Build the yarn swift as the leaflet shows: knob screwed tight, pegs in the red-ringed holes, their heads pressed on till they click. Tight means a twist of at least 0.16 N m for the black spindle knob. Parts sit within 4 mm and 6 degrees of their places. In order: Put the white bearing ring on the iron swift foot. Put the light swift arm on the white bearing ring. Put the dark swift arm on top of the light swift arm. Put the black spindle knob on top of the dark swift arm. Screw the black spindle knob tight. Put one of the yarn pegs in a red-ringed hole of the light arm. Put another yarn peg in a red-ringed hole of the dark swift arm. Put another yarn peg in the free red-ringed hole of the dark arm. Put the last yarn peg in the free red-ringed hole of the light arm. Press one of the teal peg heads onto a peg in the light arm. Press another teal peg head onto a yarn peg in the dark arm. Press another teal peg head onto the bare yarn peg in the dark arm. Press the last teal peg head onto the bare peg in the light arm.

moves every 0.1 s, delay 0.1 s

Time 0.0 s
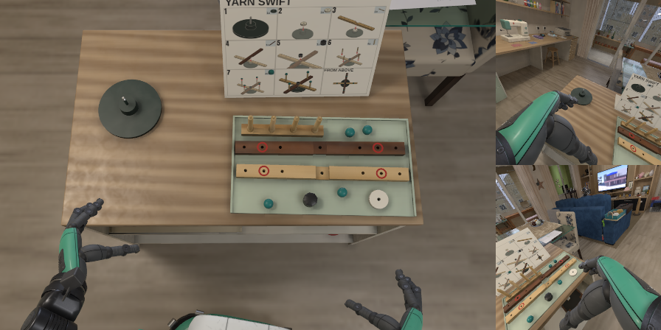C574 R568716249463565566590507544096t515488623i521606624m504606625r487607622l472604602e603723141 L442706280558568545566494425096t515512623i521394624m504394625r487393622l472396602e374727204

hold
R500496499e504499502 L500496498
R499488497501500500500e509493505 L499487497501500500500e499489496
R499478496e512483506 L499478496e498478493
R499471496e510474504 L499471496501500500500e499469490
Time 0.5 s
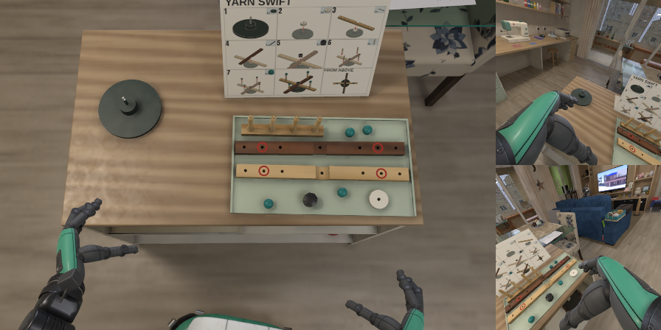C574 R568713248463565566590507544096t515488623i521606624m504606625r487607622l472604602e605722142 L442703279558568546566495425096t515512623i521394624m504394625r487393622l472396602e374725203

R500470498e506470503 L500471497e500466489
R500476500500500500500e504472500 L500476500e499470491
R500480501e504474499 L500480501e498472493
R500482502e504474499 L500481502e498473493
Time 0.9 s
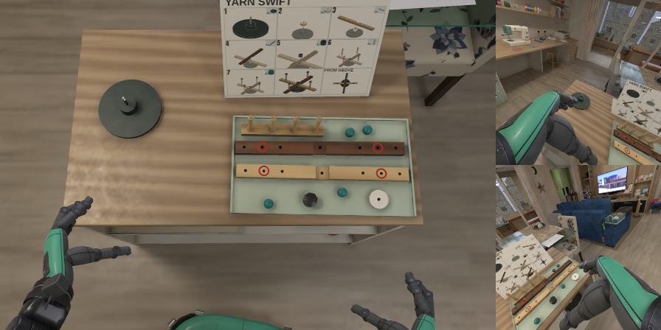C574 R568701247463565566590507544096t515488623i521606624m504606625r487607622l472604602e608708143 L441691278558568546566495425096t515512623i521394624m504394625r487393622l472396602e374709198

R500481502e503473500 L501481502e499472493
R500485502e504475501 L501486503499500500500e498475495
R501493503499500500500e506483502 L500494504e497483499
R501500503e504492503 L500500503
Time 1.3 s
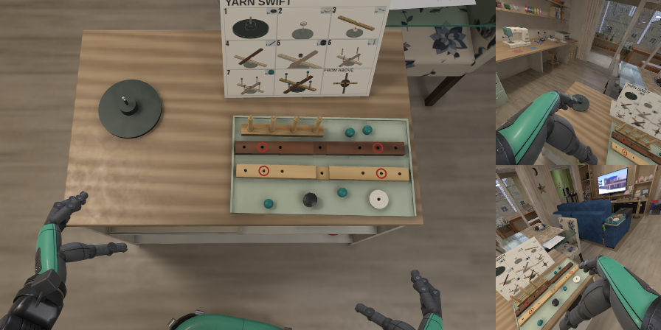C574 R568694248463565566590507544096t515488623i521606624m504606625r487607622l472604602e610699143 L442685279558568545565494425096t515512623i521394624m504394625r487393622l472396602e373699196

Re502500502 L500502502
hold
hold
hold
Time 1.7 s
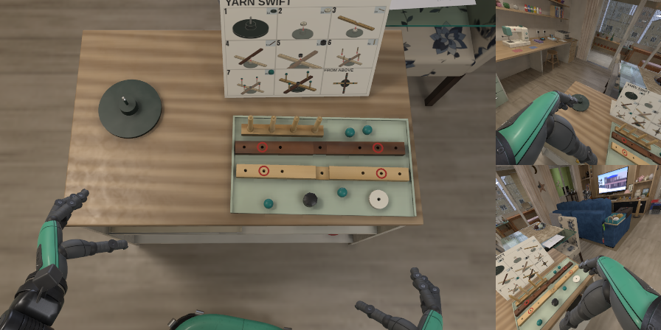C574 R568696249462565566590508544096t515488623i521606624m504606625r487607622l472604602e610699144 L442686280558568545565494425096t515512623i521394624m504394625r487393622l472396602e373699197

B503500499
B510501495
B519501491
B528502487
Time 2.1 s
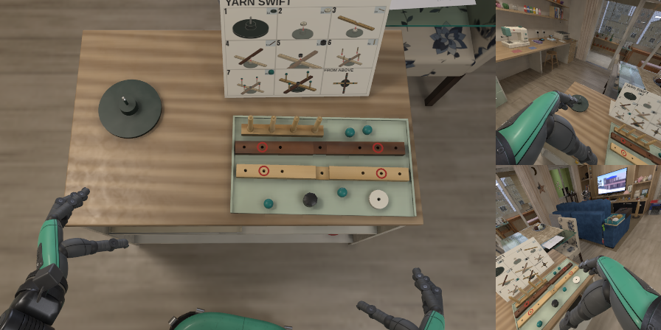C574 R569695250463565567590507543096t515488623i521606624m504606625r487607622l472604602e610699146 L443685283559568545565495424096t515512623i521394624m504394625r487393622l472396602e374699202

B535502484
B540503481
B541502480
B540502481
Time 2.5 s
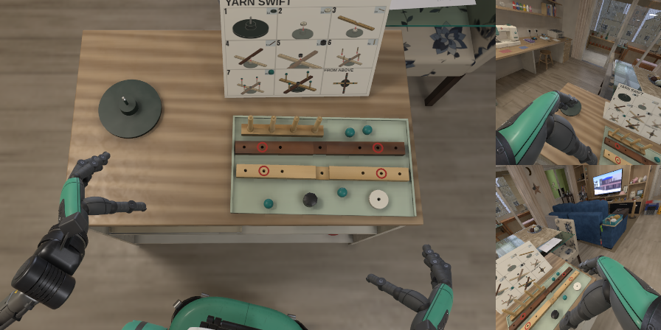C574 R576695263467565568592507538096t515488623i521606624m504606625r487607622l472604602e612699155 L452686302561568541561494421096t515512623i521394624m504394625r487393622l472396602e378699223

B537502482
B532503485
B525502488
L499499498 B516501493
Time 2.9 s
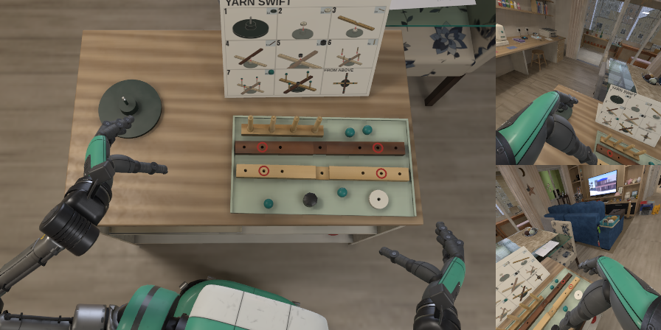C574 R582696272469565569594508534096t515488623i521606624m504606625r487607622l472604602e613699162 L460686316562568539557494418096t515512623i521394624m504394625r487393622l472396602e382699238

hold
hold
hold
hold
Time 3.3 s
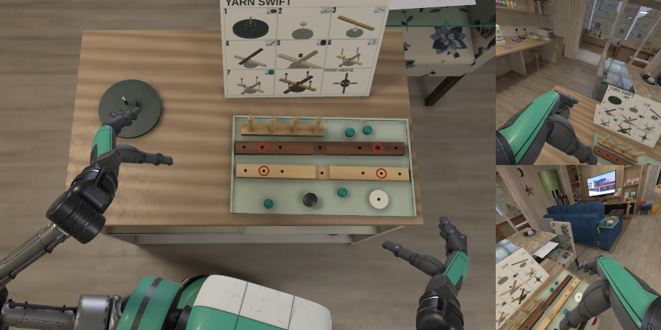C574 R583695273470565570594507534096t515488623i521606624m504606625r487607622l472604602e613699164 L461685318563568538557494418096t515512623i521394624m504394625r487393622l472396602e383699243

hold
hold
hold
hold
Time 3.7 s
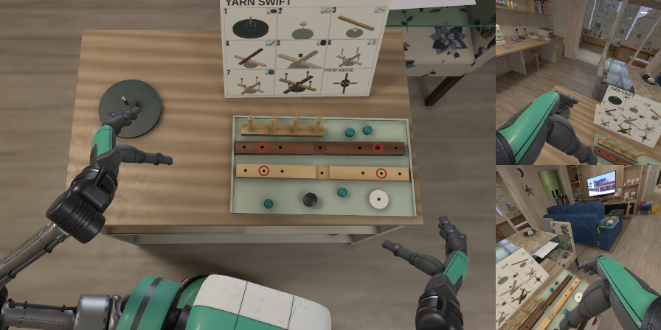C574 R583695273470565569594507534096t515488623i521606624m504606625r487607622l472604602e613699164 L461686318563568538557494418096t515512623i521394624m504394625r487393622l472396602e383699243

hold
Li499500500m500510500r500504501
Li497500500m500534493r500524499l501512505
R500500500 L500500500i495500500m501554471r501557481l504543504
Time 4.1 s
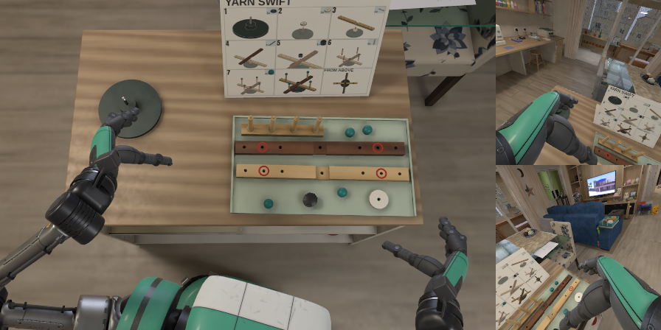C574 R583695273470565569594507534096t515488623i521606624m504606625r487607622l472604602e613699164 L461686318563568538557494418095t515512623i520394624m504410624r487403623l472399604e383699243

Li495500500m502547457r502558455l507562480
Lm502524463r503535451l505547456
Lr501509470l502519458
Lm500502493l500501480
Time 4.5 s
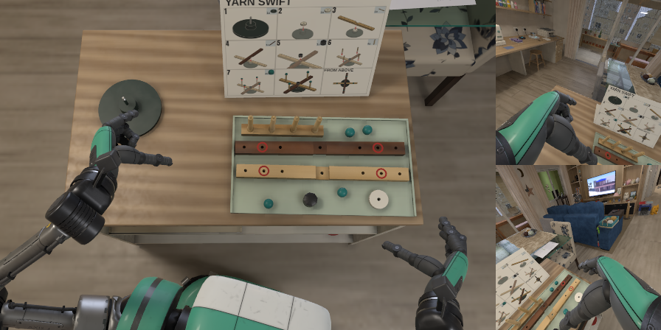C574 R583695273470565570594507534096t515488623i521606624m504606625r487607622l472604602e613699164 L461686318563568538557494418071t515512623i515395624m506456579r490460572l478462567e383699243

Lm500500495r500500495l501499493
Lr500500498l501500498
Lm500500498r500500498l501500498
Lr500500498
hold
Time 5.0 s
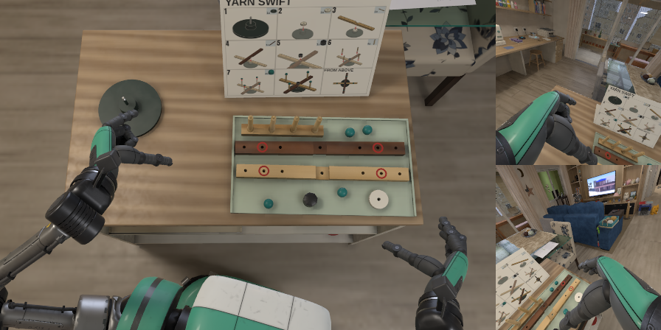C574 R583695273470565570594507534096t515488623i521606624m504606625r487607622l472604602e613699164 L461686318563568538557494418071t515512623i515395624m506456574r490460567l479461560e383699243

hold
hold
hold
Lr500499500
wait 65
L500500501500501500500
L498502503499502499500
L497505506498504497500
L497508508497507495500e495518510
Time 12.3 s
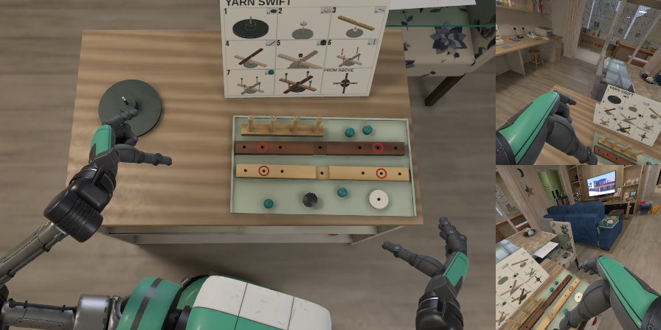C574 R583695273470565570594507534096t515488623i521606624m504606625r487607622l472604602e613699164 L461686319565567536554492416071t515512623i515395624m506456574r490460567l479461560e383702245

L498512511496510494500e495522513
L500515514495513494500e496527519
L504518516495516493500e498532525
L510521518496519493500e501535530
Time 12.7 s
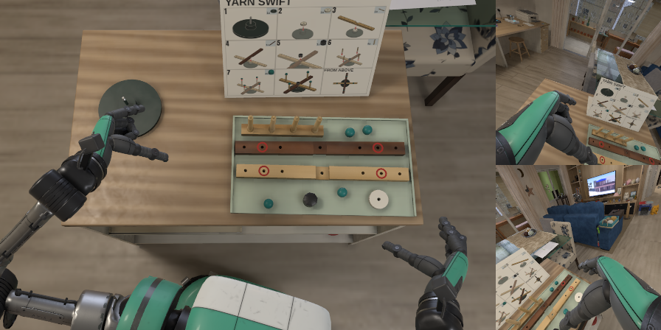C574 R583695273470565570594507534096t515488623i521606624m504606625r487607622l472604602e613699164 L461692324575563519537482409071t515512623i515395624m506457574r490460567l479461560e381712252

L518523519497521493500e505537534
L527525519498523493500e510537540
L537528518499525495500e518537544
L547527516502527497500e525532546
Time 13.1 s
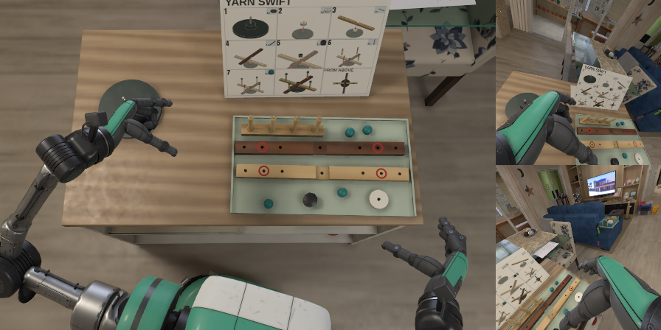C574 R583695273470565570594507534096t515488623i521606624m504606625r487607622l472604602e613699164 L471702330582556491504477403071t515512623i515395624m506457574r490460567l479461560e386728268

L556528513504528499500e531527546
L564528507506528500500e536522544
L570528501509527503500e541517543
L574526495511527505500e546511541
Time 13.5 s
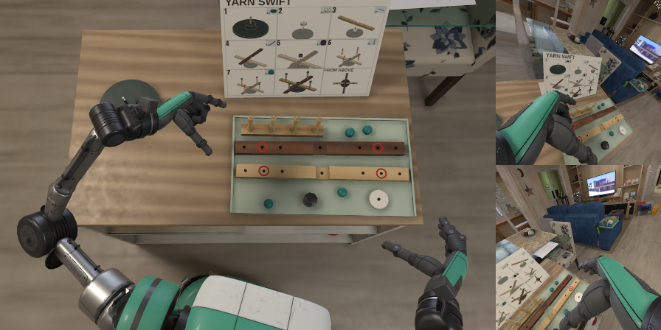C574 R583695273470565570594507533096t515488623i521606624m504606625r487607622l472604602e613699164 L496713332572559464466485407071t515512623i515395624m506457574r490460567l479461560e401737287

L575525488513527506500e549505537
L574524481514527507500e549499532
L569524475515525508500e548495527
L563523472515523508500e546492522
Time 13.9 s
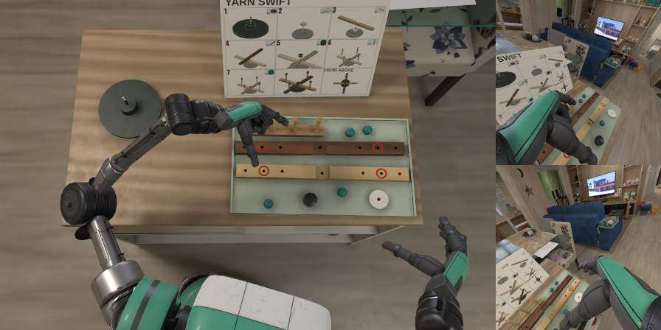C574 R583695273470565570594507533096t515488623i521606624m504606625r487607622l472604602e613699164 L522723326552571452437494423071t515512623i515395624m506457574r490460567l479461560e416738298

L555521472514521508500e543491516
L547518474513519507500e539489512
L538516476512516506500e532490508
L529514481511513505500e525492506
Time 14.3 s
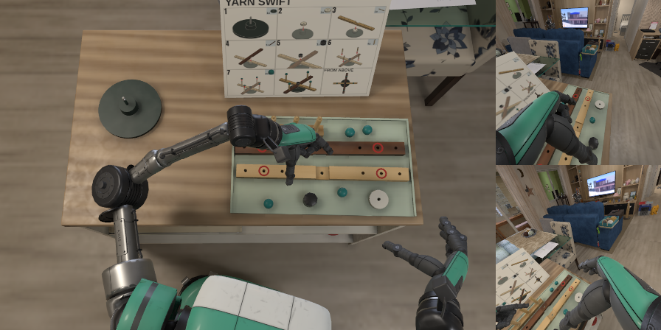C574 R583695273470565570594507534096t515488623i521606624m504606625r487607622l472604602e613699164 L545733313527586456415499447071t515512623i515395624m506457574r490460567l479461560e438733306

L520510486508509504500e518494503
L512507491505506502500e511496502
L505502495
L501501498
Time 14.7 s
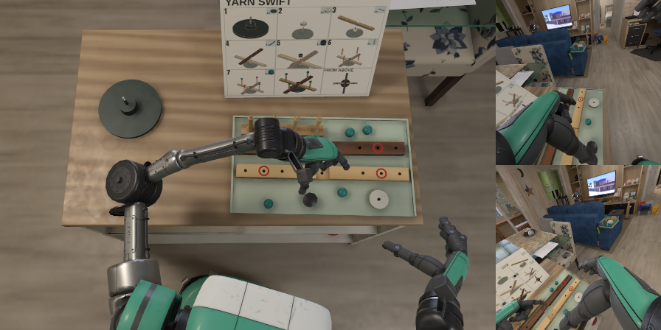C574 R583695273470565569594507534096t515488623i521606624m504606625r487607622l472604602e613699164 L551736309519590461411500455071t515512623i515395624m506457574r490460567l479461560e444731307

hold
hold
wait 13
R507500497500503500500 L508505500t500495502i500510502
R515500494500506500500 L518511499500500501500t500489502
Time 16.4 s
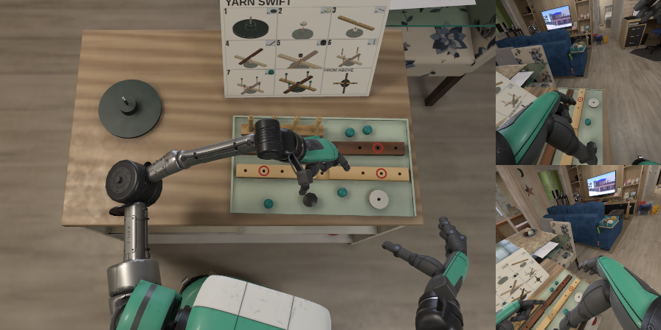C574 R583695273470565570594507534096t515488623i521606624m504606625r487607622l472604602e613699164 L550736309520590461411500455071t515512623i515395624m506457574r490460567l479461560e443731307

R525499489500510500500 L531520498t500489501i500508501
R533499485500514500500 L541526498t500490500i500505500
R538500481500516500500 L547530498t500498500i500504500
R539500479500517500500 L549531498i500501500
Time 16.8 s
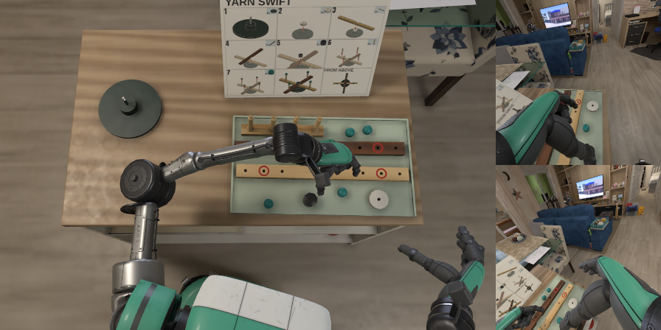C574 R592695269479565573597508521096t515488623i521606624m504606625r487607622l472604602e614703163 L562743309519590461411499455053t515500625i515406626m506457574r490460567l479461560e453733307

R537500477500517500500e492509483 L549533497t500491501i500510501m500500499r500500498l500499498
R534500477500516499500 L548534497t500499500i500502500m501500500r500500499l500500499
R525500481500513499500 L544535497t500496500i500505500m501500500
R517500486499509500500 L537537498t500483499i501518499m500500498r500500498l500500499e530509489
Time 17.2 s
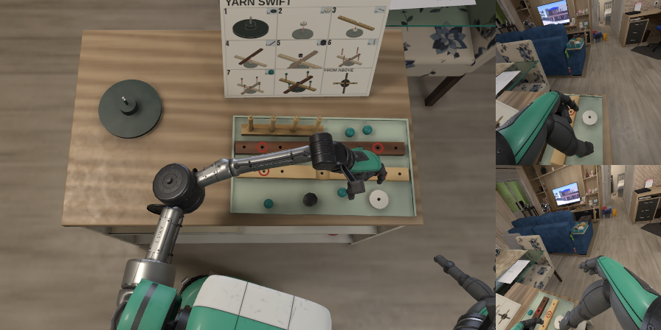C574 R608695260496565576600508499096t515488623i521606624m504606625r487607622l472604602e612708157 L581756308518590460410499455044t515495625i515413626m506456574r490460565l479461559e469737304

R508500493 L523533499t500501500i500499500m499500500r500500501l500500501
L511524500t500506499i500491499r500500501l500500501
L503513501
Lm500500501
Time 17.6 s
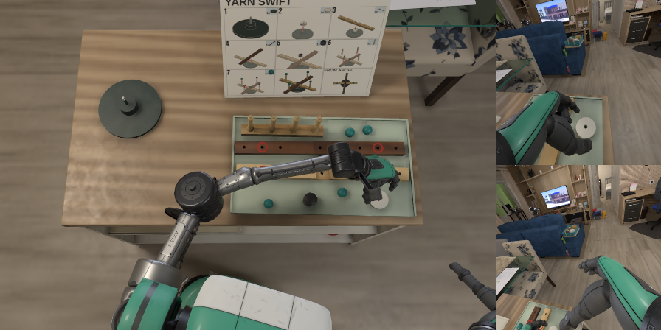C574 R613696257502566575599508491096t515488623i521606624m504606625r487607622l472604602e610708154 L592770307519590460411499455042t515493625i515415626m506457574r490460566l479461560e478740300

L500500500501500500500
L500499499501500500500
hold
hold
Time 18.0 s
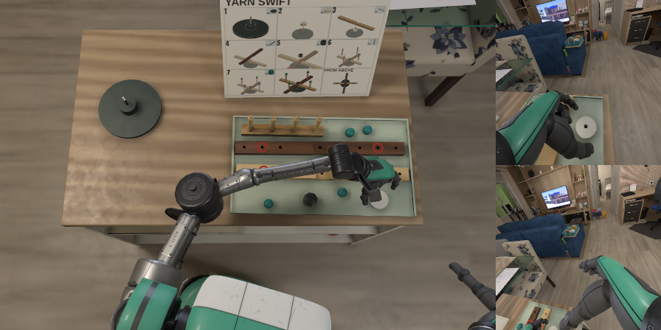C574 R613695256502566575599508491096t515488623i521606624m504606625r487607622l472604602e610708154 L592771307519590461411500455048t515496624i515410625m506457574r490460566l478461560e478741300

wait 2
L501501500t500498500i500502500
L502502500t500493500i500508500m500500499r500500499l500500499
L503503499t500497500i500504500m501500500r500500501l501500500
L503503498t500496500i500505500m501500500r500499500
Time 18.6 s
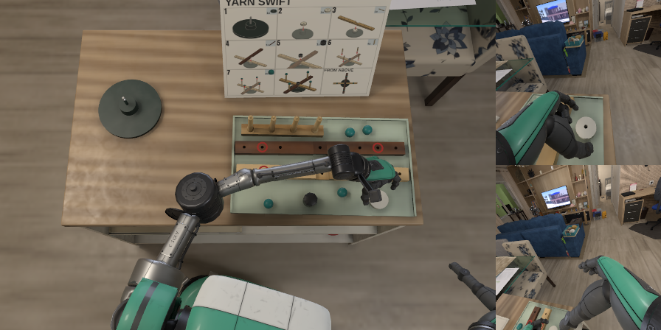C574 R613695257502566575599508491096t515488623i521606624m504606625r487607622l472604602e610708154 L593771307519590461411500455044t515494624i515413625m506457574r490460566l478461559e479741300

L504503498t500499500i500500501m500500501r500500501
L503504499m499500500
L503504499i500499500
L503504499
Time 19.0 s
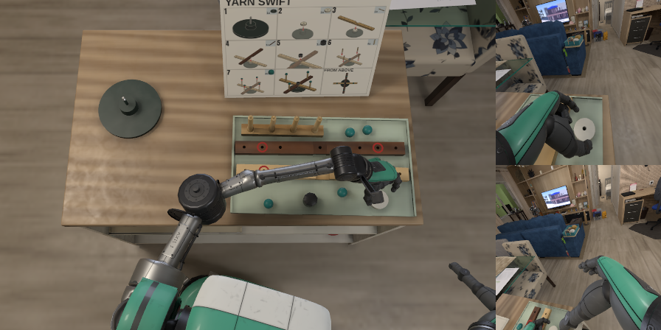C574 R613695257502566575599508491096t515488623i521606624m504606625r487607622l472604602e610708154 L594773306519590461411500455040t515491624i515415626m506457574r490460567l479461560e480742299

L503503499r500500499
L501504499
L500505500
L500506500
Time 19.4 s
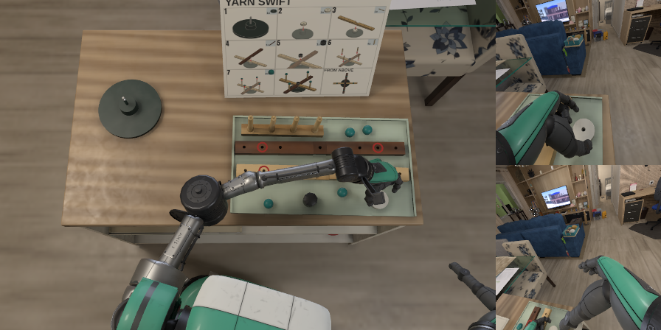C574 R613695257502566575599508491096t515488623i521606624m504606625r487607622l472604602e610708154 L595775306519590461411499455040t515491624i515415625m506457574r490460566l479461560e481743299

L500505500
L500505499
L500505500
L500505500
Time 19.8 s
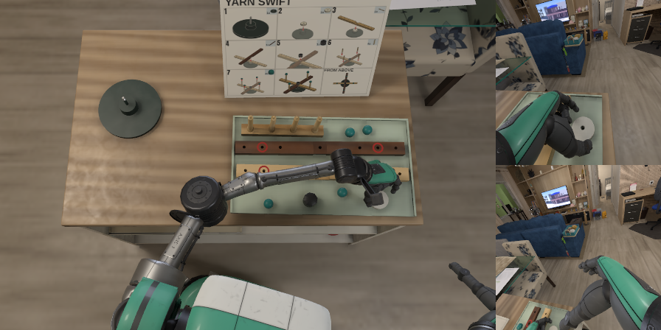C574 R613695257502566575599508491096t515488623i521606624m504606625r487607622l472604602e610708154 L595777306519590461411500455040t515491624i515415625m506457574r490460566l479461560e481744299

L500505500
L499506500
L499506500
L500505500
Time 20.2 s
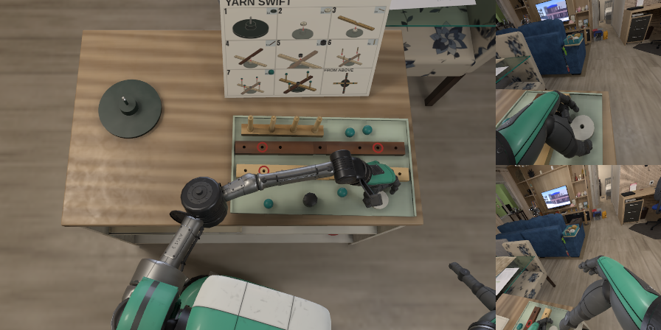C574 R613695257502566575599508491096t515488623i521606624m504606625r487607622l472604602e610708154 L595779306519590461411500455040t515491624i515415625m506457574r490460566l479461560e481745298

L500504500
L500504500
L500503500
L500503500
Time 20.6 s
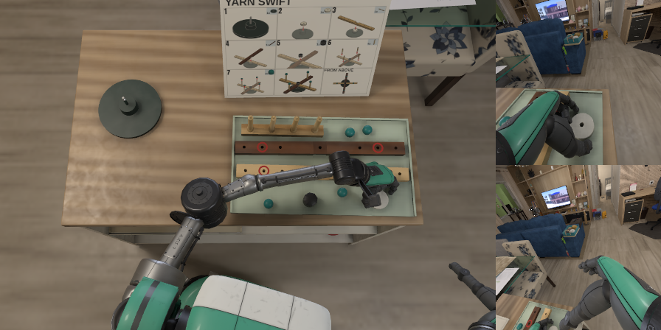C574 R613695257502566575599508491096t515488623i521606624m504606625r487607622l472604602e610708154 L595781306519590461411500455040t515491624i515416625m506457574r490460566l479461560e481746298

L500504499
L500500500
Lt499500500
hold
Li499499500
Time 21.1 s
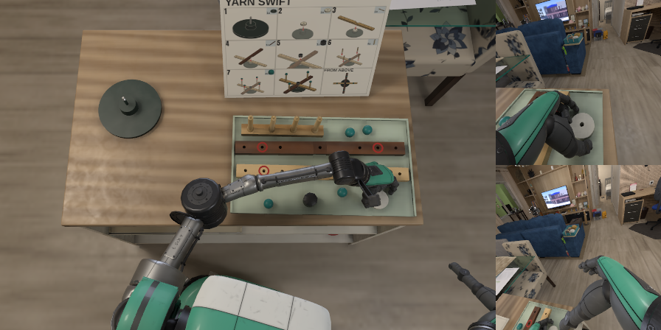C574 R613695256502566575599508491096t515488623i521606624m504606625r487607622l472604602e610708154 L595781306519590461411500455039t515491624i515416625m506457574r490460566l479461560e481746298

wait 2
L500500500
Lt500497500i500503500
Lt500492500i500508500
Lt500497500i500504500
Lt501489499i501511499m500500498r500500498l500500498
Lt501482497i502518497m501500497r500500497l500500497
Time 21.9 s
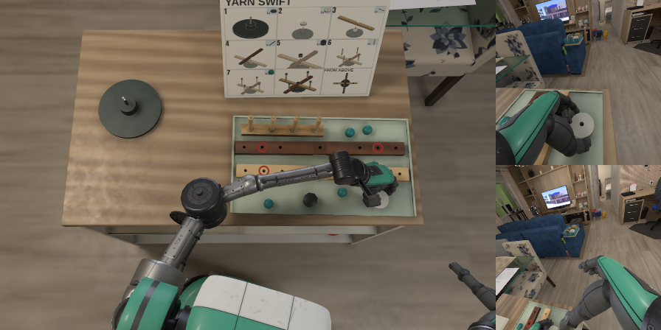C574 R613695257502566575599508491096t515488623i521606624m504606625r487607622l472604602e610708154 L595781306519590461411500455032t515486624i515420625m506457574r490460566l479461560e481746298

Lt501480497i502520497m501500497r500500497
L500499499t501480496i502520496m500500497r500500497l501500497
L500498499m500500497r500500497
L500490500m500500497r500500497l501499498
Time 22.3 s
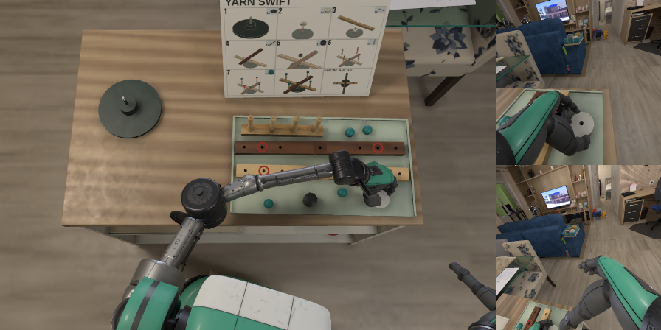C574 R613695257502566575599508491096t515488623i521606624m504606625r487607622l472604602e610708154 L595781306519590461411500455027t515482624i516424625m506456570r490460562l479461556e481746298

L497481501500499500500m500500497r500500497l500500498
L486477504500495500500
L472480508500491500500m500500497r500499498l500500498
L457484513500486500500
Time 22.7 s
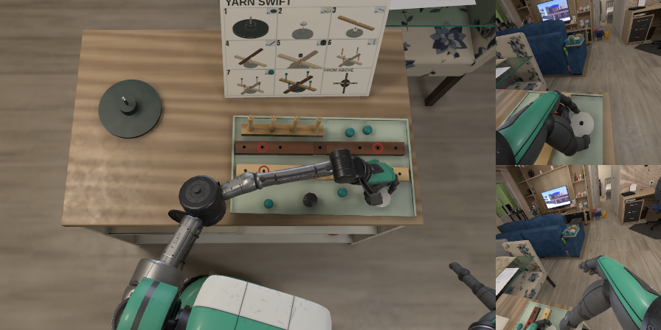C574 R613695256502566575599508491096t515488623i521606624m504606625r487607622l472604602e610708154 L592774307521590462413500451027t515482624i516424625m506456567r491460559l479461553e475743301

L448487516500483500500e446496514
L444489517500482500500m500499498r499499498l500499499e443495510
L443489517499482500500e444496505
L443490517499482501500e447497501
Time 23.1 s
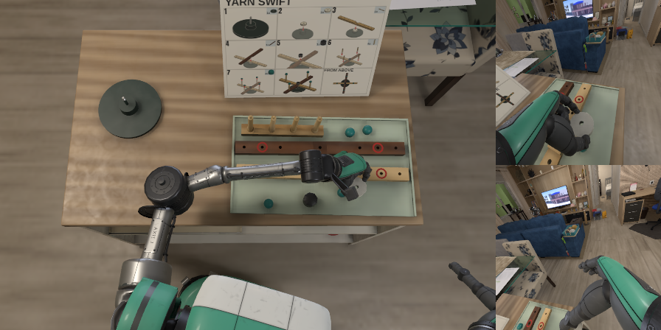C574 R613695257502566575599508491096t515488623i521606624m504606625r487607622l472604602e610708154 L572769314530590469427501432027t515482624i516424625m506456564r490459557l479460552e452742306

L443490517499481501500r500498499l500499499e449496497
L443490517500481501500e450495494
L443489517500482500500e452494490
L443491517499482501500e455494488
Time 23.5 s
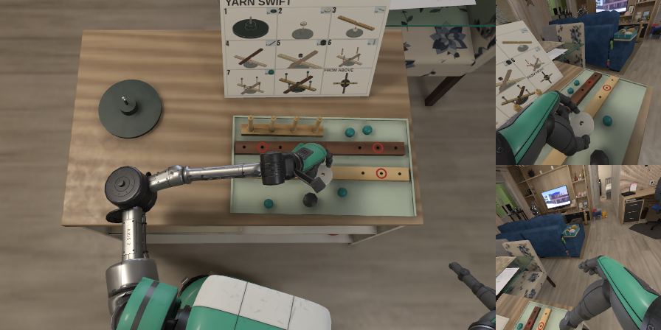C574 R613695257502566576599508491096t515488623i521606624m504606625r487607622l472604602e610708154 L549765322537590478447500415027t515482624i516424625m506455563r490457556l478459551e432740303

L443490517499481501500e456492485
L442492517500481501500e457492482
L443492517500481500500e459492479
L443493517500481500500e461492477
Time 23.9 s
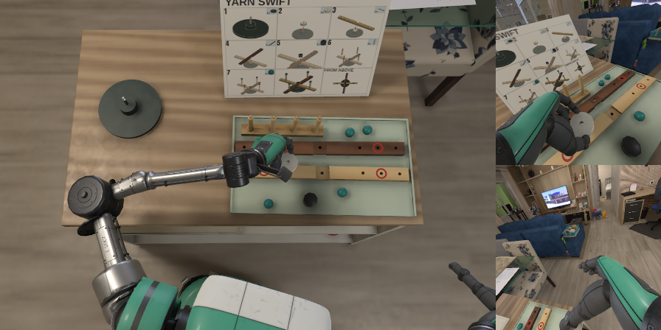C574 R613695257502566575599508491096t515488623i521606624m504606625r487607622l472604602e610708154 L526761329542590488472500404027t515482624i516424625m506455563r490457556l478459551e414737296

L443493517499481501500e464491476
L443494517499482501500e467490475
L443494517499482501500
L443495517500481501500
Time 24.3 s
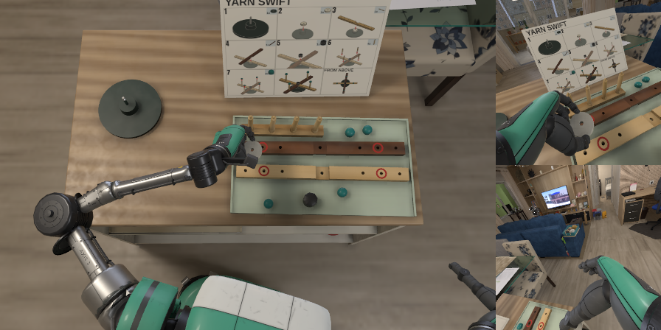C574 R613695257502566576599508491096t515488623i521606624m504606625r487607622l472604602e610708154 L506759336543590497494500400027t515482624i516424625m506455563r490457556l478459551e403734289

L443495517500481500500
L443496517500481500500
L444496517500481501500
L444497517500481501500
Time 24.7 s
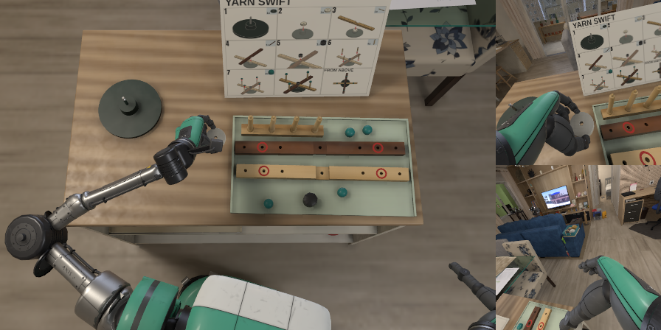C574 R613695256502566575599508491096t515488623i521606624m504606625r487607622l472604602e610708154 L480757344542590510524500403027t515482624i516424625m506455563r490457556l478459551e390730275

L444497517500481501500t502480496
L444498517500481500500
L444498516500481500500
L444499516500481501500
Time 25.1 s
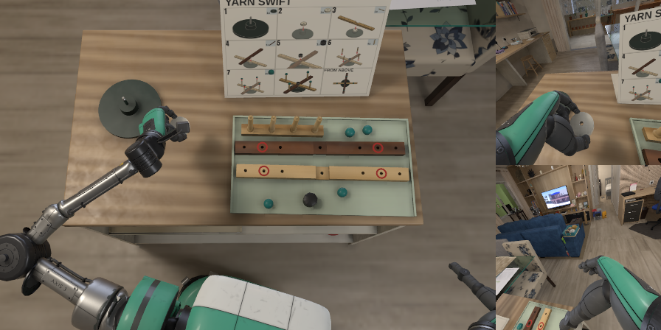C574 R613695257502566575599508491096t515488623i521606624m504606625r487607622l472604602e610708154 L460756351539590520546500411027t515482624i516424625m506455563r490457556l478459551e386728268

L444499517500481501500
L445499517500482500500
L445499517500483500500
L448501516500484501500
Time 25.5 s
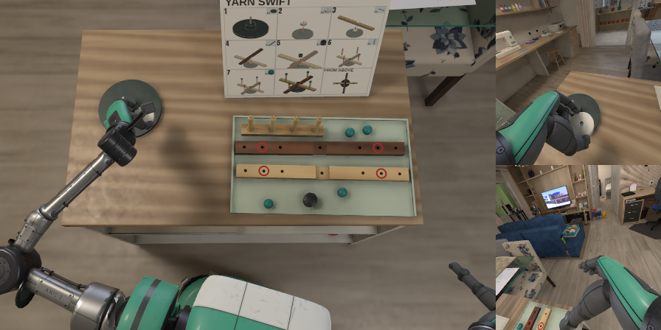C574 R613695257502566575599508491096t515488623i521606624m504606625r487607622l472604602e610708154 L437756359532590529568499426027t515482624i516424625m506455563r490457556l478459551e383725262

L454503514500485501500
L468506510500488501500
L483507505500492500500
L494505502501496500500
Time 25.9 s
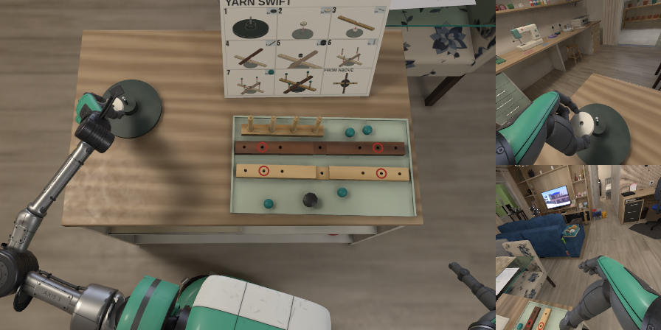C574 R613695257502566575599508491096t515488623i521606624m504606625r487607622l472604602e610708154 L418757365525590535582499443027t515482624i516424625m506455563r490457556l478459551e382725261

hold
hold
hold
L504501505
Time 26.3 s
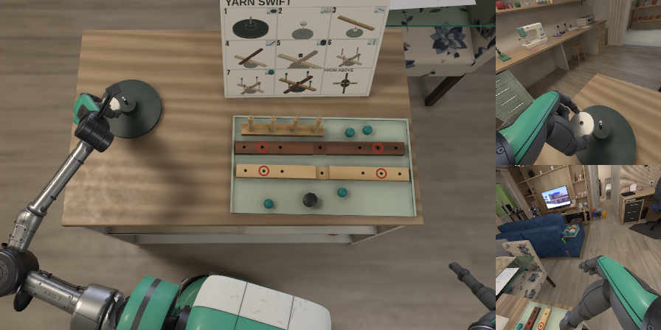C574 R613695257502566575599508491096t515488623i521606624m504606625r487607622l472604602e610708154 L417758365524590536583500444027t515482624i516424625m506455563r490457556l478459551e382725261

L507502511
L512504518499500501500
L513505521
L512507518
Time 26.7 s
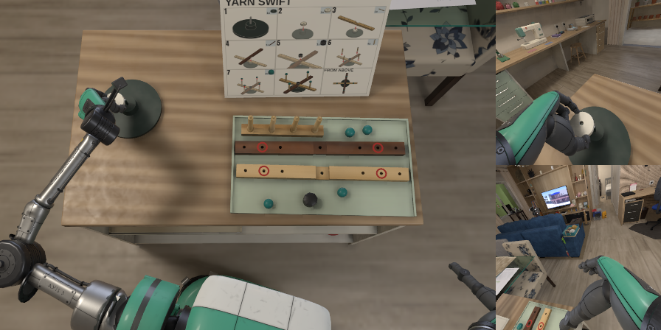C574 R613695257502566575599508491096t515488623i521606624m504606625r487607622l472604602e610708154 L421760372524591535583500444027t515482624i516424625m506455563r490457556l478459551e386729268

L507507511e505502510
L503504505
hold
hold
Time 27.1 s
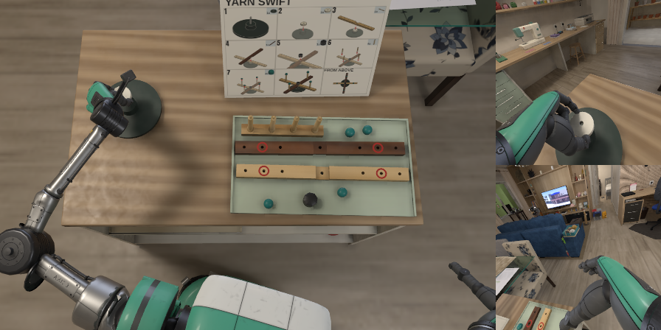C574 R613695257502566575599508491096t515488623i521606624m504606625r487607622l472604602e610708154 L423762375524591535583500444027t515482624i516424625m506455563r490457556l478459551e387729271

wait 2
L500500500500500499500
L499501500501500499500
L499503500
L500505500
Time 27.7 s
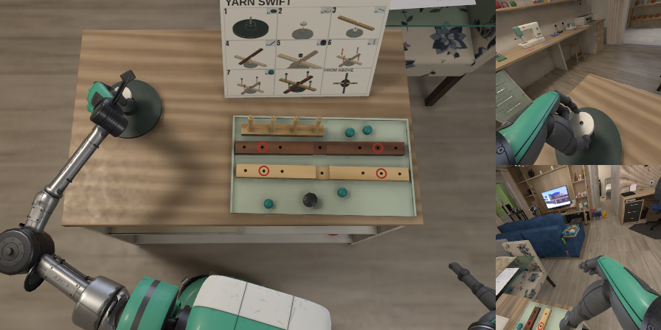C574 R613695257502566575599508491096t515488623i521606624m504606625r487607622l472604602e610708154 L423762375524590535583499444027t515482624i516424625m506455563r490457556l478459551e387729271

L501505500
L500505500
L500507500
L500500500
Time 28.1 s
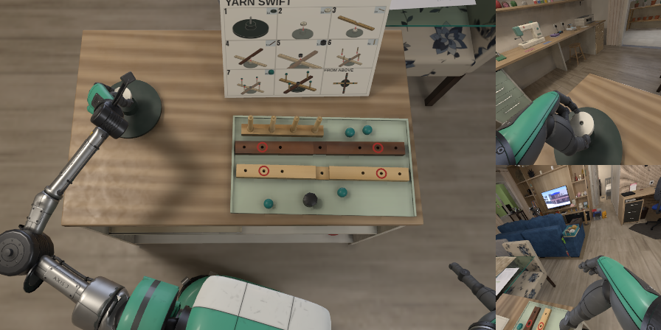C574 R613695256502566576599508491096t515488623i521606624m504606625r487607622l472604602e610708154 L423763375524590536583500445027t516482624i516424625m506455563r490457556l478459551e387729270

hold
hold
hold
hold
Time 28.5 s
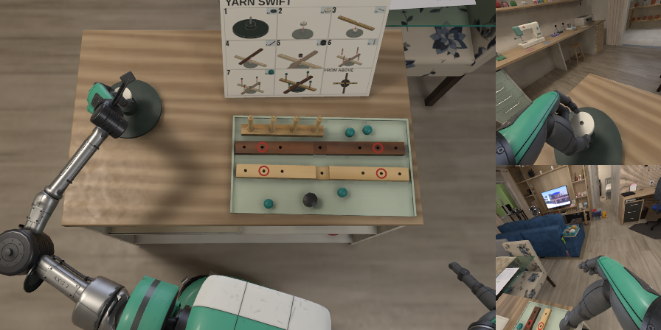C574 R613695257502566575599508491096t515488623i521606624m504606625r487607622l472604602e610708154 L423763375524590536583500444027t516482624i516424625m506455563r490457556l478459551e387729271

hold
hold
L502501499
L502502499
L502502499
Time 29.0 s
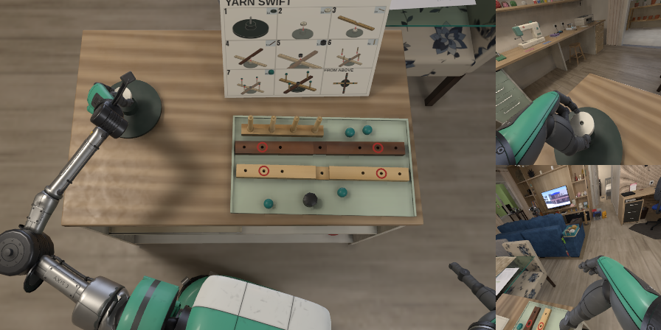C574 R613695256502566575599508491096t515488623i521606624m504606625r487607622l472604602e610708154 L423763375524590536583500444027t516482624i516424625m506455563r490457556l478459551e387730271

hold
L500501500
L500502500
hold
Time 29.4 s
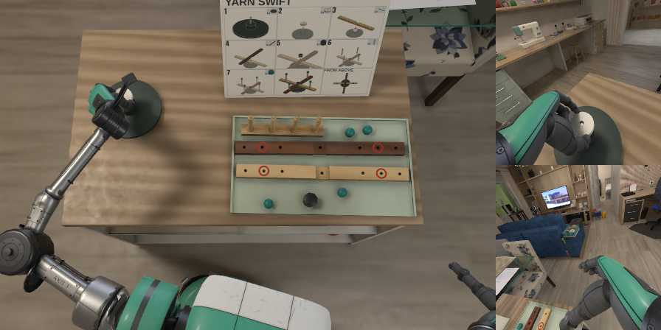C574 R613695257502566575599508491096t515488623i521606624m504606625r487607622l472604602e610708154 L423764375524590536583500444027t516482624i516424625m506455563r490457556l478459551e387730271

hold
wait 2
L500500500
L500502500
L500504500
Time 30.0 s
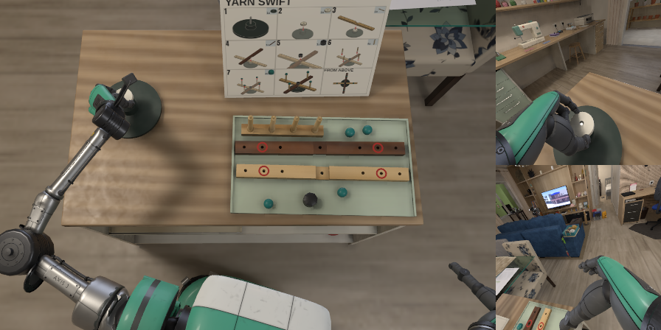C574 R613695257502566575599508491096t515488623i521606624m504606625r487607622l472604602e610708154 L423765375524590536583500444027t516482624i516424625m506455563r490457556l478459551e387730271

L500505500
L500505500
L500505499
L500505500
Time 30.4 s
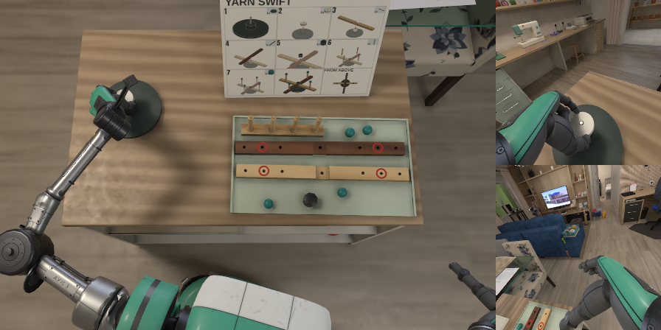C574 R613695257502566575599508491096t515488623i521606624m504606625r487607622l472604602e610708154 L423767375524590536583500444027t516482624i516424625m506455563r490457556l478459551e387730270

L500505500
L501505500
L501505500
L500505500
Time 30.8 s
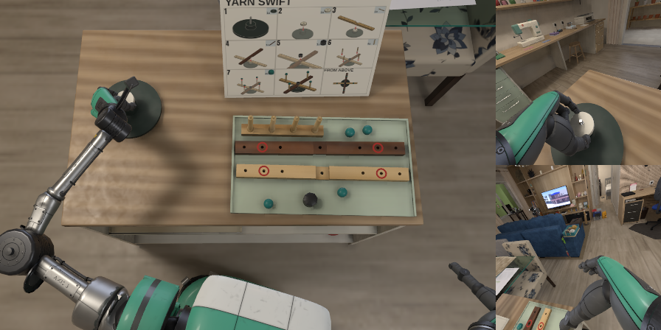C574 R613695257502566575599508491096t515488623i521606624m504606625r487607622l472604602e610708154 L423769375524590536583500445027t516482624i516424625m506455563r490457556l478459551e387730270

L500506500
L500505500
L500505500
L500505499
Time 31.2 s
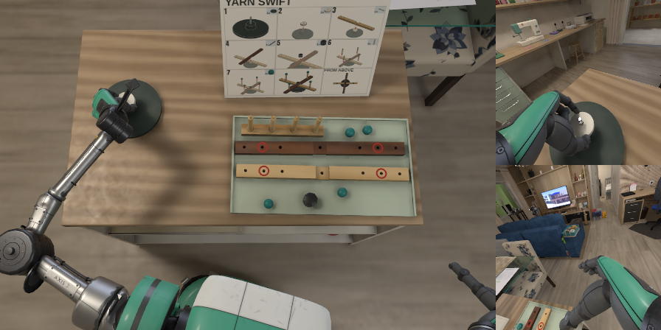C574 R613695257502566575599508491096t515488623i521606624m504606625r487607622l472604602e610708154 L423771375524590536583500444027t516482624i516424625m506455563r490457556l478459551e387730270

L500505499
L500504500
L500503500
L500503500
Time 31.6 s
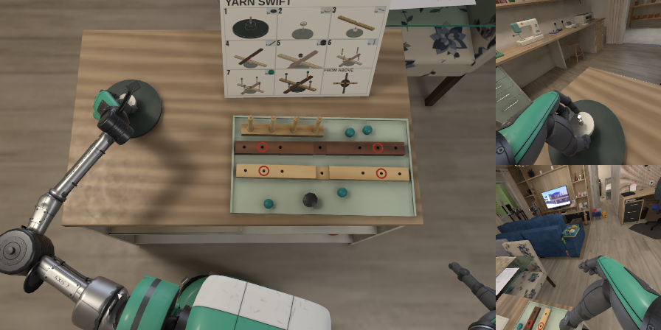C574 R613695257502566575599508491096t515488623i521606624m504606625r487607622l472604602e610708154 L423773375524590536583500444027t516482624i516424625m506455563r490457556l478459551e387731270

L500503500
L500504500
L500505500
L500500500
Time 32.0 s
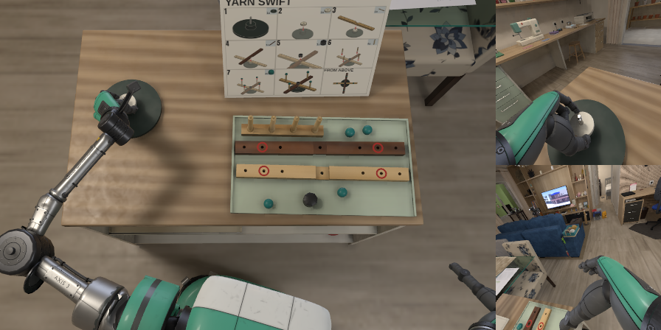C574 R613695256502566576599508491096t515488623i521606624m504606625r487607622l472604602e610708154 L423774375524590536583500444027t516482624i516424625m506455563r490457556l478459551e387731270

hold
hold
hold
hold
hold
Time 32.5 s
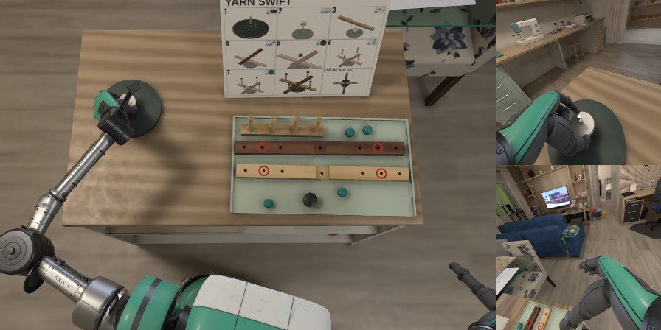C574 R613695256502566575599508491096t515488623i521606624m504606625r487607622l472604602e610708154 L423773375524590536583500444027t516482624i516424625m506455563r490457556l478459551e387731270

L501500500500499500500t501482497i501518497
L501500500500498500500t500492499i500508499
L500500500500499500500t500501500i501500500
L500499500500501500500i500499500
L503495500t500502500i500499500
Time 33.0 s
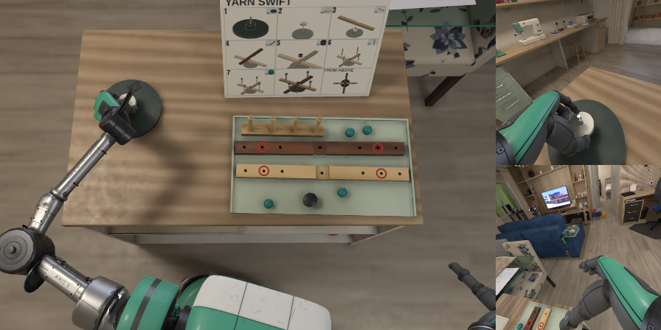C574 R613695257502566575599508491096t515488623i521606624m504606625r487607622l472604602e610708154 L423773375524590536584500446030t516484624i516422625m506455563r490457556l478459551e387731270

L507488500t500502500i500498500
L512479500t500504500i500497500
L516472500t500509500i501492500m500501505r500502504l500500503
L517469500t500510500i500491500m500500506r500501504l500501503
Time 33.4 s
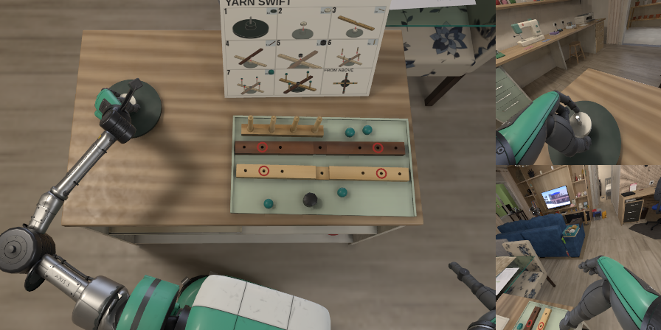C574 R613695257502566575599508491096t515488623i521606624m504606625r487607622l472604602e610708154 L426769375524590536583500445034t516486624i515418625m506455563r490457556l478459551e388731271

L517472500t499507500i499494500m500500506r500502507l501502506
L513478500i499499500m500500506l500501504
L509485500r500500503l500500503
L504492500m500500503r500500502l500500502
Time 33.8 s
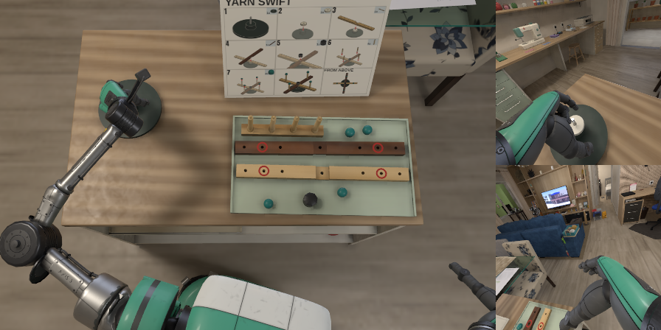C574 R613695257502566575599508491096t515488623i521606624m504606625r487607622l472604602e610708154 L432758374524590536583500445047t515495624i515410625m506456571r490460563l478460556e390731276

Lr500500502
Lm500500501
Lr500500501l501500501
hold
Lt500502500i501497500m500500504r500501502
Lt500507501i503492501m499495523r500503512l501502505
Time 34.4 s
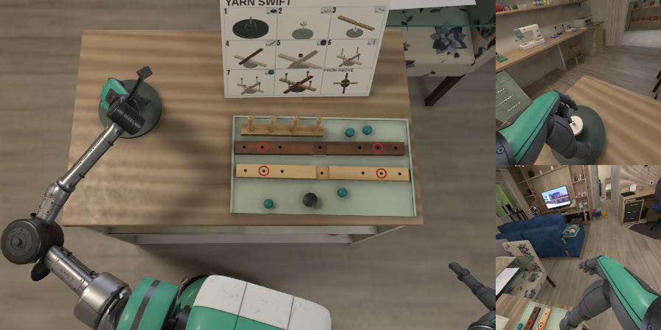C574 R613695257502566575599508491096t515488623i521606624m504606625r487607622l472604602e610708154 L433756374524590536583500445047t515496624i515411625m506456574r490460566l479461559e391731277

Lt500512500i505488500m498472544r498488541l501500526
Lt500513499i505490499m496449543r495460552l497477545
Lt500509498i503493498m497452524r497435538l490444538
Lm501472506r500454515l492443516
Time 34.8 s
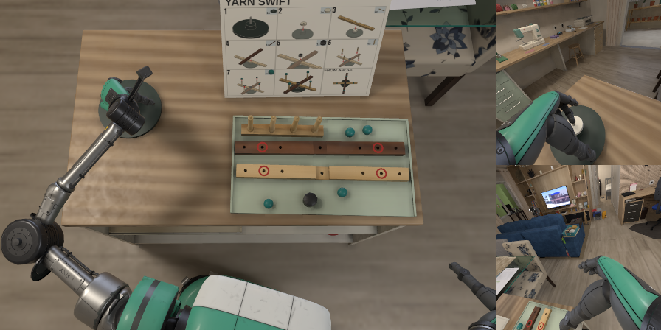C574 R613695257502566575599508491096t515488623i521606624m504606625r487607622l472604602e610708154 L433756374524590536583500445087t515510624i520397625m503418624r487435618l477450600e391731277

Lm501483499r502477500l496461496
Lm501490499r501489498l500483494
L501499499499501500500t500498501i500502501m501504500r500496498l501513504
L507500495499502501500t500492501i500507500m501512500r500505499l501513505
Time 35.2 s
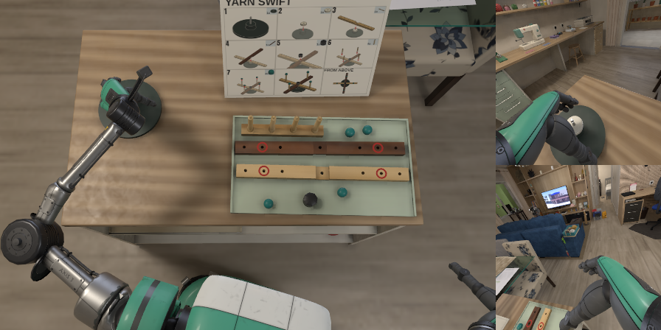C574 R613695257502566575599508491096t515488623i521606624m504606625r487607622l472604602e610708154 L433756374524590536583500445096t515512623i521397625m503395625r488398623l471398603e391731277

L516501490499504501500t500488501i500510500m500512500r500510499l501504502
L528502483499507503500t500487501i500510499m500512500r500511500l501500501
L537502477498510504500i500511500m500512500r500512500l501507501
L544502473497512505500i500512500m500512500r500512500l500514501
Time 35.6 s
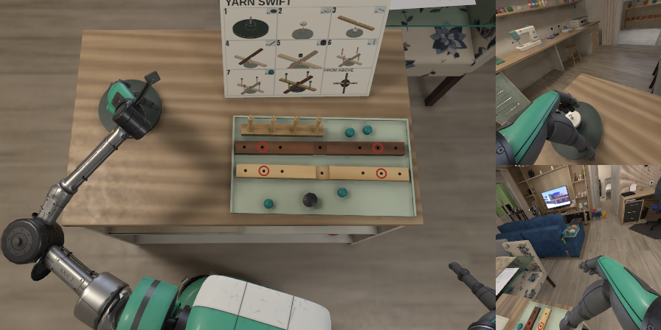C574 R613695257502566575599508491096t515488623i521606624m504606625r487607622l472604602e610708154 L441757369524591533579501439072t515498627i521410625m504412625r488408622l472409609e392731277

L547503472497513505500t500497498i500512500m500510500r500512500l500510500e508500510
L549503472497513505500t500492499i500505500m500505500r500506500l500503500
L549503473497513505500t500489500i500505500m500503500r500505500l500501500
L550504474497513505500t500494500i501500500m500501500r500504500
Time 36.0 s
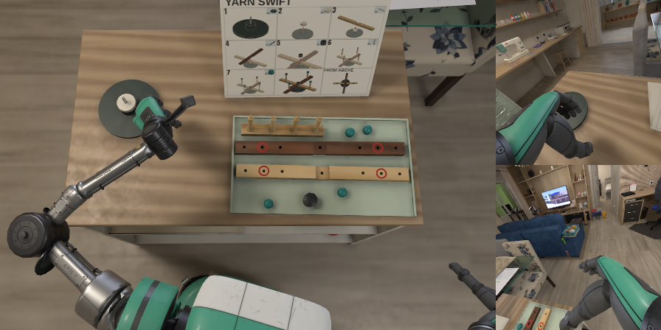C574 R613695257502566575599508491096t515488623i521606624m504606625r487607622l472604602e610708154 L458758359522594527569504427055t515493624i521422625m504423625r488420622l473421609e394732281

L550504475497513505500t500496500i500505500m500503500
L551503476497513505500i500502500m500501500e526504524
L551503476497514505500i500501500e529502524
L552503478497514505500t501490499i500504499m500502499e533503525
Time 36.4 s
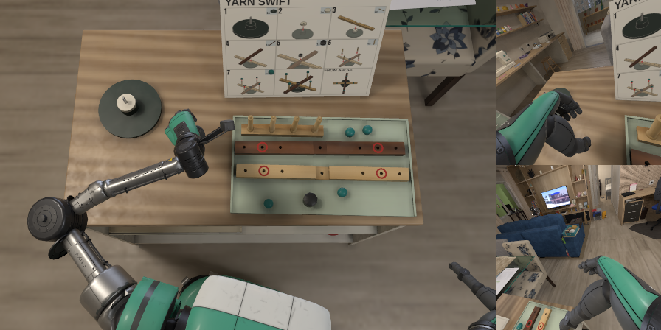C574 R613695257502566575599508491096t515488623i521606624m504606625r487607622l472604602e610708154 L480760347519596518552506415045t515486624i521425625m504425625r488424622l472422609e406734292

L552503479497513505500t500498500i500499500m500499500e537504524
L553504480497513505500t500496500i500501500m500501500e541503523
L553503481497514505500t500501500i500498500m500499500e544501521
L554504482497514505500m500499500e545500519
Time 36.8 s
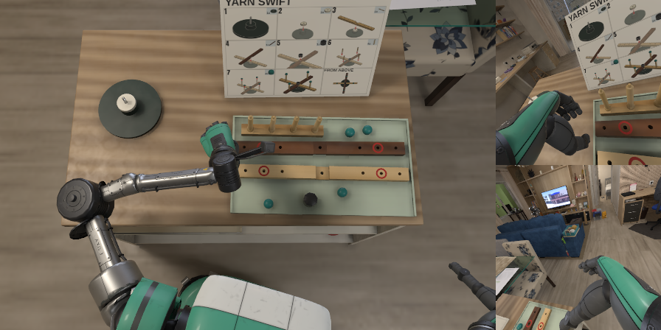C574 R613695257502566575599508491096t515488623i521606624m504606625r487607622l472604602e610708154 L499761339515598512537506407040t515481624i521426625m504425625r488424622l472422609e418735299

L554504484497513505500t500501500e547499516
L554503485497513505500e548498512
L555504486497514505500e548498509
L555503487498514505500e549496506
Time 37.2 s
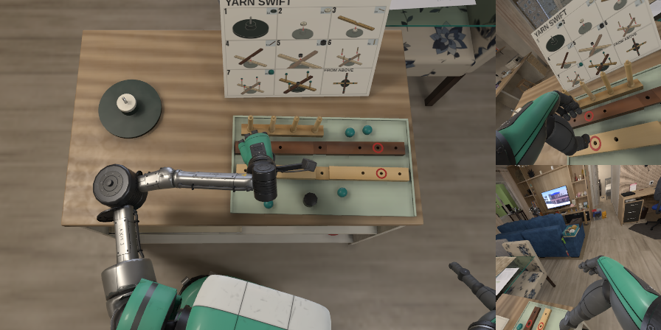C574 R613695257502566575599508491096t515488623i521606624m504606625r487607622l472604602e610708154 L523763331508600504516503401041t515481624i521425625m504425625r488424622l472422609e442735306

L554506488498513505500e548497502
L550511490498512504500e543499499
L543516492498511503500e536502497
L527519495499507502500e522506497
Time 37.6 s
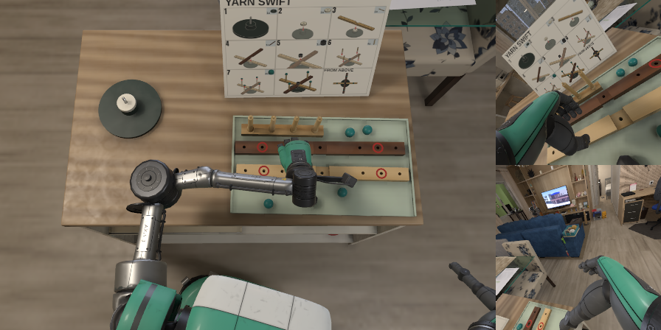C574 R613695257502566575599508491096t515488623i521606624m504606625r487607622l472604602e610708154 L544767325501600500497500400041t515481624i521425625m504425625r488424622l472422609e461734306

L513518498e509507498
L503511500
hold
L499500500
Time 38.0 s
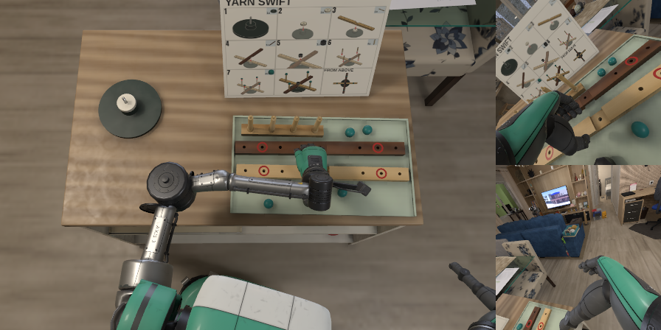C574 R613695257502566575599508491096t515488623i521606624m504606625r487607622l472604602e610708154 L550772324499600500493500400041t515481624i521425625m504425625r488424622l472422609e463736306

hold
L500501500
L499508500
L499516500
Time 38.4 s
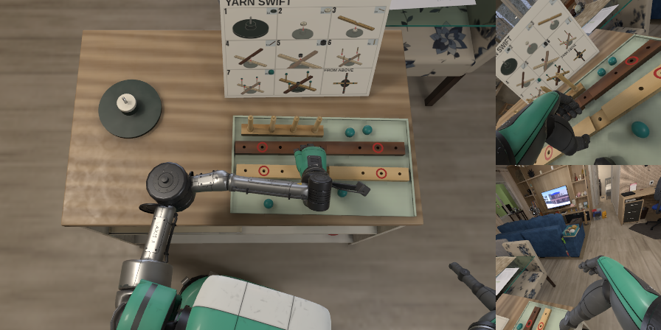C574 R613695257502566575599508491096t515488623i521606624m504606625r487607622l472604602e610708154 L550773324500600500493500400041t515481624i521425625m504425625r488424622l472422609e463736306

L499521499
L499519499
L499512499
hold
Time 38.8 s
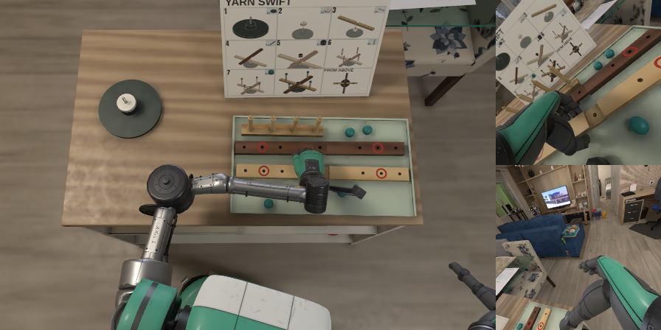C574 R613695257502566575599508491096t515488623i521606624m504606625r487607622l472604602e610708154 L549781324500600500493500400041t515481624i521425625m504425625r488424622l472422609e462740305

hold
Lt500498500i500502500m500502500r500503500l500502500
Lt500492500i500507500m500508500r500509500l500508500
Lt500498500i500502500m500502500r500505500l500505500
Lt501491499i500503500m500501500r500503500l500503500
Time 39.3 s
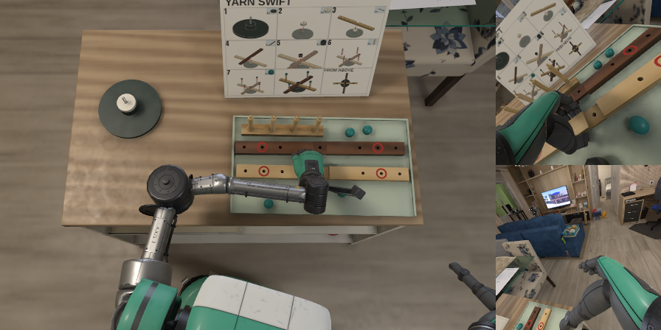C574 R613695257502566575599508491096t515488623i521606624m504606625r487607622l472604602e610708154 L549781324500600500493500400034t515478624i521429625m504429625r488430622l472427609e462740305

Lt502478494i500509498m500503499r500503499l500501500
Lt503465487i499517495m500508497r500506498
Lt503466487i499518495
Lt503465486i500522494m500512497l500502500
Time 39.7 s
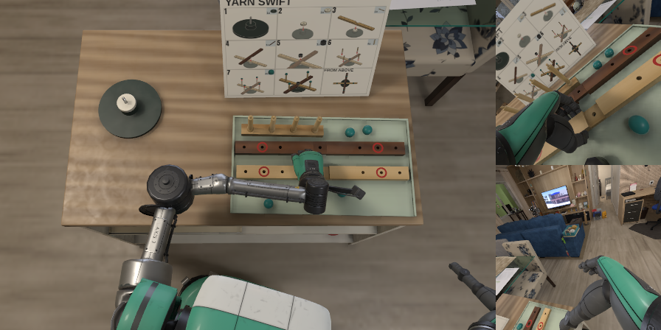C574 R613695257502566575599508491096t515488623i521606624m504606625r487607622l472604602e610708154 L549781324500600500493500400030t516474624i520429625m504429625r488430622l472429609e462740305

Ll500503500
hold
Lm501510496
L500498499500500499500
L500490499500501497500
L499481500499500496500
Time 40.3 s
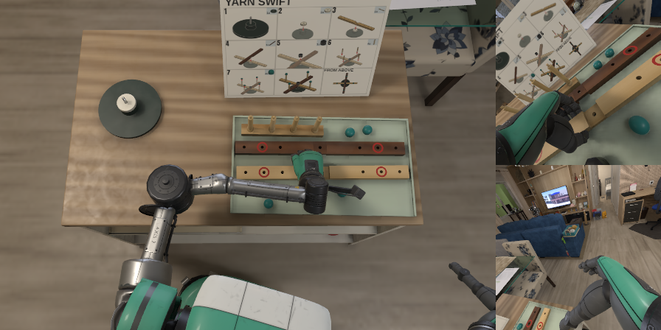C574 R613695257502566575599508491096t515488623i521606624m504606625r487607622l472604602e610708154 L549781324501600500493500400030t516474624i522429625m504430625r488430621l472431609e461740305

L498471501499500495500
L494465502500500495500e489486503
L482463507500500496500e479484504
L468465512
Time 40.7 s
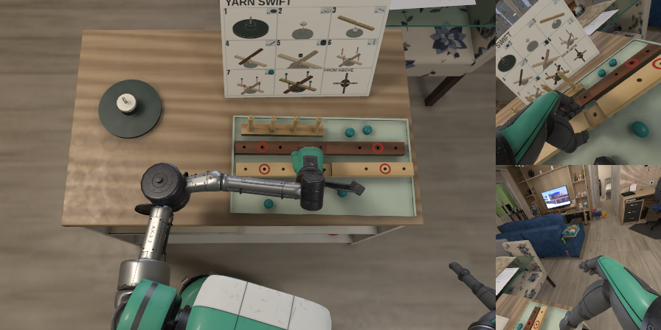C574 R613695257502566575599508491096t515488623i521606624m504606625r487607622l472604602e610708154 L549771324506600499493500400030t516475624i522430625m505430625r488431621l472432609e459737306

L457470517
L452473519
L450475520
L450476520e456491493
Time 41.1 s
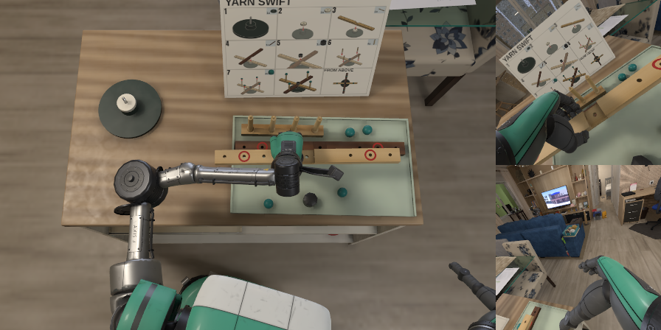C574 R613695257502566575599508491096t515488623i521606624m504606625r487607622l472604602e610708154 L531757332508600499493500400030t516475624i522430625m505430625r488431621l472432609e440733306

L450478520e457490490
L449479520e459492488
L448481520e460495485
L448483520e461496483
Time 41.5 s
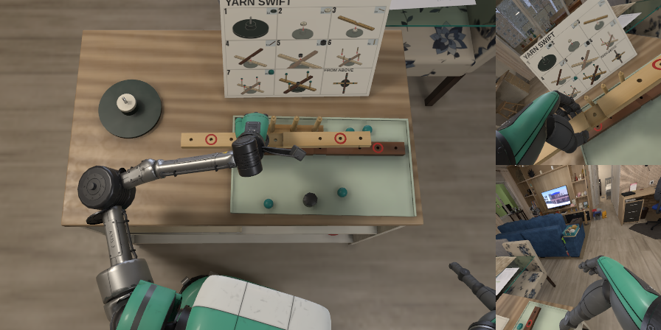C574 R613695257502566576599508491096t515488623i521606624m504606625r487607622l472604602e610708154 L510749340508600499493500400030t516475624i522430625m505430625r488431621l472432609e423730302

L447485521t501464485m500509497e463496481
L447488521e465498480
L446491521e468498479
L446493521500499500500e472498479
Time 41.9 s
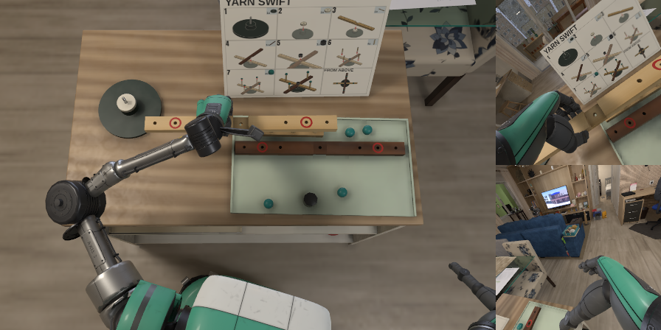C574 R613695257502566575599508491096t515488623i521606624m504606625r487607622l472604602e610708154 L491744348508600499493500400030t516475624i522430625m504430625r488431621l472432609e411729296

L446495521e472499477
L446497521e476498478
L445500522
L446502522
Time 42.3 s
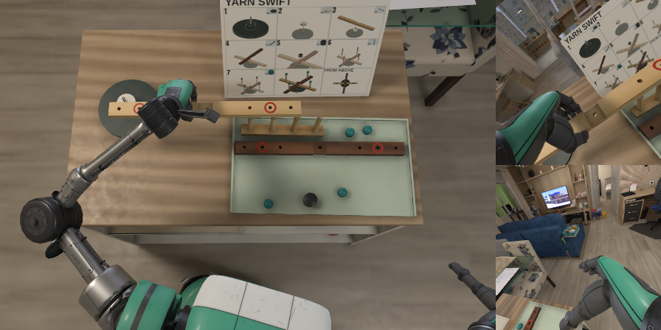C574 R613695257502566575599508491096t515488623i521606624m504606625r487607622l472604602e610708154 L467742358508600499493500400030t516475624i522430625m504430625r488431621l472432609e398728285

L446506521
L446507520
L446509520
L447511521
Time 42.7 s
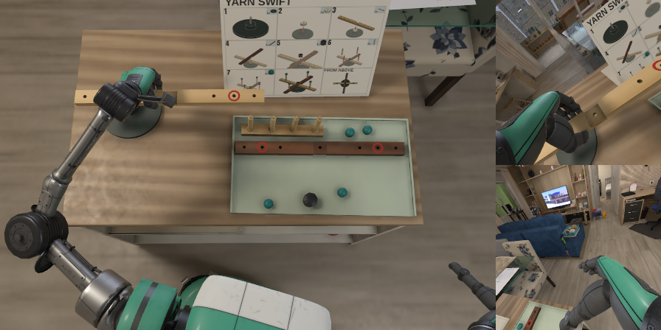C574 R613695257502566575599508491096t515488623i521606624m504606625r487607622l472604602e610708154 L445744367508600499493500400030t516475624i522430625m504430625r488431621l472432609e392728278

L448513521
L448514520
L450515519
L455515517
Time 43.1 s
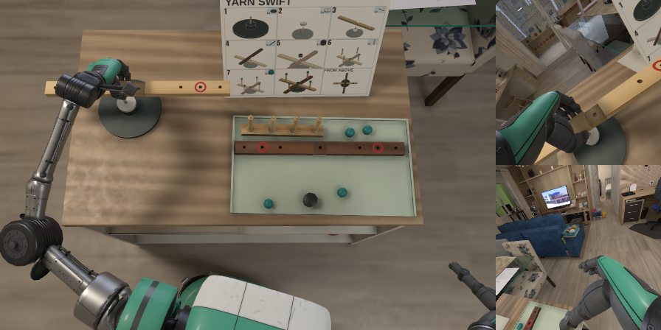C574 R613695257502566575599508491096t515488623i521606624m504606625r487607622l472604602e610708154 L426749375508600499493500400030t516475624i522430625m504430625r488431621l472432609e391729277

L468514512
L481513507
L492508503
hold
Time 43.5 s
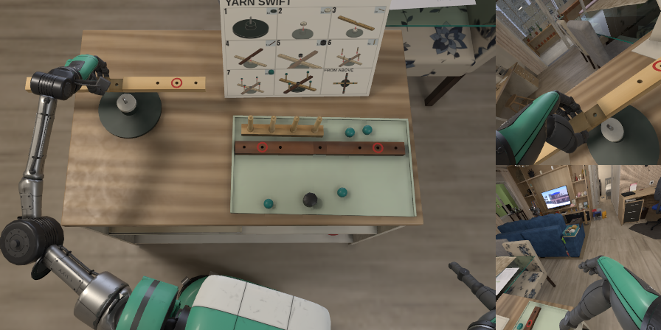C574 R613695257502566575599508491096t515488623i521606624m504606625r487607622l472604602e610708154 L412756381508600499493500400030t516475624i522430625m504430625r488431621l472432609e391730277

hold
hold
Li498522493r501504500
hold
hold
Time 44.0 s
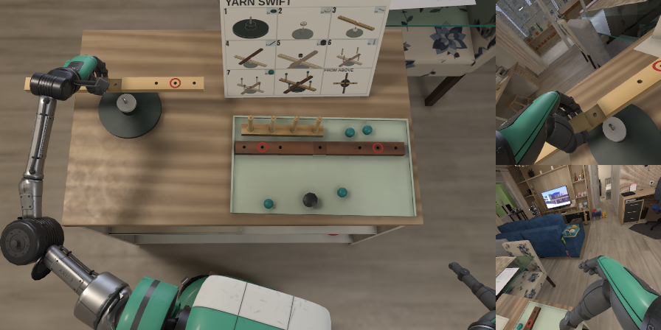C574 R613695257502566575599508491096t515488623i521606624m504606625r487607622l472604602e610708154 L411757381508600499493500400030t516475624i521430625m504430625r488430621l472432609e391730277

L501498499r501506499
hold
hold
hold
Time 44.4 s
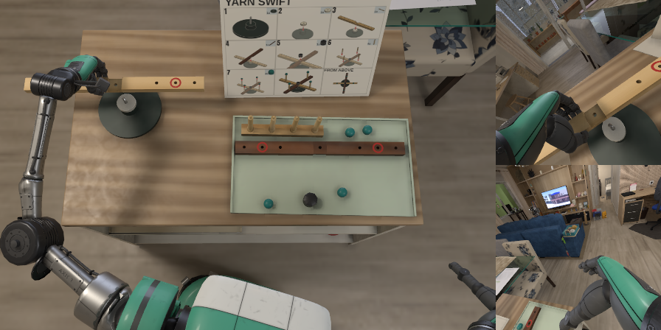C574 R613695257502566575599508491096t515488623i521606624m504606625r487607622l472604602e610708154 L412756381508600499493500400029t515474624i520430625m504430625r489431622l472432609e391730277

L503503493
L507507486501501499500
L508510484502502499500
L507510487502502499500
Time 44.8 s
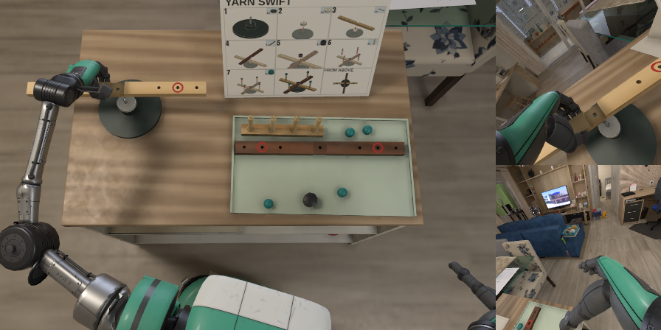C574 R613695257502566575599508491096t515488623i521606624m504606625r487607622l472604602e610708154 L413759378508600500493501400029t515474624i520430625m504430625r489431622l472432609e389730274

L504507493
hold
hold
hold
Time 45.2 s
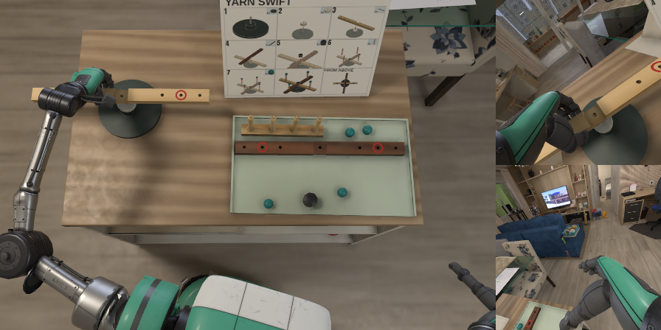C574 R613695257502566575599508491096t515488623i521606624m504606625r487607622l472604602e610708154 L415761375509600501491502400029t515474624i520430625m504430625r489431622l472432609e387729270

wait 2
L500499500
L500500500
L500501500501500499500
L500503500
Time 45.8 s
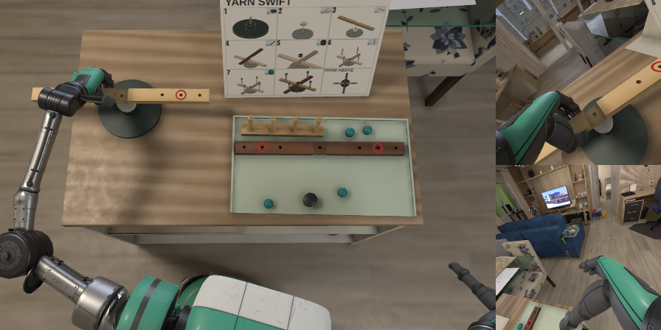C574 R613695257502566575599508491096t515488623i521606624m504606625r487607622l472604602e610708154 L415761375509600502491502400029t515474624i520430625m504430625r489431622l472432609e387729270

L500504499
L500504499
L500504500
L500504500
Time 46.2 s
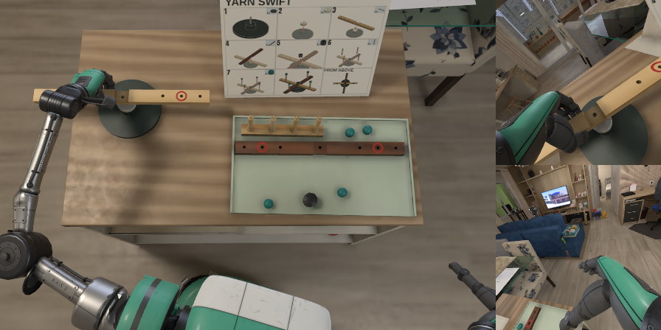C574 R613695257502566575599508491096t515488623i521606624m504606625r487607622l472604602e610708154 L415764375509600502491503400029t515474624i520430625m504430625r489431622l472432609e386729269

L500504499
L500504499
L500504500
L500504500
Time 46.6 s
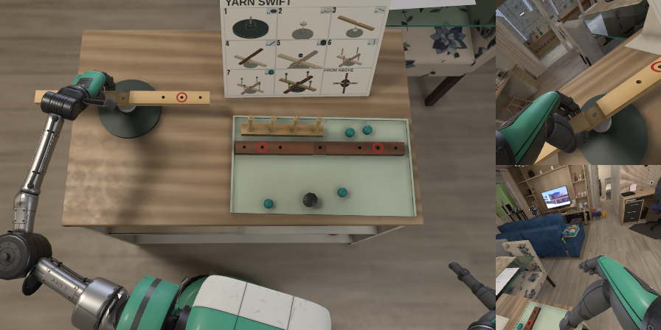C574 R613695257502566575599508491096t515488623i521606624m504606625r487607622l472604602e610708154 L415766375509600502491503400029t515474624i520430625m504430625r489431622l472432609e386729269

L500504500
L500504499
L500504499
L500504499
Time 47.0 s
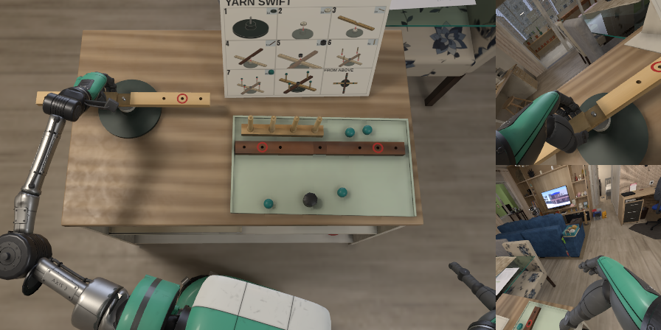C574 R613695257502566575599508491096t515488623i521606624m504606625r487607622l472604602e610708154 L415768375509600502491503400029t515474624i520430625m504430625r489431622l472432609e386729269

L501503500
L501503500
L500502500
L500502500
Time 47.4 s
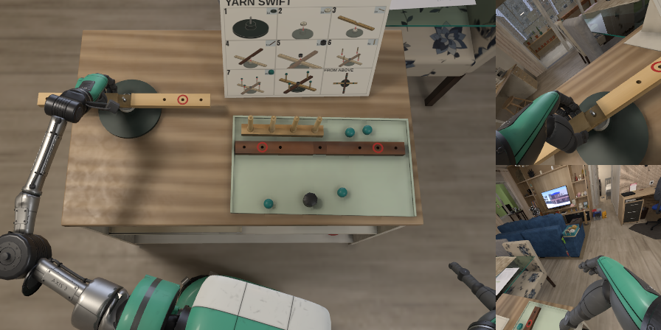C574 R613695257502566575599508491096t515488623i521606624m504606625r487607622l472604602e610708154 L415770375510600502491503400029t515474624i520430625m504430625r489431622l472432609e386730269

L500502500
L500503499t501464485m500509498r499506498
L500504499
L500499500
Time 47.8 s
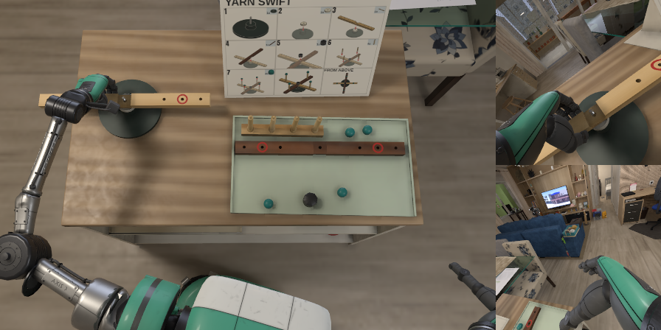C574 R613695256502566575599508491096t515488623i521606624m504606625r487607622l472604602e610708154 L415770375510600503491503400029t515474624i520429625m504430625r488431622l472432609e386730268

hold
hold
hold
hold
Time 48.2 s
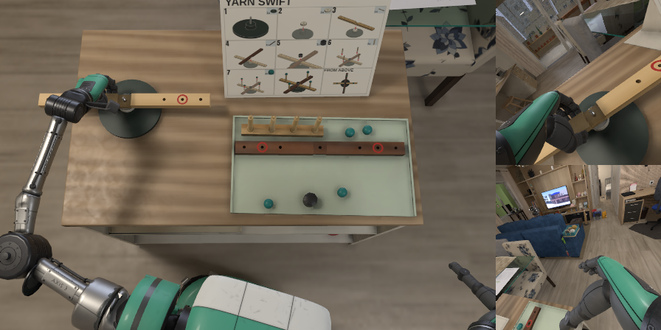C574 R613695257502566575599508491096t515488623i521606624m504606625r487607622l472604602e610708154 L415770376510600502491503400029t515474624i520429625m503430625r487431622l472432609e386730269

hold
L500500500500499500500t500478493i501514496m501506498r500503499
L500500500500498500500t500496500i500502500m500501500r500501500
Lt500501500i500499500m500499500r500499500l500499500
Lt500501500i499498500m500498500r500499500l500498500
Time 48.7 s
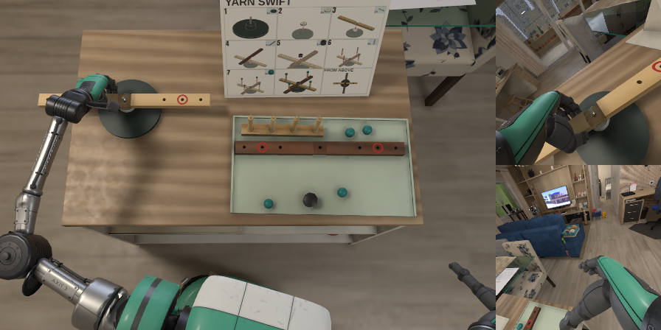C574 R613695257502566575599508491096t515488623i521606624m504606625r487607622l472604602e610708154 L415770376509600502493503400032t515476624i520429626m504429625r487430622l472431609e386730269

Lt500501500i500498500m500498500r500498500l500497500
Lt500502500i500498500m500497500r500497500l500497500
Lt500508500i500494500m500493500r500493500l500490500
Lt500509500i501493500m500493500r500492500l500490500
Li501496500m500496500l500492500
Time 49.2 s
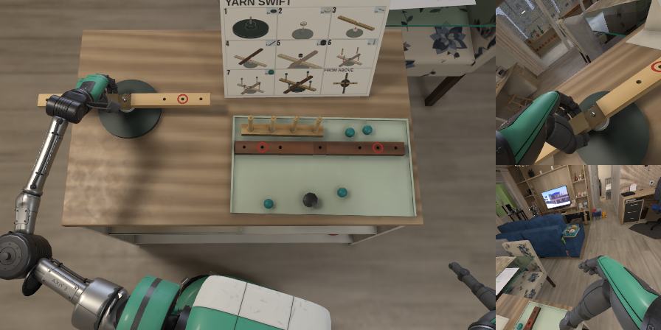C574 R613695257502566575599508491096t515488623i521606624m504606625r487607622l472604602e610708154 L415770376510600502493503400040t515480624i520425626m503424625r487425622l472426610e386730269

Lt500502500
L500497499t500502500i500499500m500499500r500498500l500497500
L500490499t500505500i500495500m501495500r500495500l501496500
L502481499l501496500
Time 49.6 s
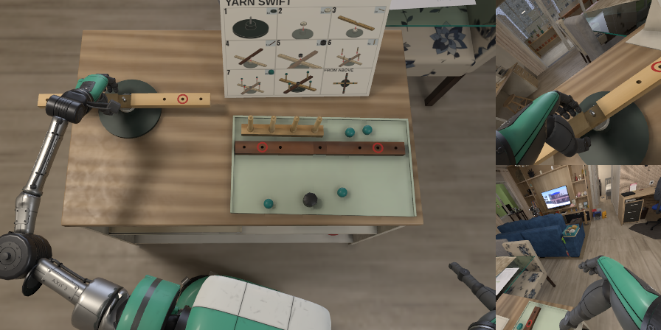C574 R613695257502566575599508491096t515488623i521606624m504606625r487607622l472604602e610708154 L415769375510600502493503400052t515487624i521420626m504420625r487419622l472416610e386729268

L508474498m500497500
L517473496
L532477492500500501500
L546483487499500502500
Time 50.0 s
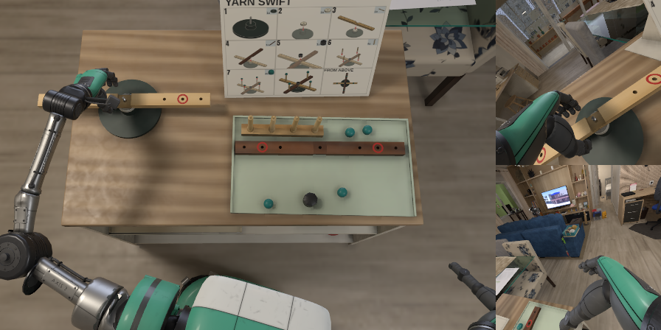C574 R613695257502566575599508491096t515488623i521606624m504606625r487607622l472604602e610708154 L418761375510600503493503400060t515491624i521416626m504416625r487415622l473413610e387729269

L553486485
L555488485
L555489485500500501500
L555489485
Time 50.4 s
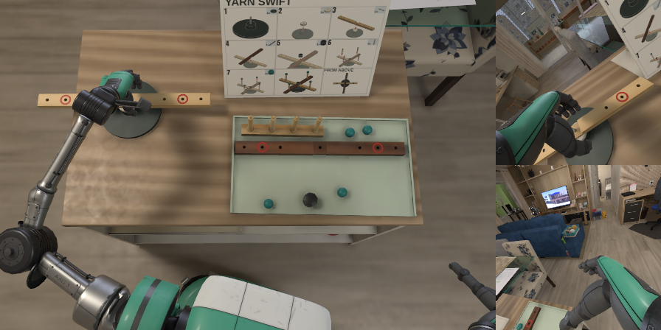C574 R613695257502566575599508491096t515488623i521606624m504606625r487607622l472604602e610708154 L438755369508600502493502400060t515491624i521416626m504416625r487415622l473413610e389730273

L555489485499500501500e517503523
L555490485499500501500
L555490484
L555492484499500501500
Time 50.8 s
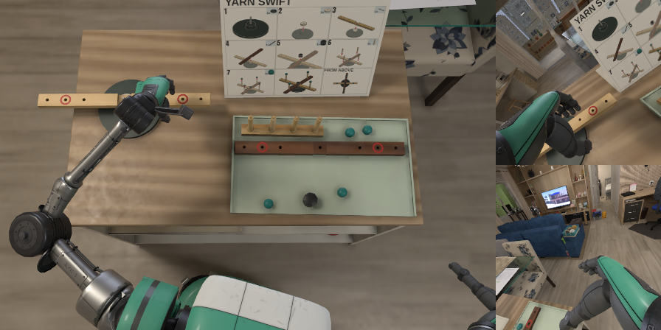C574 R613695257502566575599508491096t515488623i521606624m504606625r487607622l472604602e610708154 L463750361506600502494502400060t515491624i521416626m504416625r487415622l473413610e398732285

L555492484
L556494484500500502500
L556494485e538497526
L556495485500500501500e540495524
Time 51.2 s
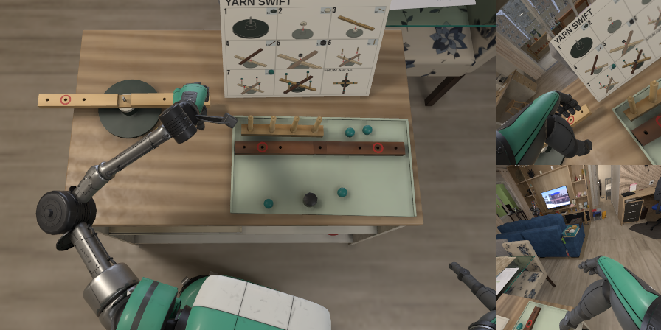C574 R613695257502566575599508491096t515488623i521606624m504606625r487607622l472604602e610708154 L485747354504600501494502400060t515491624i521416626m504416625r487415622l473413610e413733296

L555494484499500501500
L555497483499500501500
L556497485500500501500
L556498485500500501500
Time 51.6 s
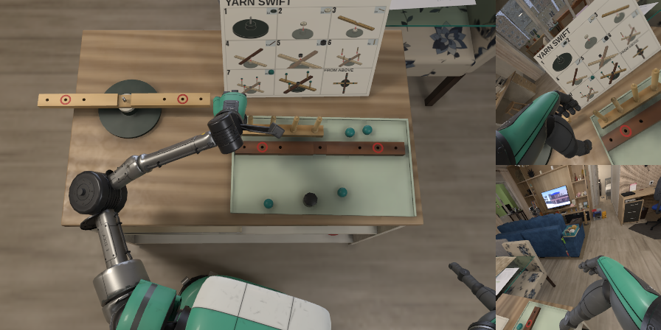C574 R613695256502566575599508491096t515488623i521606624m504606625r487607622l472604602e610708154 L505745349503600500494500400060t515491624i521416626m504416625r487415622l473413610e426732303

L556498484e549491510
L555500484500500501500
L554506484500500501500
L550516485500500501500
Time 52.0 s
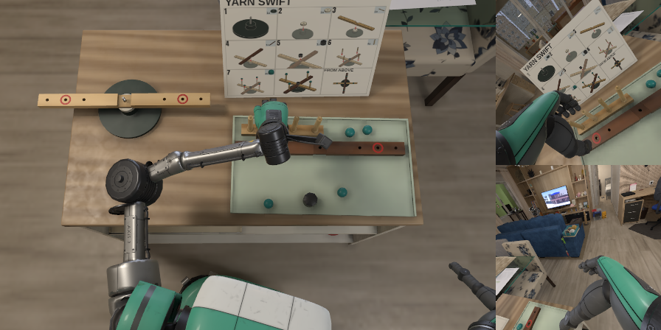C574 R613695256502566575599508491096t515488623i521606624m504606625r487607622l472604602e610708154 L530745341501600500495500400060t515491624i521416626m504416625r487415622l473413610e452729307

L541530488
L531542491e521515497
L519549494e510519498
L511546497
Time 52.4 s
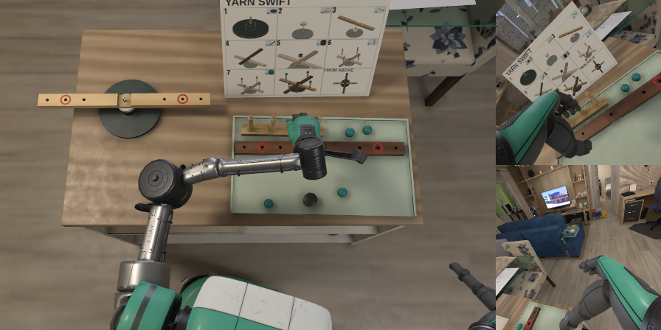C574 R613696256502566575599508491096t515488623i521606624m504606625r487607622l472604602e610708154 L545756337500600500495499400060t515491624i521416626m504416625r487415622l473413610e461732306

L506537498
L504523498
L501511499
hold
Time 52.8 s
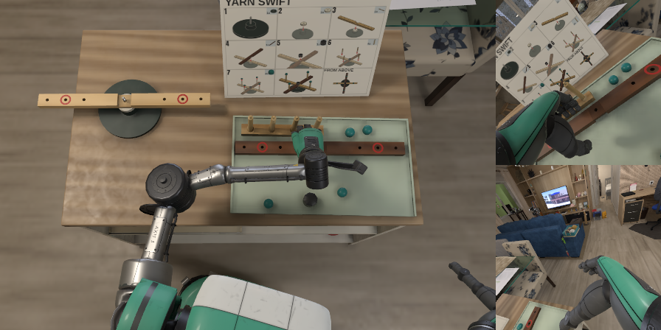C574 R613695257502566575599508491096t515488623i521606624m504606625r487607622l472604602e610708154 L548771336500600500495500400060t515491624i521416626m504416625r487415622l473413610e463739305

L500500500
hold
L500501501
L500505504
L500510506
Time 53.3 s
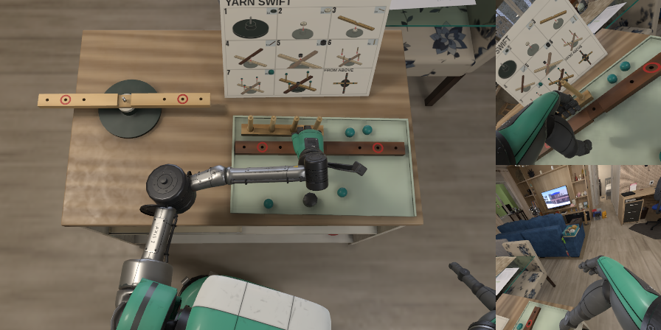C574 R613695257502566575599508491096t515488623i521606624m504606625r487607622l472604602e610708154 L549773336500600500495500400060t515491624i521416626m504416625r487415622l473413610e463740305

L500511506
L500509505
L500507504
L500506503
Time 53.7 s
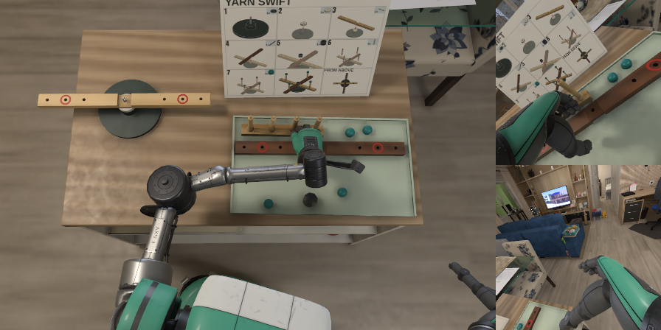C574 R613695257502566575599508491096t515488623i521606624m504606625r487607622l472604602e610708154 L549776338500600500495500400060t515491624i521416626m504416625r487415622l473413610e463741305

L500506501
L500506498
L500506495
L500505495
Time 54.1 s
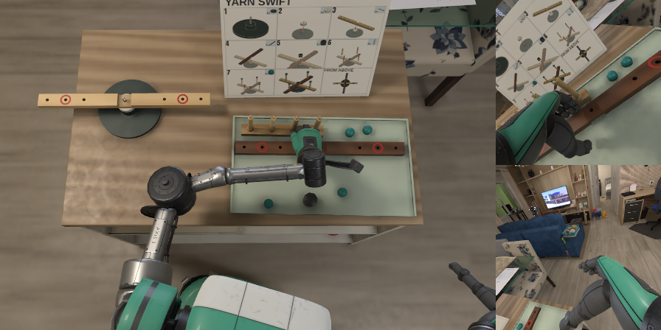C574 R613695257502566575599508491096t515488623i521606624m504606625r487607622l472604602e610708154 L549779338500600500495500400061t515491624i521415626m504415625r487415622l473413610e462743305

hold
Li501501500
L500500499t500499500i501500500l500499500
Lt500493500m500506500r500506500l500505500
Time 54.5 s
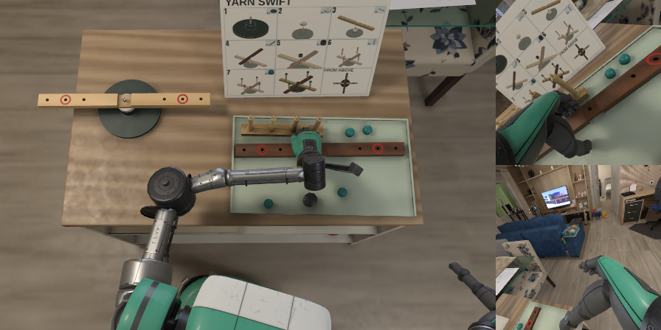C574 R613695257502566575599508491096t515488623i521606624m504606625r487607622l472604602e610708154 L549780337500600500495500400061t515491624i521415626m504415625r487415622l473413610e462743304

Lt500488500i500499500m500512500r500512500l500511500
Lt500488500m500499500r500512500
Lt500490500r500512500l500509499
Lt500491500r501500500l500510500
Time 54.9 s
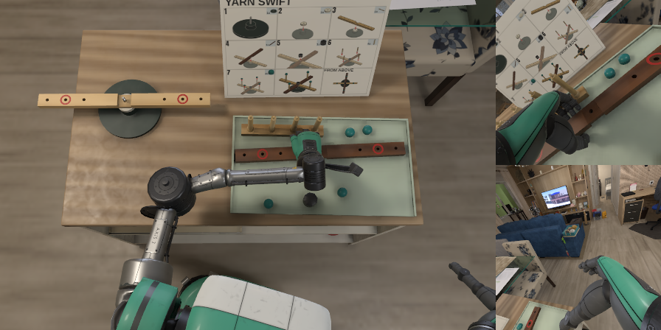C574 R613695257502566575599508491096t515488623i521606624m504606625r487607622l472604602e610708154 L549781337500600500495500400047t515479624i521414626m504419626r487427622l473424610e462743304

Lt501499500i499503500m500506500r501495499l500496500
Lt502487496i499510500m500511499l500493500
Lt503474490i499517498m501514498r500497500
Lt504467486i500520497m501513497r500505499l500501500
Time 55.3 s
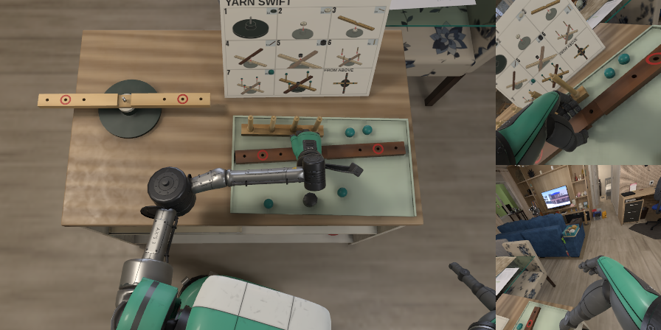C574 R613695256502566575599508491096t515488623i521606624m504606625r487607622l472604602e610708154 L549781337500600500495500400033t516470623i521421626m504423625r488424621l473422609e462743304

Lt503472488i500516497m500513497r500505499l500502500
Lt503471487i500519496m500517496l500504500
Lt503470487i500519496l500504500
hold
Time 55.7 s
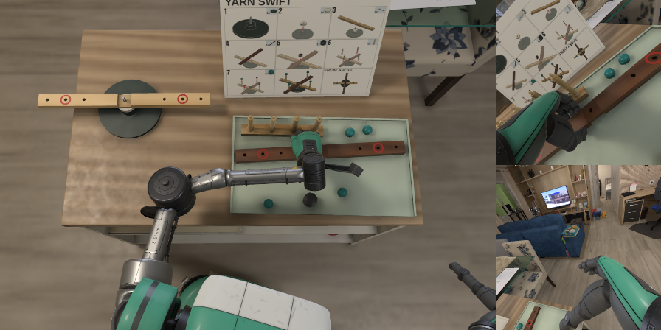C574 R613695257502566575599508491096t515488623i521606624m504606625r487607622l472604602e610708154 L549781337500600500494500400029t516469623i521423625m504424625r488425621l473425609e462743304

hold
L499498500
L499491500500500498500
L498481500500500496500e494492502
L494472498500498495500e490489503
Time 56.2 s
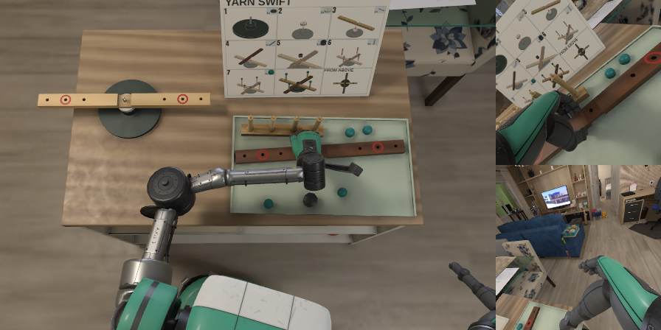C574 R613695257502566575599508491096t515488623i521606624m504606625r487607622l472604602e610708154 L549780337501600500494500400029t517469623i521423625m504425625r488426621l472427609e462743305

L488467494500496495500t501468486r500503500
L476466489500491496500
L465466485500487498500e478490503
L457468482500485500500e473479504
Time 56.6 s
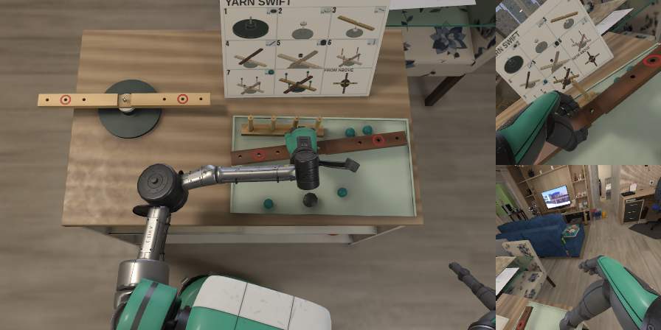C574 R613695257502566575599508491096t515488623i521606624m504606625r487607622l472604602e610708154 L542766335508600501503500400029t517469623i521423625m504425625r488426621l472427609e454738306

L454468481500484500500e470466503
L454467481499483500500e469458500
L453467482499483501500e469456496
L452469484499483501500e468456492
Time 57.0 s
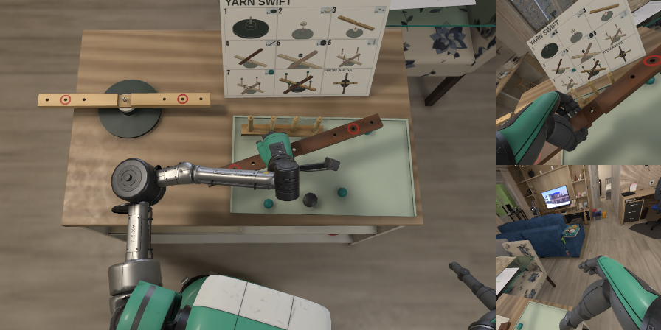C574 R613695257502566575599508491096t515488623i521606624m504606625r487607622l472604602e610708154 L524753327508600502525500403029t517469623i521423625m504425625r488426621l472427609e442723306

L450470486499482501500e465453487
L449471490499481500500e463454482
L448472494499481500500e463457476
L447475499499481500500e463464473
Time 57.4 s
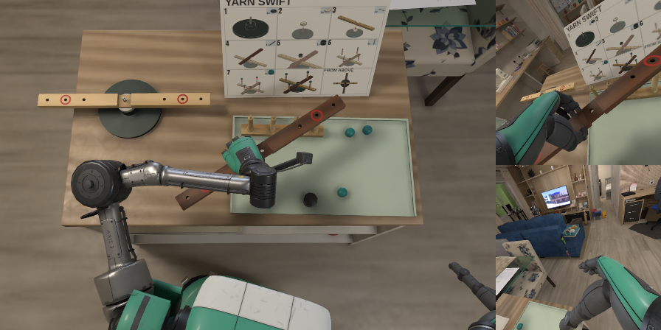C574 R613695257502566575599508491096t515488623i521606624m504606625r487607622l472604602e610709155 L504742323507600504549500413029t517469623i521423625m504425625r488426621l472427609e426706300

L445477503500480501500e464470471
L445480508500480501500t500468486e467477471
L445483513499480501500e470483472
L446487519499480500500e474489475
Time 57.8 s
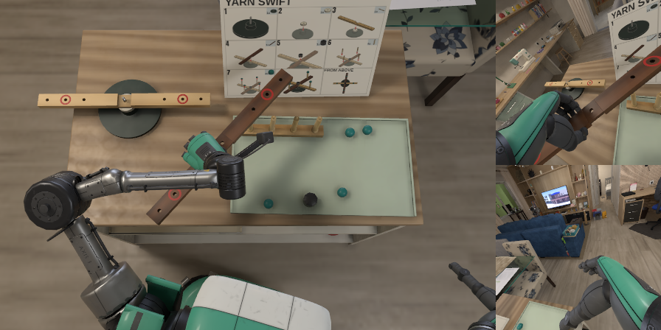C574 R613695256502566575599508491096t515488623i521606624m504606625r487607622l472604602e611708155 L484734324506600506568500426029t517469623i521423625m504425625r488426621l472427609e415698291

L447490523500480500500e478493478
L448493527500481500500e484496483
L449496530500482501500e488500488
L451499533500482501500e492503494
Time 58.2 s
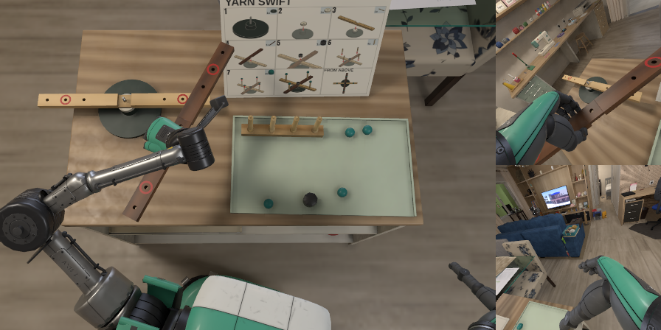C574 R613695257502566575599508491096t515488623i521606624m504606625r487607622l472604602e611709155 L463730333505600506585499447029t516469623i521424625m504425625r488426621l472427609e406695282

L453501535501482501500e496505499
L454502537501483501500
L455504538501483501500
L455506538501483501500
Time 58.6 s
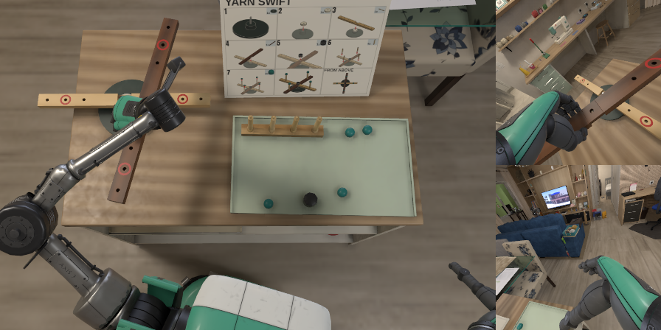C574 R613695257502566575599508491096t515488623i521606624m504606625r487607622l472604602e611709155 L442731349503600507596499472029t516469623i521424625m504425625r488426621l472427609e404697282

L456511537501483501500
L459521532501486501500
L465533526501490501500e503509508
L473542516501494501500
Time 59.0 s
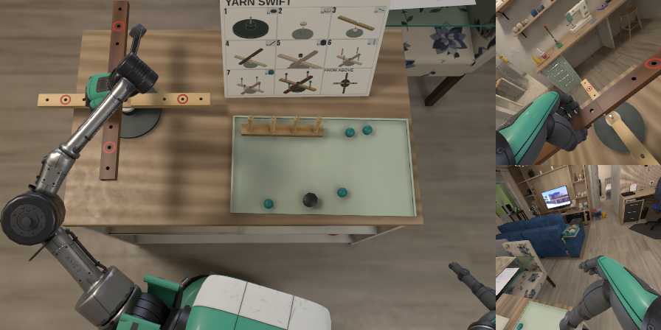C574 R613695257502566575599508491096t515488623i521606624m504606625r487607622l472604602e611709155 L427735362501600507600499491029t516469623i521424625m504425625r488426621l472427609e406699285

L482544508
L489538503
L494526502
L497512501
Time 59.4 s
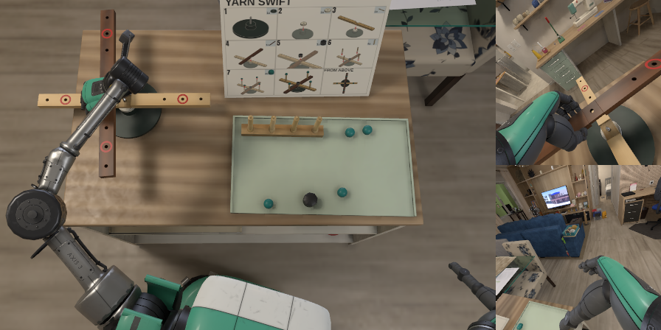C574 R613695257502566575599508491096t515488623i521606624m504606625r487607622l472604602e611708155 L419752367500600507600500496029t516469623i521424625m504425625r488426621l472427609e405705287

L499503500
hold
hold
L504503499501502501500
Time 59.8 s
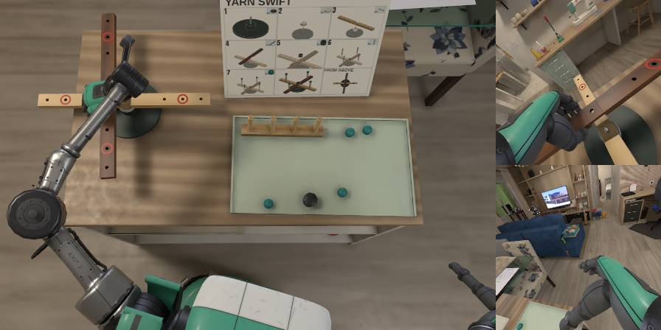C574 R613695257502566575599508491096t515488623i521606624m504606625r487607622l472604602e611708155 L419756367500600507600500496029t516469623i521424625m504425625r488426621l472427609e404706287

L510507499501504501500t500468486m501516495r501503500
L515513498501506502500
L516516498502506502500e502500502
L512516499501504502500
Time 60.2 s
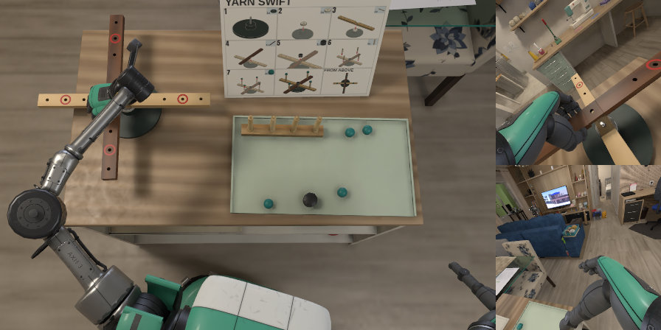C574 R613695257502566575599508491096t515488623i521606624m504606625r487607622l472604602e611708155 L423760367499600509600502490029t515469623i521424625m504425625r488426622l472427609e404707287

L505512500501502501500
L501507500
hold
hold
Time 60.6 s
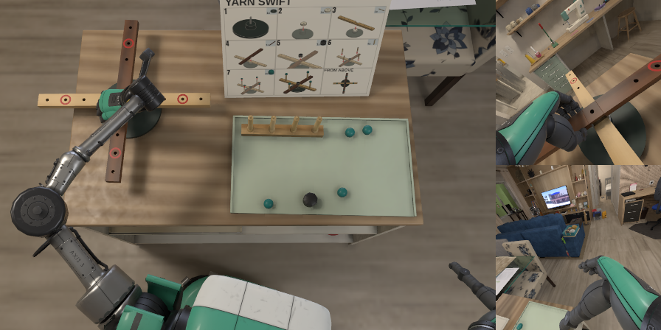C574 R613695257502566575599508491096t515488623i521606624m504606625r487607622l472604602e611709155 L425765367498600510599504488029t515469623i521424625m504425625r488425622l472427609e405707288

hold
hold
hold
L500500499
L500502499
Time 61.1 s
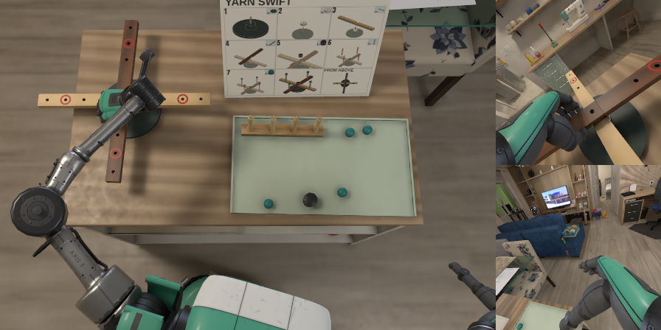C574 R613695257502566575599508491096t515488623i521606624m504606625r487607622l472604602e611709155 L425764367498600510599503488029t515469623i521424625m504425625r488425622l472427609e405707288

L500503500
L500504500
L500504500
L500505499499500500500t502468486r500505499e498508501
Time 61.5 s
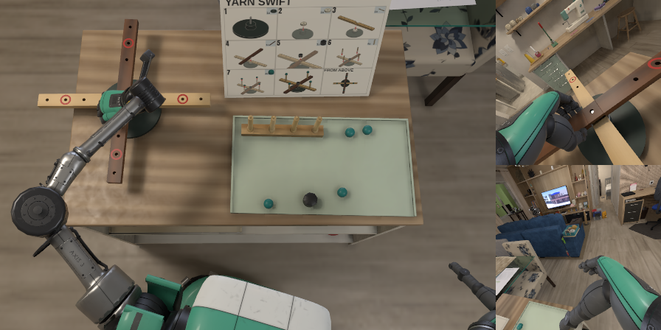C574 R613695257502566575599508491096t515488623i521606624m504606625r487607622l472604602e611709155 L425766367498599510599503488029t515469623i521424625m504425625r488425622l472427609e405708288

L500505500
L500506500
L500505500
L500499499
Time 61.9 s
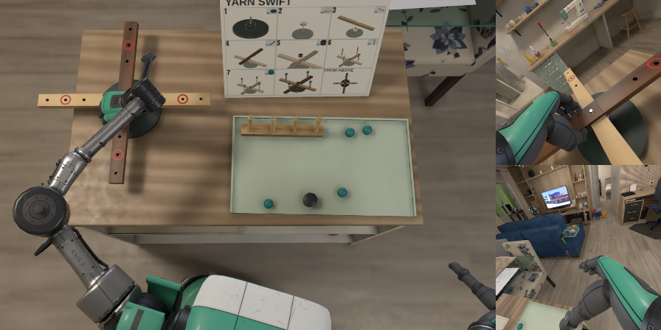C574 R613695257502566575599508491096t515488623i521606624m504606625r487607622l472604602e611709155 L425768367498600509599503488029t515470623i521424625m504425625r488426622l472427609e404710288

hold
hold
hold
hold
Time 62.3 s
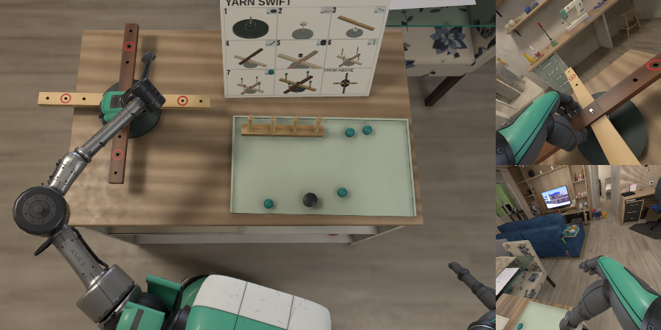C574 R613695257502566575599508491096t515488623i521606624m504606625r487607622l472604602e611709155 L425768366498600509599503488029t515470623i521424625m504426625r488426621l472427609e404710288

hold
L500498499
hold
hold
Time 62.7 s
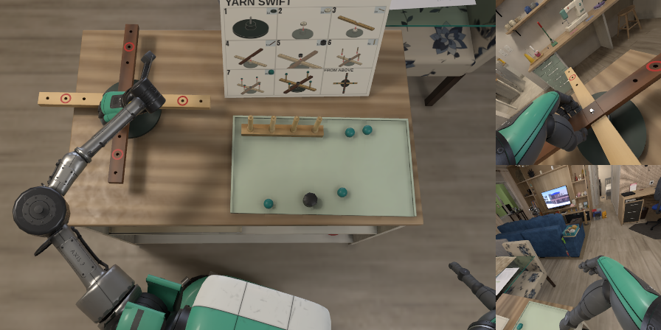C574 R613695257502566575599508491096t515488623i521606624m504606625r487607622l472604602e611709155 L425768366498600509599503488029t516470623i521424625m504426625r488426621l472427609e404710288

hold
hold
L500499499
L500500499
L500502499
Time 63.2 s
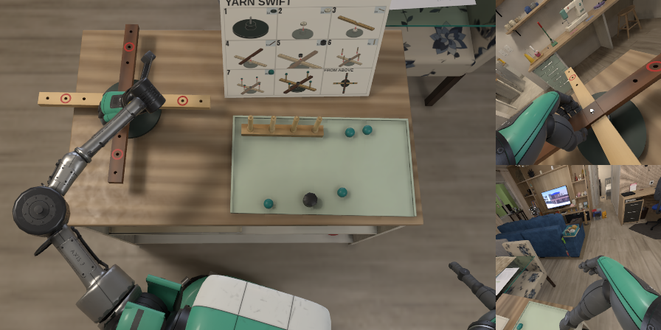C574 R613695257502566575599508491096t515488623i521606624m504606625r487607622l472604602e611709155 L425768366498600509599503488029t516470623i521424625m504426625r488426621l472427609e404710288

L500503499
L500503499t503468485i499517496m501516494
L500503499
L500503499
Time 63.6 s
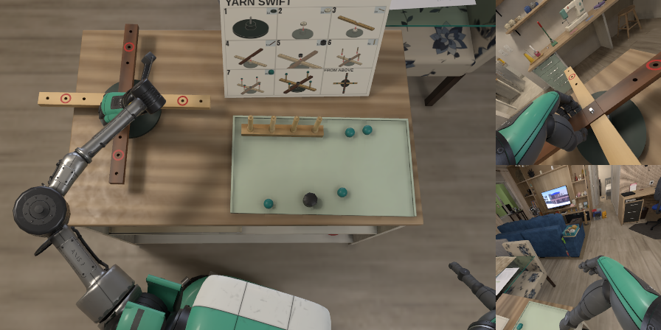C574 R613695257502566575599508491096t515488623i521606624m504606625r487607622l472604602e611709155 L425769366498600509599503488029t516470623i521424625m504426625r488426621l472427609e404711288

L500503499
L500502499
L500499500
hold
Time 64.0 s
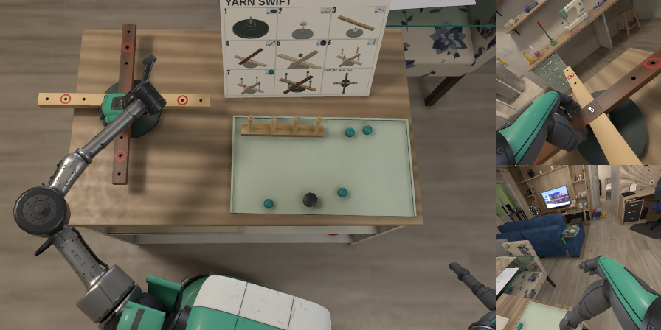C574 R613695256502566575599508491096t515488623i521606624m504606625r487607622l472604602e611709155 L425770366498600509599503488029t517469623i521424625m504426625r488427621l472427609e404711288

Lt500468486
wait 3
L500499499501499500500t500474490i500513498m500513496r500503500
L500500499500498500500t500490497i500505499m500505499r500501500
L500499499500499500500t500501500i500499500m500499500r500499500
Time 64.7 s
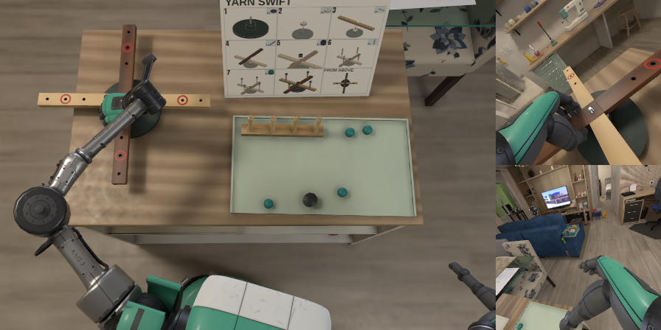C574 R613695257502566575599508491096t515488623i521606624m504606625r487607622l472604602e611709155 L425770366498600509599503488030t517470623i521424625m504426625r488427621l472427609e404711288

L500498499500501500500t500501500i500499500l500498500
L500492500t500501500i500498500m500498500r500498500l500497500
L500484500t500501500i500498500m500498500r500497500l500497500
L500473500t499505500i500495500m500495500r500495500l500495500
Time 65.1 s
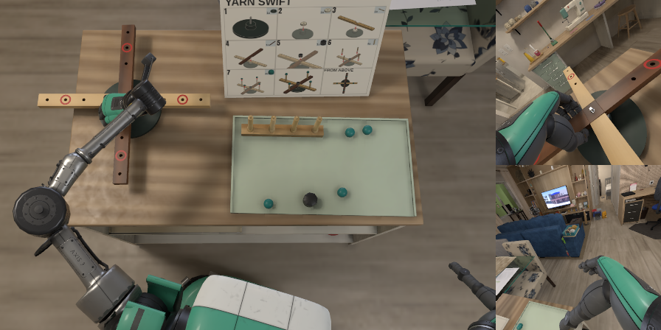C574 R613695257502566575599508491096t515488623i521606624m504606625r487607622l472604602e611709155 L425769366498600509599503488034t517473624i521422625m504424625r488425622l472426609e404711288

L500468500t499513500i500494500m500495500r500494500l500494500
L500471500t499512501i500497500m500497500r500497500l500495500
L500479500t499508501i500501500m500501500
L500489500i500503500
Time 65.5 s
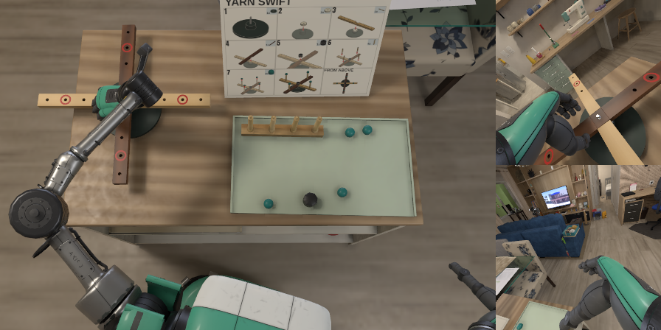C574 R613695256502566575599508491096t515488623i521606624m504606625r487607622l472604602e611709155 L425756366498600509599503488051t516484624i521417625m504419625r488420622l472419610e404708287

Li500504500
hold
hold
hold
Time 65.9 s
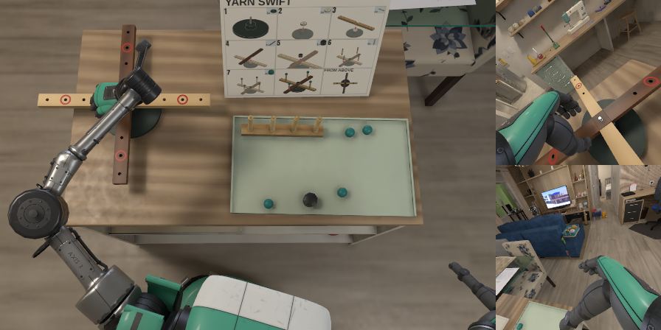C574 R613695257502566575599508491096t515488623i521606624m504606625r487607622l472604602e611709155 L425755366498600509599503488050t515486625i521421625m504420625r488420622l472419610e404708287

hold
Lt500503500i500496501m500505498r499502500
Lt499511501i498487502m500518489r500515495l501506500
Lt500519500i496480500m501530471r501531479l504525492
Lt500521498i495480497m502528459r502536456l507540472
Lt500515498m501514466r502522454l504532457
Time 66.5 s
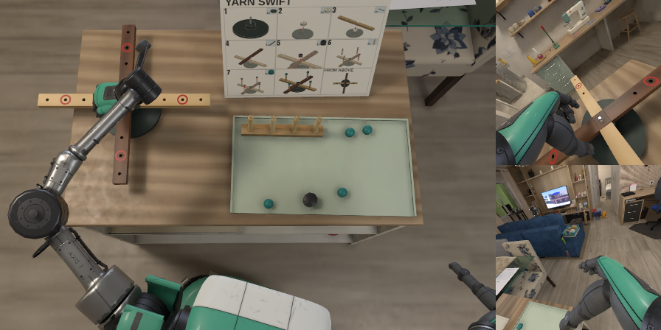C574 R613695257502566575599508491096t515488623i521606624m504606625r487607622l472604602e611709155 L425755366498600509599503488061t515501625i518402626m505448603r489446606l475439605e404708287

Lm501505481r501505472l502514462
Lm501501492r501500492l500501480
Lr500500498
L501499499500501500500t500494502i500502501r500500497l501499498
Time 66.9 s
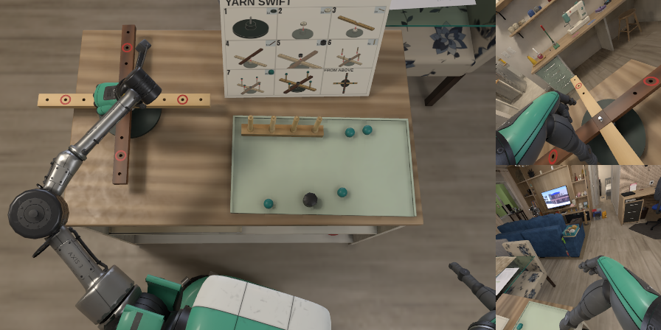C574 R613695257502566575599508491096t515488623i521606624m504606625r487607622l472604602e611709155 L425755366498600509599503488072t515512623i515395624m506456575r490460569l478461561e404708287

L508500496500505500500t500488502i500508502r500500497
L516501492500510500500t500486501i499511501l500500499e497496496
L529502486499516501500i499512500
L539502482499522501500i500511500
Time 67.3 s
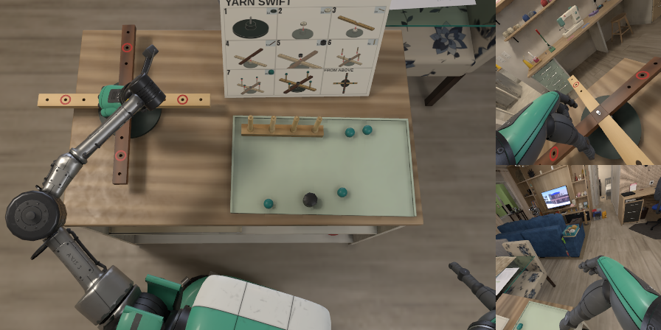C574 R613695257502566575599508491096t515488623i521606624m504606625r487607622l472604602e611709155 L429755364498600509598504479054t515500625i515405626m507456574r490460566l479461560e403707286

L546503478499527501500i500512500
L549503477499529500500t500498498i500506500
L550504476499529500500t500492500i500504500e499498498
L550504477499529501500t500490500i501509499m500500499r500500499l500500499e502495500
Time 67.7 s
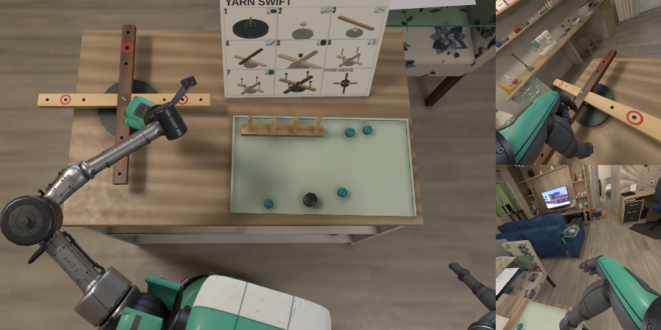C574 R613695257502566575599508491096t515488623i521606624m504606625r487607622l472604602e611709155 L448757355500600509583505444043t515495624i515417625m507456574r490460566l478461560e401707284

L551504477499529501500t500499500i500502500m499500500r500500499l501500500e504495502
L551504476498529501500t500501500i500500501r499500500e506496504
L550504476498529500500t500499500i500496501r500500501e508496505
L550503477499529500500e508494505
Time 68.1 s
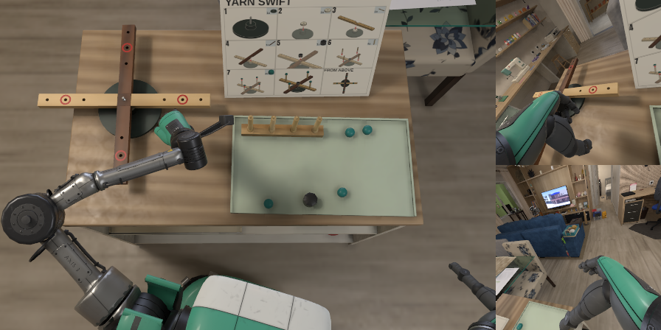C574 R613695257502566575599508491096t515488623i521606624m504606625r487607622l472604602e611709155 L469758345501600507554505416037t515490625i515420626m506456574r490460566l479461559e403705285

L550503477499529500500t500498500m501500500e511494507
L551504477499529501500e514493509
L551504477499529501500e515494510
L551504477499530500500e518494510
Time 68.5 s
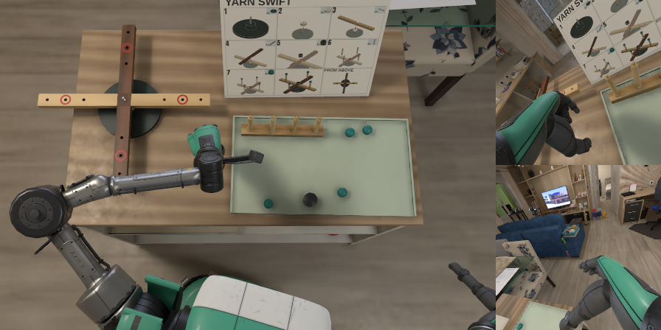C574 R613695256502566575599508491096t515488623i521606624m504606625r487607622l472604602e611709155 L489760335501600505516505401035t515488624i515419626m506456574r490460566l479461560e408703288

L551503477499530500500
L550504477499529500500
L550504477499529500500
L551504477498529500500e526496512
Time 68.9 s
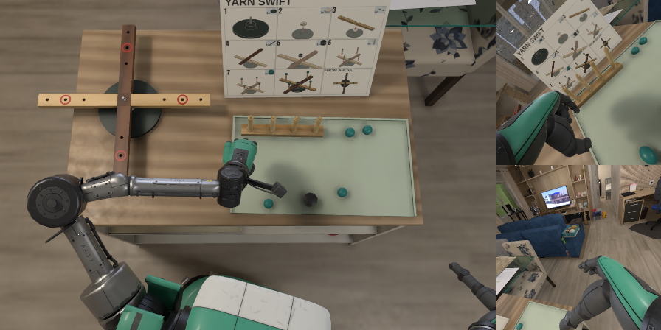C574 R613695256502566575599508491096t515488623i521606624m504606625r487607622l472604602e611708155 L512762324502600503470504405035t515488624i515419626m507456574r490460566l479461560e418700294

L551504477499529501500e529496512
L551503477499529501500e531498512
L551505477499528500500e533501512
L550505478499527500500e535502511
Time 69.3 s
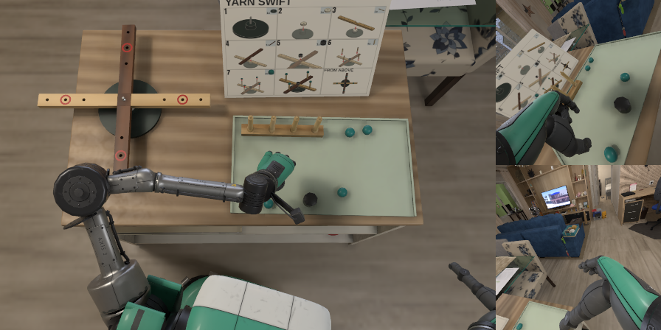C574 R613695257502566575599508491096t515488623i521606624m504606625r487607622l472604602e611709155 L530764315500600501438501422035t515488624i515419626m507456574r490460566l479461560e428699298

L545511480499527500500e531505510
L538517484499525500500
L525518490499516499500
L512517495
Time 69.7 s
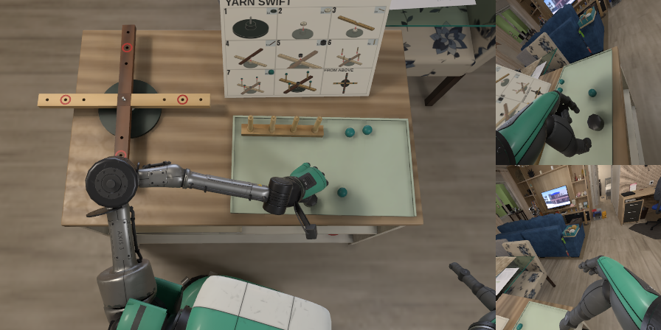C574 R613695256502566575599508491096t515488623i521606624m504606625r487607622l472604602e611708155 L547769307499600500414499448035t515488624i515419626m507456574r490460566l479461560e441701302

L504511499
hold
hold
hold
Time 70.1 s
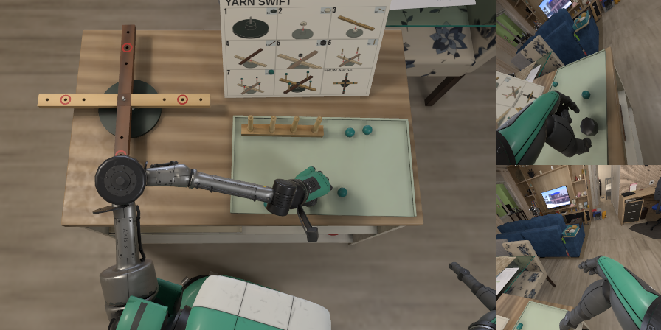C574 R613695257502566575599508491096t515488623i521606624m504606625r487607622l472604602e611709155 L548773306500600500413500450035t515488624i515419626m507456574r490460566l479461560e444704303

hold
hold
L499499501
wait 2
L500500500
hold
L500501500t500497500i500502500
L501506498t500495500i500505500
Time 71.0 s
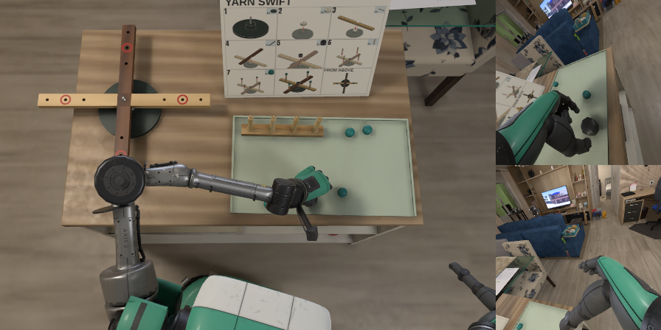C574 R613695257502566575599508491096t515488623i521606624m504606625r487607622l472604602e611709155 L548773306500600500413500450035t515488624i515419626m507456574r490460566l479461560e444704303

L501512496501501501500
L500516496t500495499i500505499m500500499r500500499
L500515498t500499500i500501500m499500500
L500509500
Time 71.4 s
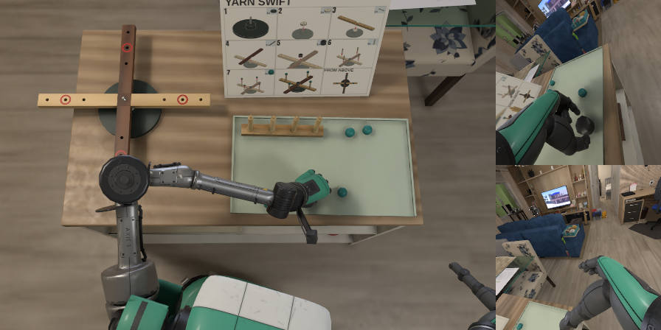C574 R613695257502566575599508491096t515488623i521606624m504606625r487607622l472604602e611709155 L549778305499600500413499451026t515482624i515425625m506456574r490460566l479461560e446706304

L500503501i500499500
hold
Lt500497500i500504500
Lt500492500i500510500
Lt500498500i500502500m501500500
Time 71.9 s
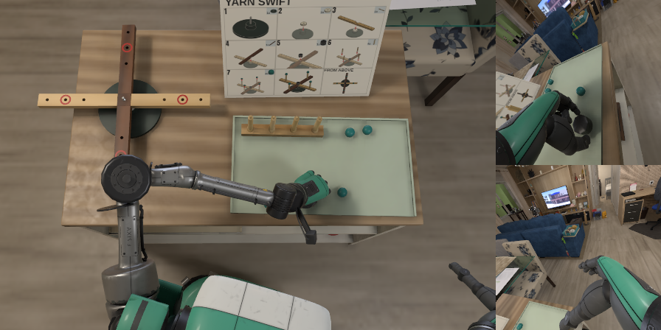C574 R613695257502566575599508491096t515488623i521606624m504606625r487607622l472604602e611709155 L549779305499600501413500451027t515482625i515425626m506456574r490460566l479461560e446707304

Lt501491498i501508498m501500499r500500499l500500499
Lt500496500i500505500m500500501r500500501l499500500
Lt500501500i499500500r500500501
Lt500494499i500507499m500500499r500500499l500500499
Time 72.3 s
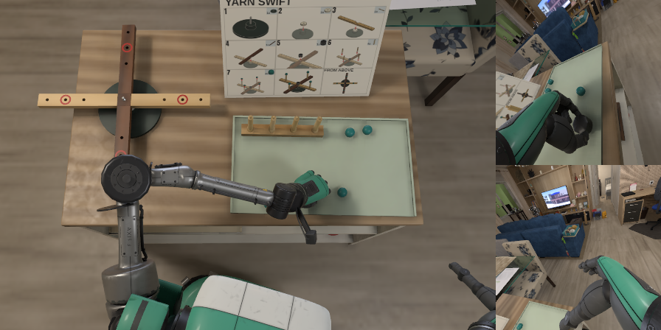C574 R613695257502566575599508491096t515488623i521606624m504606625r487607622l472604602e611709155 L549779305499600501413500451018t515477624i516431626m506457574r490460566l478461559e446707304

Lt501485497i502514496m500500497r500500497l501500497
Lt502480495i503519494
Lm500500497r500500497l501499497
Lt502479494i502519494m500500497r500500497
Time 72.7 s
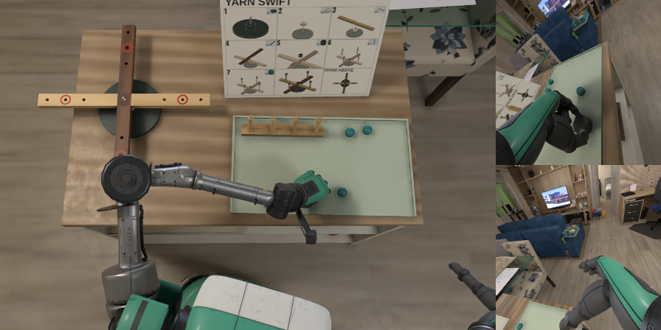C574 R613695257502566575599508491096t515488623i521606624m504606625r487607622l472604602e611709155 L549779305499600501413500451016t515476624i516432625m506457572r490460564l479461557e446707304

Lm500500497r500500497l501499498
Lm500500497r500500497l500500498
L500498500
L500490500m500500497r500499497l500500498e499493498
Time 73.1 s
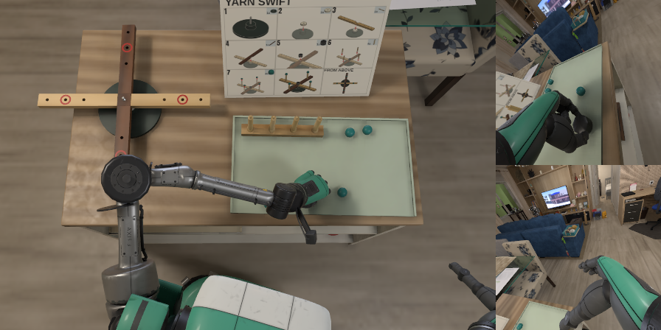C574 R613695257502566575599508491096t515488623i521606624m504606625r487607622l472604602e611709155 L549779305499600500413500451016t515476624i515432625m506456568r491460560l479460554e446707304

L498482501500499500500e496488496
L488479505500495500500m500500497l500499498
L476481511500491500500m500499498r499499499
L462487517499486500500
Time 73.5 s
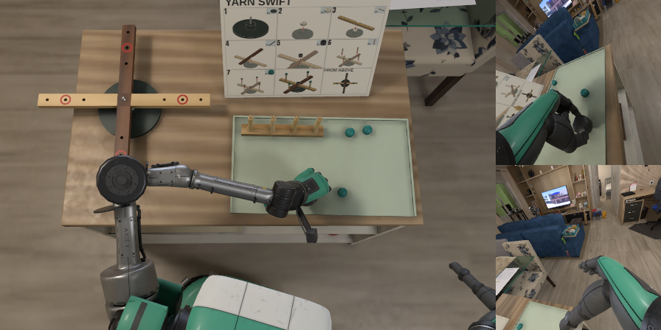C574 R613695257502566575599508491096t515488623i521606624m504606625r487607622l472604602e611708155 L547773306499600501414500448016t515476624i515432625m506456565r491459557l479459552e443703303

L453491522500483500500e459496489
L449493524500481500500m500499499r500499499l500499500
L448493524500480500500
L448493525500480501500
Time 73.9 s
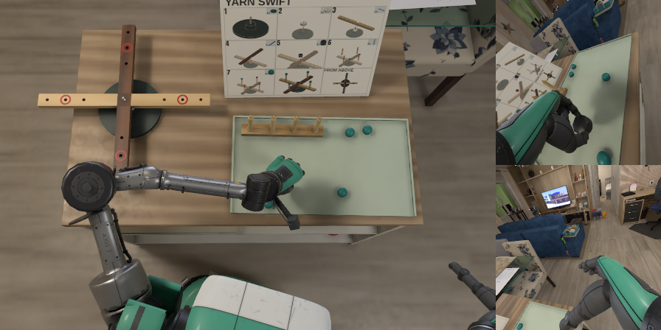C574 R613695257502566575599508491096t515488623i521606624m504606625r487607622l472604602e611709155 L530769315500600500428500431016t515476624i515432625m506455563r490458557l478459551e428702299

L448493525500480501500e463504482
L448494525500480501500e467504481
L448494525500480501500e467506480
L448494525500480501500e469509480
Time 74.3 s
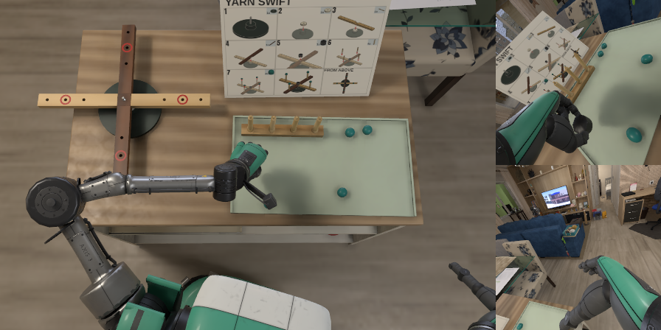C574 R613695257502566575599508491096t515488623i521606624m504606625r487607622l472604602e611709155 L509767325500600500450500413017t515476624i515432625m506455563r490458556l478458551e412705292

L448493525500481501500e472510480
L448493525500480501500e475511481
L448493525500480501500e479510482
L448494525500480501500
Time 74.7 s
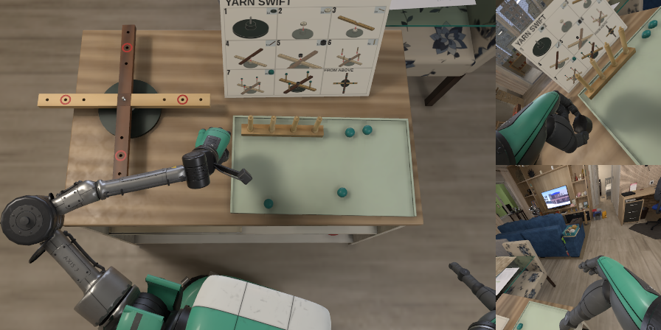C574 R613695257502566575599508491096t515488623i521606624m504606625r487607622l472604602e611709155 L488764335500600500475500403017t515476624i515432625m506455563r490458556l478458551e400709284

L448494525500480501500
L448493525500480501500
L448493525500481501500
L448493525500481501500t501480494r500499500
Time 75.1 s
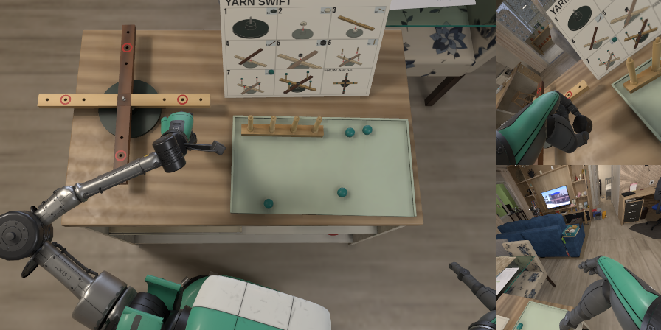C574 R613695257502566575599508491096t515488623i521606624m504606625r487607622l472604602e611709155 L467761346500600499504499400017t515476624i515432625m506455563r490458556l478458551e393714277

L448494525500480501500e494503492
L448494525500480501500e496502495
L448493525501480501500e498501497
L449494524501481500500e499500498
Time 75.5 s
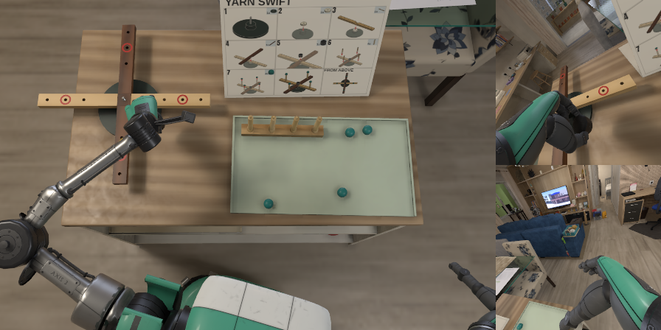C574 R613695257502566575599508491096t515488623i521606624m504606625r487607622l472604602e611708155 L446759356500600499531499405017t515476624i515432625m506455563r490457556l478458551e390716274

L449493524501482500500
L452495523500483501500
L459499520500485501500
L472503514500489501500
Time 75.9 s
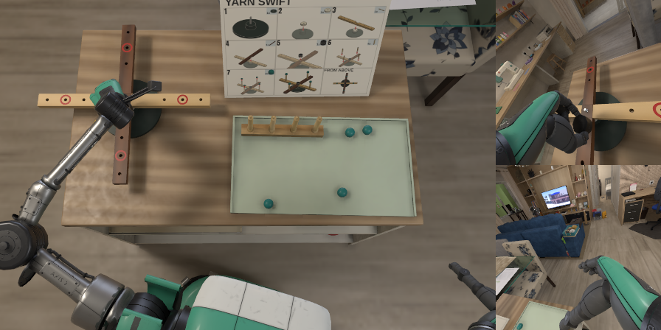C574 R613695256502566575599508491096t515488623i521606624m504606625r487607622l472604602e611709155 L425757366501600499554499416017t515476624i515432625m506455563r490457556l478458551e390716274

L485505507501492501500
L495503503
hold
L500500500
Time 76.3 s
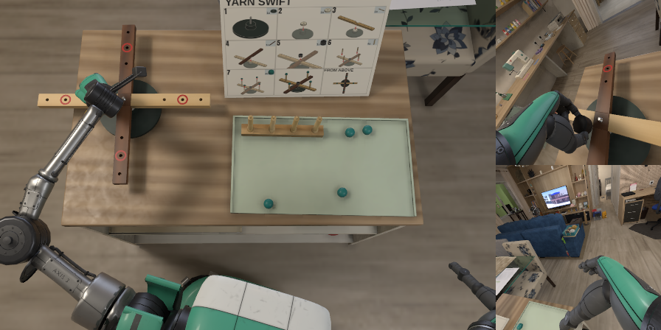C574 R613695257502566575599508491096t515488623i521606624m504606625r487607622l472604602e611709155 L417758370500600500564500423017t515476624i515432625m506455563r490457556l478458551e391716276

hold
L501500500
L507501505
L513501511
L516503514
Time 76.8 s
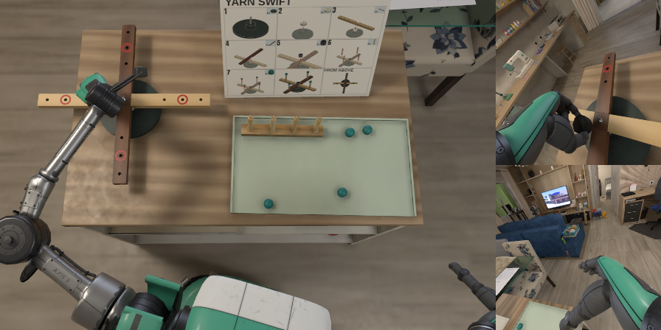C574 R613695256502566575599508491096t515488623i521606624m504606625r487607622l472604602e611708155 L418758371500600500564500423017t515476624i515432625m506455563r490457556l478458551e392716277

L514504512
L508503507
hold
L500500500
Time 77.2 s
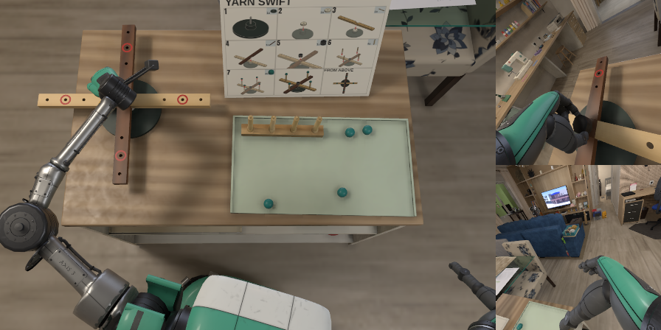C574 R613695257502566575599508491096t515488623i521606624m504606625r487607622l472604602e611708155 L423760376500600500564500423017t515476624i515432625m506455563r490457556l478458551e397713282

Le501497500
hold
hold
hold
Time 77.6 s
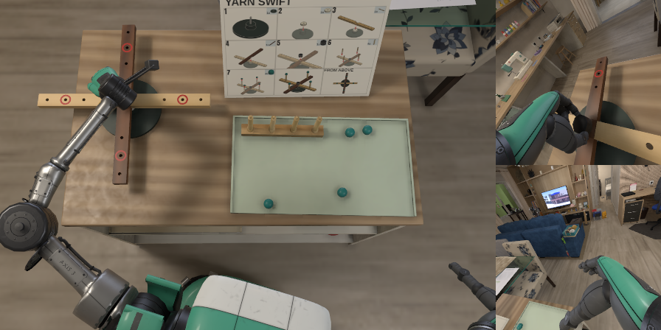C574 R613695257502566575599508491096t515488623i521606624m504606625r487607622l472604602e611709155 L423760376500600500564500423017t515476624i515432625m506455563r490457556l478458551e397713281

hold
hold
hold
L500499499
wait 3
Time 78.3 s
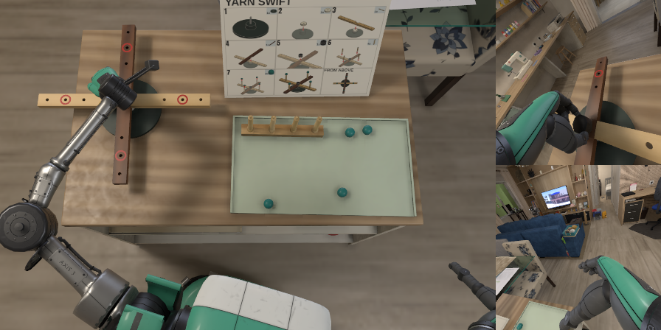C574 R613695257502566575599508491096t515488623i521606624m504606625r487607622l472604602e611709155 L423760376500600500564500423017t515476624i515432625m506455563r490457556l478458551e397713281

hold
L500500500
L499501501
L499502501
L500502500
L500503499
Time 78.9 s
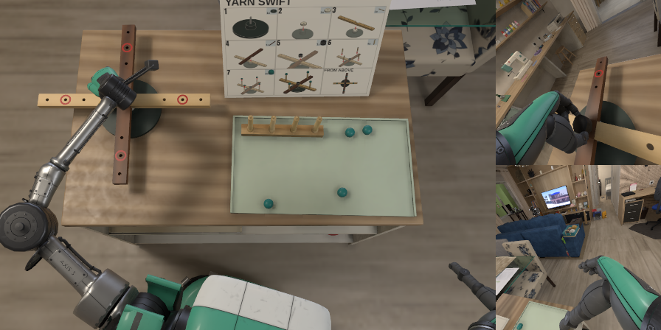C574 R613695257502566575599508491096t515488623i521606624m504606625r487607622l472604602e611709155 L423761376500600500564500423017t515476624i515432625m506455563r490457556l478458551e397713281

L500503499
L500503500
L500503500
L500503500
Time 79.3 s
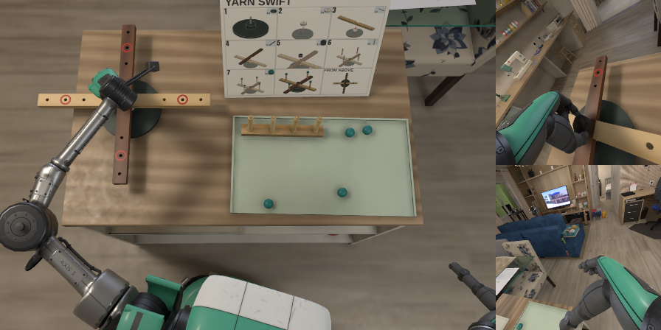C574 R613695257502566575599508491096t515488623i521606624m504606625r487607622l472604602e611709155 L423762376500600500564500423017t515476624i515432625m506455563r490457556l478458551e397713281

L500503500
L499503500
L499505500
L500500500
hold
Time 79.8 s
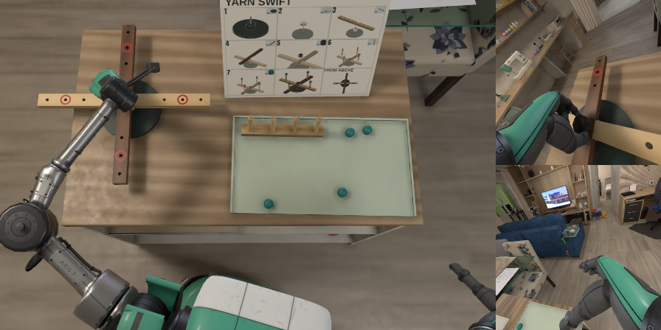C574 R613695256502566576599508491096t515488623i521606624m504606625r487607622l472604602e611709155 L423762376500600500564500423017t514476624i515432625m506455563r490457556l478458551e397713281

hold
hold
hold
hold
L499501500499519500500
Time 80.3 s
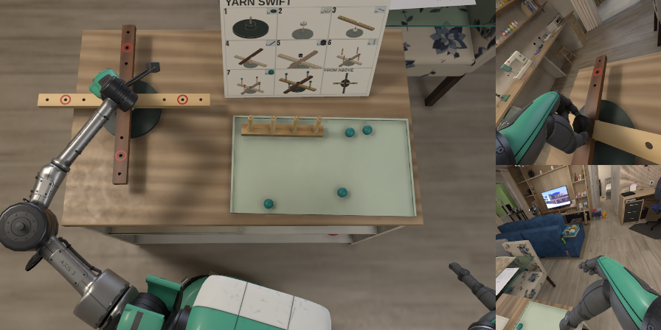C574 R613695256502566575599508491096t515488623i521606624m504606625r487607622l472604602e611709155 L423762376500600500564500423017t514476624i515432625m506455563r490457556l478458551e397713281

L499501500499539499500
L499501500500549499500
L500501500500550499500
L500501500500550499500
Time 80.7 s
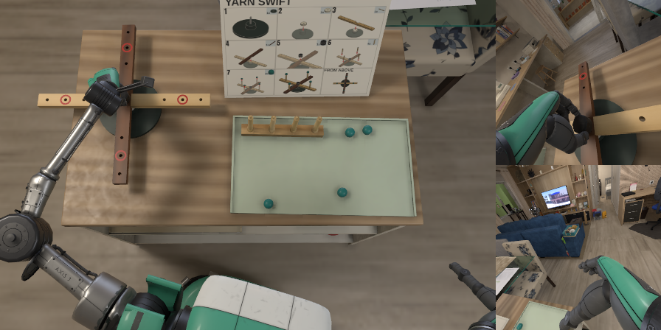C574 R613695256502566576599508491096t515488623i521606624m504606625r487607622l472604602e611709155 L423762376500600499518499402017t515476624i515432625m506455563r490457556l478458551e390719274

L499502500500550499500
L499501500500551499500e502499505
L499501500500551500500
L499501500500550499500
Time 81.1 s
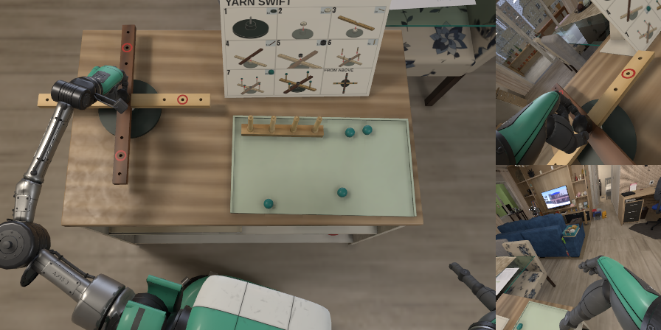C574 R613695256502566575599508491096t515488623i521606624m504606625r487607622l472604602e611709155 L424762376499600499458499409017t515475624i515432625m506455563r490457556l478458551e390720274

L499501500500550499500
L499501500500547499500e533495535
L499501500500544500500t500482496i503519495
L499500500500532500500t500491498i502509498
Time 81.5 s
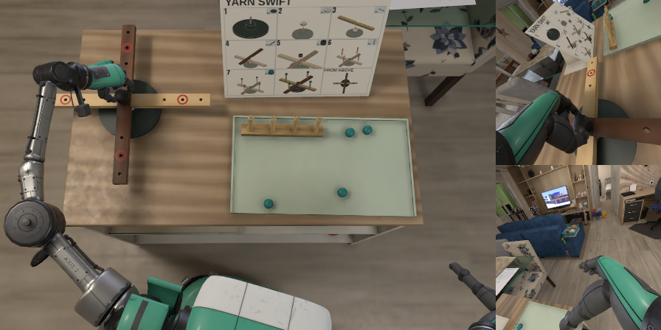C574 R613695256502566576599508491096t515488623i521606624m504606625r487607622l472604602e611709155 L424762376500600500407500463016t516475624i515431625m506455563r490457556l478458551e404718289

Lt500501500i500501500
L499501499499502500500t500501500i500499500
L499501499499497500500t499502500i499499500
L499501500500485501500t500502500i500499500
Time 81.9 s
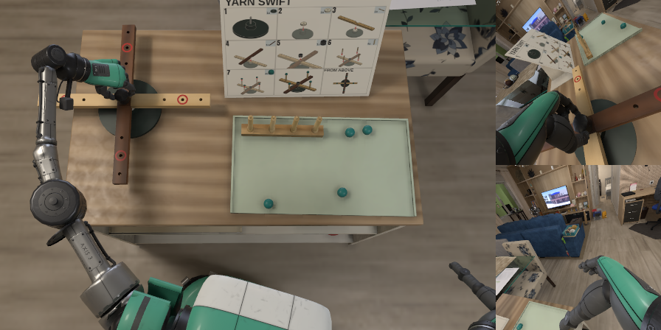C574 R613695257502566575599508491096t515488623i521606624m504606625r487607622l472604602e611709155 L423762376500600500402500481019t516476624i515429625m506455563r490457556l478458551e408718293

L499501501500469501500t500504500i500498500
L499500499500457500500t500508500i500493500m500501505r500502504l500500502
Re500500500 L500499499501451499500t499507500i500492499m500501506r500501504l501502505e465501461
L501499499501449500500m500500506r500503504l500501503
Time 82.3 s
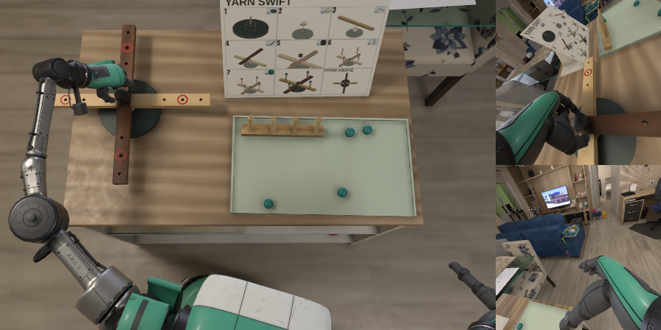C574 R613695257502566575599508491096t515488623i521606624m504606625r487607622l472604602e611709155 L423763376499600498419498441027t516482624i515423625m506456566r490458559l478458553e394718280

L503499500501450500500i500499500m500500506r500501505l500502504
L502499500501451500500m500501505r500501505l500501504
L501499501501450500500r500499503l501501503
L500499500501448501500r500500502
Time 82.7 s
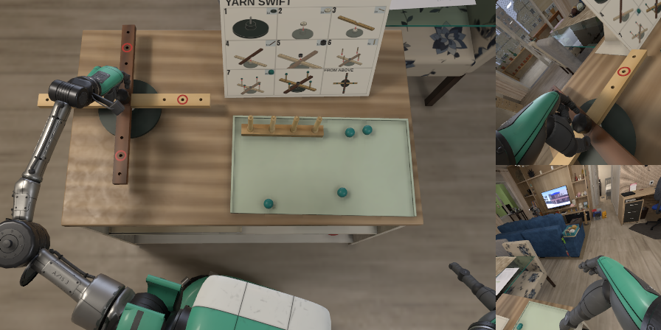C574 R613695256502566575599508491096t515488623i521606624m504606625r487607622l472604602e611709155 L423763376500600499468499405031t515485624i515421625m506456573r490460564l478460557e389720273

L501499500501446501500m500500501l501500501
L501499501501445501500l500500501
L500499501500444501500
L499499501500443501500e533481533
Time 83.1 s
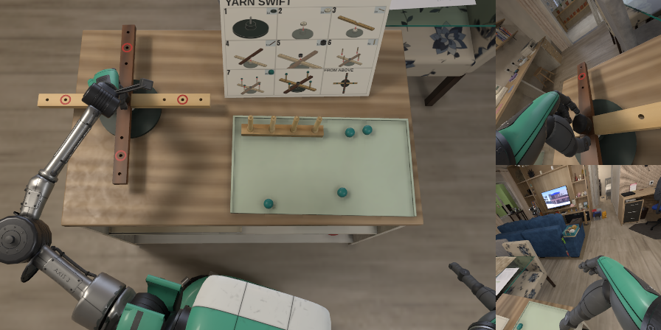C574 R613695256502566575599508491096t515488623i521606624m504606625r487607622l472604602e611709155 L423763376501600500550499413031t515485624i515421625m506457574r490460566l479461559e395716280

L500499500500443501500
L500498500499443502500
L501499499499444501500e550493537
L501499499499444501500
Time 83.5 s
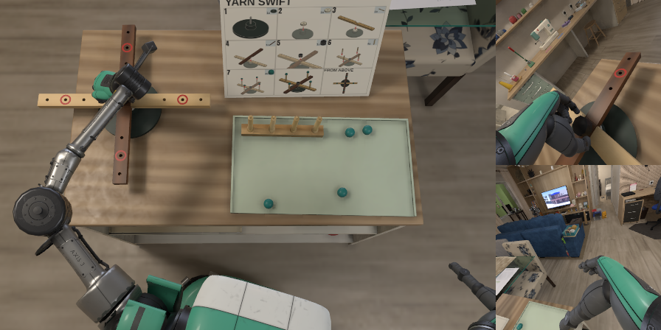C574 R613695256502566575599508491096t515488623i521606624m504606625r487607622l472604602e611709155 L423763376501600501594499465031t515485624i515421625m506457574r490460566l479461560e407711290

L501499499499457501500
L502500499499478500500e525500511
hold
hold
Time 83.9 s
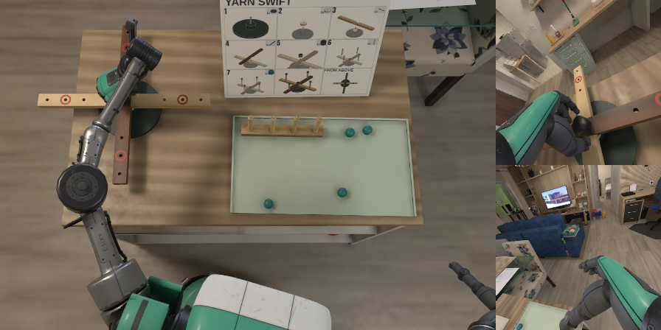C574 R613696257502566575599508491096t515488623i521606624m504606625r487607622l472604602e611709155 L423763376500600500597500523031t515485624i515421625m506457574r490460566l479461560e423711300

Lt500494500i500506500
Lt500488500i500512500
Li500512500
Lt500499500i500502500
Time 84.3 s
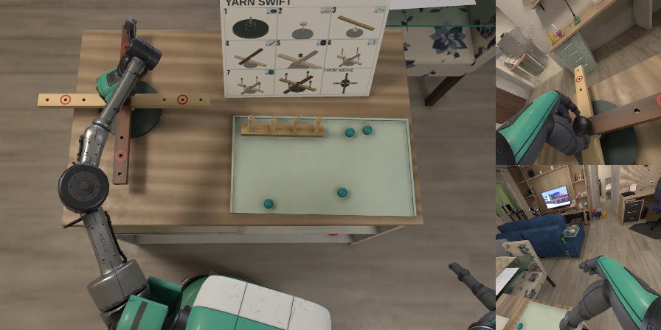C574 R613695257502566575599508491096t515488623i521606624m504606625r487607622l472604602e611709155 L423763376500600500597500523023t515480624i515427625m506457574r490460566l479461560e423711300

Lt501494498i501506498m500500498r500500498l500500499
Lt501486496i502513496m500500497r500500497l501500497
Lt501482495i502516495m500500497r500500497
Lt501483496m500500497r500500497l501499497
Lt501481496i502517496m500500497r500500497
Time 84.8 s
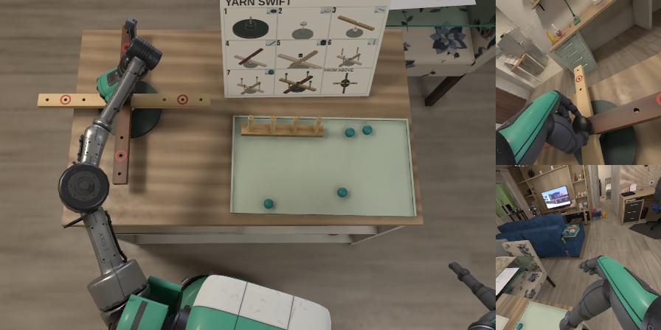C574 R613695257502566575599508491096t515488623i521606624m504606625r487607622l472604602e611709155 L423763376500600500597500523016t515476623i515432625m506456571r490460563l479461557e423711300

Lt502481496m500500497r500500497l500500498
Lm500500497r500500497l500500498
hold
Li503517495m500500497r500499498l500499498
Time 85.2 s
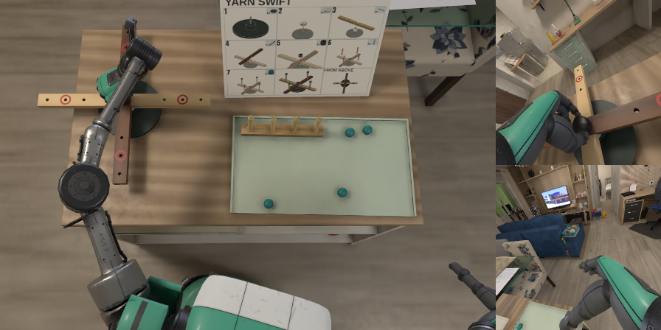C574 R613695257502566575599508491096t515488623i521606624m504606625r487607622l472604602e611709155 L423763376500600500597500523016t515476624i515432625m507456567r490460559l479460554e423711300

L499500500500514500500
L499500500500535500500m500500497r499499498l500499498
L499500500500551500500
L499501500500557500500
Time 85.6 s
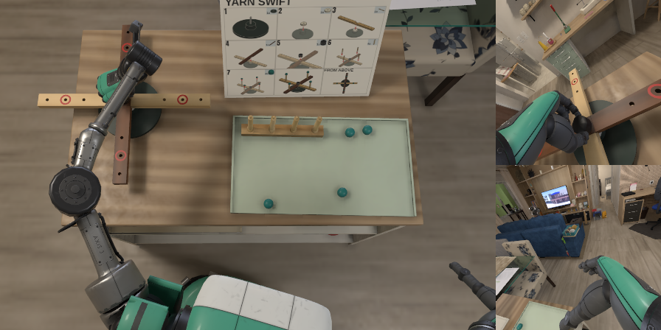C574 R613696257502566575599508491096t515488623i521606624m504606625r487607622l472604602e611709155 L423763376500600500600500502016t515476624i516432625m507456564r490459557l479459552e417710297

L499501500500558499500t501481495m500499499r500498499e454508465
L499501500500558499500
L500502500500558499500
L500502500501558499500
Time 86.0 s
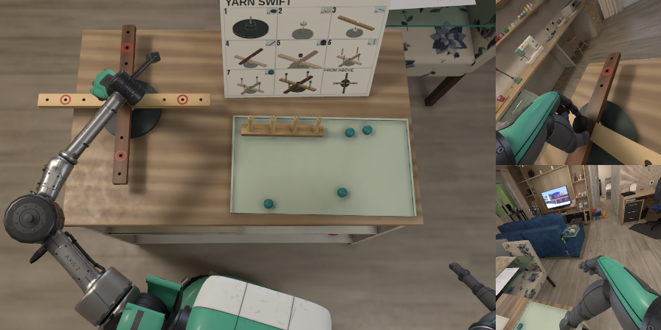C574 R613695256502566575599508491096t515488623i521606624m504606625r487607622l472604602e611709155 L423762376500600499571499430017t516476624i516433625m507455563r490458556l478459551e398713283

L499502499501556499500
L499502499501554499500
L499502500500553500500
L499502500500551500500
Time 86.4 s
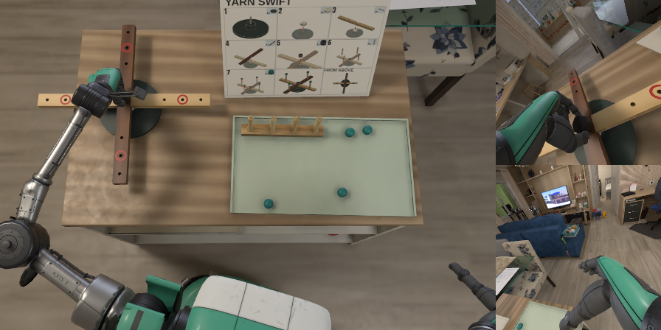C574 R613695256502566575599508491096t515488623i521606624m504606625r487607622l472604602e611709155 L424762376500600500492500400016t516475624i516432625m507455563r490457556l478459551e389720273

L498502500500551499500e506497510
L498502500500551499500
L498502500500551499500
L498502500500548499500
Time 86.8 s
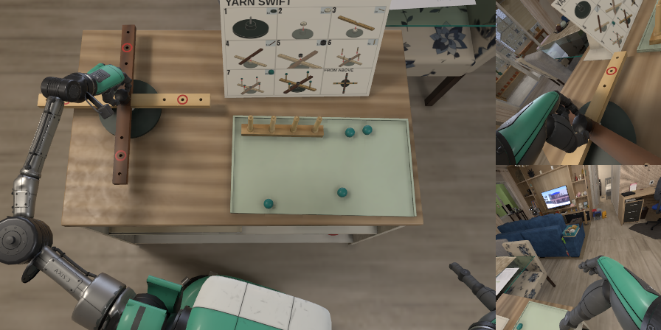C574 R613695256502566576599508491096t515488623i521606624m504606625r487607622l472604602e611708155 L424762376500600500435500424016t517475624i516432625m507455563r490457556l478459551e392719277

L498501501500545499500
L499501501500539500500t499488497i501513497
L500501500500523500500t499497499i500504499
L500501500500507500500t499501500i501500500
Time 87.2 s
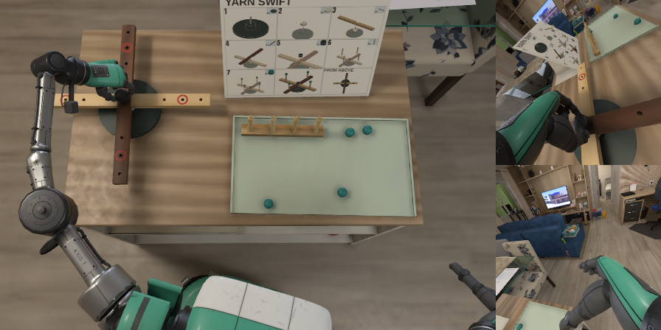C574 R613695256502566575599508491096t515488623i521606624m504606625r487607622l472604602e611709155 L423762376501600500403501477016t517474624i516431625m507455563r490457556l478459551e406719291

L499501500499497500500t499501500i500499500
L499501500499493500500t499502500i500499500
L499501500500489500500t500503500i500498500
L499500500500486500500t500507500i500494500m500501502r500501502l500501501
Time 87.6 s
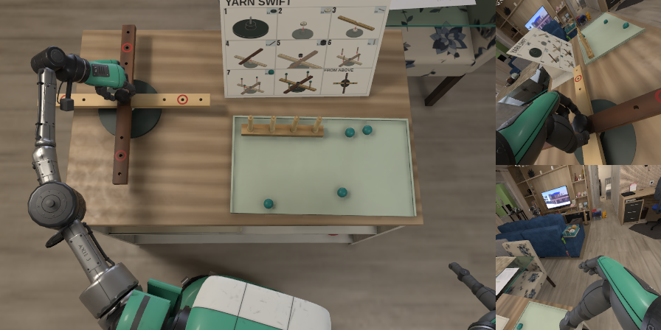C574 R613695256502566575599508491096t515488623i521606624m504606625r487607622l472604602e611708155 L423763376501600500402501479019t517476624i516428625m507455563r490457556l478459551e407719292

L500499500500485500500t499508500i500493500m500501506r500501504
L501499500500485500500m500502507l501502505
L501500500501485500500t499503500m500501507r500501506l501501504
L500500500501484500500i499500500m500500505
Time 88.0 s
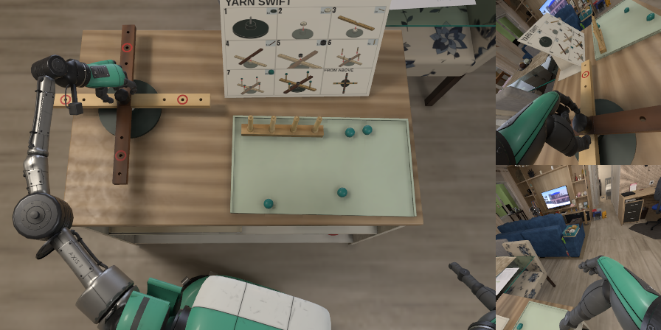C574 R613695257502566575599508491096t515488623i521606624m504606625r487607622l472604602e611708155 L423763376500600500410500457030t516485624i516421625m507457569r490459560l479461555e399720285

L499500499500482500500m500499504r500501505l500500502e485498483
L499499500500470500500r500500502
L500500500500457500500r500500502l500500502
L501499499501450500500l500500502
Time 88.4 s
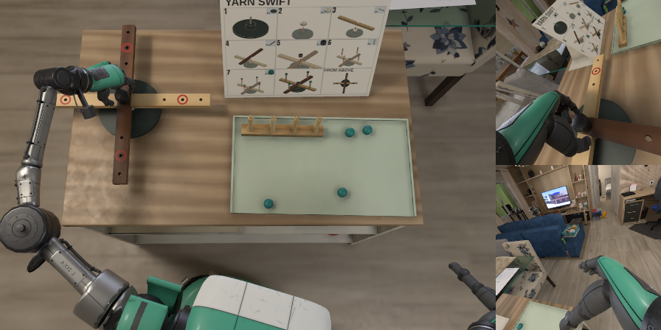C574 R613695257502566575599508491096t515488623i521606624m504606625r487607622l472604602e611709155 L423763376500600500425500434031t516485624i515421625m507457574r490460565l479461557e394719280

L501499499501450500500
L501499500500449500500
L501500501500448500500
L500500501500446501500e510489513
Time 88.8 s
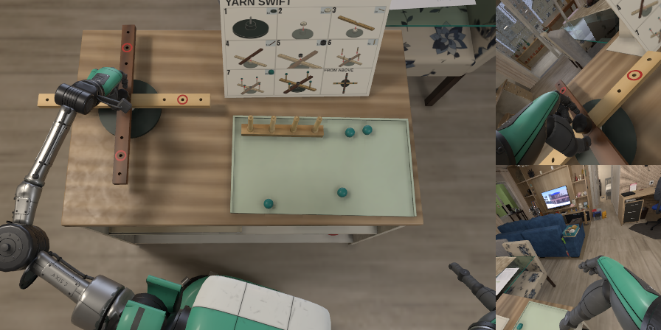C574 R613695256502566575599508491096t515488623i521606624m504606625r487607622l472604602e611709155 L423763375501600500485500401031t516485624i515421625m507457574r490460566l478461559e389721273

L500499501500445501500
Re499499499 L500498500500445501500e525480528
L499500500499444501500
L499499501499444501500
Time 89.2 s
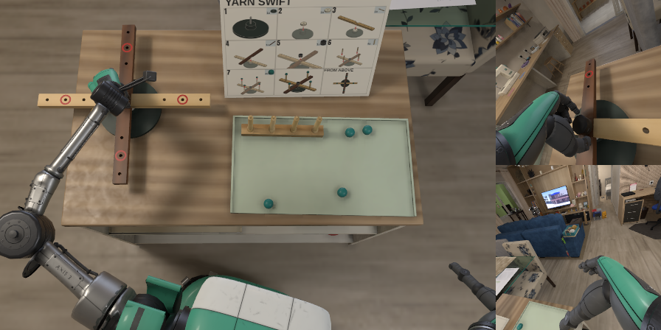C574 R613695256502566575599508491096t515488623i521606624m504606625r487607622l472604602e611708155 L424763376501600501556500417031t516485624i515421625m507457574r490460566l478461559e395716280

L500499500499444501500i500501500e543488536
L500499499499444501500t499494500i500506500
L500499499499444501500t499488500i500512500
L502500499499457501500i500511500
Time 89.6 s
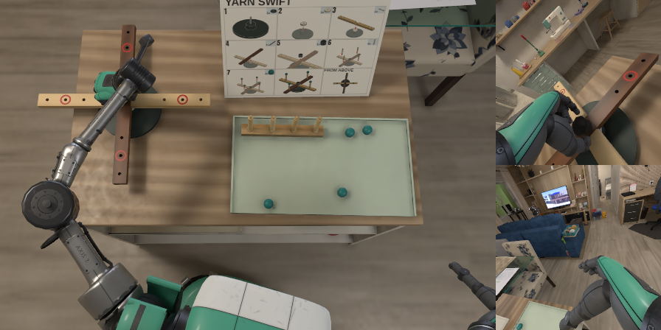C574 R613695257502566575599508491096t515488623i521606624m504606625r487607622l472604602e610708155 L423763376501600501600499491026t515482624i515425625m507457574r490460566l478461559e416712296

L502500499499476500500t500502500i500506500
L500500499499505500500t501498500i501505499e497496498
L499501499499533500500t502490498i502512497m500500497r500500497l501500498
L500501499499551500500t502481495i503518494
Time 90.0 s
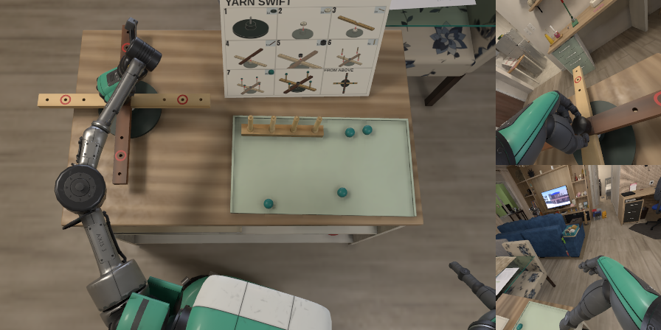C574 R613695257502566575599508491096t515488623i521606624m504606625r487607622l472604602e610708155 L423763376500600501599500516020t514479624i515431626m507457574r490460566l478461559e420712299

L500500499499556499500t501481495i503518494m500500497r500500497l501499497e452503466
L500500499500557499500t500480495i502520494m500500497r500500497
L500501499500557499500m500500497r500500497l500500498
L500501499500558500500i503519494m500500497r500500497l500500498e466517465
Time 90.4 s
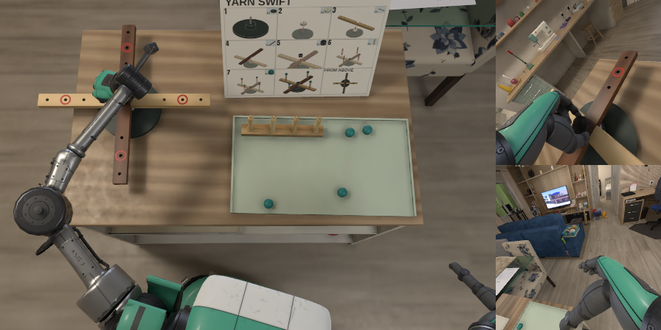C574 R613695257502566575599508491096t515488623i521606624m504606625r487607622l472604602e611709155 L423763376500600500577500437017t516477624i515433625m507456569r490460562l479460556e398714283

L500501498500558500500m500500497r500500497l500500498
L499501498500556499500
L499501499500554499500i503520494m500500497r500499497l500499498
L498501499500552499500
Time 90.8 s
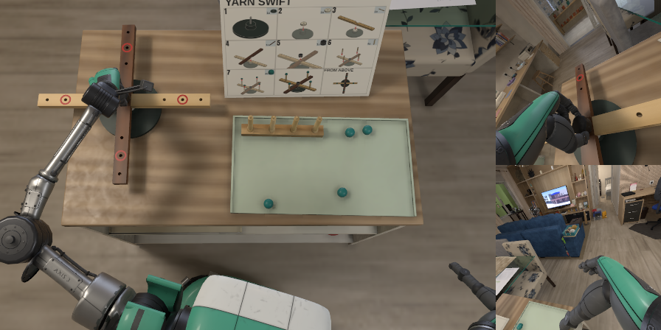C574 R613695257502566575599508491096t515488623i521606624m504606625r487607622l472604602e611709155 L424763376500600500509500400016t516476624i515433625m507456566r490460559l479460553e389720274

L498501499500551499500
L497502499500550499500t499482495m500499498r499499499l500499499e506497510
L497502500500551499500
L497501500500551499500
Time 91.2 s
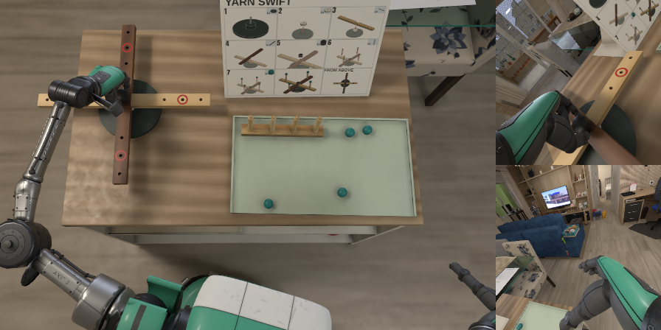C574 R613695256502566575599508491096t515488623i521606624m504606625r487607622l472604602e611708155 L424763376500600500449500414016t516476624i515432625m507456564r490459557l478459552e390721275

L497501500500548499500r500499499
L497501501500544500500
L497501501500538500500t499488497i502515496
L498501501500523500500t499497499i500505499
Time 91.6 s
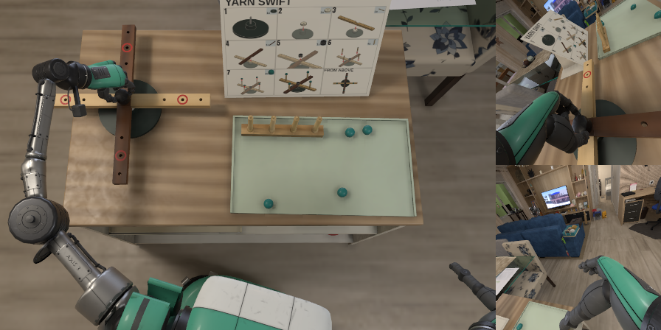C574 R613695256502566575599508491096t515488623i521606624m504606625r487607622l472604602e610708155 L424763376500600501407501464017t517475624i515432625m507455563r490458556l478458551e401719287

L498501500499507500500t499501500i500499500r500501500
L498501500499497500500t499501500e498496498
L498501500499490500500t498502500i500499500
L498501500499475500500t499503500i500499500
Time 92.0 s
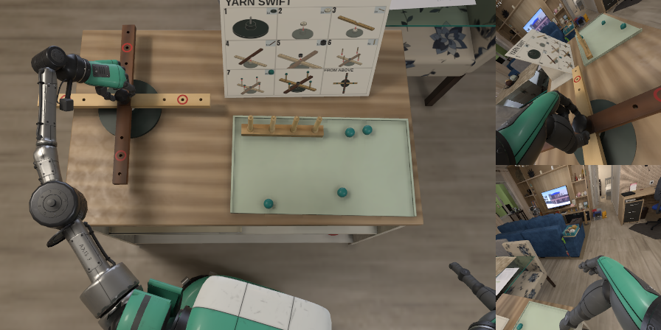C574 R613695257502566576599508491096t515488623i521606624m504606625r487607622l472604602e610708155 L423763376501600500402501481019t517477624i515429626m507455563r490458556l478458551e408719293

L499500500500461500500t499507500i500494499m500501502r500501502l500501501
L500499499501453500500t499507500i500491499m500501506r500499504l500502504
L501499499501450500500m500502507r500500504l500501503
L501499500501449500500i500498500m499500506r500501503l501501505
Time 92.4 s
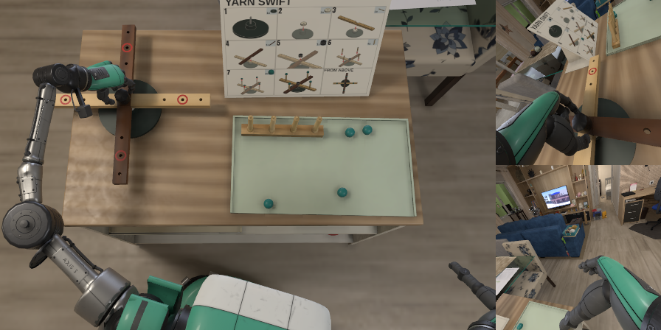C574 R612695256502566576599508491096t515488623i521606624m504606625r487607622l472604602e611709155 L423763376500600500426500432029t515484624i515421625m507457567r490458559l478460554e392720277

L501499501501450500500m499500505r500503504l501501504e486502481
L501499501501450500500m500499504l501501504
L501499500500448500500r500500502l500500502
L500500500500447500500r500500502e508491510
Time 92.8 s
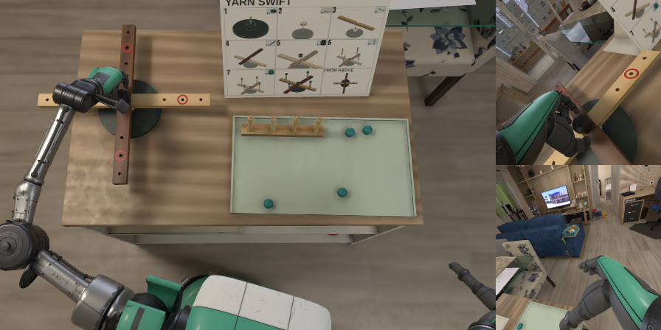C574 R613695257502566575599508491096t515488623i521606624m504606625r487607622l472604602e610708155 L423763376500600500479500402031t515485624i515421625m506457573r490461563l479461558e389720273

Re501502501 L500499501500446501500r500499501l500500501
L500499501500445501500r500499501e523482526
L499501500499444501500r500499501
L499497501500444501500e537479534
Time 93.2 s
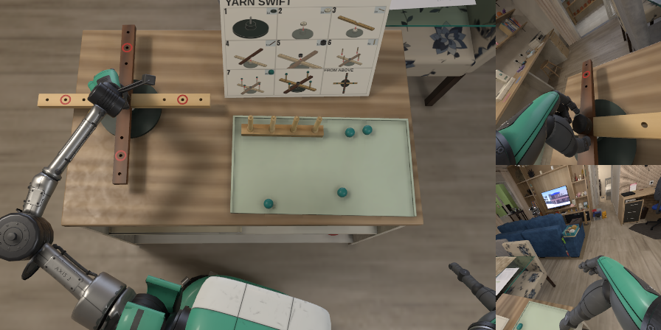C574 R613696256502566575599508491096t515488623i521606624m504606625r487607622l472604602e611709155 L423764375501600500551499414031t515485624i515421625m507456574r490460565l478461560e394717279

L500500499499444501500r500500501
L500498500499444501500t500496500i500504500
L501498500499444501500t500490500i500510500e552497535
L501499499498451501500t500488500i500512500
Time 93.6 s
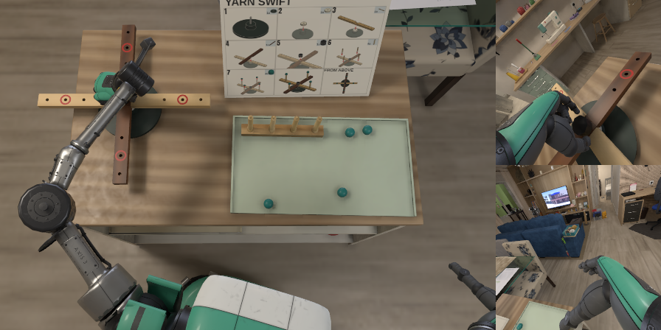C574 R613695257502566575599508491096t515488623i521606624m504606625r487607622l472604602e611709155 L423763376501600501597499475030t515484624i515422625m507456574r490460566l478461560e409711292

L501499499499470501500t500499500i500502500
L500500499499487500500t501498499i501501499m500500499r500500499l500500499
Lt502490498i502509498m500500497r500500497l501500497
Lt502483496i502515496
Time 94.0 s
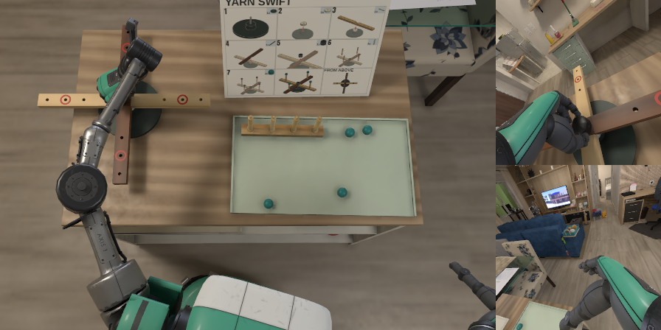C574 R613696257502566575599508491096t515488623i521606624m504606625r487607622l472604602e611709155 L423763376500600500598500522020t515479624i515430625m507456574r490460566l478461559e422712300

Lm500500497r500500497l501499497
Lt501481496i501517496m500500497r500500497
L500500500500508500500m500500497r500500497l500500498
L500500500500529500500t501481495m500500497r500500497l500500498
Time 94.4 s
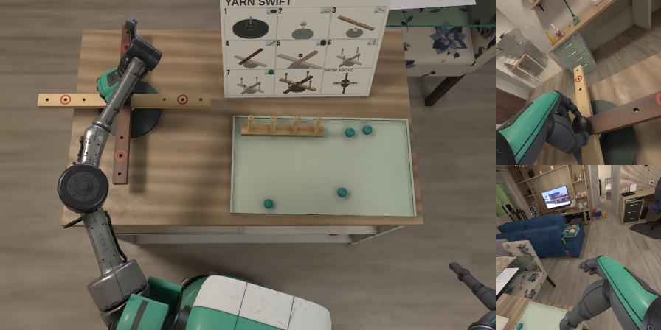C574 R613695257502566575599508491096t515488623i521606624m504606625r487607622l472604602e611709155 L423763376500600500598500522017t515476624i515432625m507456569r490460561l479460556e422712299

Re500501500 L499501499500547500500t501482495i503518495m500500497r500500497l500500498e455494473
L499501499500556499500
L499502499500557499500i503517495m500500497r500499498l500499498
L500502499500557499500
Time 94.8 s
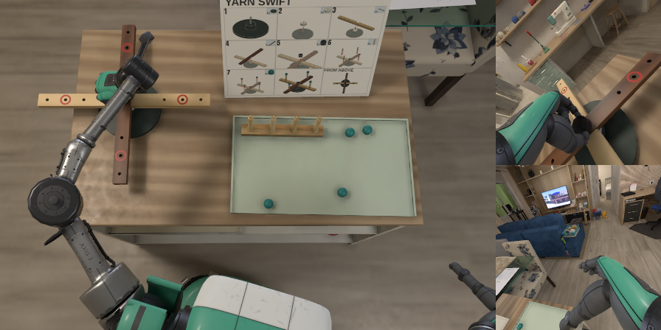C574 R613695256502566576599508491096t515488623i521606624m504606625r487607622l472604602e611709155 L423763376500600500595500468017t516476624i515432625m507456566r490460558l479460553e408710291

L500502499500557500500e464515465
L499502499500558500500t499481495m500499499r499499499l500499499
L499502499500557499500
L498502499500555499500
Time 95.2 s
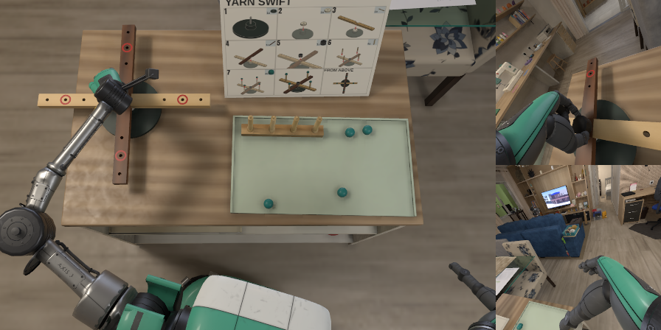C574 R613695256502566575599508491096t515488623i521606624m504606625r487607622l472604602e611709155 L424763376500600500543500410017t516476624i515432625m507456563r490459557l478459552e393716278

L498502499500553499500r500498499
L498503500500551499500
L497503500500550499500
L497502500500551499500e512495518
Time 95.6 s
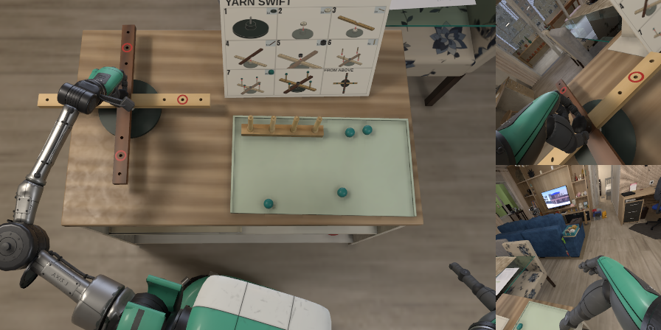C574 R613695256502566576599508491096t515488623i521606624m504606625r487607622l472604602e611709155 L424763376500600500462500408017t516476624i515432625m507455563r490457556l478458551e390720274

L497502500500551499500
L497502501500549499500
L497502501499545500500
L498502501499541500500t499486497i502516496
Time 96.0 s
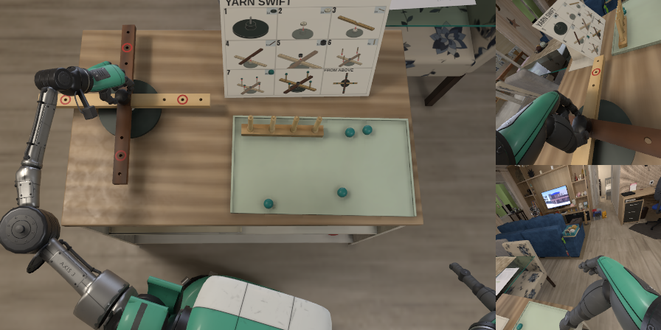C574 R613695256502566576599508491096t515488623i521606624m504606625r487607622l472604602e611709155 L424763375500600500416500446016t516475624i515431625m507455563r490457556l478458551e396719282

L499501501500528500500t499494499i501507499
Lt500501500i500501500
L498502501500499500500t499501500i500499500
L498502501499493500500t499502500i500499500e494496494
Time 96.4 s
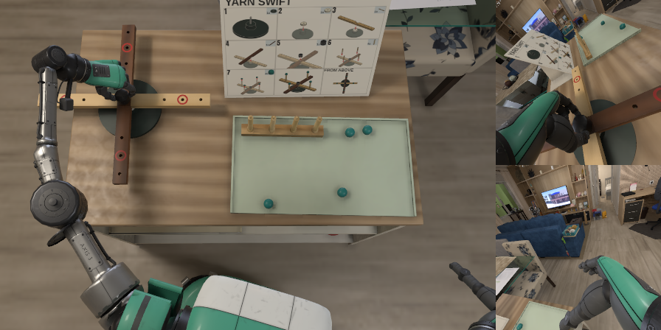C574 R613696257502566575599508491096t515488623i521606624m504606625r487607622l472604602e611709155 L424763376500600500401501484018t517476624i515430625m507455563r490457556l478458551e409719293

L498501500499480500500t499502500i500499500
L500500500500466500500t499505500i500497500m500500501
L500500499500456500500t499508500i500492500m500501505r500501502l500500503
L500499499501452500500m500500506r500502506l501502505
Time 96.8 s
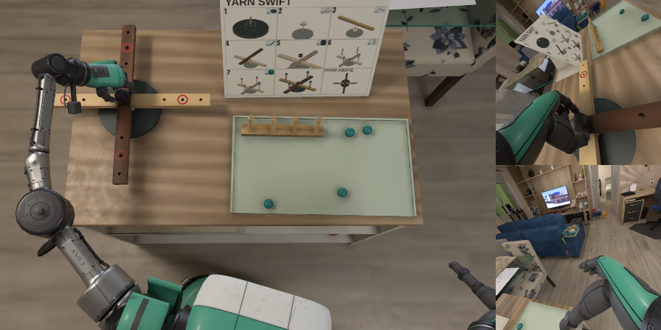C574 R613695257502566575599508491096t515488623i521606624m504606625r487607622l472604602e611709155 L423764376500600499413500452024t516480624i515426625m507455564r490457556l478458551e397718283

L501499500501450500500i500497500m500500506r500501504l500501503
L502499500501450500500m500500506r500503504l501502504
L502499500501450500500r500502504
L501499500501449500500l501501503
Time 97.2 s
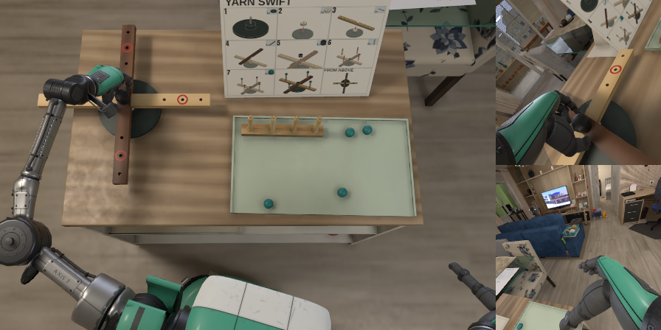C574 R613695256502566575599508491096t515488623i521606624m504606625r487607622l472604602e611709155 L423764376500600499456499410031t515485624i515421625m507456571r490459561l478460556e390720274

L500499500501447500500m499501501l500500502
L500498501500446501500r500499501
L500499501500445501500m500500501r500499501l500500501e521483523
L500499501500444501500r500499501
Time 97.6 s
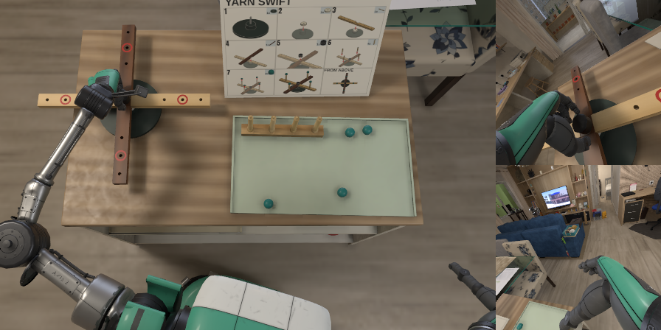C574 R613695256502566575599508491096t515488623i521606624m504606625r487607622l472604602e611709155 L423763376501600500527500404031t515485624i515421625m506457574r490461565l479461559e391719275

L499498500500444501500r500500501
L500499500499444501500r500500501e540486536
L500499500499444501500t500498500i500502500
L500499500499444501500t500492500i500508500
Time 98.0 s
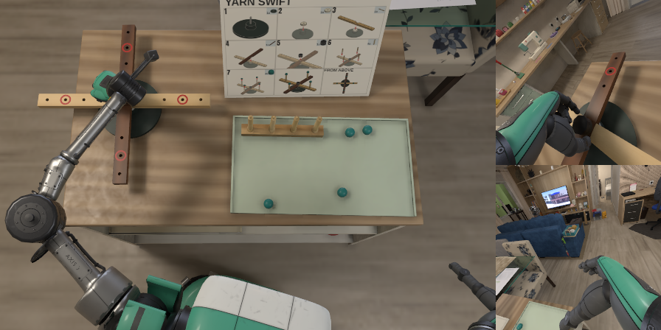C574 R613695256502566575599508491096t515488623i521606624m504606625r487607622l472604602e611709155 L423763376501600501587499450031t515485624i515421625m506456574r490460566l479461560e403713287

L501500499498446501500t500488500i500512500e552500531
L502500499498462500500t500489500i500510500
Lt500498499i500501499m500500499r500500499
L500500499500514500500t501494498i501507497m500500497r500500497l500500498
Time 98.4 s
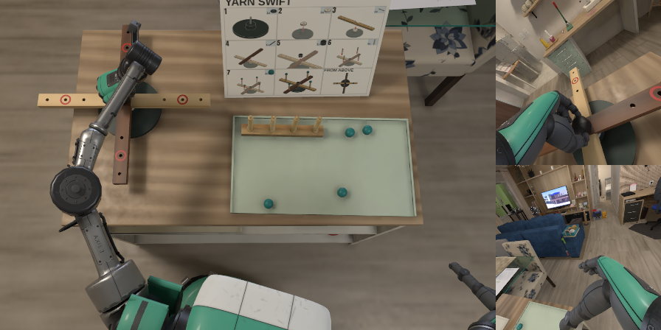C574 R613696257502566575599508491096t515488623i521606624m504606625r487607622l472604602e611709155 L423763376500600500598500517019t515477625i515430626m506456574r490460566l479461560e421712299

L499500499500540500500t502494498l501500497
L499499499500554500500t501497499i501505499m500500497r500500497e451498469
L500500499500557500500t500491499i501508499m500500497r500500497l501499497
L500500499500557499500t499488498i501509499m500500497r500500497
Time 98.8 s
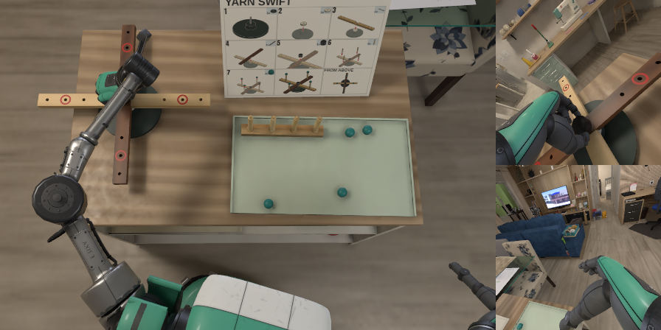C574 R613695257502566575599508491096t515488623i521606624m504606625r487607622l472604602e611709155 L423763376500600500597500476019t516478624i515432624m507456571r490460563l479461557e410712293

L500501499499558499500t499486498i501511498m500500497r500500497l500500498
L500501499500558499500t499486497i502514497m500500497r500500497l500500498
L499501499500557499500t499484496i502516495m500500497l500500498
L499501499500555499500t499482495i502518494m500500497r500499498l500499498
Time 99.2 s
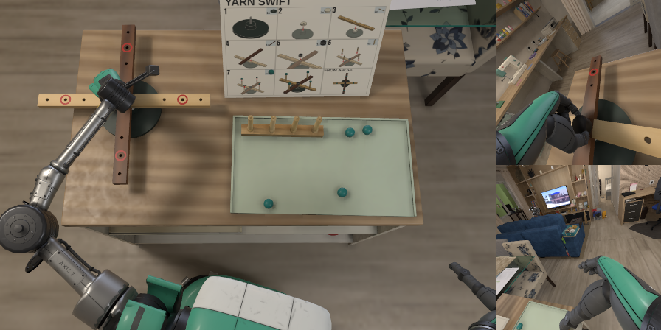C574 R613695257502566575599508491096t515488623i521606624m504606625r487607622l472604602e611708155 L424763376500600499550499413017t516476624i515431625m507456567r490460559l479460554e394717279

L499501500500554499500m500500497l500499498
L498501500500552499500i503518495m500499498
Re499500500 L498501500501551499500r499499499l500499499e502498503
L497501500501550499500
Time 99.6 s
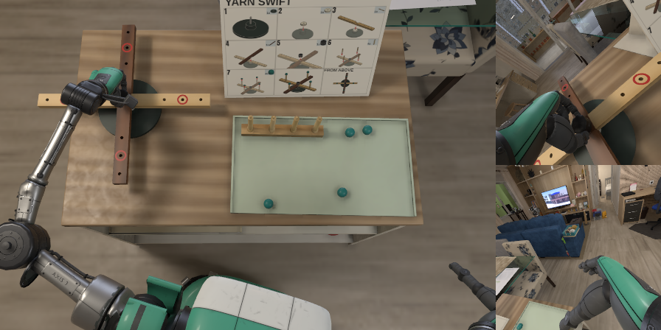C574 R613695256502566575599508491096t515488623i521606624m504606625r487607622l472604602e611708155 L424763376500600499477499403017t516476624i515432625m507456563r491459557l479459552e389721273

L497501500500551499500
L498501500500551499500t500484496m500500499r500498499
L498501501500547499500
L498500501500543500500
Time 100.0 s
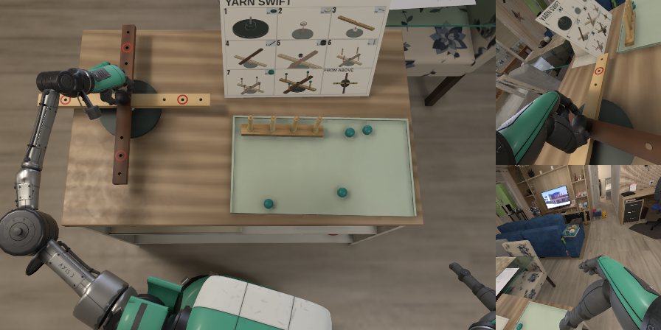C574 R613695256502566575599508491096t515488623i521606624m504606625r487607622l472604602e610708155 L424763375500600500419500441017t516475624i516431625m507455563r490458556l478458551e395719281

L498500501500534500500t499491498i501511498
Lt499499500i500501500m500500501r500501500
L499500500499504500500t499501500i500499500
L499501500499496500500t498502500
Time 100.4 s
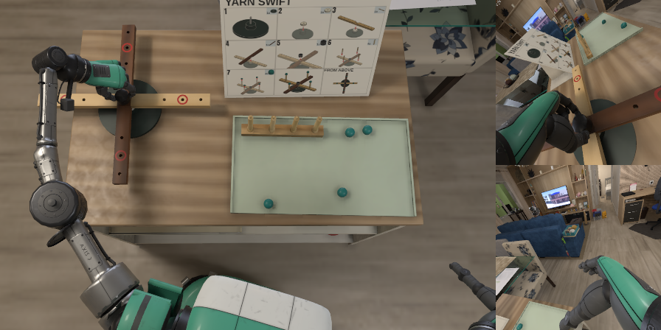C574 R613696257502566575599508491096t515488623i521606624m504606625r487607622l472604602e610708155 L423763376500600500402500483018t517476624i516429625m507455563r490458556l478458551e408719293

L499501500500486500500t499503500i500500499e482496487
Re501501501 L499501500500471500500t499503500i500499500
L499499499500460500500t500507500i500493500m500501503r500501502l500501501
L500501499500453500500t499506500i499493500m500500506r500502506l501502505e464503462
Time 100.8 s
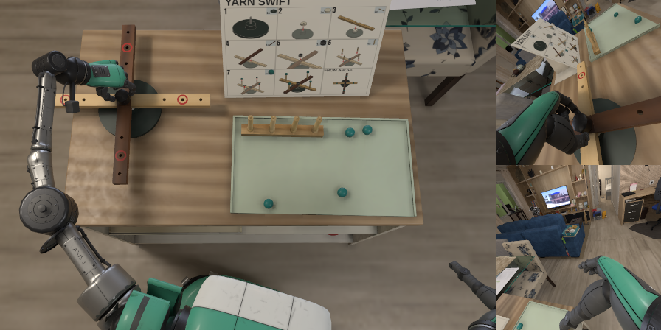C574 R613695257502566575599508491096t515488623i521606624m504606625r487607622l472604602e611709155 L423764376500600499410500457023t516479624i516427625m507455563r490458556l478458551e398719284

L501498500501451500500m500500506r500501506l500501504
L502499500501450500500i499499500m500500506l500501502
L501500500501450500500t500501500m500501505r500500502l500500502
L501500500501449500500r500500502
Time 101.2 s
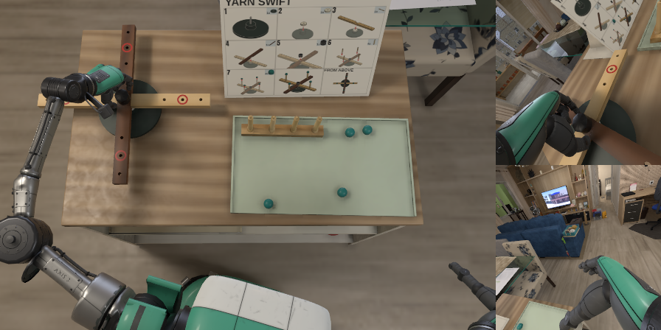C574 R613695256502566575599508491096t515488623i521606624m504606625r487607622l472604602e611709155 L423763376500600499458499409030t515484624i515421625m507456571r490459562l478460555e389720273

L501499500501448500500r500500502
Re500501500 L500499500500447500500r500500502l500500502e509488511
L500499501500445501500r500500502
L499498501500444501500m500500501
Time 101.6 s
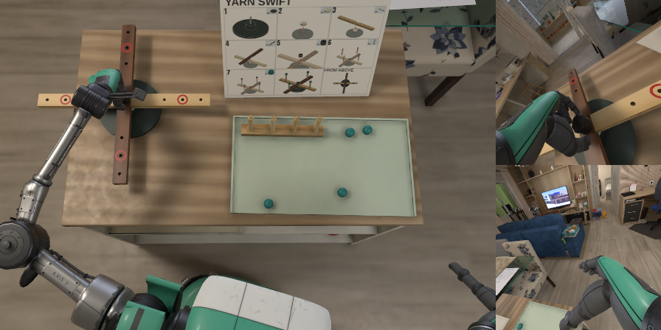C574 R613695256502566575599508491096t515488623i521606624m504606625r487607622l472604602e611709155 L423764375502600500528499404030t515485624i515421625m507457574r490460565l478460558e392717276

L500500500499444501500l501500501
L499500500499444501500e538481534
L500499500499444501500
L500498500499444501500t500495500i500506500l500501501
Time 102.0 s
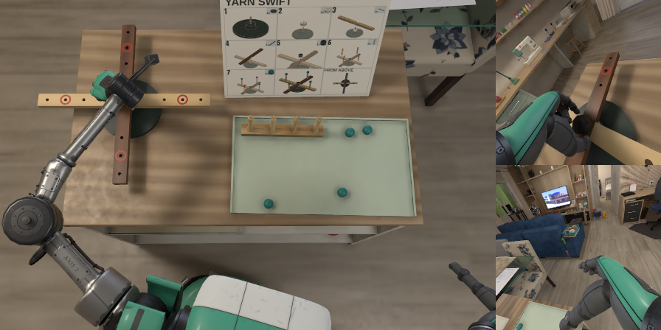C574 R613695257502566575599508491096t515488623i521606624m504606625r487607622l472604602e611709155 L423764376502600501583499444030t515485624i515421625m507457574r490460566l479460559e401712286

L501500499498444501500t500489500i500511500
L501500499498455501500t500489500i500512500
L502500499499474501500t500499500i500501500
L500500498499490500500t501495499i501504499m500500498r500500498l500499498
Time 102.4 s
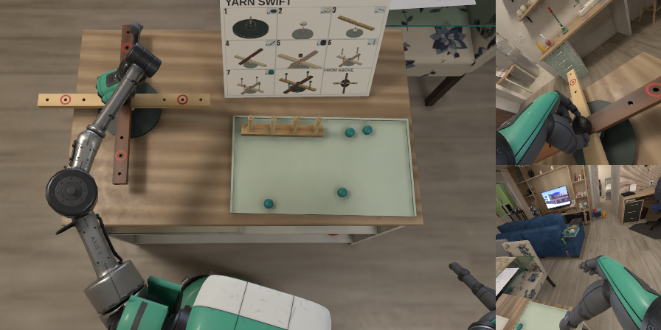C574 R613696257502566575599508491096t515488623i521606624m504606625r487607622l472604602e611709155 L423763376500600500598500518019t514478625i515430626m507457574r490460566l479461560e422712300

Lt502488497i502512497m500500497r500500497l501500497
L500500499500499500500t501493498i501506498m500500497r500500497l501499497
Lt500491499i501507499m500500497r500500497l501499497
Lt500491499m500500497r500500497
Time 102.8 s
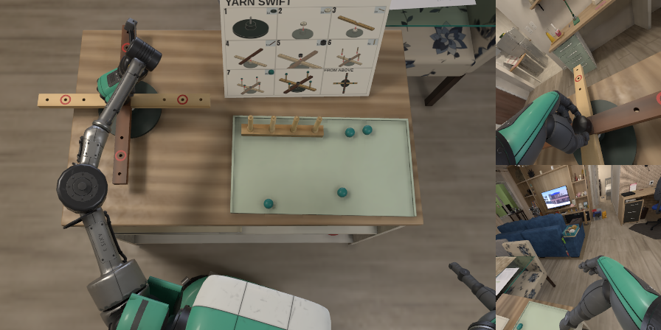C574 R613695257502566575599508491096t515488623i521606624m504606625r487607622l472604602e611709155 L423764376500600500597500523018t516477624i516431625m507456571r490460563l479460557e422712300

L500499500m500500497r500500497l500500498
L499500500500512500500m500500497r500500497l500500498e489494494
L499500500499534500500
L499500500499550500500i501508498m500500497r500499497l500499498
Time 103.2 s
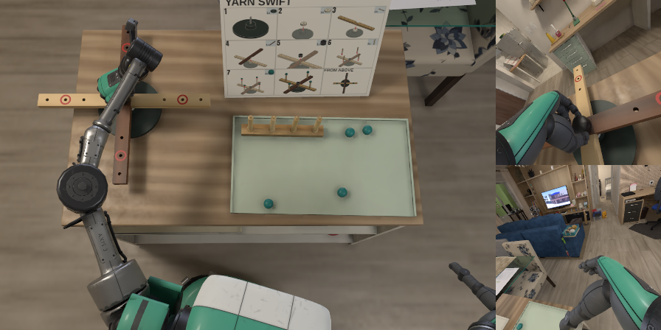C574 R613696257502566575599508491096t515488623i521606624m504606625r487607622l472604602e611709155 L423763376500600500599500512018t515477624i515431625m507456567r490460559l479460554e417710297

L499501499500556500500t501490498i501510498m500500497l500499498e451502467
L499501499500557499500t500487497i501512497m500500497
L500501499499558499500t500485496i501513496m500499498r499499499l500499499
L500501500500558500500t499483496i502515496e464517465
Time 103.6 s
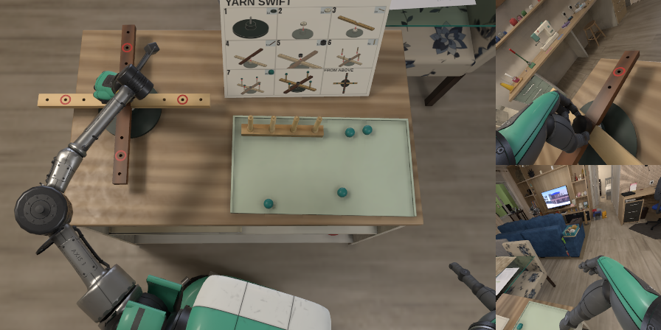C574 R613695256502566575599508491096t515488623i521606624m504606625r487607622l472604602e611709155 L423763376500600500579500438017t516476624i515432625m507456564r490459557l478459552e399713284

L499502499500558500500t500482495i503517495r500499499
L499501499500556499500t500481495i503518495r500499499
L498502499500554499500
L498502500500553499500
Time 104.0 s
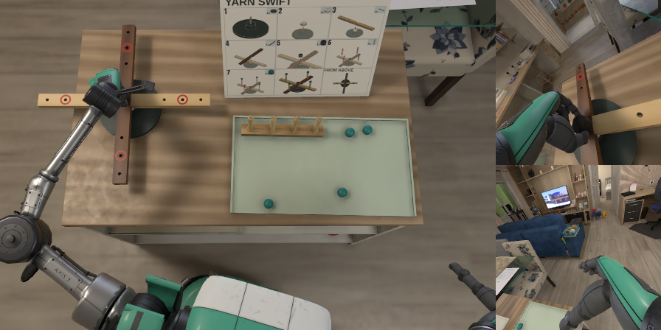C574 R613695256502566575599508491096t515488623i521606624m504606625r487607622l472604602e611709155 L424763376499600499520499402017t516475624i515431625m507455563r490458556l478458551e391718275

L498502500500551499500
L498502500500550499500
L498501500500551500500
L498501500500552500500
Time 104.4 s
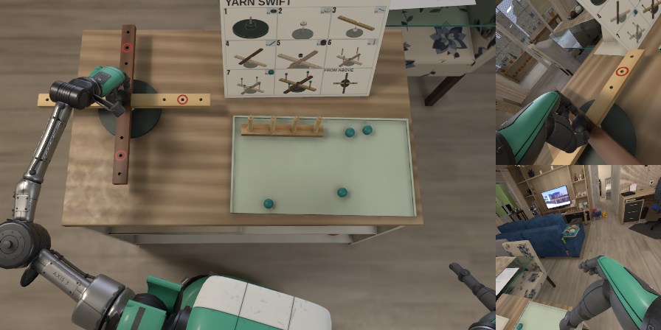C574 R613695256502566576599508491096t515488623i521606624m504606625r487607622l472604602e611709155 L424763376499600500451500413017t516475624i515431625m507455563r490457556l478458551e390720275

L498501501500549499500
L498501501500545499500t498482495i503519494
L498501501499539500500t498487497i502514497
L498501500499524500500t499496499i500504499
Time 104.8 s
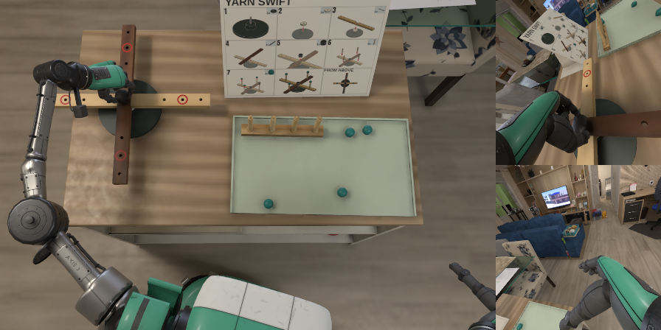C574 R613695256502566576599508491096t515488623i521606624m504606625r487607622l472604602e611709155 L424763376500600501405500470017t517475624i515431625m507455563r490457556l478458551e405720291

L499501500499508500500t500501500i499500500
L499501500500497500500t499502500i500499500
L498501500500490500500t499502500i500499500
L499501500500474500500t499502500i500498500
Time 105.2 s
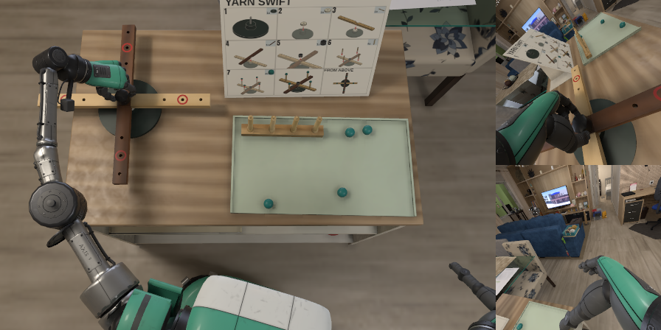C574 R613695257502566575599508491096t515488623i521606624m504606625r487607622l472604602e611709155 L424763376500600501402500482019t518477624i514429625m507455563r490457556l478458551e407720292

L499500500500459500500t499506500i500495500m500501502r500501502l500501501
L500499499500450500500t499507500i501493500m500501506r500501504l500502503
L501499499501448499500l501502506
L502499500501448499500t499503500i500498500m500500506r500501506l500500504
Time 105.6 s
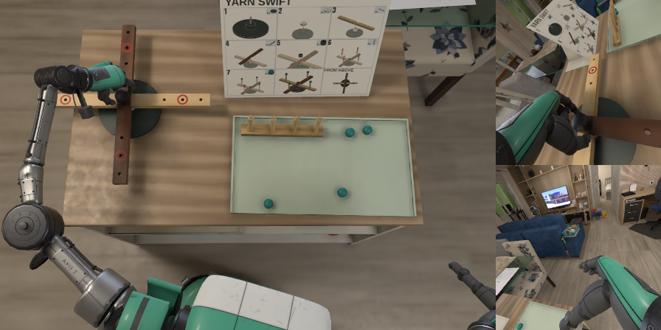C574 R613695257502566575599508491096t515488623i521606624m504606625r487607622l472604602e611709155 L423764376499600500422499437027t516482624i515424625m507456566r490458558l478459552e394721281

L501499500501449500500m499500505l500500503
L501499501501449500500m499500504r500501505
L501499501501448500500r500500502l500500502e501495502
L500499500501447500500m500500501r500500502
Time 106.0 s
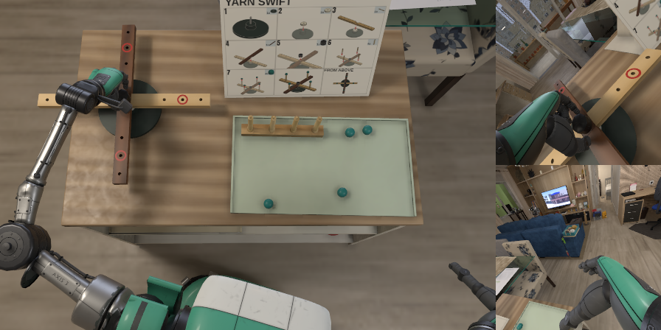C574 R613695257502566575599508491096t515488623i521606624m504606625r487607622l472604602e611709155 L423764376500600500492500400031t515485624i515421625m506457573r490460565l478460557e389722273

L500498500500446501500l501500501
L500500500500445501500e523486529
L500500501500444501500m500500501l501501501
L499499501500444501500e536484536
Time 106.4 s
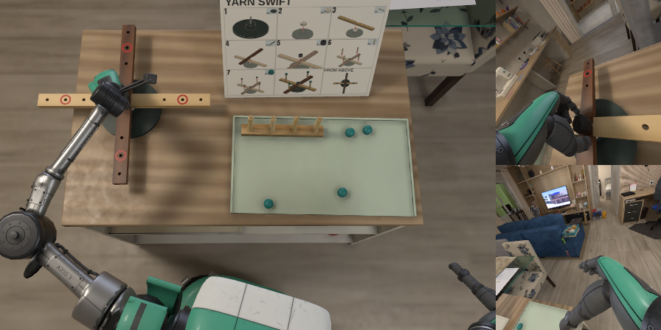C574 R613695257502566575599508491096t515488623i521606624m504606625r487607622l472604602e611708155 L423764376501600501562500422031t515485624i515421625m506457574r490460566l479460559e397717283

L500500500499444500500
L500498500499444501500t499494500i500506500
L500498499499444500500t499489500i500511500e551497535
L501499498499455500500t500488500i500512500
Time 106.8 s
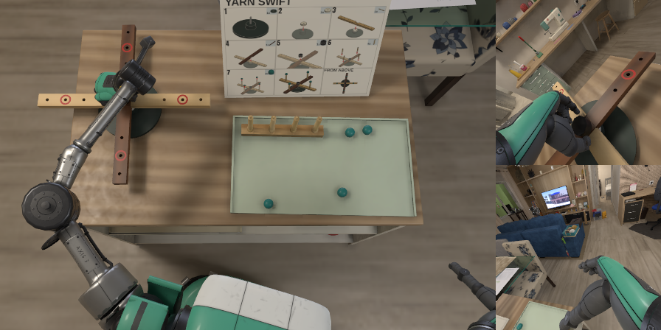C574 R613695257502566575599508491096t515488623i521606624m504606625r487607622l472604602e611709155 L423764376500600501599500488026t515482624i515425625m506457574r490460566l479461560e414714296

L501499498499474500500t501499500i501502500
L500500499499501500500t501494498i501505498m500500498r500500498l500500498
L499500500499530500500t502490497i502511496m500500497r500500497
L499500500499550500500t501495499i501505499m500500497r500500497l501500497e456496473
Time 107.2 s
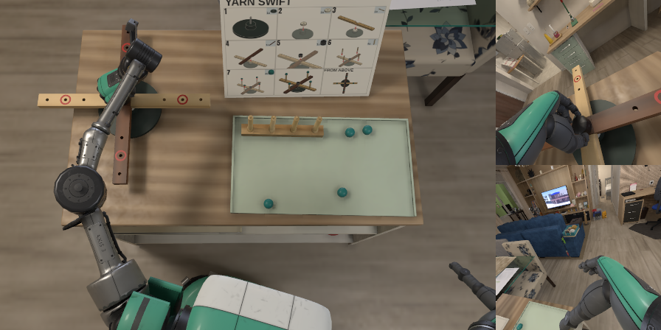C574 R613696257502566575599508491096t515488623i521606624m504606625r487607622l472604602e611709155 L423764376501600500599499511019t515477624i515430625m506457573r490460565l479461558e416714297

L500500499500557500500t500492499i500507499m500500497r500500497
L500500499500557500500t500489498i500508498m500500497r500500497l501500498
L500501499500557500500t500487498i501511498m500500497r500500497l500500498
L500501499500557500500t500486497i502513497m500500497r500500497l500500498
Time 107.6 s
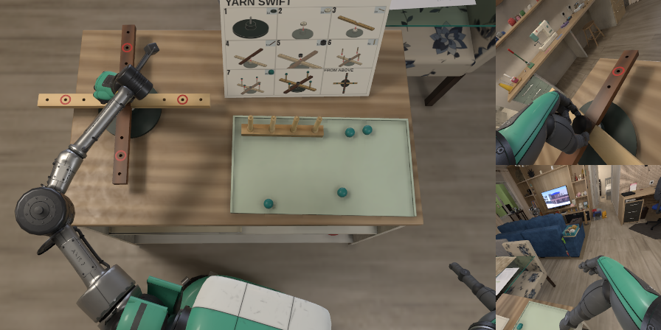C574 R613695256502566575599508491096t515488623i521606624m504606625r487607622l472604602e611709155 L423764376500600500584500446018t516477624i515431625m506457570r490460562l479461556e402715287

L500501499500558500500t499484496i502515496m500500497r500500497l500500498
L499501499500557499500t499482495i502517495m500500497r500499497l500499498
L499501499500555499500i503518495m500500497l500499498
L498501500500552499500m500499498
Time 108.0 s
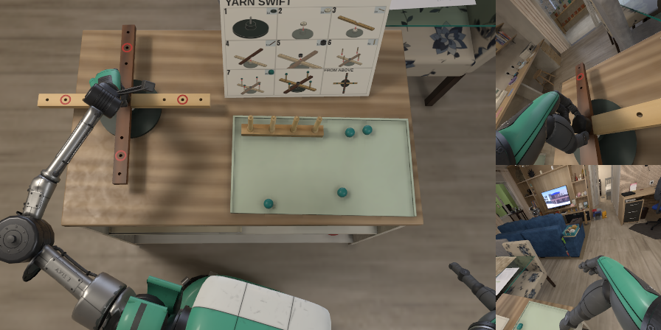C574 R613695256502566575599508491096t515488623i521606624m504606625r487607622l472604602e611709155 L424764376499600500510500401017t515476624i515431625m506457565r490460558l479460553e389722274

L498501500500551500500m500499498r499499499l500499499e499500500
L498501500500550499500
L498501500499551499500
L498501500499551499500t501483496r500498499l500499499
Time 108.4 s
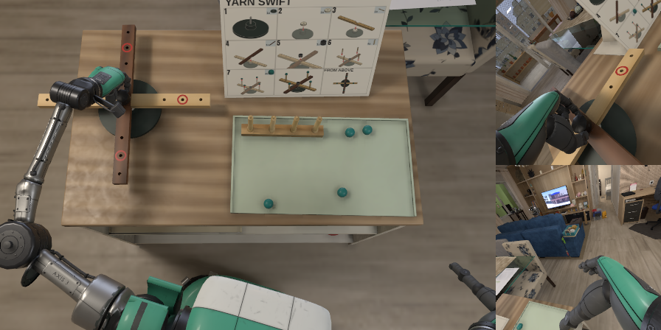C574 R613695256502566575599508491096t515488623i521606624m504606625r487607622l472604602e611709155 L424763376499600500450500413017t515476624i516431625m506456563r490459557l478459551e390722274

L498501501500549500500e529494534
L498501501500546500500
L498500501500540500500t500488497i501513496
L499501500499524499500t499497499i500504499
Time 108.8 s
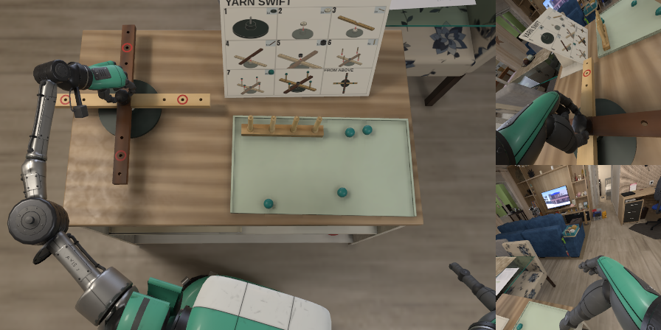C574 R613695256502566576599508491096t515488623i521606624m504606625r487607622l472604602e611709155 L424764376499600501404500471017t516475624i517431625m506456563r490457556l478458551e405720291

L499501500499507500500t499501500i500501500r500501500
L499500500500497500500t498502500i500499500
L499500500500493500500t499502500i501499500
L499501500500489500500t499503500i500499500
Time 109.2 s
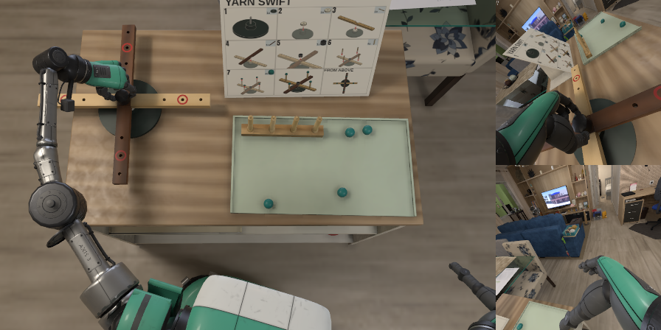C574 R613695256502566575599508491096t515488623i521606624m504606625r487607622l472604602e611709155 L423764376500600501402500480020t516477624i516428625m506456563r490458556l478458551e406720292

L500501500499485500500t500507500i500495500m500501502r500501502l500501501
L500500500500483500500i499493500m500500506r500503503l501503503
L501499500501483499500t500505500m500500506r500501506l500501504
L500499499501483499500i499498500m500500506r500500504l500501503
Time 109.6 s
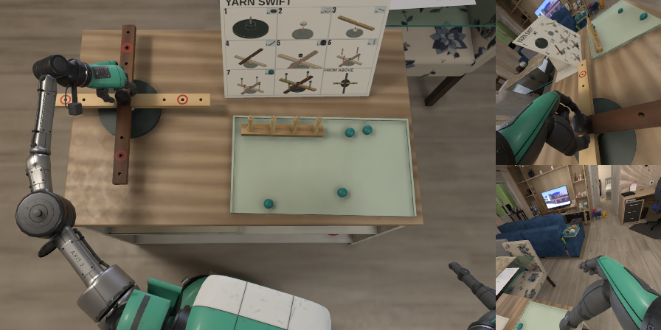C574 R613695257502566575599508491096t515488623i521606624m504606625r487607622l472604602e611709155 L423764376499600501408500461029t515483624i516422625m506456567r490460559l478460553e399721286

L500499499500483500500m500500505r500500503l501501505
L500500500500475500500m500500504r500500502e483498480
L500500500500461500500r500500502l501500504
L500500499500452500500r500500502l500500502
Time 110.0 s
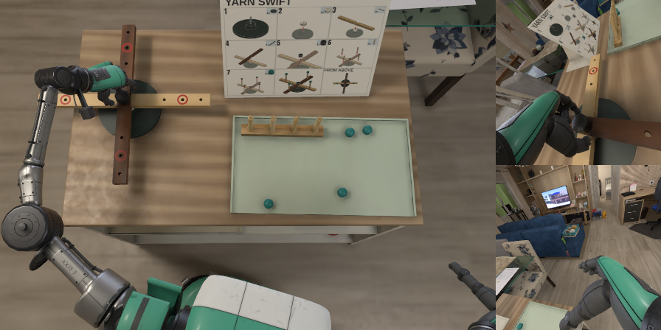C574 R613695257502566575599508491096t515488623i521606624m504606625r487607622l472604602e611709155 L423764376499600500421500439031t515485624i515421625m506456573r490460563l479461558e395721281

L501499499501449500500m500500501r500500502
L501499500501449500500r500500502
L501499501501449500500
L500499501500447500500
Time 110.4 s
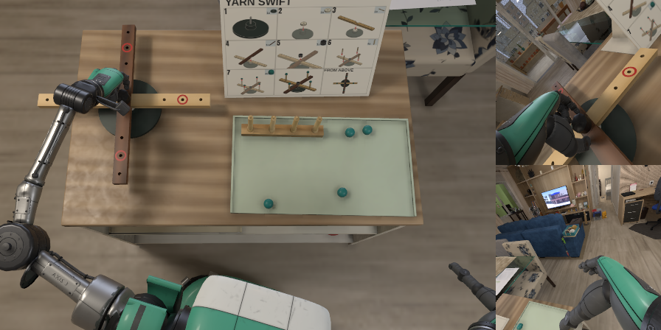C574 R613695256502566575599508491096t515488623i521606624m504606625r487607622l472604602e611709155 L423764375499600500477500403031t515485624i515421625m506456574r490460565l479461560e389722273

L500499501500446500500e513488519
L500499501500445501500
L499499501500444501500e528482533
L500500500500444501500
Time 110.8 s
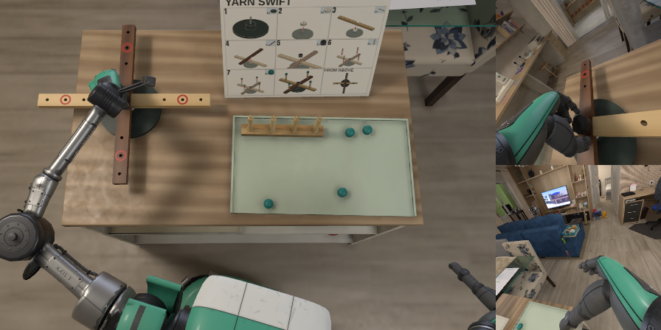C574 R613695256502566575599508491096t515488623i521606624m504606625r487607622l472604602e611709155 L423764376501600500557500418031t515485624i515421625m506456574r490460566l479461560e396717282

L500499500499444501500
L500499499499444501500t500496500i500504500e546491537
L500499499499444501500t500491500i500509500
L500499499499450501500t500488500i500512500
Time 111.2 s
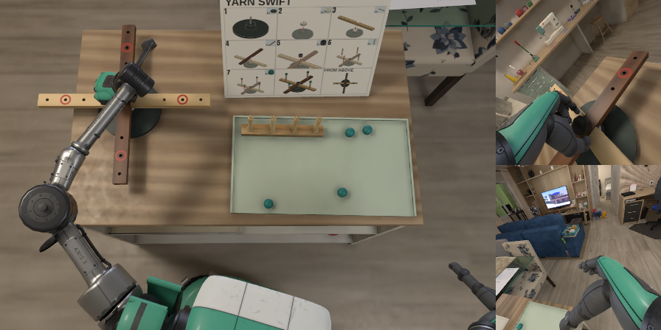C574 R613695257502566575599508491096t515488623i521606624m504606625r487607622l472604602e611709155 L423764376501600501596499473030t515484624i515422625m506456574r490460566l479461560e408713292

L502500499499467500500t500499500i500502500
L501500499499485500500t500497499i500502499m500500499r500500499l500500499
Lt501491498i501509497m500500497r500500497l501500497
Lt501487498i501513497
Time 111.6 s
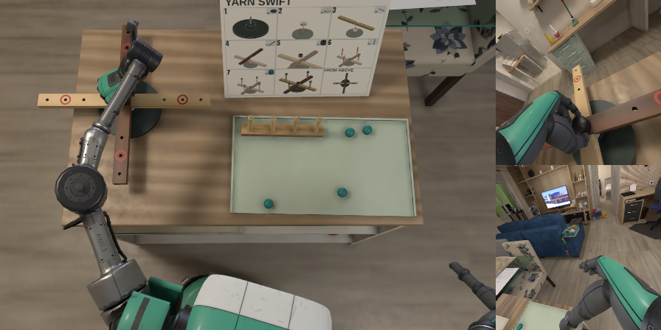C574 R613695257502566575599508491096t515488623i521606624m504606625r487607622l472604602e611709155 L423764376500600501598500521020t515478624i515429625m506456574r490460566l479461559e421714300

Lt501492499i501507499m500500497r500500497l501499497
Lm500500497r500500497l501500497
L500500499500506500500t500493499m500500497r500500497l500500498
L499500500500526500500m500500497r500500497l500500498e474493485
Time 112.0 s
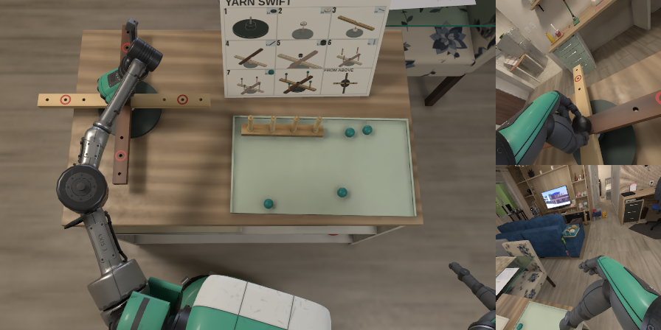C574 R613695257502566575599508491096t515488623i521606624m504606625r487607622l472604602e611709155 L423764376500600500598500522018t515477624i516431625m506456570r490460562l479461555e422714300

L499500500500546499500t500492499i501508499m500500497r500500497l500500498
L499501499499556499500m500500497r500499497l500499498
L500501499500557500500t500489498i500510498m500500497
L500501499500557500500t500487497i501512497m500500497l500499499e457511464
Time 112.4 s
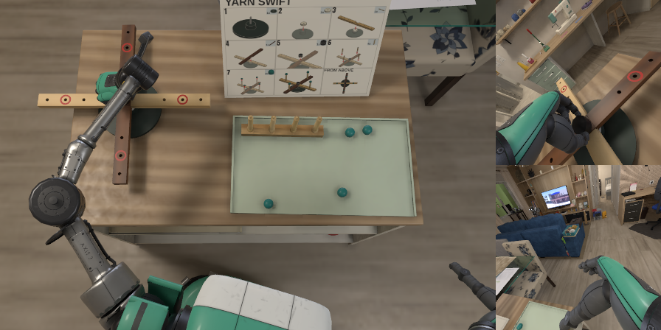C574 R613695256502566575599508491096t515488623i521606624m504606625r487607622l472604602e611709155 L423764376500600500592499460018t516477624i516431625m506456566r491459558l479460552e403714288

L500501499500557500500t499485496i501514496m500499498r499499499l500499499
L499502499500557500500t499483496i502516496
L499502499500557499500t500481495i503518495r499499499l500499499
L498502499500555499500t499481495r500498499
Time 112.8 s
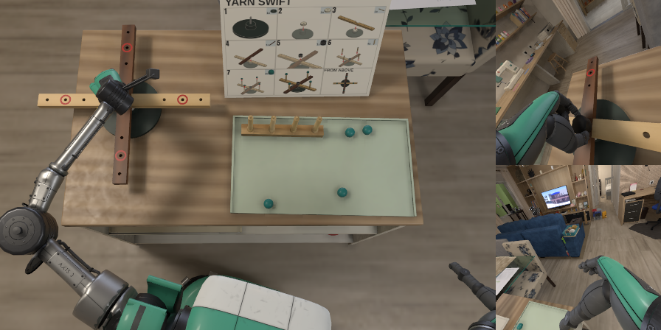C574 R613695257502566575599508491096t515488623i521606624m504606625r487607622l472604602e611709155 L424764376500600500545500411017t516476624i515432625m506455563r490459557l478459551e393718278

L498502500500553499500
L498502500500551500500
L497502500500550499500e503498506
L497502500500550499500
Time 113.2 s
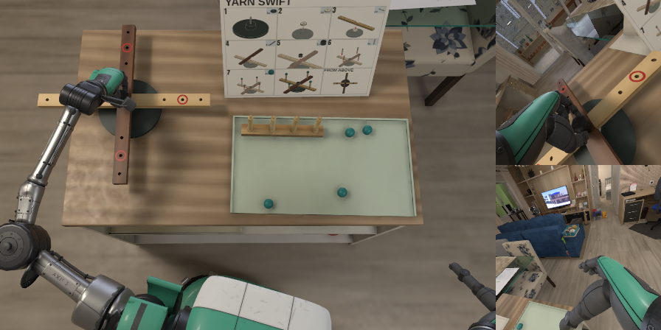C574 R613695256502566576599508491096t515488623i521606624m504606625r487607622l472604602e611709155 L424764376499600500472500404017t515475624i516431625m506455563r490457556l478458551e389722273

L497502501500551499500
L498502501500550500500
L498501501500547500500
L498501501499543500500t499485496i501516495
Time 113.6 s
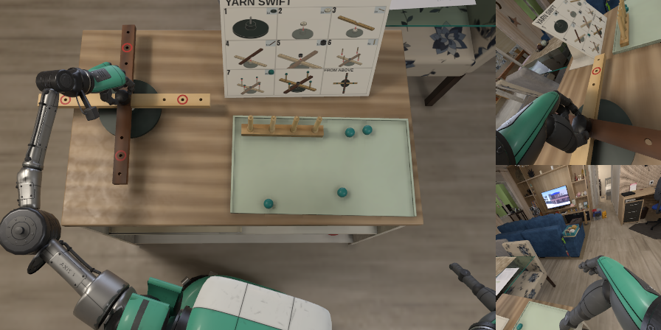C574 R613695256502566576599508491096t515488623i521606624m504606625r487607622l472604602e611709155 L424764375500600501416500445017t516475624i516431625m506455563r490457556l478458551e396720282

L498501501499529500500t500494499i501507499
Lt499501500i501500500
L498501500500499500500t499501500i501499500e499497500
L499501500500493500500t499502500i500499500e490496492
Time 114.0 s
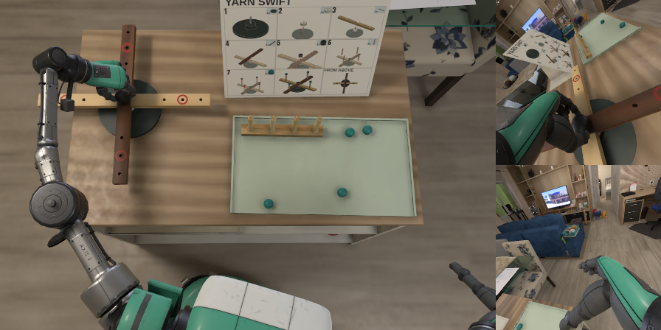C574 R613696257502566575599508491096t515488623i521606624m504606625r487607622l472604602e611709155 L424764376500600501401500483018t517476624i516430626m506455563r490457556l478458551e408720293

L499501500500479500500t499502500i500499500
L499501500499464500500t500505500i500497500m500500501
L499500499500453500500t499507500i499494500m500501505r500501502l500501501
L500499499501449500500t499506500m500500506r500502506l501502505
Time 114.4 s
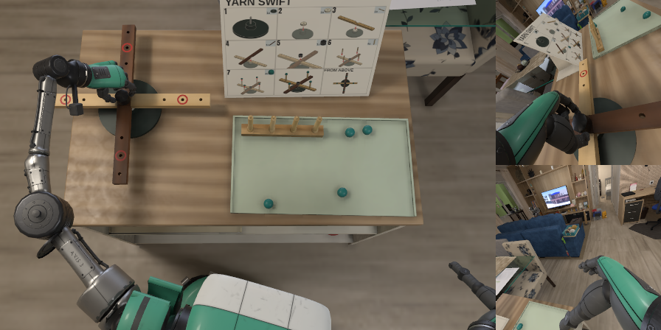C574 R613695257502566575599508491096t515488623i521606624m504606625r487607622l472604602e611709155 L423764376499600500410499457022t516479624i516427626m506455563r490457556l478458551e399720286

L501499500501449499500t499504500i499497500m500500506r500501504l500502504
L502499501501450499500m500500505r500501506l501502504
L502499501501450500500m500501505r500501505l501501503e492500489
L501499500501449500500i500499500
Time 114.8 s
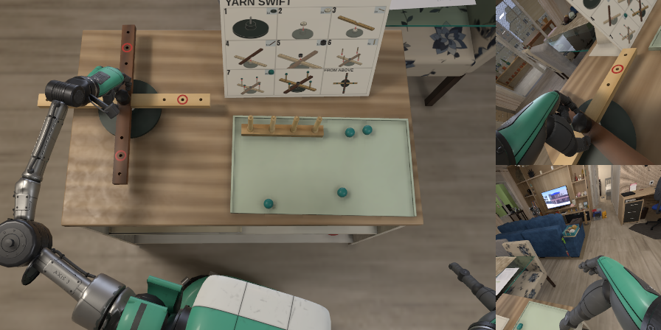C574 R613695257502566575599508491096t515488623i521606624m504606625r487607622l472604602e611709155 L423764376500600499467499406031t515485624i515422626m506456572r490459563l479461556e389722273

L500498500501448500500r500500502l500500502
L499500500500448501500r500500501e511489516
L500499501500448501500l500500501
Re499499499 L500499501500448501500l500499501e526482529
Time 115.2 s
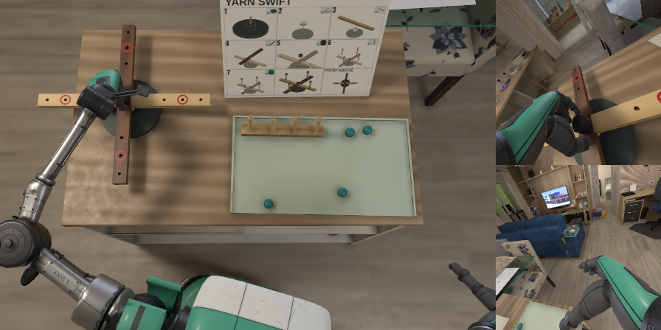C574 R613695256502566575599508491096t515488623i521606624m504606625r487607622l472604602e611709155 L423764375501600500529500404031t515485624i515421626m506457574r490459566l479462558e391720275

L499500500499447501500
L499498500499447501500
L500499500499459501500
L501500500499477501500
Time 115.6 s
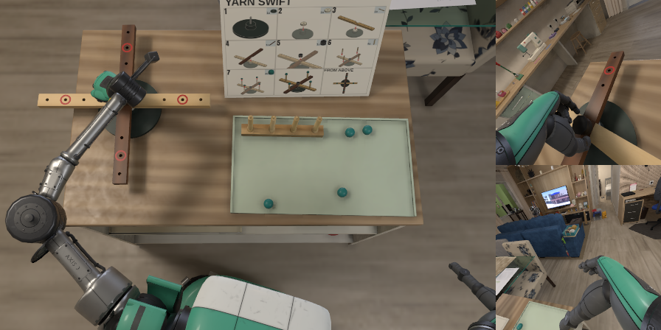C574 R613695257502566575599508491096t515488623i521606624m504606625r487607622l472604602e611708155 L423764376501600501589500455031t515485624i515421626m506457574r490460566l478461559e405713289

L500500499499491501500e509495507
hold
hold
hold
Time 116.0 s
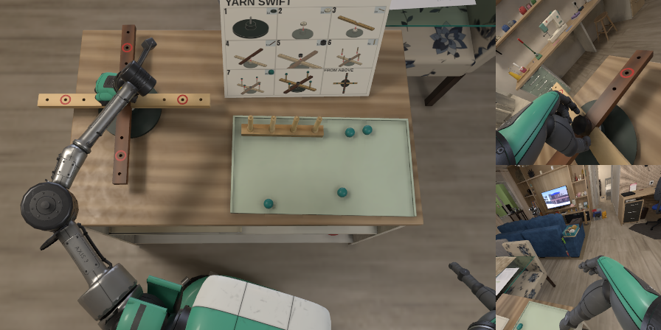C574 R613695257502566575599508491096t515488623i521606624m504606625r487607622l472604602e611709155 L423764376500600501594500467031t515485624i515421626m506457574r490460566l478461559e407712291

hold
L501499499
L501498498t500497500i500503500
Lt500492500i500508500
Lt500488500i500512500
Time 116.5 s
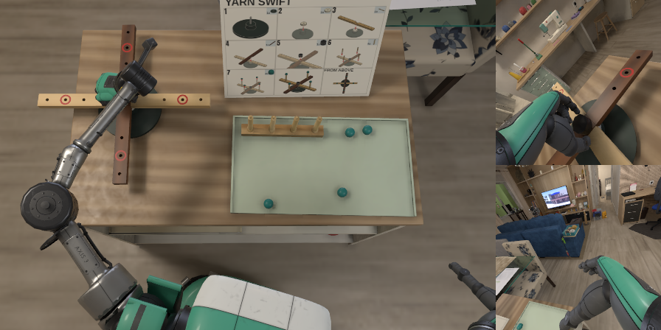C574 R613695257502566575599508491096t515488623i521606624m504606625r487607622l472604602e611709155 L424764375500600500594500467029t515484624i515423626m506457574r490460566l478461559e407712291

Lt500489500i500513500
Lt500490500i500506500
Lt500493498i501510497m500500499r500500499
Lt502483494i503519493m500500497r500500497l500500497
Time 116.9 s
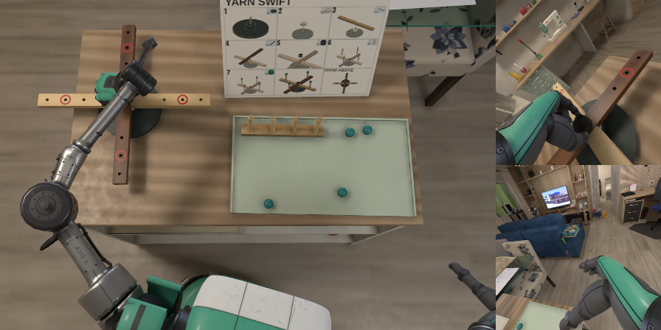C574 R613695257502566575599508491096t515488623i521606624m504606625r487607622l472604602e611709155 L424763375500600500594500467017t515476625i515431626m506456574r490460566l478461559e407712291

Lt502475491i504528489l501500497
L500500500500501500500i504526491m500500497r500500497
L501499499500507500500t503474492i505526491m500500497r500500497l501499498
L501499499500514500500m500500497l501500498
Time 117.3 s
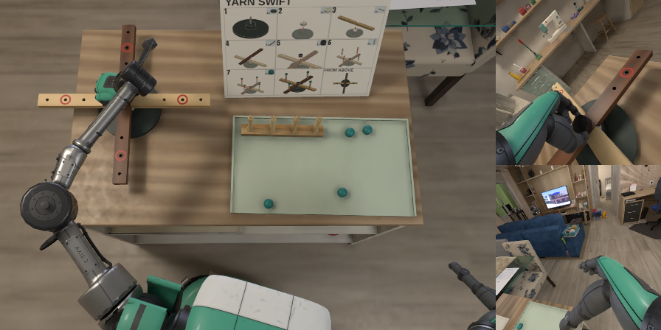C574 R613695257502566575599508491096t515488623i521606624m504606625r487607622l472604602e611709155 L423764375500600500594500466016t515475624i515432625m506456570r490460562l479461556e407712291

L500499500500518500500i503527490m500500497r500500497l500500498
L500500500500519500500
L501500500500519500500m500500497r500499497l500500498
L501500500500519500500
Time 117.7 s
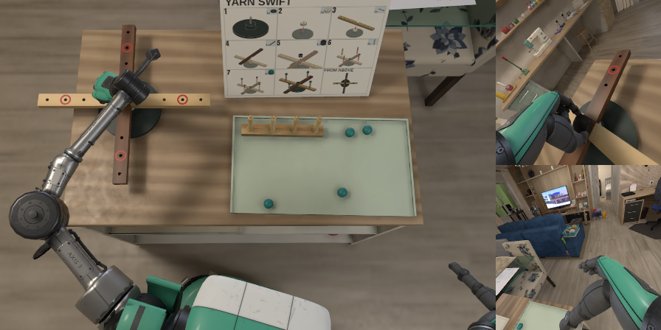C574 R613695257502566575599508491096t515488623i521606624m504606625r487607622l472604602e611709155 L423764375499600500581501441016t515475624i517432625m506456566r490459559l479460554e400714286

L501500500500519499500m500500497l500499498
L501500500500519499500m500499498r499499498
L501500500500518500500
L501500500500518500500
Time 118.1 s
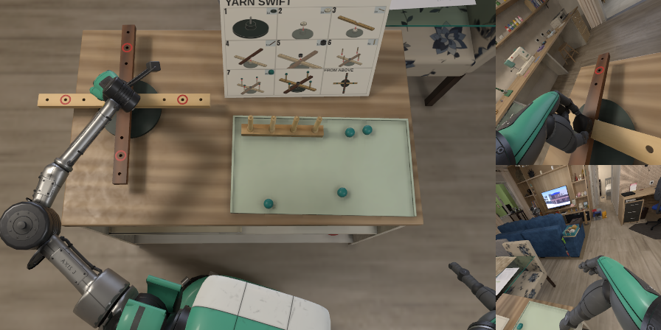C574 R613695257502566575599508491096t515488623i521606624m504606625r487607622l472604602e611709155 L423764375500600500565500424016t515475624i517432625m506456564r490458557l478459552e397716282

L501500500500519500500t504474491m500499499r500498499l500499499
L501500499500519500500
L501500499500519500500
L501500500500518499500
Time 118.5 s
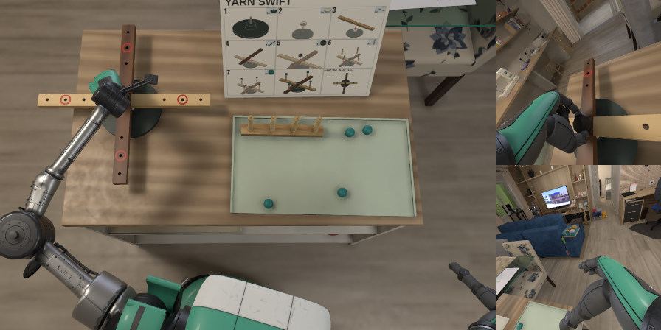C574 R613695257502566575599508491096t515488623i521606624m504606625r487607622l472604602e611709155 L423764375499600500543501410016t515475624i517432625m506455563r490457555l478458551e393718278

L501500500500518499500
L501500499500518500500
L502500500500514500500
L502500500500510499500
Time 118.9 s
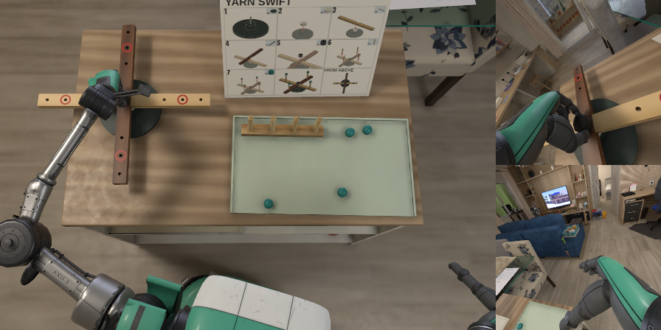C574 R613695257502566575599508491096t515488623i521606624m504606625r487607622l472604602e611709155 L423764375499600501520501402016t518474624i516432625m506455563r490457555l478458551e390720275

L502500499500507499500
L502500500499507500500t500475492
L502500500499507500500
L502500499500506500500
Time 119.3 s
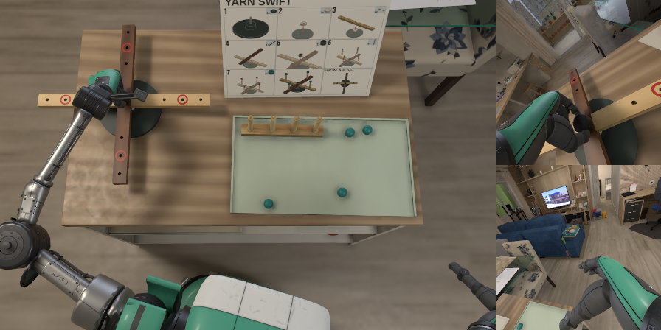C574 R613695257502566575599508491096t515488623i521606624m504606625r487607622l472604602e611709155 L423764375499600500508500400016t519475624i516432625m506455563r490457555l478458551e389721273

L502500499500506500500
L503500499500507499500
L503500499499507499500t497475492
L503500499499507500500
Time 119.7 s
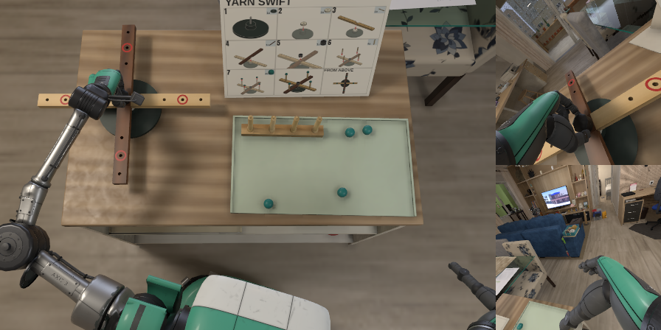C574 R612695257502566575599508491096t515488623i521606624m504606625r487607622l472604602e611709155 L423764375500600501501501400016t519474624i516432625m506455563r490457555l478458551e389722273

L503500499500507500500
L501499500500499500500
hold
hold
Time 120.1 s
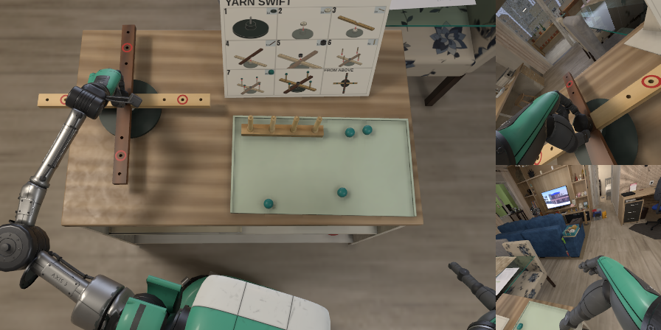C574 R613695257502566575599508491096t515488623i521606624m504606625r487607622l472604602e611709155 L423763376499600501498501400016t519475624i516432625m506455563r490457555l478458551e389722273

hold
hold
L501499499500499500500t497481494i502521493
L501499499500498500500t499493499i501507499
Lt500501500i501500500
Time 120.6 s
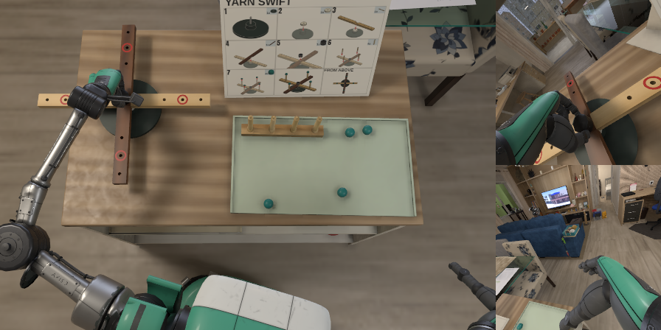C574 R613695257502566575599508491096t515488623i521606624m504606625r487607622l472604602e611709155 L423763375499600501500501400016t518475624i515432625m506455563r490457555l478458551e389722273

Lt501501500i501499500
Lt500502500i500499500
L500500500t500502500i500499500
Lt499505500i500495500m500501502r500501501l500501501
Lt498506500i500493500m500501505r500501502
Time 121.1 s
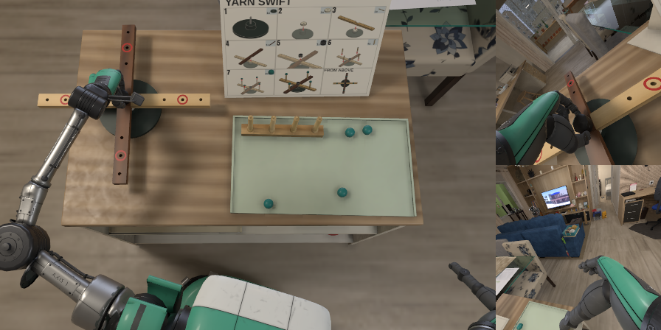C574 R613695257502566575599508491096t515488623i521606624m504606625r487607622l472604602e611709155 L423763375499600501500501400021t518478624i516429626m506455563r490457555l478458551e389722273

Lt498505500i500495500m500500506r500502506l501502505
Lt498500500i500501500m500500506r500501504l501501504
L500494500t498500500i499501500m500500505r500501506l501502504
L500485500t499500500m500501505r500501505l501501503
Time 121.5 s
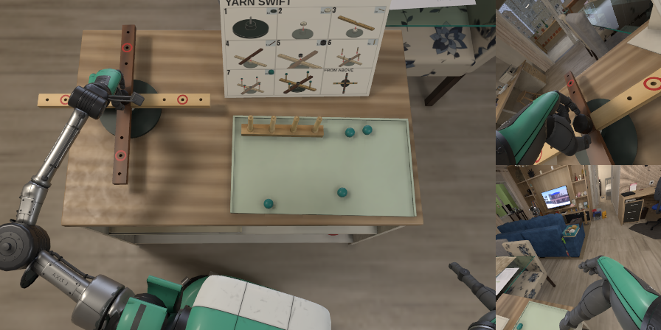C574 R613695257502566575599508491096t515488623i521606624m504606625r487607622l472604602e611709155 L423763375499600501501501400028t516483624i516423626m506455569r490459560l478460555e389722273

L503475499500500499500
L507470498r500500502l500500502
L519473496500499497500r500500501
L535482492500499495500
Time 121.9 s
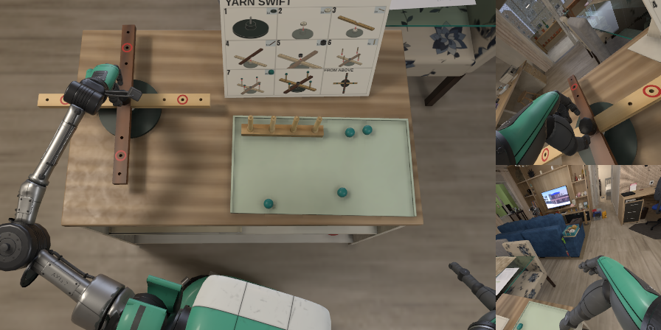C574 R613695257502566575599508491096t515488623i521606624m504606625r487607622l472604602e611709155 L424755375500600501501501400027t515483624i515424626m506456574r490460565l479461558e389720273

L548491489500498493500l500499501
L553495488500498491500
L556496487500498491500e508493508
L556496487501498491500e509491509
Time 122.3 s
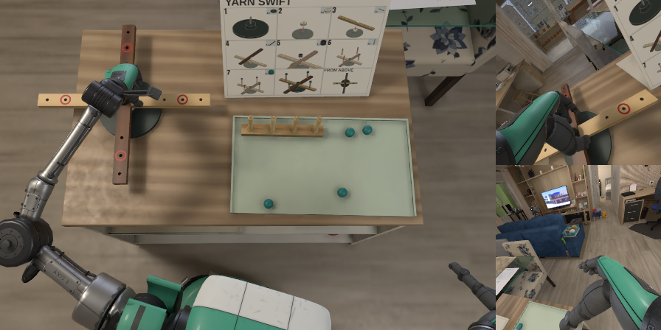C574 R613695257502566575599508491096t515488623i521606624m504606625r487607622l472604602e611709155 L442750371509600501503501400027t515483624i515424626m506456574r490460566l478461559e391719276

L556496487501498491500e510491511
L556498487500498491500e512492513
L556496487500498491500
L556496487500498491500
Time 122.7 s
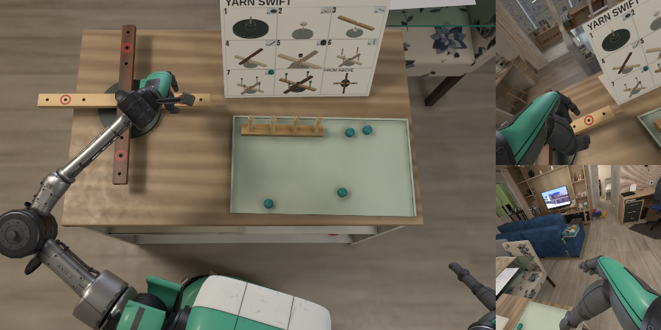C574 R613695256502566575599508491096t515488623i521606624m504606625r487607622l472604602e611709155 L465749365521598502506501400027t515483624i515424626m506456574r490460566l478461560e395715280

L556497486500498491500
L556497487501498491500e520489516
L554502487501498491500
L550507488501498491500
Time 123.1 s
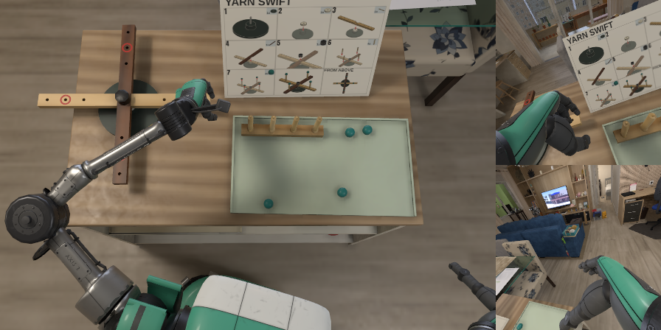C574 R613695257502566575599508491096t515488623i521606624m504606625r487607622l472604602e611709155 L488747360533594503509500400027t515483624i515424626m506456574r490460566l478461560e403712287

L538514491500499493500
L521517495
L508514498
hold
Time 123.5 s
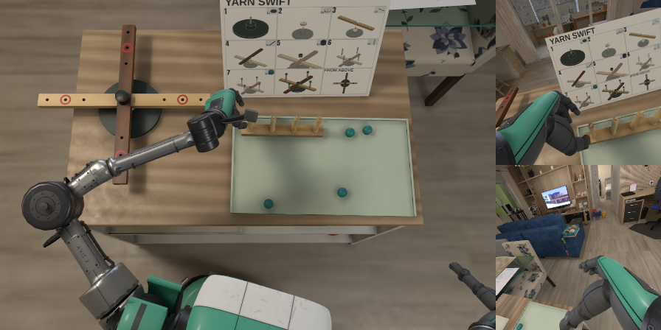C574 R613695257502566575599508491096t515488623i521606624m504606625r487607622l472604602e611709155 L505752356541591504511499401027t515483624i515424626m506456574r490460566l478461560e409711292

hold
hold
L502506500
L505514501501500500500t500497500i500504499
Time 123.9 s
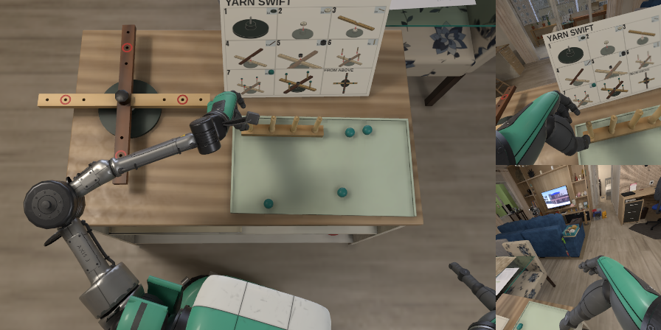C574 R613695256502566575599508491096t515488623i521606624m504606625r487607622l472604602e611709155 L505754356541591504511500401027t515483624i515424626m506456574r490460566l478461560e410712293

L508525501t500492500i500507500
L510532501t500489500e508507507
L508537501t500496500i500505500e506508506
L504536501t500497500i500506500e505510505
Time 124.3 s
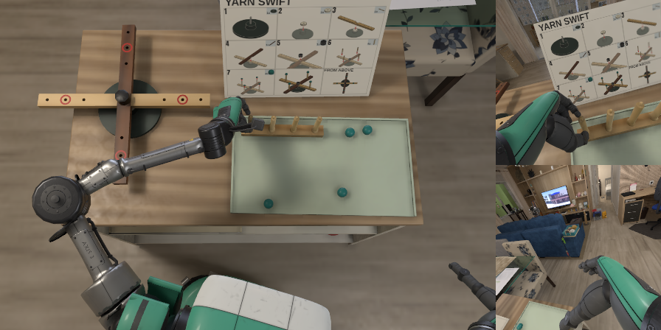C574 R613695257502566575599508491096t515488623i521606624m504606625r487607622l472604602e611709155 L508765356541591505511500401016t515474624i515430626m506456574r490460566l478461560e412714295

L501529500i501504499e502509503
L500519500t500494498i501508498m500500499r500500499l501500499
L500510500t499500500i500501500m500500501r500500501l501500500
Lt500497500i500504500m499500500r500500499
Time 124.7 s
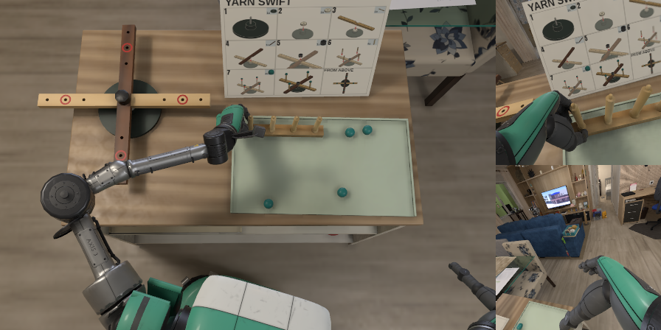C574 R613695257502566575599508491096t515488623i521606624m504606625r487607622l472604602e611709155 L509775356541591505511500401008t515471623i516437624m507456573r490460565l479461559e414717296

Lt501494499i501507499m500500497r500500497l500500498
Lt500498500i500501500m500500501r500500501l500501500
Lt500498501i500502501m500500501r500500501l500500501
Lt499500500i500501500l500500501
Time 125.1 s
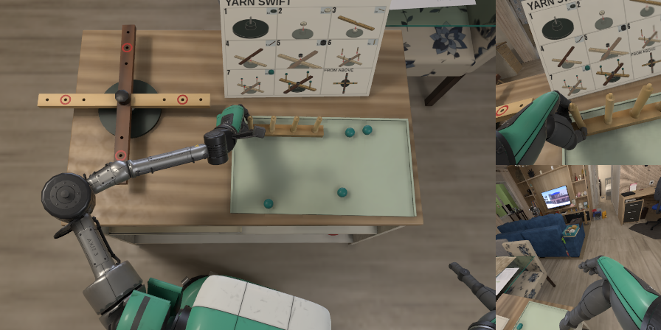C574 R613695257502566575599508491096t515488623i521606624m504606625r487607622l472604602e611709155 L509776356541591505511500401005t515468624i516440625m506457574r490460566l479461559e414718297

Lt500493498i501508498m500500498r500500498l500499498
Lt501487496i502513495m500500497r500500497
Li501511496m500500497r500500497l501500497
Lm500500497r500500497l501499498
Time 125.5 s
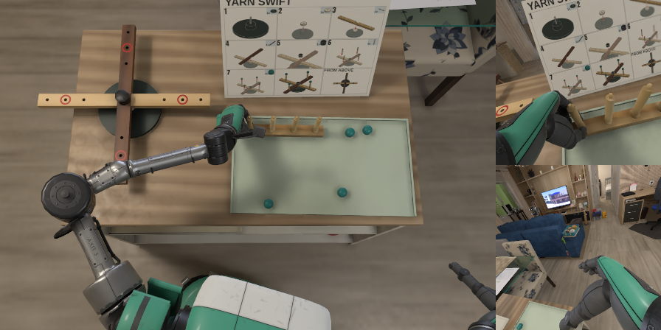C574 R613695257502566575599508491096t515488623i521606624m504606625r487607622l472604602e611709155 L509776356541591505511500401001t515466624i516443625m506456571r490460563l479460557e414718297

Lm500500497r500500497l501500498
Lm500500497r500500497l500500498
Lm500500497r500500497l500500498
hold
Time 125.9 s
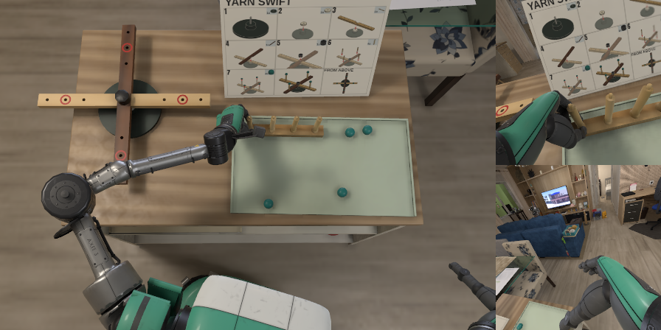C574 R613695257502566575599508491096t515488623i521606624m504606625r487607622l472604602e611709155 L509776356541591505511500401001t515466624i516443625m506456568r490460559l479460554e414718297

L500498500m500500497r500499498l500499498
L500493500
L500487500m500500497r499499498l500499498
L499483500
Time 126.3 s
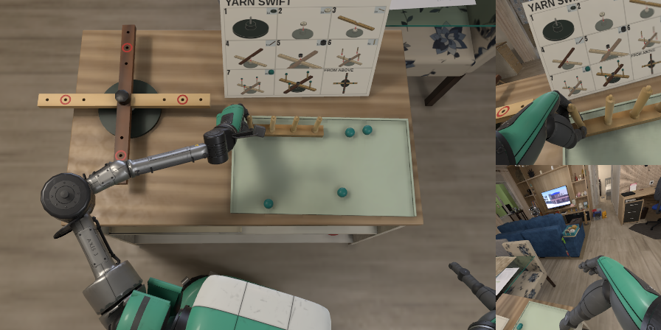C574 R613695257502566575599508491096t515488623i521606624m504606625r487607622l472604602e611709155 L509774357541591505511500401002t515466624i516443625m506456565r491459558l479459552e414718296

L498481499500499500500
L492479500500495500500m500499499r500498499
L483477501500491500500
L469476502500488500500e483492487
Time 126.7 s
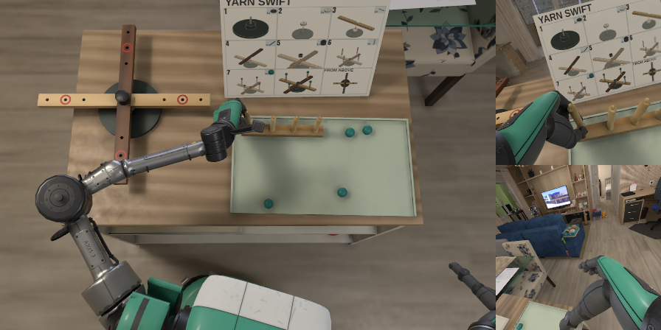C574 R613695257502566575599508491096t515488623i521606624m504606625r487607622l472604602e611709155 L506765357541591508518500402002t515466624i516443625m507455563r490457556l478459551e411715295

L457476503500488500500e477495482
L449478503500488500500e472499478
L446482503500488500500
L446484503500488500500
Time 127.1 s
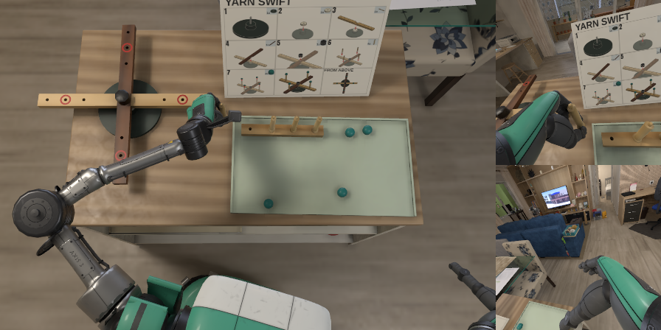C574 R613695257502566575599508491096t515488623i521606624m504606625r487607622l472604602e611709155 L489757358540591514532501405002t515466624i516443625m507455563r490457556l478459551e404714289

L446486504500487500500
L446488504499487501500
L446489504499487501500
L445490504500486500500
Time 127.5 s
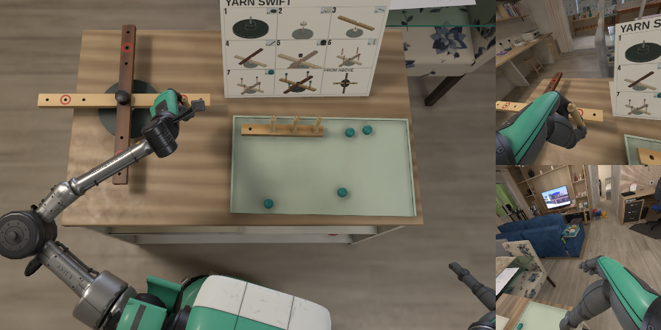C574 R613695257502566575599508491096t515488623i521606624m504606625r487607622l472604602e611709155 L467751360536591521549500413002t515466624i516443625m507455563r490457556l478459551e394718279

L445492504500486500500
L445494504500486500500
L445495504500487501500
L445497504500487501500
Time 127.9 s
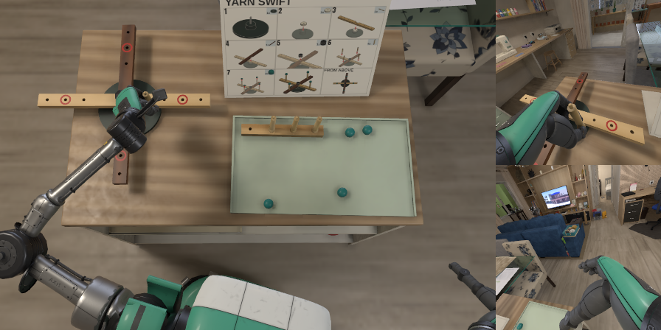C574 R613695257502566575599508491096t515488623i521606624m504606625r487607622l472604602e611709155 L444748363532591528565500424002t515466624i516443625m507455563r490457556l478459551e387722270

L444499504500486501500
L444501504500486500500
L444502504500486500500
L445503504500487500500
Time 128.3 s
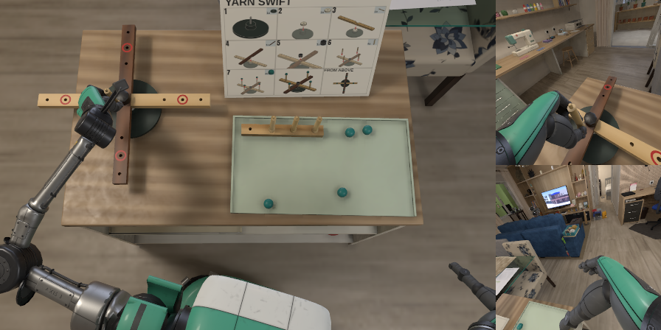C574 R613695257502566575599508491096t515488623i521606624m504606625r487607622l472604602e611709155 L418748365526591534579500439002t515466624i516443625m507455563r490457556l478459551e383726262

L446504504500487501500
L445506504500487501500
L446508504500488501500
L448510504500488500500e499505495
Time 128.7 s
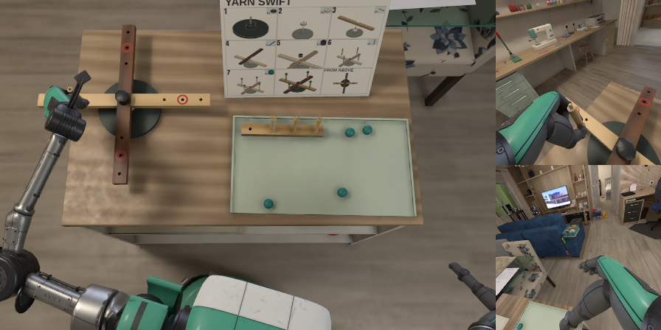C574 R613695257502566575599508491096t515488623i521606624m504606625r487607622l472604602e611709155 L396751367519591537589500454002t515466624i516443625m507455563r490457556l478459551e382727259

L455511503500489500500e499504497
L468511502500492501500e500503498
L481510501501494501500e500501498
L492506500e500501499
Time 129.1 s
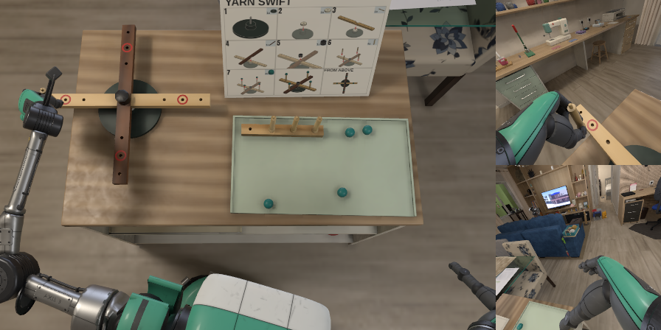C574 R613695257502566575599508491096t515488623i521606624m504606625r487607622l472604602e611709155 L382755369514591539594500465002t515466624i516443625m507455563r490457556l478459551e381728258

L498502500e500500500
Le500500500
hold
L501500501
L502502508498500500500
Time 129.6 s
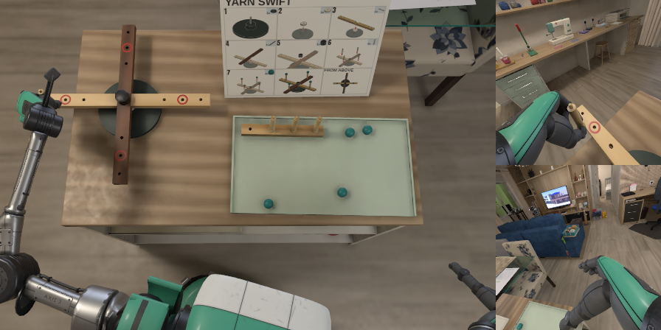C574 R613695257502566575599508491096t515488623i521606624m504606625r487607622l472604602e611709155 L381756369514591540594501466002t515466624i516443625m507455563r490457556l478459551e381728258

L504505516497500500500
L506508519497500500500
L505509517497500500500
L503505510
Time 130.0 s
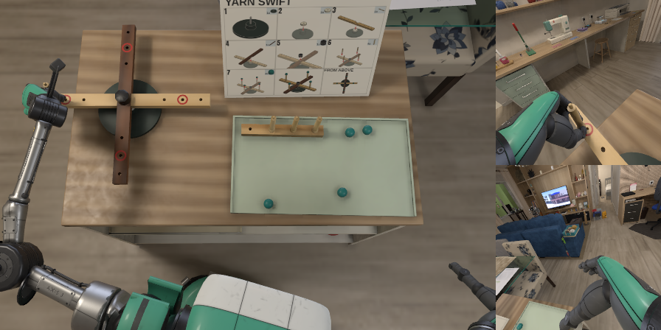C574 R613695257502566575599508491096t515488623i521606624m504606625r487607622l472604602e611709155 L383759375514592536594499466002t515466624i516443625m507455563r490457556l478459551e384726265

hold
hold
hold
L500500500
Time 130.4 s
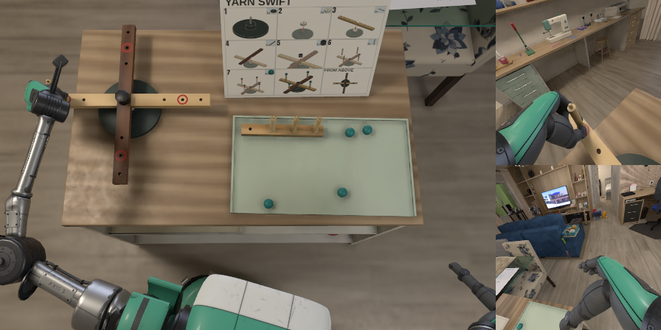C574 R613695256502566575599508491096t515488623i521606624m504606625r487607622l472604602e611709155 L383759376514592535594499466002t515466624i516443625m507455563r490457556l478459551e385726266

L500501500
L500502500
L500502500
L500502500
L500502500
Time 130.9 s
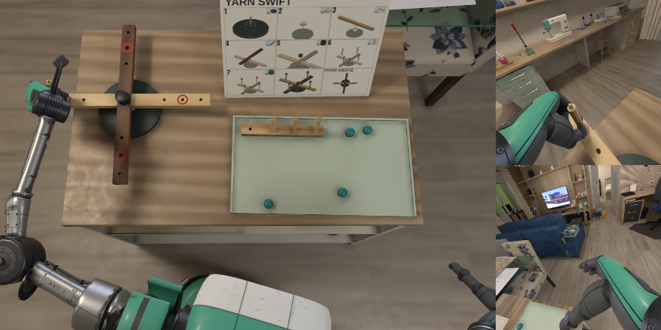C574 R613695257502566575599508491096t515488623i521606624m504606625r487607622l472604602e611709155 L383760376514592535594499466002t515466624i516443625m507455563r490457556l478459551e385726266

L500503500
L500503499
L500503499
L500504500
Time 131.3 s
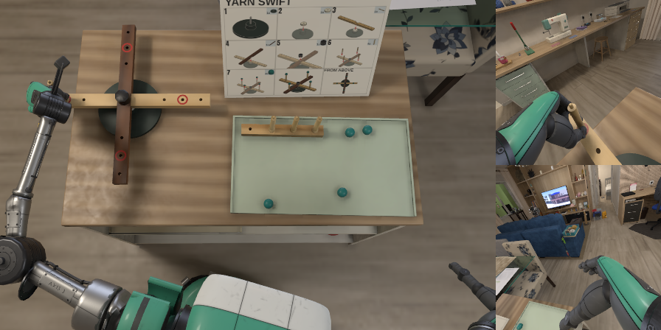C574 R613695257502566575599508491096t515488623i521606624m504606625r487607622l472604602e611709155 L383761376514592535594499466002t515466624i516443625m507455563r490457556l478459551e385726266

L500505500
L500505500
L500504500
L500504500
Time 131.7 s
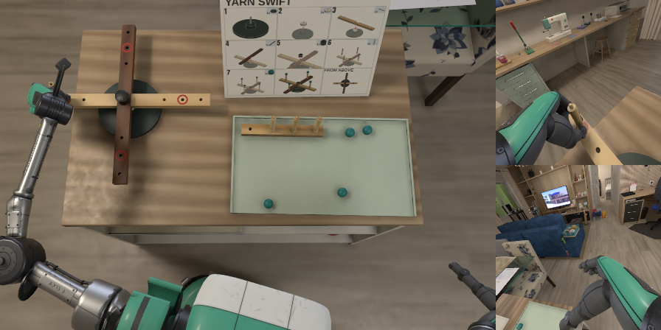C574 R613695257502566575599508491096t515488623i521606624m504606625r487607622l472604602e611709155 L383763376514592536594499466002t515466624i516443625m507455563r490457556l478459551e385726266

L500503499
L500503499
hold
hold
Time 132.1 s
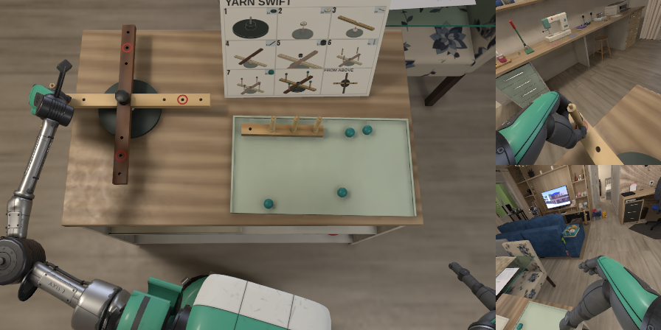C574 R613695257502566575599508491096t515488623i521606624m504606625r487607622l472604602e611709155 L383765376514592536594499466002t515466624i516443625m507455563r490457556l478459551e385727266

hold
L500498500t501494499i501505499
Lt500501500i500501500
L500498500i500499500
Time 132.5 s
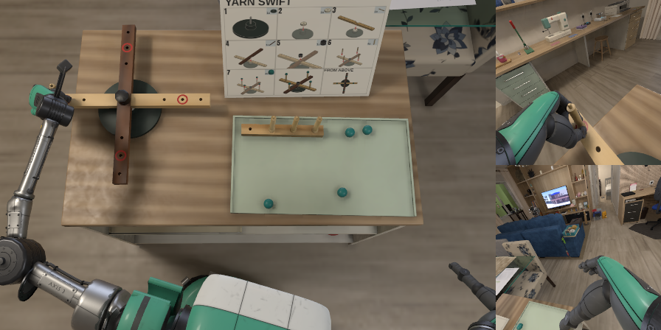C574 R613695257502566575599508491096t515488623i521606624m504606625r487607622l472604602e611709155 L383765376514592536594499466003t515467624i516442625m507455563r490457556l478459551e385727266

Lt500502500i500499500
Lt500502500i500498500
Lt500502500i499497500
Lt500508500i499490500m500501504r500501504l500500502
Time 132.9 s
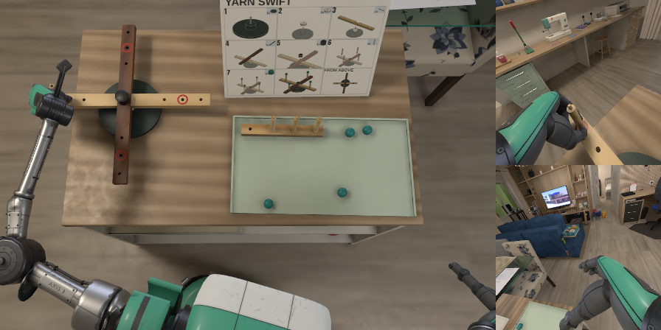C574 R613695257502566575599508491096t515488623i521606624m504606625r487607622l472604602e611709155 L383764376514592536594499466006t515469624i516440625m507455563r490457556l478459551e385727266

Lt500513500i499485500l500501503
Lm500501507r500503504l501502506
L500499500i500493500m500500506r500501505
L498494495m500500506r500501505l500500503
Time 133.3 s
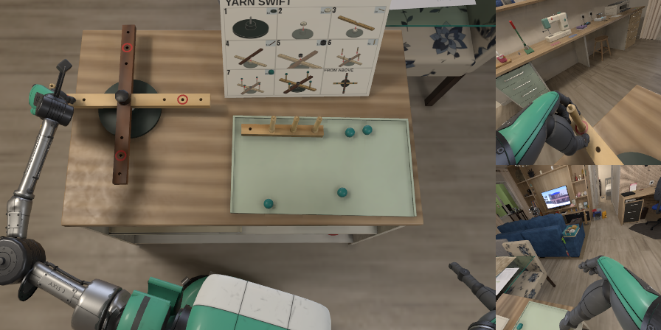C574 R613695257502566575599508491096t515488623i521606624m504606625r487607622l472604602e611709155 L383764376514592535594499466026t515482624i515425625m507456570r490460562l479461557e385726266

L497488489r500500504l500500502
L499483483500501500500
L506480480500503500500m500500501
L522484480500507500500r500500501l500500501
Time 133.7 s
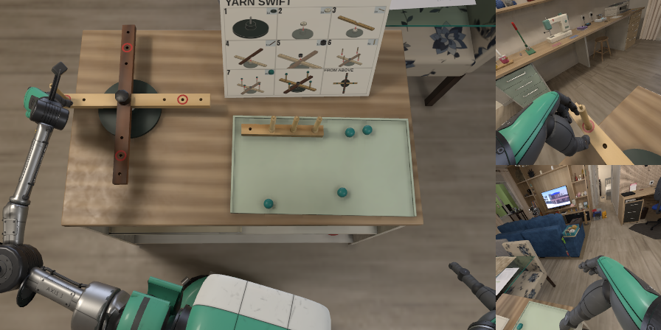C574 R613695257502566575599508491096t515488623i521606624m504606625r487607622l472604602e611709155 L383759371514592536594499465027t515483624i515424625m507456573r490460565l479461559e383727263

L539490483500511499500
L550495485500513499500
L554496487500514499500
L556496487500514499500
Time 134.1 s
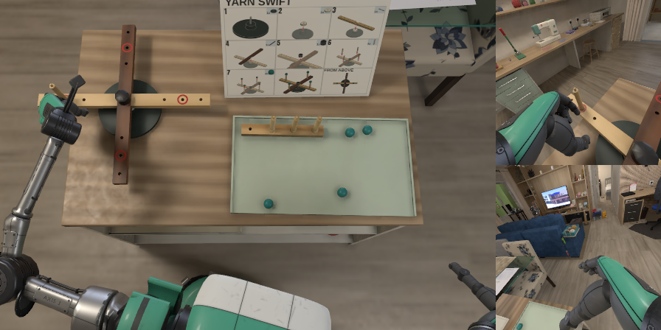C574 R613695257502566575599508491096t515488623i521606624m504606625r487607622l472604602e611709155 L401755363520592533586499450027t515483624i515424625m507456574r490460566l478461559e381728257

L556495488501514499500
L556496488500514499500
L556496489500515498500
L556495491500515498500
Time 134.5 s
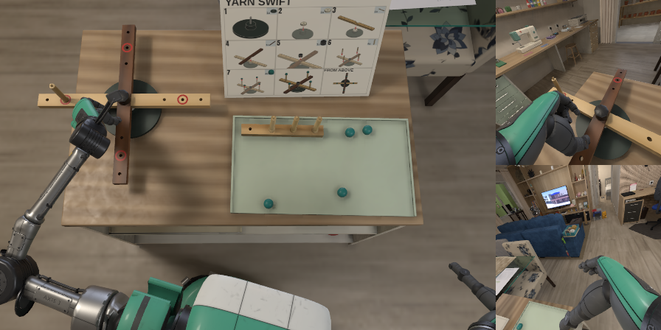C574 R613695257502566575599508491096t515488623i521606624m504606625r487607622l472604602e611709155 L424753358527592529575499434027t515483624i515424625m507456574r490460566l478461559e381727258

L556495492501514499500
L556495494501514499500
L556496494500515499500
L556495496500515499500e511491524
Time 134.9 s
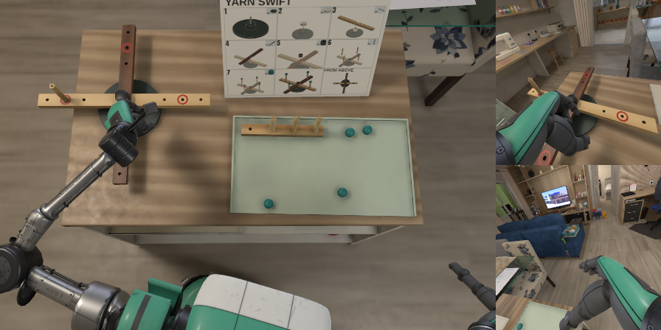C574 R613695257502566575599508491096t515488623i521606624m504606625r487607622l472604602e611709155 L447752355534591524560499420027t515483624i515424625m507456574r490460566l478461559e385726266

Re499498499 L556495497501514499500e513488524
L556495498501514498500e516487526
L556496499501514499500e517488527
L556495501501514499500
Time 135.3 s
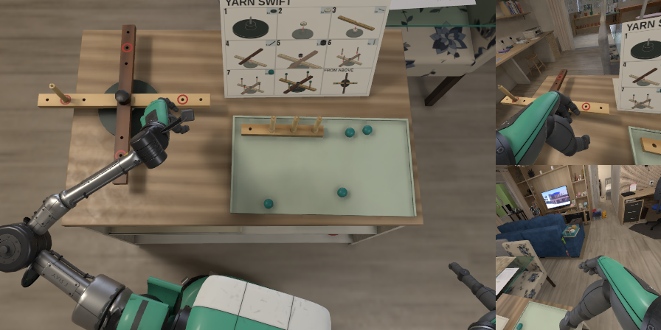C574 R613695256502566575599508491096t515488623i521606624m504606625r487607622l472604602e610709155 L468750353538590518545499411027t515483624i515424625m507456574r490460566l478461559e389722273

L556495502501514499500
L556495503500514499500
L556495504501514499500
L556495505501514499500e532488526
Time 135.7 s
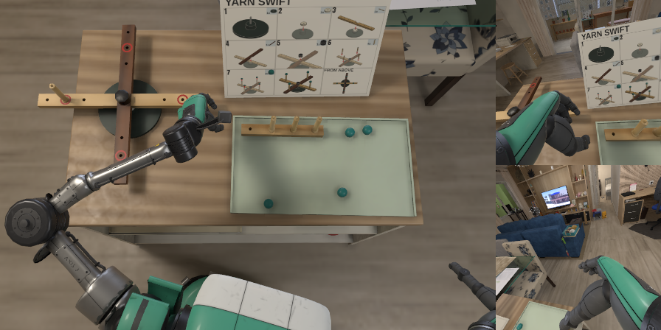C574 R613695257502566575599508491096t515488623i521606624m504606625r487607622l472604602e611709155 L491748354542590511527499404027t515483624i515424625m507456574r490460566l478461559e399717285

L556497505501514499500
L553501506501513499500
L547509505501513498500
L532513504501509498500
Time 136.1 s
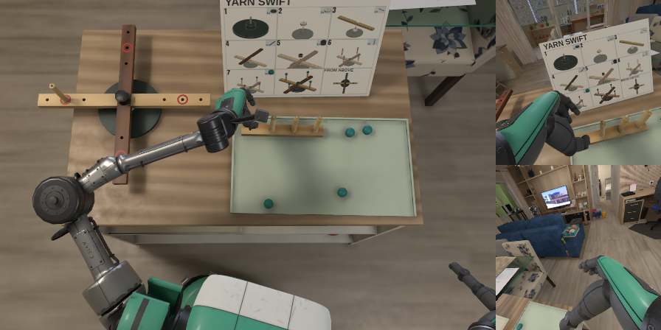C574 R613695256502566575599508491096t515488623i521606624m504606625r487607622l472604602e611709155 L513748355544590503508500400027t515483624i515424625m507456574r490460566l478461559e413714295

L517516502501504499500
L505512501
hold
hold
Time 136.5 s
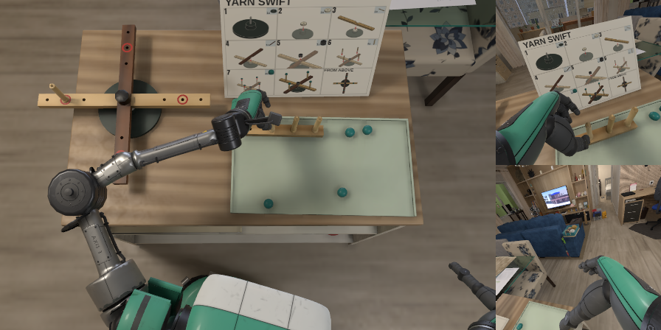C574 R613695257502566575599508491096t515488623i521606624m504606625r487607622l472604602e611709155 L520753356545589501502500400027t515483624i515424625m507456574r490460566l478461559e419716299

L500500500
hold
hold
L502506500e503497501
L505513500t500498500i500502500e504500502
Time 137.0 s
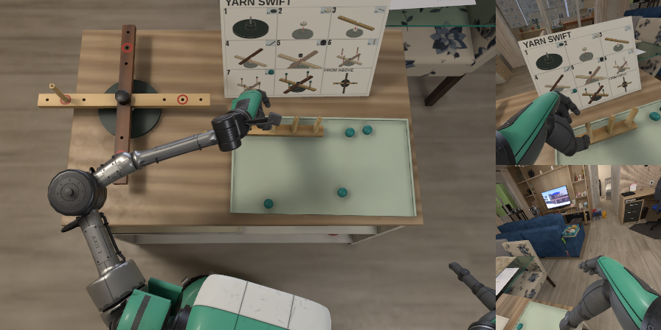C574 R613695257502566575599508491096t515488623i521606624m504606625r487607622l472604602e611709155 L520754356545589501502500400027t515483624i515424625m507456574r490460566l478461559e419716299

L507524500t500492500i500508500
L508531501t500498500i500503500
L506537501t501495500i501504500m500500499r500500499l501500499
L504536500t500500501i500502500m499500500r499500500l501500500
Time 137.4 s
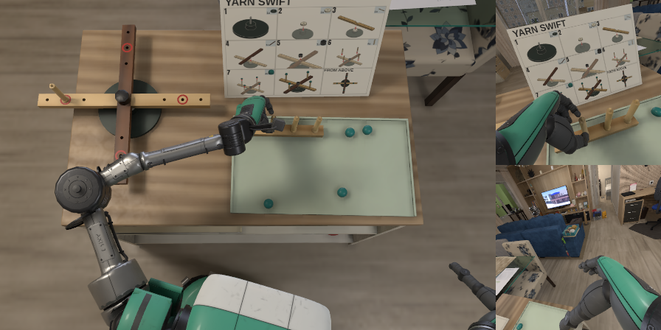C574 R613695257502566575599508491096t515488623i521606624m504606625r487607622l472604602e611709155 L523764356545589501502500400020t515478624i515429625m507456574r490460566l478461559e421718300

L502528499t500497500i500504500r499500500
L501518499t500496500i499504500m500500501r500500501
L500508500t500495500i500504500e500500500
Lt500499500i500501500
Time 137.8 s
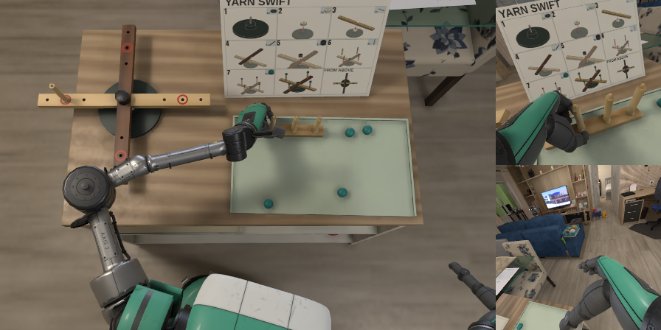C574 R613695257502566575599508491096t515488623i521606624m504606625r487607622l472604602e611709155 L524775356545589501502500400013t515474624i515433625m506457574r490460566l479461559e422723302

Lt500495499i500506499m500500499r500500499
Lt500498500i500502500m499500500
Lt500496500i500504500m500500501
Lt500497500i500503500m500500501
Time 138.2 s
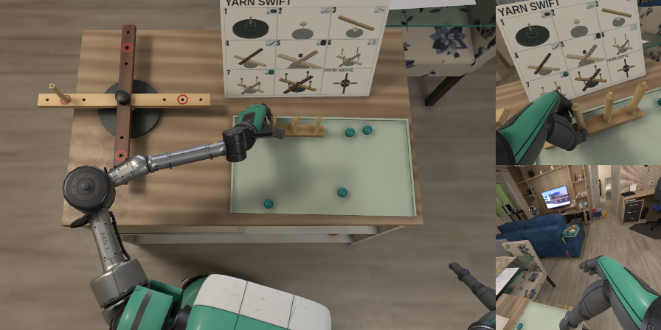C574 R613695257502566575599508491096t515488623i521606624m504606625r487607622l472604602e611709155 L524775356545589501502500400009t515471624i515436625m506457574r490460566l479461559e422723301

Lt500496500i500504500
Lt500496500i501504500
L500500500t500496500i501504500
Lt500499500i500501500
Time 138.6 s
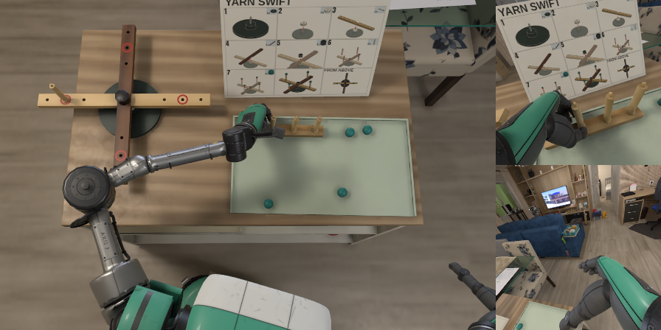C574 R613695257502566575599508491096t515488623i521606624m504606625r487607622l472604602e611709155 L524775356545589501502500400003t515467624i516440626m506457575r490460566l479461559e422723301

Lt500495498i500505498m500500498r500500499l500500499
Lt501490497i501509497m500500497r500500497l500500497
Lt501489496i502510496m500500497
Lt501489497i502511497m500500497r500500497l501500497
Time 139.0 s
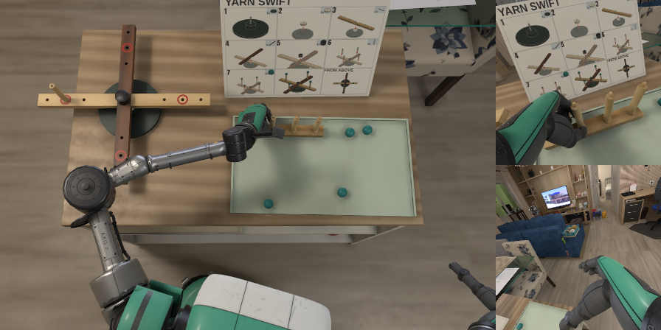C574 R613695257502566575599508491096t515488623i521606624m504606625r487607622l472604602e611709155 L524775356545589501502500400001t515466624i516442625m506456572r490460563l479460557e422723302

L500498500t501489497m500500497r500500497
L500493500i501511496m500500497l501499498
L499486500t501488496m500500497r500500497l500500498
L496482501m500500497l500500498
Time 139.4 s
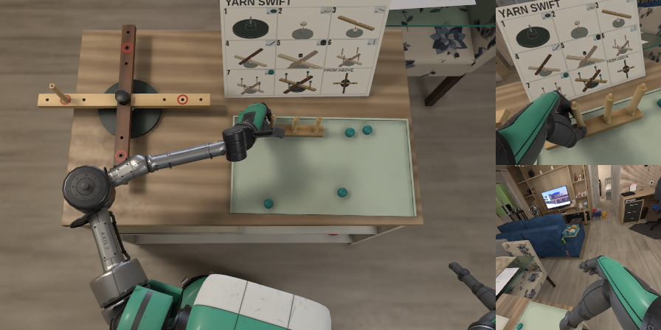C574 R613695257502566575599508491096t515488623i521606624m504606625r487607622l472604602e611709155 L524772356545589501502500400001t515466624i516442625m506456568r490460560l479460554e422722301

L491482504499498500500i502511496m500500497r500499497l500500498
L480483509499495500500m500500497l500499498
L469482515500492500500
L458481520500489500500m500499498r500499499l500499499e481493489
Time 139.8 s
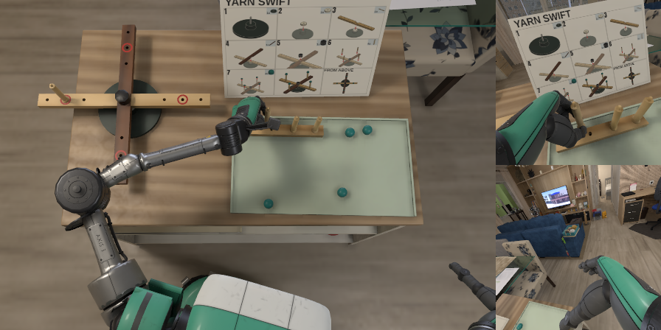C574 R613695257502566575599508491096t515488623i521606624m504606625r487607622l472604602e611709155 L518766359545589503507500400001t515465624i516442625m506456565r490459557l479459552e420720300

L453481522500488500500e479493487
L450481524500488500500e480496487
L450482524500488500500m500500499r499499499e481498487
L449483524500487500500e485498489
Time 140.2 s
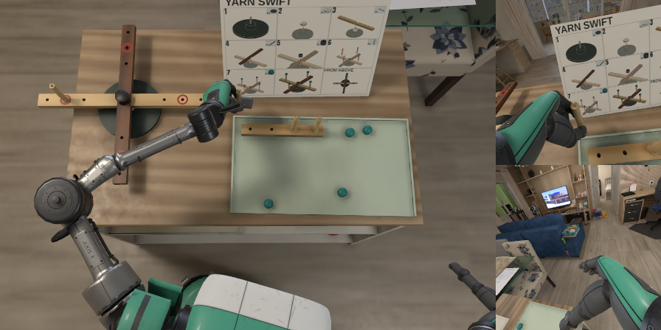C574 R613695256502566575599508491096t515488623i521606624m504606625r487607622l472604602e611709155 L500759369544589510523500403001t515465624i516442625m506455564r490459557l478459551e411719295

L449486524500487501500e486498489
L449487524500487501500
L449489525500487500500
L448491525500487500500
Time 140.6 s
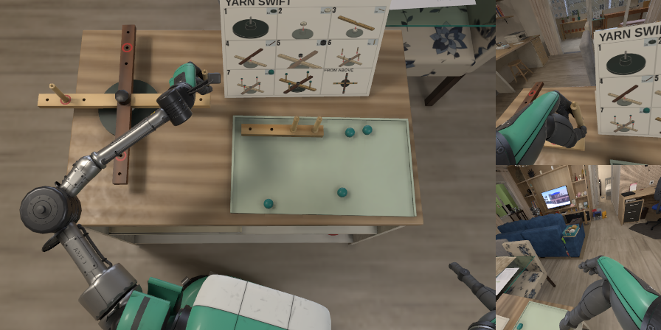C574 R613695256502566575599508491096t515488623i521606624m504606625r487607622l472604602e611709155 L476752380541589519542500409001t515465624i516442625m506455563r490458556l478459551e404718290

L448493525500487500500
L448495525500487501500e496498496
L448496525501486501500e499497499
L448497525501486501500e500500500
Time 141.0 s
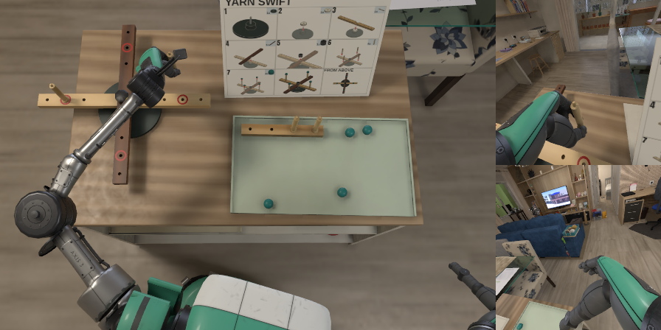C574 R613695257502566575599508491096t515488623i521606624m504606625r487607622l472604602e611709155 L457750390538589525556499417001t515465624i516442625m506455563r490458556l478459551e403718289

L448500525500486500500e503501503
L448503525500487500500e505501505
L449504525501487500500e507499506
L452507523501488501500
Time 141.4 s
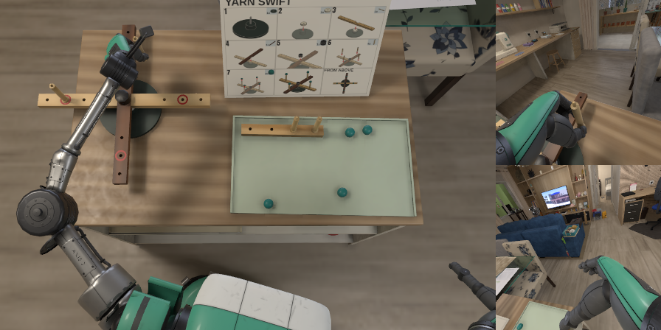C574 R613695257502566575599508491096t515488623i521606624m504606625r487607622l472604602e611709155 L436751401533589531570499429001t515465624i516442625m506455563r490458556l478459551e403718289

L456509521501489501500
L468511516500492501500
L481511510500494500500
L493506504501497500500
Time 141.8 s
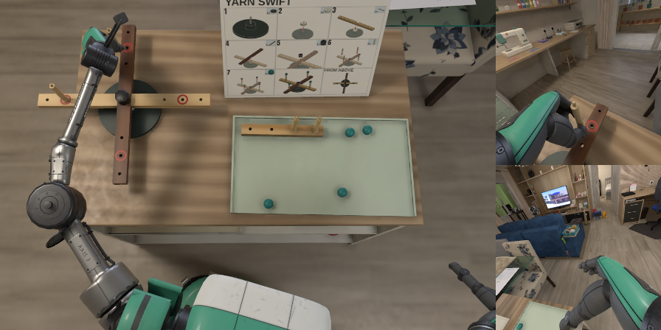C574 R613695257502566575599508491096t515488623i521606624m504606625r487607622l472604602e611709155 L420755409528589535580499440001t515465624i516442625m506455563r490458556l478459551e408720293

L498502501
hold
hold
hold
hold
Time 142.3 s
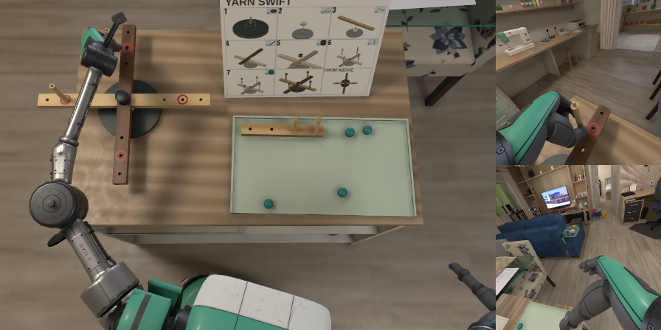C574 R613695257502566575599508491096t515488623i521606624m504606625r487607622l472604602e611709155 L419756410527589536580500441001t515465624i516442625m506455563r490458556l478459551e408720293

hold
L501500500
hold
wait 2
L505501506500500501500
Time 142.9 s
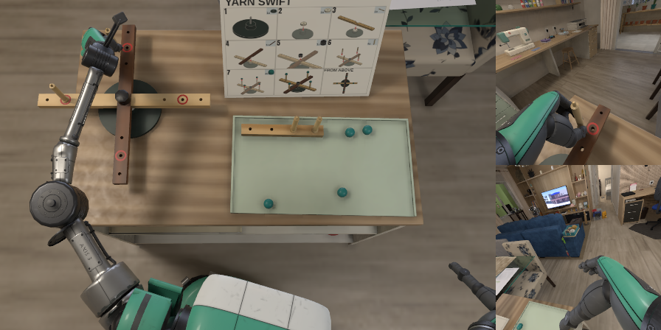C574 R613695257502566575599508491096t515488623i521606624m504606625r487607622l472604602e611709155 L419756410527589536580500441001t515465624i516442625m506455563r490458556l478459551e408720293

L510504511500500502500
L512507514t502489497r500499499
L509507512501500502500
L505505507
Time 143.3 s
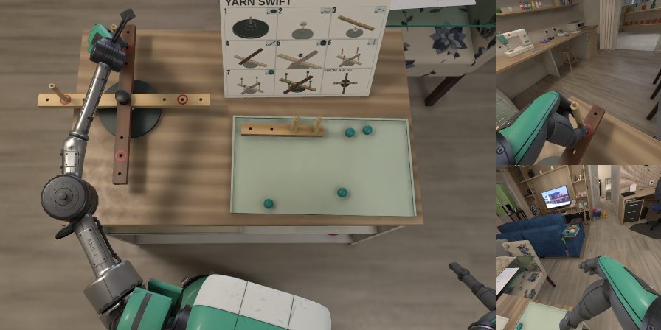C574 R613695257502566575599508491096t515488623i521606624m504606625r487607622l472604602e611709155 L423759415525590536580502440002t516466624i516442625m506455563r490457556l478459551e415721298

hold
hold
L500499499
hold
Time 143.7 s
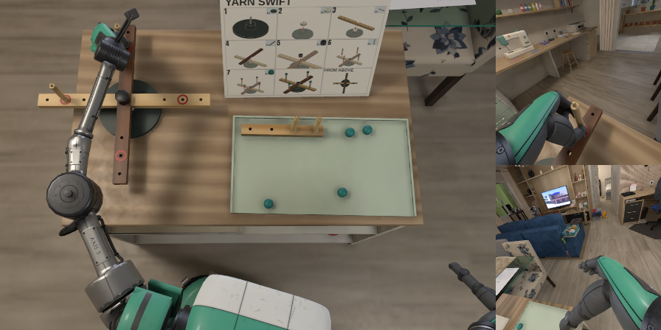C574 R613695257502566575599508491096t515488623i521606624m504606625r487607622l472604602e611709155 L424759415525590537580502441002t516465624i516442625m506455563r490457556l478459551e416721298

hold
L500500500
L500501500
L501502500
L501502500
L500502500
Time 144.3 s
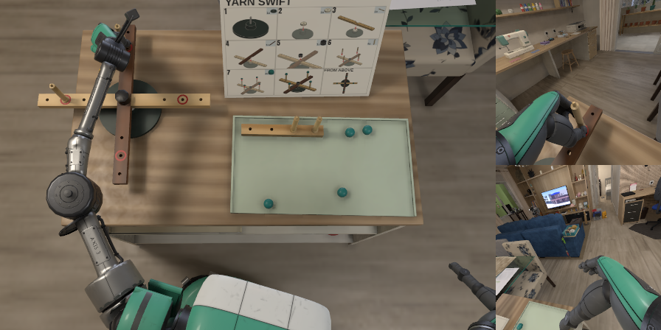C574 R613695257502566575599508491096t515488623i521606624m504606625r487607622l472604602e611709155 L424760415525590537580502441002t516465624i516442625m506455563r490457556l478459551e415721298

L500502500
L500502500
L500503500
L500504499
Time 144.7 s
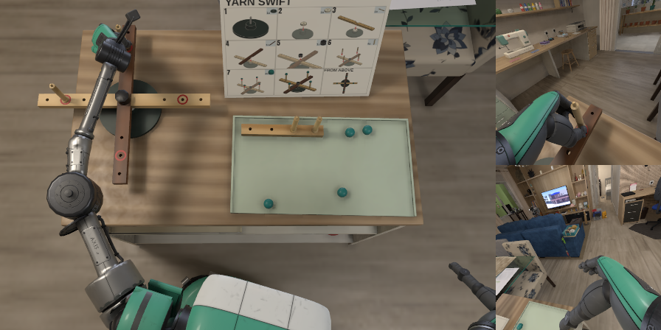C574 R613695257502566575599508491096t515488623i521606624m504606625r487607622l472604602e611709155 L424761415525590537580502441002t516465624i516442625m506455563r490457556l478459551e415722298

L500504499
L499504500
L500500500
hold
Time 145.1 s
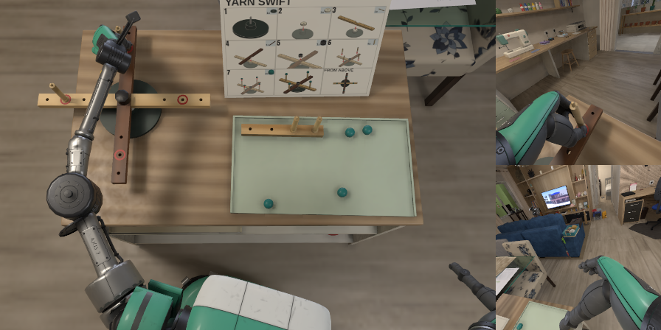C574 R613695256502566576599508491096t515488623i521606624m504606625r487607622l472604602e611709155 L424761415525589537580503441001t517465624i516442625m506455563r490457556l478459551e415722298

hold
L500500500
hold
hold
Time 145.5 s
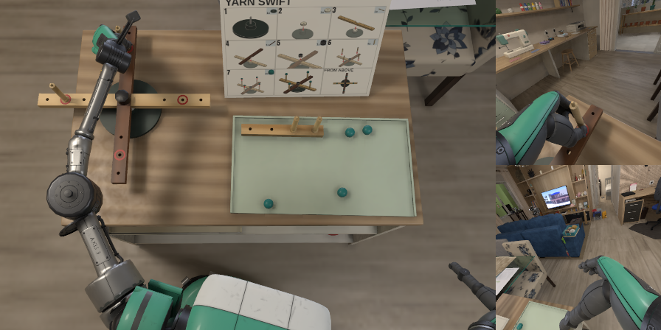C574 R613695257502566575599508491096t515488623i521606624m504606625r487607622l472604602e611709155 L424761415525590537580503441002t517466624i516442625m506455563r490457556l478459551e415722298

L500495500
L499490500
L497488496
L494491491
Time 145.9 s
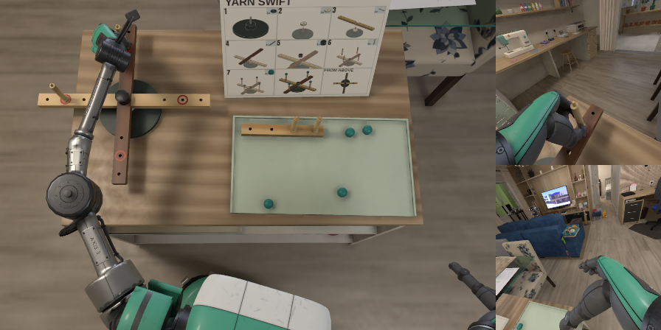C574 R613695257502566575599508491096t515488623i521606624m504606625r487607622l472604602e611709155 L424759415525590537580502441002t516466624i516442625m506455563r490457556l478459551e415721298

L491495487
L490498487
L493500491
hold
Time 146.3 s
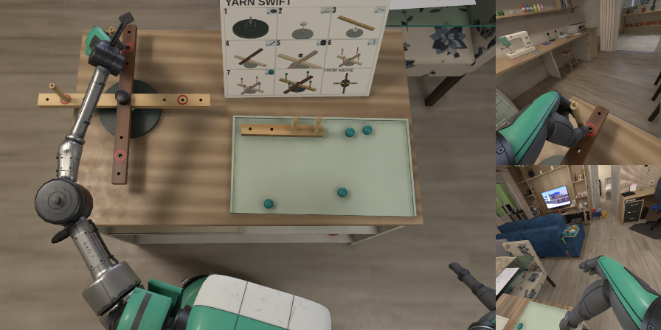C574 R613695257502566575599508491096t515488623i521606624m504606625r487607622l472604602e611709155 L420757410524590537580503441002t516466624i516442625m506455563r490457556l478459551e408721294

hold
L500499500
hold
hold
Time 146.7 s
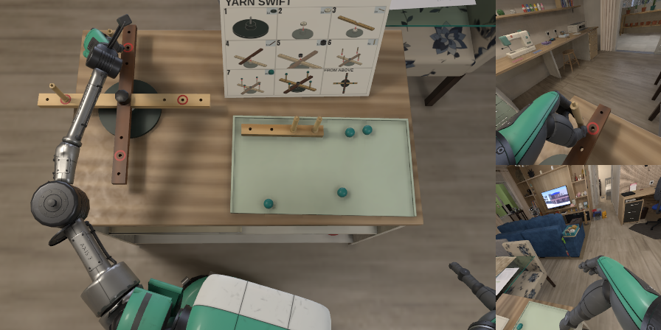C574 R613695257502566575599508491096t515488623i521606624m504606625r487607622l472604602e611709155 L420757410525590537580503441002t516466624i516442625m506455563r490457556l478459551e408721294

hold
L499499500
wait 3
L505501505
L509502511499500500500t500488496
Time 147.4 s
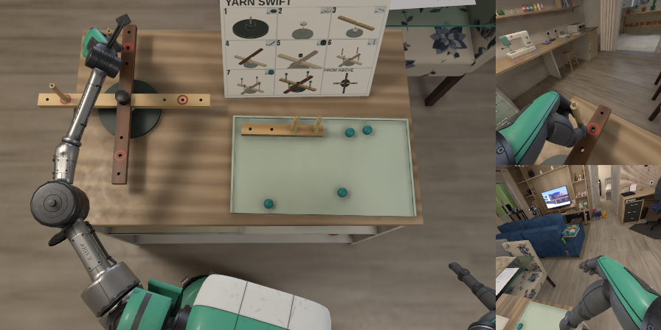C574 R613695257502566575599508491096t515488623i521606624m504606625r487607622l472604602e611709155 L420757410525590537580503441002t516466624i516442625m506455563r490457556l478459551e408721294

L511505513499500501500
L508506511
L505504506
hold
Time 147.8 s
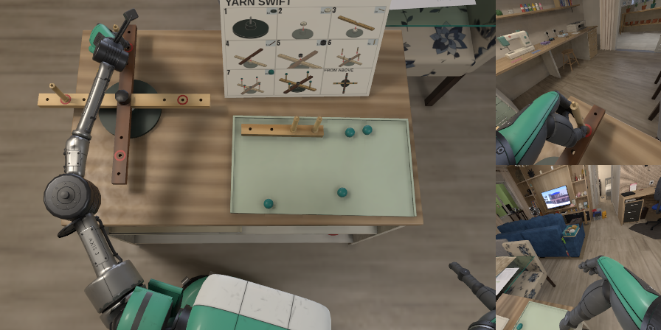C574 R613695257502566575599508491096t515488623i521606624m504606625r487607622l472604602e611709155 L423759414524590536580502441001t516465624i516442625m506455563r490457556l478459551e415721298

L500499500
hold
hold
L500501501
hold
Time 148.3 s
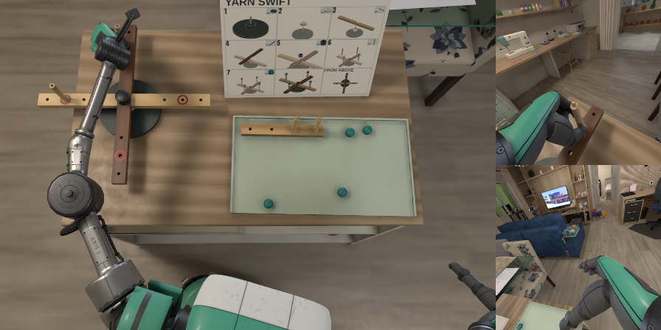C574 R613695257502566575599508491096t515488623i521606624m504606625r487607622l472604602e611709155 L424759415524590536580503441001t516465624i516442625m506455563r490457556l478459551e416722298

L500502501
hold
L500502500
L499502500
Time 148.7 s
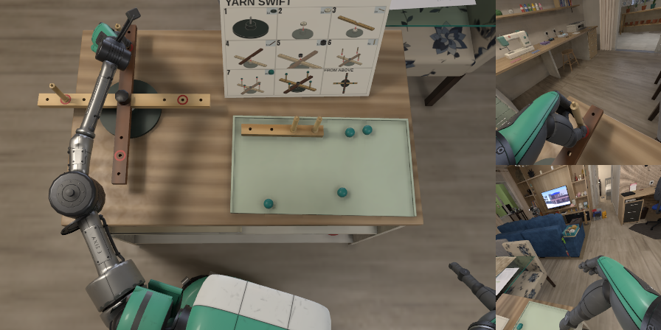C574 R613695257502566575599508491096t515488623i521606624m504606625r487607622l472604602e611709155 L424760416524590536580503441001t516465624i516442625m506455563r490457556l478459551e416722299

L499503500
L500502500
L500503499
L500505499
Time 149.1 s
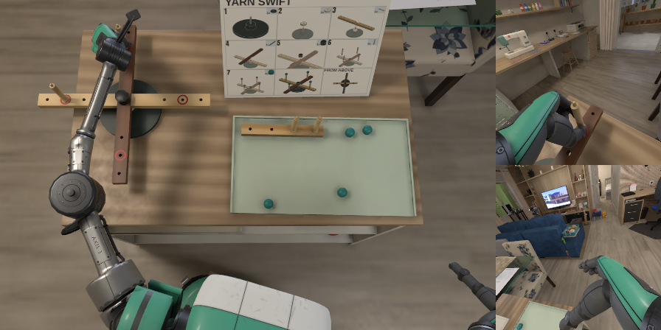C574 R613695257502566575599508491096t515488623i521606624m504606625r487607622l472604602e611709155 L424761416524590536580503441001t516465624i516442625m506455563r490457556l478459551e416722299

L500506500
L500505500
L500504500
L500503500
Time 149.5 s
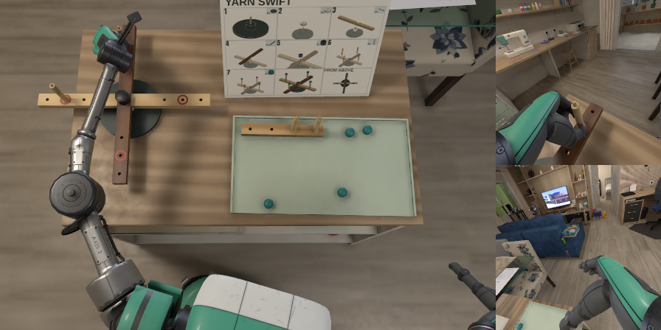C574 R613695257502566575599508491096t515488623i521606624m504606625r487607622l472604602e611709155 L424763415524590536580503441001t516465624i516442625m506455563r490457556l478459551e416723298

L500503500
L500502500
L500502500
hold
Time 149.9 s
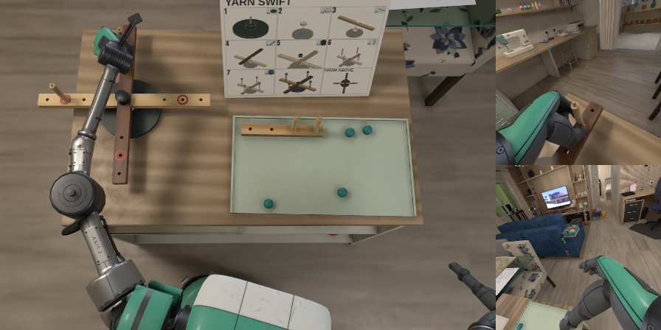C574 R613695257502566575599508491096t515488623i521606624m504606625r487607622l472604602e611709155 L424765416524590536580503441001t516465624i516442625m506455563r490457556l478459551e416724299

hold
hold
L500498499t501494498i501506498
L500497500t501500500i500501500
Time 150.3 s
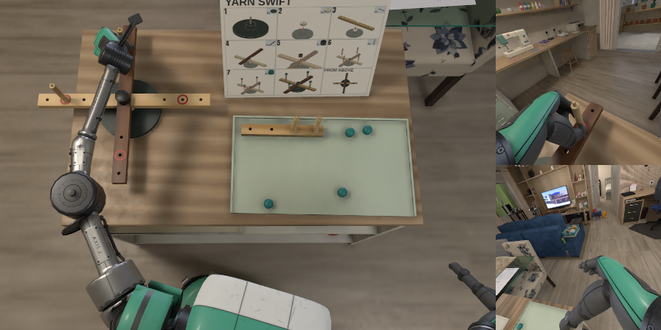C574 R613695257502566575599508491096t515488623i521606624m504606625r487607622l472604602e611709155 L424765416524590536580503441002t516465624i516442625m506455563r490457556l478459551e416724299

Lt500501500i500499500
L500499500t500501500i500498500
Lt500502500i500498500
Lt500502500i500497500
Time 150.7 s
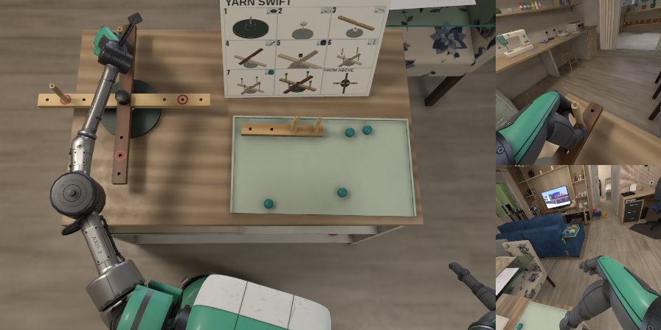C574 R613695257502566575599508491096t515488623i521606624m504606625r487607622l472604602e611709155 L424764416524590536580503441005t516468624i516440625m506455563r490457556l478459551e416724299

Lt499508500i499492500m500501504r500501504l500500502
Lt499513500i499486500r500501503l500501503
Lt499512500i499488500m500501508r500502506l501502506
L499498499t500507500i500492500m500500506r500501504
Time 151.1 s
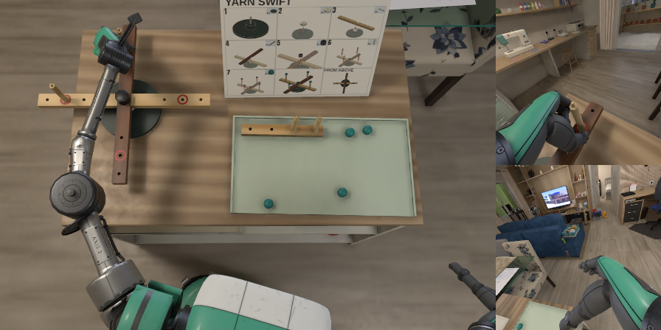C574 R613695257502566575599508491096t515488623i521606624m504606625r487607622l472604602e611709155 L424764416524590536580503441020t515478624i515429625m506456567r490458559l478459554e416724299

L496493495i500497500m500500506l500500503
L494487489r500500502l500500502
L495482482500501500500t500501500r500500502e479490486
L501481477499503500500r500500502
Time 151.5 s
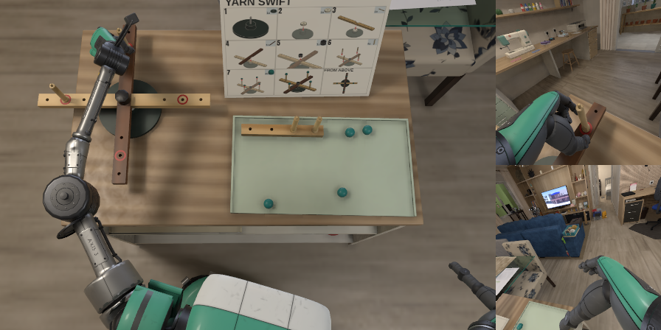C574 R613695257502566575599508491096t515488623i521606624m504606625r487607622l472604602e611709155 L422761413524590536580503441027t515482624i515424625m506457574r490459563l478461558e413723297

L518485473499507500500r500500502l501500501
L534492471499510500500
L544495470499512499500
L547496470499513499500
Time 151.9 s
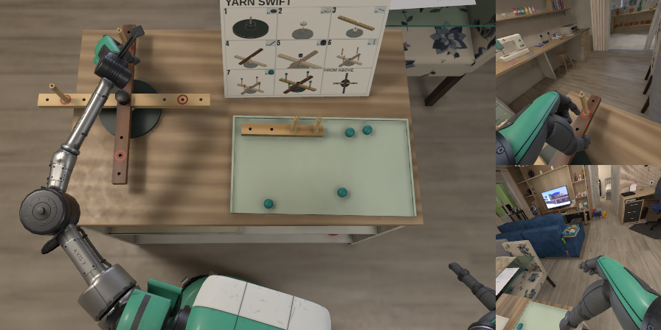C574 R613695256502566575599508491096t515488623i521606624m504606625r487607622l472604602e611709155 L431755401527590534574503433027t515483624i515424625m506457574r490459565l479461559e404720290

L548496470499513500500
L549496471499513500500e495497495
L550496472499513499500e498496498
L551495473499513499500e500496499
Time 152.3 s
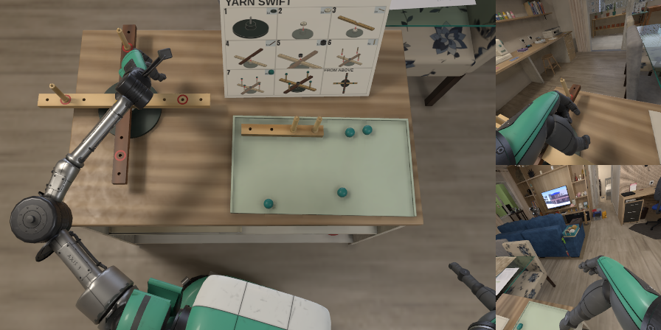C574 R613695256502566575599508491096t515488623i521606624m504606625r487607622l472604602e611709155 L450754389532590528561503421027t515483624i515424625m506457574r490459566l479461559e400721286

L551495474499513500500e503498503
L551494475499514500500e506495505
L551498476498514500500e509497508
L552493478499513499500e511494509
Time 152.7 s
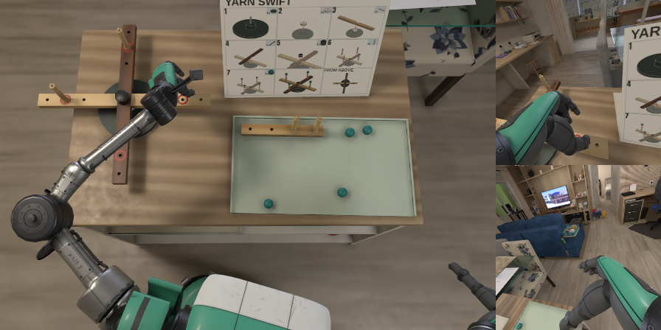C574 R613695257502566575599508491096t515488623i521606624m504606625r487607622l472604602e611709155 L473751377537591520543502410027t515483624i515424625m506457574r490459566l479461559e402719288

L552496478499513499500e515495512
L552495480500513500500e517495513
L553494481500513500500e520493514
L553495482499513500500e521494514
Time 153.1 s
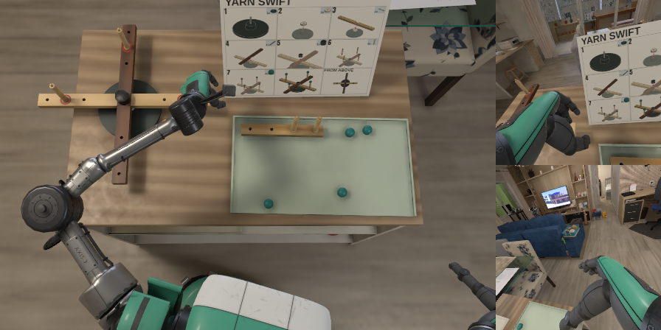C574 R613695257502566575599508491096t515488623i521606624m504606625r487607622l472604602e611709155 L492750369540591513529501404027t515483624i515424625m506457574r490459566l479461559e406717291

L554495483499513499500e525493515
L554495485499513499500
L554495486500513500500
L554496487500513500500
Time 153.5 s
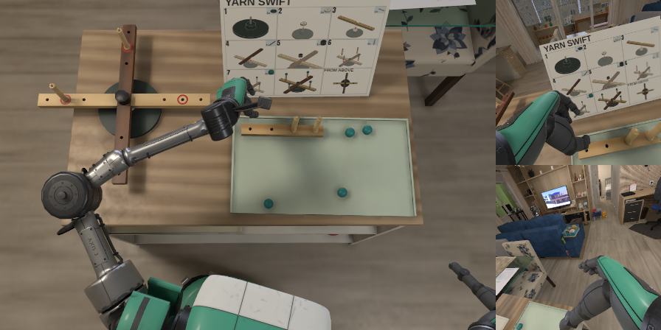C574 R613695257502566575599508491096t515488623i521606624m504606625r487607622l472604602e611709155 L514748361542591504511500401027t515483624i515424625m506457574r490459566l479461559e417714298

L551502488500513499500
L545509490500511499500e528499510
L529514494500507499500e518501506
L514515497
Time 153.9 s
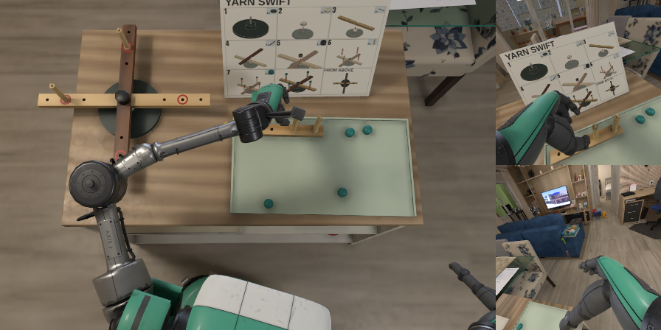C574 R613695257502566575599508491096t515488623i521606624m504606625r487607622l472604602e611709155 L534750356542591497494500400027t515483624i515424625m506457574r490459566l479461559e430714303

L503510499
L501504499500500500500
L500500500
hold
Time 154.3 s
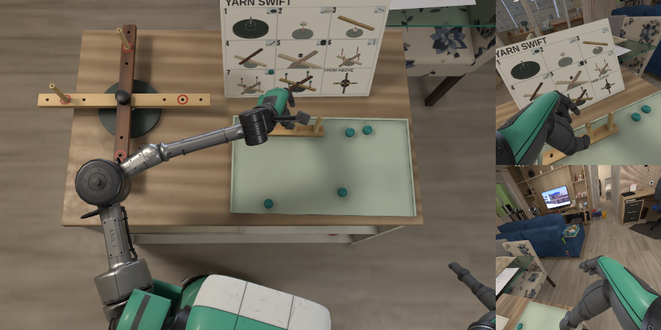C574 R613695257502566575599508491096t515488623i521606624m504606625r487607622l472604602e611709155 L536754356542591497493500400027t515483624i515424625m506457574r490459566l479461559e432715304

hold
hold
L501506500
L504513499t500497500i500503500
L507525499t500491500i500508500
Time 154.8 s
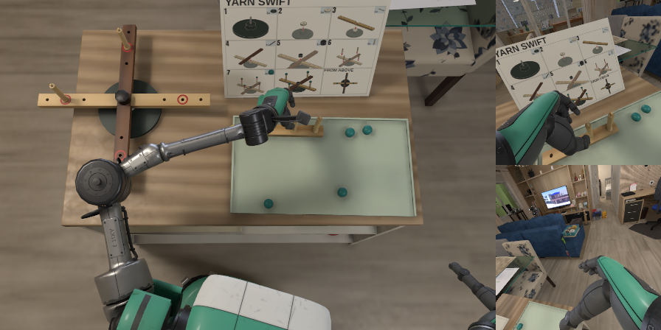C574 R613695256502566575599508491096t515488623i521606624m504606625r487607622l472604602e611709155 L536755356542591497493500400027t515483624i515424625m506457574r490459566l479461559e433716304

L508532499t500498500i500503500
L506537499501500499500t500494499i500505499m500500499r500500499l500500499
L503535499t500499500i500502500m500500501r500500501l500501500e502513502
L501527499t500496500i500504500m500500501
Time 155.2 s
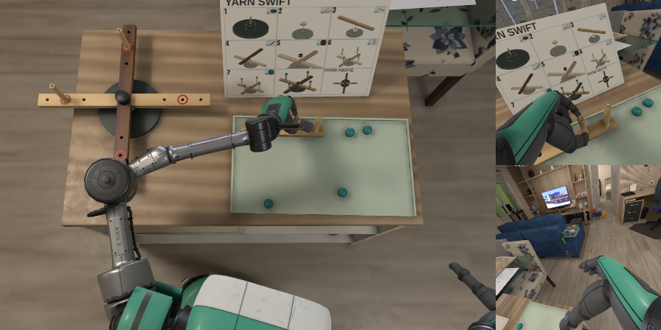C574 R613695257502566575599508491096t515488623i521606624m504606625r487607622l472604602e611709155 L539766356542591497493500400019t515477624i515429625m507457574r490459565l479461559e434721305

L501518499t500497500i500503500l500500501
L500509499t500496500i500504500
Lt500497499i500503499m500500499r500500499l500499500
Lt500499500i500501500m499500500r500501500
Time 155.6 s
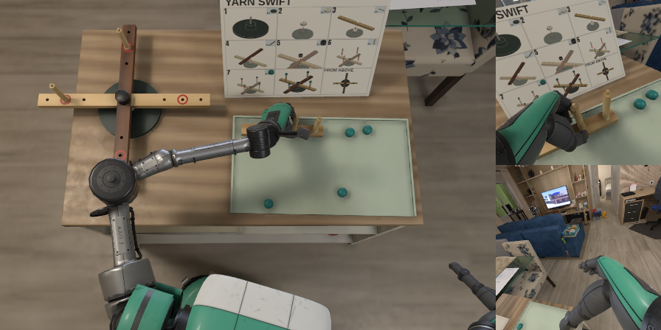C574 R613695257502566575599508491096t515488623i521606624m504606625r487607622l472604602e611709155 L539775355543590497493500400013t515473624i515434625m507457574r490459566l479461560e435724306

Lt500499500i500502500
Lt500495499i500505499m500500498r500500498l500500498
Lt500497500i500502500m501500500r500499500l501500500
Lt500497501i500502501m500500501
Li500501501r500500501l500500501
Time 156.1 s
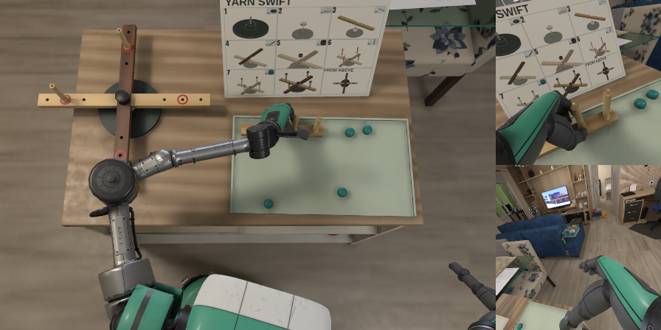C574 R613695257502566575599508491096t515488623i521606624m504606625r487607622l472604602e611709155 L539775355543590497493500400006t515468624i516438625m507457573r490460566l479461559e435724306

Lt500497500i500504500
Lt500495500i500506500
Lt500498500i500502500
Lt500494498i501505498m500500499r500500499l500500499
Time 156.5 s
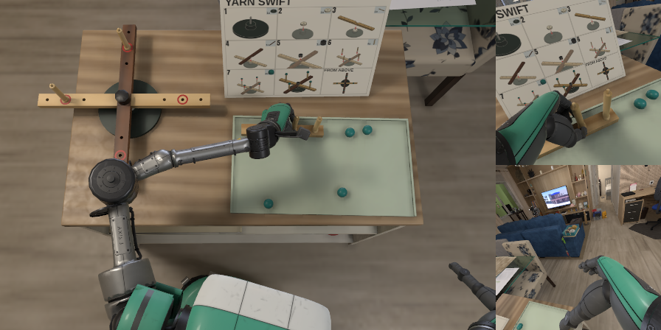C574 R613695257502566575599508491096t515488623i521606624m504606625r487607622l472604602e611709155 L539775355543590497493500400003t515466625i515440626m506457574r490460566l478461560e435724305

L500500500t501489496i502510496m500500497r500500497l501500497
Lt501487495i502512495
Lt501488496m500500497r500500497l501499497
Lt501487496i502512496m500500497r500500497
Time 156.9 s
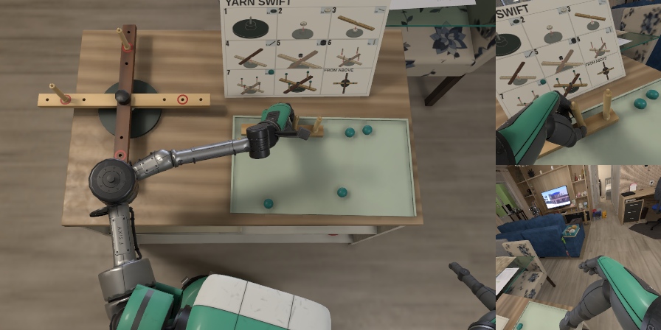C574 R613695257502566575599508491096t515488623i521606624m504606625r487607622l472604602e611709155 L539775355543590497493500400001t515465624i516441625m506457572r490460563l479460557e435724306

Lm500500497r500500497l500500498
Lm500500497r500500497l500500498
L500498500
L500493500m500500497r500499497l500499498
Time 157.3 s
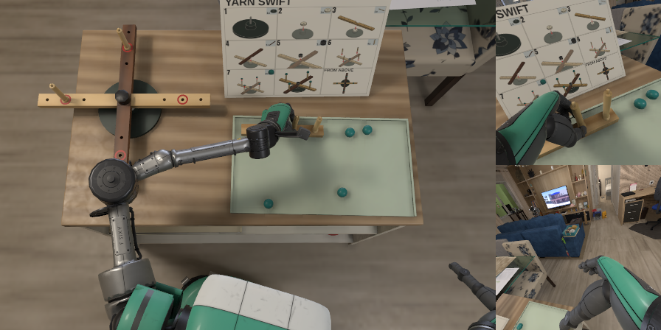C574 R613695257502566575599508491096t515488623i521606624m504606625r487607622l472604602e611709155 L539775355543590497493500400001t515465624i516441625m506456569r490460560l479460554e435724306

L499486500
L495483499500499500500m500500497l500499498
L488483497500497500500m500500497r500499499
L475487494500493500500
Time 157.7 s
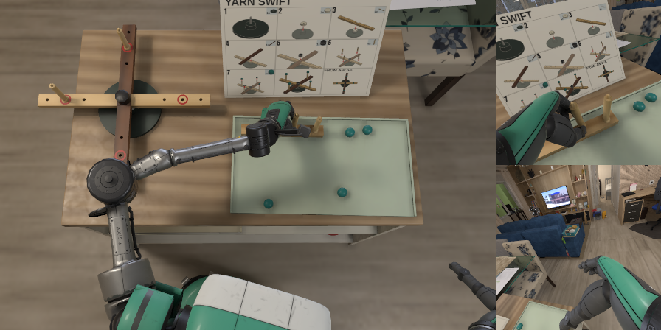C574 R613695257502566575599508491096t515488623i521606624m504606625r487607622l472604602e611709155 L538771355543590498493500400001t515465624i516441625m506456565r490459557l478459552e434722305

L461491490499489500500e469493489
L450493487499487500500m500499499r499499499e460493484
L444492486500485500500e459497481
L442493486500484501500e458500478
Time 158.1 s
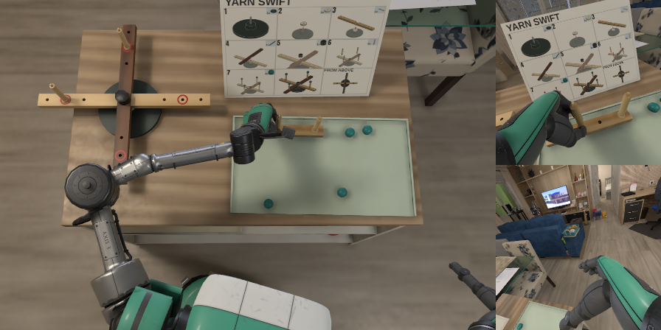C574 R613695257502566575599508491096t515488623i521606624m504606625r487607622l472604602e611709155 L524766352543590503507500400001t515465624i516441625m506456563r490458557l478458551e422720301

L442492486499484501500e459501475
L443493485499485500500e461501472
L443492485499485500500e464501470
L442493485499484501500
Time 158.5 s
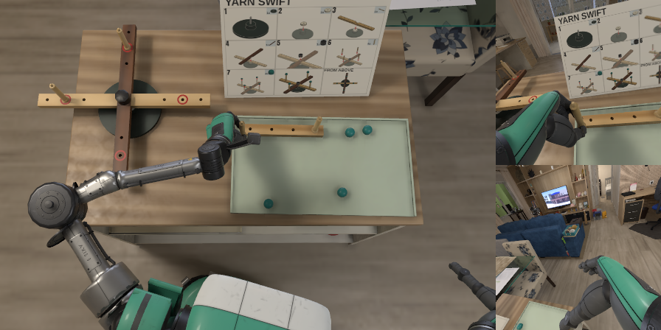C574 R613695257502566575599508491096t515488623i521606624m504606625r487607622l472604602e611709155 L498763346541590514531500405001t515465624i516441625m506455563r490458556l478458551e402720288

L442493486499484501500
L443493486500484500500
L443492486500484500500
L442492485499484501500
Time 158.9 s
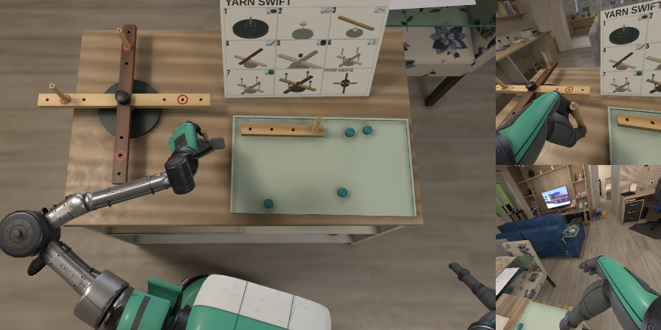C574 R613695257502566575599508491096t515488623i521606624m504606625r487607622l472604602e611709155 L477760342538590521549500413001t515465624i516441625m506455563r490458556l478458551e392723277

L442492486499484501500t502488497r500499499
L443493486499484500500
L443493486499484500500
L442493486500485501500e487514457
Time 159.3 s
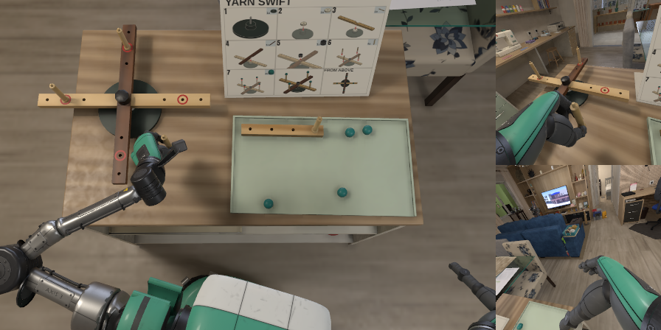C574 R613695257502566575599508491096t515488623i521606624m504606625r487607622l472604602e611709155 L454757337532590529567500426001t515465624i516441625m506455563r490457556l478458551e382727260

L443493486500485501500e490515458
L445495487499486500500e494515461
L450497488499487500500e496512465
L464502491500490501500e498508475
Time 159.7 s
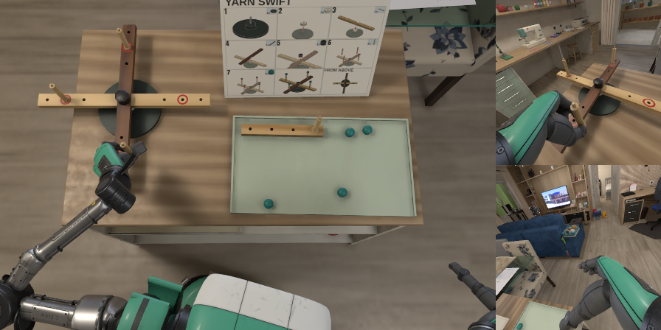C574 R613695257502566575599508491096t515488623i521606624m504606625r487607622l472604602e611709155 L430754332526590535581500441001t515465625i516441625m506455563r490457556l478458551e378733243

L480505494500493501500e500505487
L493504498
L498502500
hold
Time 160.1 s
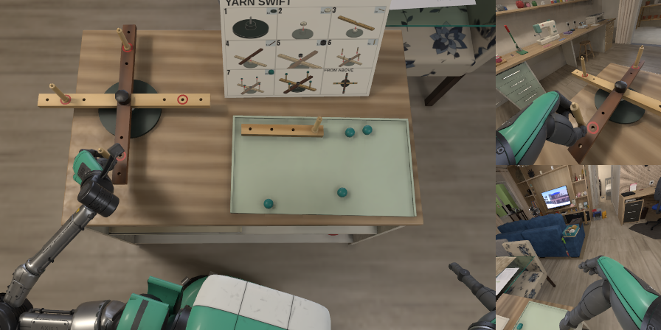C574 R613695257502566575599508491096t515488623i521606624m504606625r487607622l472604602e611709155 L420756329521590537587500450001t515465625i516441625m506455563r490457556l478458551e378735236

L500500500
hold
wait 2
L501501500
hold
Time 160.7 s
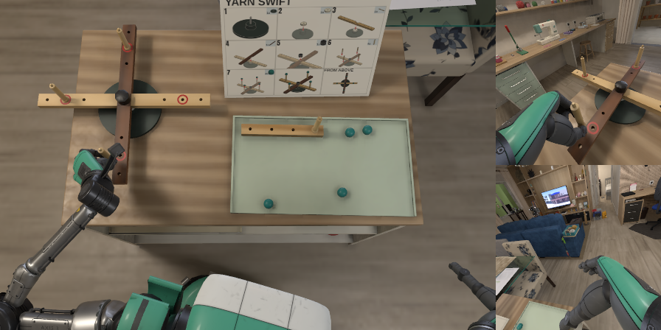C574 R613695257502566575599508491096t515488623i521606624m504606625r487607622l472604602e611709155 L420756329521590537587500450001t515465625i516441625m506455563r490457556l478458551e378735236

L500500500
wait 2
L503502506
L507504512499499500500
L508506514t502488496
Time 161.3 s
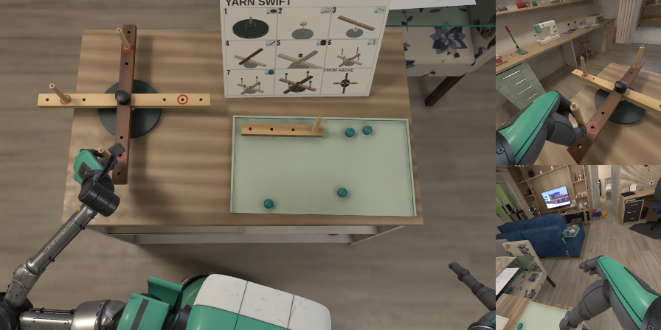C574 R613695256502566576599508491096t515488623i521606624m504606625r487607622l472604602e611709155 L421757331521590537587500450001t515465625i516441625m506455563r490457556l478458551e378734239

L506506512499500500500
L503504507
hold
hold
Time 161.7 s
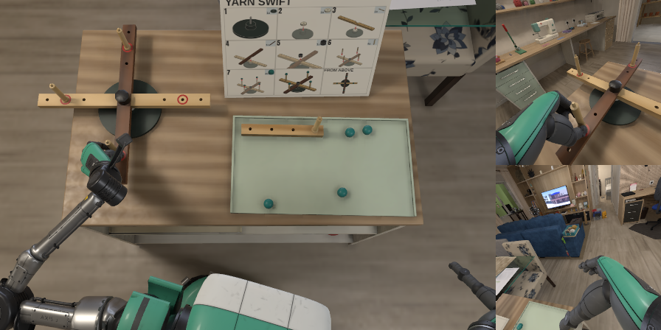C574 R613695257502566575599508491096t515488623i521606624m504606625r487607622l472604602e611709155 L423759335521591536587499450001t516465624i516441625m506455563r490457556l478458551e378733243

hold
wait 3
L500501499
L500502499
L500502500
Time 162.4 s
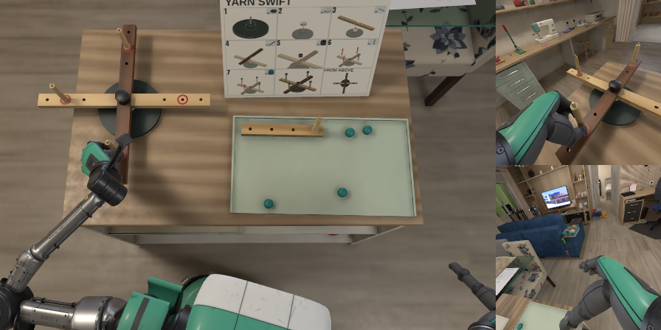C574 R613695257502566575599508491096t515488623i521606624m504606625r487607622l472604602e611709155 L423759335521591536587500450001t516465624i516441625m506455563r490457556l478458551e378733243

L500502500
L500503500
hold
L500502500
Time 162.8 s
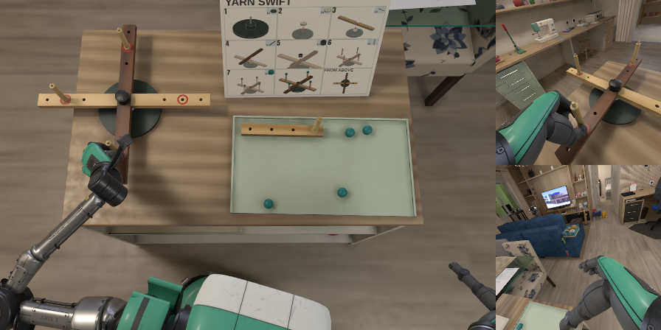C574 R613695257502566575599508491096t515488623i521606624m504606625r487607622l472604602e611709155 L423760335521591536587499450001t516465624i516441625m506455563r490457556l478458551e378733242

L500503500
L500504500
L500503500
L500503500
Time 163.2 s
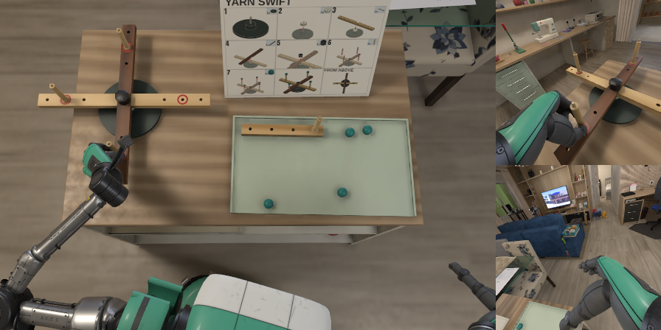C574 R613695257502566575599508491096t515488623i521606624m504606625r487607622l472604602e611709155 L423762335521591536587499450001t516465624i516441625m506455563r490457556l478458551e378733242

L500504499
L500504499
L500504500
L500503500
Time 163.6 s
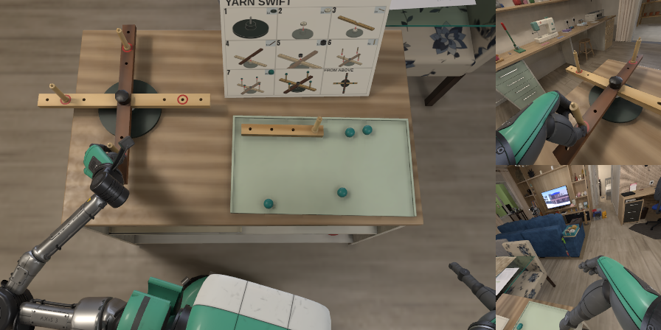C574 R613695257502566575599508491096t515488623i521606624m504606625r487607622l472604602e611709155 L423763335521591536587499450001t516465624i516441625m506455563r490457556l478458551e378733242

L500503500
L500503500
hold
L500501500
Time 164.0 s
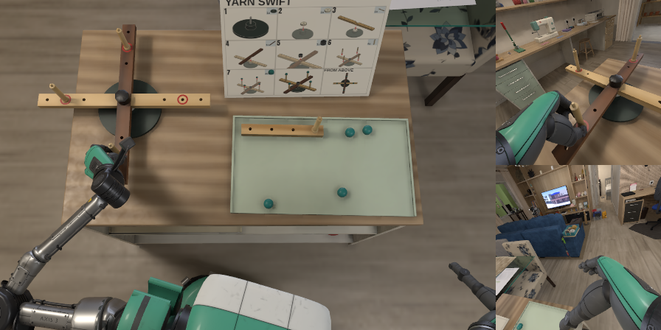C574 R613695257502566575599508491096t515488623i521606624m504606625r487607622l472604602e611709155 L423764335521591536587500450001t516465624i516441625m506455563r490457556l478458551e378733242

hold
hold
L500499500t502491497i501508497
L500498500t500497499i500502499
L500498500t500501500i500499500
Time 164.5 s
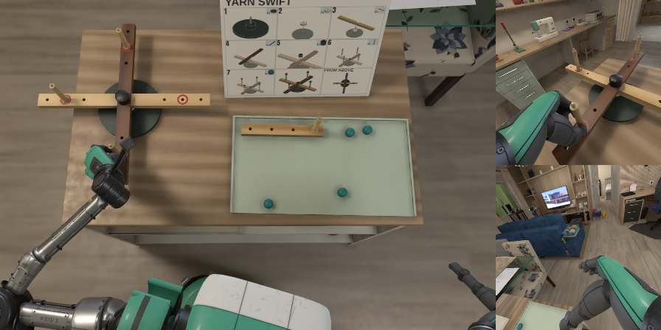C574 R613695257502566575599508491096t515488623i521606624m504606625r487607622l472604602e611709155 L423765335521591536587499450002t516465624i516441625m506455563r490457556l478458551e378733242

Lt500501500i500499500
L500499500t500502500i500499500
Lt500502500i500498500
Lt500507500i500494500m500500502r500501502l500501502
Lt499511500i499489500m500501505r500502504
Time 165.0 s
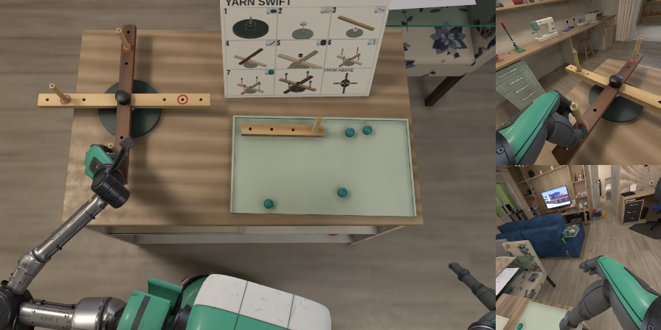C574 R613695257502566575599508491096t515488623i521606624m504606625r487607622l472604602e611709155 L423764335521591536587499450005t516467624i516438625m506455563r490457556l478458551e378733242

Lt499514500i499487500m500503506r500501503l501502505
Lm500501507r500501506l501501503
Lt500505500m500500506
Lr500500503l500500502
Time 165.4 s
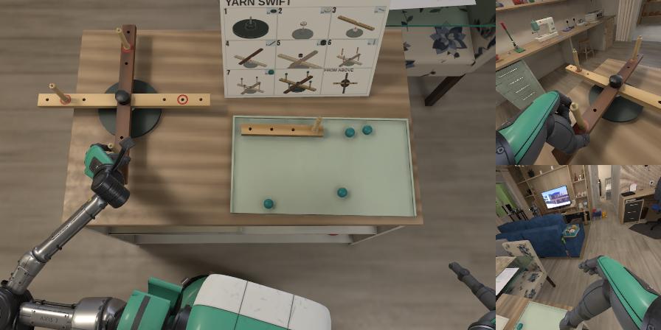C574 R613695257502566575599508491096t515488623i521606624m504606625r487607622l472604602e611709155 L423764335521591536587499450025t515481625i515425625m506458570r490459561l479460556e378733242

Lm500499502r500500502
L498496497r500500502l500500502
L495490492m500500501l500500502
L493483487r500500501
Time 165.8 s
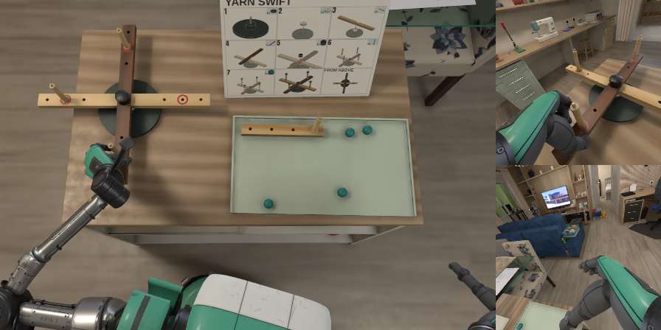C574 R613695257502566575599508491096t515488623i521606624m504606625r487607622l472604602e611709155 L423763334521591536587499450028t515483625i515424625m506456574r490459565l478461558e378733240

L492476483500501500500l501500501
L497467487500504500500e500507492
L504457495500508499500e501504507
L513451503500511499500e501497522
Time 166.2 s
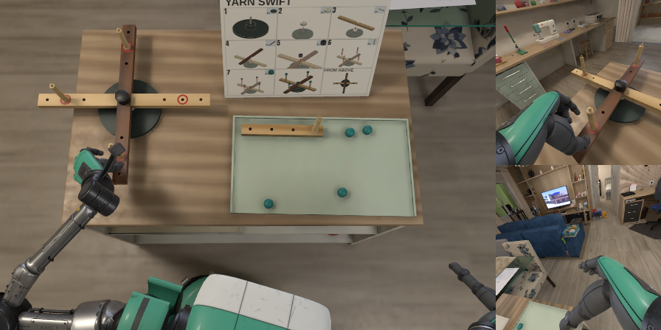C574 R613695256502566576599508491096t515488623i521606624m504606625r487607622l472604602e611709155 L421752328523591536585500447027t515483625i515424625m506457574r490459566l479461559e378735237

L521449506500514500500
L531456508500515500500
L541466510500516500500
L548480512500516500500
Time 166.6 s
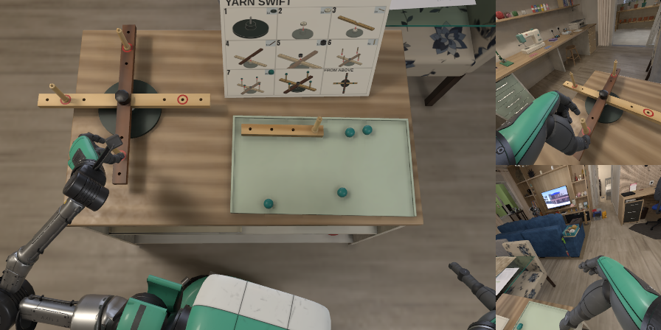C574 R613695257502566575599508491096t515488623i521606624m504606625r487607622l472604602e611709155 L429735330528591531575499434027t515483625i515424625m506457574r490459566l479461559e378731246

L553493513500515500500
L555502513500513499500
L555507513501513499500
L555508512501513499500
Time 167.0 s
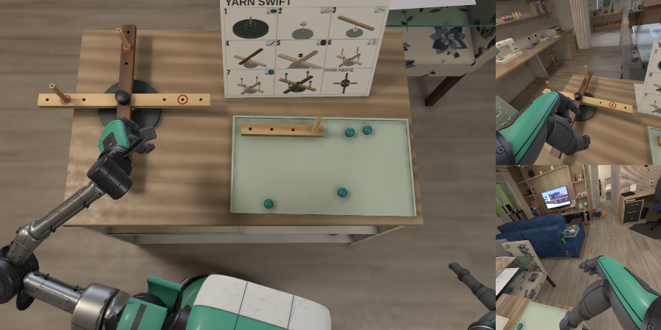C574 R613695257502566575599508491096t515488623i521606624m504606625r487607622l472604602e611709155 L453731335535591523558499418027t515483625i515424625m506457574r490459566l479461559e384723265

L555509512501513499500
L555509513500512500500e523486533
L555509513500512500500e525485531
L555507513501512499500
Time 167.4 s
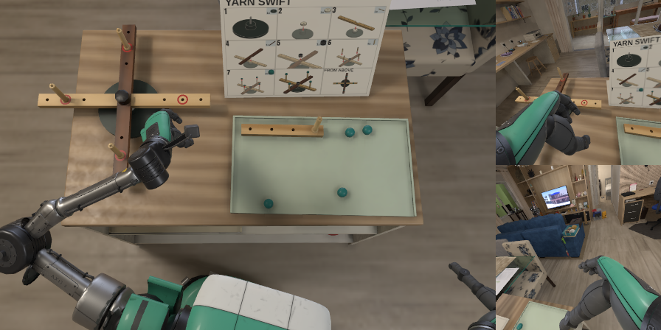C574 R613695257502566575599508491096t515488623i521606624m504606625r487607622l472604602e611709155 L475734340538591517542499409027t515483625i515424625m506457574r490459566l479461559e394717279

L555509513501512499500
L555509514501513499500
L555509514501513499500
L555508513501512499500e536494526
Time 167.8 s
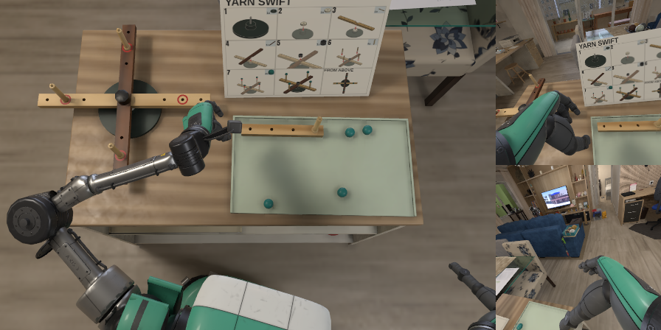C574 R613695257502566575599508491096t515488623i521606624m504606625r487607622l472604602e611709155 L495738344541591511528499404027t515483625i515424625m506457574r490459566l479461559e403715288

L555508513501512500500e536494523
L555508514501512500500e537496521
L555508514501512499500e540501520
L554509514501512499500e542503518
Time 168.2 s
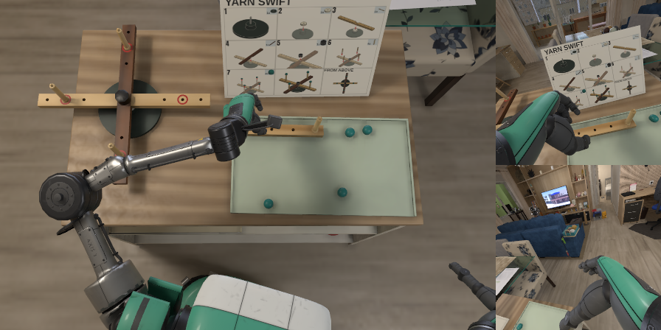C574 R613695257502566576599508491096t515488623i521606624m504606625r487607622l472604602e611709155 L518741349542591504510499401027t515483625i515424625m506457574r490459566l479461559e419712298

L554509514501512499500e543503515
L552512513501512499500e542504512
L547518511501511499500
L535521509501509499500
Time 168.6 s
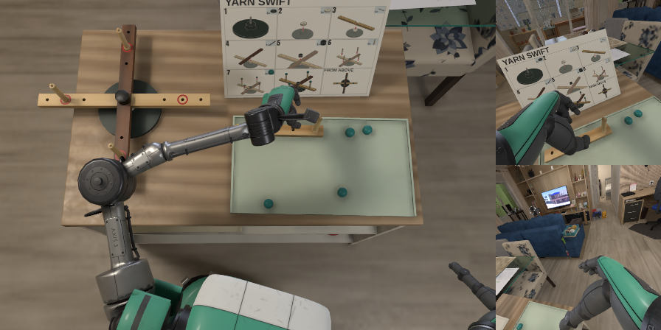C574 R613695256502566575599508491096t515488623i521606624m504606625r487607622l472604602e611709155 L543746354543590495491499400027t515483625i515424625m506457574r490459566l479461559e441715305

L519522506
L507515504
L500507502
hold
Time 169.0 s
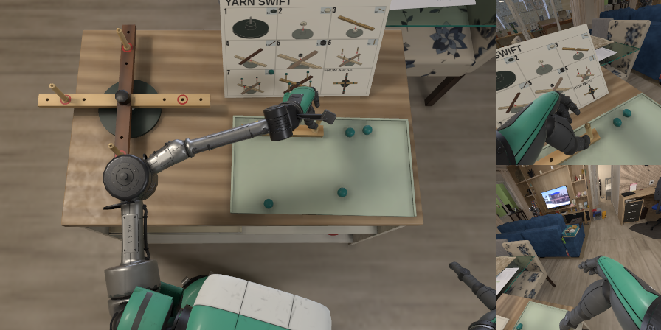C574 R613695257502566575599508491096t515488623i521606624m504606625r487607622l472604602e611709155 L551753356543590493485499401027t515483625i515424625m506457574r490459566l479461559e445718306

L499500500
hold
L501503500
L503509500
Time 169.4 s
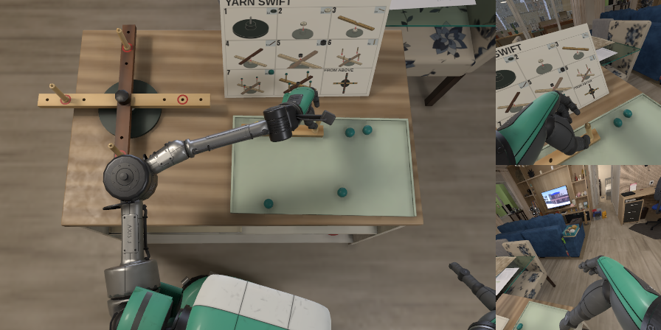C574 R613695257502566575599508491096t515488623i521606624m504606625r487607622l472604602e611709155 L551754356543590493485500401027t515483625i515424625m506457574r490459566l479461559e445718307

L505519499t500494500i500506500
L507528498t500488500i500511500e505509501
L507535498501500500500t500496499i500503499e505511501
L505537499t501492498i501508498m500500498r500500498l500500499
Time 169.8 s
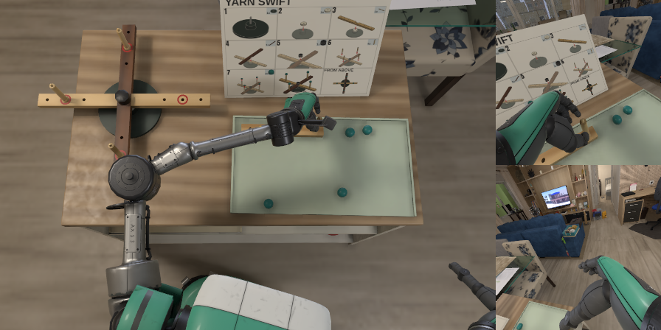C574 R613695257502566575599508491096t515488623i521606624m504606625r487607622l472604602e611709155 L554764355543590493485500401015t515475624i515431625m506457574r490459566l479461559e447722307

L502532499t500497500i500504500m500499500r500501500l500501500
L500523499t500498501i500501501m500500501
L500513499500500500500t499499501i499501501m500500501r500500501l500500501
L499505500t500497499i500504499
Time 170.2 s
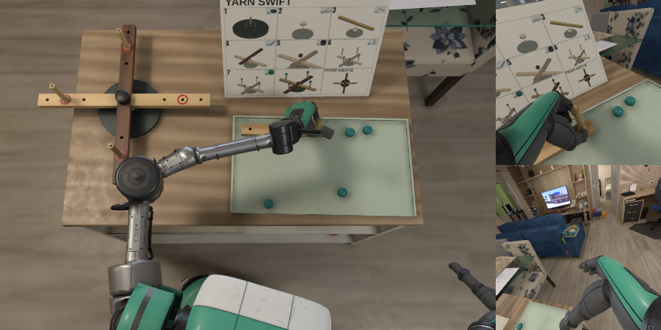C574 R613695257502566575599508491096t515488623i521606624m504606625r487607622l472604602e611709155 L554774355543590494485500401012t515472624i516434625m506456574r490460566l479461559e448726307

Lt500499500i500502500
hold
L500500500t500497501i500503501
Lt500496500i500504500
Lt500495500i500506500
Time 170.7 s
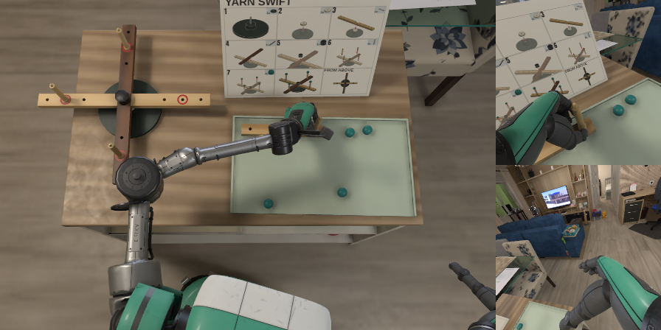C574 R613695257502566575599508491096t515488623i521606624m504606625r487607622l472604602e611709155 L554775355543590494485500401007t515469625i515437626m506457574r490460566l478461560e448727307

Lt500494500i501506500
Lt500497499i500503499
Lt501493497i501507497m500500498r500500498l501500498
Lt501488495i502511495m500500497r500500497
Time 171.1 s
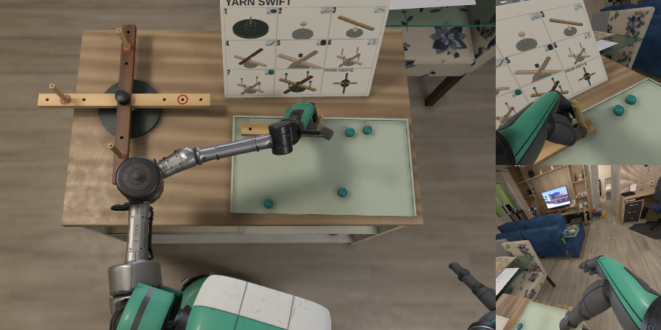C574 R613695257502566575599508491096t515488623i521606624m504606625r487607622l472604602e611709155 L554775355543590494485500401002t515466625i516441626m506456574r490460566l478461560e448727307

Lt501487496i502511496m500500497r500500497l501500497
Li502511496m500500497r500500497
Lm500500497r500500497l501500497
Lm500500497r500500497
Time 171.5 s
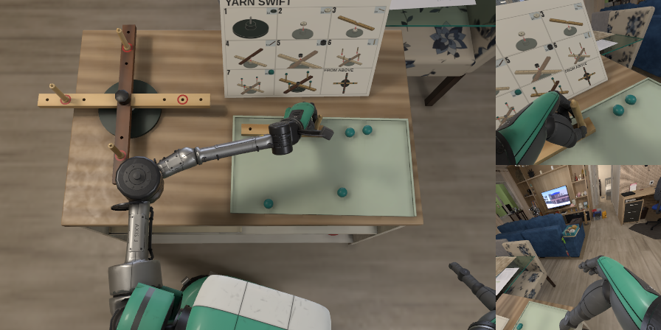C574 R613695257502566575599508491096t515488623i521606624m504606625r487607622l472604602e611709155 L554775355543590494485500401001t515466624i516442625m507456571r490460563l479461557e448727307

Lm500500497r500500497l500500498
Lm500500497r500499497l500500498
L500496500
L500489500m500500497r500499498l500499498
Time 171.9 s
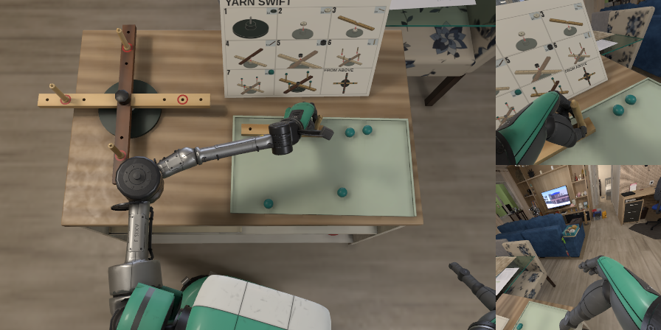C574 R613695257502566575599508491096t515488623i521606624m504606625r487607622l472604602e611709155 L554775355543590494485500401001t515465624i516442625m507456567r490460559l479461554e448727307

L498483500
L494481501500499500500
L483482502500496500500m500499498r499499499l500499499e487490499
L468484504500492500500e475489497
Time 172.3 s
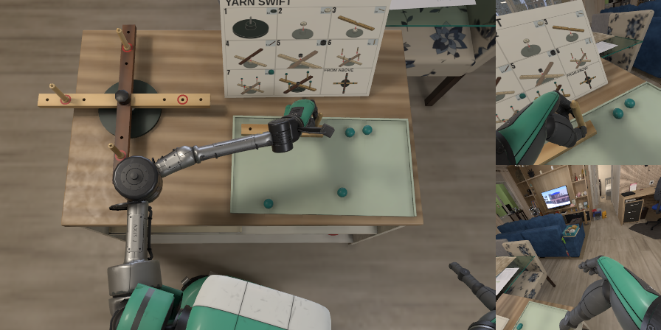C574 R613695257502566575599508491096t515488623i521606624m504606625r487607622l472604602e611709155 L552769355543590494486500401001t515465624i516442625m507456564r490459557l479460552e445724307

L455485506500489500500e465489494
L447484507500488500500r500498499l500499500
L444484508500487500500
L443486508499486500500
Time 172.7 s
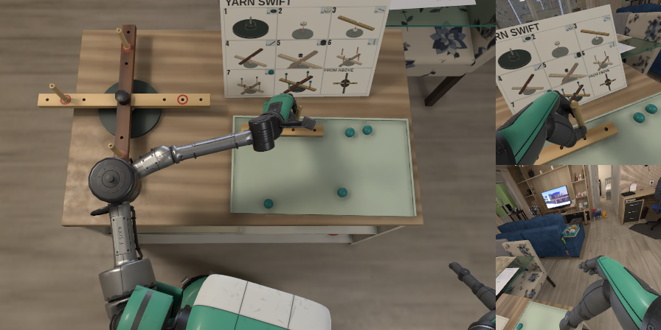C574 R613695257502566575599508491096t515488623i521606624m504606625r487607622l472604602e611709155 L534763358544590501501501400002t515465624i516442625m507455562r490457556l478458551e430721304

L442487508499486501500e463494485
L441487508499486501500
L441488507500485501500
L442490507500485500500
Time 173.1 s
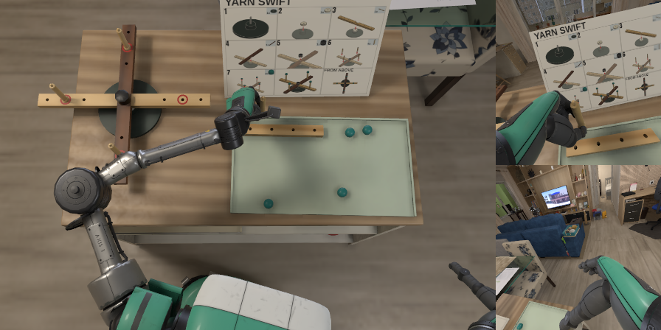C574 R613695257502566575599508491096t515488623i521606624m504606625r487607622l472604602e611709155 L511757362542590509521500402002t515465624i516442625m507455562r490457556l478458551e415719298

L442492508500485500500e471501481
L441493509499485500500e473499480
L441494508499484501500e475500480
L441495508500484501500e477502480
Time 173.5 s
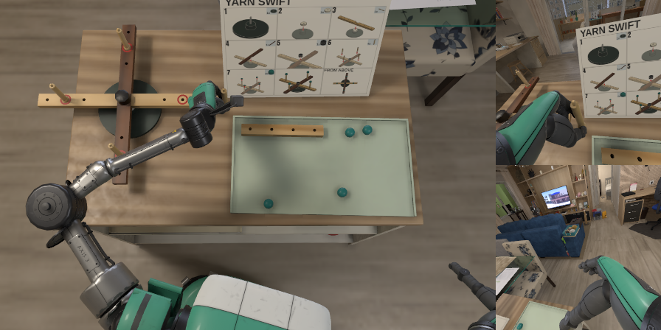C574 R613695257502566575599508491096t515488623i521606624m504606625r487607622l472604602e611709155 L487754366540590518542500409002t515465624i516442625m507455562r490457556l478458551e403720289

L443498508500485501500
L445500508500486500500
L455505506500489500500
L470508504500492500500
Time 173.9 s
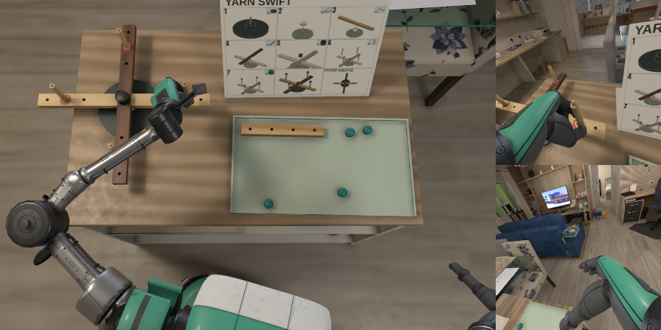C574 R613695257502566575599508491096t515488623i521606624m504606625r487607622l472604602e611709155 L466753370535590525558500418002t515465624i516442625m507455562r490457556l478458551e397721284

L486507502500495501500t502487496
L495504501
L499501500
hold
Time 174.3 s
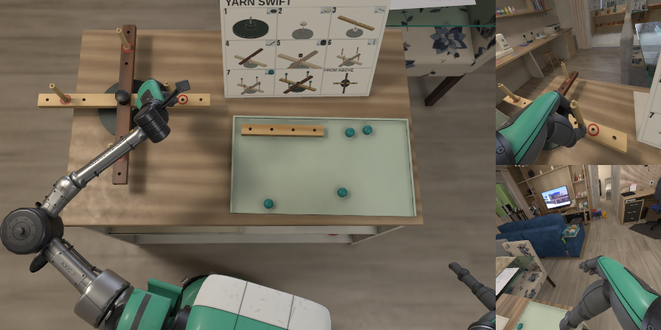C574 R613695257502566575599508491096t515488623i521606624m504606625r487607622l472604602e611709155 L458756371533590528564500423002t515465624i516442625m507455562r490457556l478458551e395723281

hold
hold
L507502503
L512505507501500501500
L514508508502500502500
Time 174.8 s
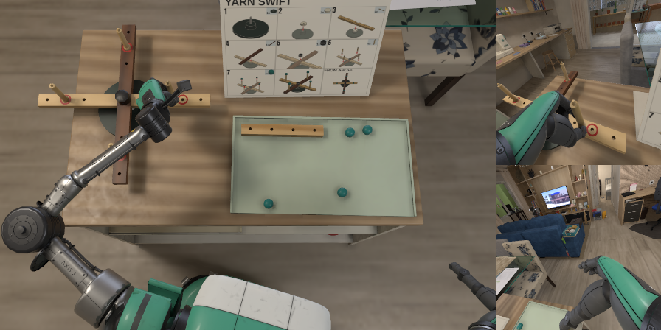C574 R613695256502566575599508491096t515488623i521606624m504606625r487607622l472604602e611709155 L460757372532590528564501423002t516465624i516442625m507455562r490457556l478458551e396723283

L511509506
L506506503501500501500
L502502501
hold
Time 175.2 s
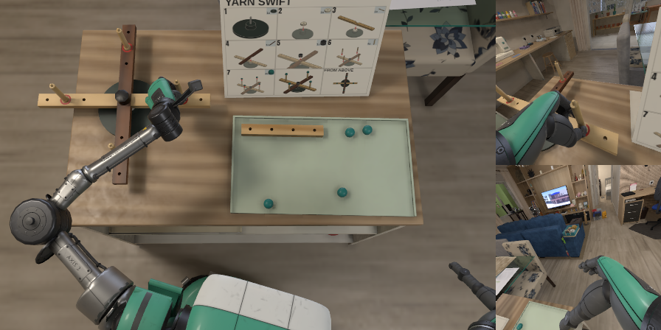C574 R613695257502566575599508491096t515488623i521606624m504606625r487607622l472604602e611709155 L463760374531590530564503423002t516465624i516442625m507455562r490457556l478458551e398723285

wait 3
L500500500
L499501500
hold
L499502500
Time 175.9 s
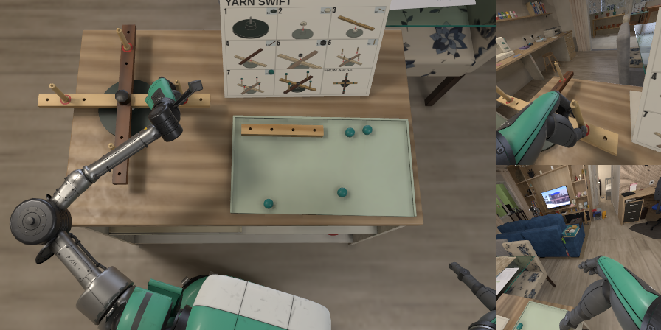C574 R613695257502566575599508491096t515488623i521606624m504606625r487607622l472604602e611709155 L463760374531590530564503423002t516465624i516442625m507455562r490457556l478458551e398723285

L500502500
L500503500
L500502500
L500502500
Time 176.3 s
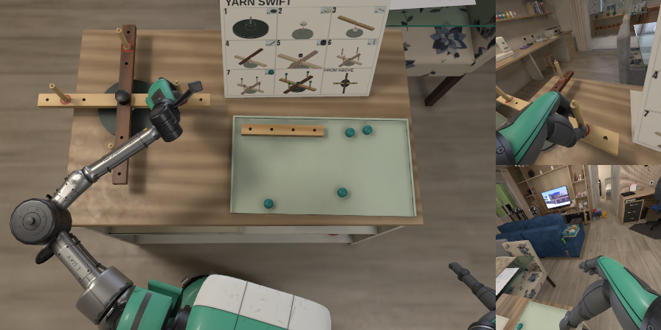C574 R613695257502566575599508491096t515488623i521606624m504606625r487607622l472604602e611709155 L463761374531590530564504423002t516465624i516442625m507455562r490457556l478458551e398723285

L500503500
L500504500
L500504500
L500503499
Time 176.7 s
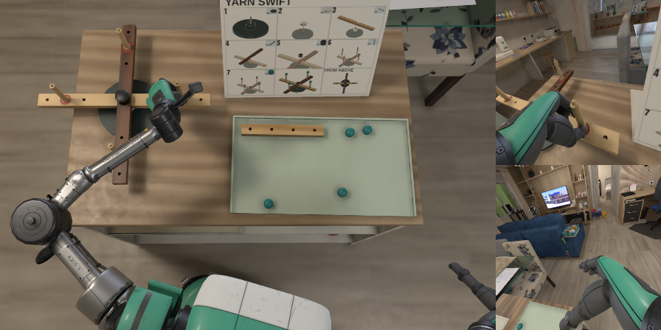C574 R613695257502566575599508491096t515488623i521606624m504606625r487607622l472604602e611709155 L463762374531590530564503423002t516465624i516442625m507455562r490457556l478458551e398724285

L500504499
L500504500
L500504500
L500502500
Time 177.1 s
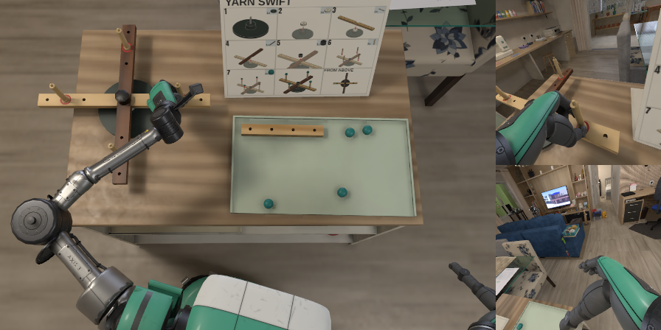C574 R613695257502566575599508491096t515488623i521606624m504606625r487607622l472604602e611709155 L463764374531590530564503423002t516465624i516442625m507455562r490457556l478458551e398724285

L500502500
L500502500
L500503500e500497500
hold
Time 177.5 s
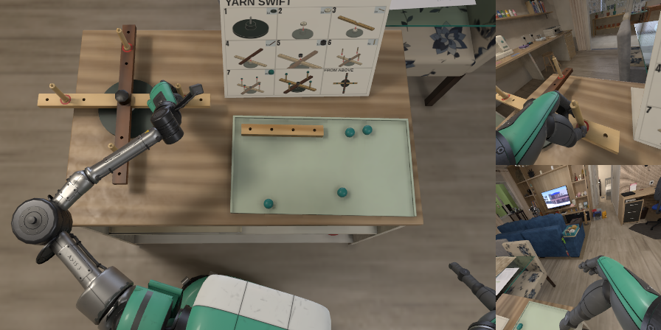C574 R613695257502566575599508491096t515488623i521606624m504606625r487607622l472604602e611709155 L463765374531590530564503423002t516465624i516442625m507455562r490457556l478458551e398724285

hold
hold
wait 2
L500498500t501494498i500505498
Lt499500500i500501500
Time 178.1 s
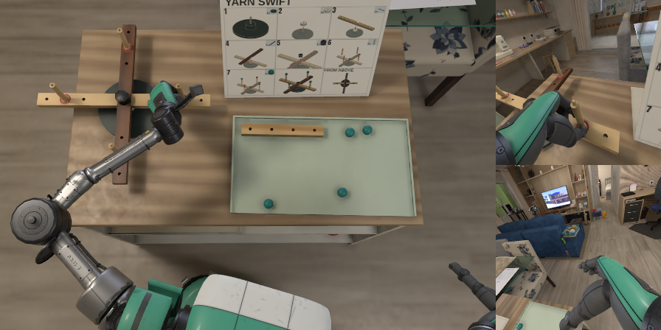C574 R613695256502566575599508491096t515488623i521606624m504606625r487607622l472604602e611709155 L463765374531590530564503423002t516465624i516442625m507455562r490457556l478458551e398724285

L500498500t500501500i500499500
Lt500502500i500499500
Lt500502500i500498500
Lt500502500i500497500
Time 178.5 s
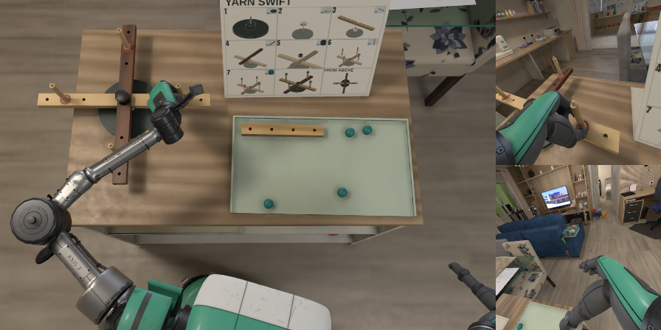C574 R613695257502566575599508491096t515488623i521606624m504606625r487607622l472604602e611709155 L463765374531590530564503423005t515468624i516440625m507455562r490457556l478458551e398723285

Lt500508500i500491500m500501504r500502504l501502502
Lt500513500i499486500r500501503l500501503
Lt500512500m500501508r500502506l501502505
Lm500501507r500501504l500500504
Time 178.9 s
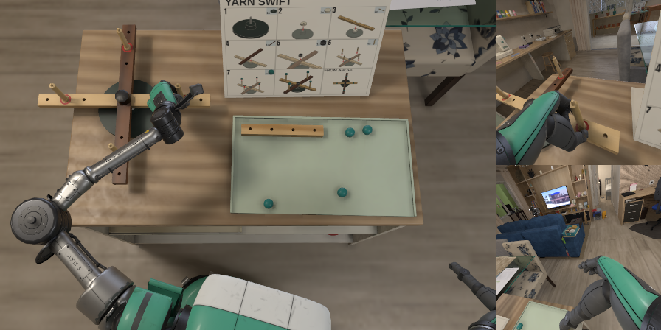C574 R613695257502566575599508491096t515488623i521606624m504606625r487607622l472604602e611709155 L463765374531590530564503423020t515478624i515428625m507456566r490458559l478459553e398723285

Li500498500m499500506r500500504l500500502
Lt500499500i500501500r500500502l500500502
L497495497t500503500i500497500r500500502
L492489493m500500501r500500502
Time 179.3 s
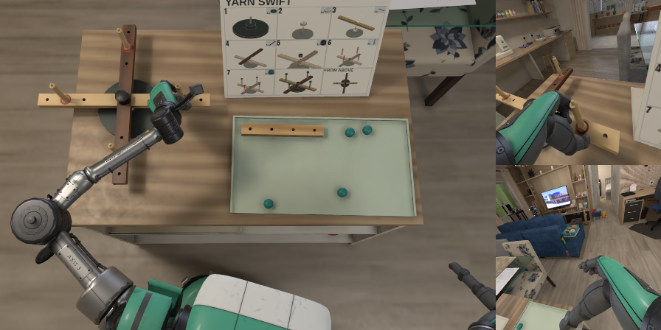C574 R613695257502566575599508491096t515488623i521606624m504606625r487607622l472604602e611709155 L463765374531590530564503423026t515482624i515425625m506457573r490459563l478460557e398723285

L491484487r500500502l501500501
L493483480500499500500r500501501
L505487473499497500500r500501501l500500501
L521495466499495500500l500501501
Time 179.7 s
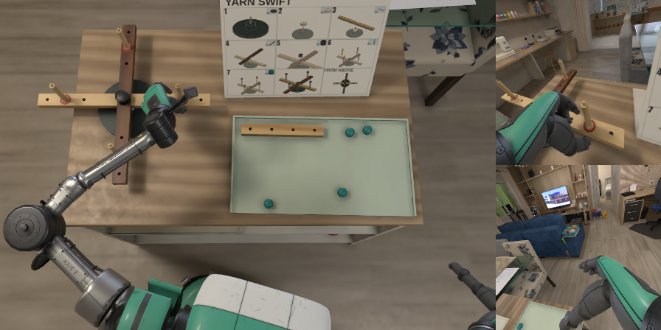C574 R613695257502566575599508491096t515488623i521606624m504606625r487607622l472604602e611709155 L460759368530590530565504424030t515485624i515422625m506457574r490459566l479460559e394723281

L535502462499495500500
L540505460499494500500e516493517
L540506460499494500500
L540505460499494500500
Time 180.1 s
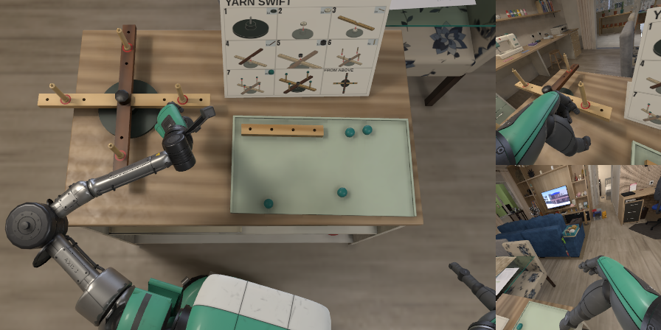C574 R613695257502566575599508491096t515488623i521606624m504606625r487607622l472604602e611709155 L473759353528590532571503429030t515485624i515422625m506457574r490460566l479461559e400721286

L540506459498494500500
L541506459498494500500
L541506459499494500500e541494527
L541506459499494500500e547491526
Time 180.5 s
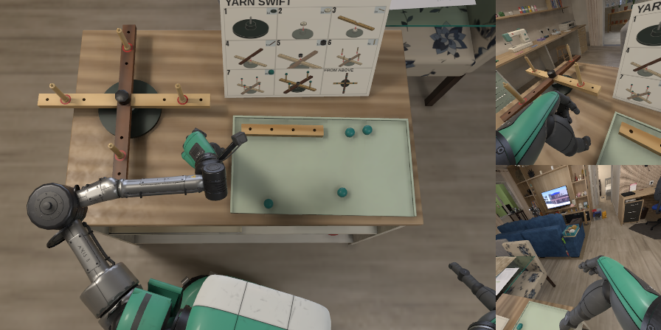C574 R613695257502566575599508491096t515488623i521606624m504606625r487607622l472604602e611709155 L486761338526591533576502435030t515485624i515422625m506457574r490460566l479461559e409720294

L541505459499494500500e552482522
L540506460498494500500e556475517
L530503470499496500500e545476509
L514503484e523487503
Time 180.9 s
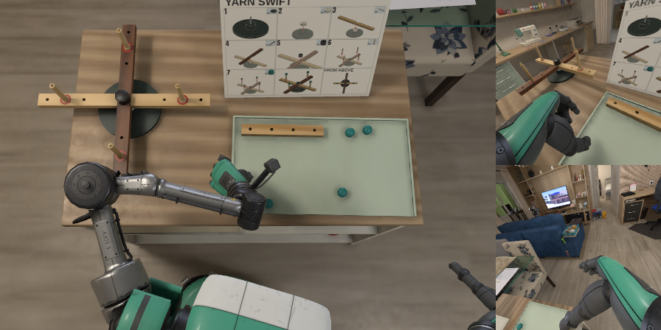C574 R613695257502566575599508491096t515488623i521606624m504606625r487607622l472604602e611709155 L504764320523591534581501442030t515485624i515422625m506457574r490460566l479461559e434711304

Le505496500
hold
L500500500499500500500
R500499500 L501500501
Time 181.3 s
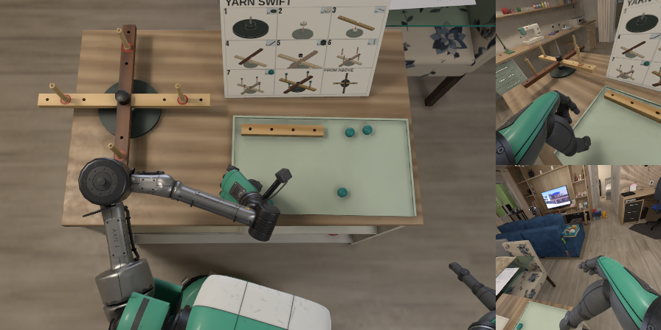C574 R612695257502566575599508491096t515488623i521606624m504606625r487607622l472604602e611709155 L506764317523591534582501443030t515485624i515422625m506457574r490460566l479461559e435710304

R500497499e498495498
R500493499e498492496 L500501500e500496498
R499490498e498488496 Le501493497
R499488498e499486496 L499501499e501492497
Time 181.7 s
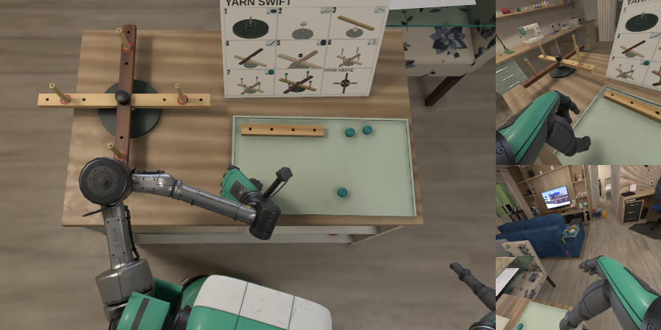C574 R613693256502566576599508491096t515488623i521606624m504606625r487607622l472604602e610706154 L506764318523591534582501443030t515485624i515422625m506457574r490460566l479461559e435709303

R500486499e499483496 Le501490496
R500484500501500500500e500480496 L500501500e502488496
R499482500e500478496 Le502486495
R499481499e500475496 Le503485495
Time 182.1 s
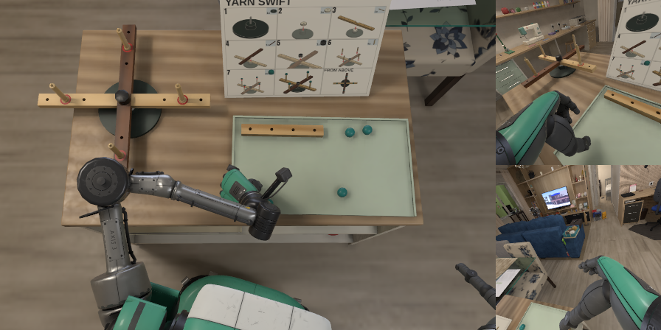C574 R613687256502565576599508491096t515488623i521606624m504606625r487607622l472604602e610698153 L506764318523591534582501443030t515485624i515422625m506457574r490460566l479461559e436704301

R500480499e500474496 Le503485495
R500478500e500472496 Le503484494
R500478500e500472497 Le504484494
R500477500e500472497 Le504484494
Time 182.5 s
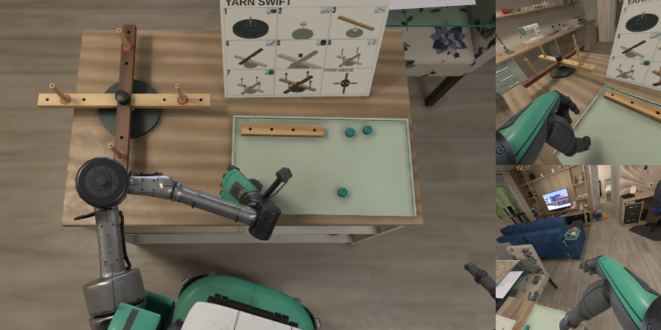C574 R612679256502565576599508491096t515488623i521606624m504606625r487607622l472604602e610687151 L506764318522592533582501443030t515485624i515422625m506457574r490460566l479461559e437698299

R500477501e500472497 Le504484494
R500477501e500472498 L499500500e504485495
R500478500e500473498 Le504486495
R500479500e500473498 Le504487495
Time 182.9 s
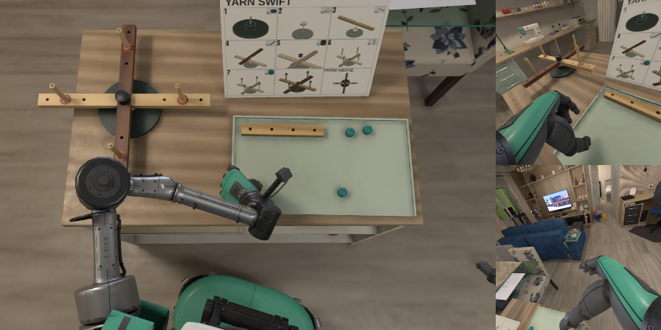C574 R613670256502565576599508491096t515488623i521606624m504606625r487607622l472604602e610678150 L506765318522592533582501443030t515485624i515422625m506457574r490460566l479461559e439693297

R500479500e500474497 Le504489495
R500481501e500476498 L500500499e503492495
R500483501e500478499 Le502494496
R500485501e499481499 L499499500e501494496
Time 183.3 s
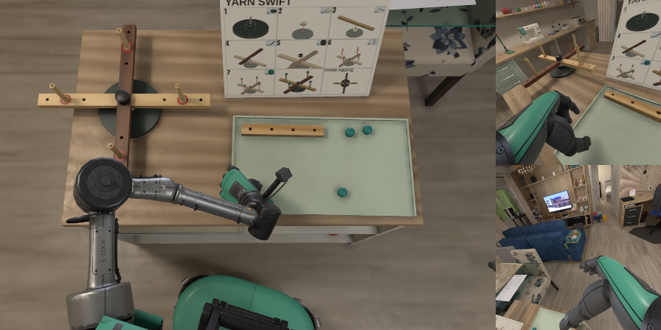C574 R613662256502565576599508491096t515488623i521606624m504606625r487607622l472604602e610668149 L506765318522592533582501443030t515485624i515422625m506457574r490460566l479461559e440688295

R500487500e499484499 Le501494497
R500489500499500500500e499487499 Le501496498
R500491500e499489500 Le501497498
R500494500e500493500
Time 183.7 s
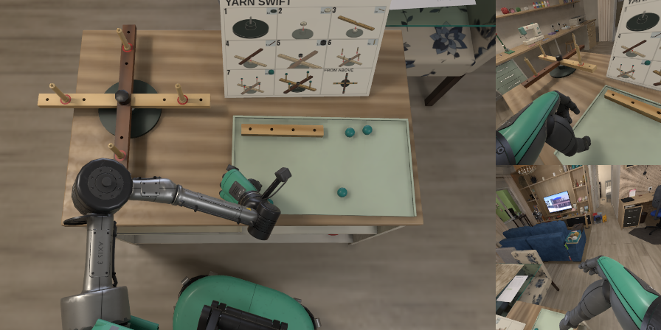C574 R613656256502566575599508491096t515488623i521606624m504606625r487607622l472604602e610660149 L506765318523592533582501443030t515485624i515422625m506457574r490460566l479461559e441686294

Re500496499 L500498500
R500499500
hold
hold
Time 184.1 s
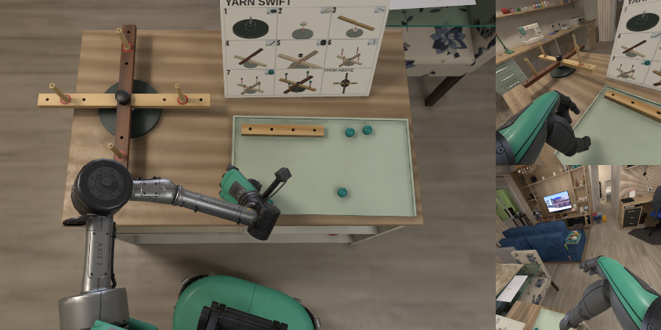C574 R613656256502566575599508491096t515488623i521606624m504606625r487607622l472604602e610659149 L506765318523592533582501443030t515485624i515422625m506457574r490460566l479461559e441685294

R500499500
L501499499
L512501488500498500500e507518500
L526504473500496500500e517544497
L534511465500495500500e525559491
L533516466500495500500e528557486
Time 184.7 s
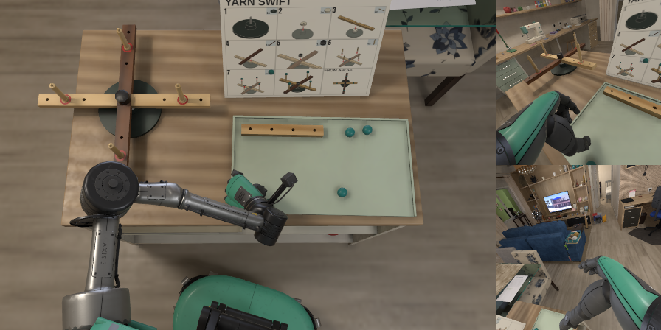C574 R613655256502566575599508491096t515488623i521606624m504606625r487607622l472604602e610659149 L511765313522592534583500445030t515485624i515422625m506457574r490460566l479461559e444693293

L524519475500496500500e523544485
L512520486e513529489
L504513496
L500506499
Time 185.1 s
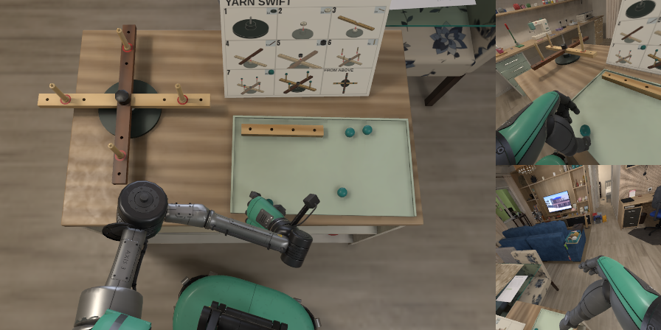C574 R613655256502566575599508491096t515488623i521606624m504606625r487607622l472604602e610659149 L520773302520592534586500450030t515485624i515422625m506457574r490460566l479461559e453712288

hold
hold
hold
hold
L500499500
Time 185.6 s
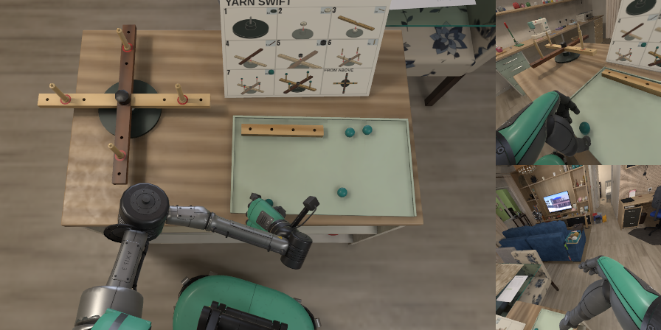C574 R613655256502566575599508491096t515488623i521606624m504606625r487607622l472604602e610659149 L520774302520592534586500449030t515485624i515422625m506457574r490460566l479461559e453712288

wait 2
Lt500496500i500504500
L500501501t500495500i500505500
L500503501t500495500i500505500
L499505502t500496500i500504500
L499505502t500496499i500504499r500500499
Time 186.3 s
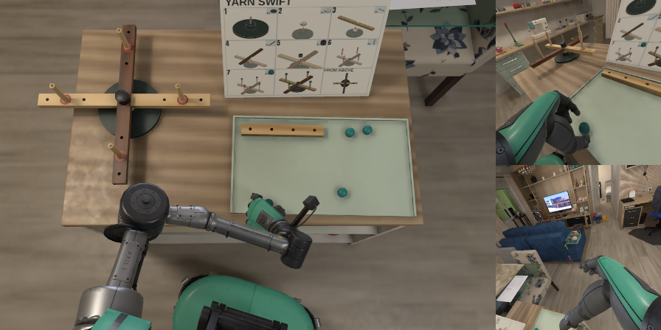C574 R613655256502566575599508491096t515488623i521606624m504606625r487607622l472604602e610659149 L521775303520592534586500449023t515480624i515426625m506457574r490460566l479461559e453713287

L500505502t500501500i499500500r499500500
L500504501t500498500i500502500r500499500
L500505500t500491499i501510499m500500498r500500498l500499498
L499505500t500500501i501500500m500500501r501500500l501500500
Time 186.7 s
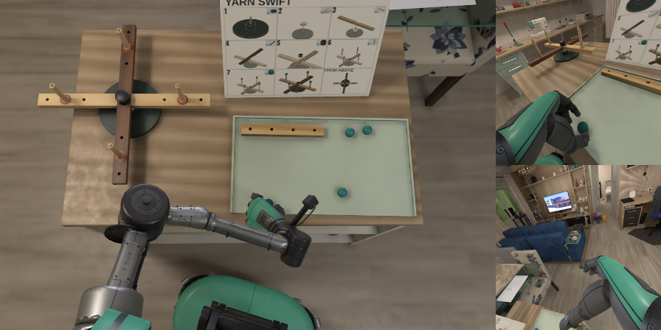C574 R613655256502566575599508491096t515488623i521606624m504606625r487607622l472604602e610659149 L520776303520592534586500449021t515479624i515428625m506457574r490460566l479461559e453713287

L500506500t500502500i500498500m500500501r500500501l500500501
L500505500l500500501
L500505500
L500505500
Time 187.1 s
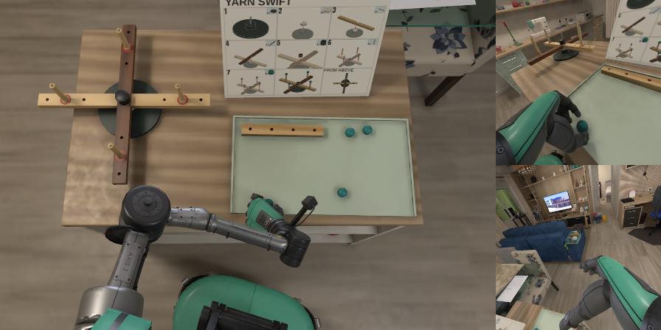C574 R613655256502566575599508491096t515488623i521606624m504606625r487607622l472604602e610659149 L520779303520592534586500449019t515477624i516429625m506457574r490460566l478461560e454715287

L500504500
L500503500
L500503500
L500503500
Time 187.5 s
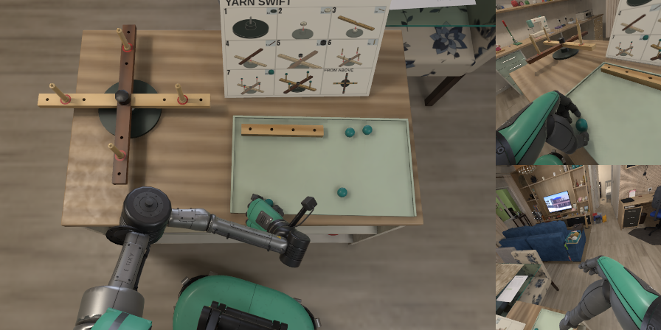C574 R613655256502566575599508491096t515488623i521606624m504606625r487607622l472604602e610659149 L520781303520592534586500449019t515477624i516429625m506457574r490460566l478461560e454715286

L500503500
L500503500
L500500500
Lt499501501
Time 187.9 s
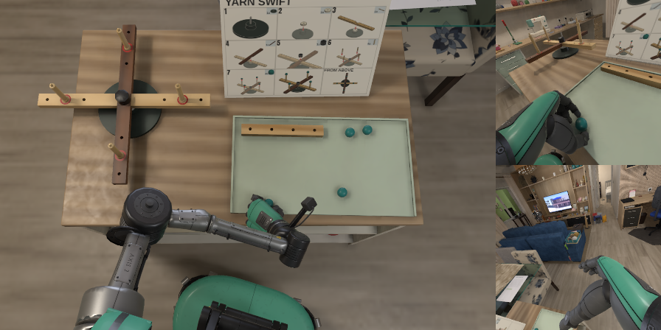C574 R613655256502566575599508491096t515488623i521606624m504606625r487607622l472604602e610659149 L521781303520592535586500449019t515477624i516429625m506457574r490460566l478461560e454716286

hold
hold
L499500500
hold
Lt500501500
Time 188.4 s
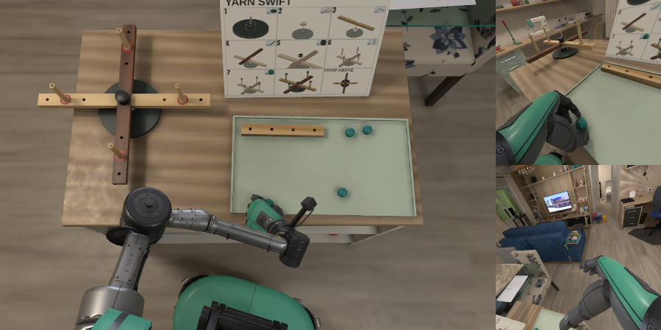C574 R613655256502566575599508491096t515488623i521606624m504606625r487607622l472604602e610659149 L520781303520592534586500449019t515477625i516429625m506457574r490460566l478461560e454716286

L500500500
Lt500494500i500503501
Li500509501
Lt500494500i500510500
Lt499494499
Li500505499
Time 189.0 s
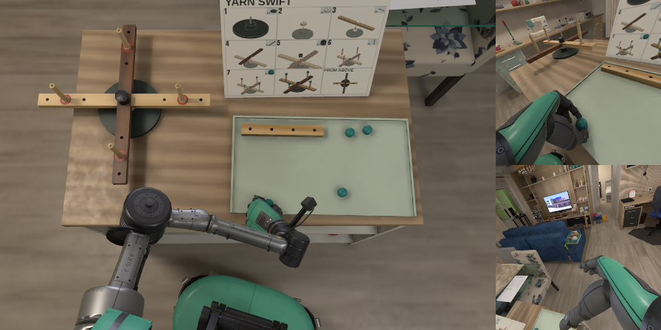C574 R613655256502566575599508491096t515488623i521606624m504606625r487607622l472604602e610659149 L520781303520592534586500449012t516473625i515435626m506457574r490460566l478461560e454716286

Lt500487496i501512496m500500498r500500498l501500498
Lt501481494i503519493m500500497r500500497
Lm500500497r500500497l501500497
Lt501488497i502511497m500500497r500500497
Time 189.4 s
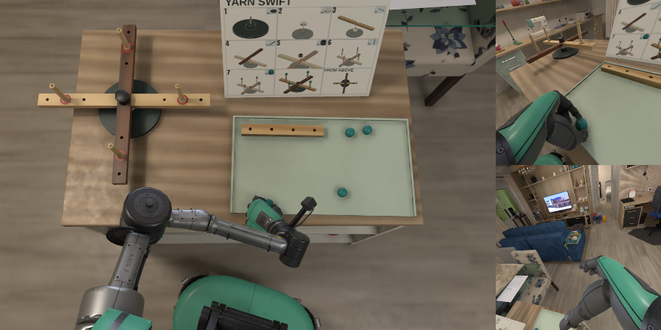C574 R613655256502566575599508491096t515488623i521606624m504606625r487607622l472604602e610659149 L520781303520592534586500449009t515472624i515437625m506457572r490460564l479461558e454716286

Lt500491498i501508498m500500497r500500497l501500498
Lm500500497r500500497l500500498
Li501509497m500500497r500500497l500500498
Lm500500497l500500498
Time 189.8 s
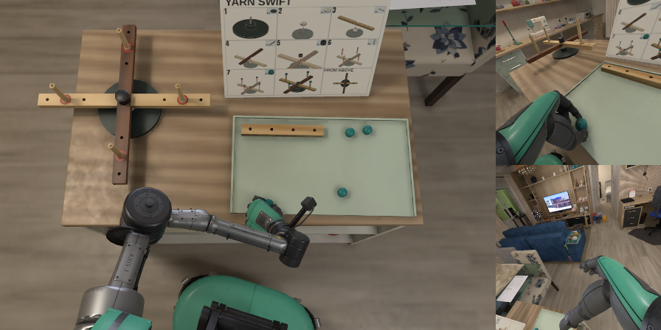C574 R613655256502566575599508491096t515488623i521606624m504606625r487607622l472604602e610659149 L520781303520592534586500449010t515472624i515437626m506456568r490460561l479461555e454716286

L500496500m500500497r500499497l500499498
L500487500
L495479502t501490498m500500497l500499498
L486475507m500499498r500499499
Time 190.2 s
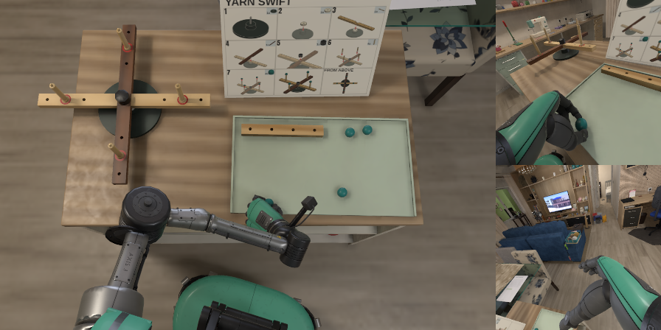C574 R613655256502566575599508491096t515488623i521606624m504606625r487607622l472604602e610659149 L520778303520592534586500449010t515472624i515437625m506456565r490459558l479460552e453715286

L473474513500499500500
L462475518e460480507
L454477520500498500500t501489497i502510497m500499499r499499499l500499500e454478504
L452478521t501487496i502512496e451478500
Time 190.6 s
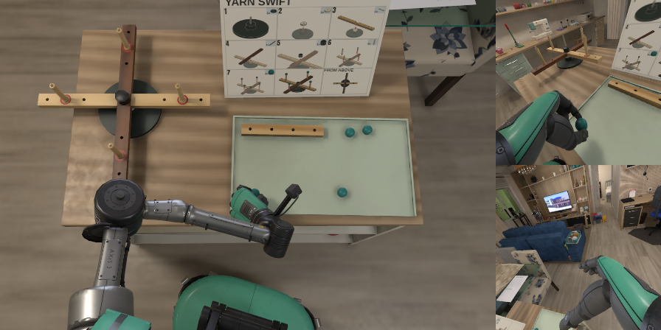C574 R613655256502566575599508491096t515488623i521606624m504606625r487607622l472604602e610659149 L508768309520592535587500450011t515472625i515437625m506455563r490458557l478459551e442709289

L452478522t501485496i502514496e451480495
L452477522500499500500t501484495i502516495e452481490
L452477522500498500500t501490497i502511497r500499499e455479487
L452479522t501491498i502509498
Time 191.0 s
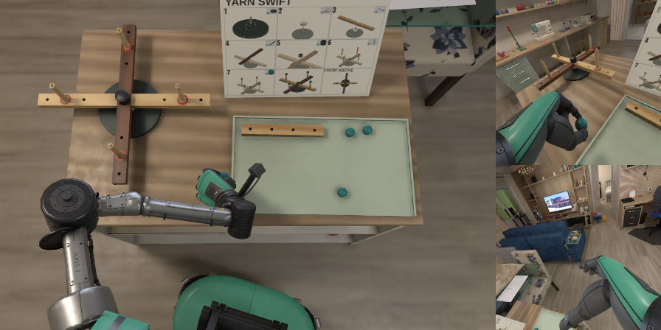C574 R613655256502566575599508491096t515488623i521606624m504606625r487607622l472604602e610659149 L489759318520592535587500452010t515471624i515437625m506455562r490457556l478458551e422701288

L451480522499498501500
L450481522500498501500
L451482522500498501500
L450483523500498500500
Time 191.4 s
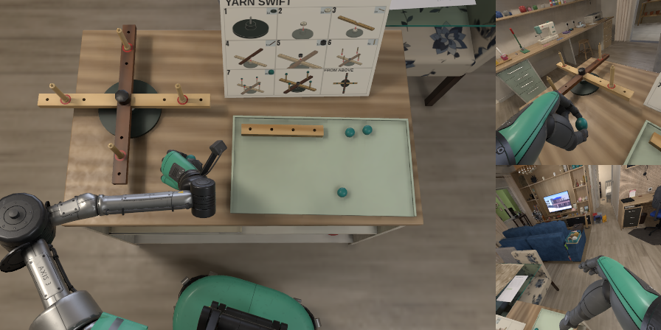C574 R613655256502566575599508491096t515488623i521606624m504606625r487607622l472604602e610659149 L469751327518592535589500454011t515472624i516436626m506455562r490457556l478458551e404693280

L450484523
L449486523
L449487523501498500500
L449488523
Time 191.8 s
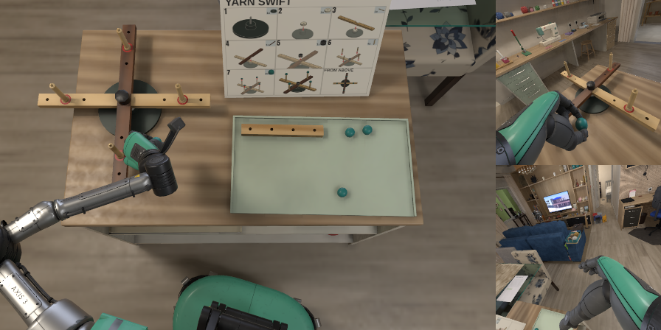C574 R613655256502566575599508491096t515488623i521606624m504606625r487607622l472604602e610659149 L448745337518592535589500455011t515472624i516436626m506455562r490457556l478458551e391689268

L449489523500498500500
L449491523
L449492523500499501500t501490497i501511497
L448493523501498501500
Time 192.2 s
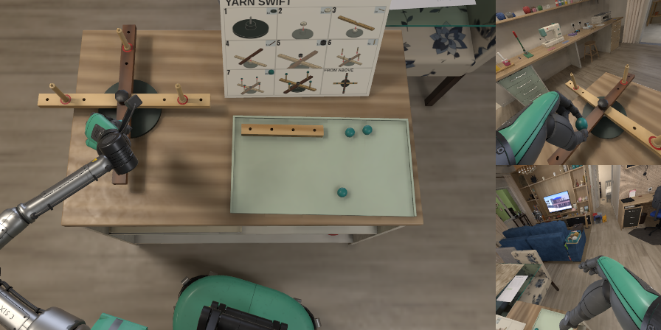C574 R613655256502566575599508491096t515488623i521606624m504606625r487607622l472604602e610659149 L425740348517592535590500457011t515472624i516436626m506455562r490457556l478458551e383686257

L448494523501498500500t501488497i501513496
L448495523t502486496i502515495
L448496523500499500500t502484496i503516495
L448497524500498501500t502482495i503518494
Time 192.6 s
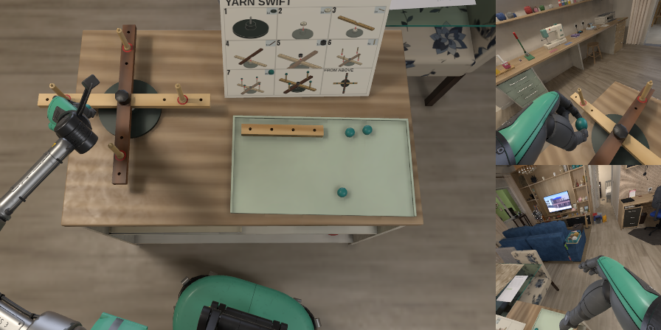C574 R613655256502566575599508491096t515488623i521606624m504606625r487607622l472604602e610659149 L404738358516592536591500459010t516471624i516437625m506455562r490457556l478458551e381685254

L450498523t501480494i503520493
L453500522501499500500
L460502518501499500500
L472506513e503499509
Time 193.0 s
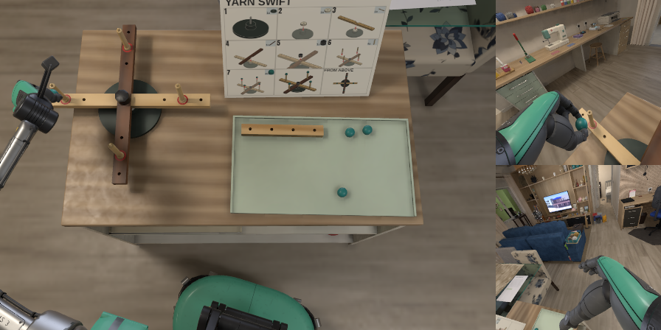C574 R613655256502566575599508491096t515488623i521606624m504606625r487607622l472604602e610659149 L386738366516592536592500460010t516471624i515437625m506455562r490457556l478458551e382685255

L485507508
L494503504
L499502500500499500500t501483495i503517495
Lt500489497i501511497
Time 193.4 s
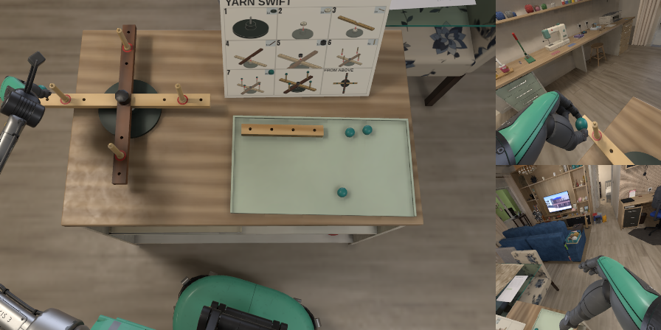C574 R613655257502566575599508491096t515488623i521606624m504606625r487607622l472604602e610659149 L380740369516592537592500461010t516471624i515437625m506455562r490457556l478458551e383685257

Lt500491498i501509498
hold
hold
L501500500i501510497
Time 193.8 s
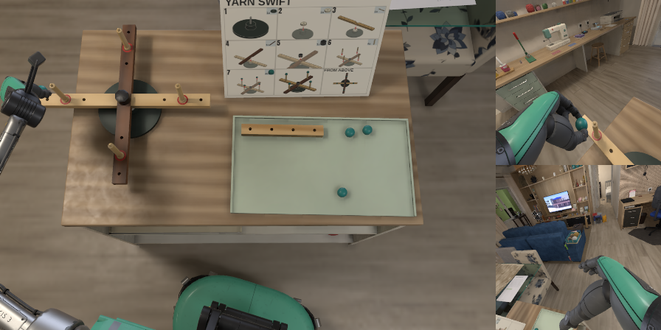C574 R613655256502566575599508491096t515488623i521606624m504606625r487607622l472604602e610659149 L381740369516592537592500461011t516471624i515436626m506455562r490457556l478458551e383685257

hold
hold
hold
L503500507
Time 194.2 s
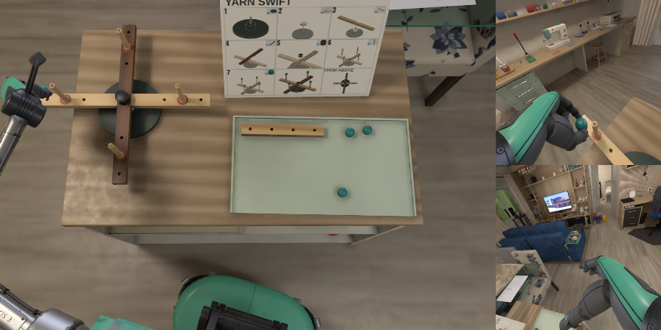C574 R613655256502566575599508491096t515488623i521606624m504606625r487607622l472604602e610659149 L381740369515592537592500461011t516472624i515437626m506455562r490457556l478458551e383685257

L506501514
L508503517
L506504515
L504503509
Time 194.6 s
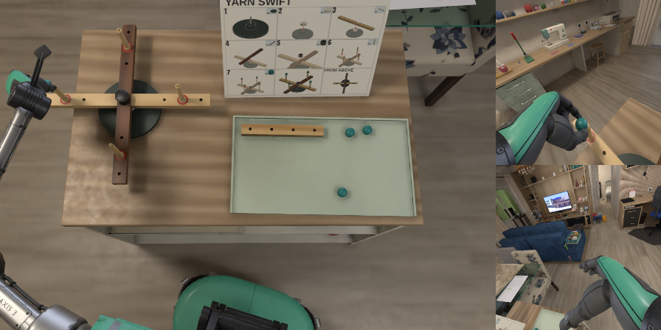C574 R613655257502566575599508491096t515488623i521606624m504606625r487607622l472604602e610659149 L383741375516592537592500461011t516472624i515437626m506455562r490457556l478458551e387686263

L501501503
hold
hold
hold
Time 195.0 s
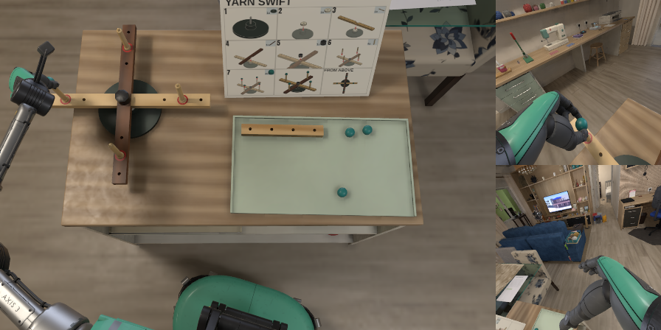C574 R613655256502566575599508491096t515488623i521606624m504606625r487607622l472604602e610659149 L384742376516592537592500461011t516472624i515437626m506455562r490457556l478458551e387687264

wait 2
L500500500
L500501500
L500503500
L500504500
L500505500
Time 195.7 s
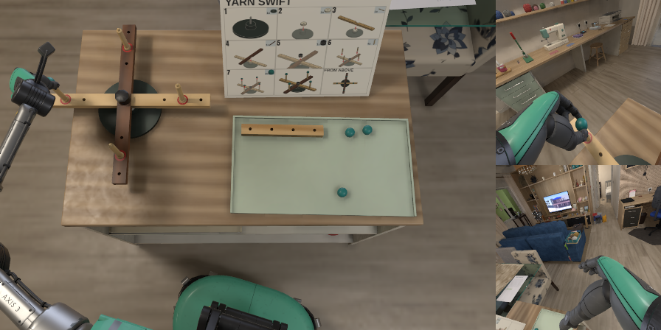C574 R613655256502566575599508491096t515488623i521606624m504606625r487607622l472604602e610659149 L384743376516592537592500461011t516472624i515437626m506455562r490457556l478458551e387687264

L500505500
L500504500
L500504500
L500503500
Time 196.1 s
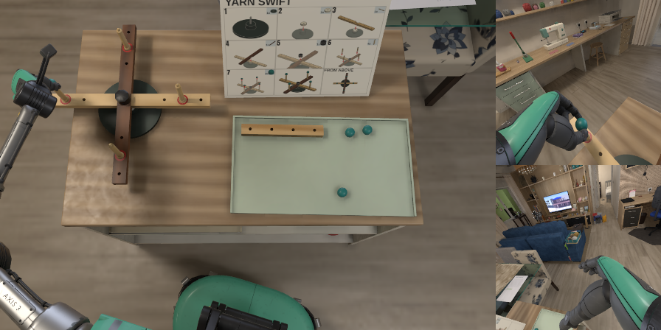C574 R613655256502566575599508491096t515488623i521606624m504606625r487607622l472604602e610659149 L384744376516592537592500461011t516472624i515437626m506455562r490457556l478458551e388687264

L500503500
L500503500
L499503500
L499503500
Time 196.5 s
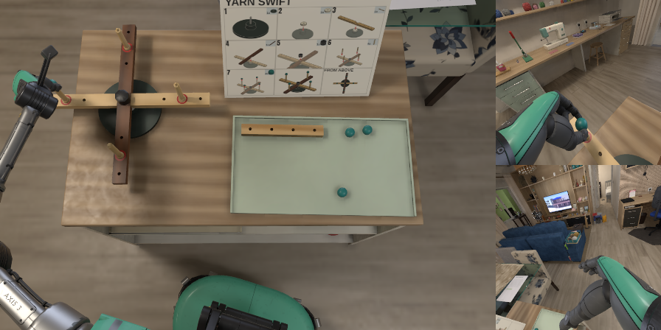C574 R613655256502566575599508491096t515488623i521606624m504606625r487607622l472604602e610659149 L384746376516592537592500461011t516472624i515437626m506455562r490457556l478458551e388687264

L500503500
L501504500t500490497i502510497
Lt500488496i502512496
L500500500t500485496i502515496
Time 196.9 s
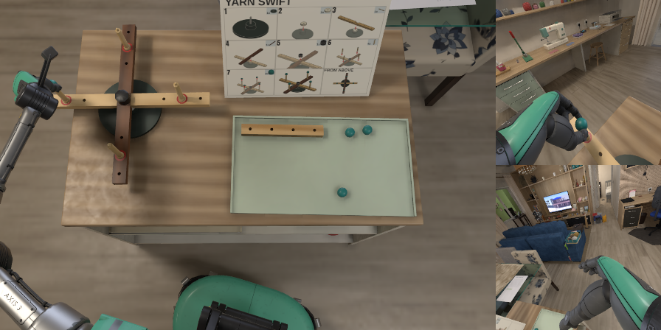C574 R613655256502566575599508491096t515488623i521606624m504606625r487607622l472604602e610659149 L384746376515592537592500461010t516471624i515437625m506455562r490457556l478458551e388688265

Lt500484495i502516495
hold
hold
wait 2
L501498500t501486496i502515495
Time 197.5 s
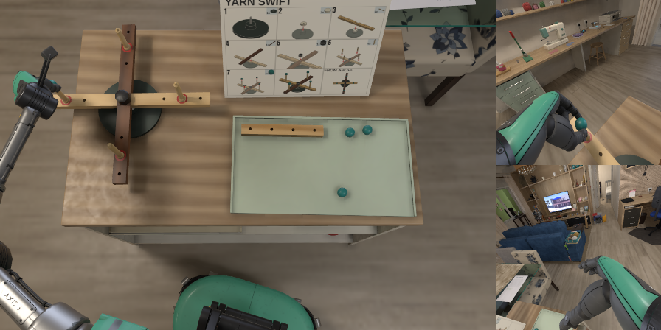C574 R613655256502566575599508491096t515488623i521606624m504606625r487607622l472604602e610659149 L383746376515592537592500461010t515471624i515437626m506455562r490457556l478458551e388688264

L501496500t501494498i501507498
L500496500t500501500i500499500
hold
Lt500501500i500498500
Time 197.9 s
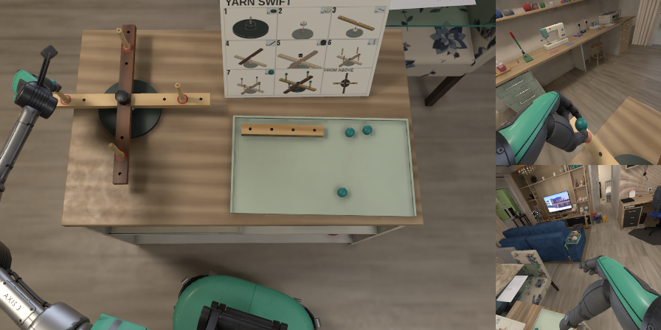C574 R613655256502566575599508491096t515488623i521606624m504606625r487607622l472604602e610659149 L384745376515592537592500461012t515473624i515436626m506455562r490457556l478458551e388687264

Lt500502500i500498500
Lt500504500i500497500
Lt500509500i500490500m500501505r500502504l501502502
Lt500511501i500488500m500501506r500501503l501502503
L499500500t500507500m500500506r500502506l501502506
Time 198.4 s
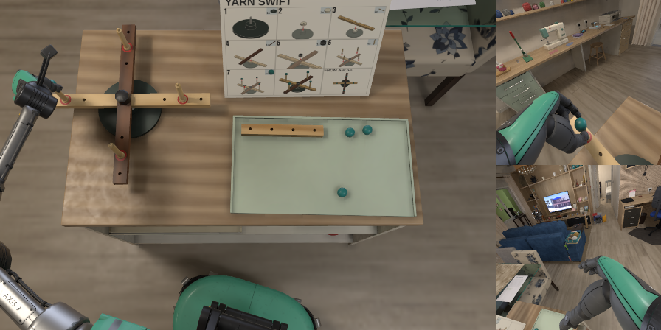C574 R613655256502566575599508491096t515488623i521606624m504606625r487607622l472604602e610659149 L384745376516592537592500461023t515479624i515428626m506456565r490458558l478460552e388687264

Lm500500506r500500504
Lm500501505r500500504
Lm500501504r500500502l500500502
Lr500500502l500500502
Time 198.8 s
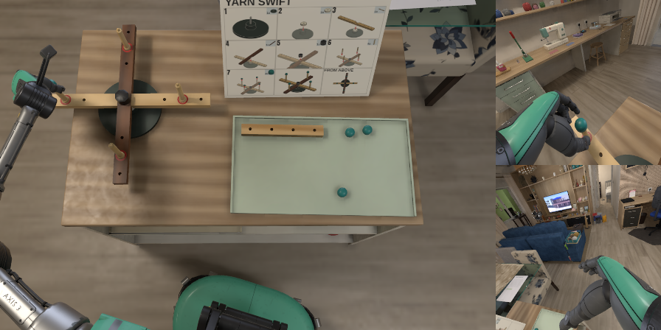C574 R613655256502566575599508491096t515488623i521606624m504606625r487607622l472604602e610659149 L383745376516592537592500461030t515484624i515421626m506456573r490459563l479461558e388687264

L499495498
L498487495r500501501
L504481491500502500500r500501501
L516480488500504500500
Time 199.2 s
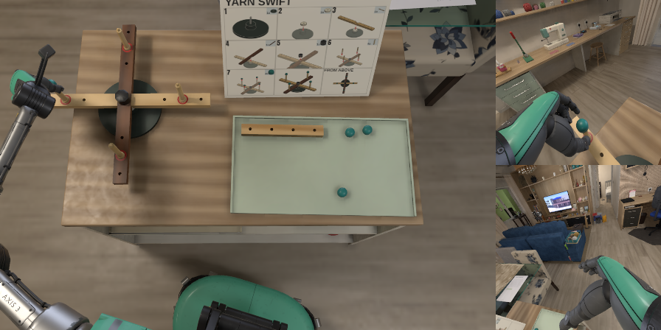C574 R613655257502566575599508491096t515488623i521606624m504606625r487607622l472604602e610659149 L383742375516592537592500461030t515484624i515421626m506457574r490459565l479461559e386686262

L531484485500507500500r500500501
L544490484500510499500
L553496483500512499500
L555498483500512499500
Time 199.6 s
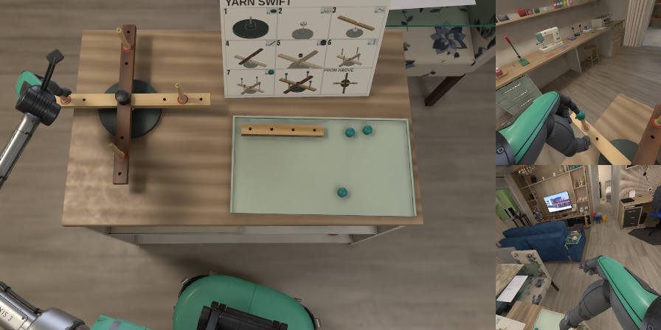C574 R613655256502566575599508491096t515488623i521606624m504606625r487607622l472604602e610659149 L397736368520591535587500451030t515484624i515421626m506457574r490459566l479461559e383685257

L555497483500512498500
L555496483500512498500
L555497483500512498500
L556497483500512499500
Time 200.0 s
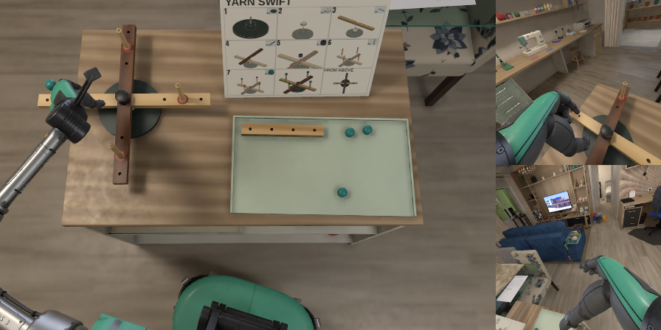C574 R613655256502566575599508491096t515488623i521606624m504606625r487607622l472604602e610659149 L416735362526591533579499439030t515484624i515421626m506457574r490459566l479461559e382685256

L555496483500512499500
L555496483500512499500
L555497483500512499500e506499511
L555497483500512499500e508497514
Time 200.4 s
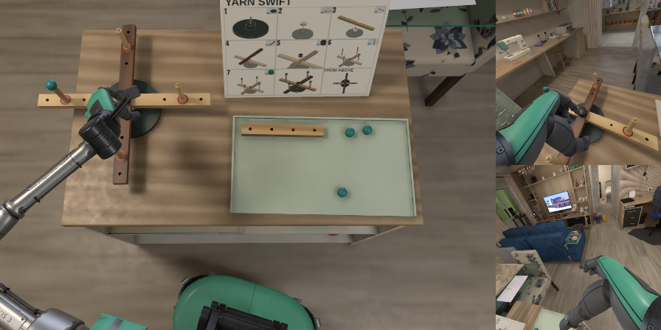C574 R613655256502566575599508491096t515488623i521606624m504606625r487607622l472604602e610659149 L439734354532590528568499427030t515484624i515421626m506457574r490459566l479461559e383686258

L555496484500512498500e510500515
L555496484500512498500e513502518
L555496483500512499500e514501519
L554496483500512499500
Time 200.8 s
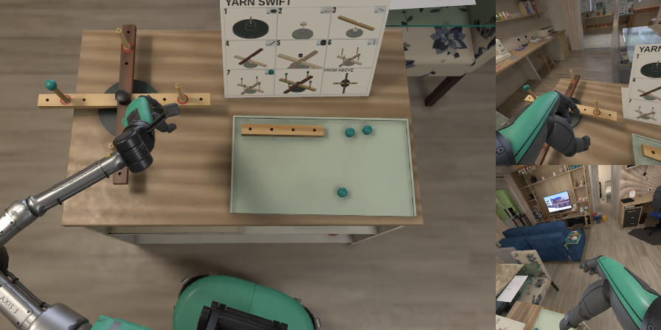C574 R613655256502566575599508491096t515488623i521606624m504606625r487607622l472604602e610659149 L465732346538590522553498415030t515484624i515421626m506457574r490459566l479461559e389686267

L555496483500512499500
L555496484501512499500
L555497483501512499500
L555496483500512499500e526499523
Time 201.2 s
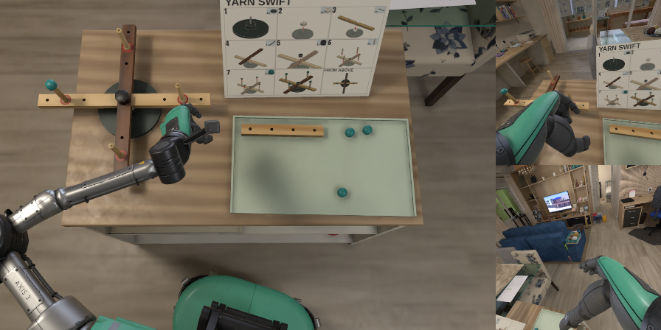C574 R613655256502566575599508491096t515488623i521606624m504606625r487607622l472604602e610659149 L484731340542589517540498409030t515484624i515421626m506457574r490459566l479461559e396687273

L555496483500512499500
L555496484501512498500
L555496483501512498500
L554496483500512499500e535500519
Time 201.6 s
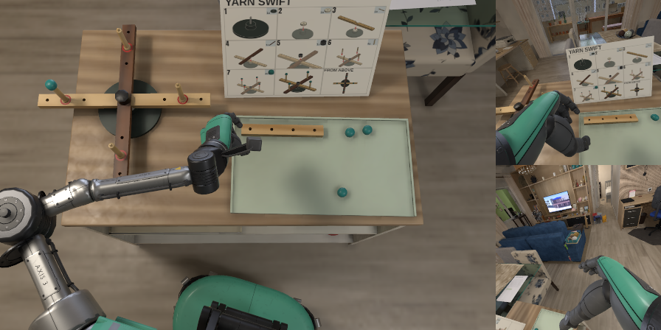C574 R613655256502566575599508491096t515488623i521606624m504606625r487607622l472604602e610659149 L510729331546588509522499403030t515484624i515421626m506457574r490459566l479461559e411688285

L554496483500512499500e538498518
L555496484501512499500e539499516
L555496483501512499500e539502513
L555495483501512498500e541500511
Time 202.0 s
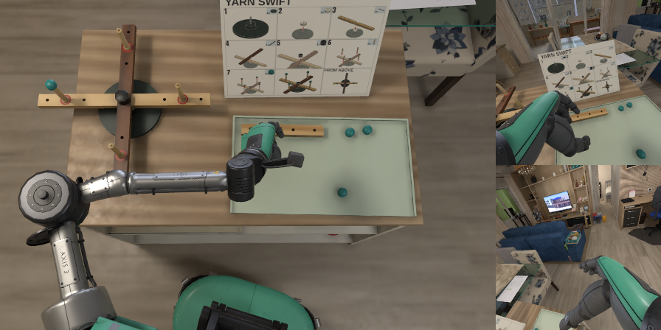C574 R613655256502566575599508491096t515488623i521606624m504606625r487607622l472604602e610659149 L529728325547588502508499400030t515484624i515421626m506457574r490459566l479461559e423687290

L555496483501511498500e542499509
L555497483500511499500e544500507
L553496484500510499500e543500503
L550496485501509499500e542500501
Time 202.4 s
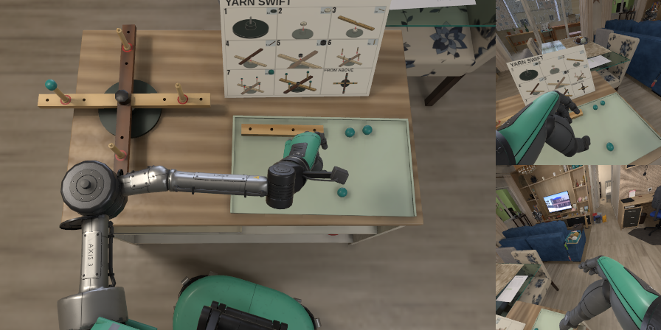C574 R613655256502566575599508491096t515488623i521606624m504606625r487607622l472604602e610659149 L555726316548588494489499401030t515484624i515421626m506457574r490459566l479461559e445687294

L541497488501508499500e534500499
L528500492501507499500e522502499
L514499497500505499500e509500499
L504501498500502499500
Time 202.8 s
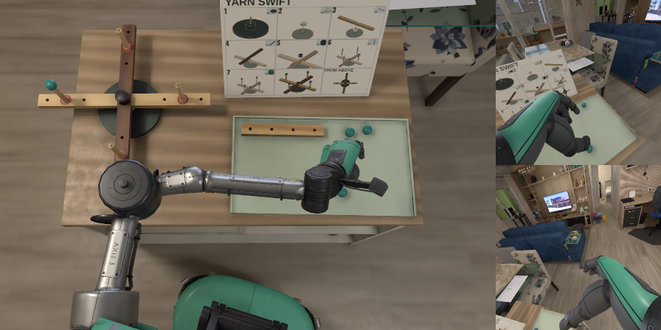C574 R613655256502566575599508491096t515488623i521606624m504606625r487607622l472604602e610659149 L570725311548587490478500402030t515484624i515421626m506457574r490459566l479461559e455687293

hold
hold
hold
R500502500 L500502500e500507500
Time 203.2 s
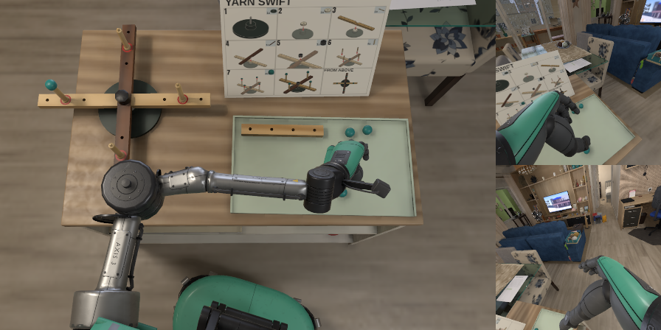C574 R613655256502566575599508491096t515488623i521606624m504606625r487607622l472604602e610659149 L570726311548587489478500403030t515484624i515421626m506457574r490459566l479461559e455687293

R500506501e499505500 L500507501e501523500
R500513501e499512501 L500514500e502539500
R500520502e499519501 L501521500e503549500
R501525502499500500500e499524501 L501526500e504552500
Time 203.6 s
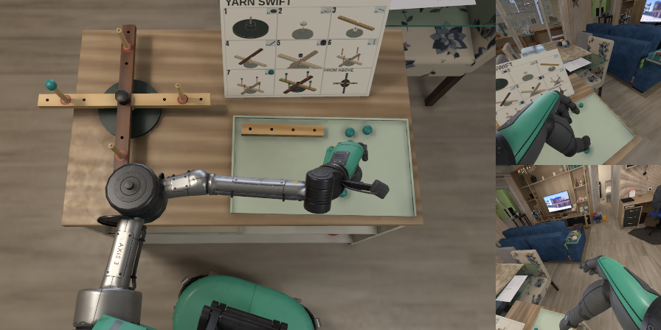C574 R613658257502566575599508491096t515488623i521606624m504606625r487607622l472604602e610661149 L570729311548587489478500402030t515484624i515421626m506457574r490459566l479461559e455695293

R501528501e499527501 L501529500499500500500e504553500
R500527501e499528501 L500527500e504549500
R500524500e499527501 L500524500e504543501
R500522500e499526502 L500522500e504539501
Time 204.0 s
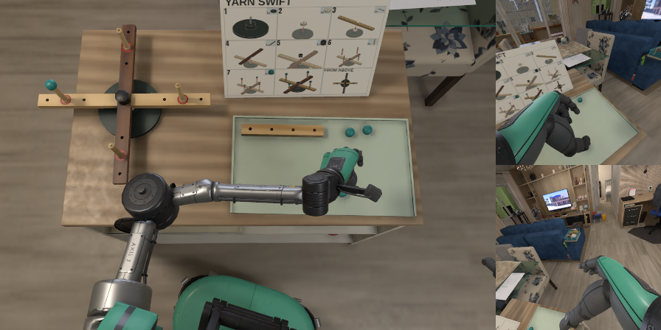C574 R613669257502566575599508491096t515488623i521606624m504606625r487607622l472604602e609672150 L570740311548587488478499403030t515484624i515421626m506457574r490459566l479461559e457716293

R500521500e499525502 L501522500e505539501
R500522500e499525502 L500522500e505539501
R500522500e499525502 L500522499e505538501
R500521500e499525502 L500521500e506537501
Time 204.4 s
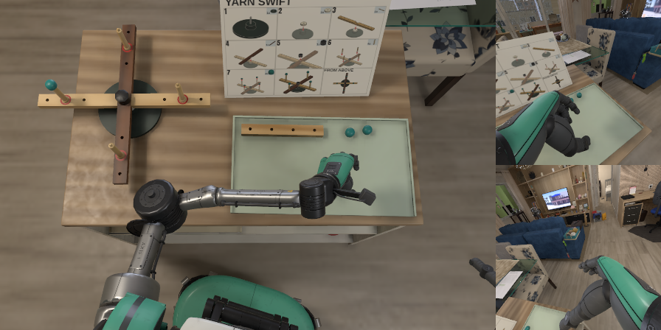C574 R613680258502566575599508491096t515488623i521606624m504606625r487607622l472604602e609685150 L570751311548587488478499402030t515484624i515421626m506457574r490459566l479461559e459736294

R500520500e498525502 L500520500e507537501
R500520499e498526502 L500520499e507538501
R499520499e498527502 L500520499e508539500
R499520499e498528503 L500520500e509540499
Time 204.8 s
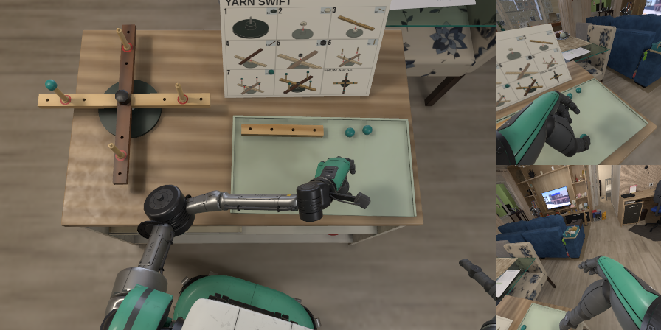C574 R613687257502566575599508491096t515488623i521606624m504606625r487607622l472604602e608693151 L570758311548587488478499402030t515484624i515421626m506457574r490459566l479461559e461748294

R500518499e499528503 L501517499e512541498
R500513498e499526505 L500511499501501500500e514539499
R499505497501500500500e499517503 Le513529495
L500500499501500500500
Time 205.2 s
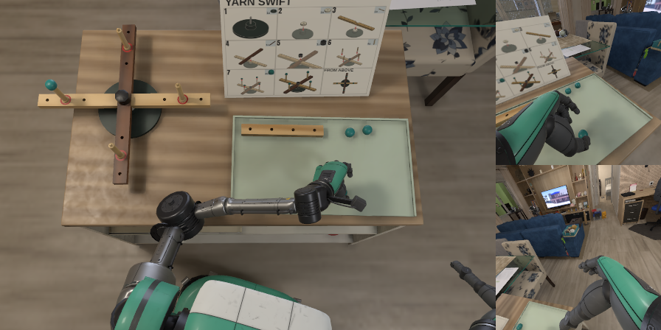C574 R613695257502566575599508491096t515488623i521606624m504606625r487607622l472604602e608706153 L570765311548587488477500403030t515484624i515421626m506457574r490459566l479461559e467768293

hold
hold
hold
hold
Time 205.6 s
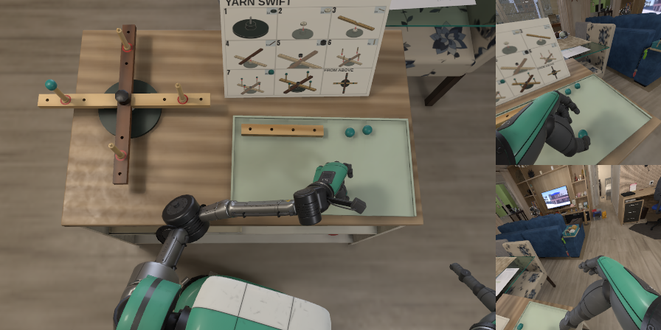C574 R613694256502565576599508491096t515488623i521606624m504606625r487607622l472604602e608706152 L570765311549587489477501403030t515484624i515421626m506457574r490459566l479461559e467768292

L500501501e497496504
Le490483514
Le485470521
Le483463523
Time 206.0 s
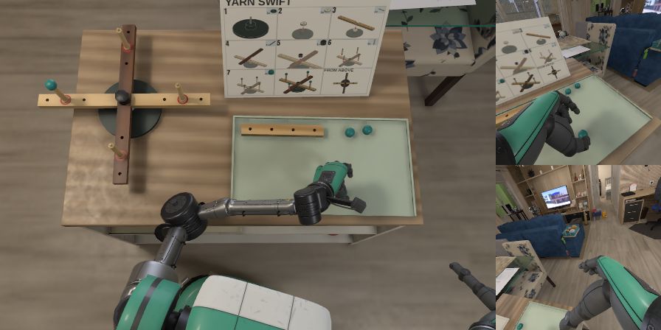C574 R613695256502566575599508491096t515488623i521606624m504606625r487607622l472604602e608706152 L570765311548587489477500403030t515484624i515421626m506457574r490459566l479461559e466765295

R500500500 L499500501e485461520
Le487459517
Le489458514
Le491457511
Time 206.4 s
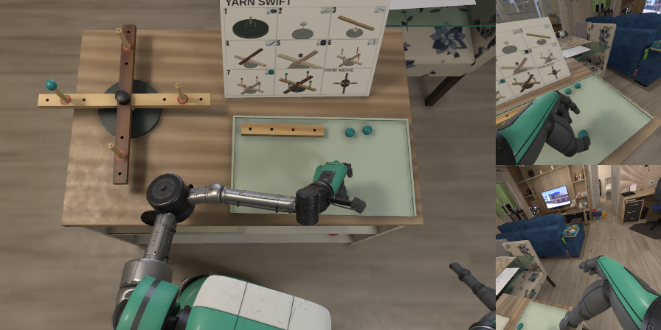C574 R613695256502566575599508491096t515488623i521606624m504606625r487607622l472604602e608706152 L570765311548587489478501403030t515484624i515421626m506457574r490459566l479461559e459745304

Le493456509
L499499501e495455506
Le496459503
hold
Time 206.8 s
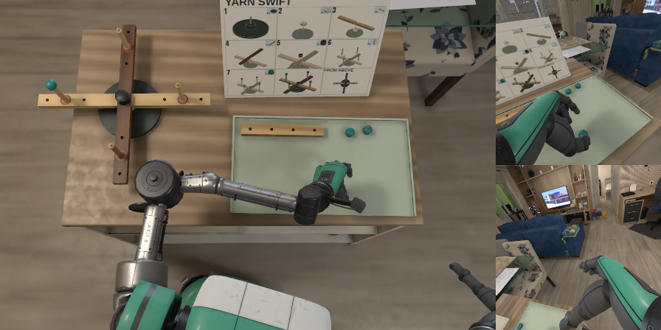C574 R613695256502566575599508491096t515488623i521606624m504606625r487607622l472604602e608706153 L570765311548587489477500403030t515484624i515421626m506457574r490459566l479461559e456727307

hold
hold
hold
L500509500500499499500e499502500
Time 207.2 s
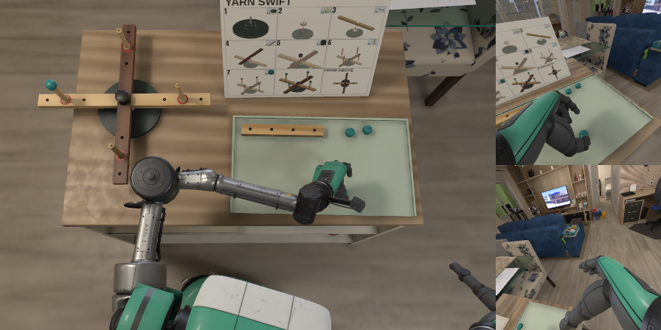C574 R613695256502566575599508491096t515488623i521606624m504606625r487607622l472604602e608706153 L570765311548587489477500403030t515484624i515421626m506457574r490459566l479461559e456726307

L499518500500499498500
L499523500499499497500
L499521501
L500513500
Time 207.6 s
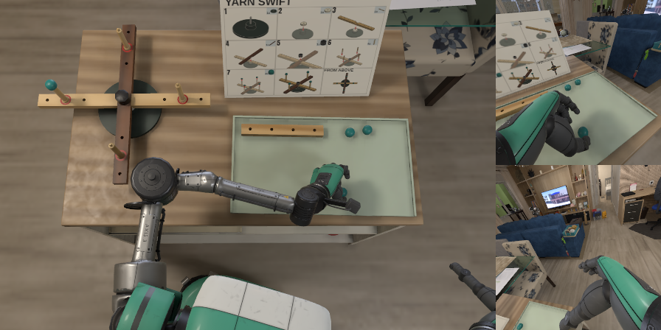C574 R613695256502566575599508491096t515488623i521606624m504606625r487607622l472604602e608706152 L570773311551585489479500402030t515484624i515421626m506457574r490459566l479461559e455730307

L500504500500500499500
L500500499
hold
Lt500498501i500503500
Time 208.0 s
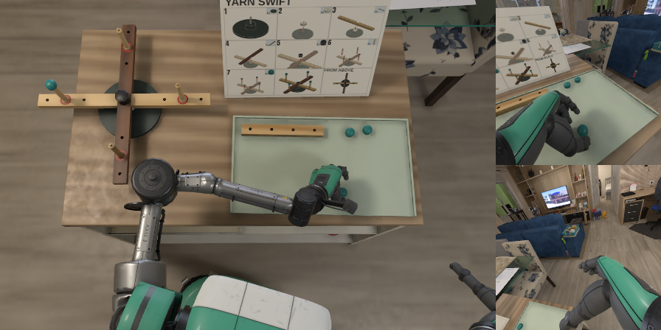C574 R613695256502566575599508491096t515488623i521606624m504606625r487607622l472604602e608706153 L570774311552585489479500402030t515484624i515421626m506457574r490459566l479461559e455731307

L500502500t500496501i500505500
L501504499t500495500i500506500
L501505499t500499500i500502500
L501504499t501494499i501507499r500500499
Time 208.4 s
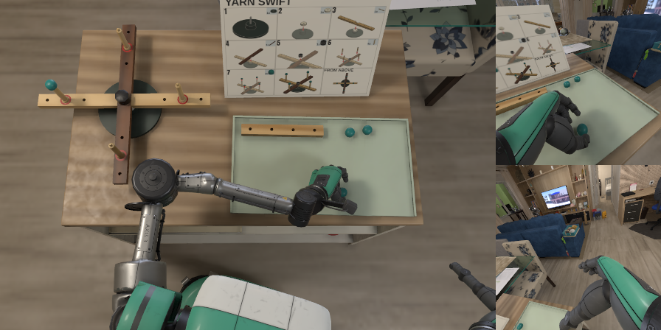C574 R613695256502566575599508491096t515488623i521606624m504606625r487607622l472604602e608706153 L570775311552585489479500402023t515480625i515427626m506457574r490459566l479461559e455731307

L500504499t500498500i500502500r500501500
L500505499t500495499i500506499
L500505499t500501500i499499500
L500505500t500501500
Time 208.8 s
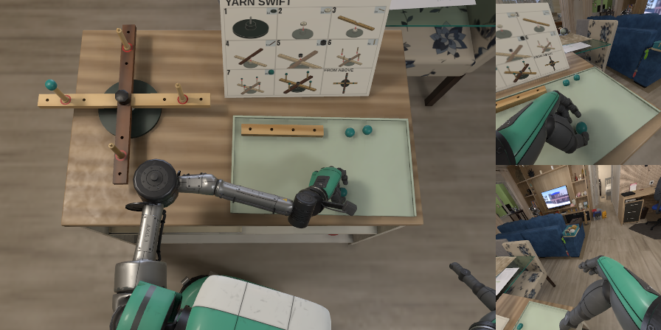C574 R613695256502566575599508491096t515488623i521606624m504606625r487607622l472604602e608706153 L570777311552585489479500402017t515476624i515431625m506457574r490460566l479461559e455733307

L500505500r500499500
L500506500e501499500
L500506500
L500505500
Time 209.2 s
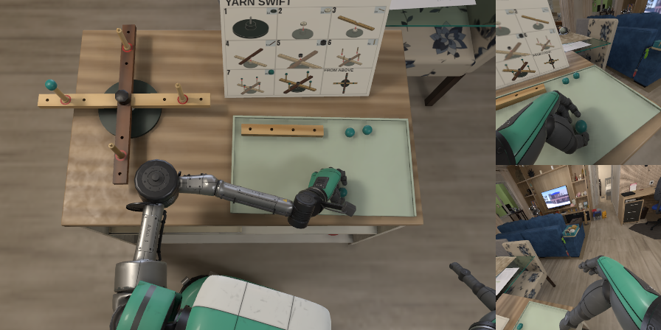C574 R613695256502566575599508491096t515488623i521606624m504606625r487607622l472604602e608706153 L570780311552585489478500402020t515478624i515429625m506457574r490460566l479461559e456733307

L500505500
L500504499
L499503500
L499503500
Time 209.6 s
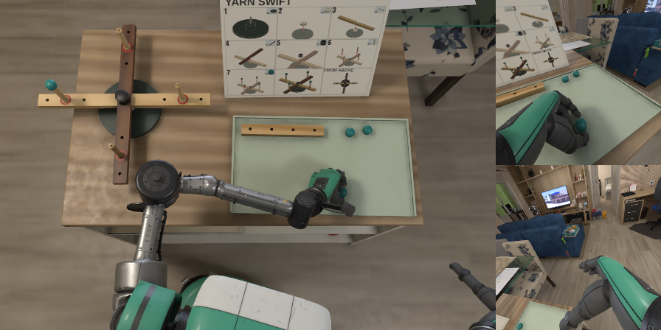C574 R613695256502566575599508491096t515488623i521606624m504606625r487607622l472604602e608706153 L570781311552585489479500402019t515477624i515429625m506457574r490460566l479461559e456734307

L500504500
L500500500
hold
hold
Lt499500500i500499500
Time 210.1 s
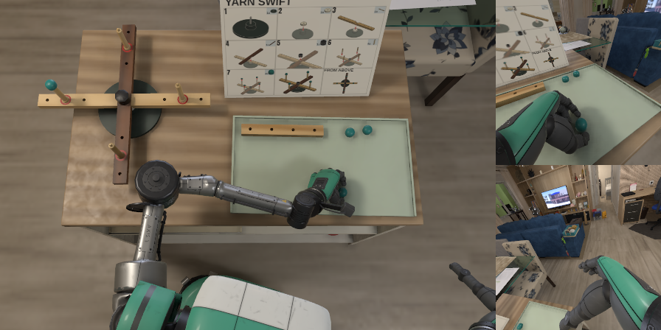C574 R613695256502566575599508491096t515488623i521606624m504606625r487607622l472604602e608706153 L570781311552585489479500402019t516478624i515429625m506457574r490460566l479461559e456734307

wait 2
L500499500
Lt499498500i500502500
Lt499492500i500508500
Lt500498500i500503500
Lt501490498i501510498m500500498r500500498l500500499
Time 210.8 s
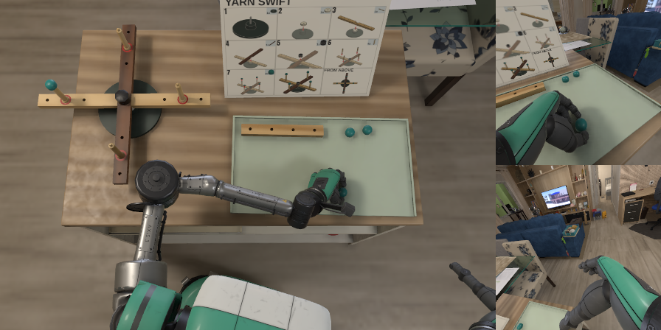C574 R613695256502566575599508491096t515488623i521606624m504606625r487607622l472604602e608706153 L570781311552585489479500402013t515473624i515433625m506457574r490460566l479461559e456734307

Lt501483495i502516495m500500497r500500497l501500497
Li502516495m500500497r500500497
Lt501485496m500500497r500500497l501499497
Lm500500497r500500497
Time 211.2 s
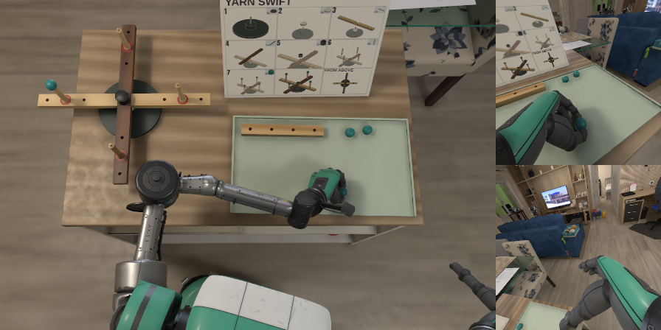C574 R613695256502566575599508491096t515488623i521606624m504606625r487607622l472604602e608706153 L570781311552585489479500402009t515471624i515436625m507456570r490460562l479461556e456734307

Lm500500497r500500497l500500498
Lm500500497r500500497l500500498
hold
L500498500t502484495m500500497r500499497l500499498
L500491500
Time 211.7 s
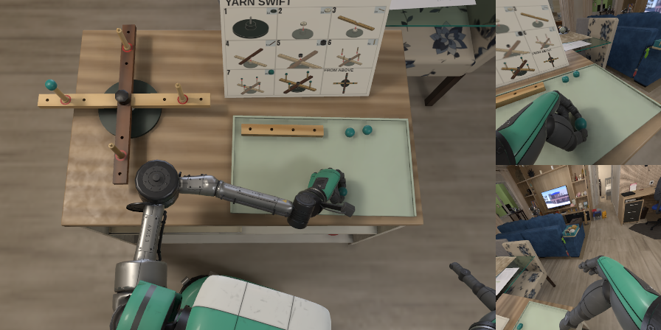C574 R613695256502566575599508491096t515488623i521606624m504606625r487607622l472604602e608706153 L570781311552585489479500402009t515471624i515436625m507456566r490460559l479460553e456734307

L498482501i503516495m500499497l500499498
L490476507500497500500t501483495r499499499
L480475515500495500500l500499499
L469477525500493500500r500499499e472486500
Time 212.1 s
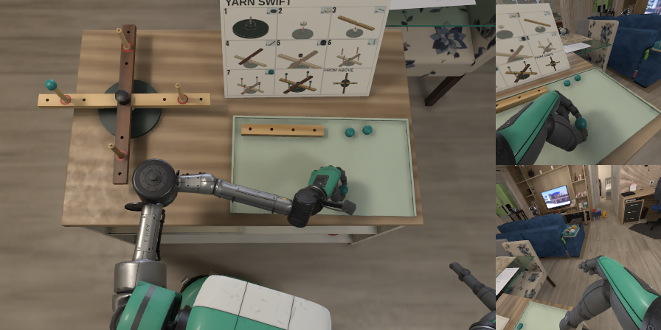C574 R613695256502566575599508491096t515488623i521606624m504606625r487607622l472604602e608706153 L569775312552585489480500402009t515470624i516436625m507455563r490459557l478459551e454732307

L461480531500491500500e466487499
L457481533500490500500e464489497
L457482533499490501500e465492495
L457480534500490500500e465491492
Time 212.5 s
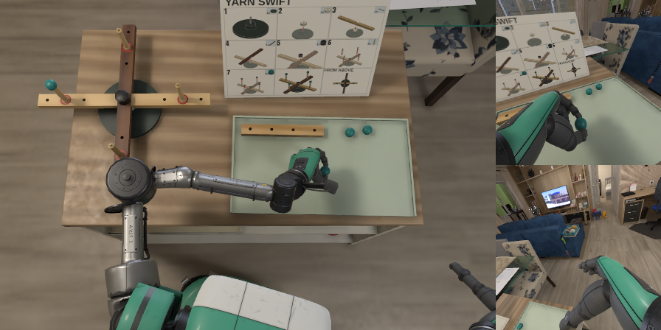C574 R613695256502566575599508491096t515488623i521606624m504606625r487607622l472604602e608706153 L554767324553585496492500400009t515470624i516436625m507455563r490458556l478458551e441727307

L457481533500490500500e468492491
L457481533500489500500e470493491
L457481533500489501500e473494491
L457482534500490501500e475495490
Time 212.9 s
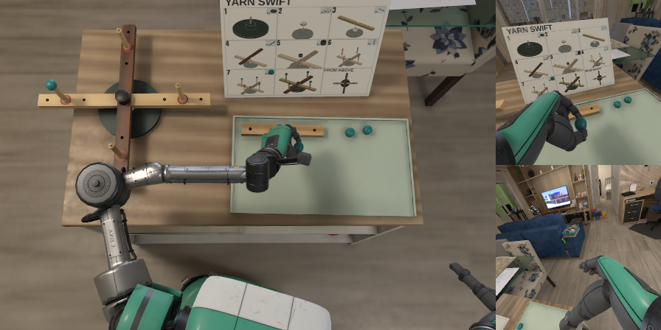C574 R613695256502566575599508491096t515488623i521606624m504606625r487607622l472604602e608706153 L535758340553585504508500400009t515470624i516436625m507455563r490458556l478458551e425723302

L457482533500490500500e477494489
L456482532500490500500e479495489
L455484532500489500500t503483495i502517495r499499500e480496489
L454485532500489500500e481497489
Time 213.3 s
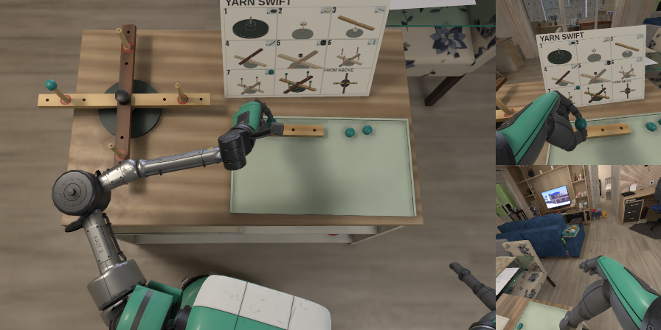C574 R613695256502566575599508491096t515488623i521606624m504606625r487607622l472604602e608706152 L520752352552585511521500402009t515470624i516436625m507455563r490458556l478458551e418722299

L454486532500489500500e482497489
L453487530500490501500
L453487529500490501500
L452488529500489500500
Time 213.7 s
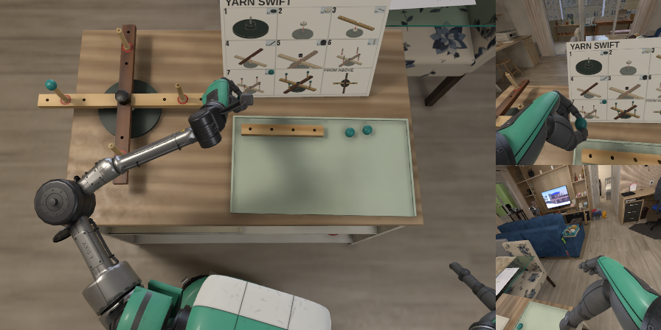C574 R613695257502566575599508491096t515488623i521606624m504606625r487607622l472604602e608706153 L498745367549585519536500407009t516470624i515436625m507455563r489457556l478458551e409721294

L452490529501489500500
L451492528501489500500e489498491
L450492528500490500500e491496492
L450492527500490500500
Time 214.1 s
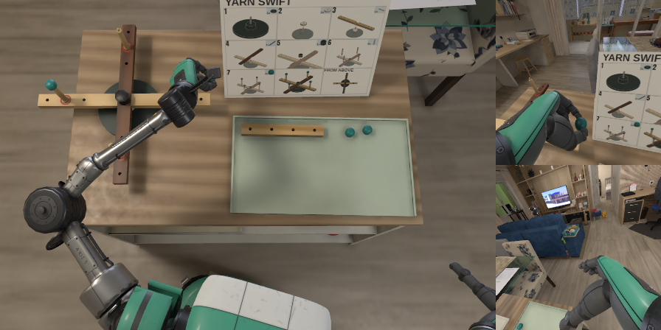C574 R613695257502566575599508491096t515488623i521606624m504606625r487607622l472604602e608706153 L479741379546585527550500413009t516470624i515436625m507455563r489457556l478458551e404720290

L449494526500489501500
L449495525500489501500
L449496525500489500500t500483495i503517494
L449497524501490500500
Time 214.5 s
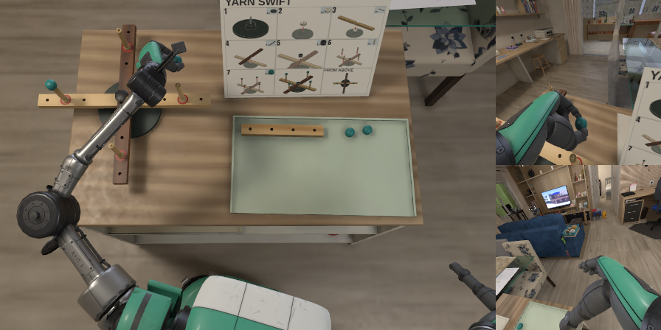C574 R613695256502566575599508491096t515488623i521606624m504606625r487607622l472604602e608706152 L460739389542585531560500420009t516470624i515436625m507455563r489457556l478458551e403720289

L448497524501490500500e500497500
L448497524501489500500e503496503
L449497524501489500500e505496504
L451500522500491501500
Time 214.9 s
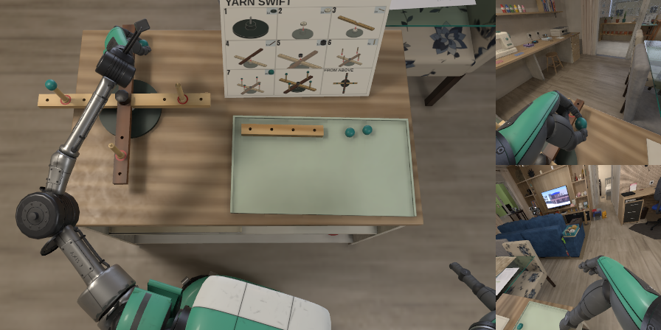C574 R613695256502566575599508491096t515488623i521606624m504606625r487607622l472604602e608706152 L437738401537585538573499431009t515470624i516436625m507455563r489457556l478458551e404720290

L455500521500492501500
L467504515500493501500
L480507510501494500500
L492505504
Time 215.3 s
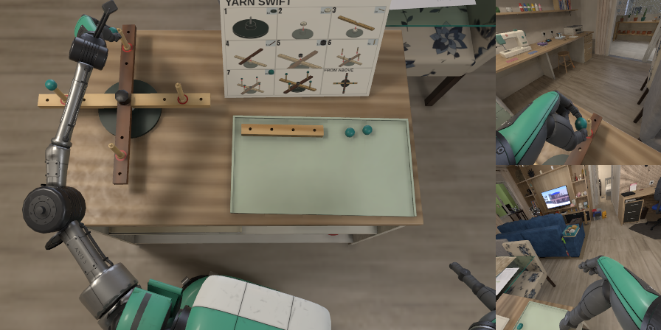C574 R613695257502566575599508491096t515488623i521606624m504606625r487607622l472604602e608706152 L420739409532585541579499439009t515470624i516436625m507455563r489457556l478458551e407720292

L498502501
hold
hold
L505500506
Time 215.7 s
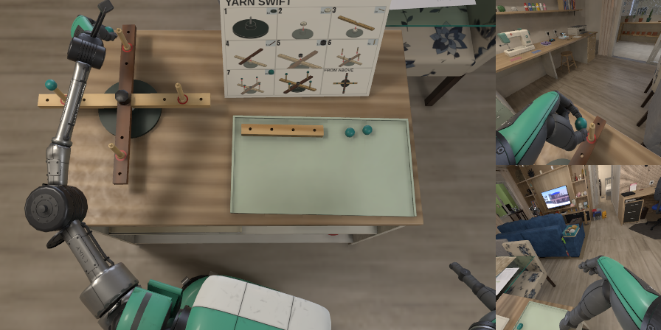C574 R613695256502566575599508491096t515488623i521606624m504606625r487607622l472604602e608706152 L419740410532585543581500441009t515470624i516436625m507455563r489457556l478458551e407720292

L509501512t503482494
L511502514
L509504512
L505503507
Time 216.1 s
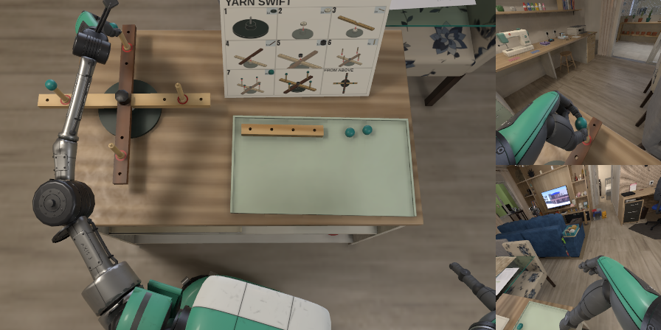C574 R613695257502566575599508491096t515488623i521606624m504606625r487607622l472604602e608706152 L422741413532585542580500441009t516470624i516436625m507455563r489457556l478458551e411720295

hold
hold
hold
hold
hold
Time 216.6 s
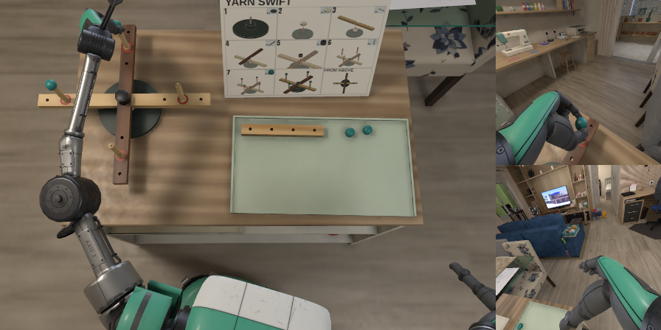C574 R613695257502566575599508491096t515488623i521606624m504606625r487607622l472604602e608706152 L423742415531585542581500441009t516470624i516436625m507455563r489457556l478458551e414720297

L500500499
L499502499
L499504499
L500504500
L501504500
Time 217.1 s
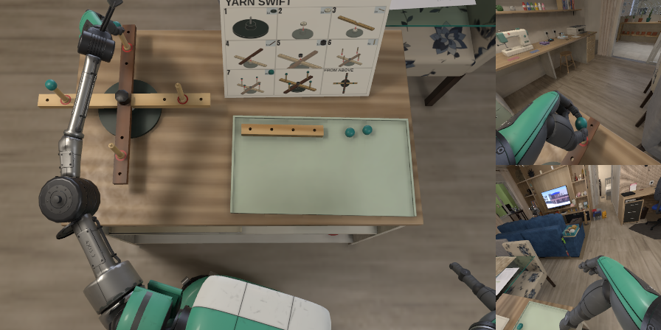C574 R613695256502566575599508491096t515488623i521606624m504606625r487607622l472604602e608706152 L423743415531585543581500441009t516470624i516436625m507455563r489457556l478458551e413720297

L501505500t501483494
L500505500
L500504500
L500505500
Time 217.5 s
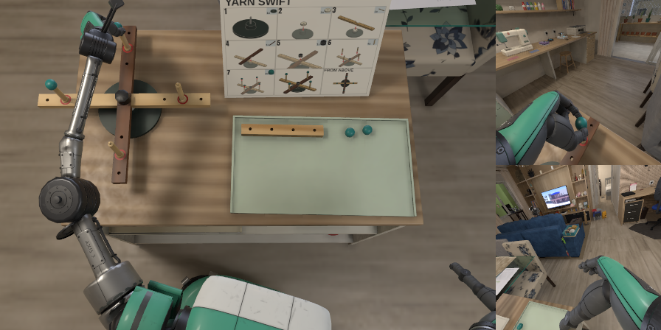C574 R613695256502566575599508491096t515488623i521606624m504606625r487607622l472604602e608706152 L423744415532585543581500441009t517470623i516436625m507455563r489457556l478458551e413721296

L500506500
L500500500500500500500t499484495
hold
hold
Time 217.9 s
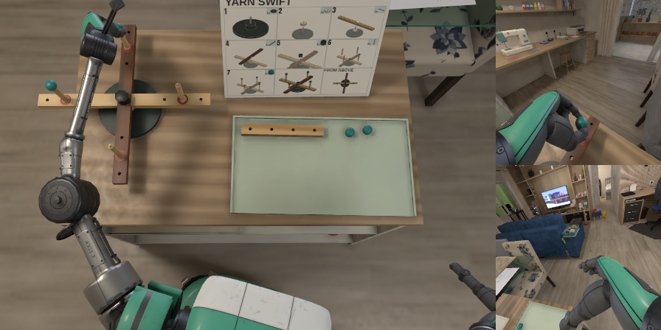C574 R613695257502566575599508491096t515488623i521606624m504606625r487607622l472604602e608706152 L423745415532585543580500441009t516470623i516436625m507455563r489457556l478458551e413721296

hold
hold
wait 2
L499501500
L499502500
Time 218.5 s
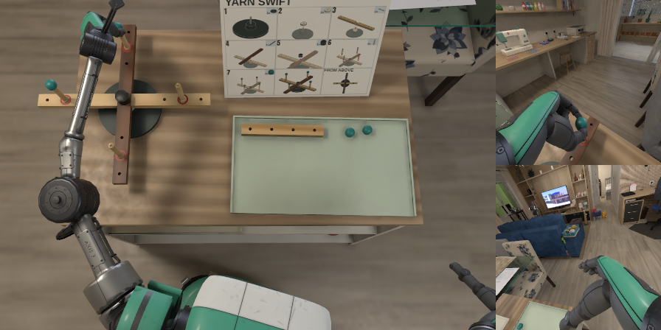C574 R613695257502566575599508491096t515488623i521606624m504606625r487607622l472604602e608706152 L423744415532585543581500441009t515470623i516436625m507455563r489457556l478458551e413721296

L499503500
L500503500
L500503500
L500504499
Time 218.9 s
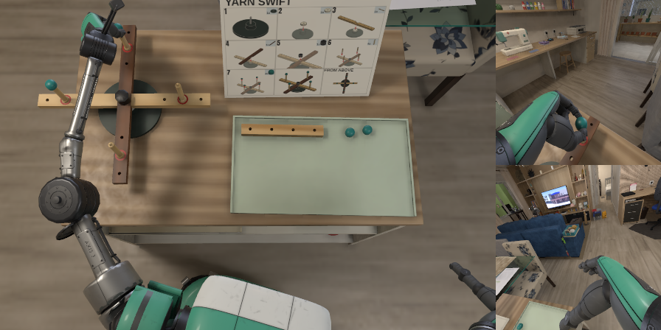C574 R613695256502566575599508491096t515488623i521606624m504606625r487607622l472604602e608706152 L423746415532585543581500441009t515470623i516436625m507455563r489457556l478458551e413722296

L500504499
L500504500
hold
L500503500499500501500
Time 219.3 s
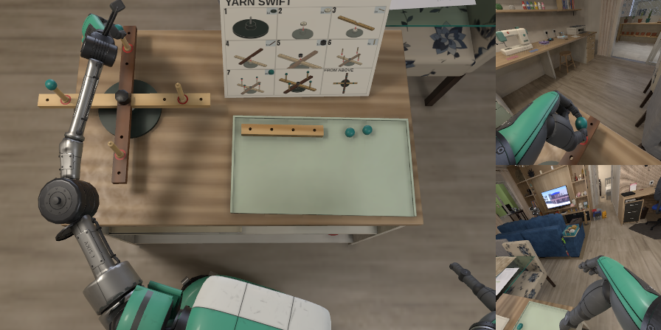C574 R613695256502566575599508491096t515488623i521606624m504606625r487607622l472604602e608706152 L423746415532584543581500441009t515470623i516436625m507455563r489457556l478458551e412722296

hold
hold
hold
L500500500t501491498i501508498
Lt499500500i500501500
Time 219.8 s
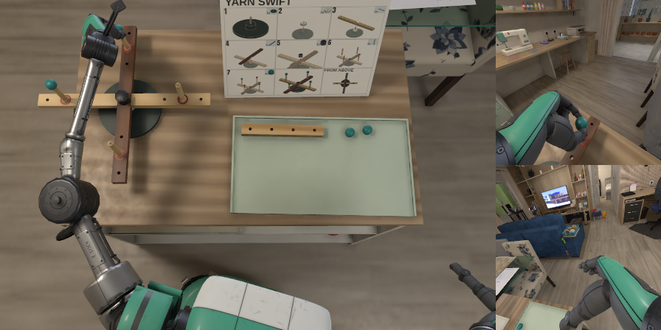C574 R613695256502566575599508491096t515488623i521606624m504606625r487607622l472604602e608706152 L423747415531585543581500441009t515470623i516436625m507455563r489457556l478458551e412722296

Lt500501500i500499500
Lt500501500i500499500
Lt500502500i500498500
Lt500502500i500497500
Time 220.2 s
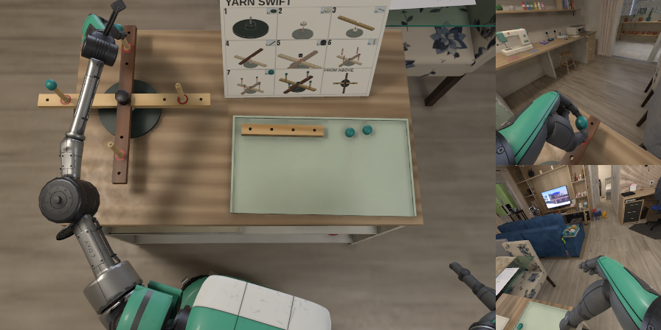C574 R613695257502566575599508491096t515488623i521606624m504606625r487607622l472604602e608706152 L423747415531585542581500441012t515472624i516434625m507455563r489457556l478458551e412722296

Lt500509500i500491500m500501504r500502503l500501503
Lt500511500i499490500m500502507r501503504
Li499492500m500502507r500502506l501502506
Lm499500506l500501503
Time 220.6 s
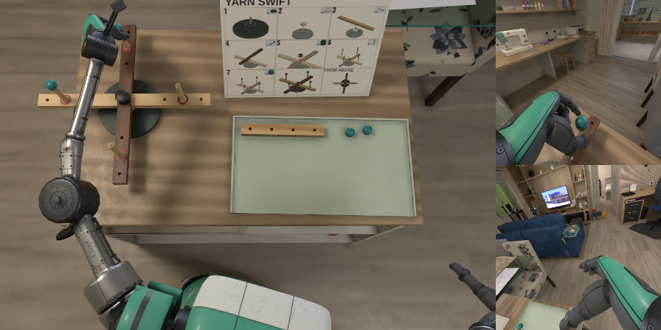C574 R613695256502566575599508491096t515488623i521606624m504606625r487607622l472604602e608706152 L423747415531585542581500441025t515482624i516425625m507457568r490460560l478459554e412722296

Lm499499504r500500502l500500503
L498494498i500499500m500499503r500500502l500500502
L496486496
L497477493500502500500r500500502
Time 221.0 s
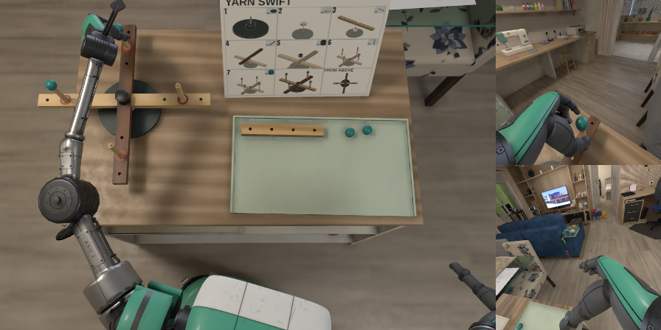C574 R613695257502566575599508491096t515488623i521606624m504606625r487607622l472604602e608706152 L422744414531585542581500441029t515484624i515422625m506457574r490460564l478460558e412721296

L502473492500505500500r500500502l501500501
L516478490500510500500
L535487487500514500500
L549498483499515501500l500501501
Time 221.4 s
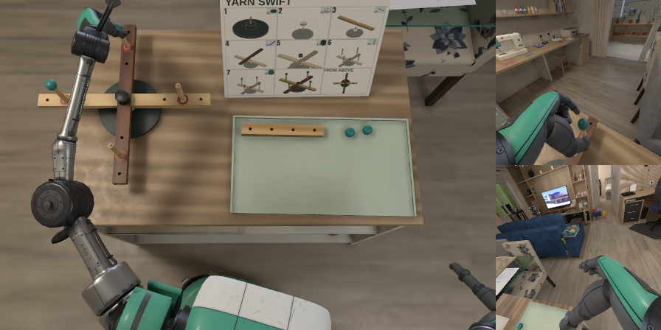C574 R613695256502566575599508491096t515488623i521606624m504606625r487607622l472604602e608706152 L426736411535585540574501433030t515484624i515422625m506457574r490460566l479460559e410719295

L554505481499513501500e494502496
L555509481500513501500e495502497
L554511481500514500500e497502498
L555513481499515500500
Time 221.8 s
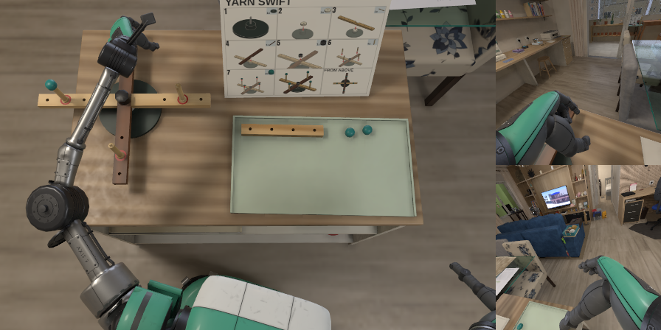C574 R613695256502566575599508491096t515488623i521606624m504606625r487607622l472604602e608706152 L448738403540586532560502420030t515484624i515422625m506457574r490460566l478461560e407720293

L555511482499515500500
L555513481499515501500
L555511482500515501500
L555511482500515501500e510501507
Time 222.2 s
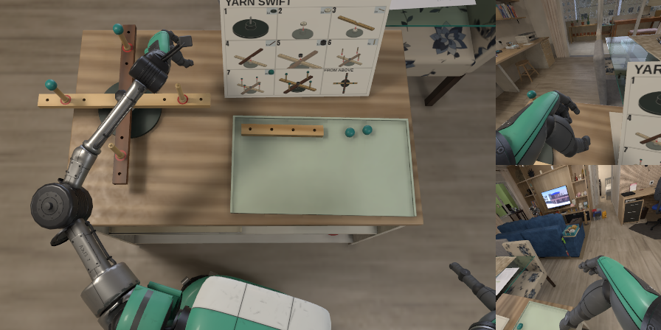C574 R613695256502566575599508491096t515488623i521606624m504606625r487607622l472604602e608706152 L471743394545587523543502410030t515484624i515422625m506457574r490460566l478461560e409722294

L555511482499515501500e513500509
L555511481499515500500e515501510
L555511481500515500500e516503510
L555511481500515501500
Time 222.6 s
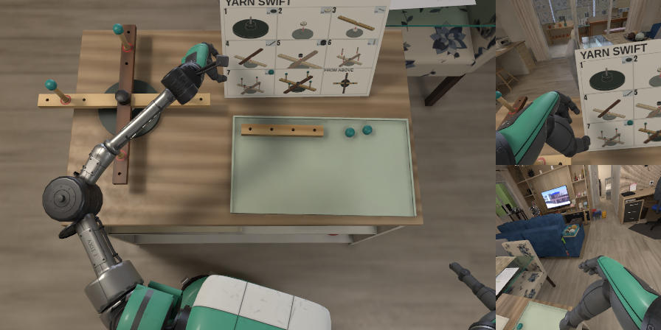C574 R613695257502566575599508491096t515488623i521606624m504606625r487607622l472604602e608706153 L493748386547587512523502403030t515484624i515422625m506457574r490460566l478461560e414723297

L555511481500515501500
L555511482499514501500
L555512482499514501500e526503510
L555511482500515500500e529502510
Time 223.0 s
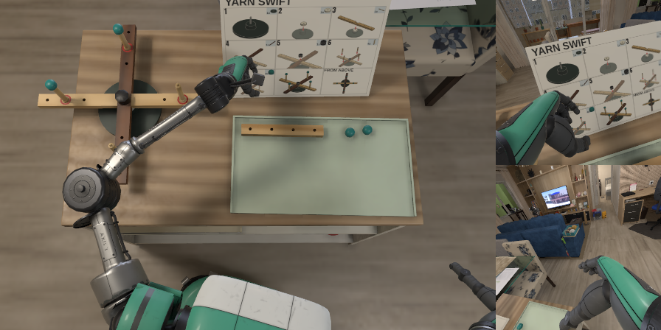C574 R613695257502566575599508491096t515488623i521606624m504606625r487607622l472604602e608706153 L518754377547588501500501400030t515484624i515422625m506457574r490460566l478461560e426725303

L555511481500515500500e530503509
L555512481500514501500e534504509
L555512481500514501500e537505508
L556510482500515501500e540505506
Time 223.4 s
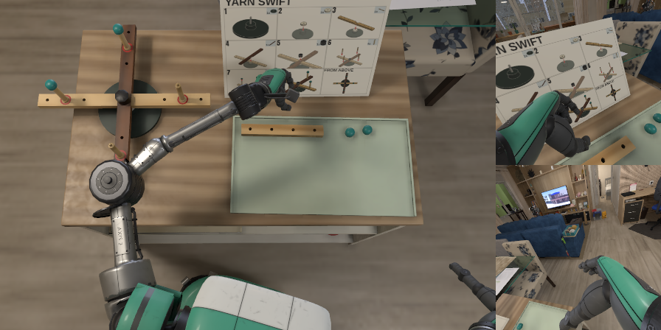C574 R613695256502566575599508491096t515488623i521606624m504606625r487607622l472604602e608706152 L538758369546589492482501402030t515484624i515422625m506457574r490460566l478461560e436726306

L555510481500515500500e541505504
L555512481500514500500e543506501
L555512481500513501500e546506498
L552515482500513501500e547508495
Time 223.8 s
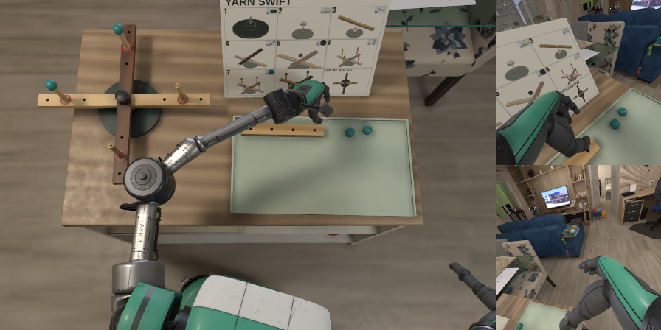C574 R613695256502566575599508491096t515488623i521606624m504606625r487607622l472604602e608706152 L560763361542589482462500408030t515484624i515422625m506457574r490460566l478461560e453728307

L547521484500514501500e546511492
L535523489501510500500
L520522493
L507515498
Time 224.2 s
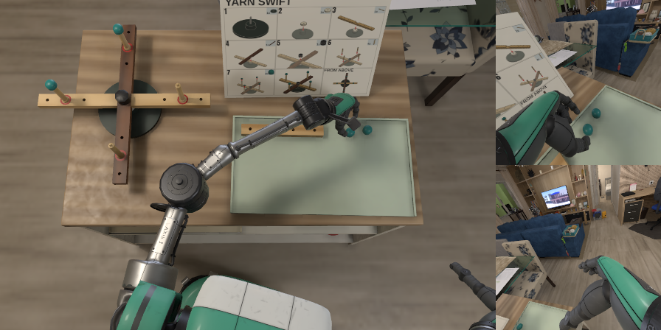C574 R613695256502566575599508491096t515488623i521606624m504606625r487607622l472604602e608706153 L578772355537590476447499415030t515484624i515422625m506457574r490460566l478461560e472733304

L501507500500500500500
hold
hold
hold
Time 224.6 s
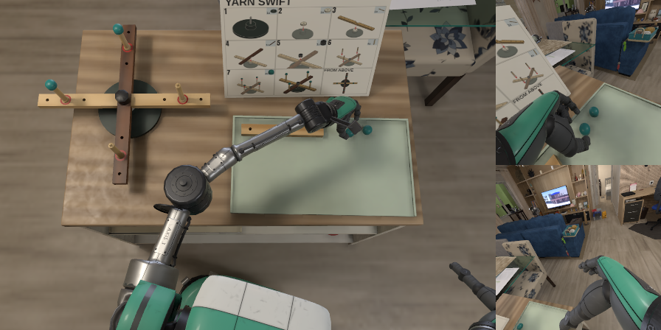C574 R613695256502566575599508491096t515488623i521606624m504606625r487607622l472604602e608706152 L579774355537590476447499415030t515484624i515422625m506457574r490460566l478461560e473734303

L499500500t500495500i500505500
L500502500
L501504499
L502505498t500500501i500500501
L502505499t500496500i500504500l501500499
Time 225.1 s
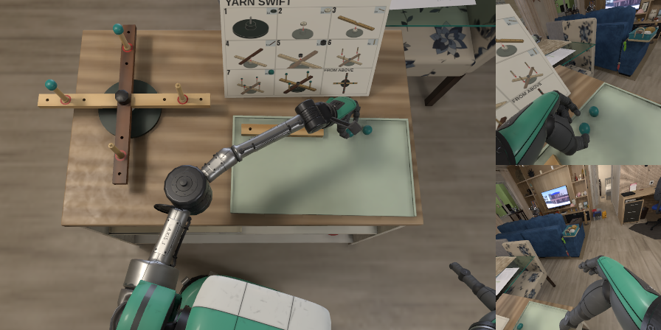C574 R613695256502566575599508491096t515488623i521606624m504606625r487607622l472604602e608706152 L579775355537590476447499415023t515480624i515427625m506457574r490460566l478461560e473734303

L501504499t500499500i500502500l501500500
L501504499t500496499i500505499
L500505500t501489498i501511498m500500498r500499498l500499498
L500506500t500498500i500503500m499500500r500499500l500499500
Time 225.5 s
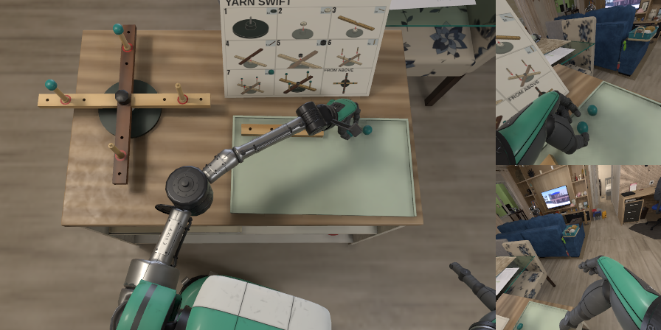C574 R613695256502566575599508491096t515488623i521606624m504606625r487607622l472604602e608706152 L579777354537590476447499415019t515478624i515429625m507457574r490460566l479461560e474735303

L499506500t500503501i499496501m500500501r500500501l500500501
L500506500
L500506500
L500505499
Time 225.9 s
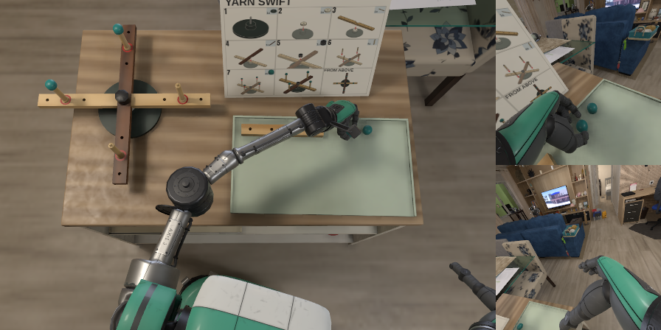C574 R613695256502566575599508491096t515488623i521606624m504606625r487607622l472604602e608706152 L579779354537590476447499415018t515476624i515430625m506457574r490460566l479461560e474736303

L500503499
L499503500
L500503500
L500503500
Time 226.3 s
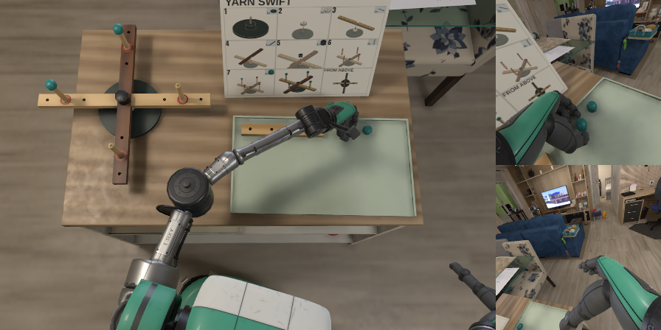C574 R613695256502566575599508491096t515488623i521606624m504606625r487607622l472604602e608706152 L579781354538590476447500415019t515477624i515429626m507457574r490460566l479461560e474737303

L500499500
Lt500501500i500499500
hold
hold
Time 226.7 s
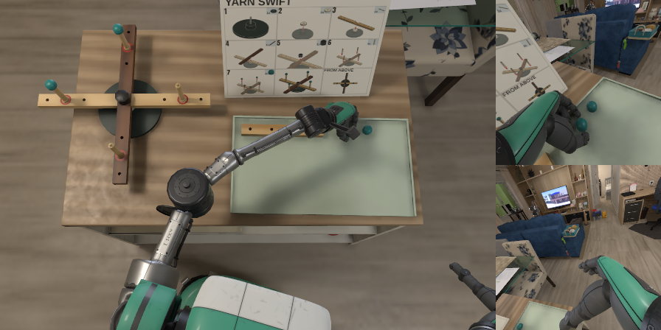C574 R613695257502566575599508491096t515488623i521606624m504606625r487607622l472604602e608706153 L579781354537590476447499415019t515477624i515429625m507457574r490460566l479461560e474737303

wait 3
Lt500497500i500503500
Lt500492500i500509500
Lt500498500i500503500
Lt500491498i501509498m500500498r500500498l500500498
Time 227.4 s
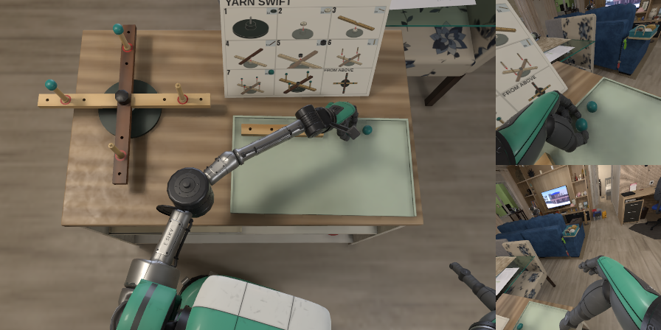C574 R613695256502566575599508491096t515488623i521606624m504606625r487607622l472604602e608706152 L579781354537590476447499415013t515473624i515434626m507457574r490460566l479461560e474737303

Lt500496499i500506499m499500500r500500499l500500499
Lt501489498i502512497m500500498r500500498l500500498
Lt502483495i503519494m500500497r500500497l501500497
Lt502481494i503519493
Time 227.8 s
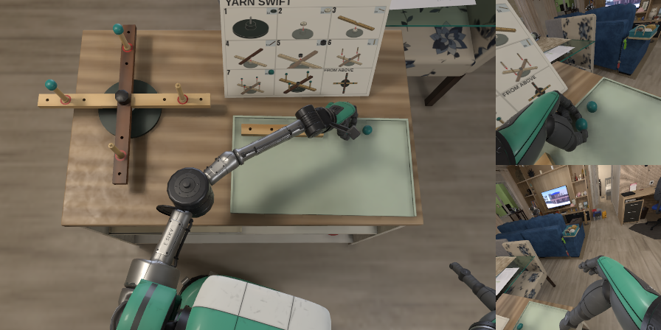C574 R613695256502566575599508491096t515488623i521606624m504606625r487607622l472604602e608706152 L579781354537590476447499415010t515472624i516436625m506457572r490460564l478461558e474737303

Lt502480494i503519493m500500497r500500497l501499497
Lm500500497r500500497
Lt502484496i502516495m500500497l500500498
Lt502487497i501513496m500500497r500499497l500500498
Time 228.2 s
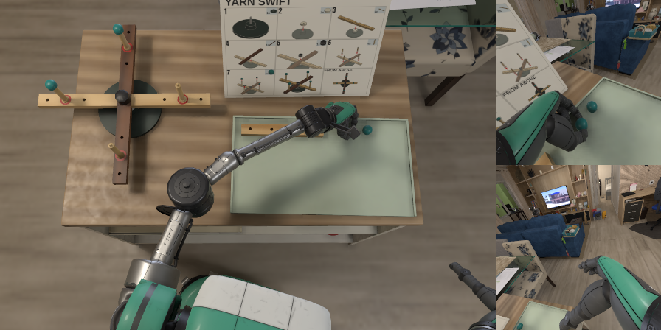C574 R613695256502566575599508491096t515488623i521606624m504606625r487607622l472604602e608706152 L579781354537590476447499415009t515471624i516437625m506456568r490460560l479460554e474737303

Lt502490497i501510497m500500497l500499498
L500498500t502492498i501508498m500500497r500499498l500499498
L499490500t501491498m500500497r500499498
L497481500m500499498l500499499
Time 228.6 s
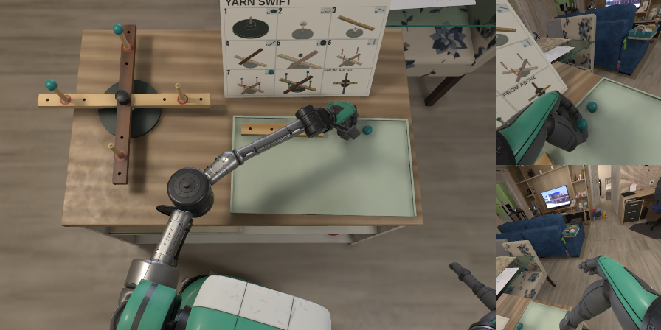C574 R613695257502566575599508491096t515488623i521606624m504606625r487607622l472604602e608706152 L579781354537590476447499415010t515472624i516436625m507456565r490459558l479459552e474737303

L486477498500496499500r500499499l500499499
L472479494500492500500
L456482492500487500500i501510497r499499499
L447484490500485500500t501488497i501512497e440488507
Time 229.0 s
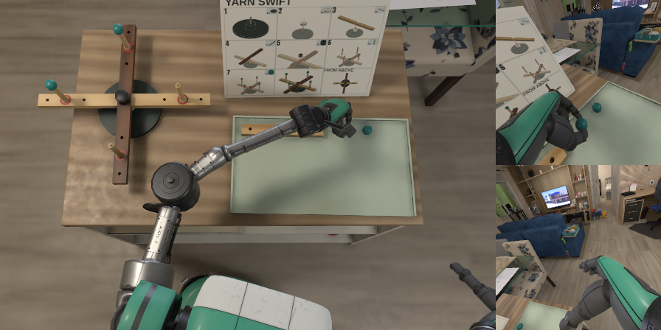C574 R613695257502566575599508491096t515488623i521606624m504606625r487607622l472604602e608706152 L572772353539590479454500411011t515472624i515436625m507455563r490458556l478458551e466734305

L442487489499484500500t501486496i502514496e440489502
L442487489499484500500t502484495i503516495r500499500e444491497
L442487489499484500500t502482495i503517494e448493493
L442487489499484501500t502481494i503520493e451493489
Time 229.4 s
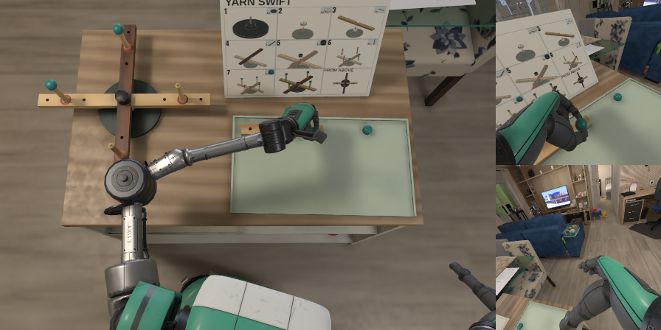C574 R613695257502566575599508491096t515488623i521606624m504606625r487607622l472604602e608706153 L549766349544589489475500403010t515471624i516437625m507455563r490457556l478458551e442730307

L442487489499484501500e453493486
L443487489499484501500i503519493e456493484
L443488489499483500500e459494482
L443487490499483500500e460494479
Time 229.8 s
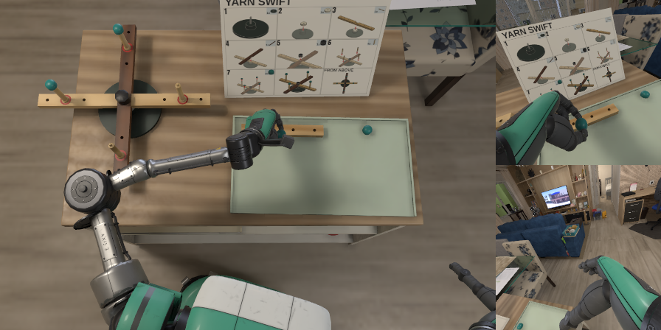C574 R613695256502566575599508491096t515488623i521606624m504606625r487607622l472604602e608706153 L523761345545589500501500400010t515471624i515437625m507455563r490457556l478458551e418727300

L442486490499484501500e461494476
L442486489500484501500e462495473
L443486489500484501500
L443488489499483501500
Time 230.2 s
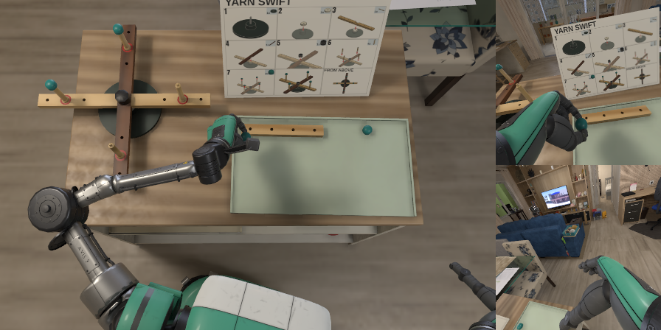C574 R613695256502566575599508491096t515488623i521606624m504606625r487607622l472604602e608706153 L499755342544589511524500403010t515471624i515437625m507455563r490457556l478458551e402725289

L443487490499483501500
L443487490499483500500
L443486489499484500500
L443487489499484501500
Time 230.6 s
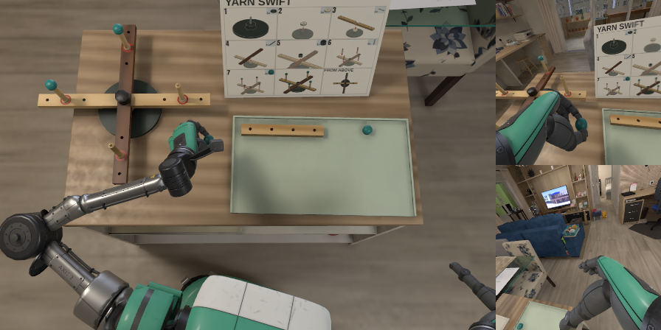C574 R613695257502566575599508491096t515488623i521606624m504606625r487607622l472604602e608706153 L476750338541589521546500411010t515471624i515437625m507455563r490457556l478458551e390724275

L443487489499483501500
L443487490500483500500
L443487490500483500500
L443487490499483501500
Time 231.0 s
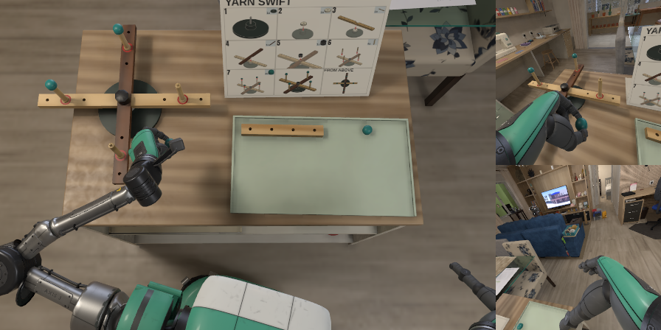C574 R613695257502566575599508491096t515488623i521606624m504606625r487607622l472604602e608706153 L456745335536589529563500422010t515471624i515437625m507455563r490457556l478458551e383724263

L443486490499484501500e489506465
L444487490499485501500
L446490490500485500500
L451494491500486500500
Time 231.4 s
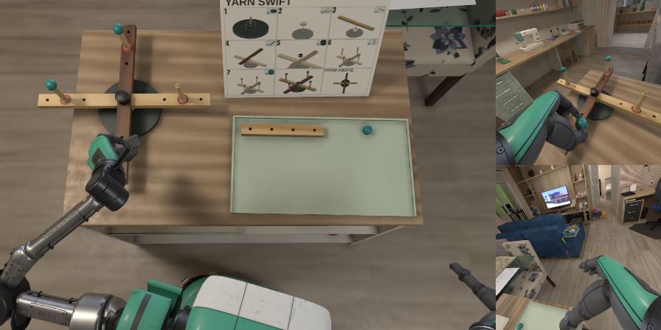C574 R613695256502566575599508491096t515488623i521606624m504606625r487607622l472604602e608706153 L433740331528589535579500438010t515471624i515437625m507455563r490457556l478458551e379726248

L465499494500489500500
L481502496499493501500
L493503499
L498501500
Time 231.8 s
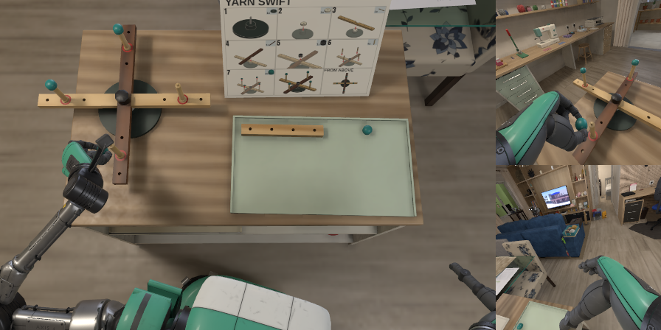C574 R613695256502566575599508491096t515488623i521606624m504606625r487607622l472604602e608706152 L420740329523590538586499449010t515471624i515437625m507455563r490457556l478458551e377728238

hold
hold
L503501506
L506503513
L507505515
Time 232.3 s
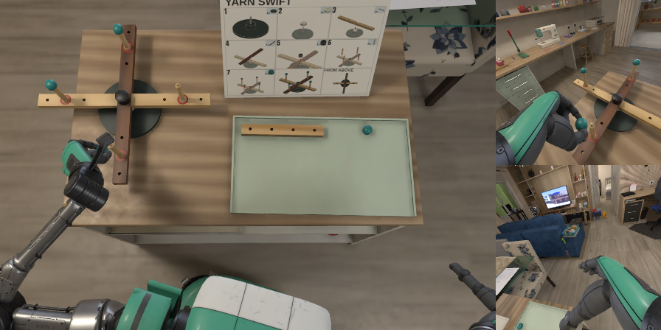C574 R613695256502566575599508491096t515488623i521606624m504606625r487607622l472604602e608706153 L421740331523590538586500449010t515471624i515437625m507455563r490457556l478458551e377727239

L506505513
L504503507
L501501502501499500500
hold
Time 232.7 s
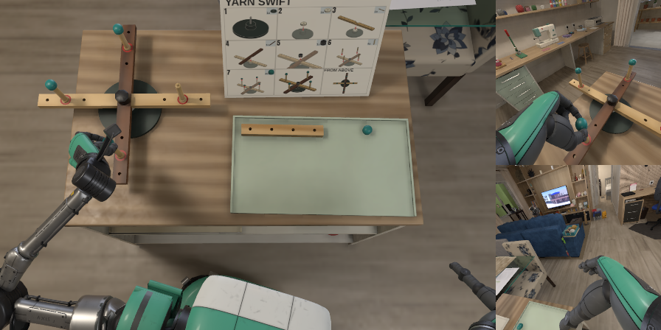C574 R613695257502566575599508491096t515488623i521606624m504606625r487607622l472604602e608706153 L423742335523590538586500450010t515471624i515437625m507455563r490457556l478458551e378726244

hold
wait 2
L500501500
L500502500
L500504500
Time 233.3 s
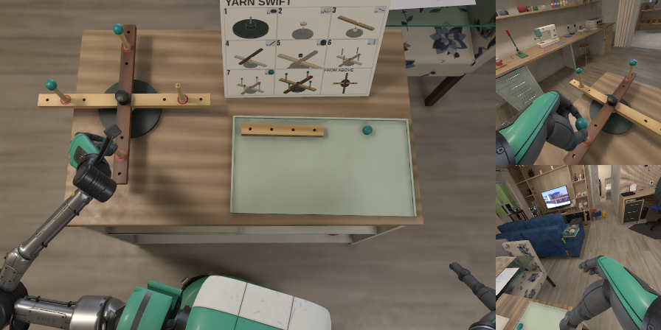C574 R613695256502566575599508491096t515488623i521606624m504606625r487607622l472604602e608706153 L423742335522589539587500450010t515471624i515437625m507455563r490457556l478458551e378726244

L500504500
L500505500
L500504500
L500504499
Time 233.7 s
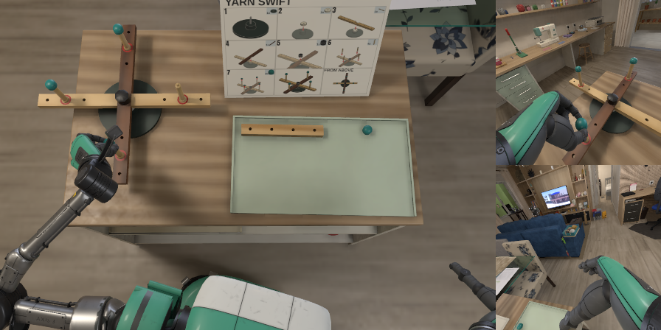C574 R613695256502566575599508491096t515488623i521606624m504606625r487607622l472604602e608706153 L423745335522589539587500450010t515471624i515437625m507455563r490457556l478458551e378726243

L500503499
L500503500
L500503500
L500503500
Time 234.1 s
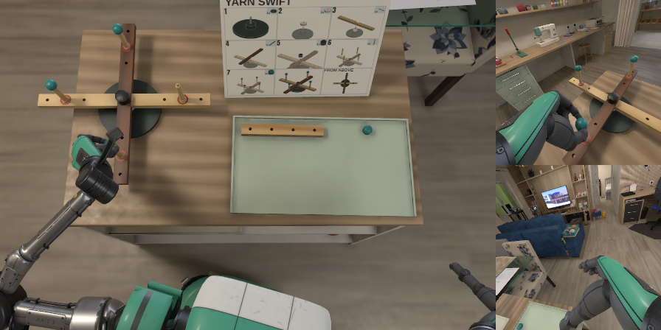C574 R613695256502566575599508491096t515488623i521606624m504606625r487607622l472604602e608706153 L423746335522589539587500450009t515471624i515437625m507455563r490457556l478458551e378726243

L500503500
L500504500
L500504500
L500500500500500500500
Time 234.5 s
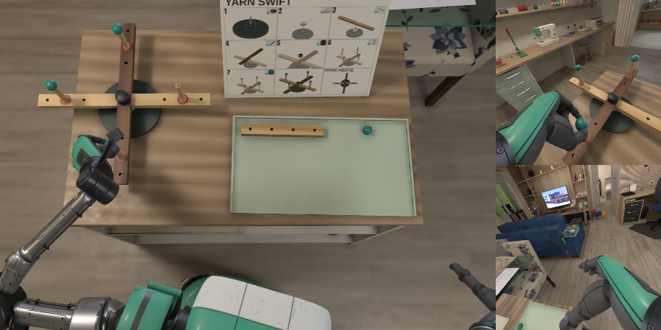C574 R613695256502566575599508491096t515488623i521606624m504606625r487607622l472604602e608706153 L423746335522589539587500450009t515471624i515437625m507455563r490457556l478458551e378726242

hold
hold
hold
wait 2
Li503518494
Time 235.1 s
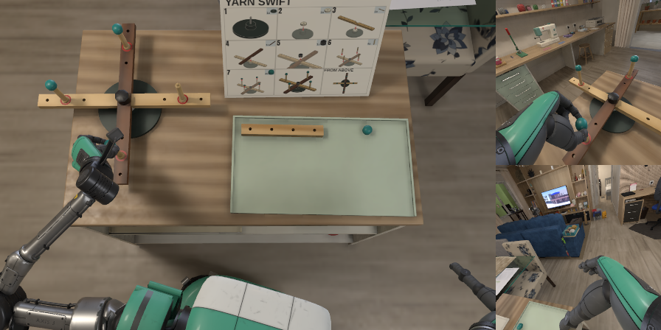C574 R613695256502566575599508491096t515488623i521606624m504606625r487607622l472604602e608706153 L423746335522589539587500450009t515471624i515437625m507455563r490457556l478458551e378726242

L500499501t500491498i501509498
L500498500t500501500i500499500
L500498500
Lt500501500i500499500
Lt500502500i500499500
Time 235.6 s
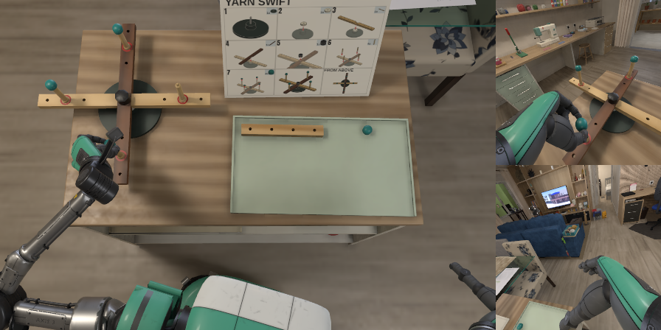C574 R613695256502566575599508491096t515488623i521606624m504606625r487607622l472604602e608706153 L423746335522589539587500450012t515473624i515435625m507455563r490457556l478458551e378726243

Lt500503500i500497500
Lt500509500i500490500m500501505r500500503l500501501
L500500500499500500500t500510500i500488500m500500506r500502506l501502505
Lm500500506r500501503l500501504
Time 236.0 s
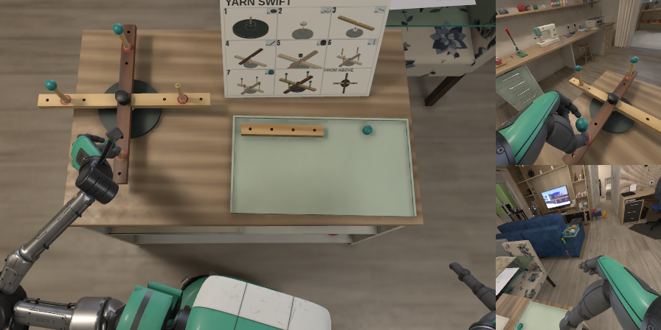C574 R613695256502566575599508491096t515488623i521606624m504606625r487607622l472604602e608706153 L423745335522589539587500450022t515479624i515428626m507456566r490457558l478459552e378726243

L500498500m500500506r500502505l501502504
L498491497r500501504l501502503
L499483495500501500500m500500503r500502503l501501503
L511482495501503499500r500500502
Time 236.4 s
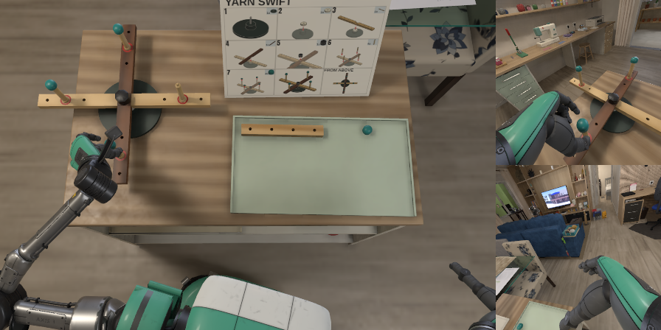C574 R613695257502566575599508491096t515488623i521606624m504606625r487607622l472604602e608706153 L422742334522590538587500450030t515485624i515422625m507456573r490460564l479462558e378726243

L526486499501506499500r500500502
L542495504500508499500l500500501
L552501508500510499500
L557504509500511499500
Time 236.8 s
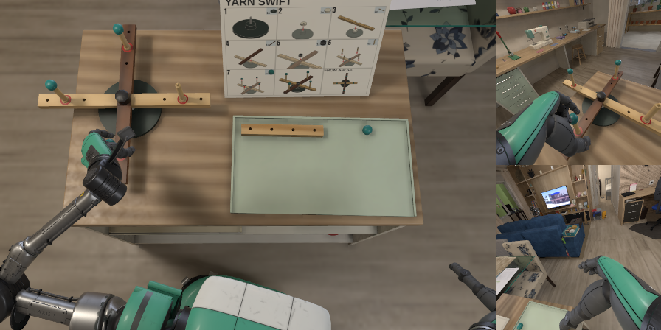C574 R613695256502566575599508491096t515488623i521606624m504606625r487607622l472604602e608706152 L434739334527589537582499443030t515485624i515422625m507456574r490460566l479461559e379725249

L558504509501511499500
L558505509501511499500
L557505509501511499500
L557505509501511499500e525496541
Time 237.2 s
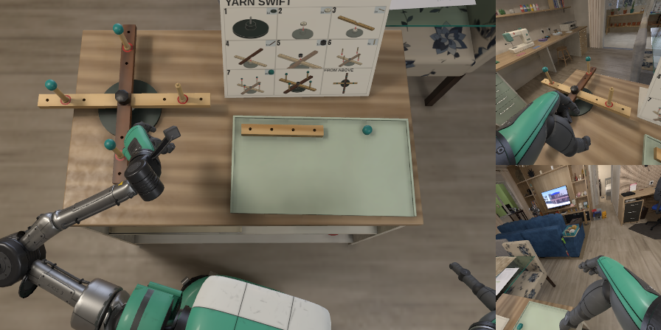C574 R613695256502566575599508491096t515488623i521606624m504606625r487607622l472604602e608706153 L458741338533589533572499431030t515485624i515422625m507456574r490460566l479462559e385724267

L557505509500511499500
L557506509501511499500
L557507509501511498500
L557508509501511498500
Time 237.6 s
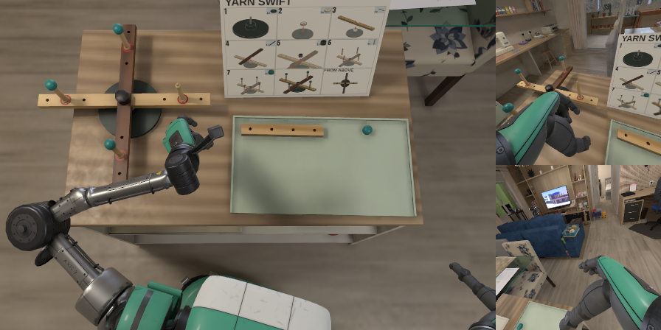C574 R613695256502566575599508491096t515488623i521606624m504606625r487607622l472604602e608706153 L482744341538588528561499420030t515485624i515422625m507456574r490460566l479462559e397723284

L556508509501511499500e536500529
L556509509501511499500e537500526
L556509509501511498500e538502523
L556510509501511498500e538503520
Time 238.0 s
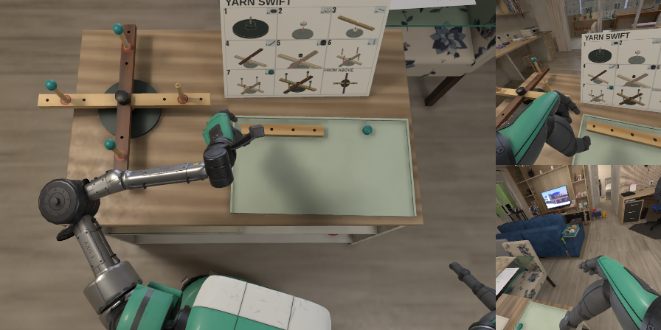C574 R613695256502566575599508491096t515488623i521606624m504606625r487607622l472604602e608706153 L505747344544587522548498412030t515485624i515422625m507456574r490460566l479462559e412723296

L556510509501511498500e539504518
L556510509501511499500e538504515
L556512509501511499500e540505513
L556511510501511498500e540505510
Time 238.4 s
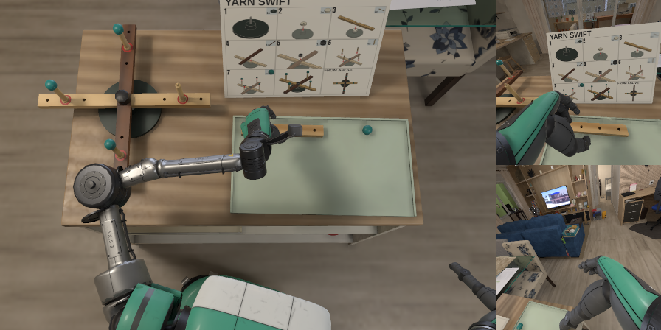C574 R613695256502566575599508491096t515488623i521606624m504606625r487607622l472604602e608706153 L529751347548587515533498406030t515485624i515422625m507456574r490460566l479462559e428725304

L555513509501511498500e541506508
L555513510501511498500e541506505
L555514510501511499500e543507503
L555514510501511498500e544507500
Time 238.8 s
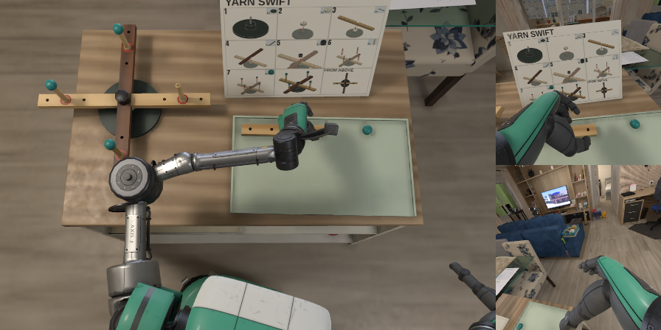C574 R613695256502566575599508491096t515488623i521606624m504606625r487607622l472604602e608706152 L555757351551586506516498401030t515485624i515422625m507456574r490460566l479462559e450727307

L555515510501511498500e545507497
L555513510502510498500
L554515509502510499500
L549520509501510499500
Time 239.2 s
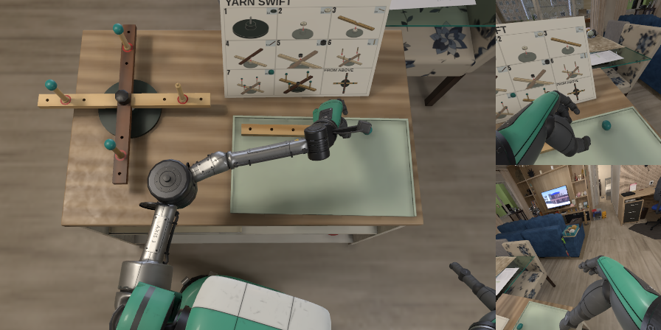C574 R613695256502566575599508491096t515488623i521606624m504606625r487607622l472604602e608706152 L575763353553585500503498400030t515485624i515422625m507456574r490460566l479462559e465729306

L542524509501509498500
L527524506501505498500
L513520504
L503512502501500499500
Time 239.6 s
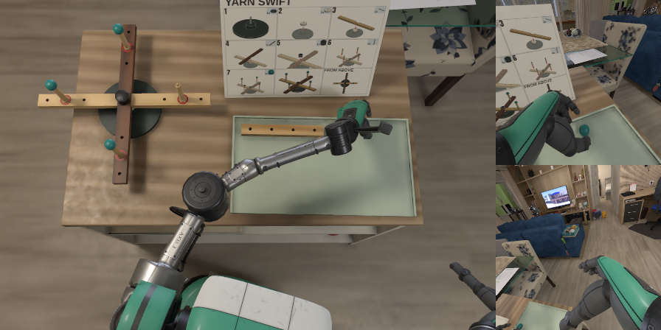C574 R613695257502566575599508491096t515488623i521606624m504606625r487607622l472604602e608706152 L590772355553584495492499400030t515485624i515422625m507456574r490460566l479462559e483733299

hold
hold
hold
Lt500497500i500503500
L500501501t500495500i500505500
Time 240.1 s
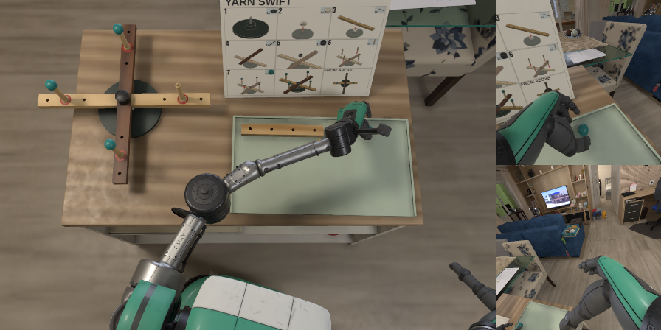C574 R613695256502566575599508491096t515488623i521606624m504606625r487607622l472604602e608706152 L591774355554584495492499400029t515484624i515423625m507456574r490460566l479462559e484735299

L500503501i500505500
L501505500t500496500i500504500
L501505500t500498500i500503500
L502505500t501491499i501509498m500500499r500500498l500499499
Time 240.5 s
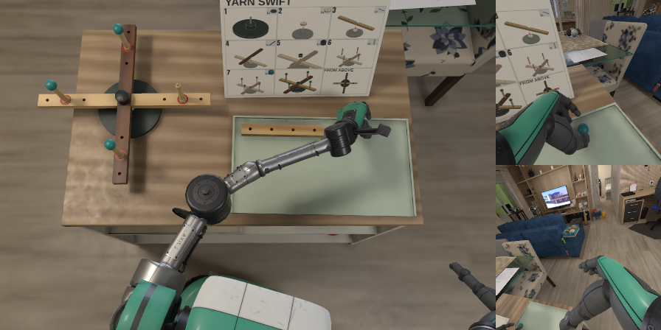C574 R613695256502566575599508491096t515488623i521606624m504606625r487607622l472604602e608706152 L591776356554584495492499400022t515479624i515428625m507456574r490460566l479462559e484736298

L501504500t500499500i500502500m500500501r500501500l500499500
L501504500i500498500r500500501
L500505500i499496501r500500501
L500505500
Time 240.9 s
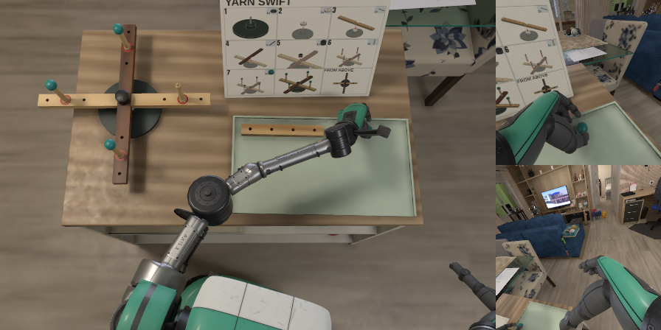C574 R613695256502566575599508491096t515488623i521606624m504606625r487607622l472604602e608706152 L591778356554584495492499400019t515477624i516430625m507456574r490460566l478461559e485737298

L500505499
L500505500
L500505499
L500504500
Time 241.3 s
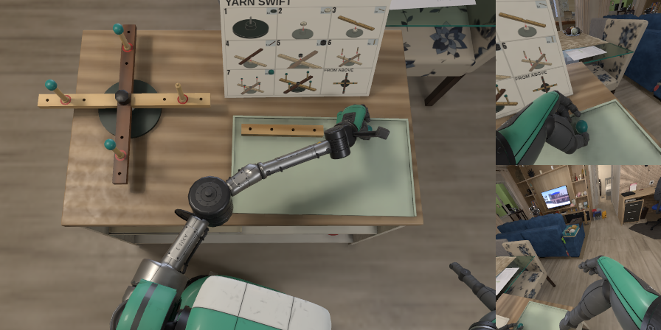C574 R613695256502566575599508491096t515488623i521606624m504606625r487607622l472604602e608706152 L591780356554584495492499400020t515478624i515429626m507456575r490460566l478461559e485738297

L500503500e500498501
L500503500
L499503500
L499503500
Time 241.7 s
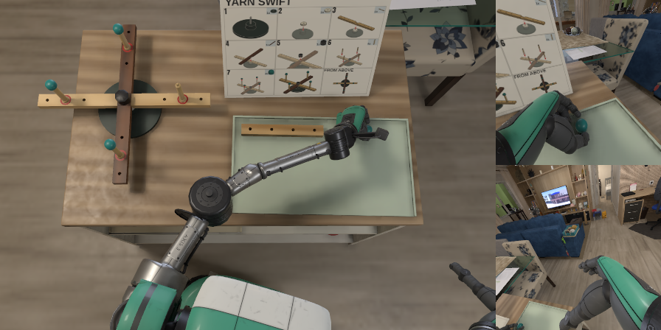C574 R613695256502566575599508491096t515488623i521606624m504606625r487607622l472604602e608706153 L592781356554584495492500400020t515478624i515430625m507456575r490460566l478461559e485738298

L499504500
L500500500i500498500
Lt499500500
hold
hold
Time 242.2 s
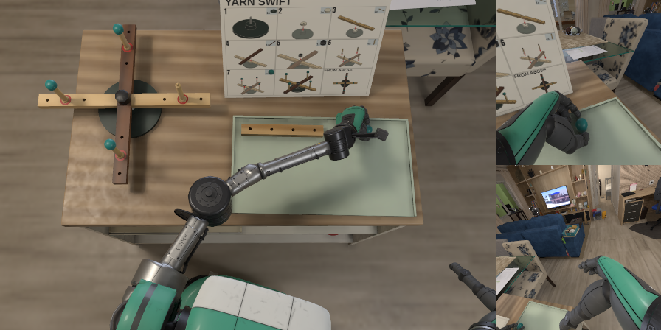C574 R613695256502566575599508491096t515488623i521606624m504606625r487607622l472604602e608706153 L591781356554584495492499400020t516478624i515430625m507456575r490460566l478461559e485738298

Li499498500
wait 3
L500499501t500495500i500504500
Lt500490500i501510500
Lt500494499i501506499m500500499r500500499
Lt501487496i502513496m500500497r500500497l501500498
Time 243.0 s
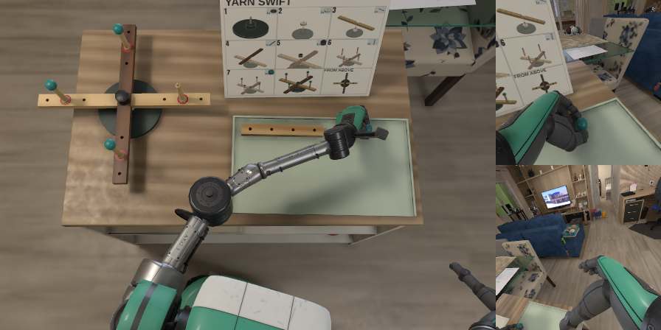C574 R613695257502566575599508491096t515488623i521606624m504606625r487607622l472604602e608706153 L591781356554584495492499400011t515472624i516435625m507456574r490460566l478461559e485738297

Lt501487496
Lt500493499i500506499m500500497r500500497l501500497
Lm500500497r500500497
L499495499m500500497r500500497l500500498
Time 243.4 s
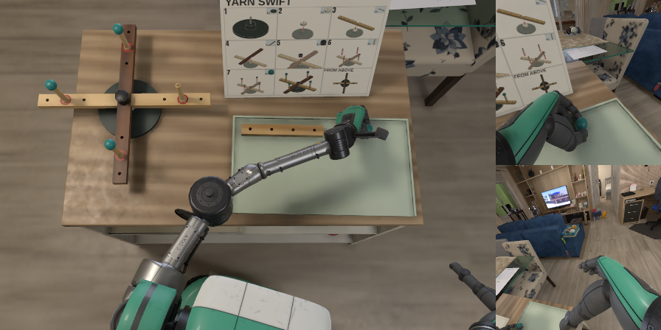C574 R613695256502566575599508491096t515488623i521606624m504606625r487607622l472604602e608706153 L591781356554584495492499400010t515471624i515435625m507456570r490460562l479460556e485738297

L499486499t501492498i501508498m500500497r500500497l500500498
L493479501500499500500
L481477502500497500500t501491498m500500497r500499497l500499498
L465479503500494500500
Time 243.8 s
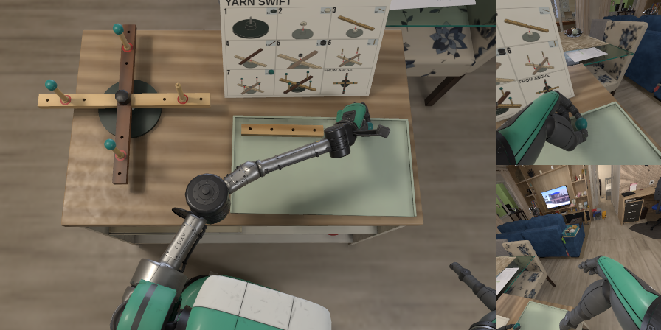C574 R613695256502566575599508491096t515488623i521606624m504606625r487607622l472604602e608706153 L590776356554584496493500400010t515471624i515435625m507456567r490460559l479460554e484736299

L453481505500492500500t501490498i502510498m500500497l500499498e453491517
L446484505499491500500t501489497i502512497m500500497r500499499l500499498e449492515
L444485505499491501500t501487496i502514496e448493510
L443485505499491501500t501485495i502515495m500499499r499499499e449495506
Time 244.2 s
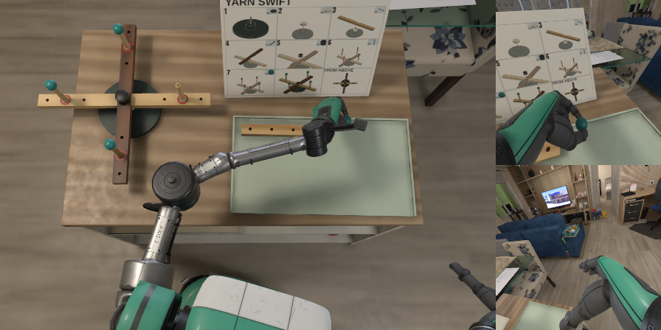C574 R613695257502566575599508491096t515488623i521606624m504606625r487607622l472604602e608706153 L568767358554584503506500400010t515471624i515436625m507456563r490459557l478459551e461732306

L444484505500491500500t502483495i503517494r499499499e452493503
L444485505500491500500t502481494i503519493e454494500
L444485505499491501500r500498499e456494497
L444485505499491501500i503518494e457494494
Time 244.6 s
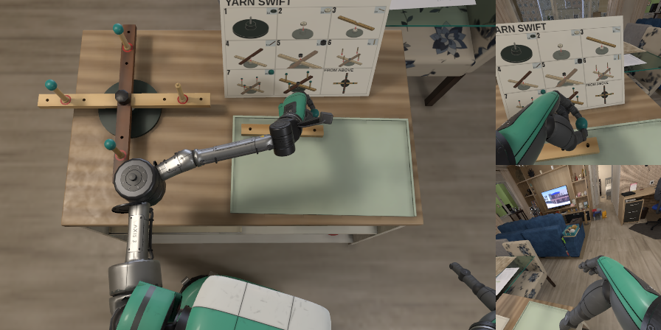C574 R613695256502566575599508491096t515488623i521606624m504606625r487607622l472604602e608706153 L548762361554584510518500402009t515470624i515436625m507455563r490458556l478458551e447730307

L444485505499491500500e458494492
L444485505499491500500e458494489
L443485505499491500500e460495487
L444484505500491500500e462494485
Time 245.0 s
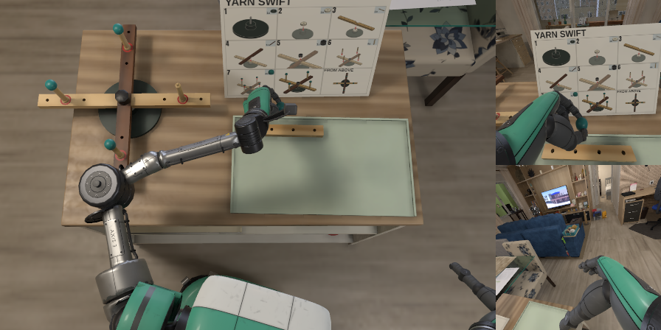C574 R613695257502566575599508491096t515488623i521606624m504606625r487607622l472604602e608706153 L523755363552584517532499405009t515470624i516436625m507455563r490457556l478458551e425728303

L444485505500491501500e464495484
L444484505500491501500e466495482
L444485505499490500500e468495481
L444485505499491500500
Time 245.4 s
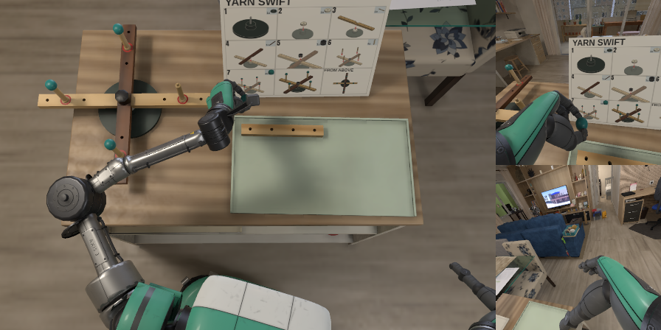C574 R613695257502566575599508491096t515488623i521606624m504606625r487607622l472604602e608706153 L500748366549584524544500410009t515470624i516436625m507455563r490457556l478458551e411725295

L444486505499491501500
L445483505500491501500t502487496i501512496
L445484505500491500500t502492498i500507498m500500499
L446486505500491500500
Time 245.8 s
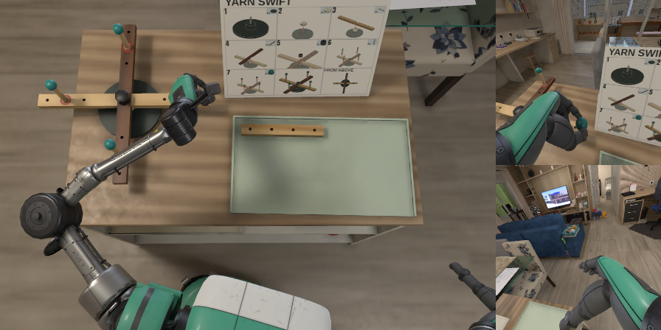C574 R613695257502566575599508491096t515488623i521606624m504606625r487607622l472604602e608706153 L477742369545584529555500416010t516471624i515436625m507455563r490457556l478458551e400725287

L448489505500492500500t501492498i501508498
L458493504500493500500
L470499503500495500500
L484503501500496500500t500491498i501510498
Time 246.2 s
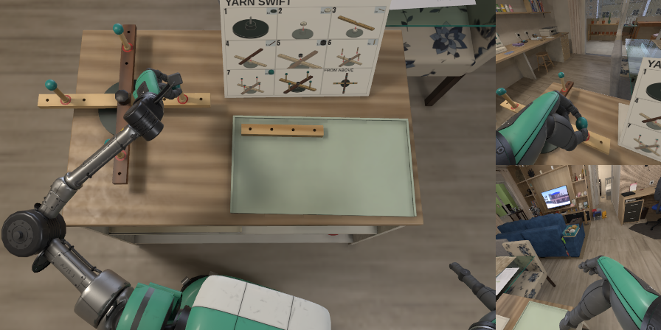C574 R613695256502566575599508491096t515488623i521606624m504606625r487607622l472604602e608706153 L459740371543584534563499422010t516471624i515435625m507455562r490457556l478458551e393725280

L493502500t500492498i501509498
hold
L500500500
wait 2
L506500504e504496505
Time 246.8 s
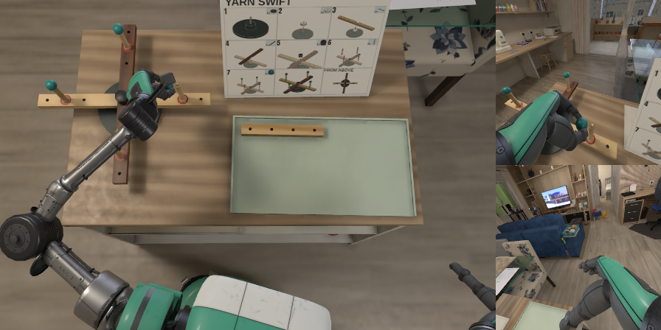C574 R613695256502566575599508491096t515488623i521606624m504606625r487607622l472604602e608706153 L457740371542584534564499423010t516471624i515436625m507455562r490457556l478458551e393725279

L511501508
L513502509
L512505508
L507504505
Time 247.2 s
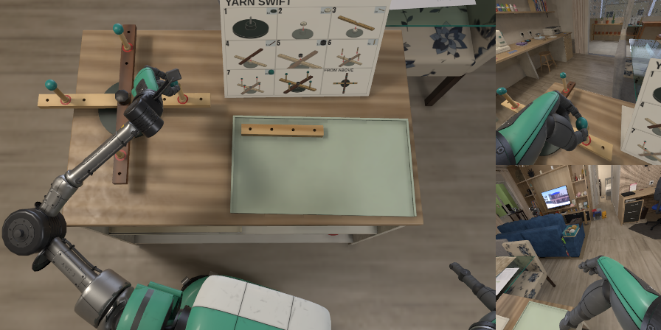C574 R613695256502566575599508491096t515488623i521606624m504606625r487607622l472604602e608706153 L461741373542584534564499423010t516471624i515436625m507455562r490457556l478458551e395724282

hold
hold
hold
hold
L499500499
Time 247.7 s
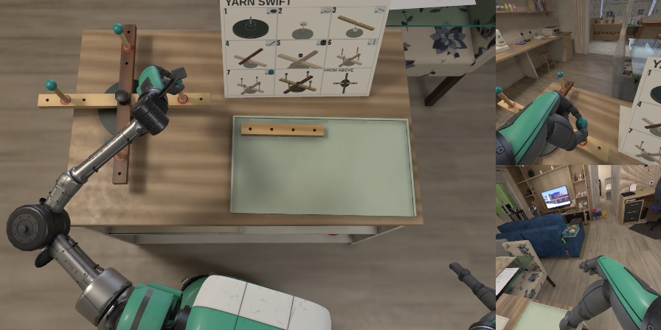C574 R613695256502566575599508491096t515488623i521606624m504606625r487607622l472604602e608706153 L463742374542584534564499423010t516471624i515436625m507455562r490457556l478458551e397724283

L499501499
L499503499
L500504499
L500504500
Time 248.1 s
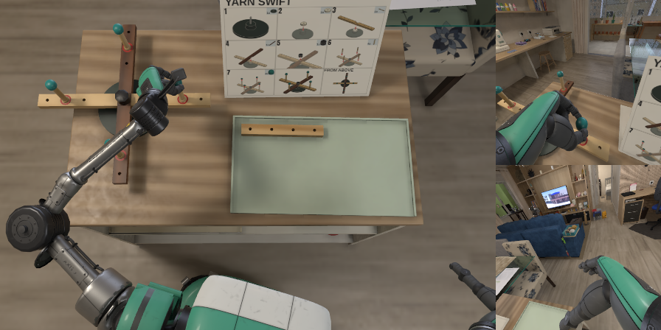C574 R613695256502566575599508491096t515488623i521606624m504606625r487607622l472604602e608706153 L462743374542584534564499423010t516471624i515436625m507455562r490457556l478458551e396725283

L500504500
L500504500
L500504499
L500503500
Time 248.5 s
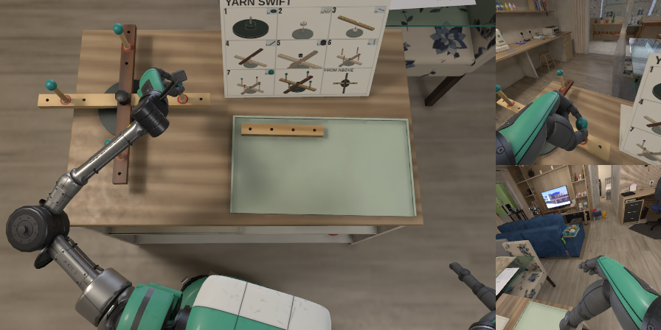C574 R613695256502566575599508491096t515488623i521606624m504606625r487607622l472604602e608706153 L463745374542584534564499423010t516471624i515436625m507455562r490457556l478458551e396725283

L500503500t499492498
L500503500
L500503500
L499503500
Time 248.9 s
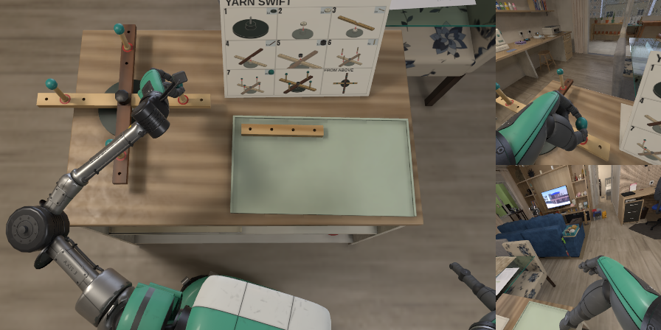C574 R613695256502566575599508491096t515488623i521606624m504606625r487607622l472604602e608706153 L463746374542584534564499423010t515471624i515436625m507455562r490457556l478458551e396725283

L499503500
L500503500t500490498i502511497
L500503500t500488497i502513496
Lt501486496i503514495
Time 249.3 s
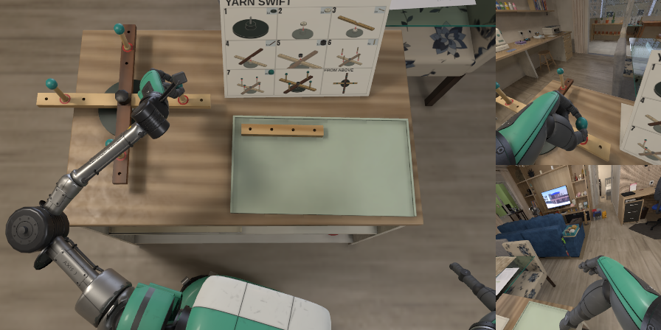C574 R613695256502566575599508491096t515488623i521606624m504606625r487607622l472604602e608706153 L463746374542584535564499423010t515471624i515436625m507455562r490457556l478458551e396726282

Lt501484495i502516495
Lt501481494i502517494
Li503518494
L500501500t501490498i502509498
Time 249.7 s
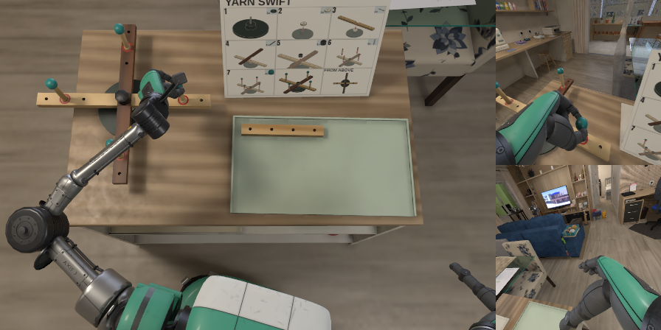C574 R613695256502566575599508491096t515488623i521606624m504606625r487607622l472604602e608706153 L462746374542584535564499423009t515470624i515437625m507455562r490457556l478458551e396726282

L500498500t500501500i501500500
L500497500i500499500
Lt500502500i500499500
Lt500502500i499498500
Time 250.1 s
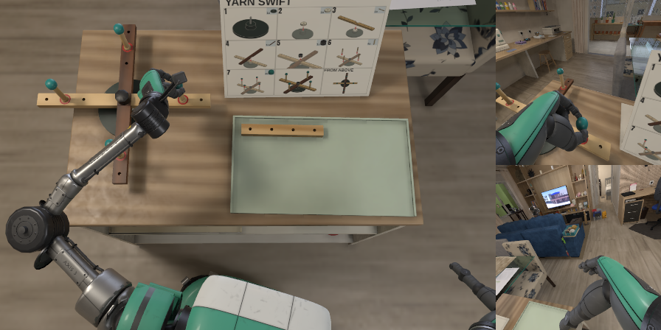C574 R613695257502566575599508491096t515488623i521606624m504606625r487607622l472604602e608706153 L462746374542584534564499423013t515473624i516435625m507455562r490457556l478458551e396725282

Lt500503500i500498500
Lt500508500i500492500m500501504r500502503l500500502
L500498500t500511500i500489500m500502507r500501503l500501503
L498491498499500501500i499491500m499502508r500502506l501502506
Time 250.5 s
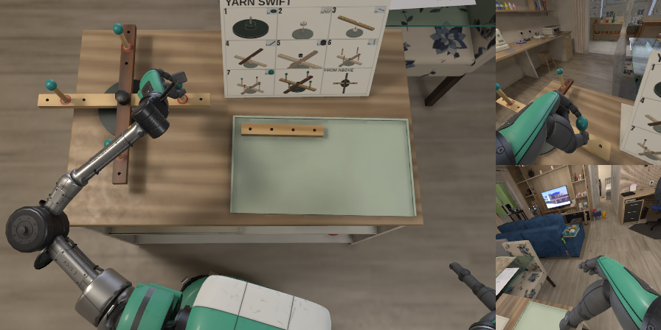C574 R613695256502566575599508491096t515488623i521606624m504606625r487607622l472604602e608706153 L462746374542584534564499423021t515478624i516429625m507456565r490458558l478459552e396725282

L496483494499501502500i499495500m499500506r500501504
L498473484498502503500m500499505l500500503
L501467473498502503500r500500502l500500502
L507464464497503504500m500500502r500500502
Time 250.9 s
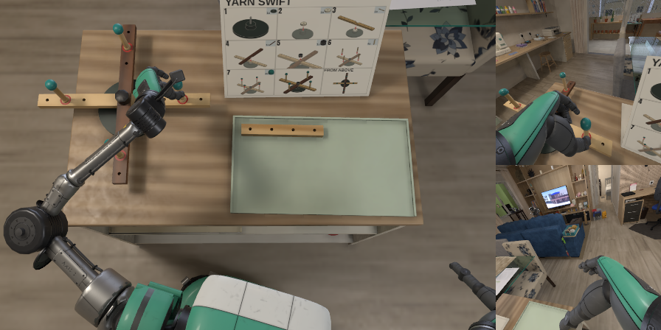C574 R613695257502566575599508491096t515488623i521606624m504606625r487607622l472604602e608706153 L462736368540586532563500422031t515485624i515422625m507456573r490459563l478460558e395723282

L510466458497503504500r500500502
L513467455496503504500r500500502l500500501e501487500
L513468455496503504500e502486501
L512469457496503504500r500501501
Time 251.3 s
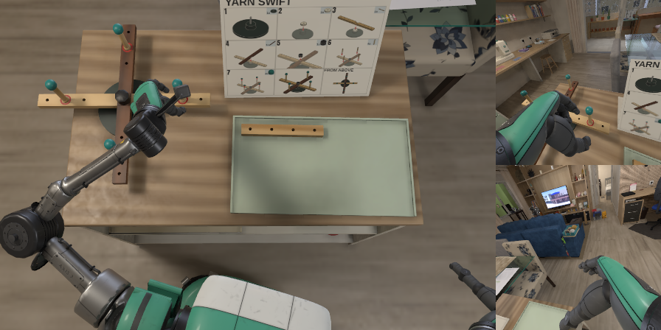C574 R613695256502566575599508491096t515488623i521606624m504606625r487607622l472604602e608706153 L465724353536589528560500420031t515485624i515422625m506456574r490459565l478461559e395720281

L511472461497503504500r500501501
L509478470498502503500
L506485480498502502500
L503493490
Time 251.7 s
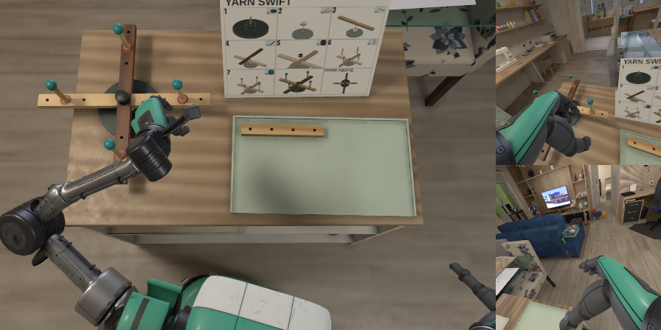C574 R613695256502566575599508491096t515488623i521606624m504606625r487607622l472604602e608706153 L469714337533591524557501418031t515485624i515422625m506456574r490460566l478461559e398715283

hold
hold
hold
hold
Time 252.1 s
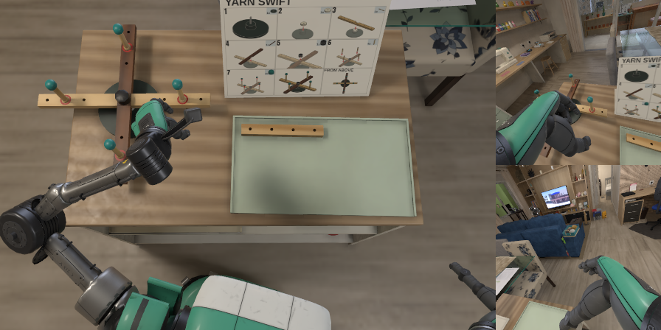C574 R613695257502566575599508491096t515488623i521606624m504606625r487607622l472604602e608706153 L469713337533592523557500418031t515485624i515422625m506456574r490460566l478461559e398714283

hold
hold
hold
hold
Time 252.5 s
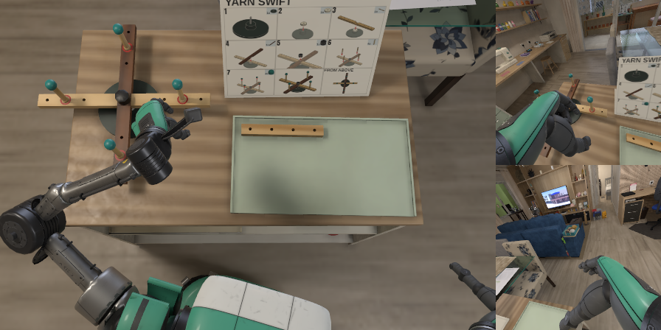C574 R613695256502566575599508491096t515488623i521606624m504606625r487607622l472604602e608706153 L469713337533592523557500418031t515485624i515422625m506456574r490460566l478461559e398714283

hold
hold
hold
hold
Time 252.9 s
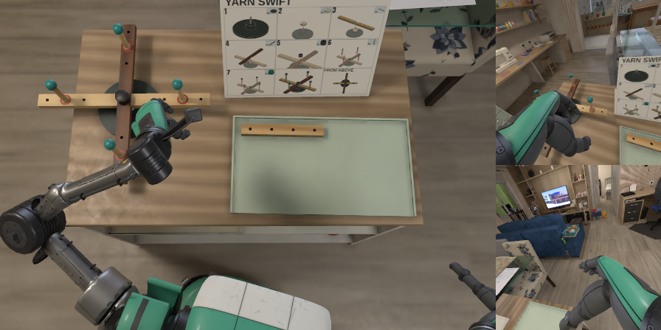C574 R613695256502566575599508491096t515488623i521606624m504606625r487607622l472604602e608706153 L469713337533592523557500418031t515485624i515422625m506456574r490460566l478461559e398714283

done
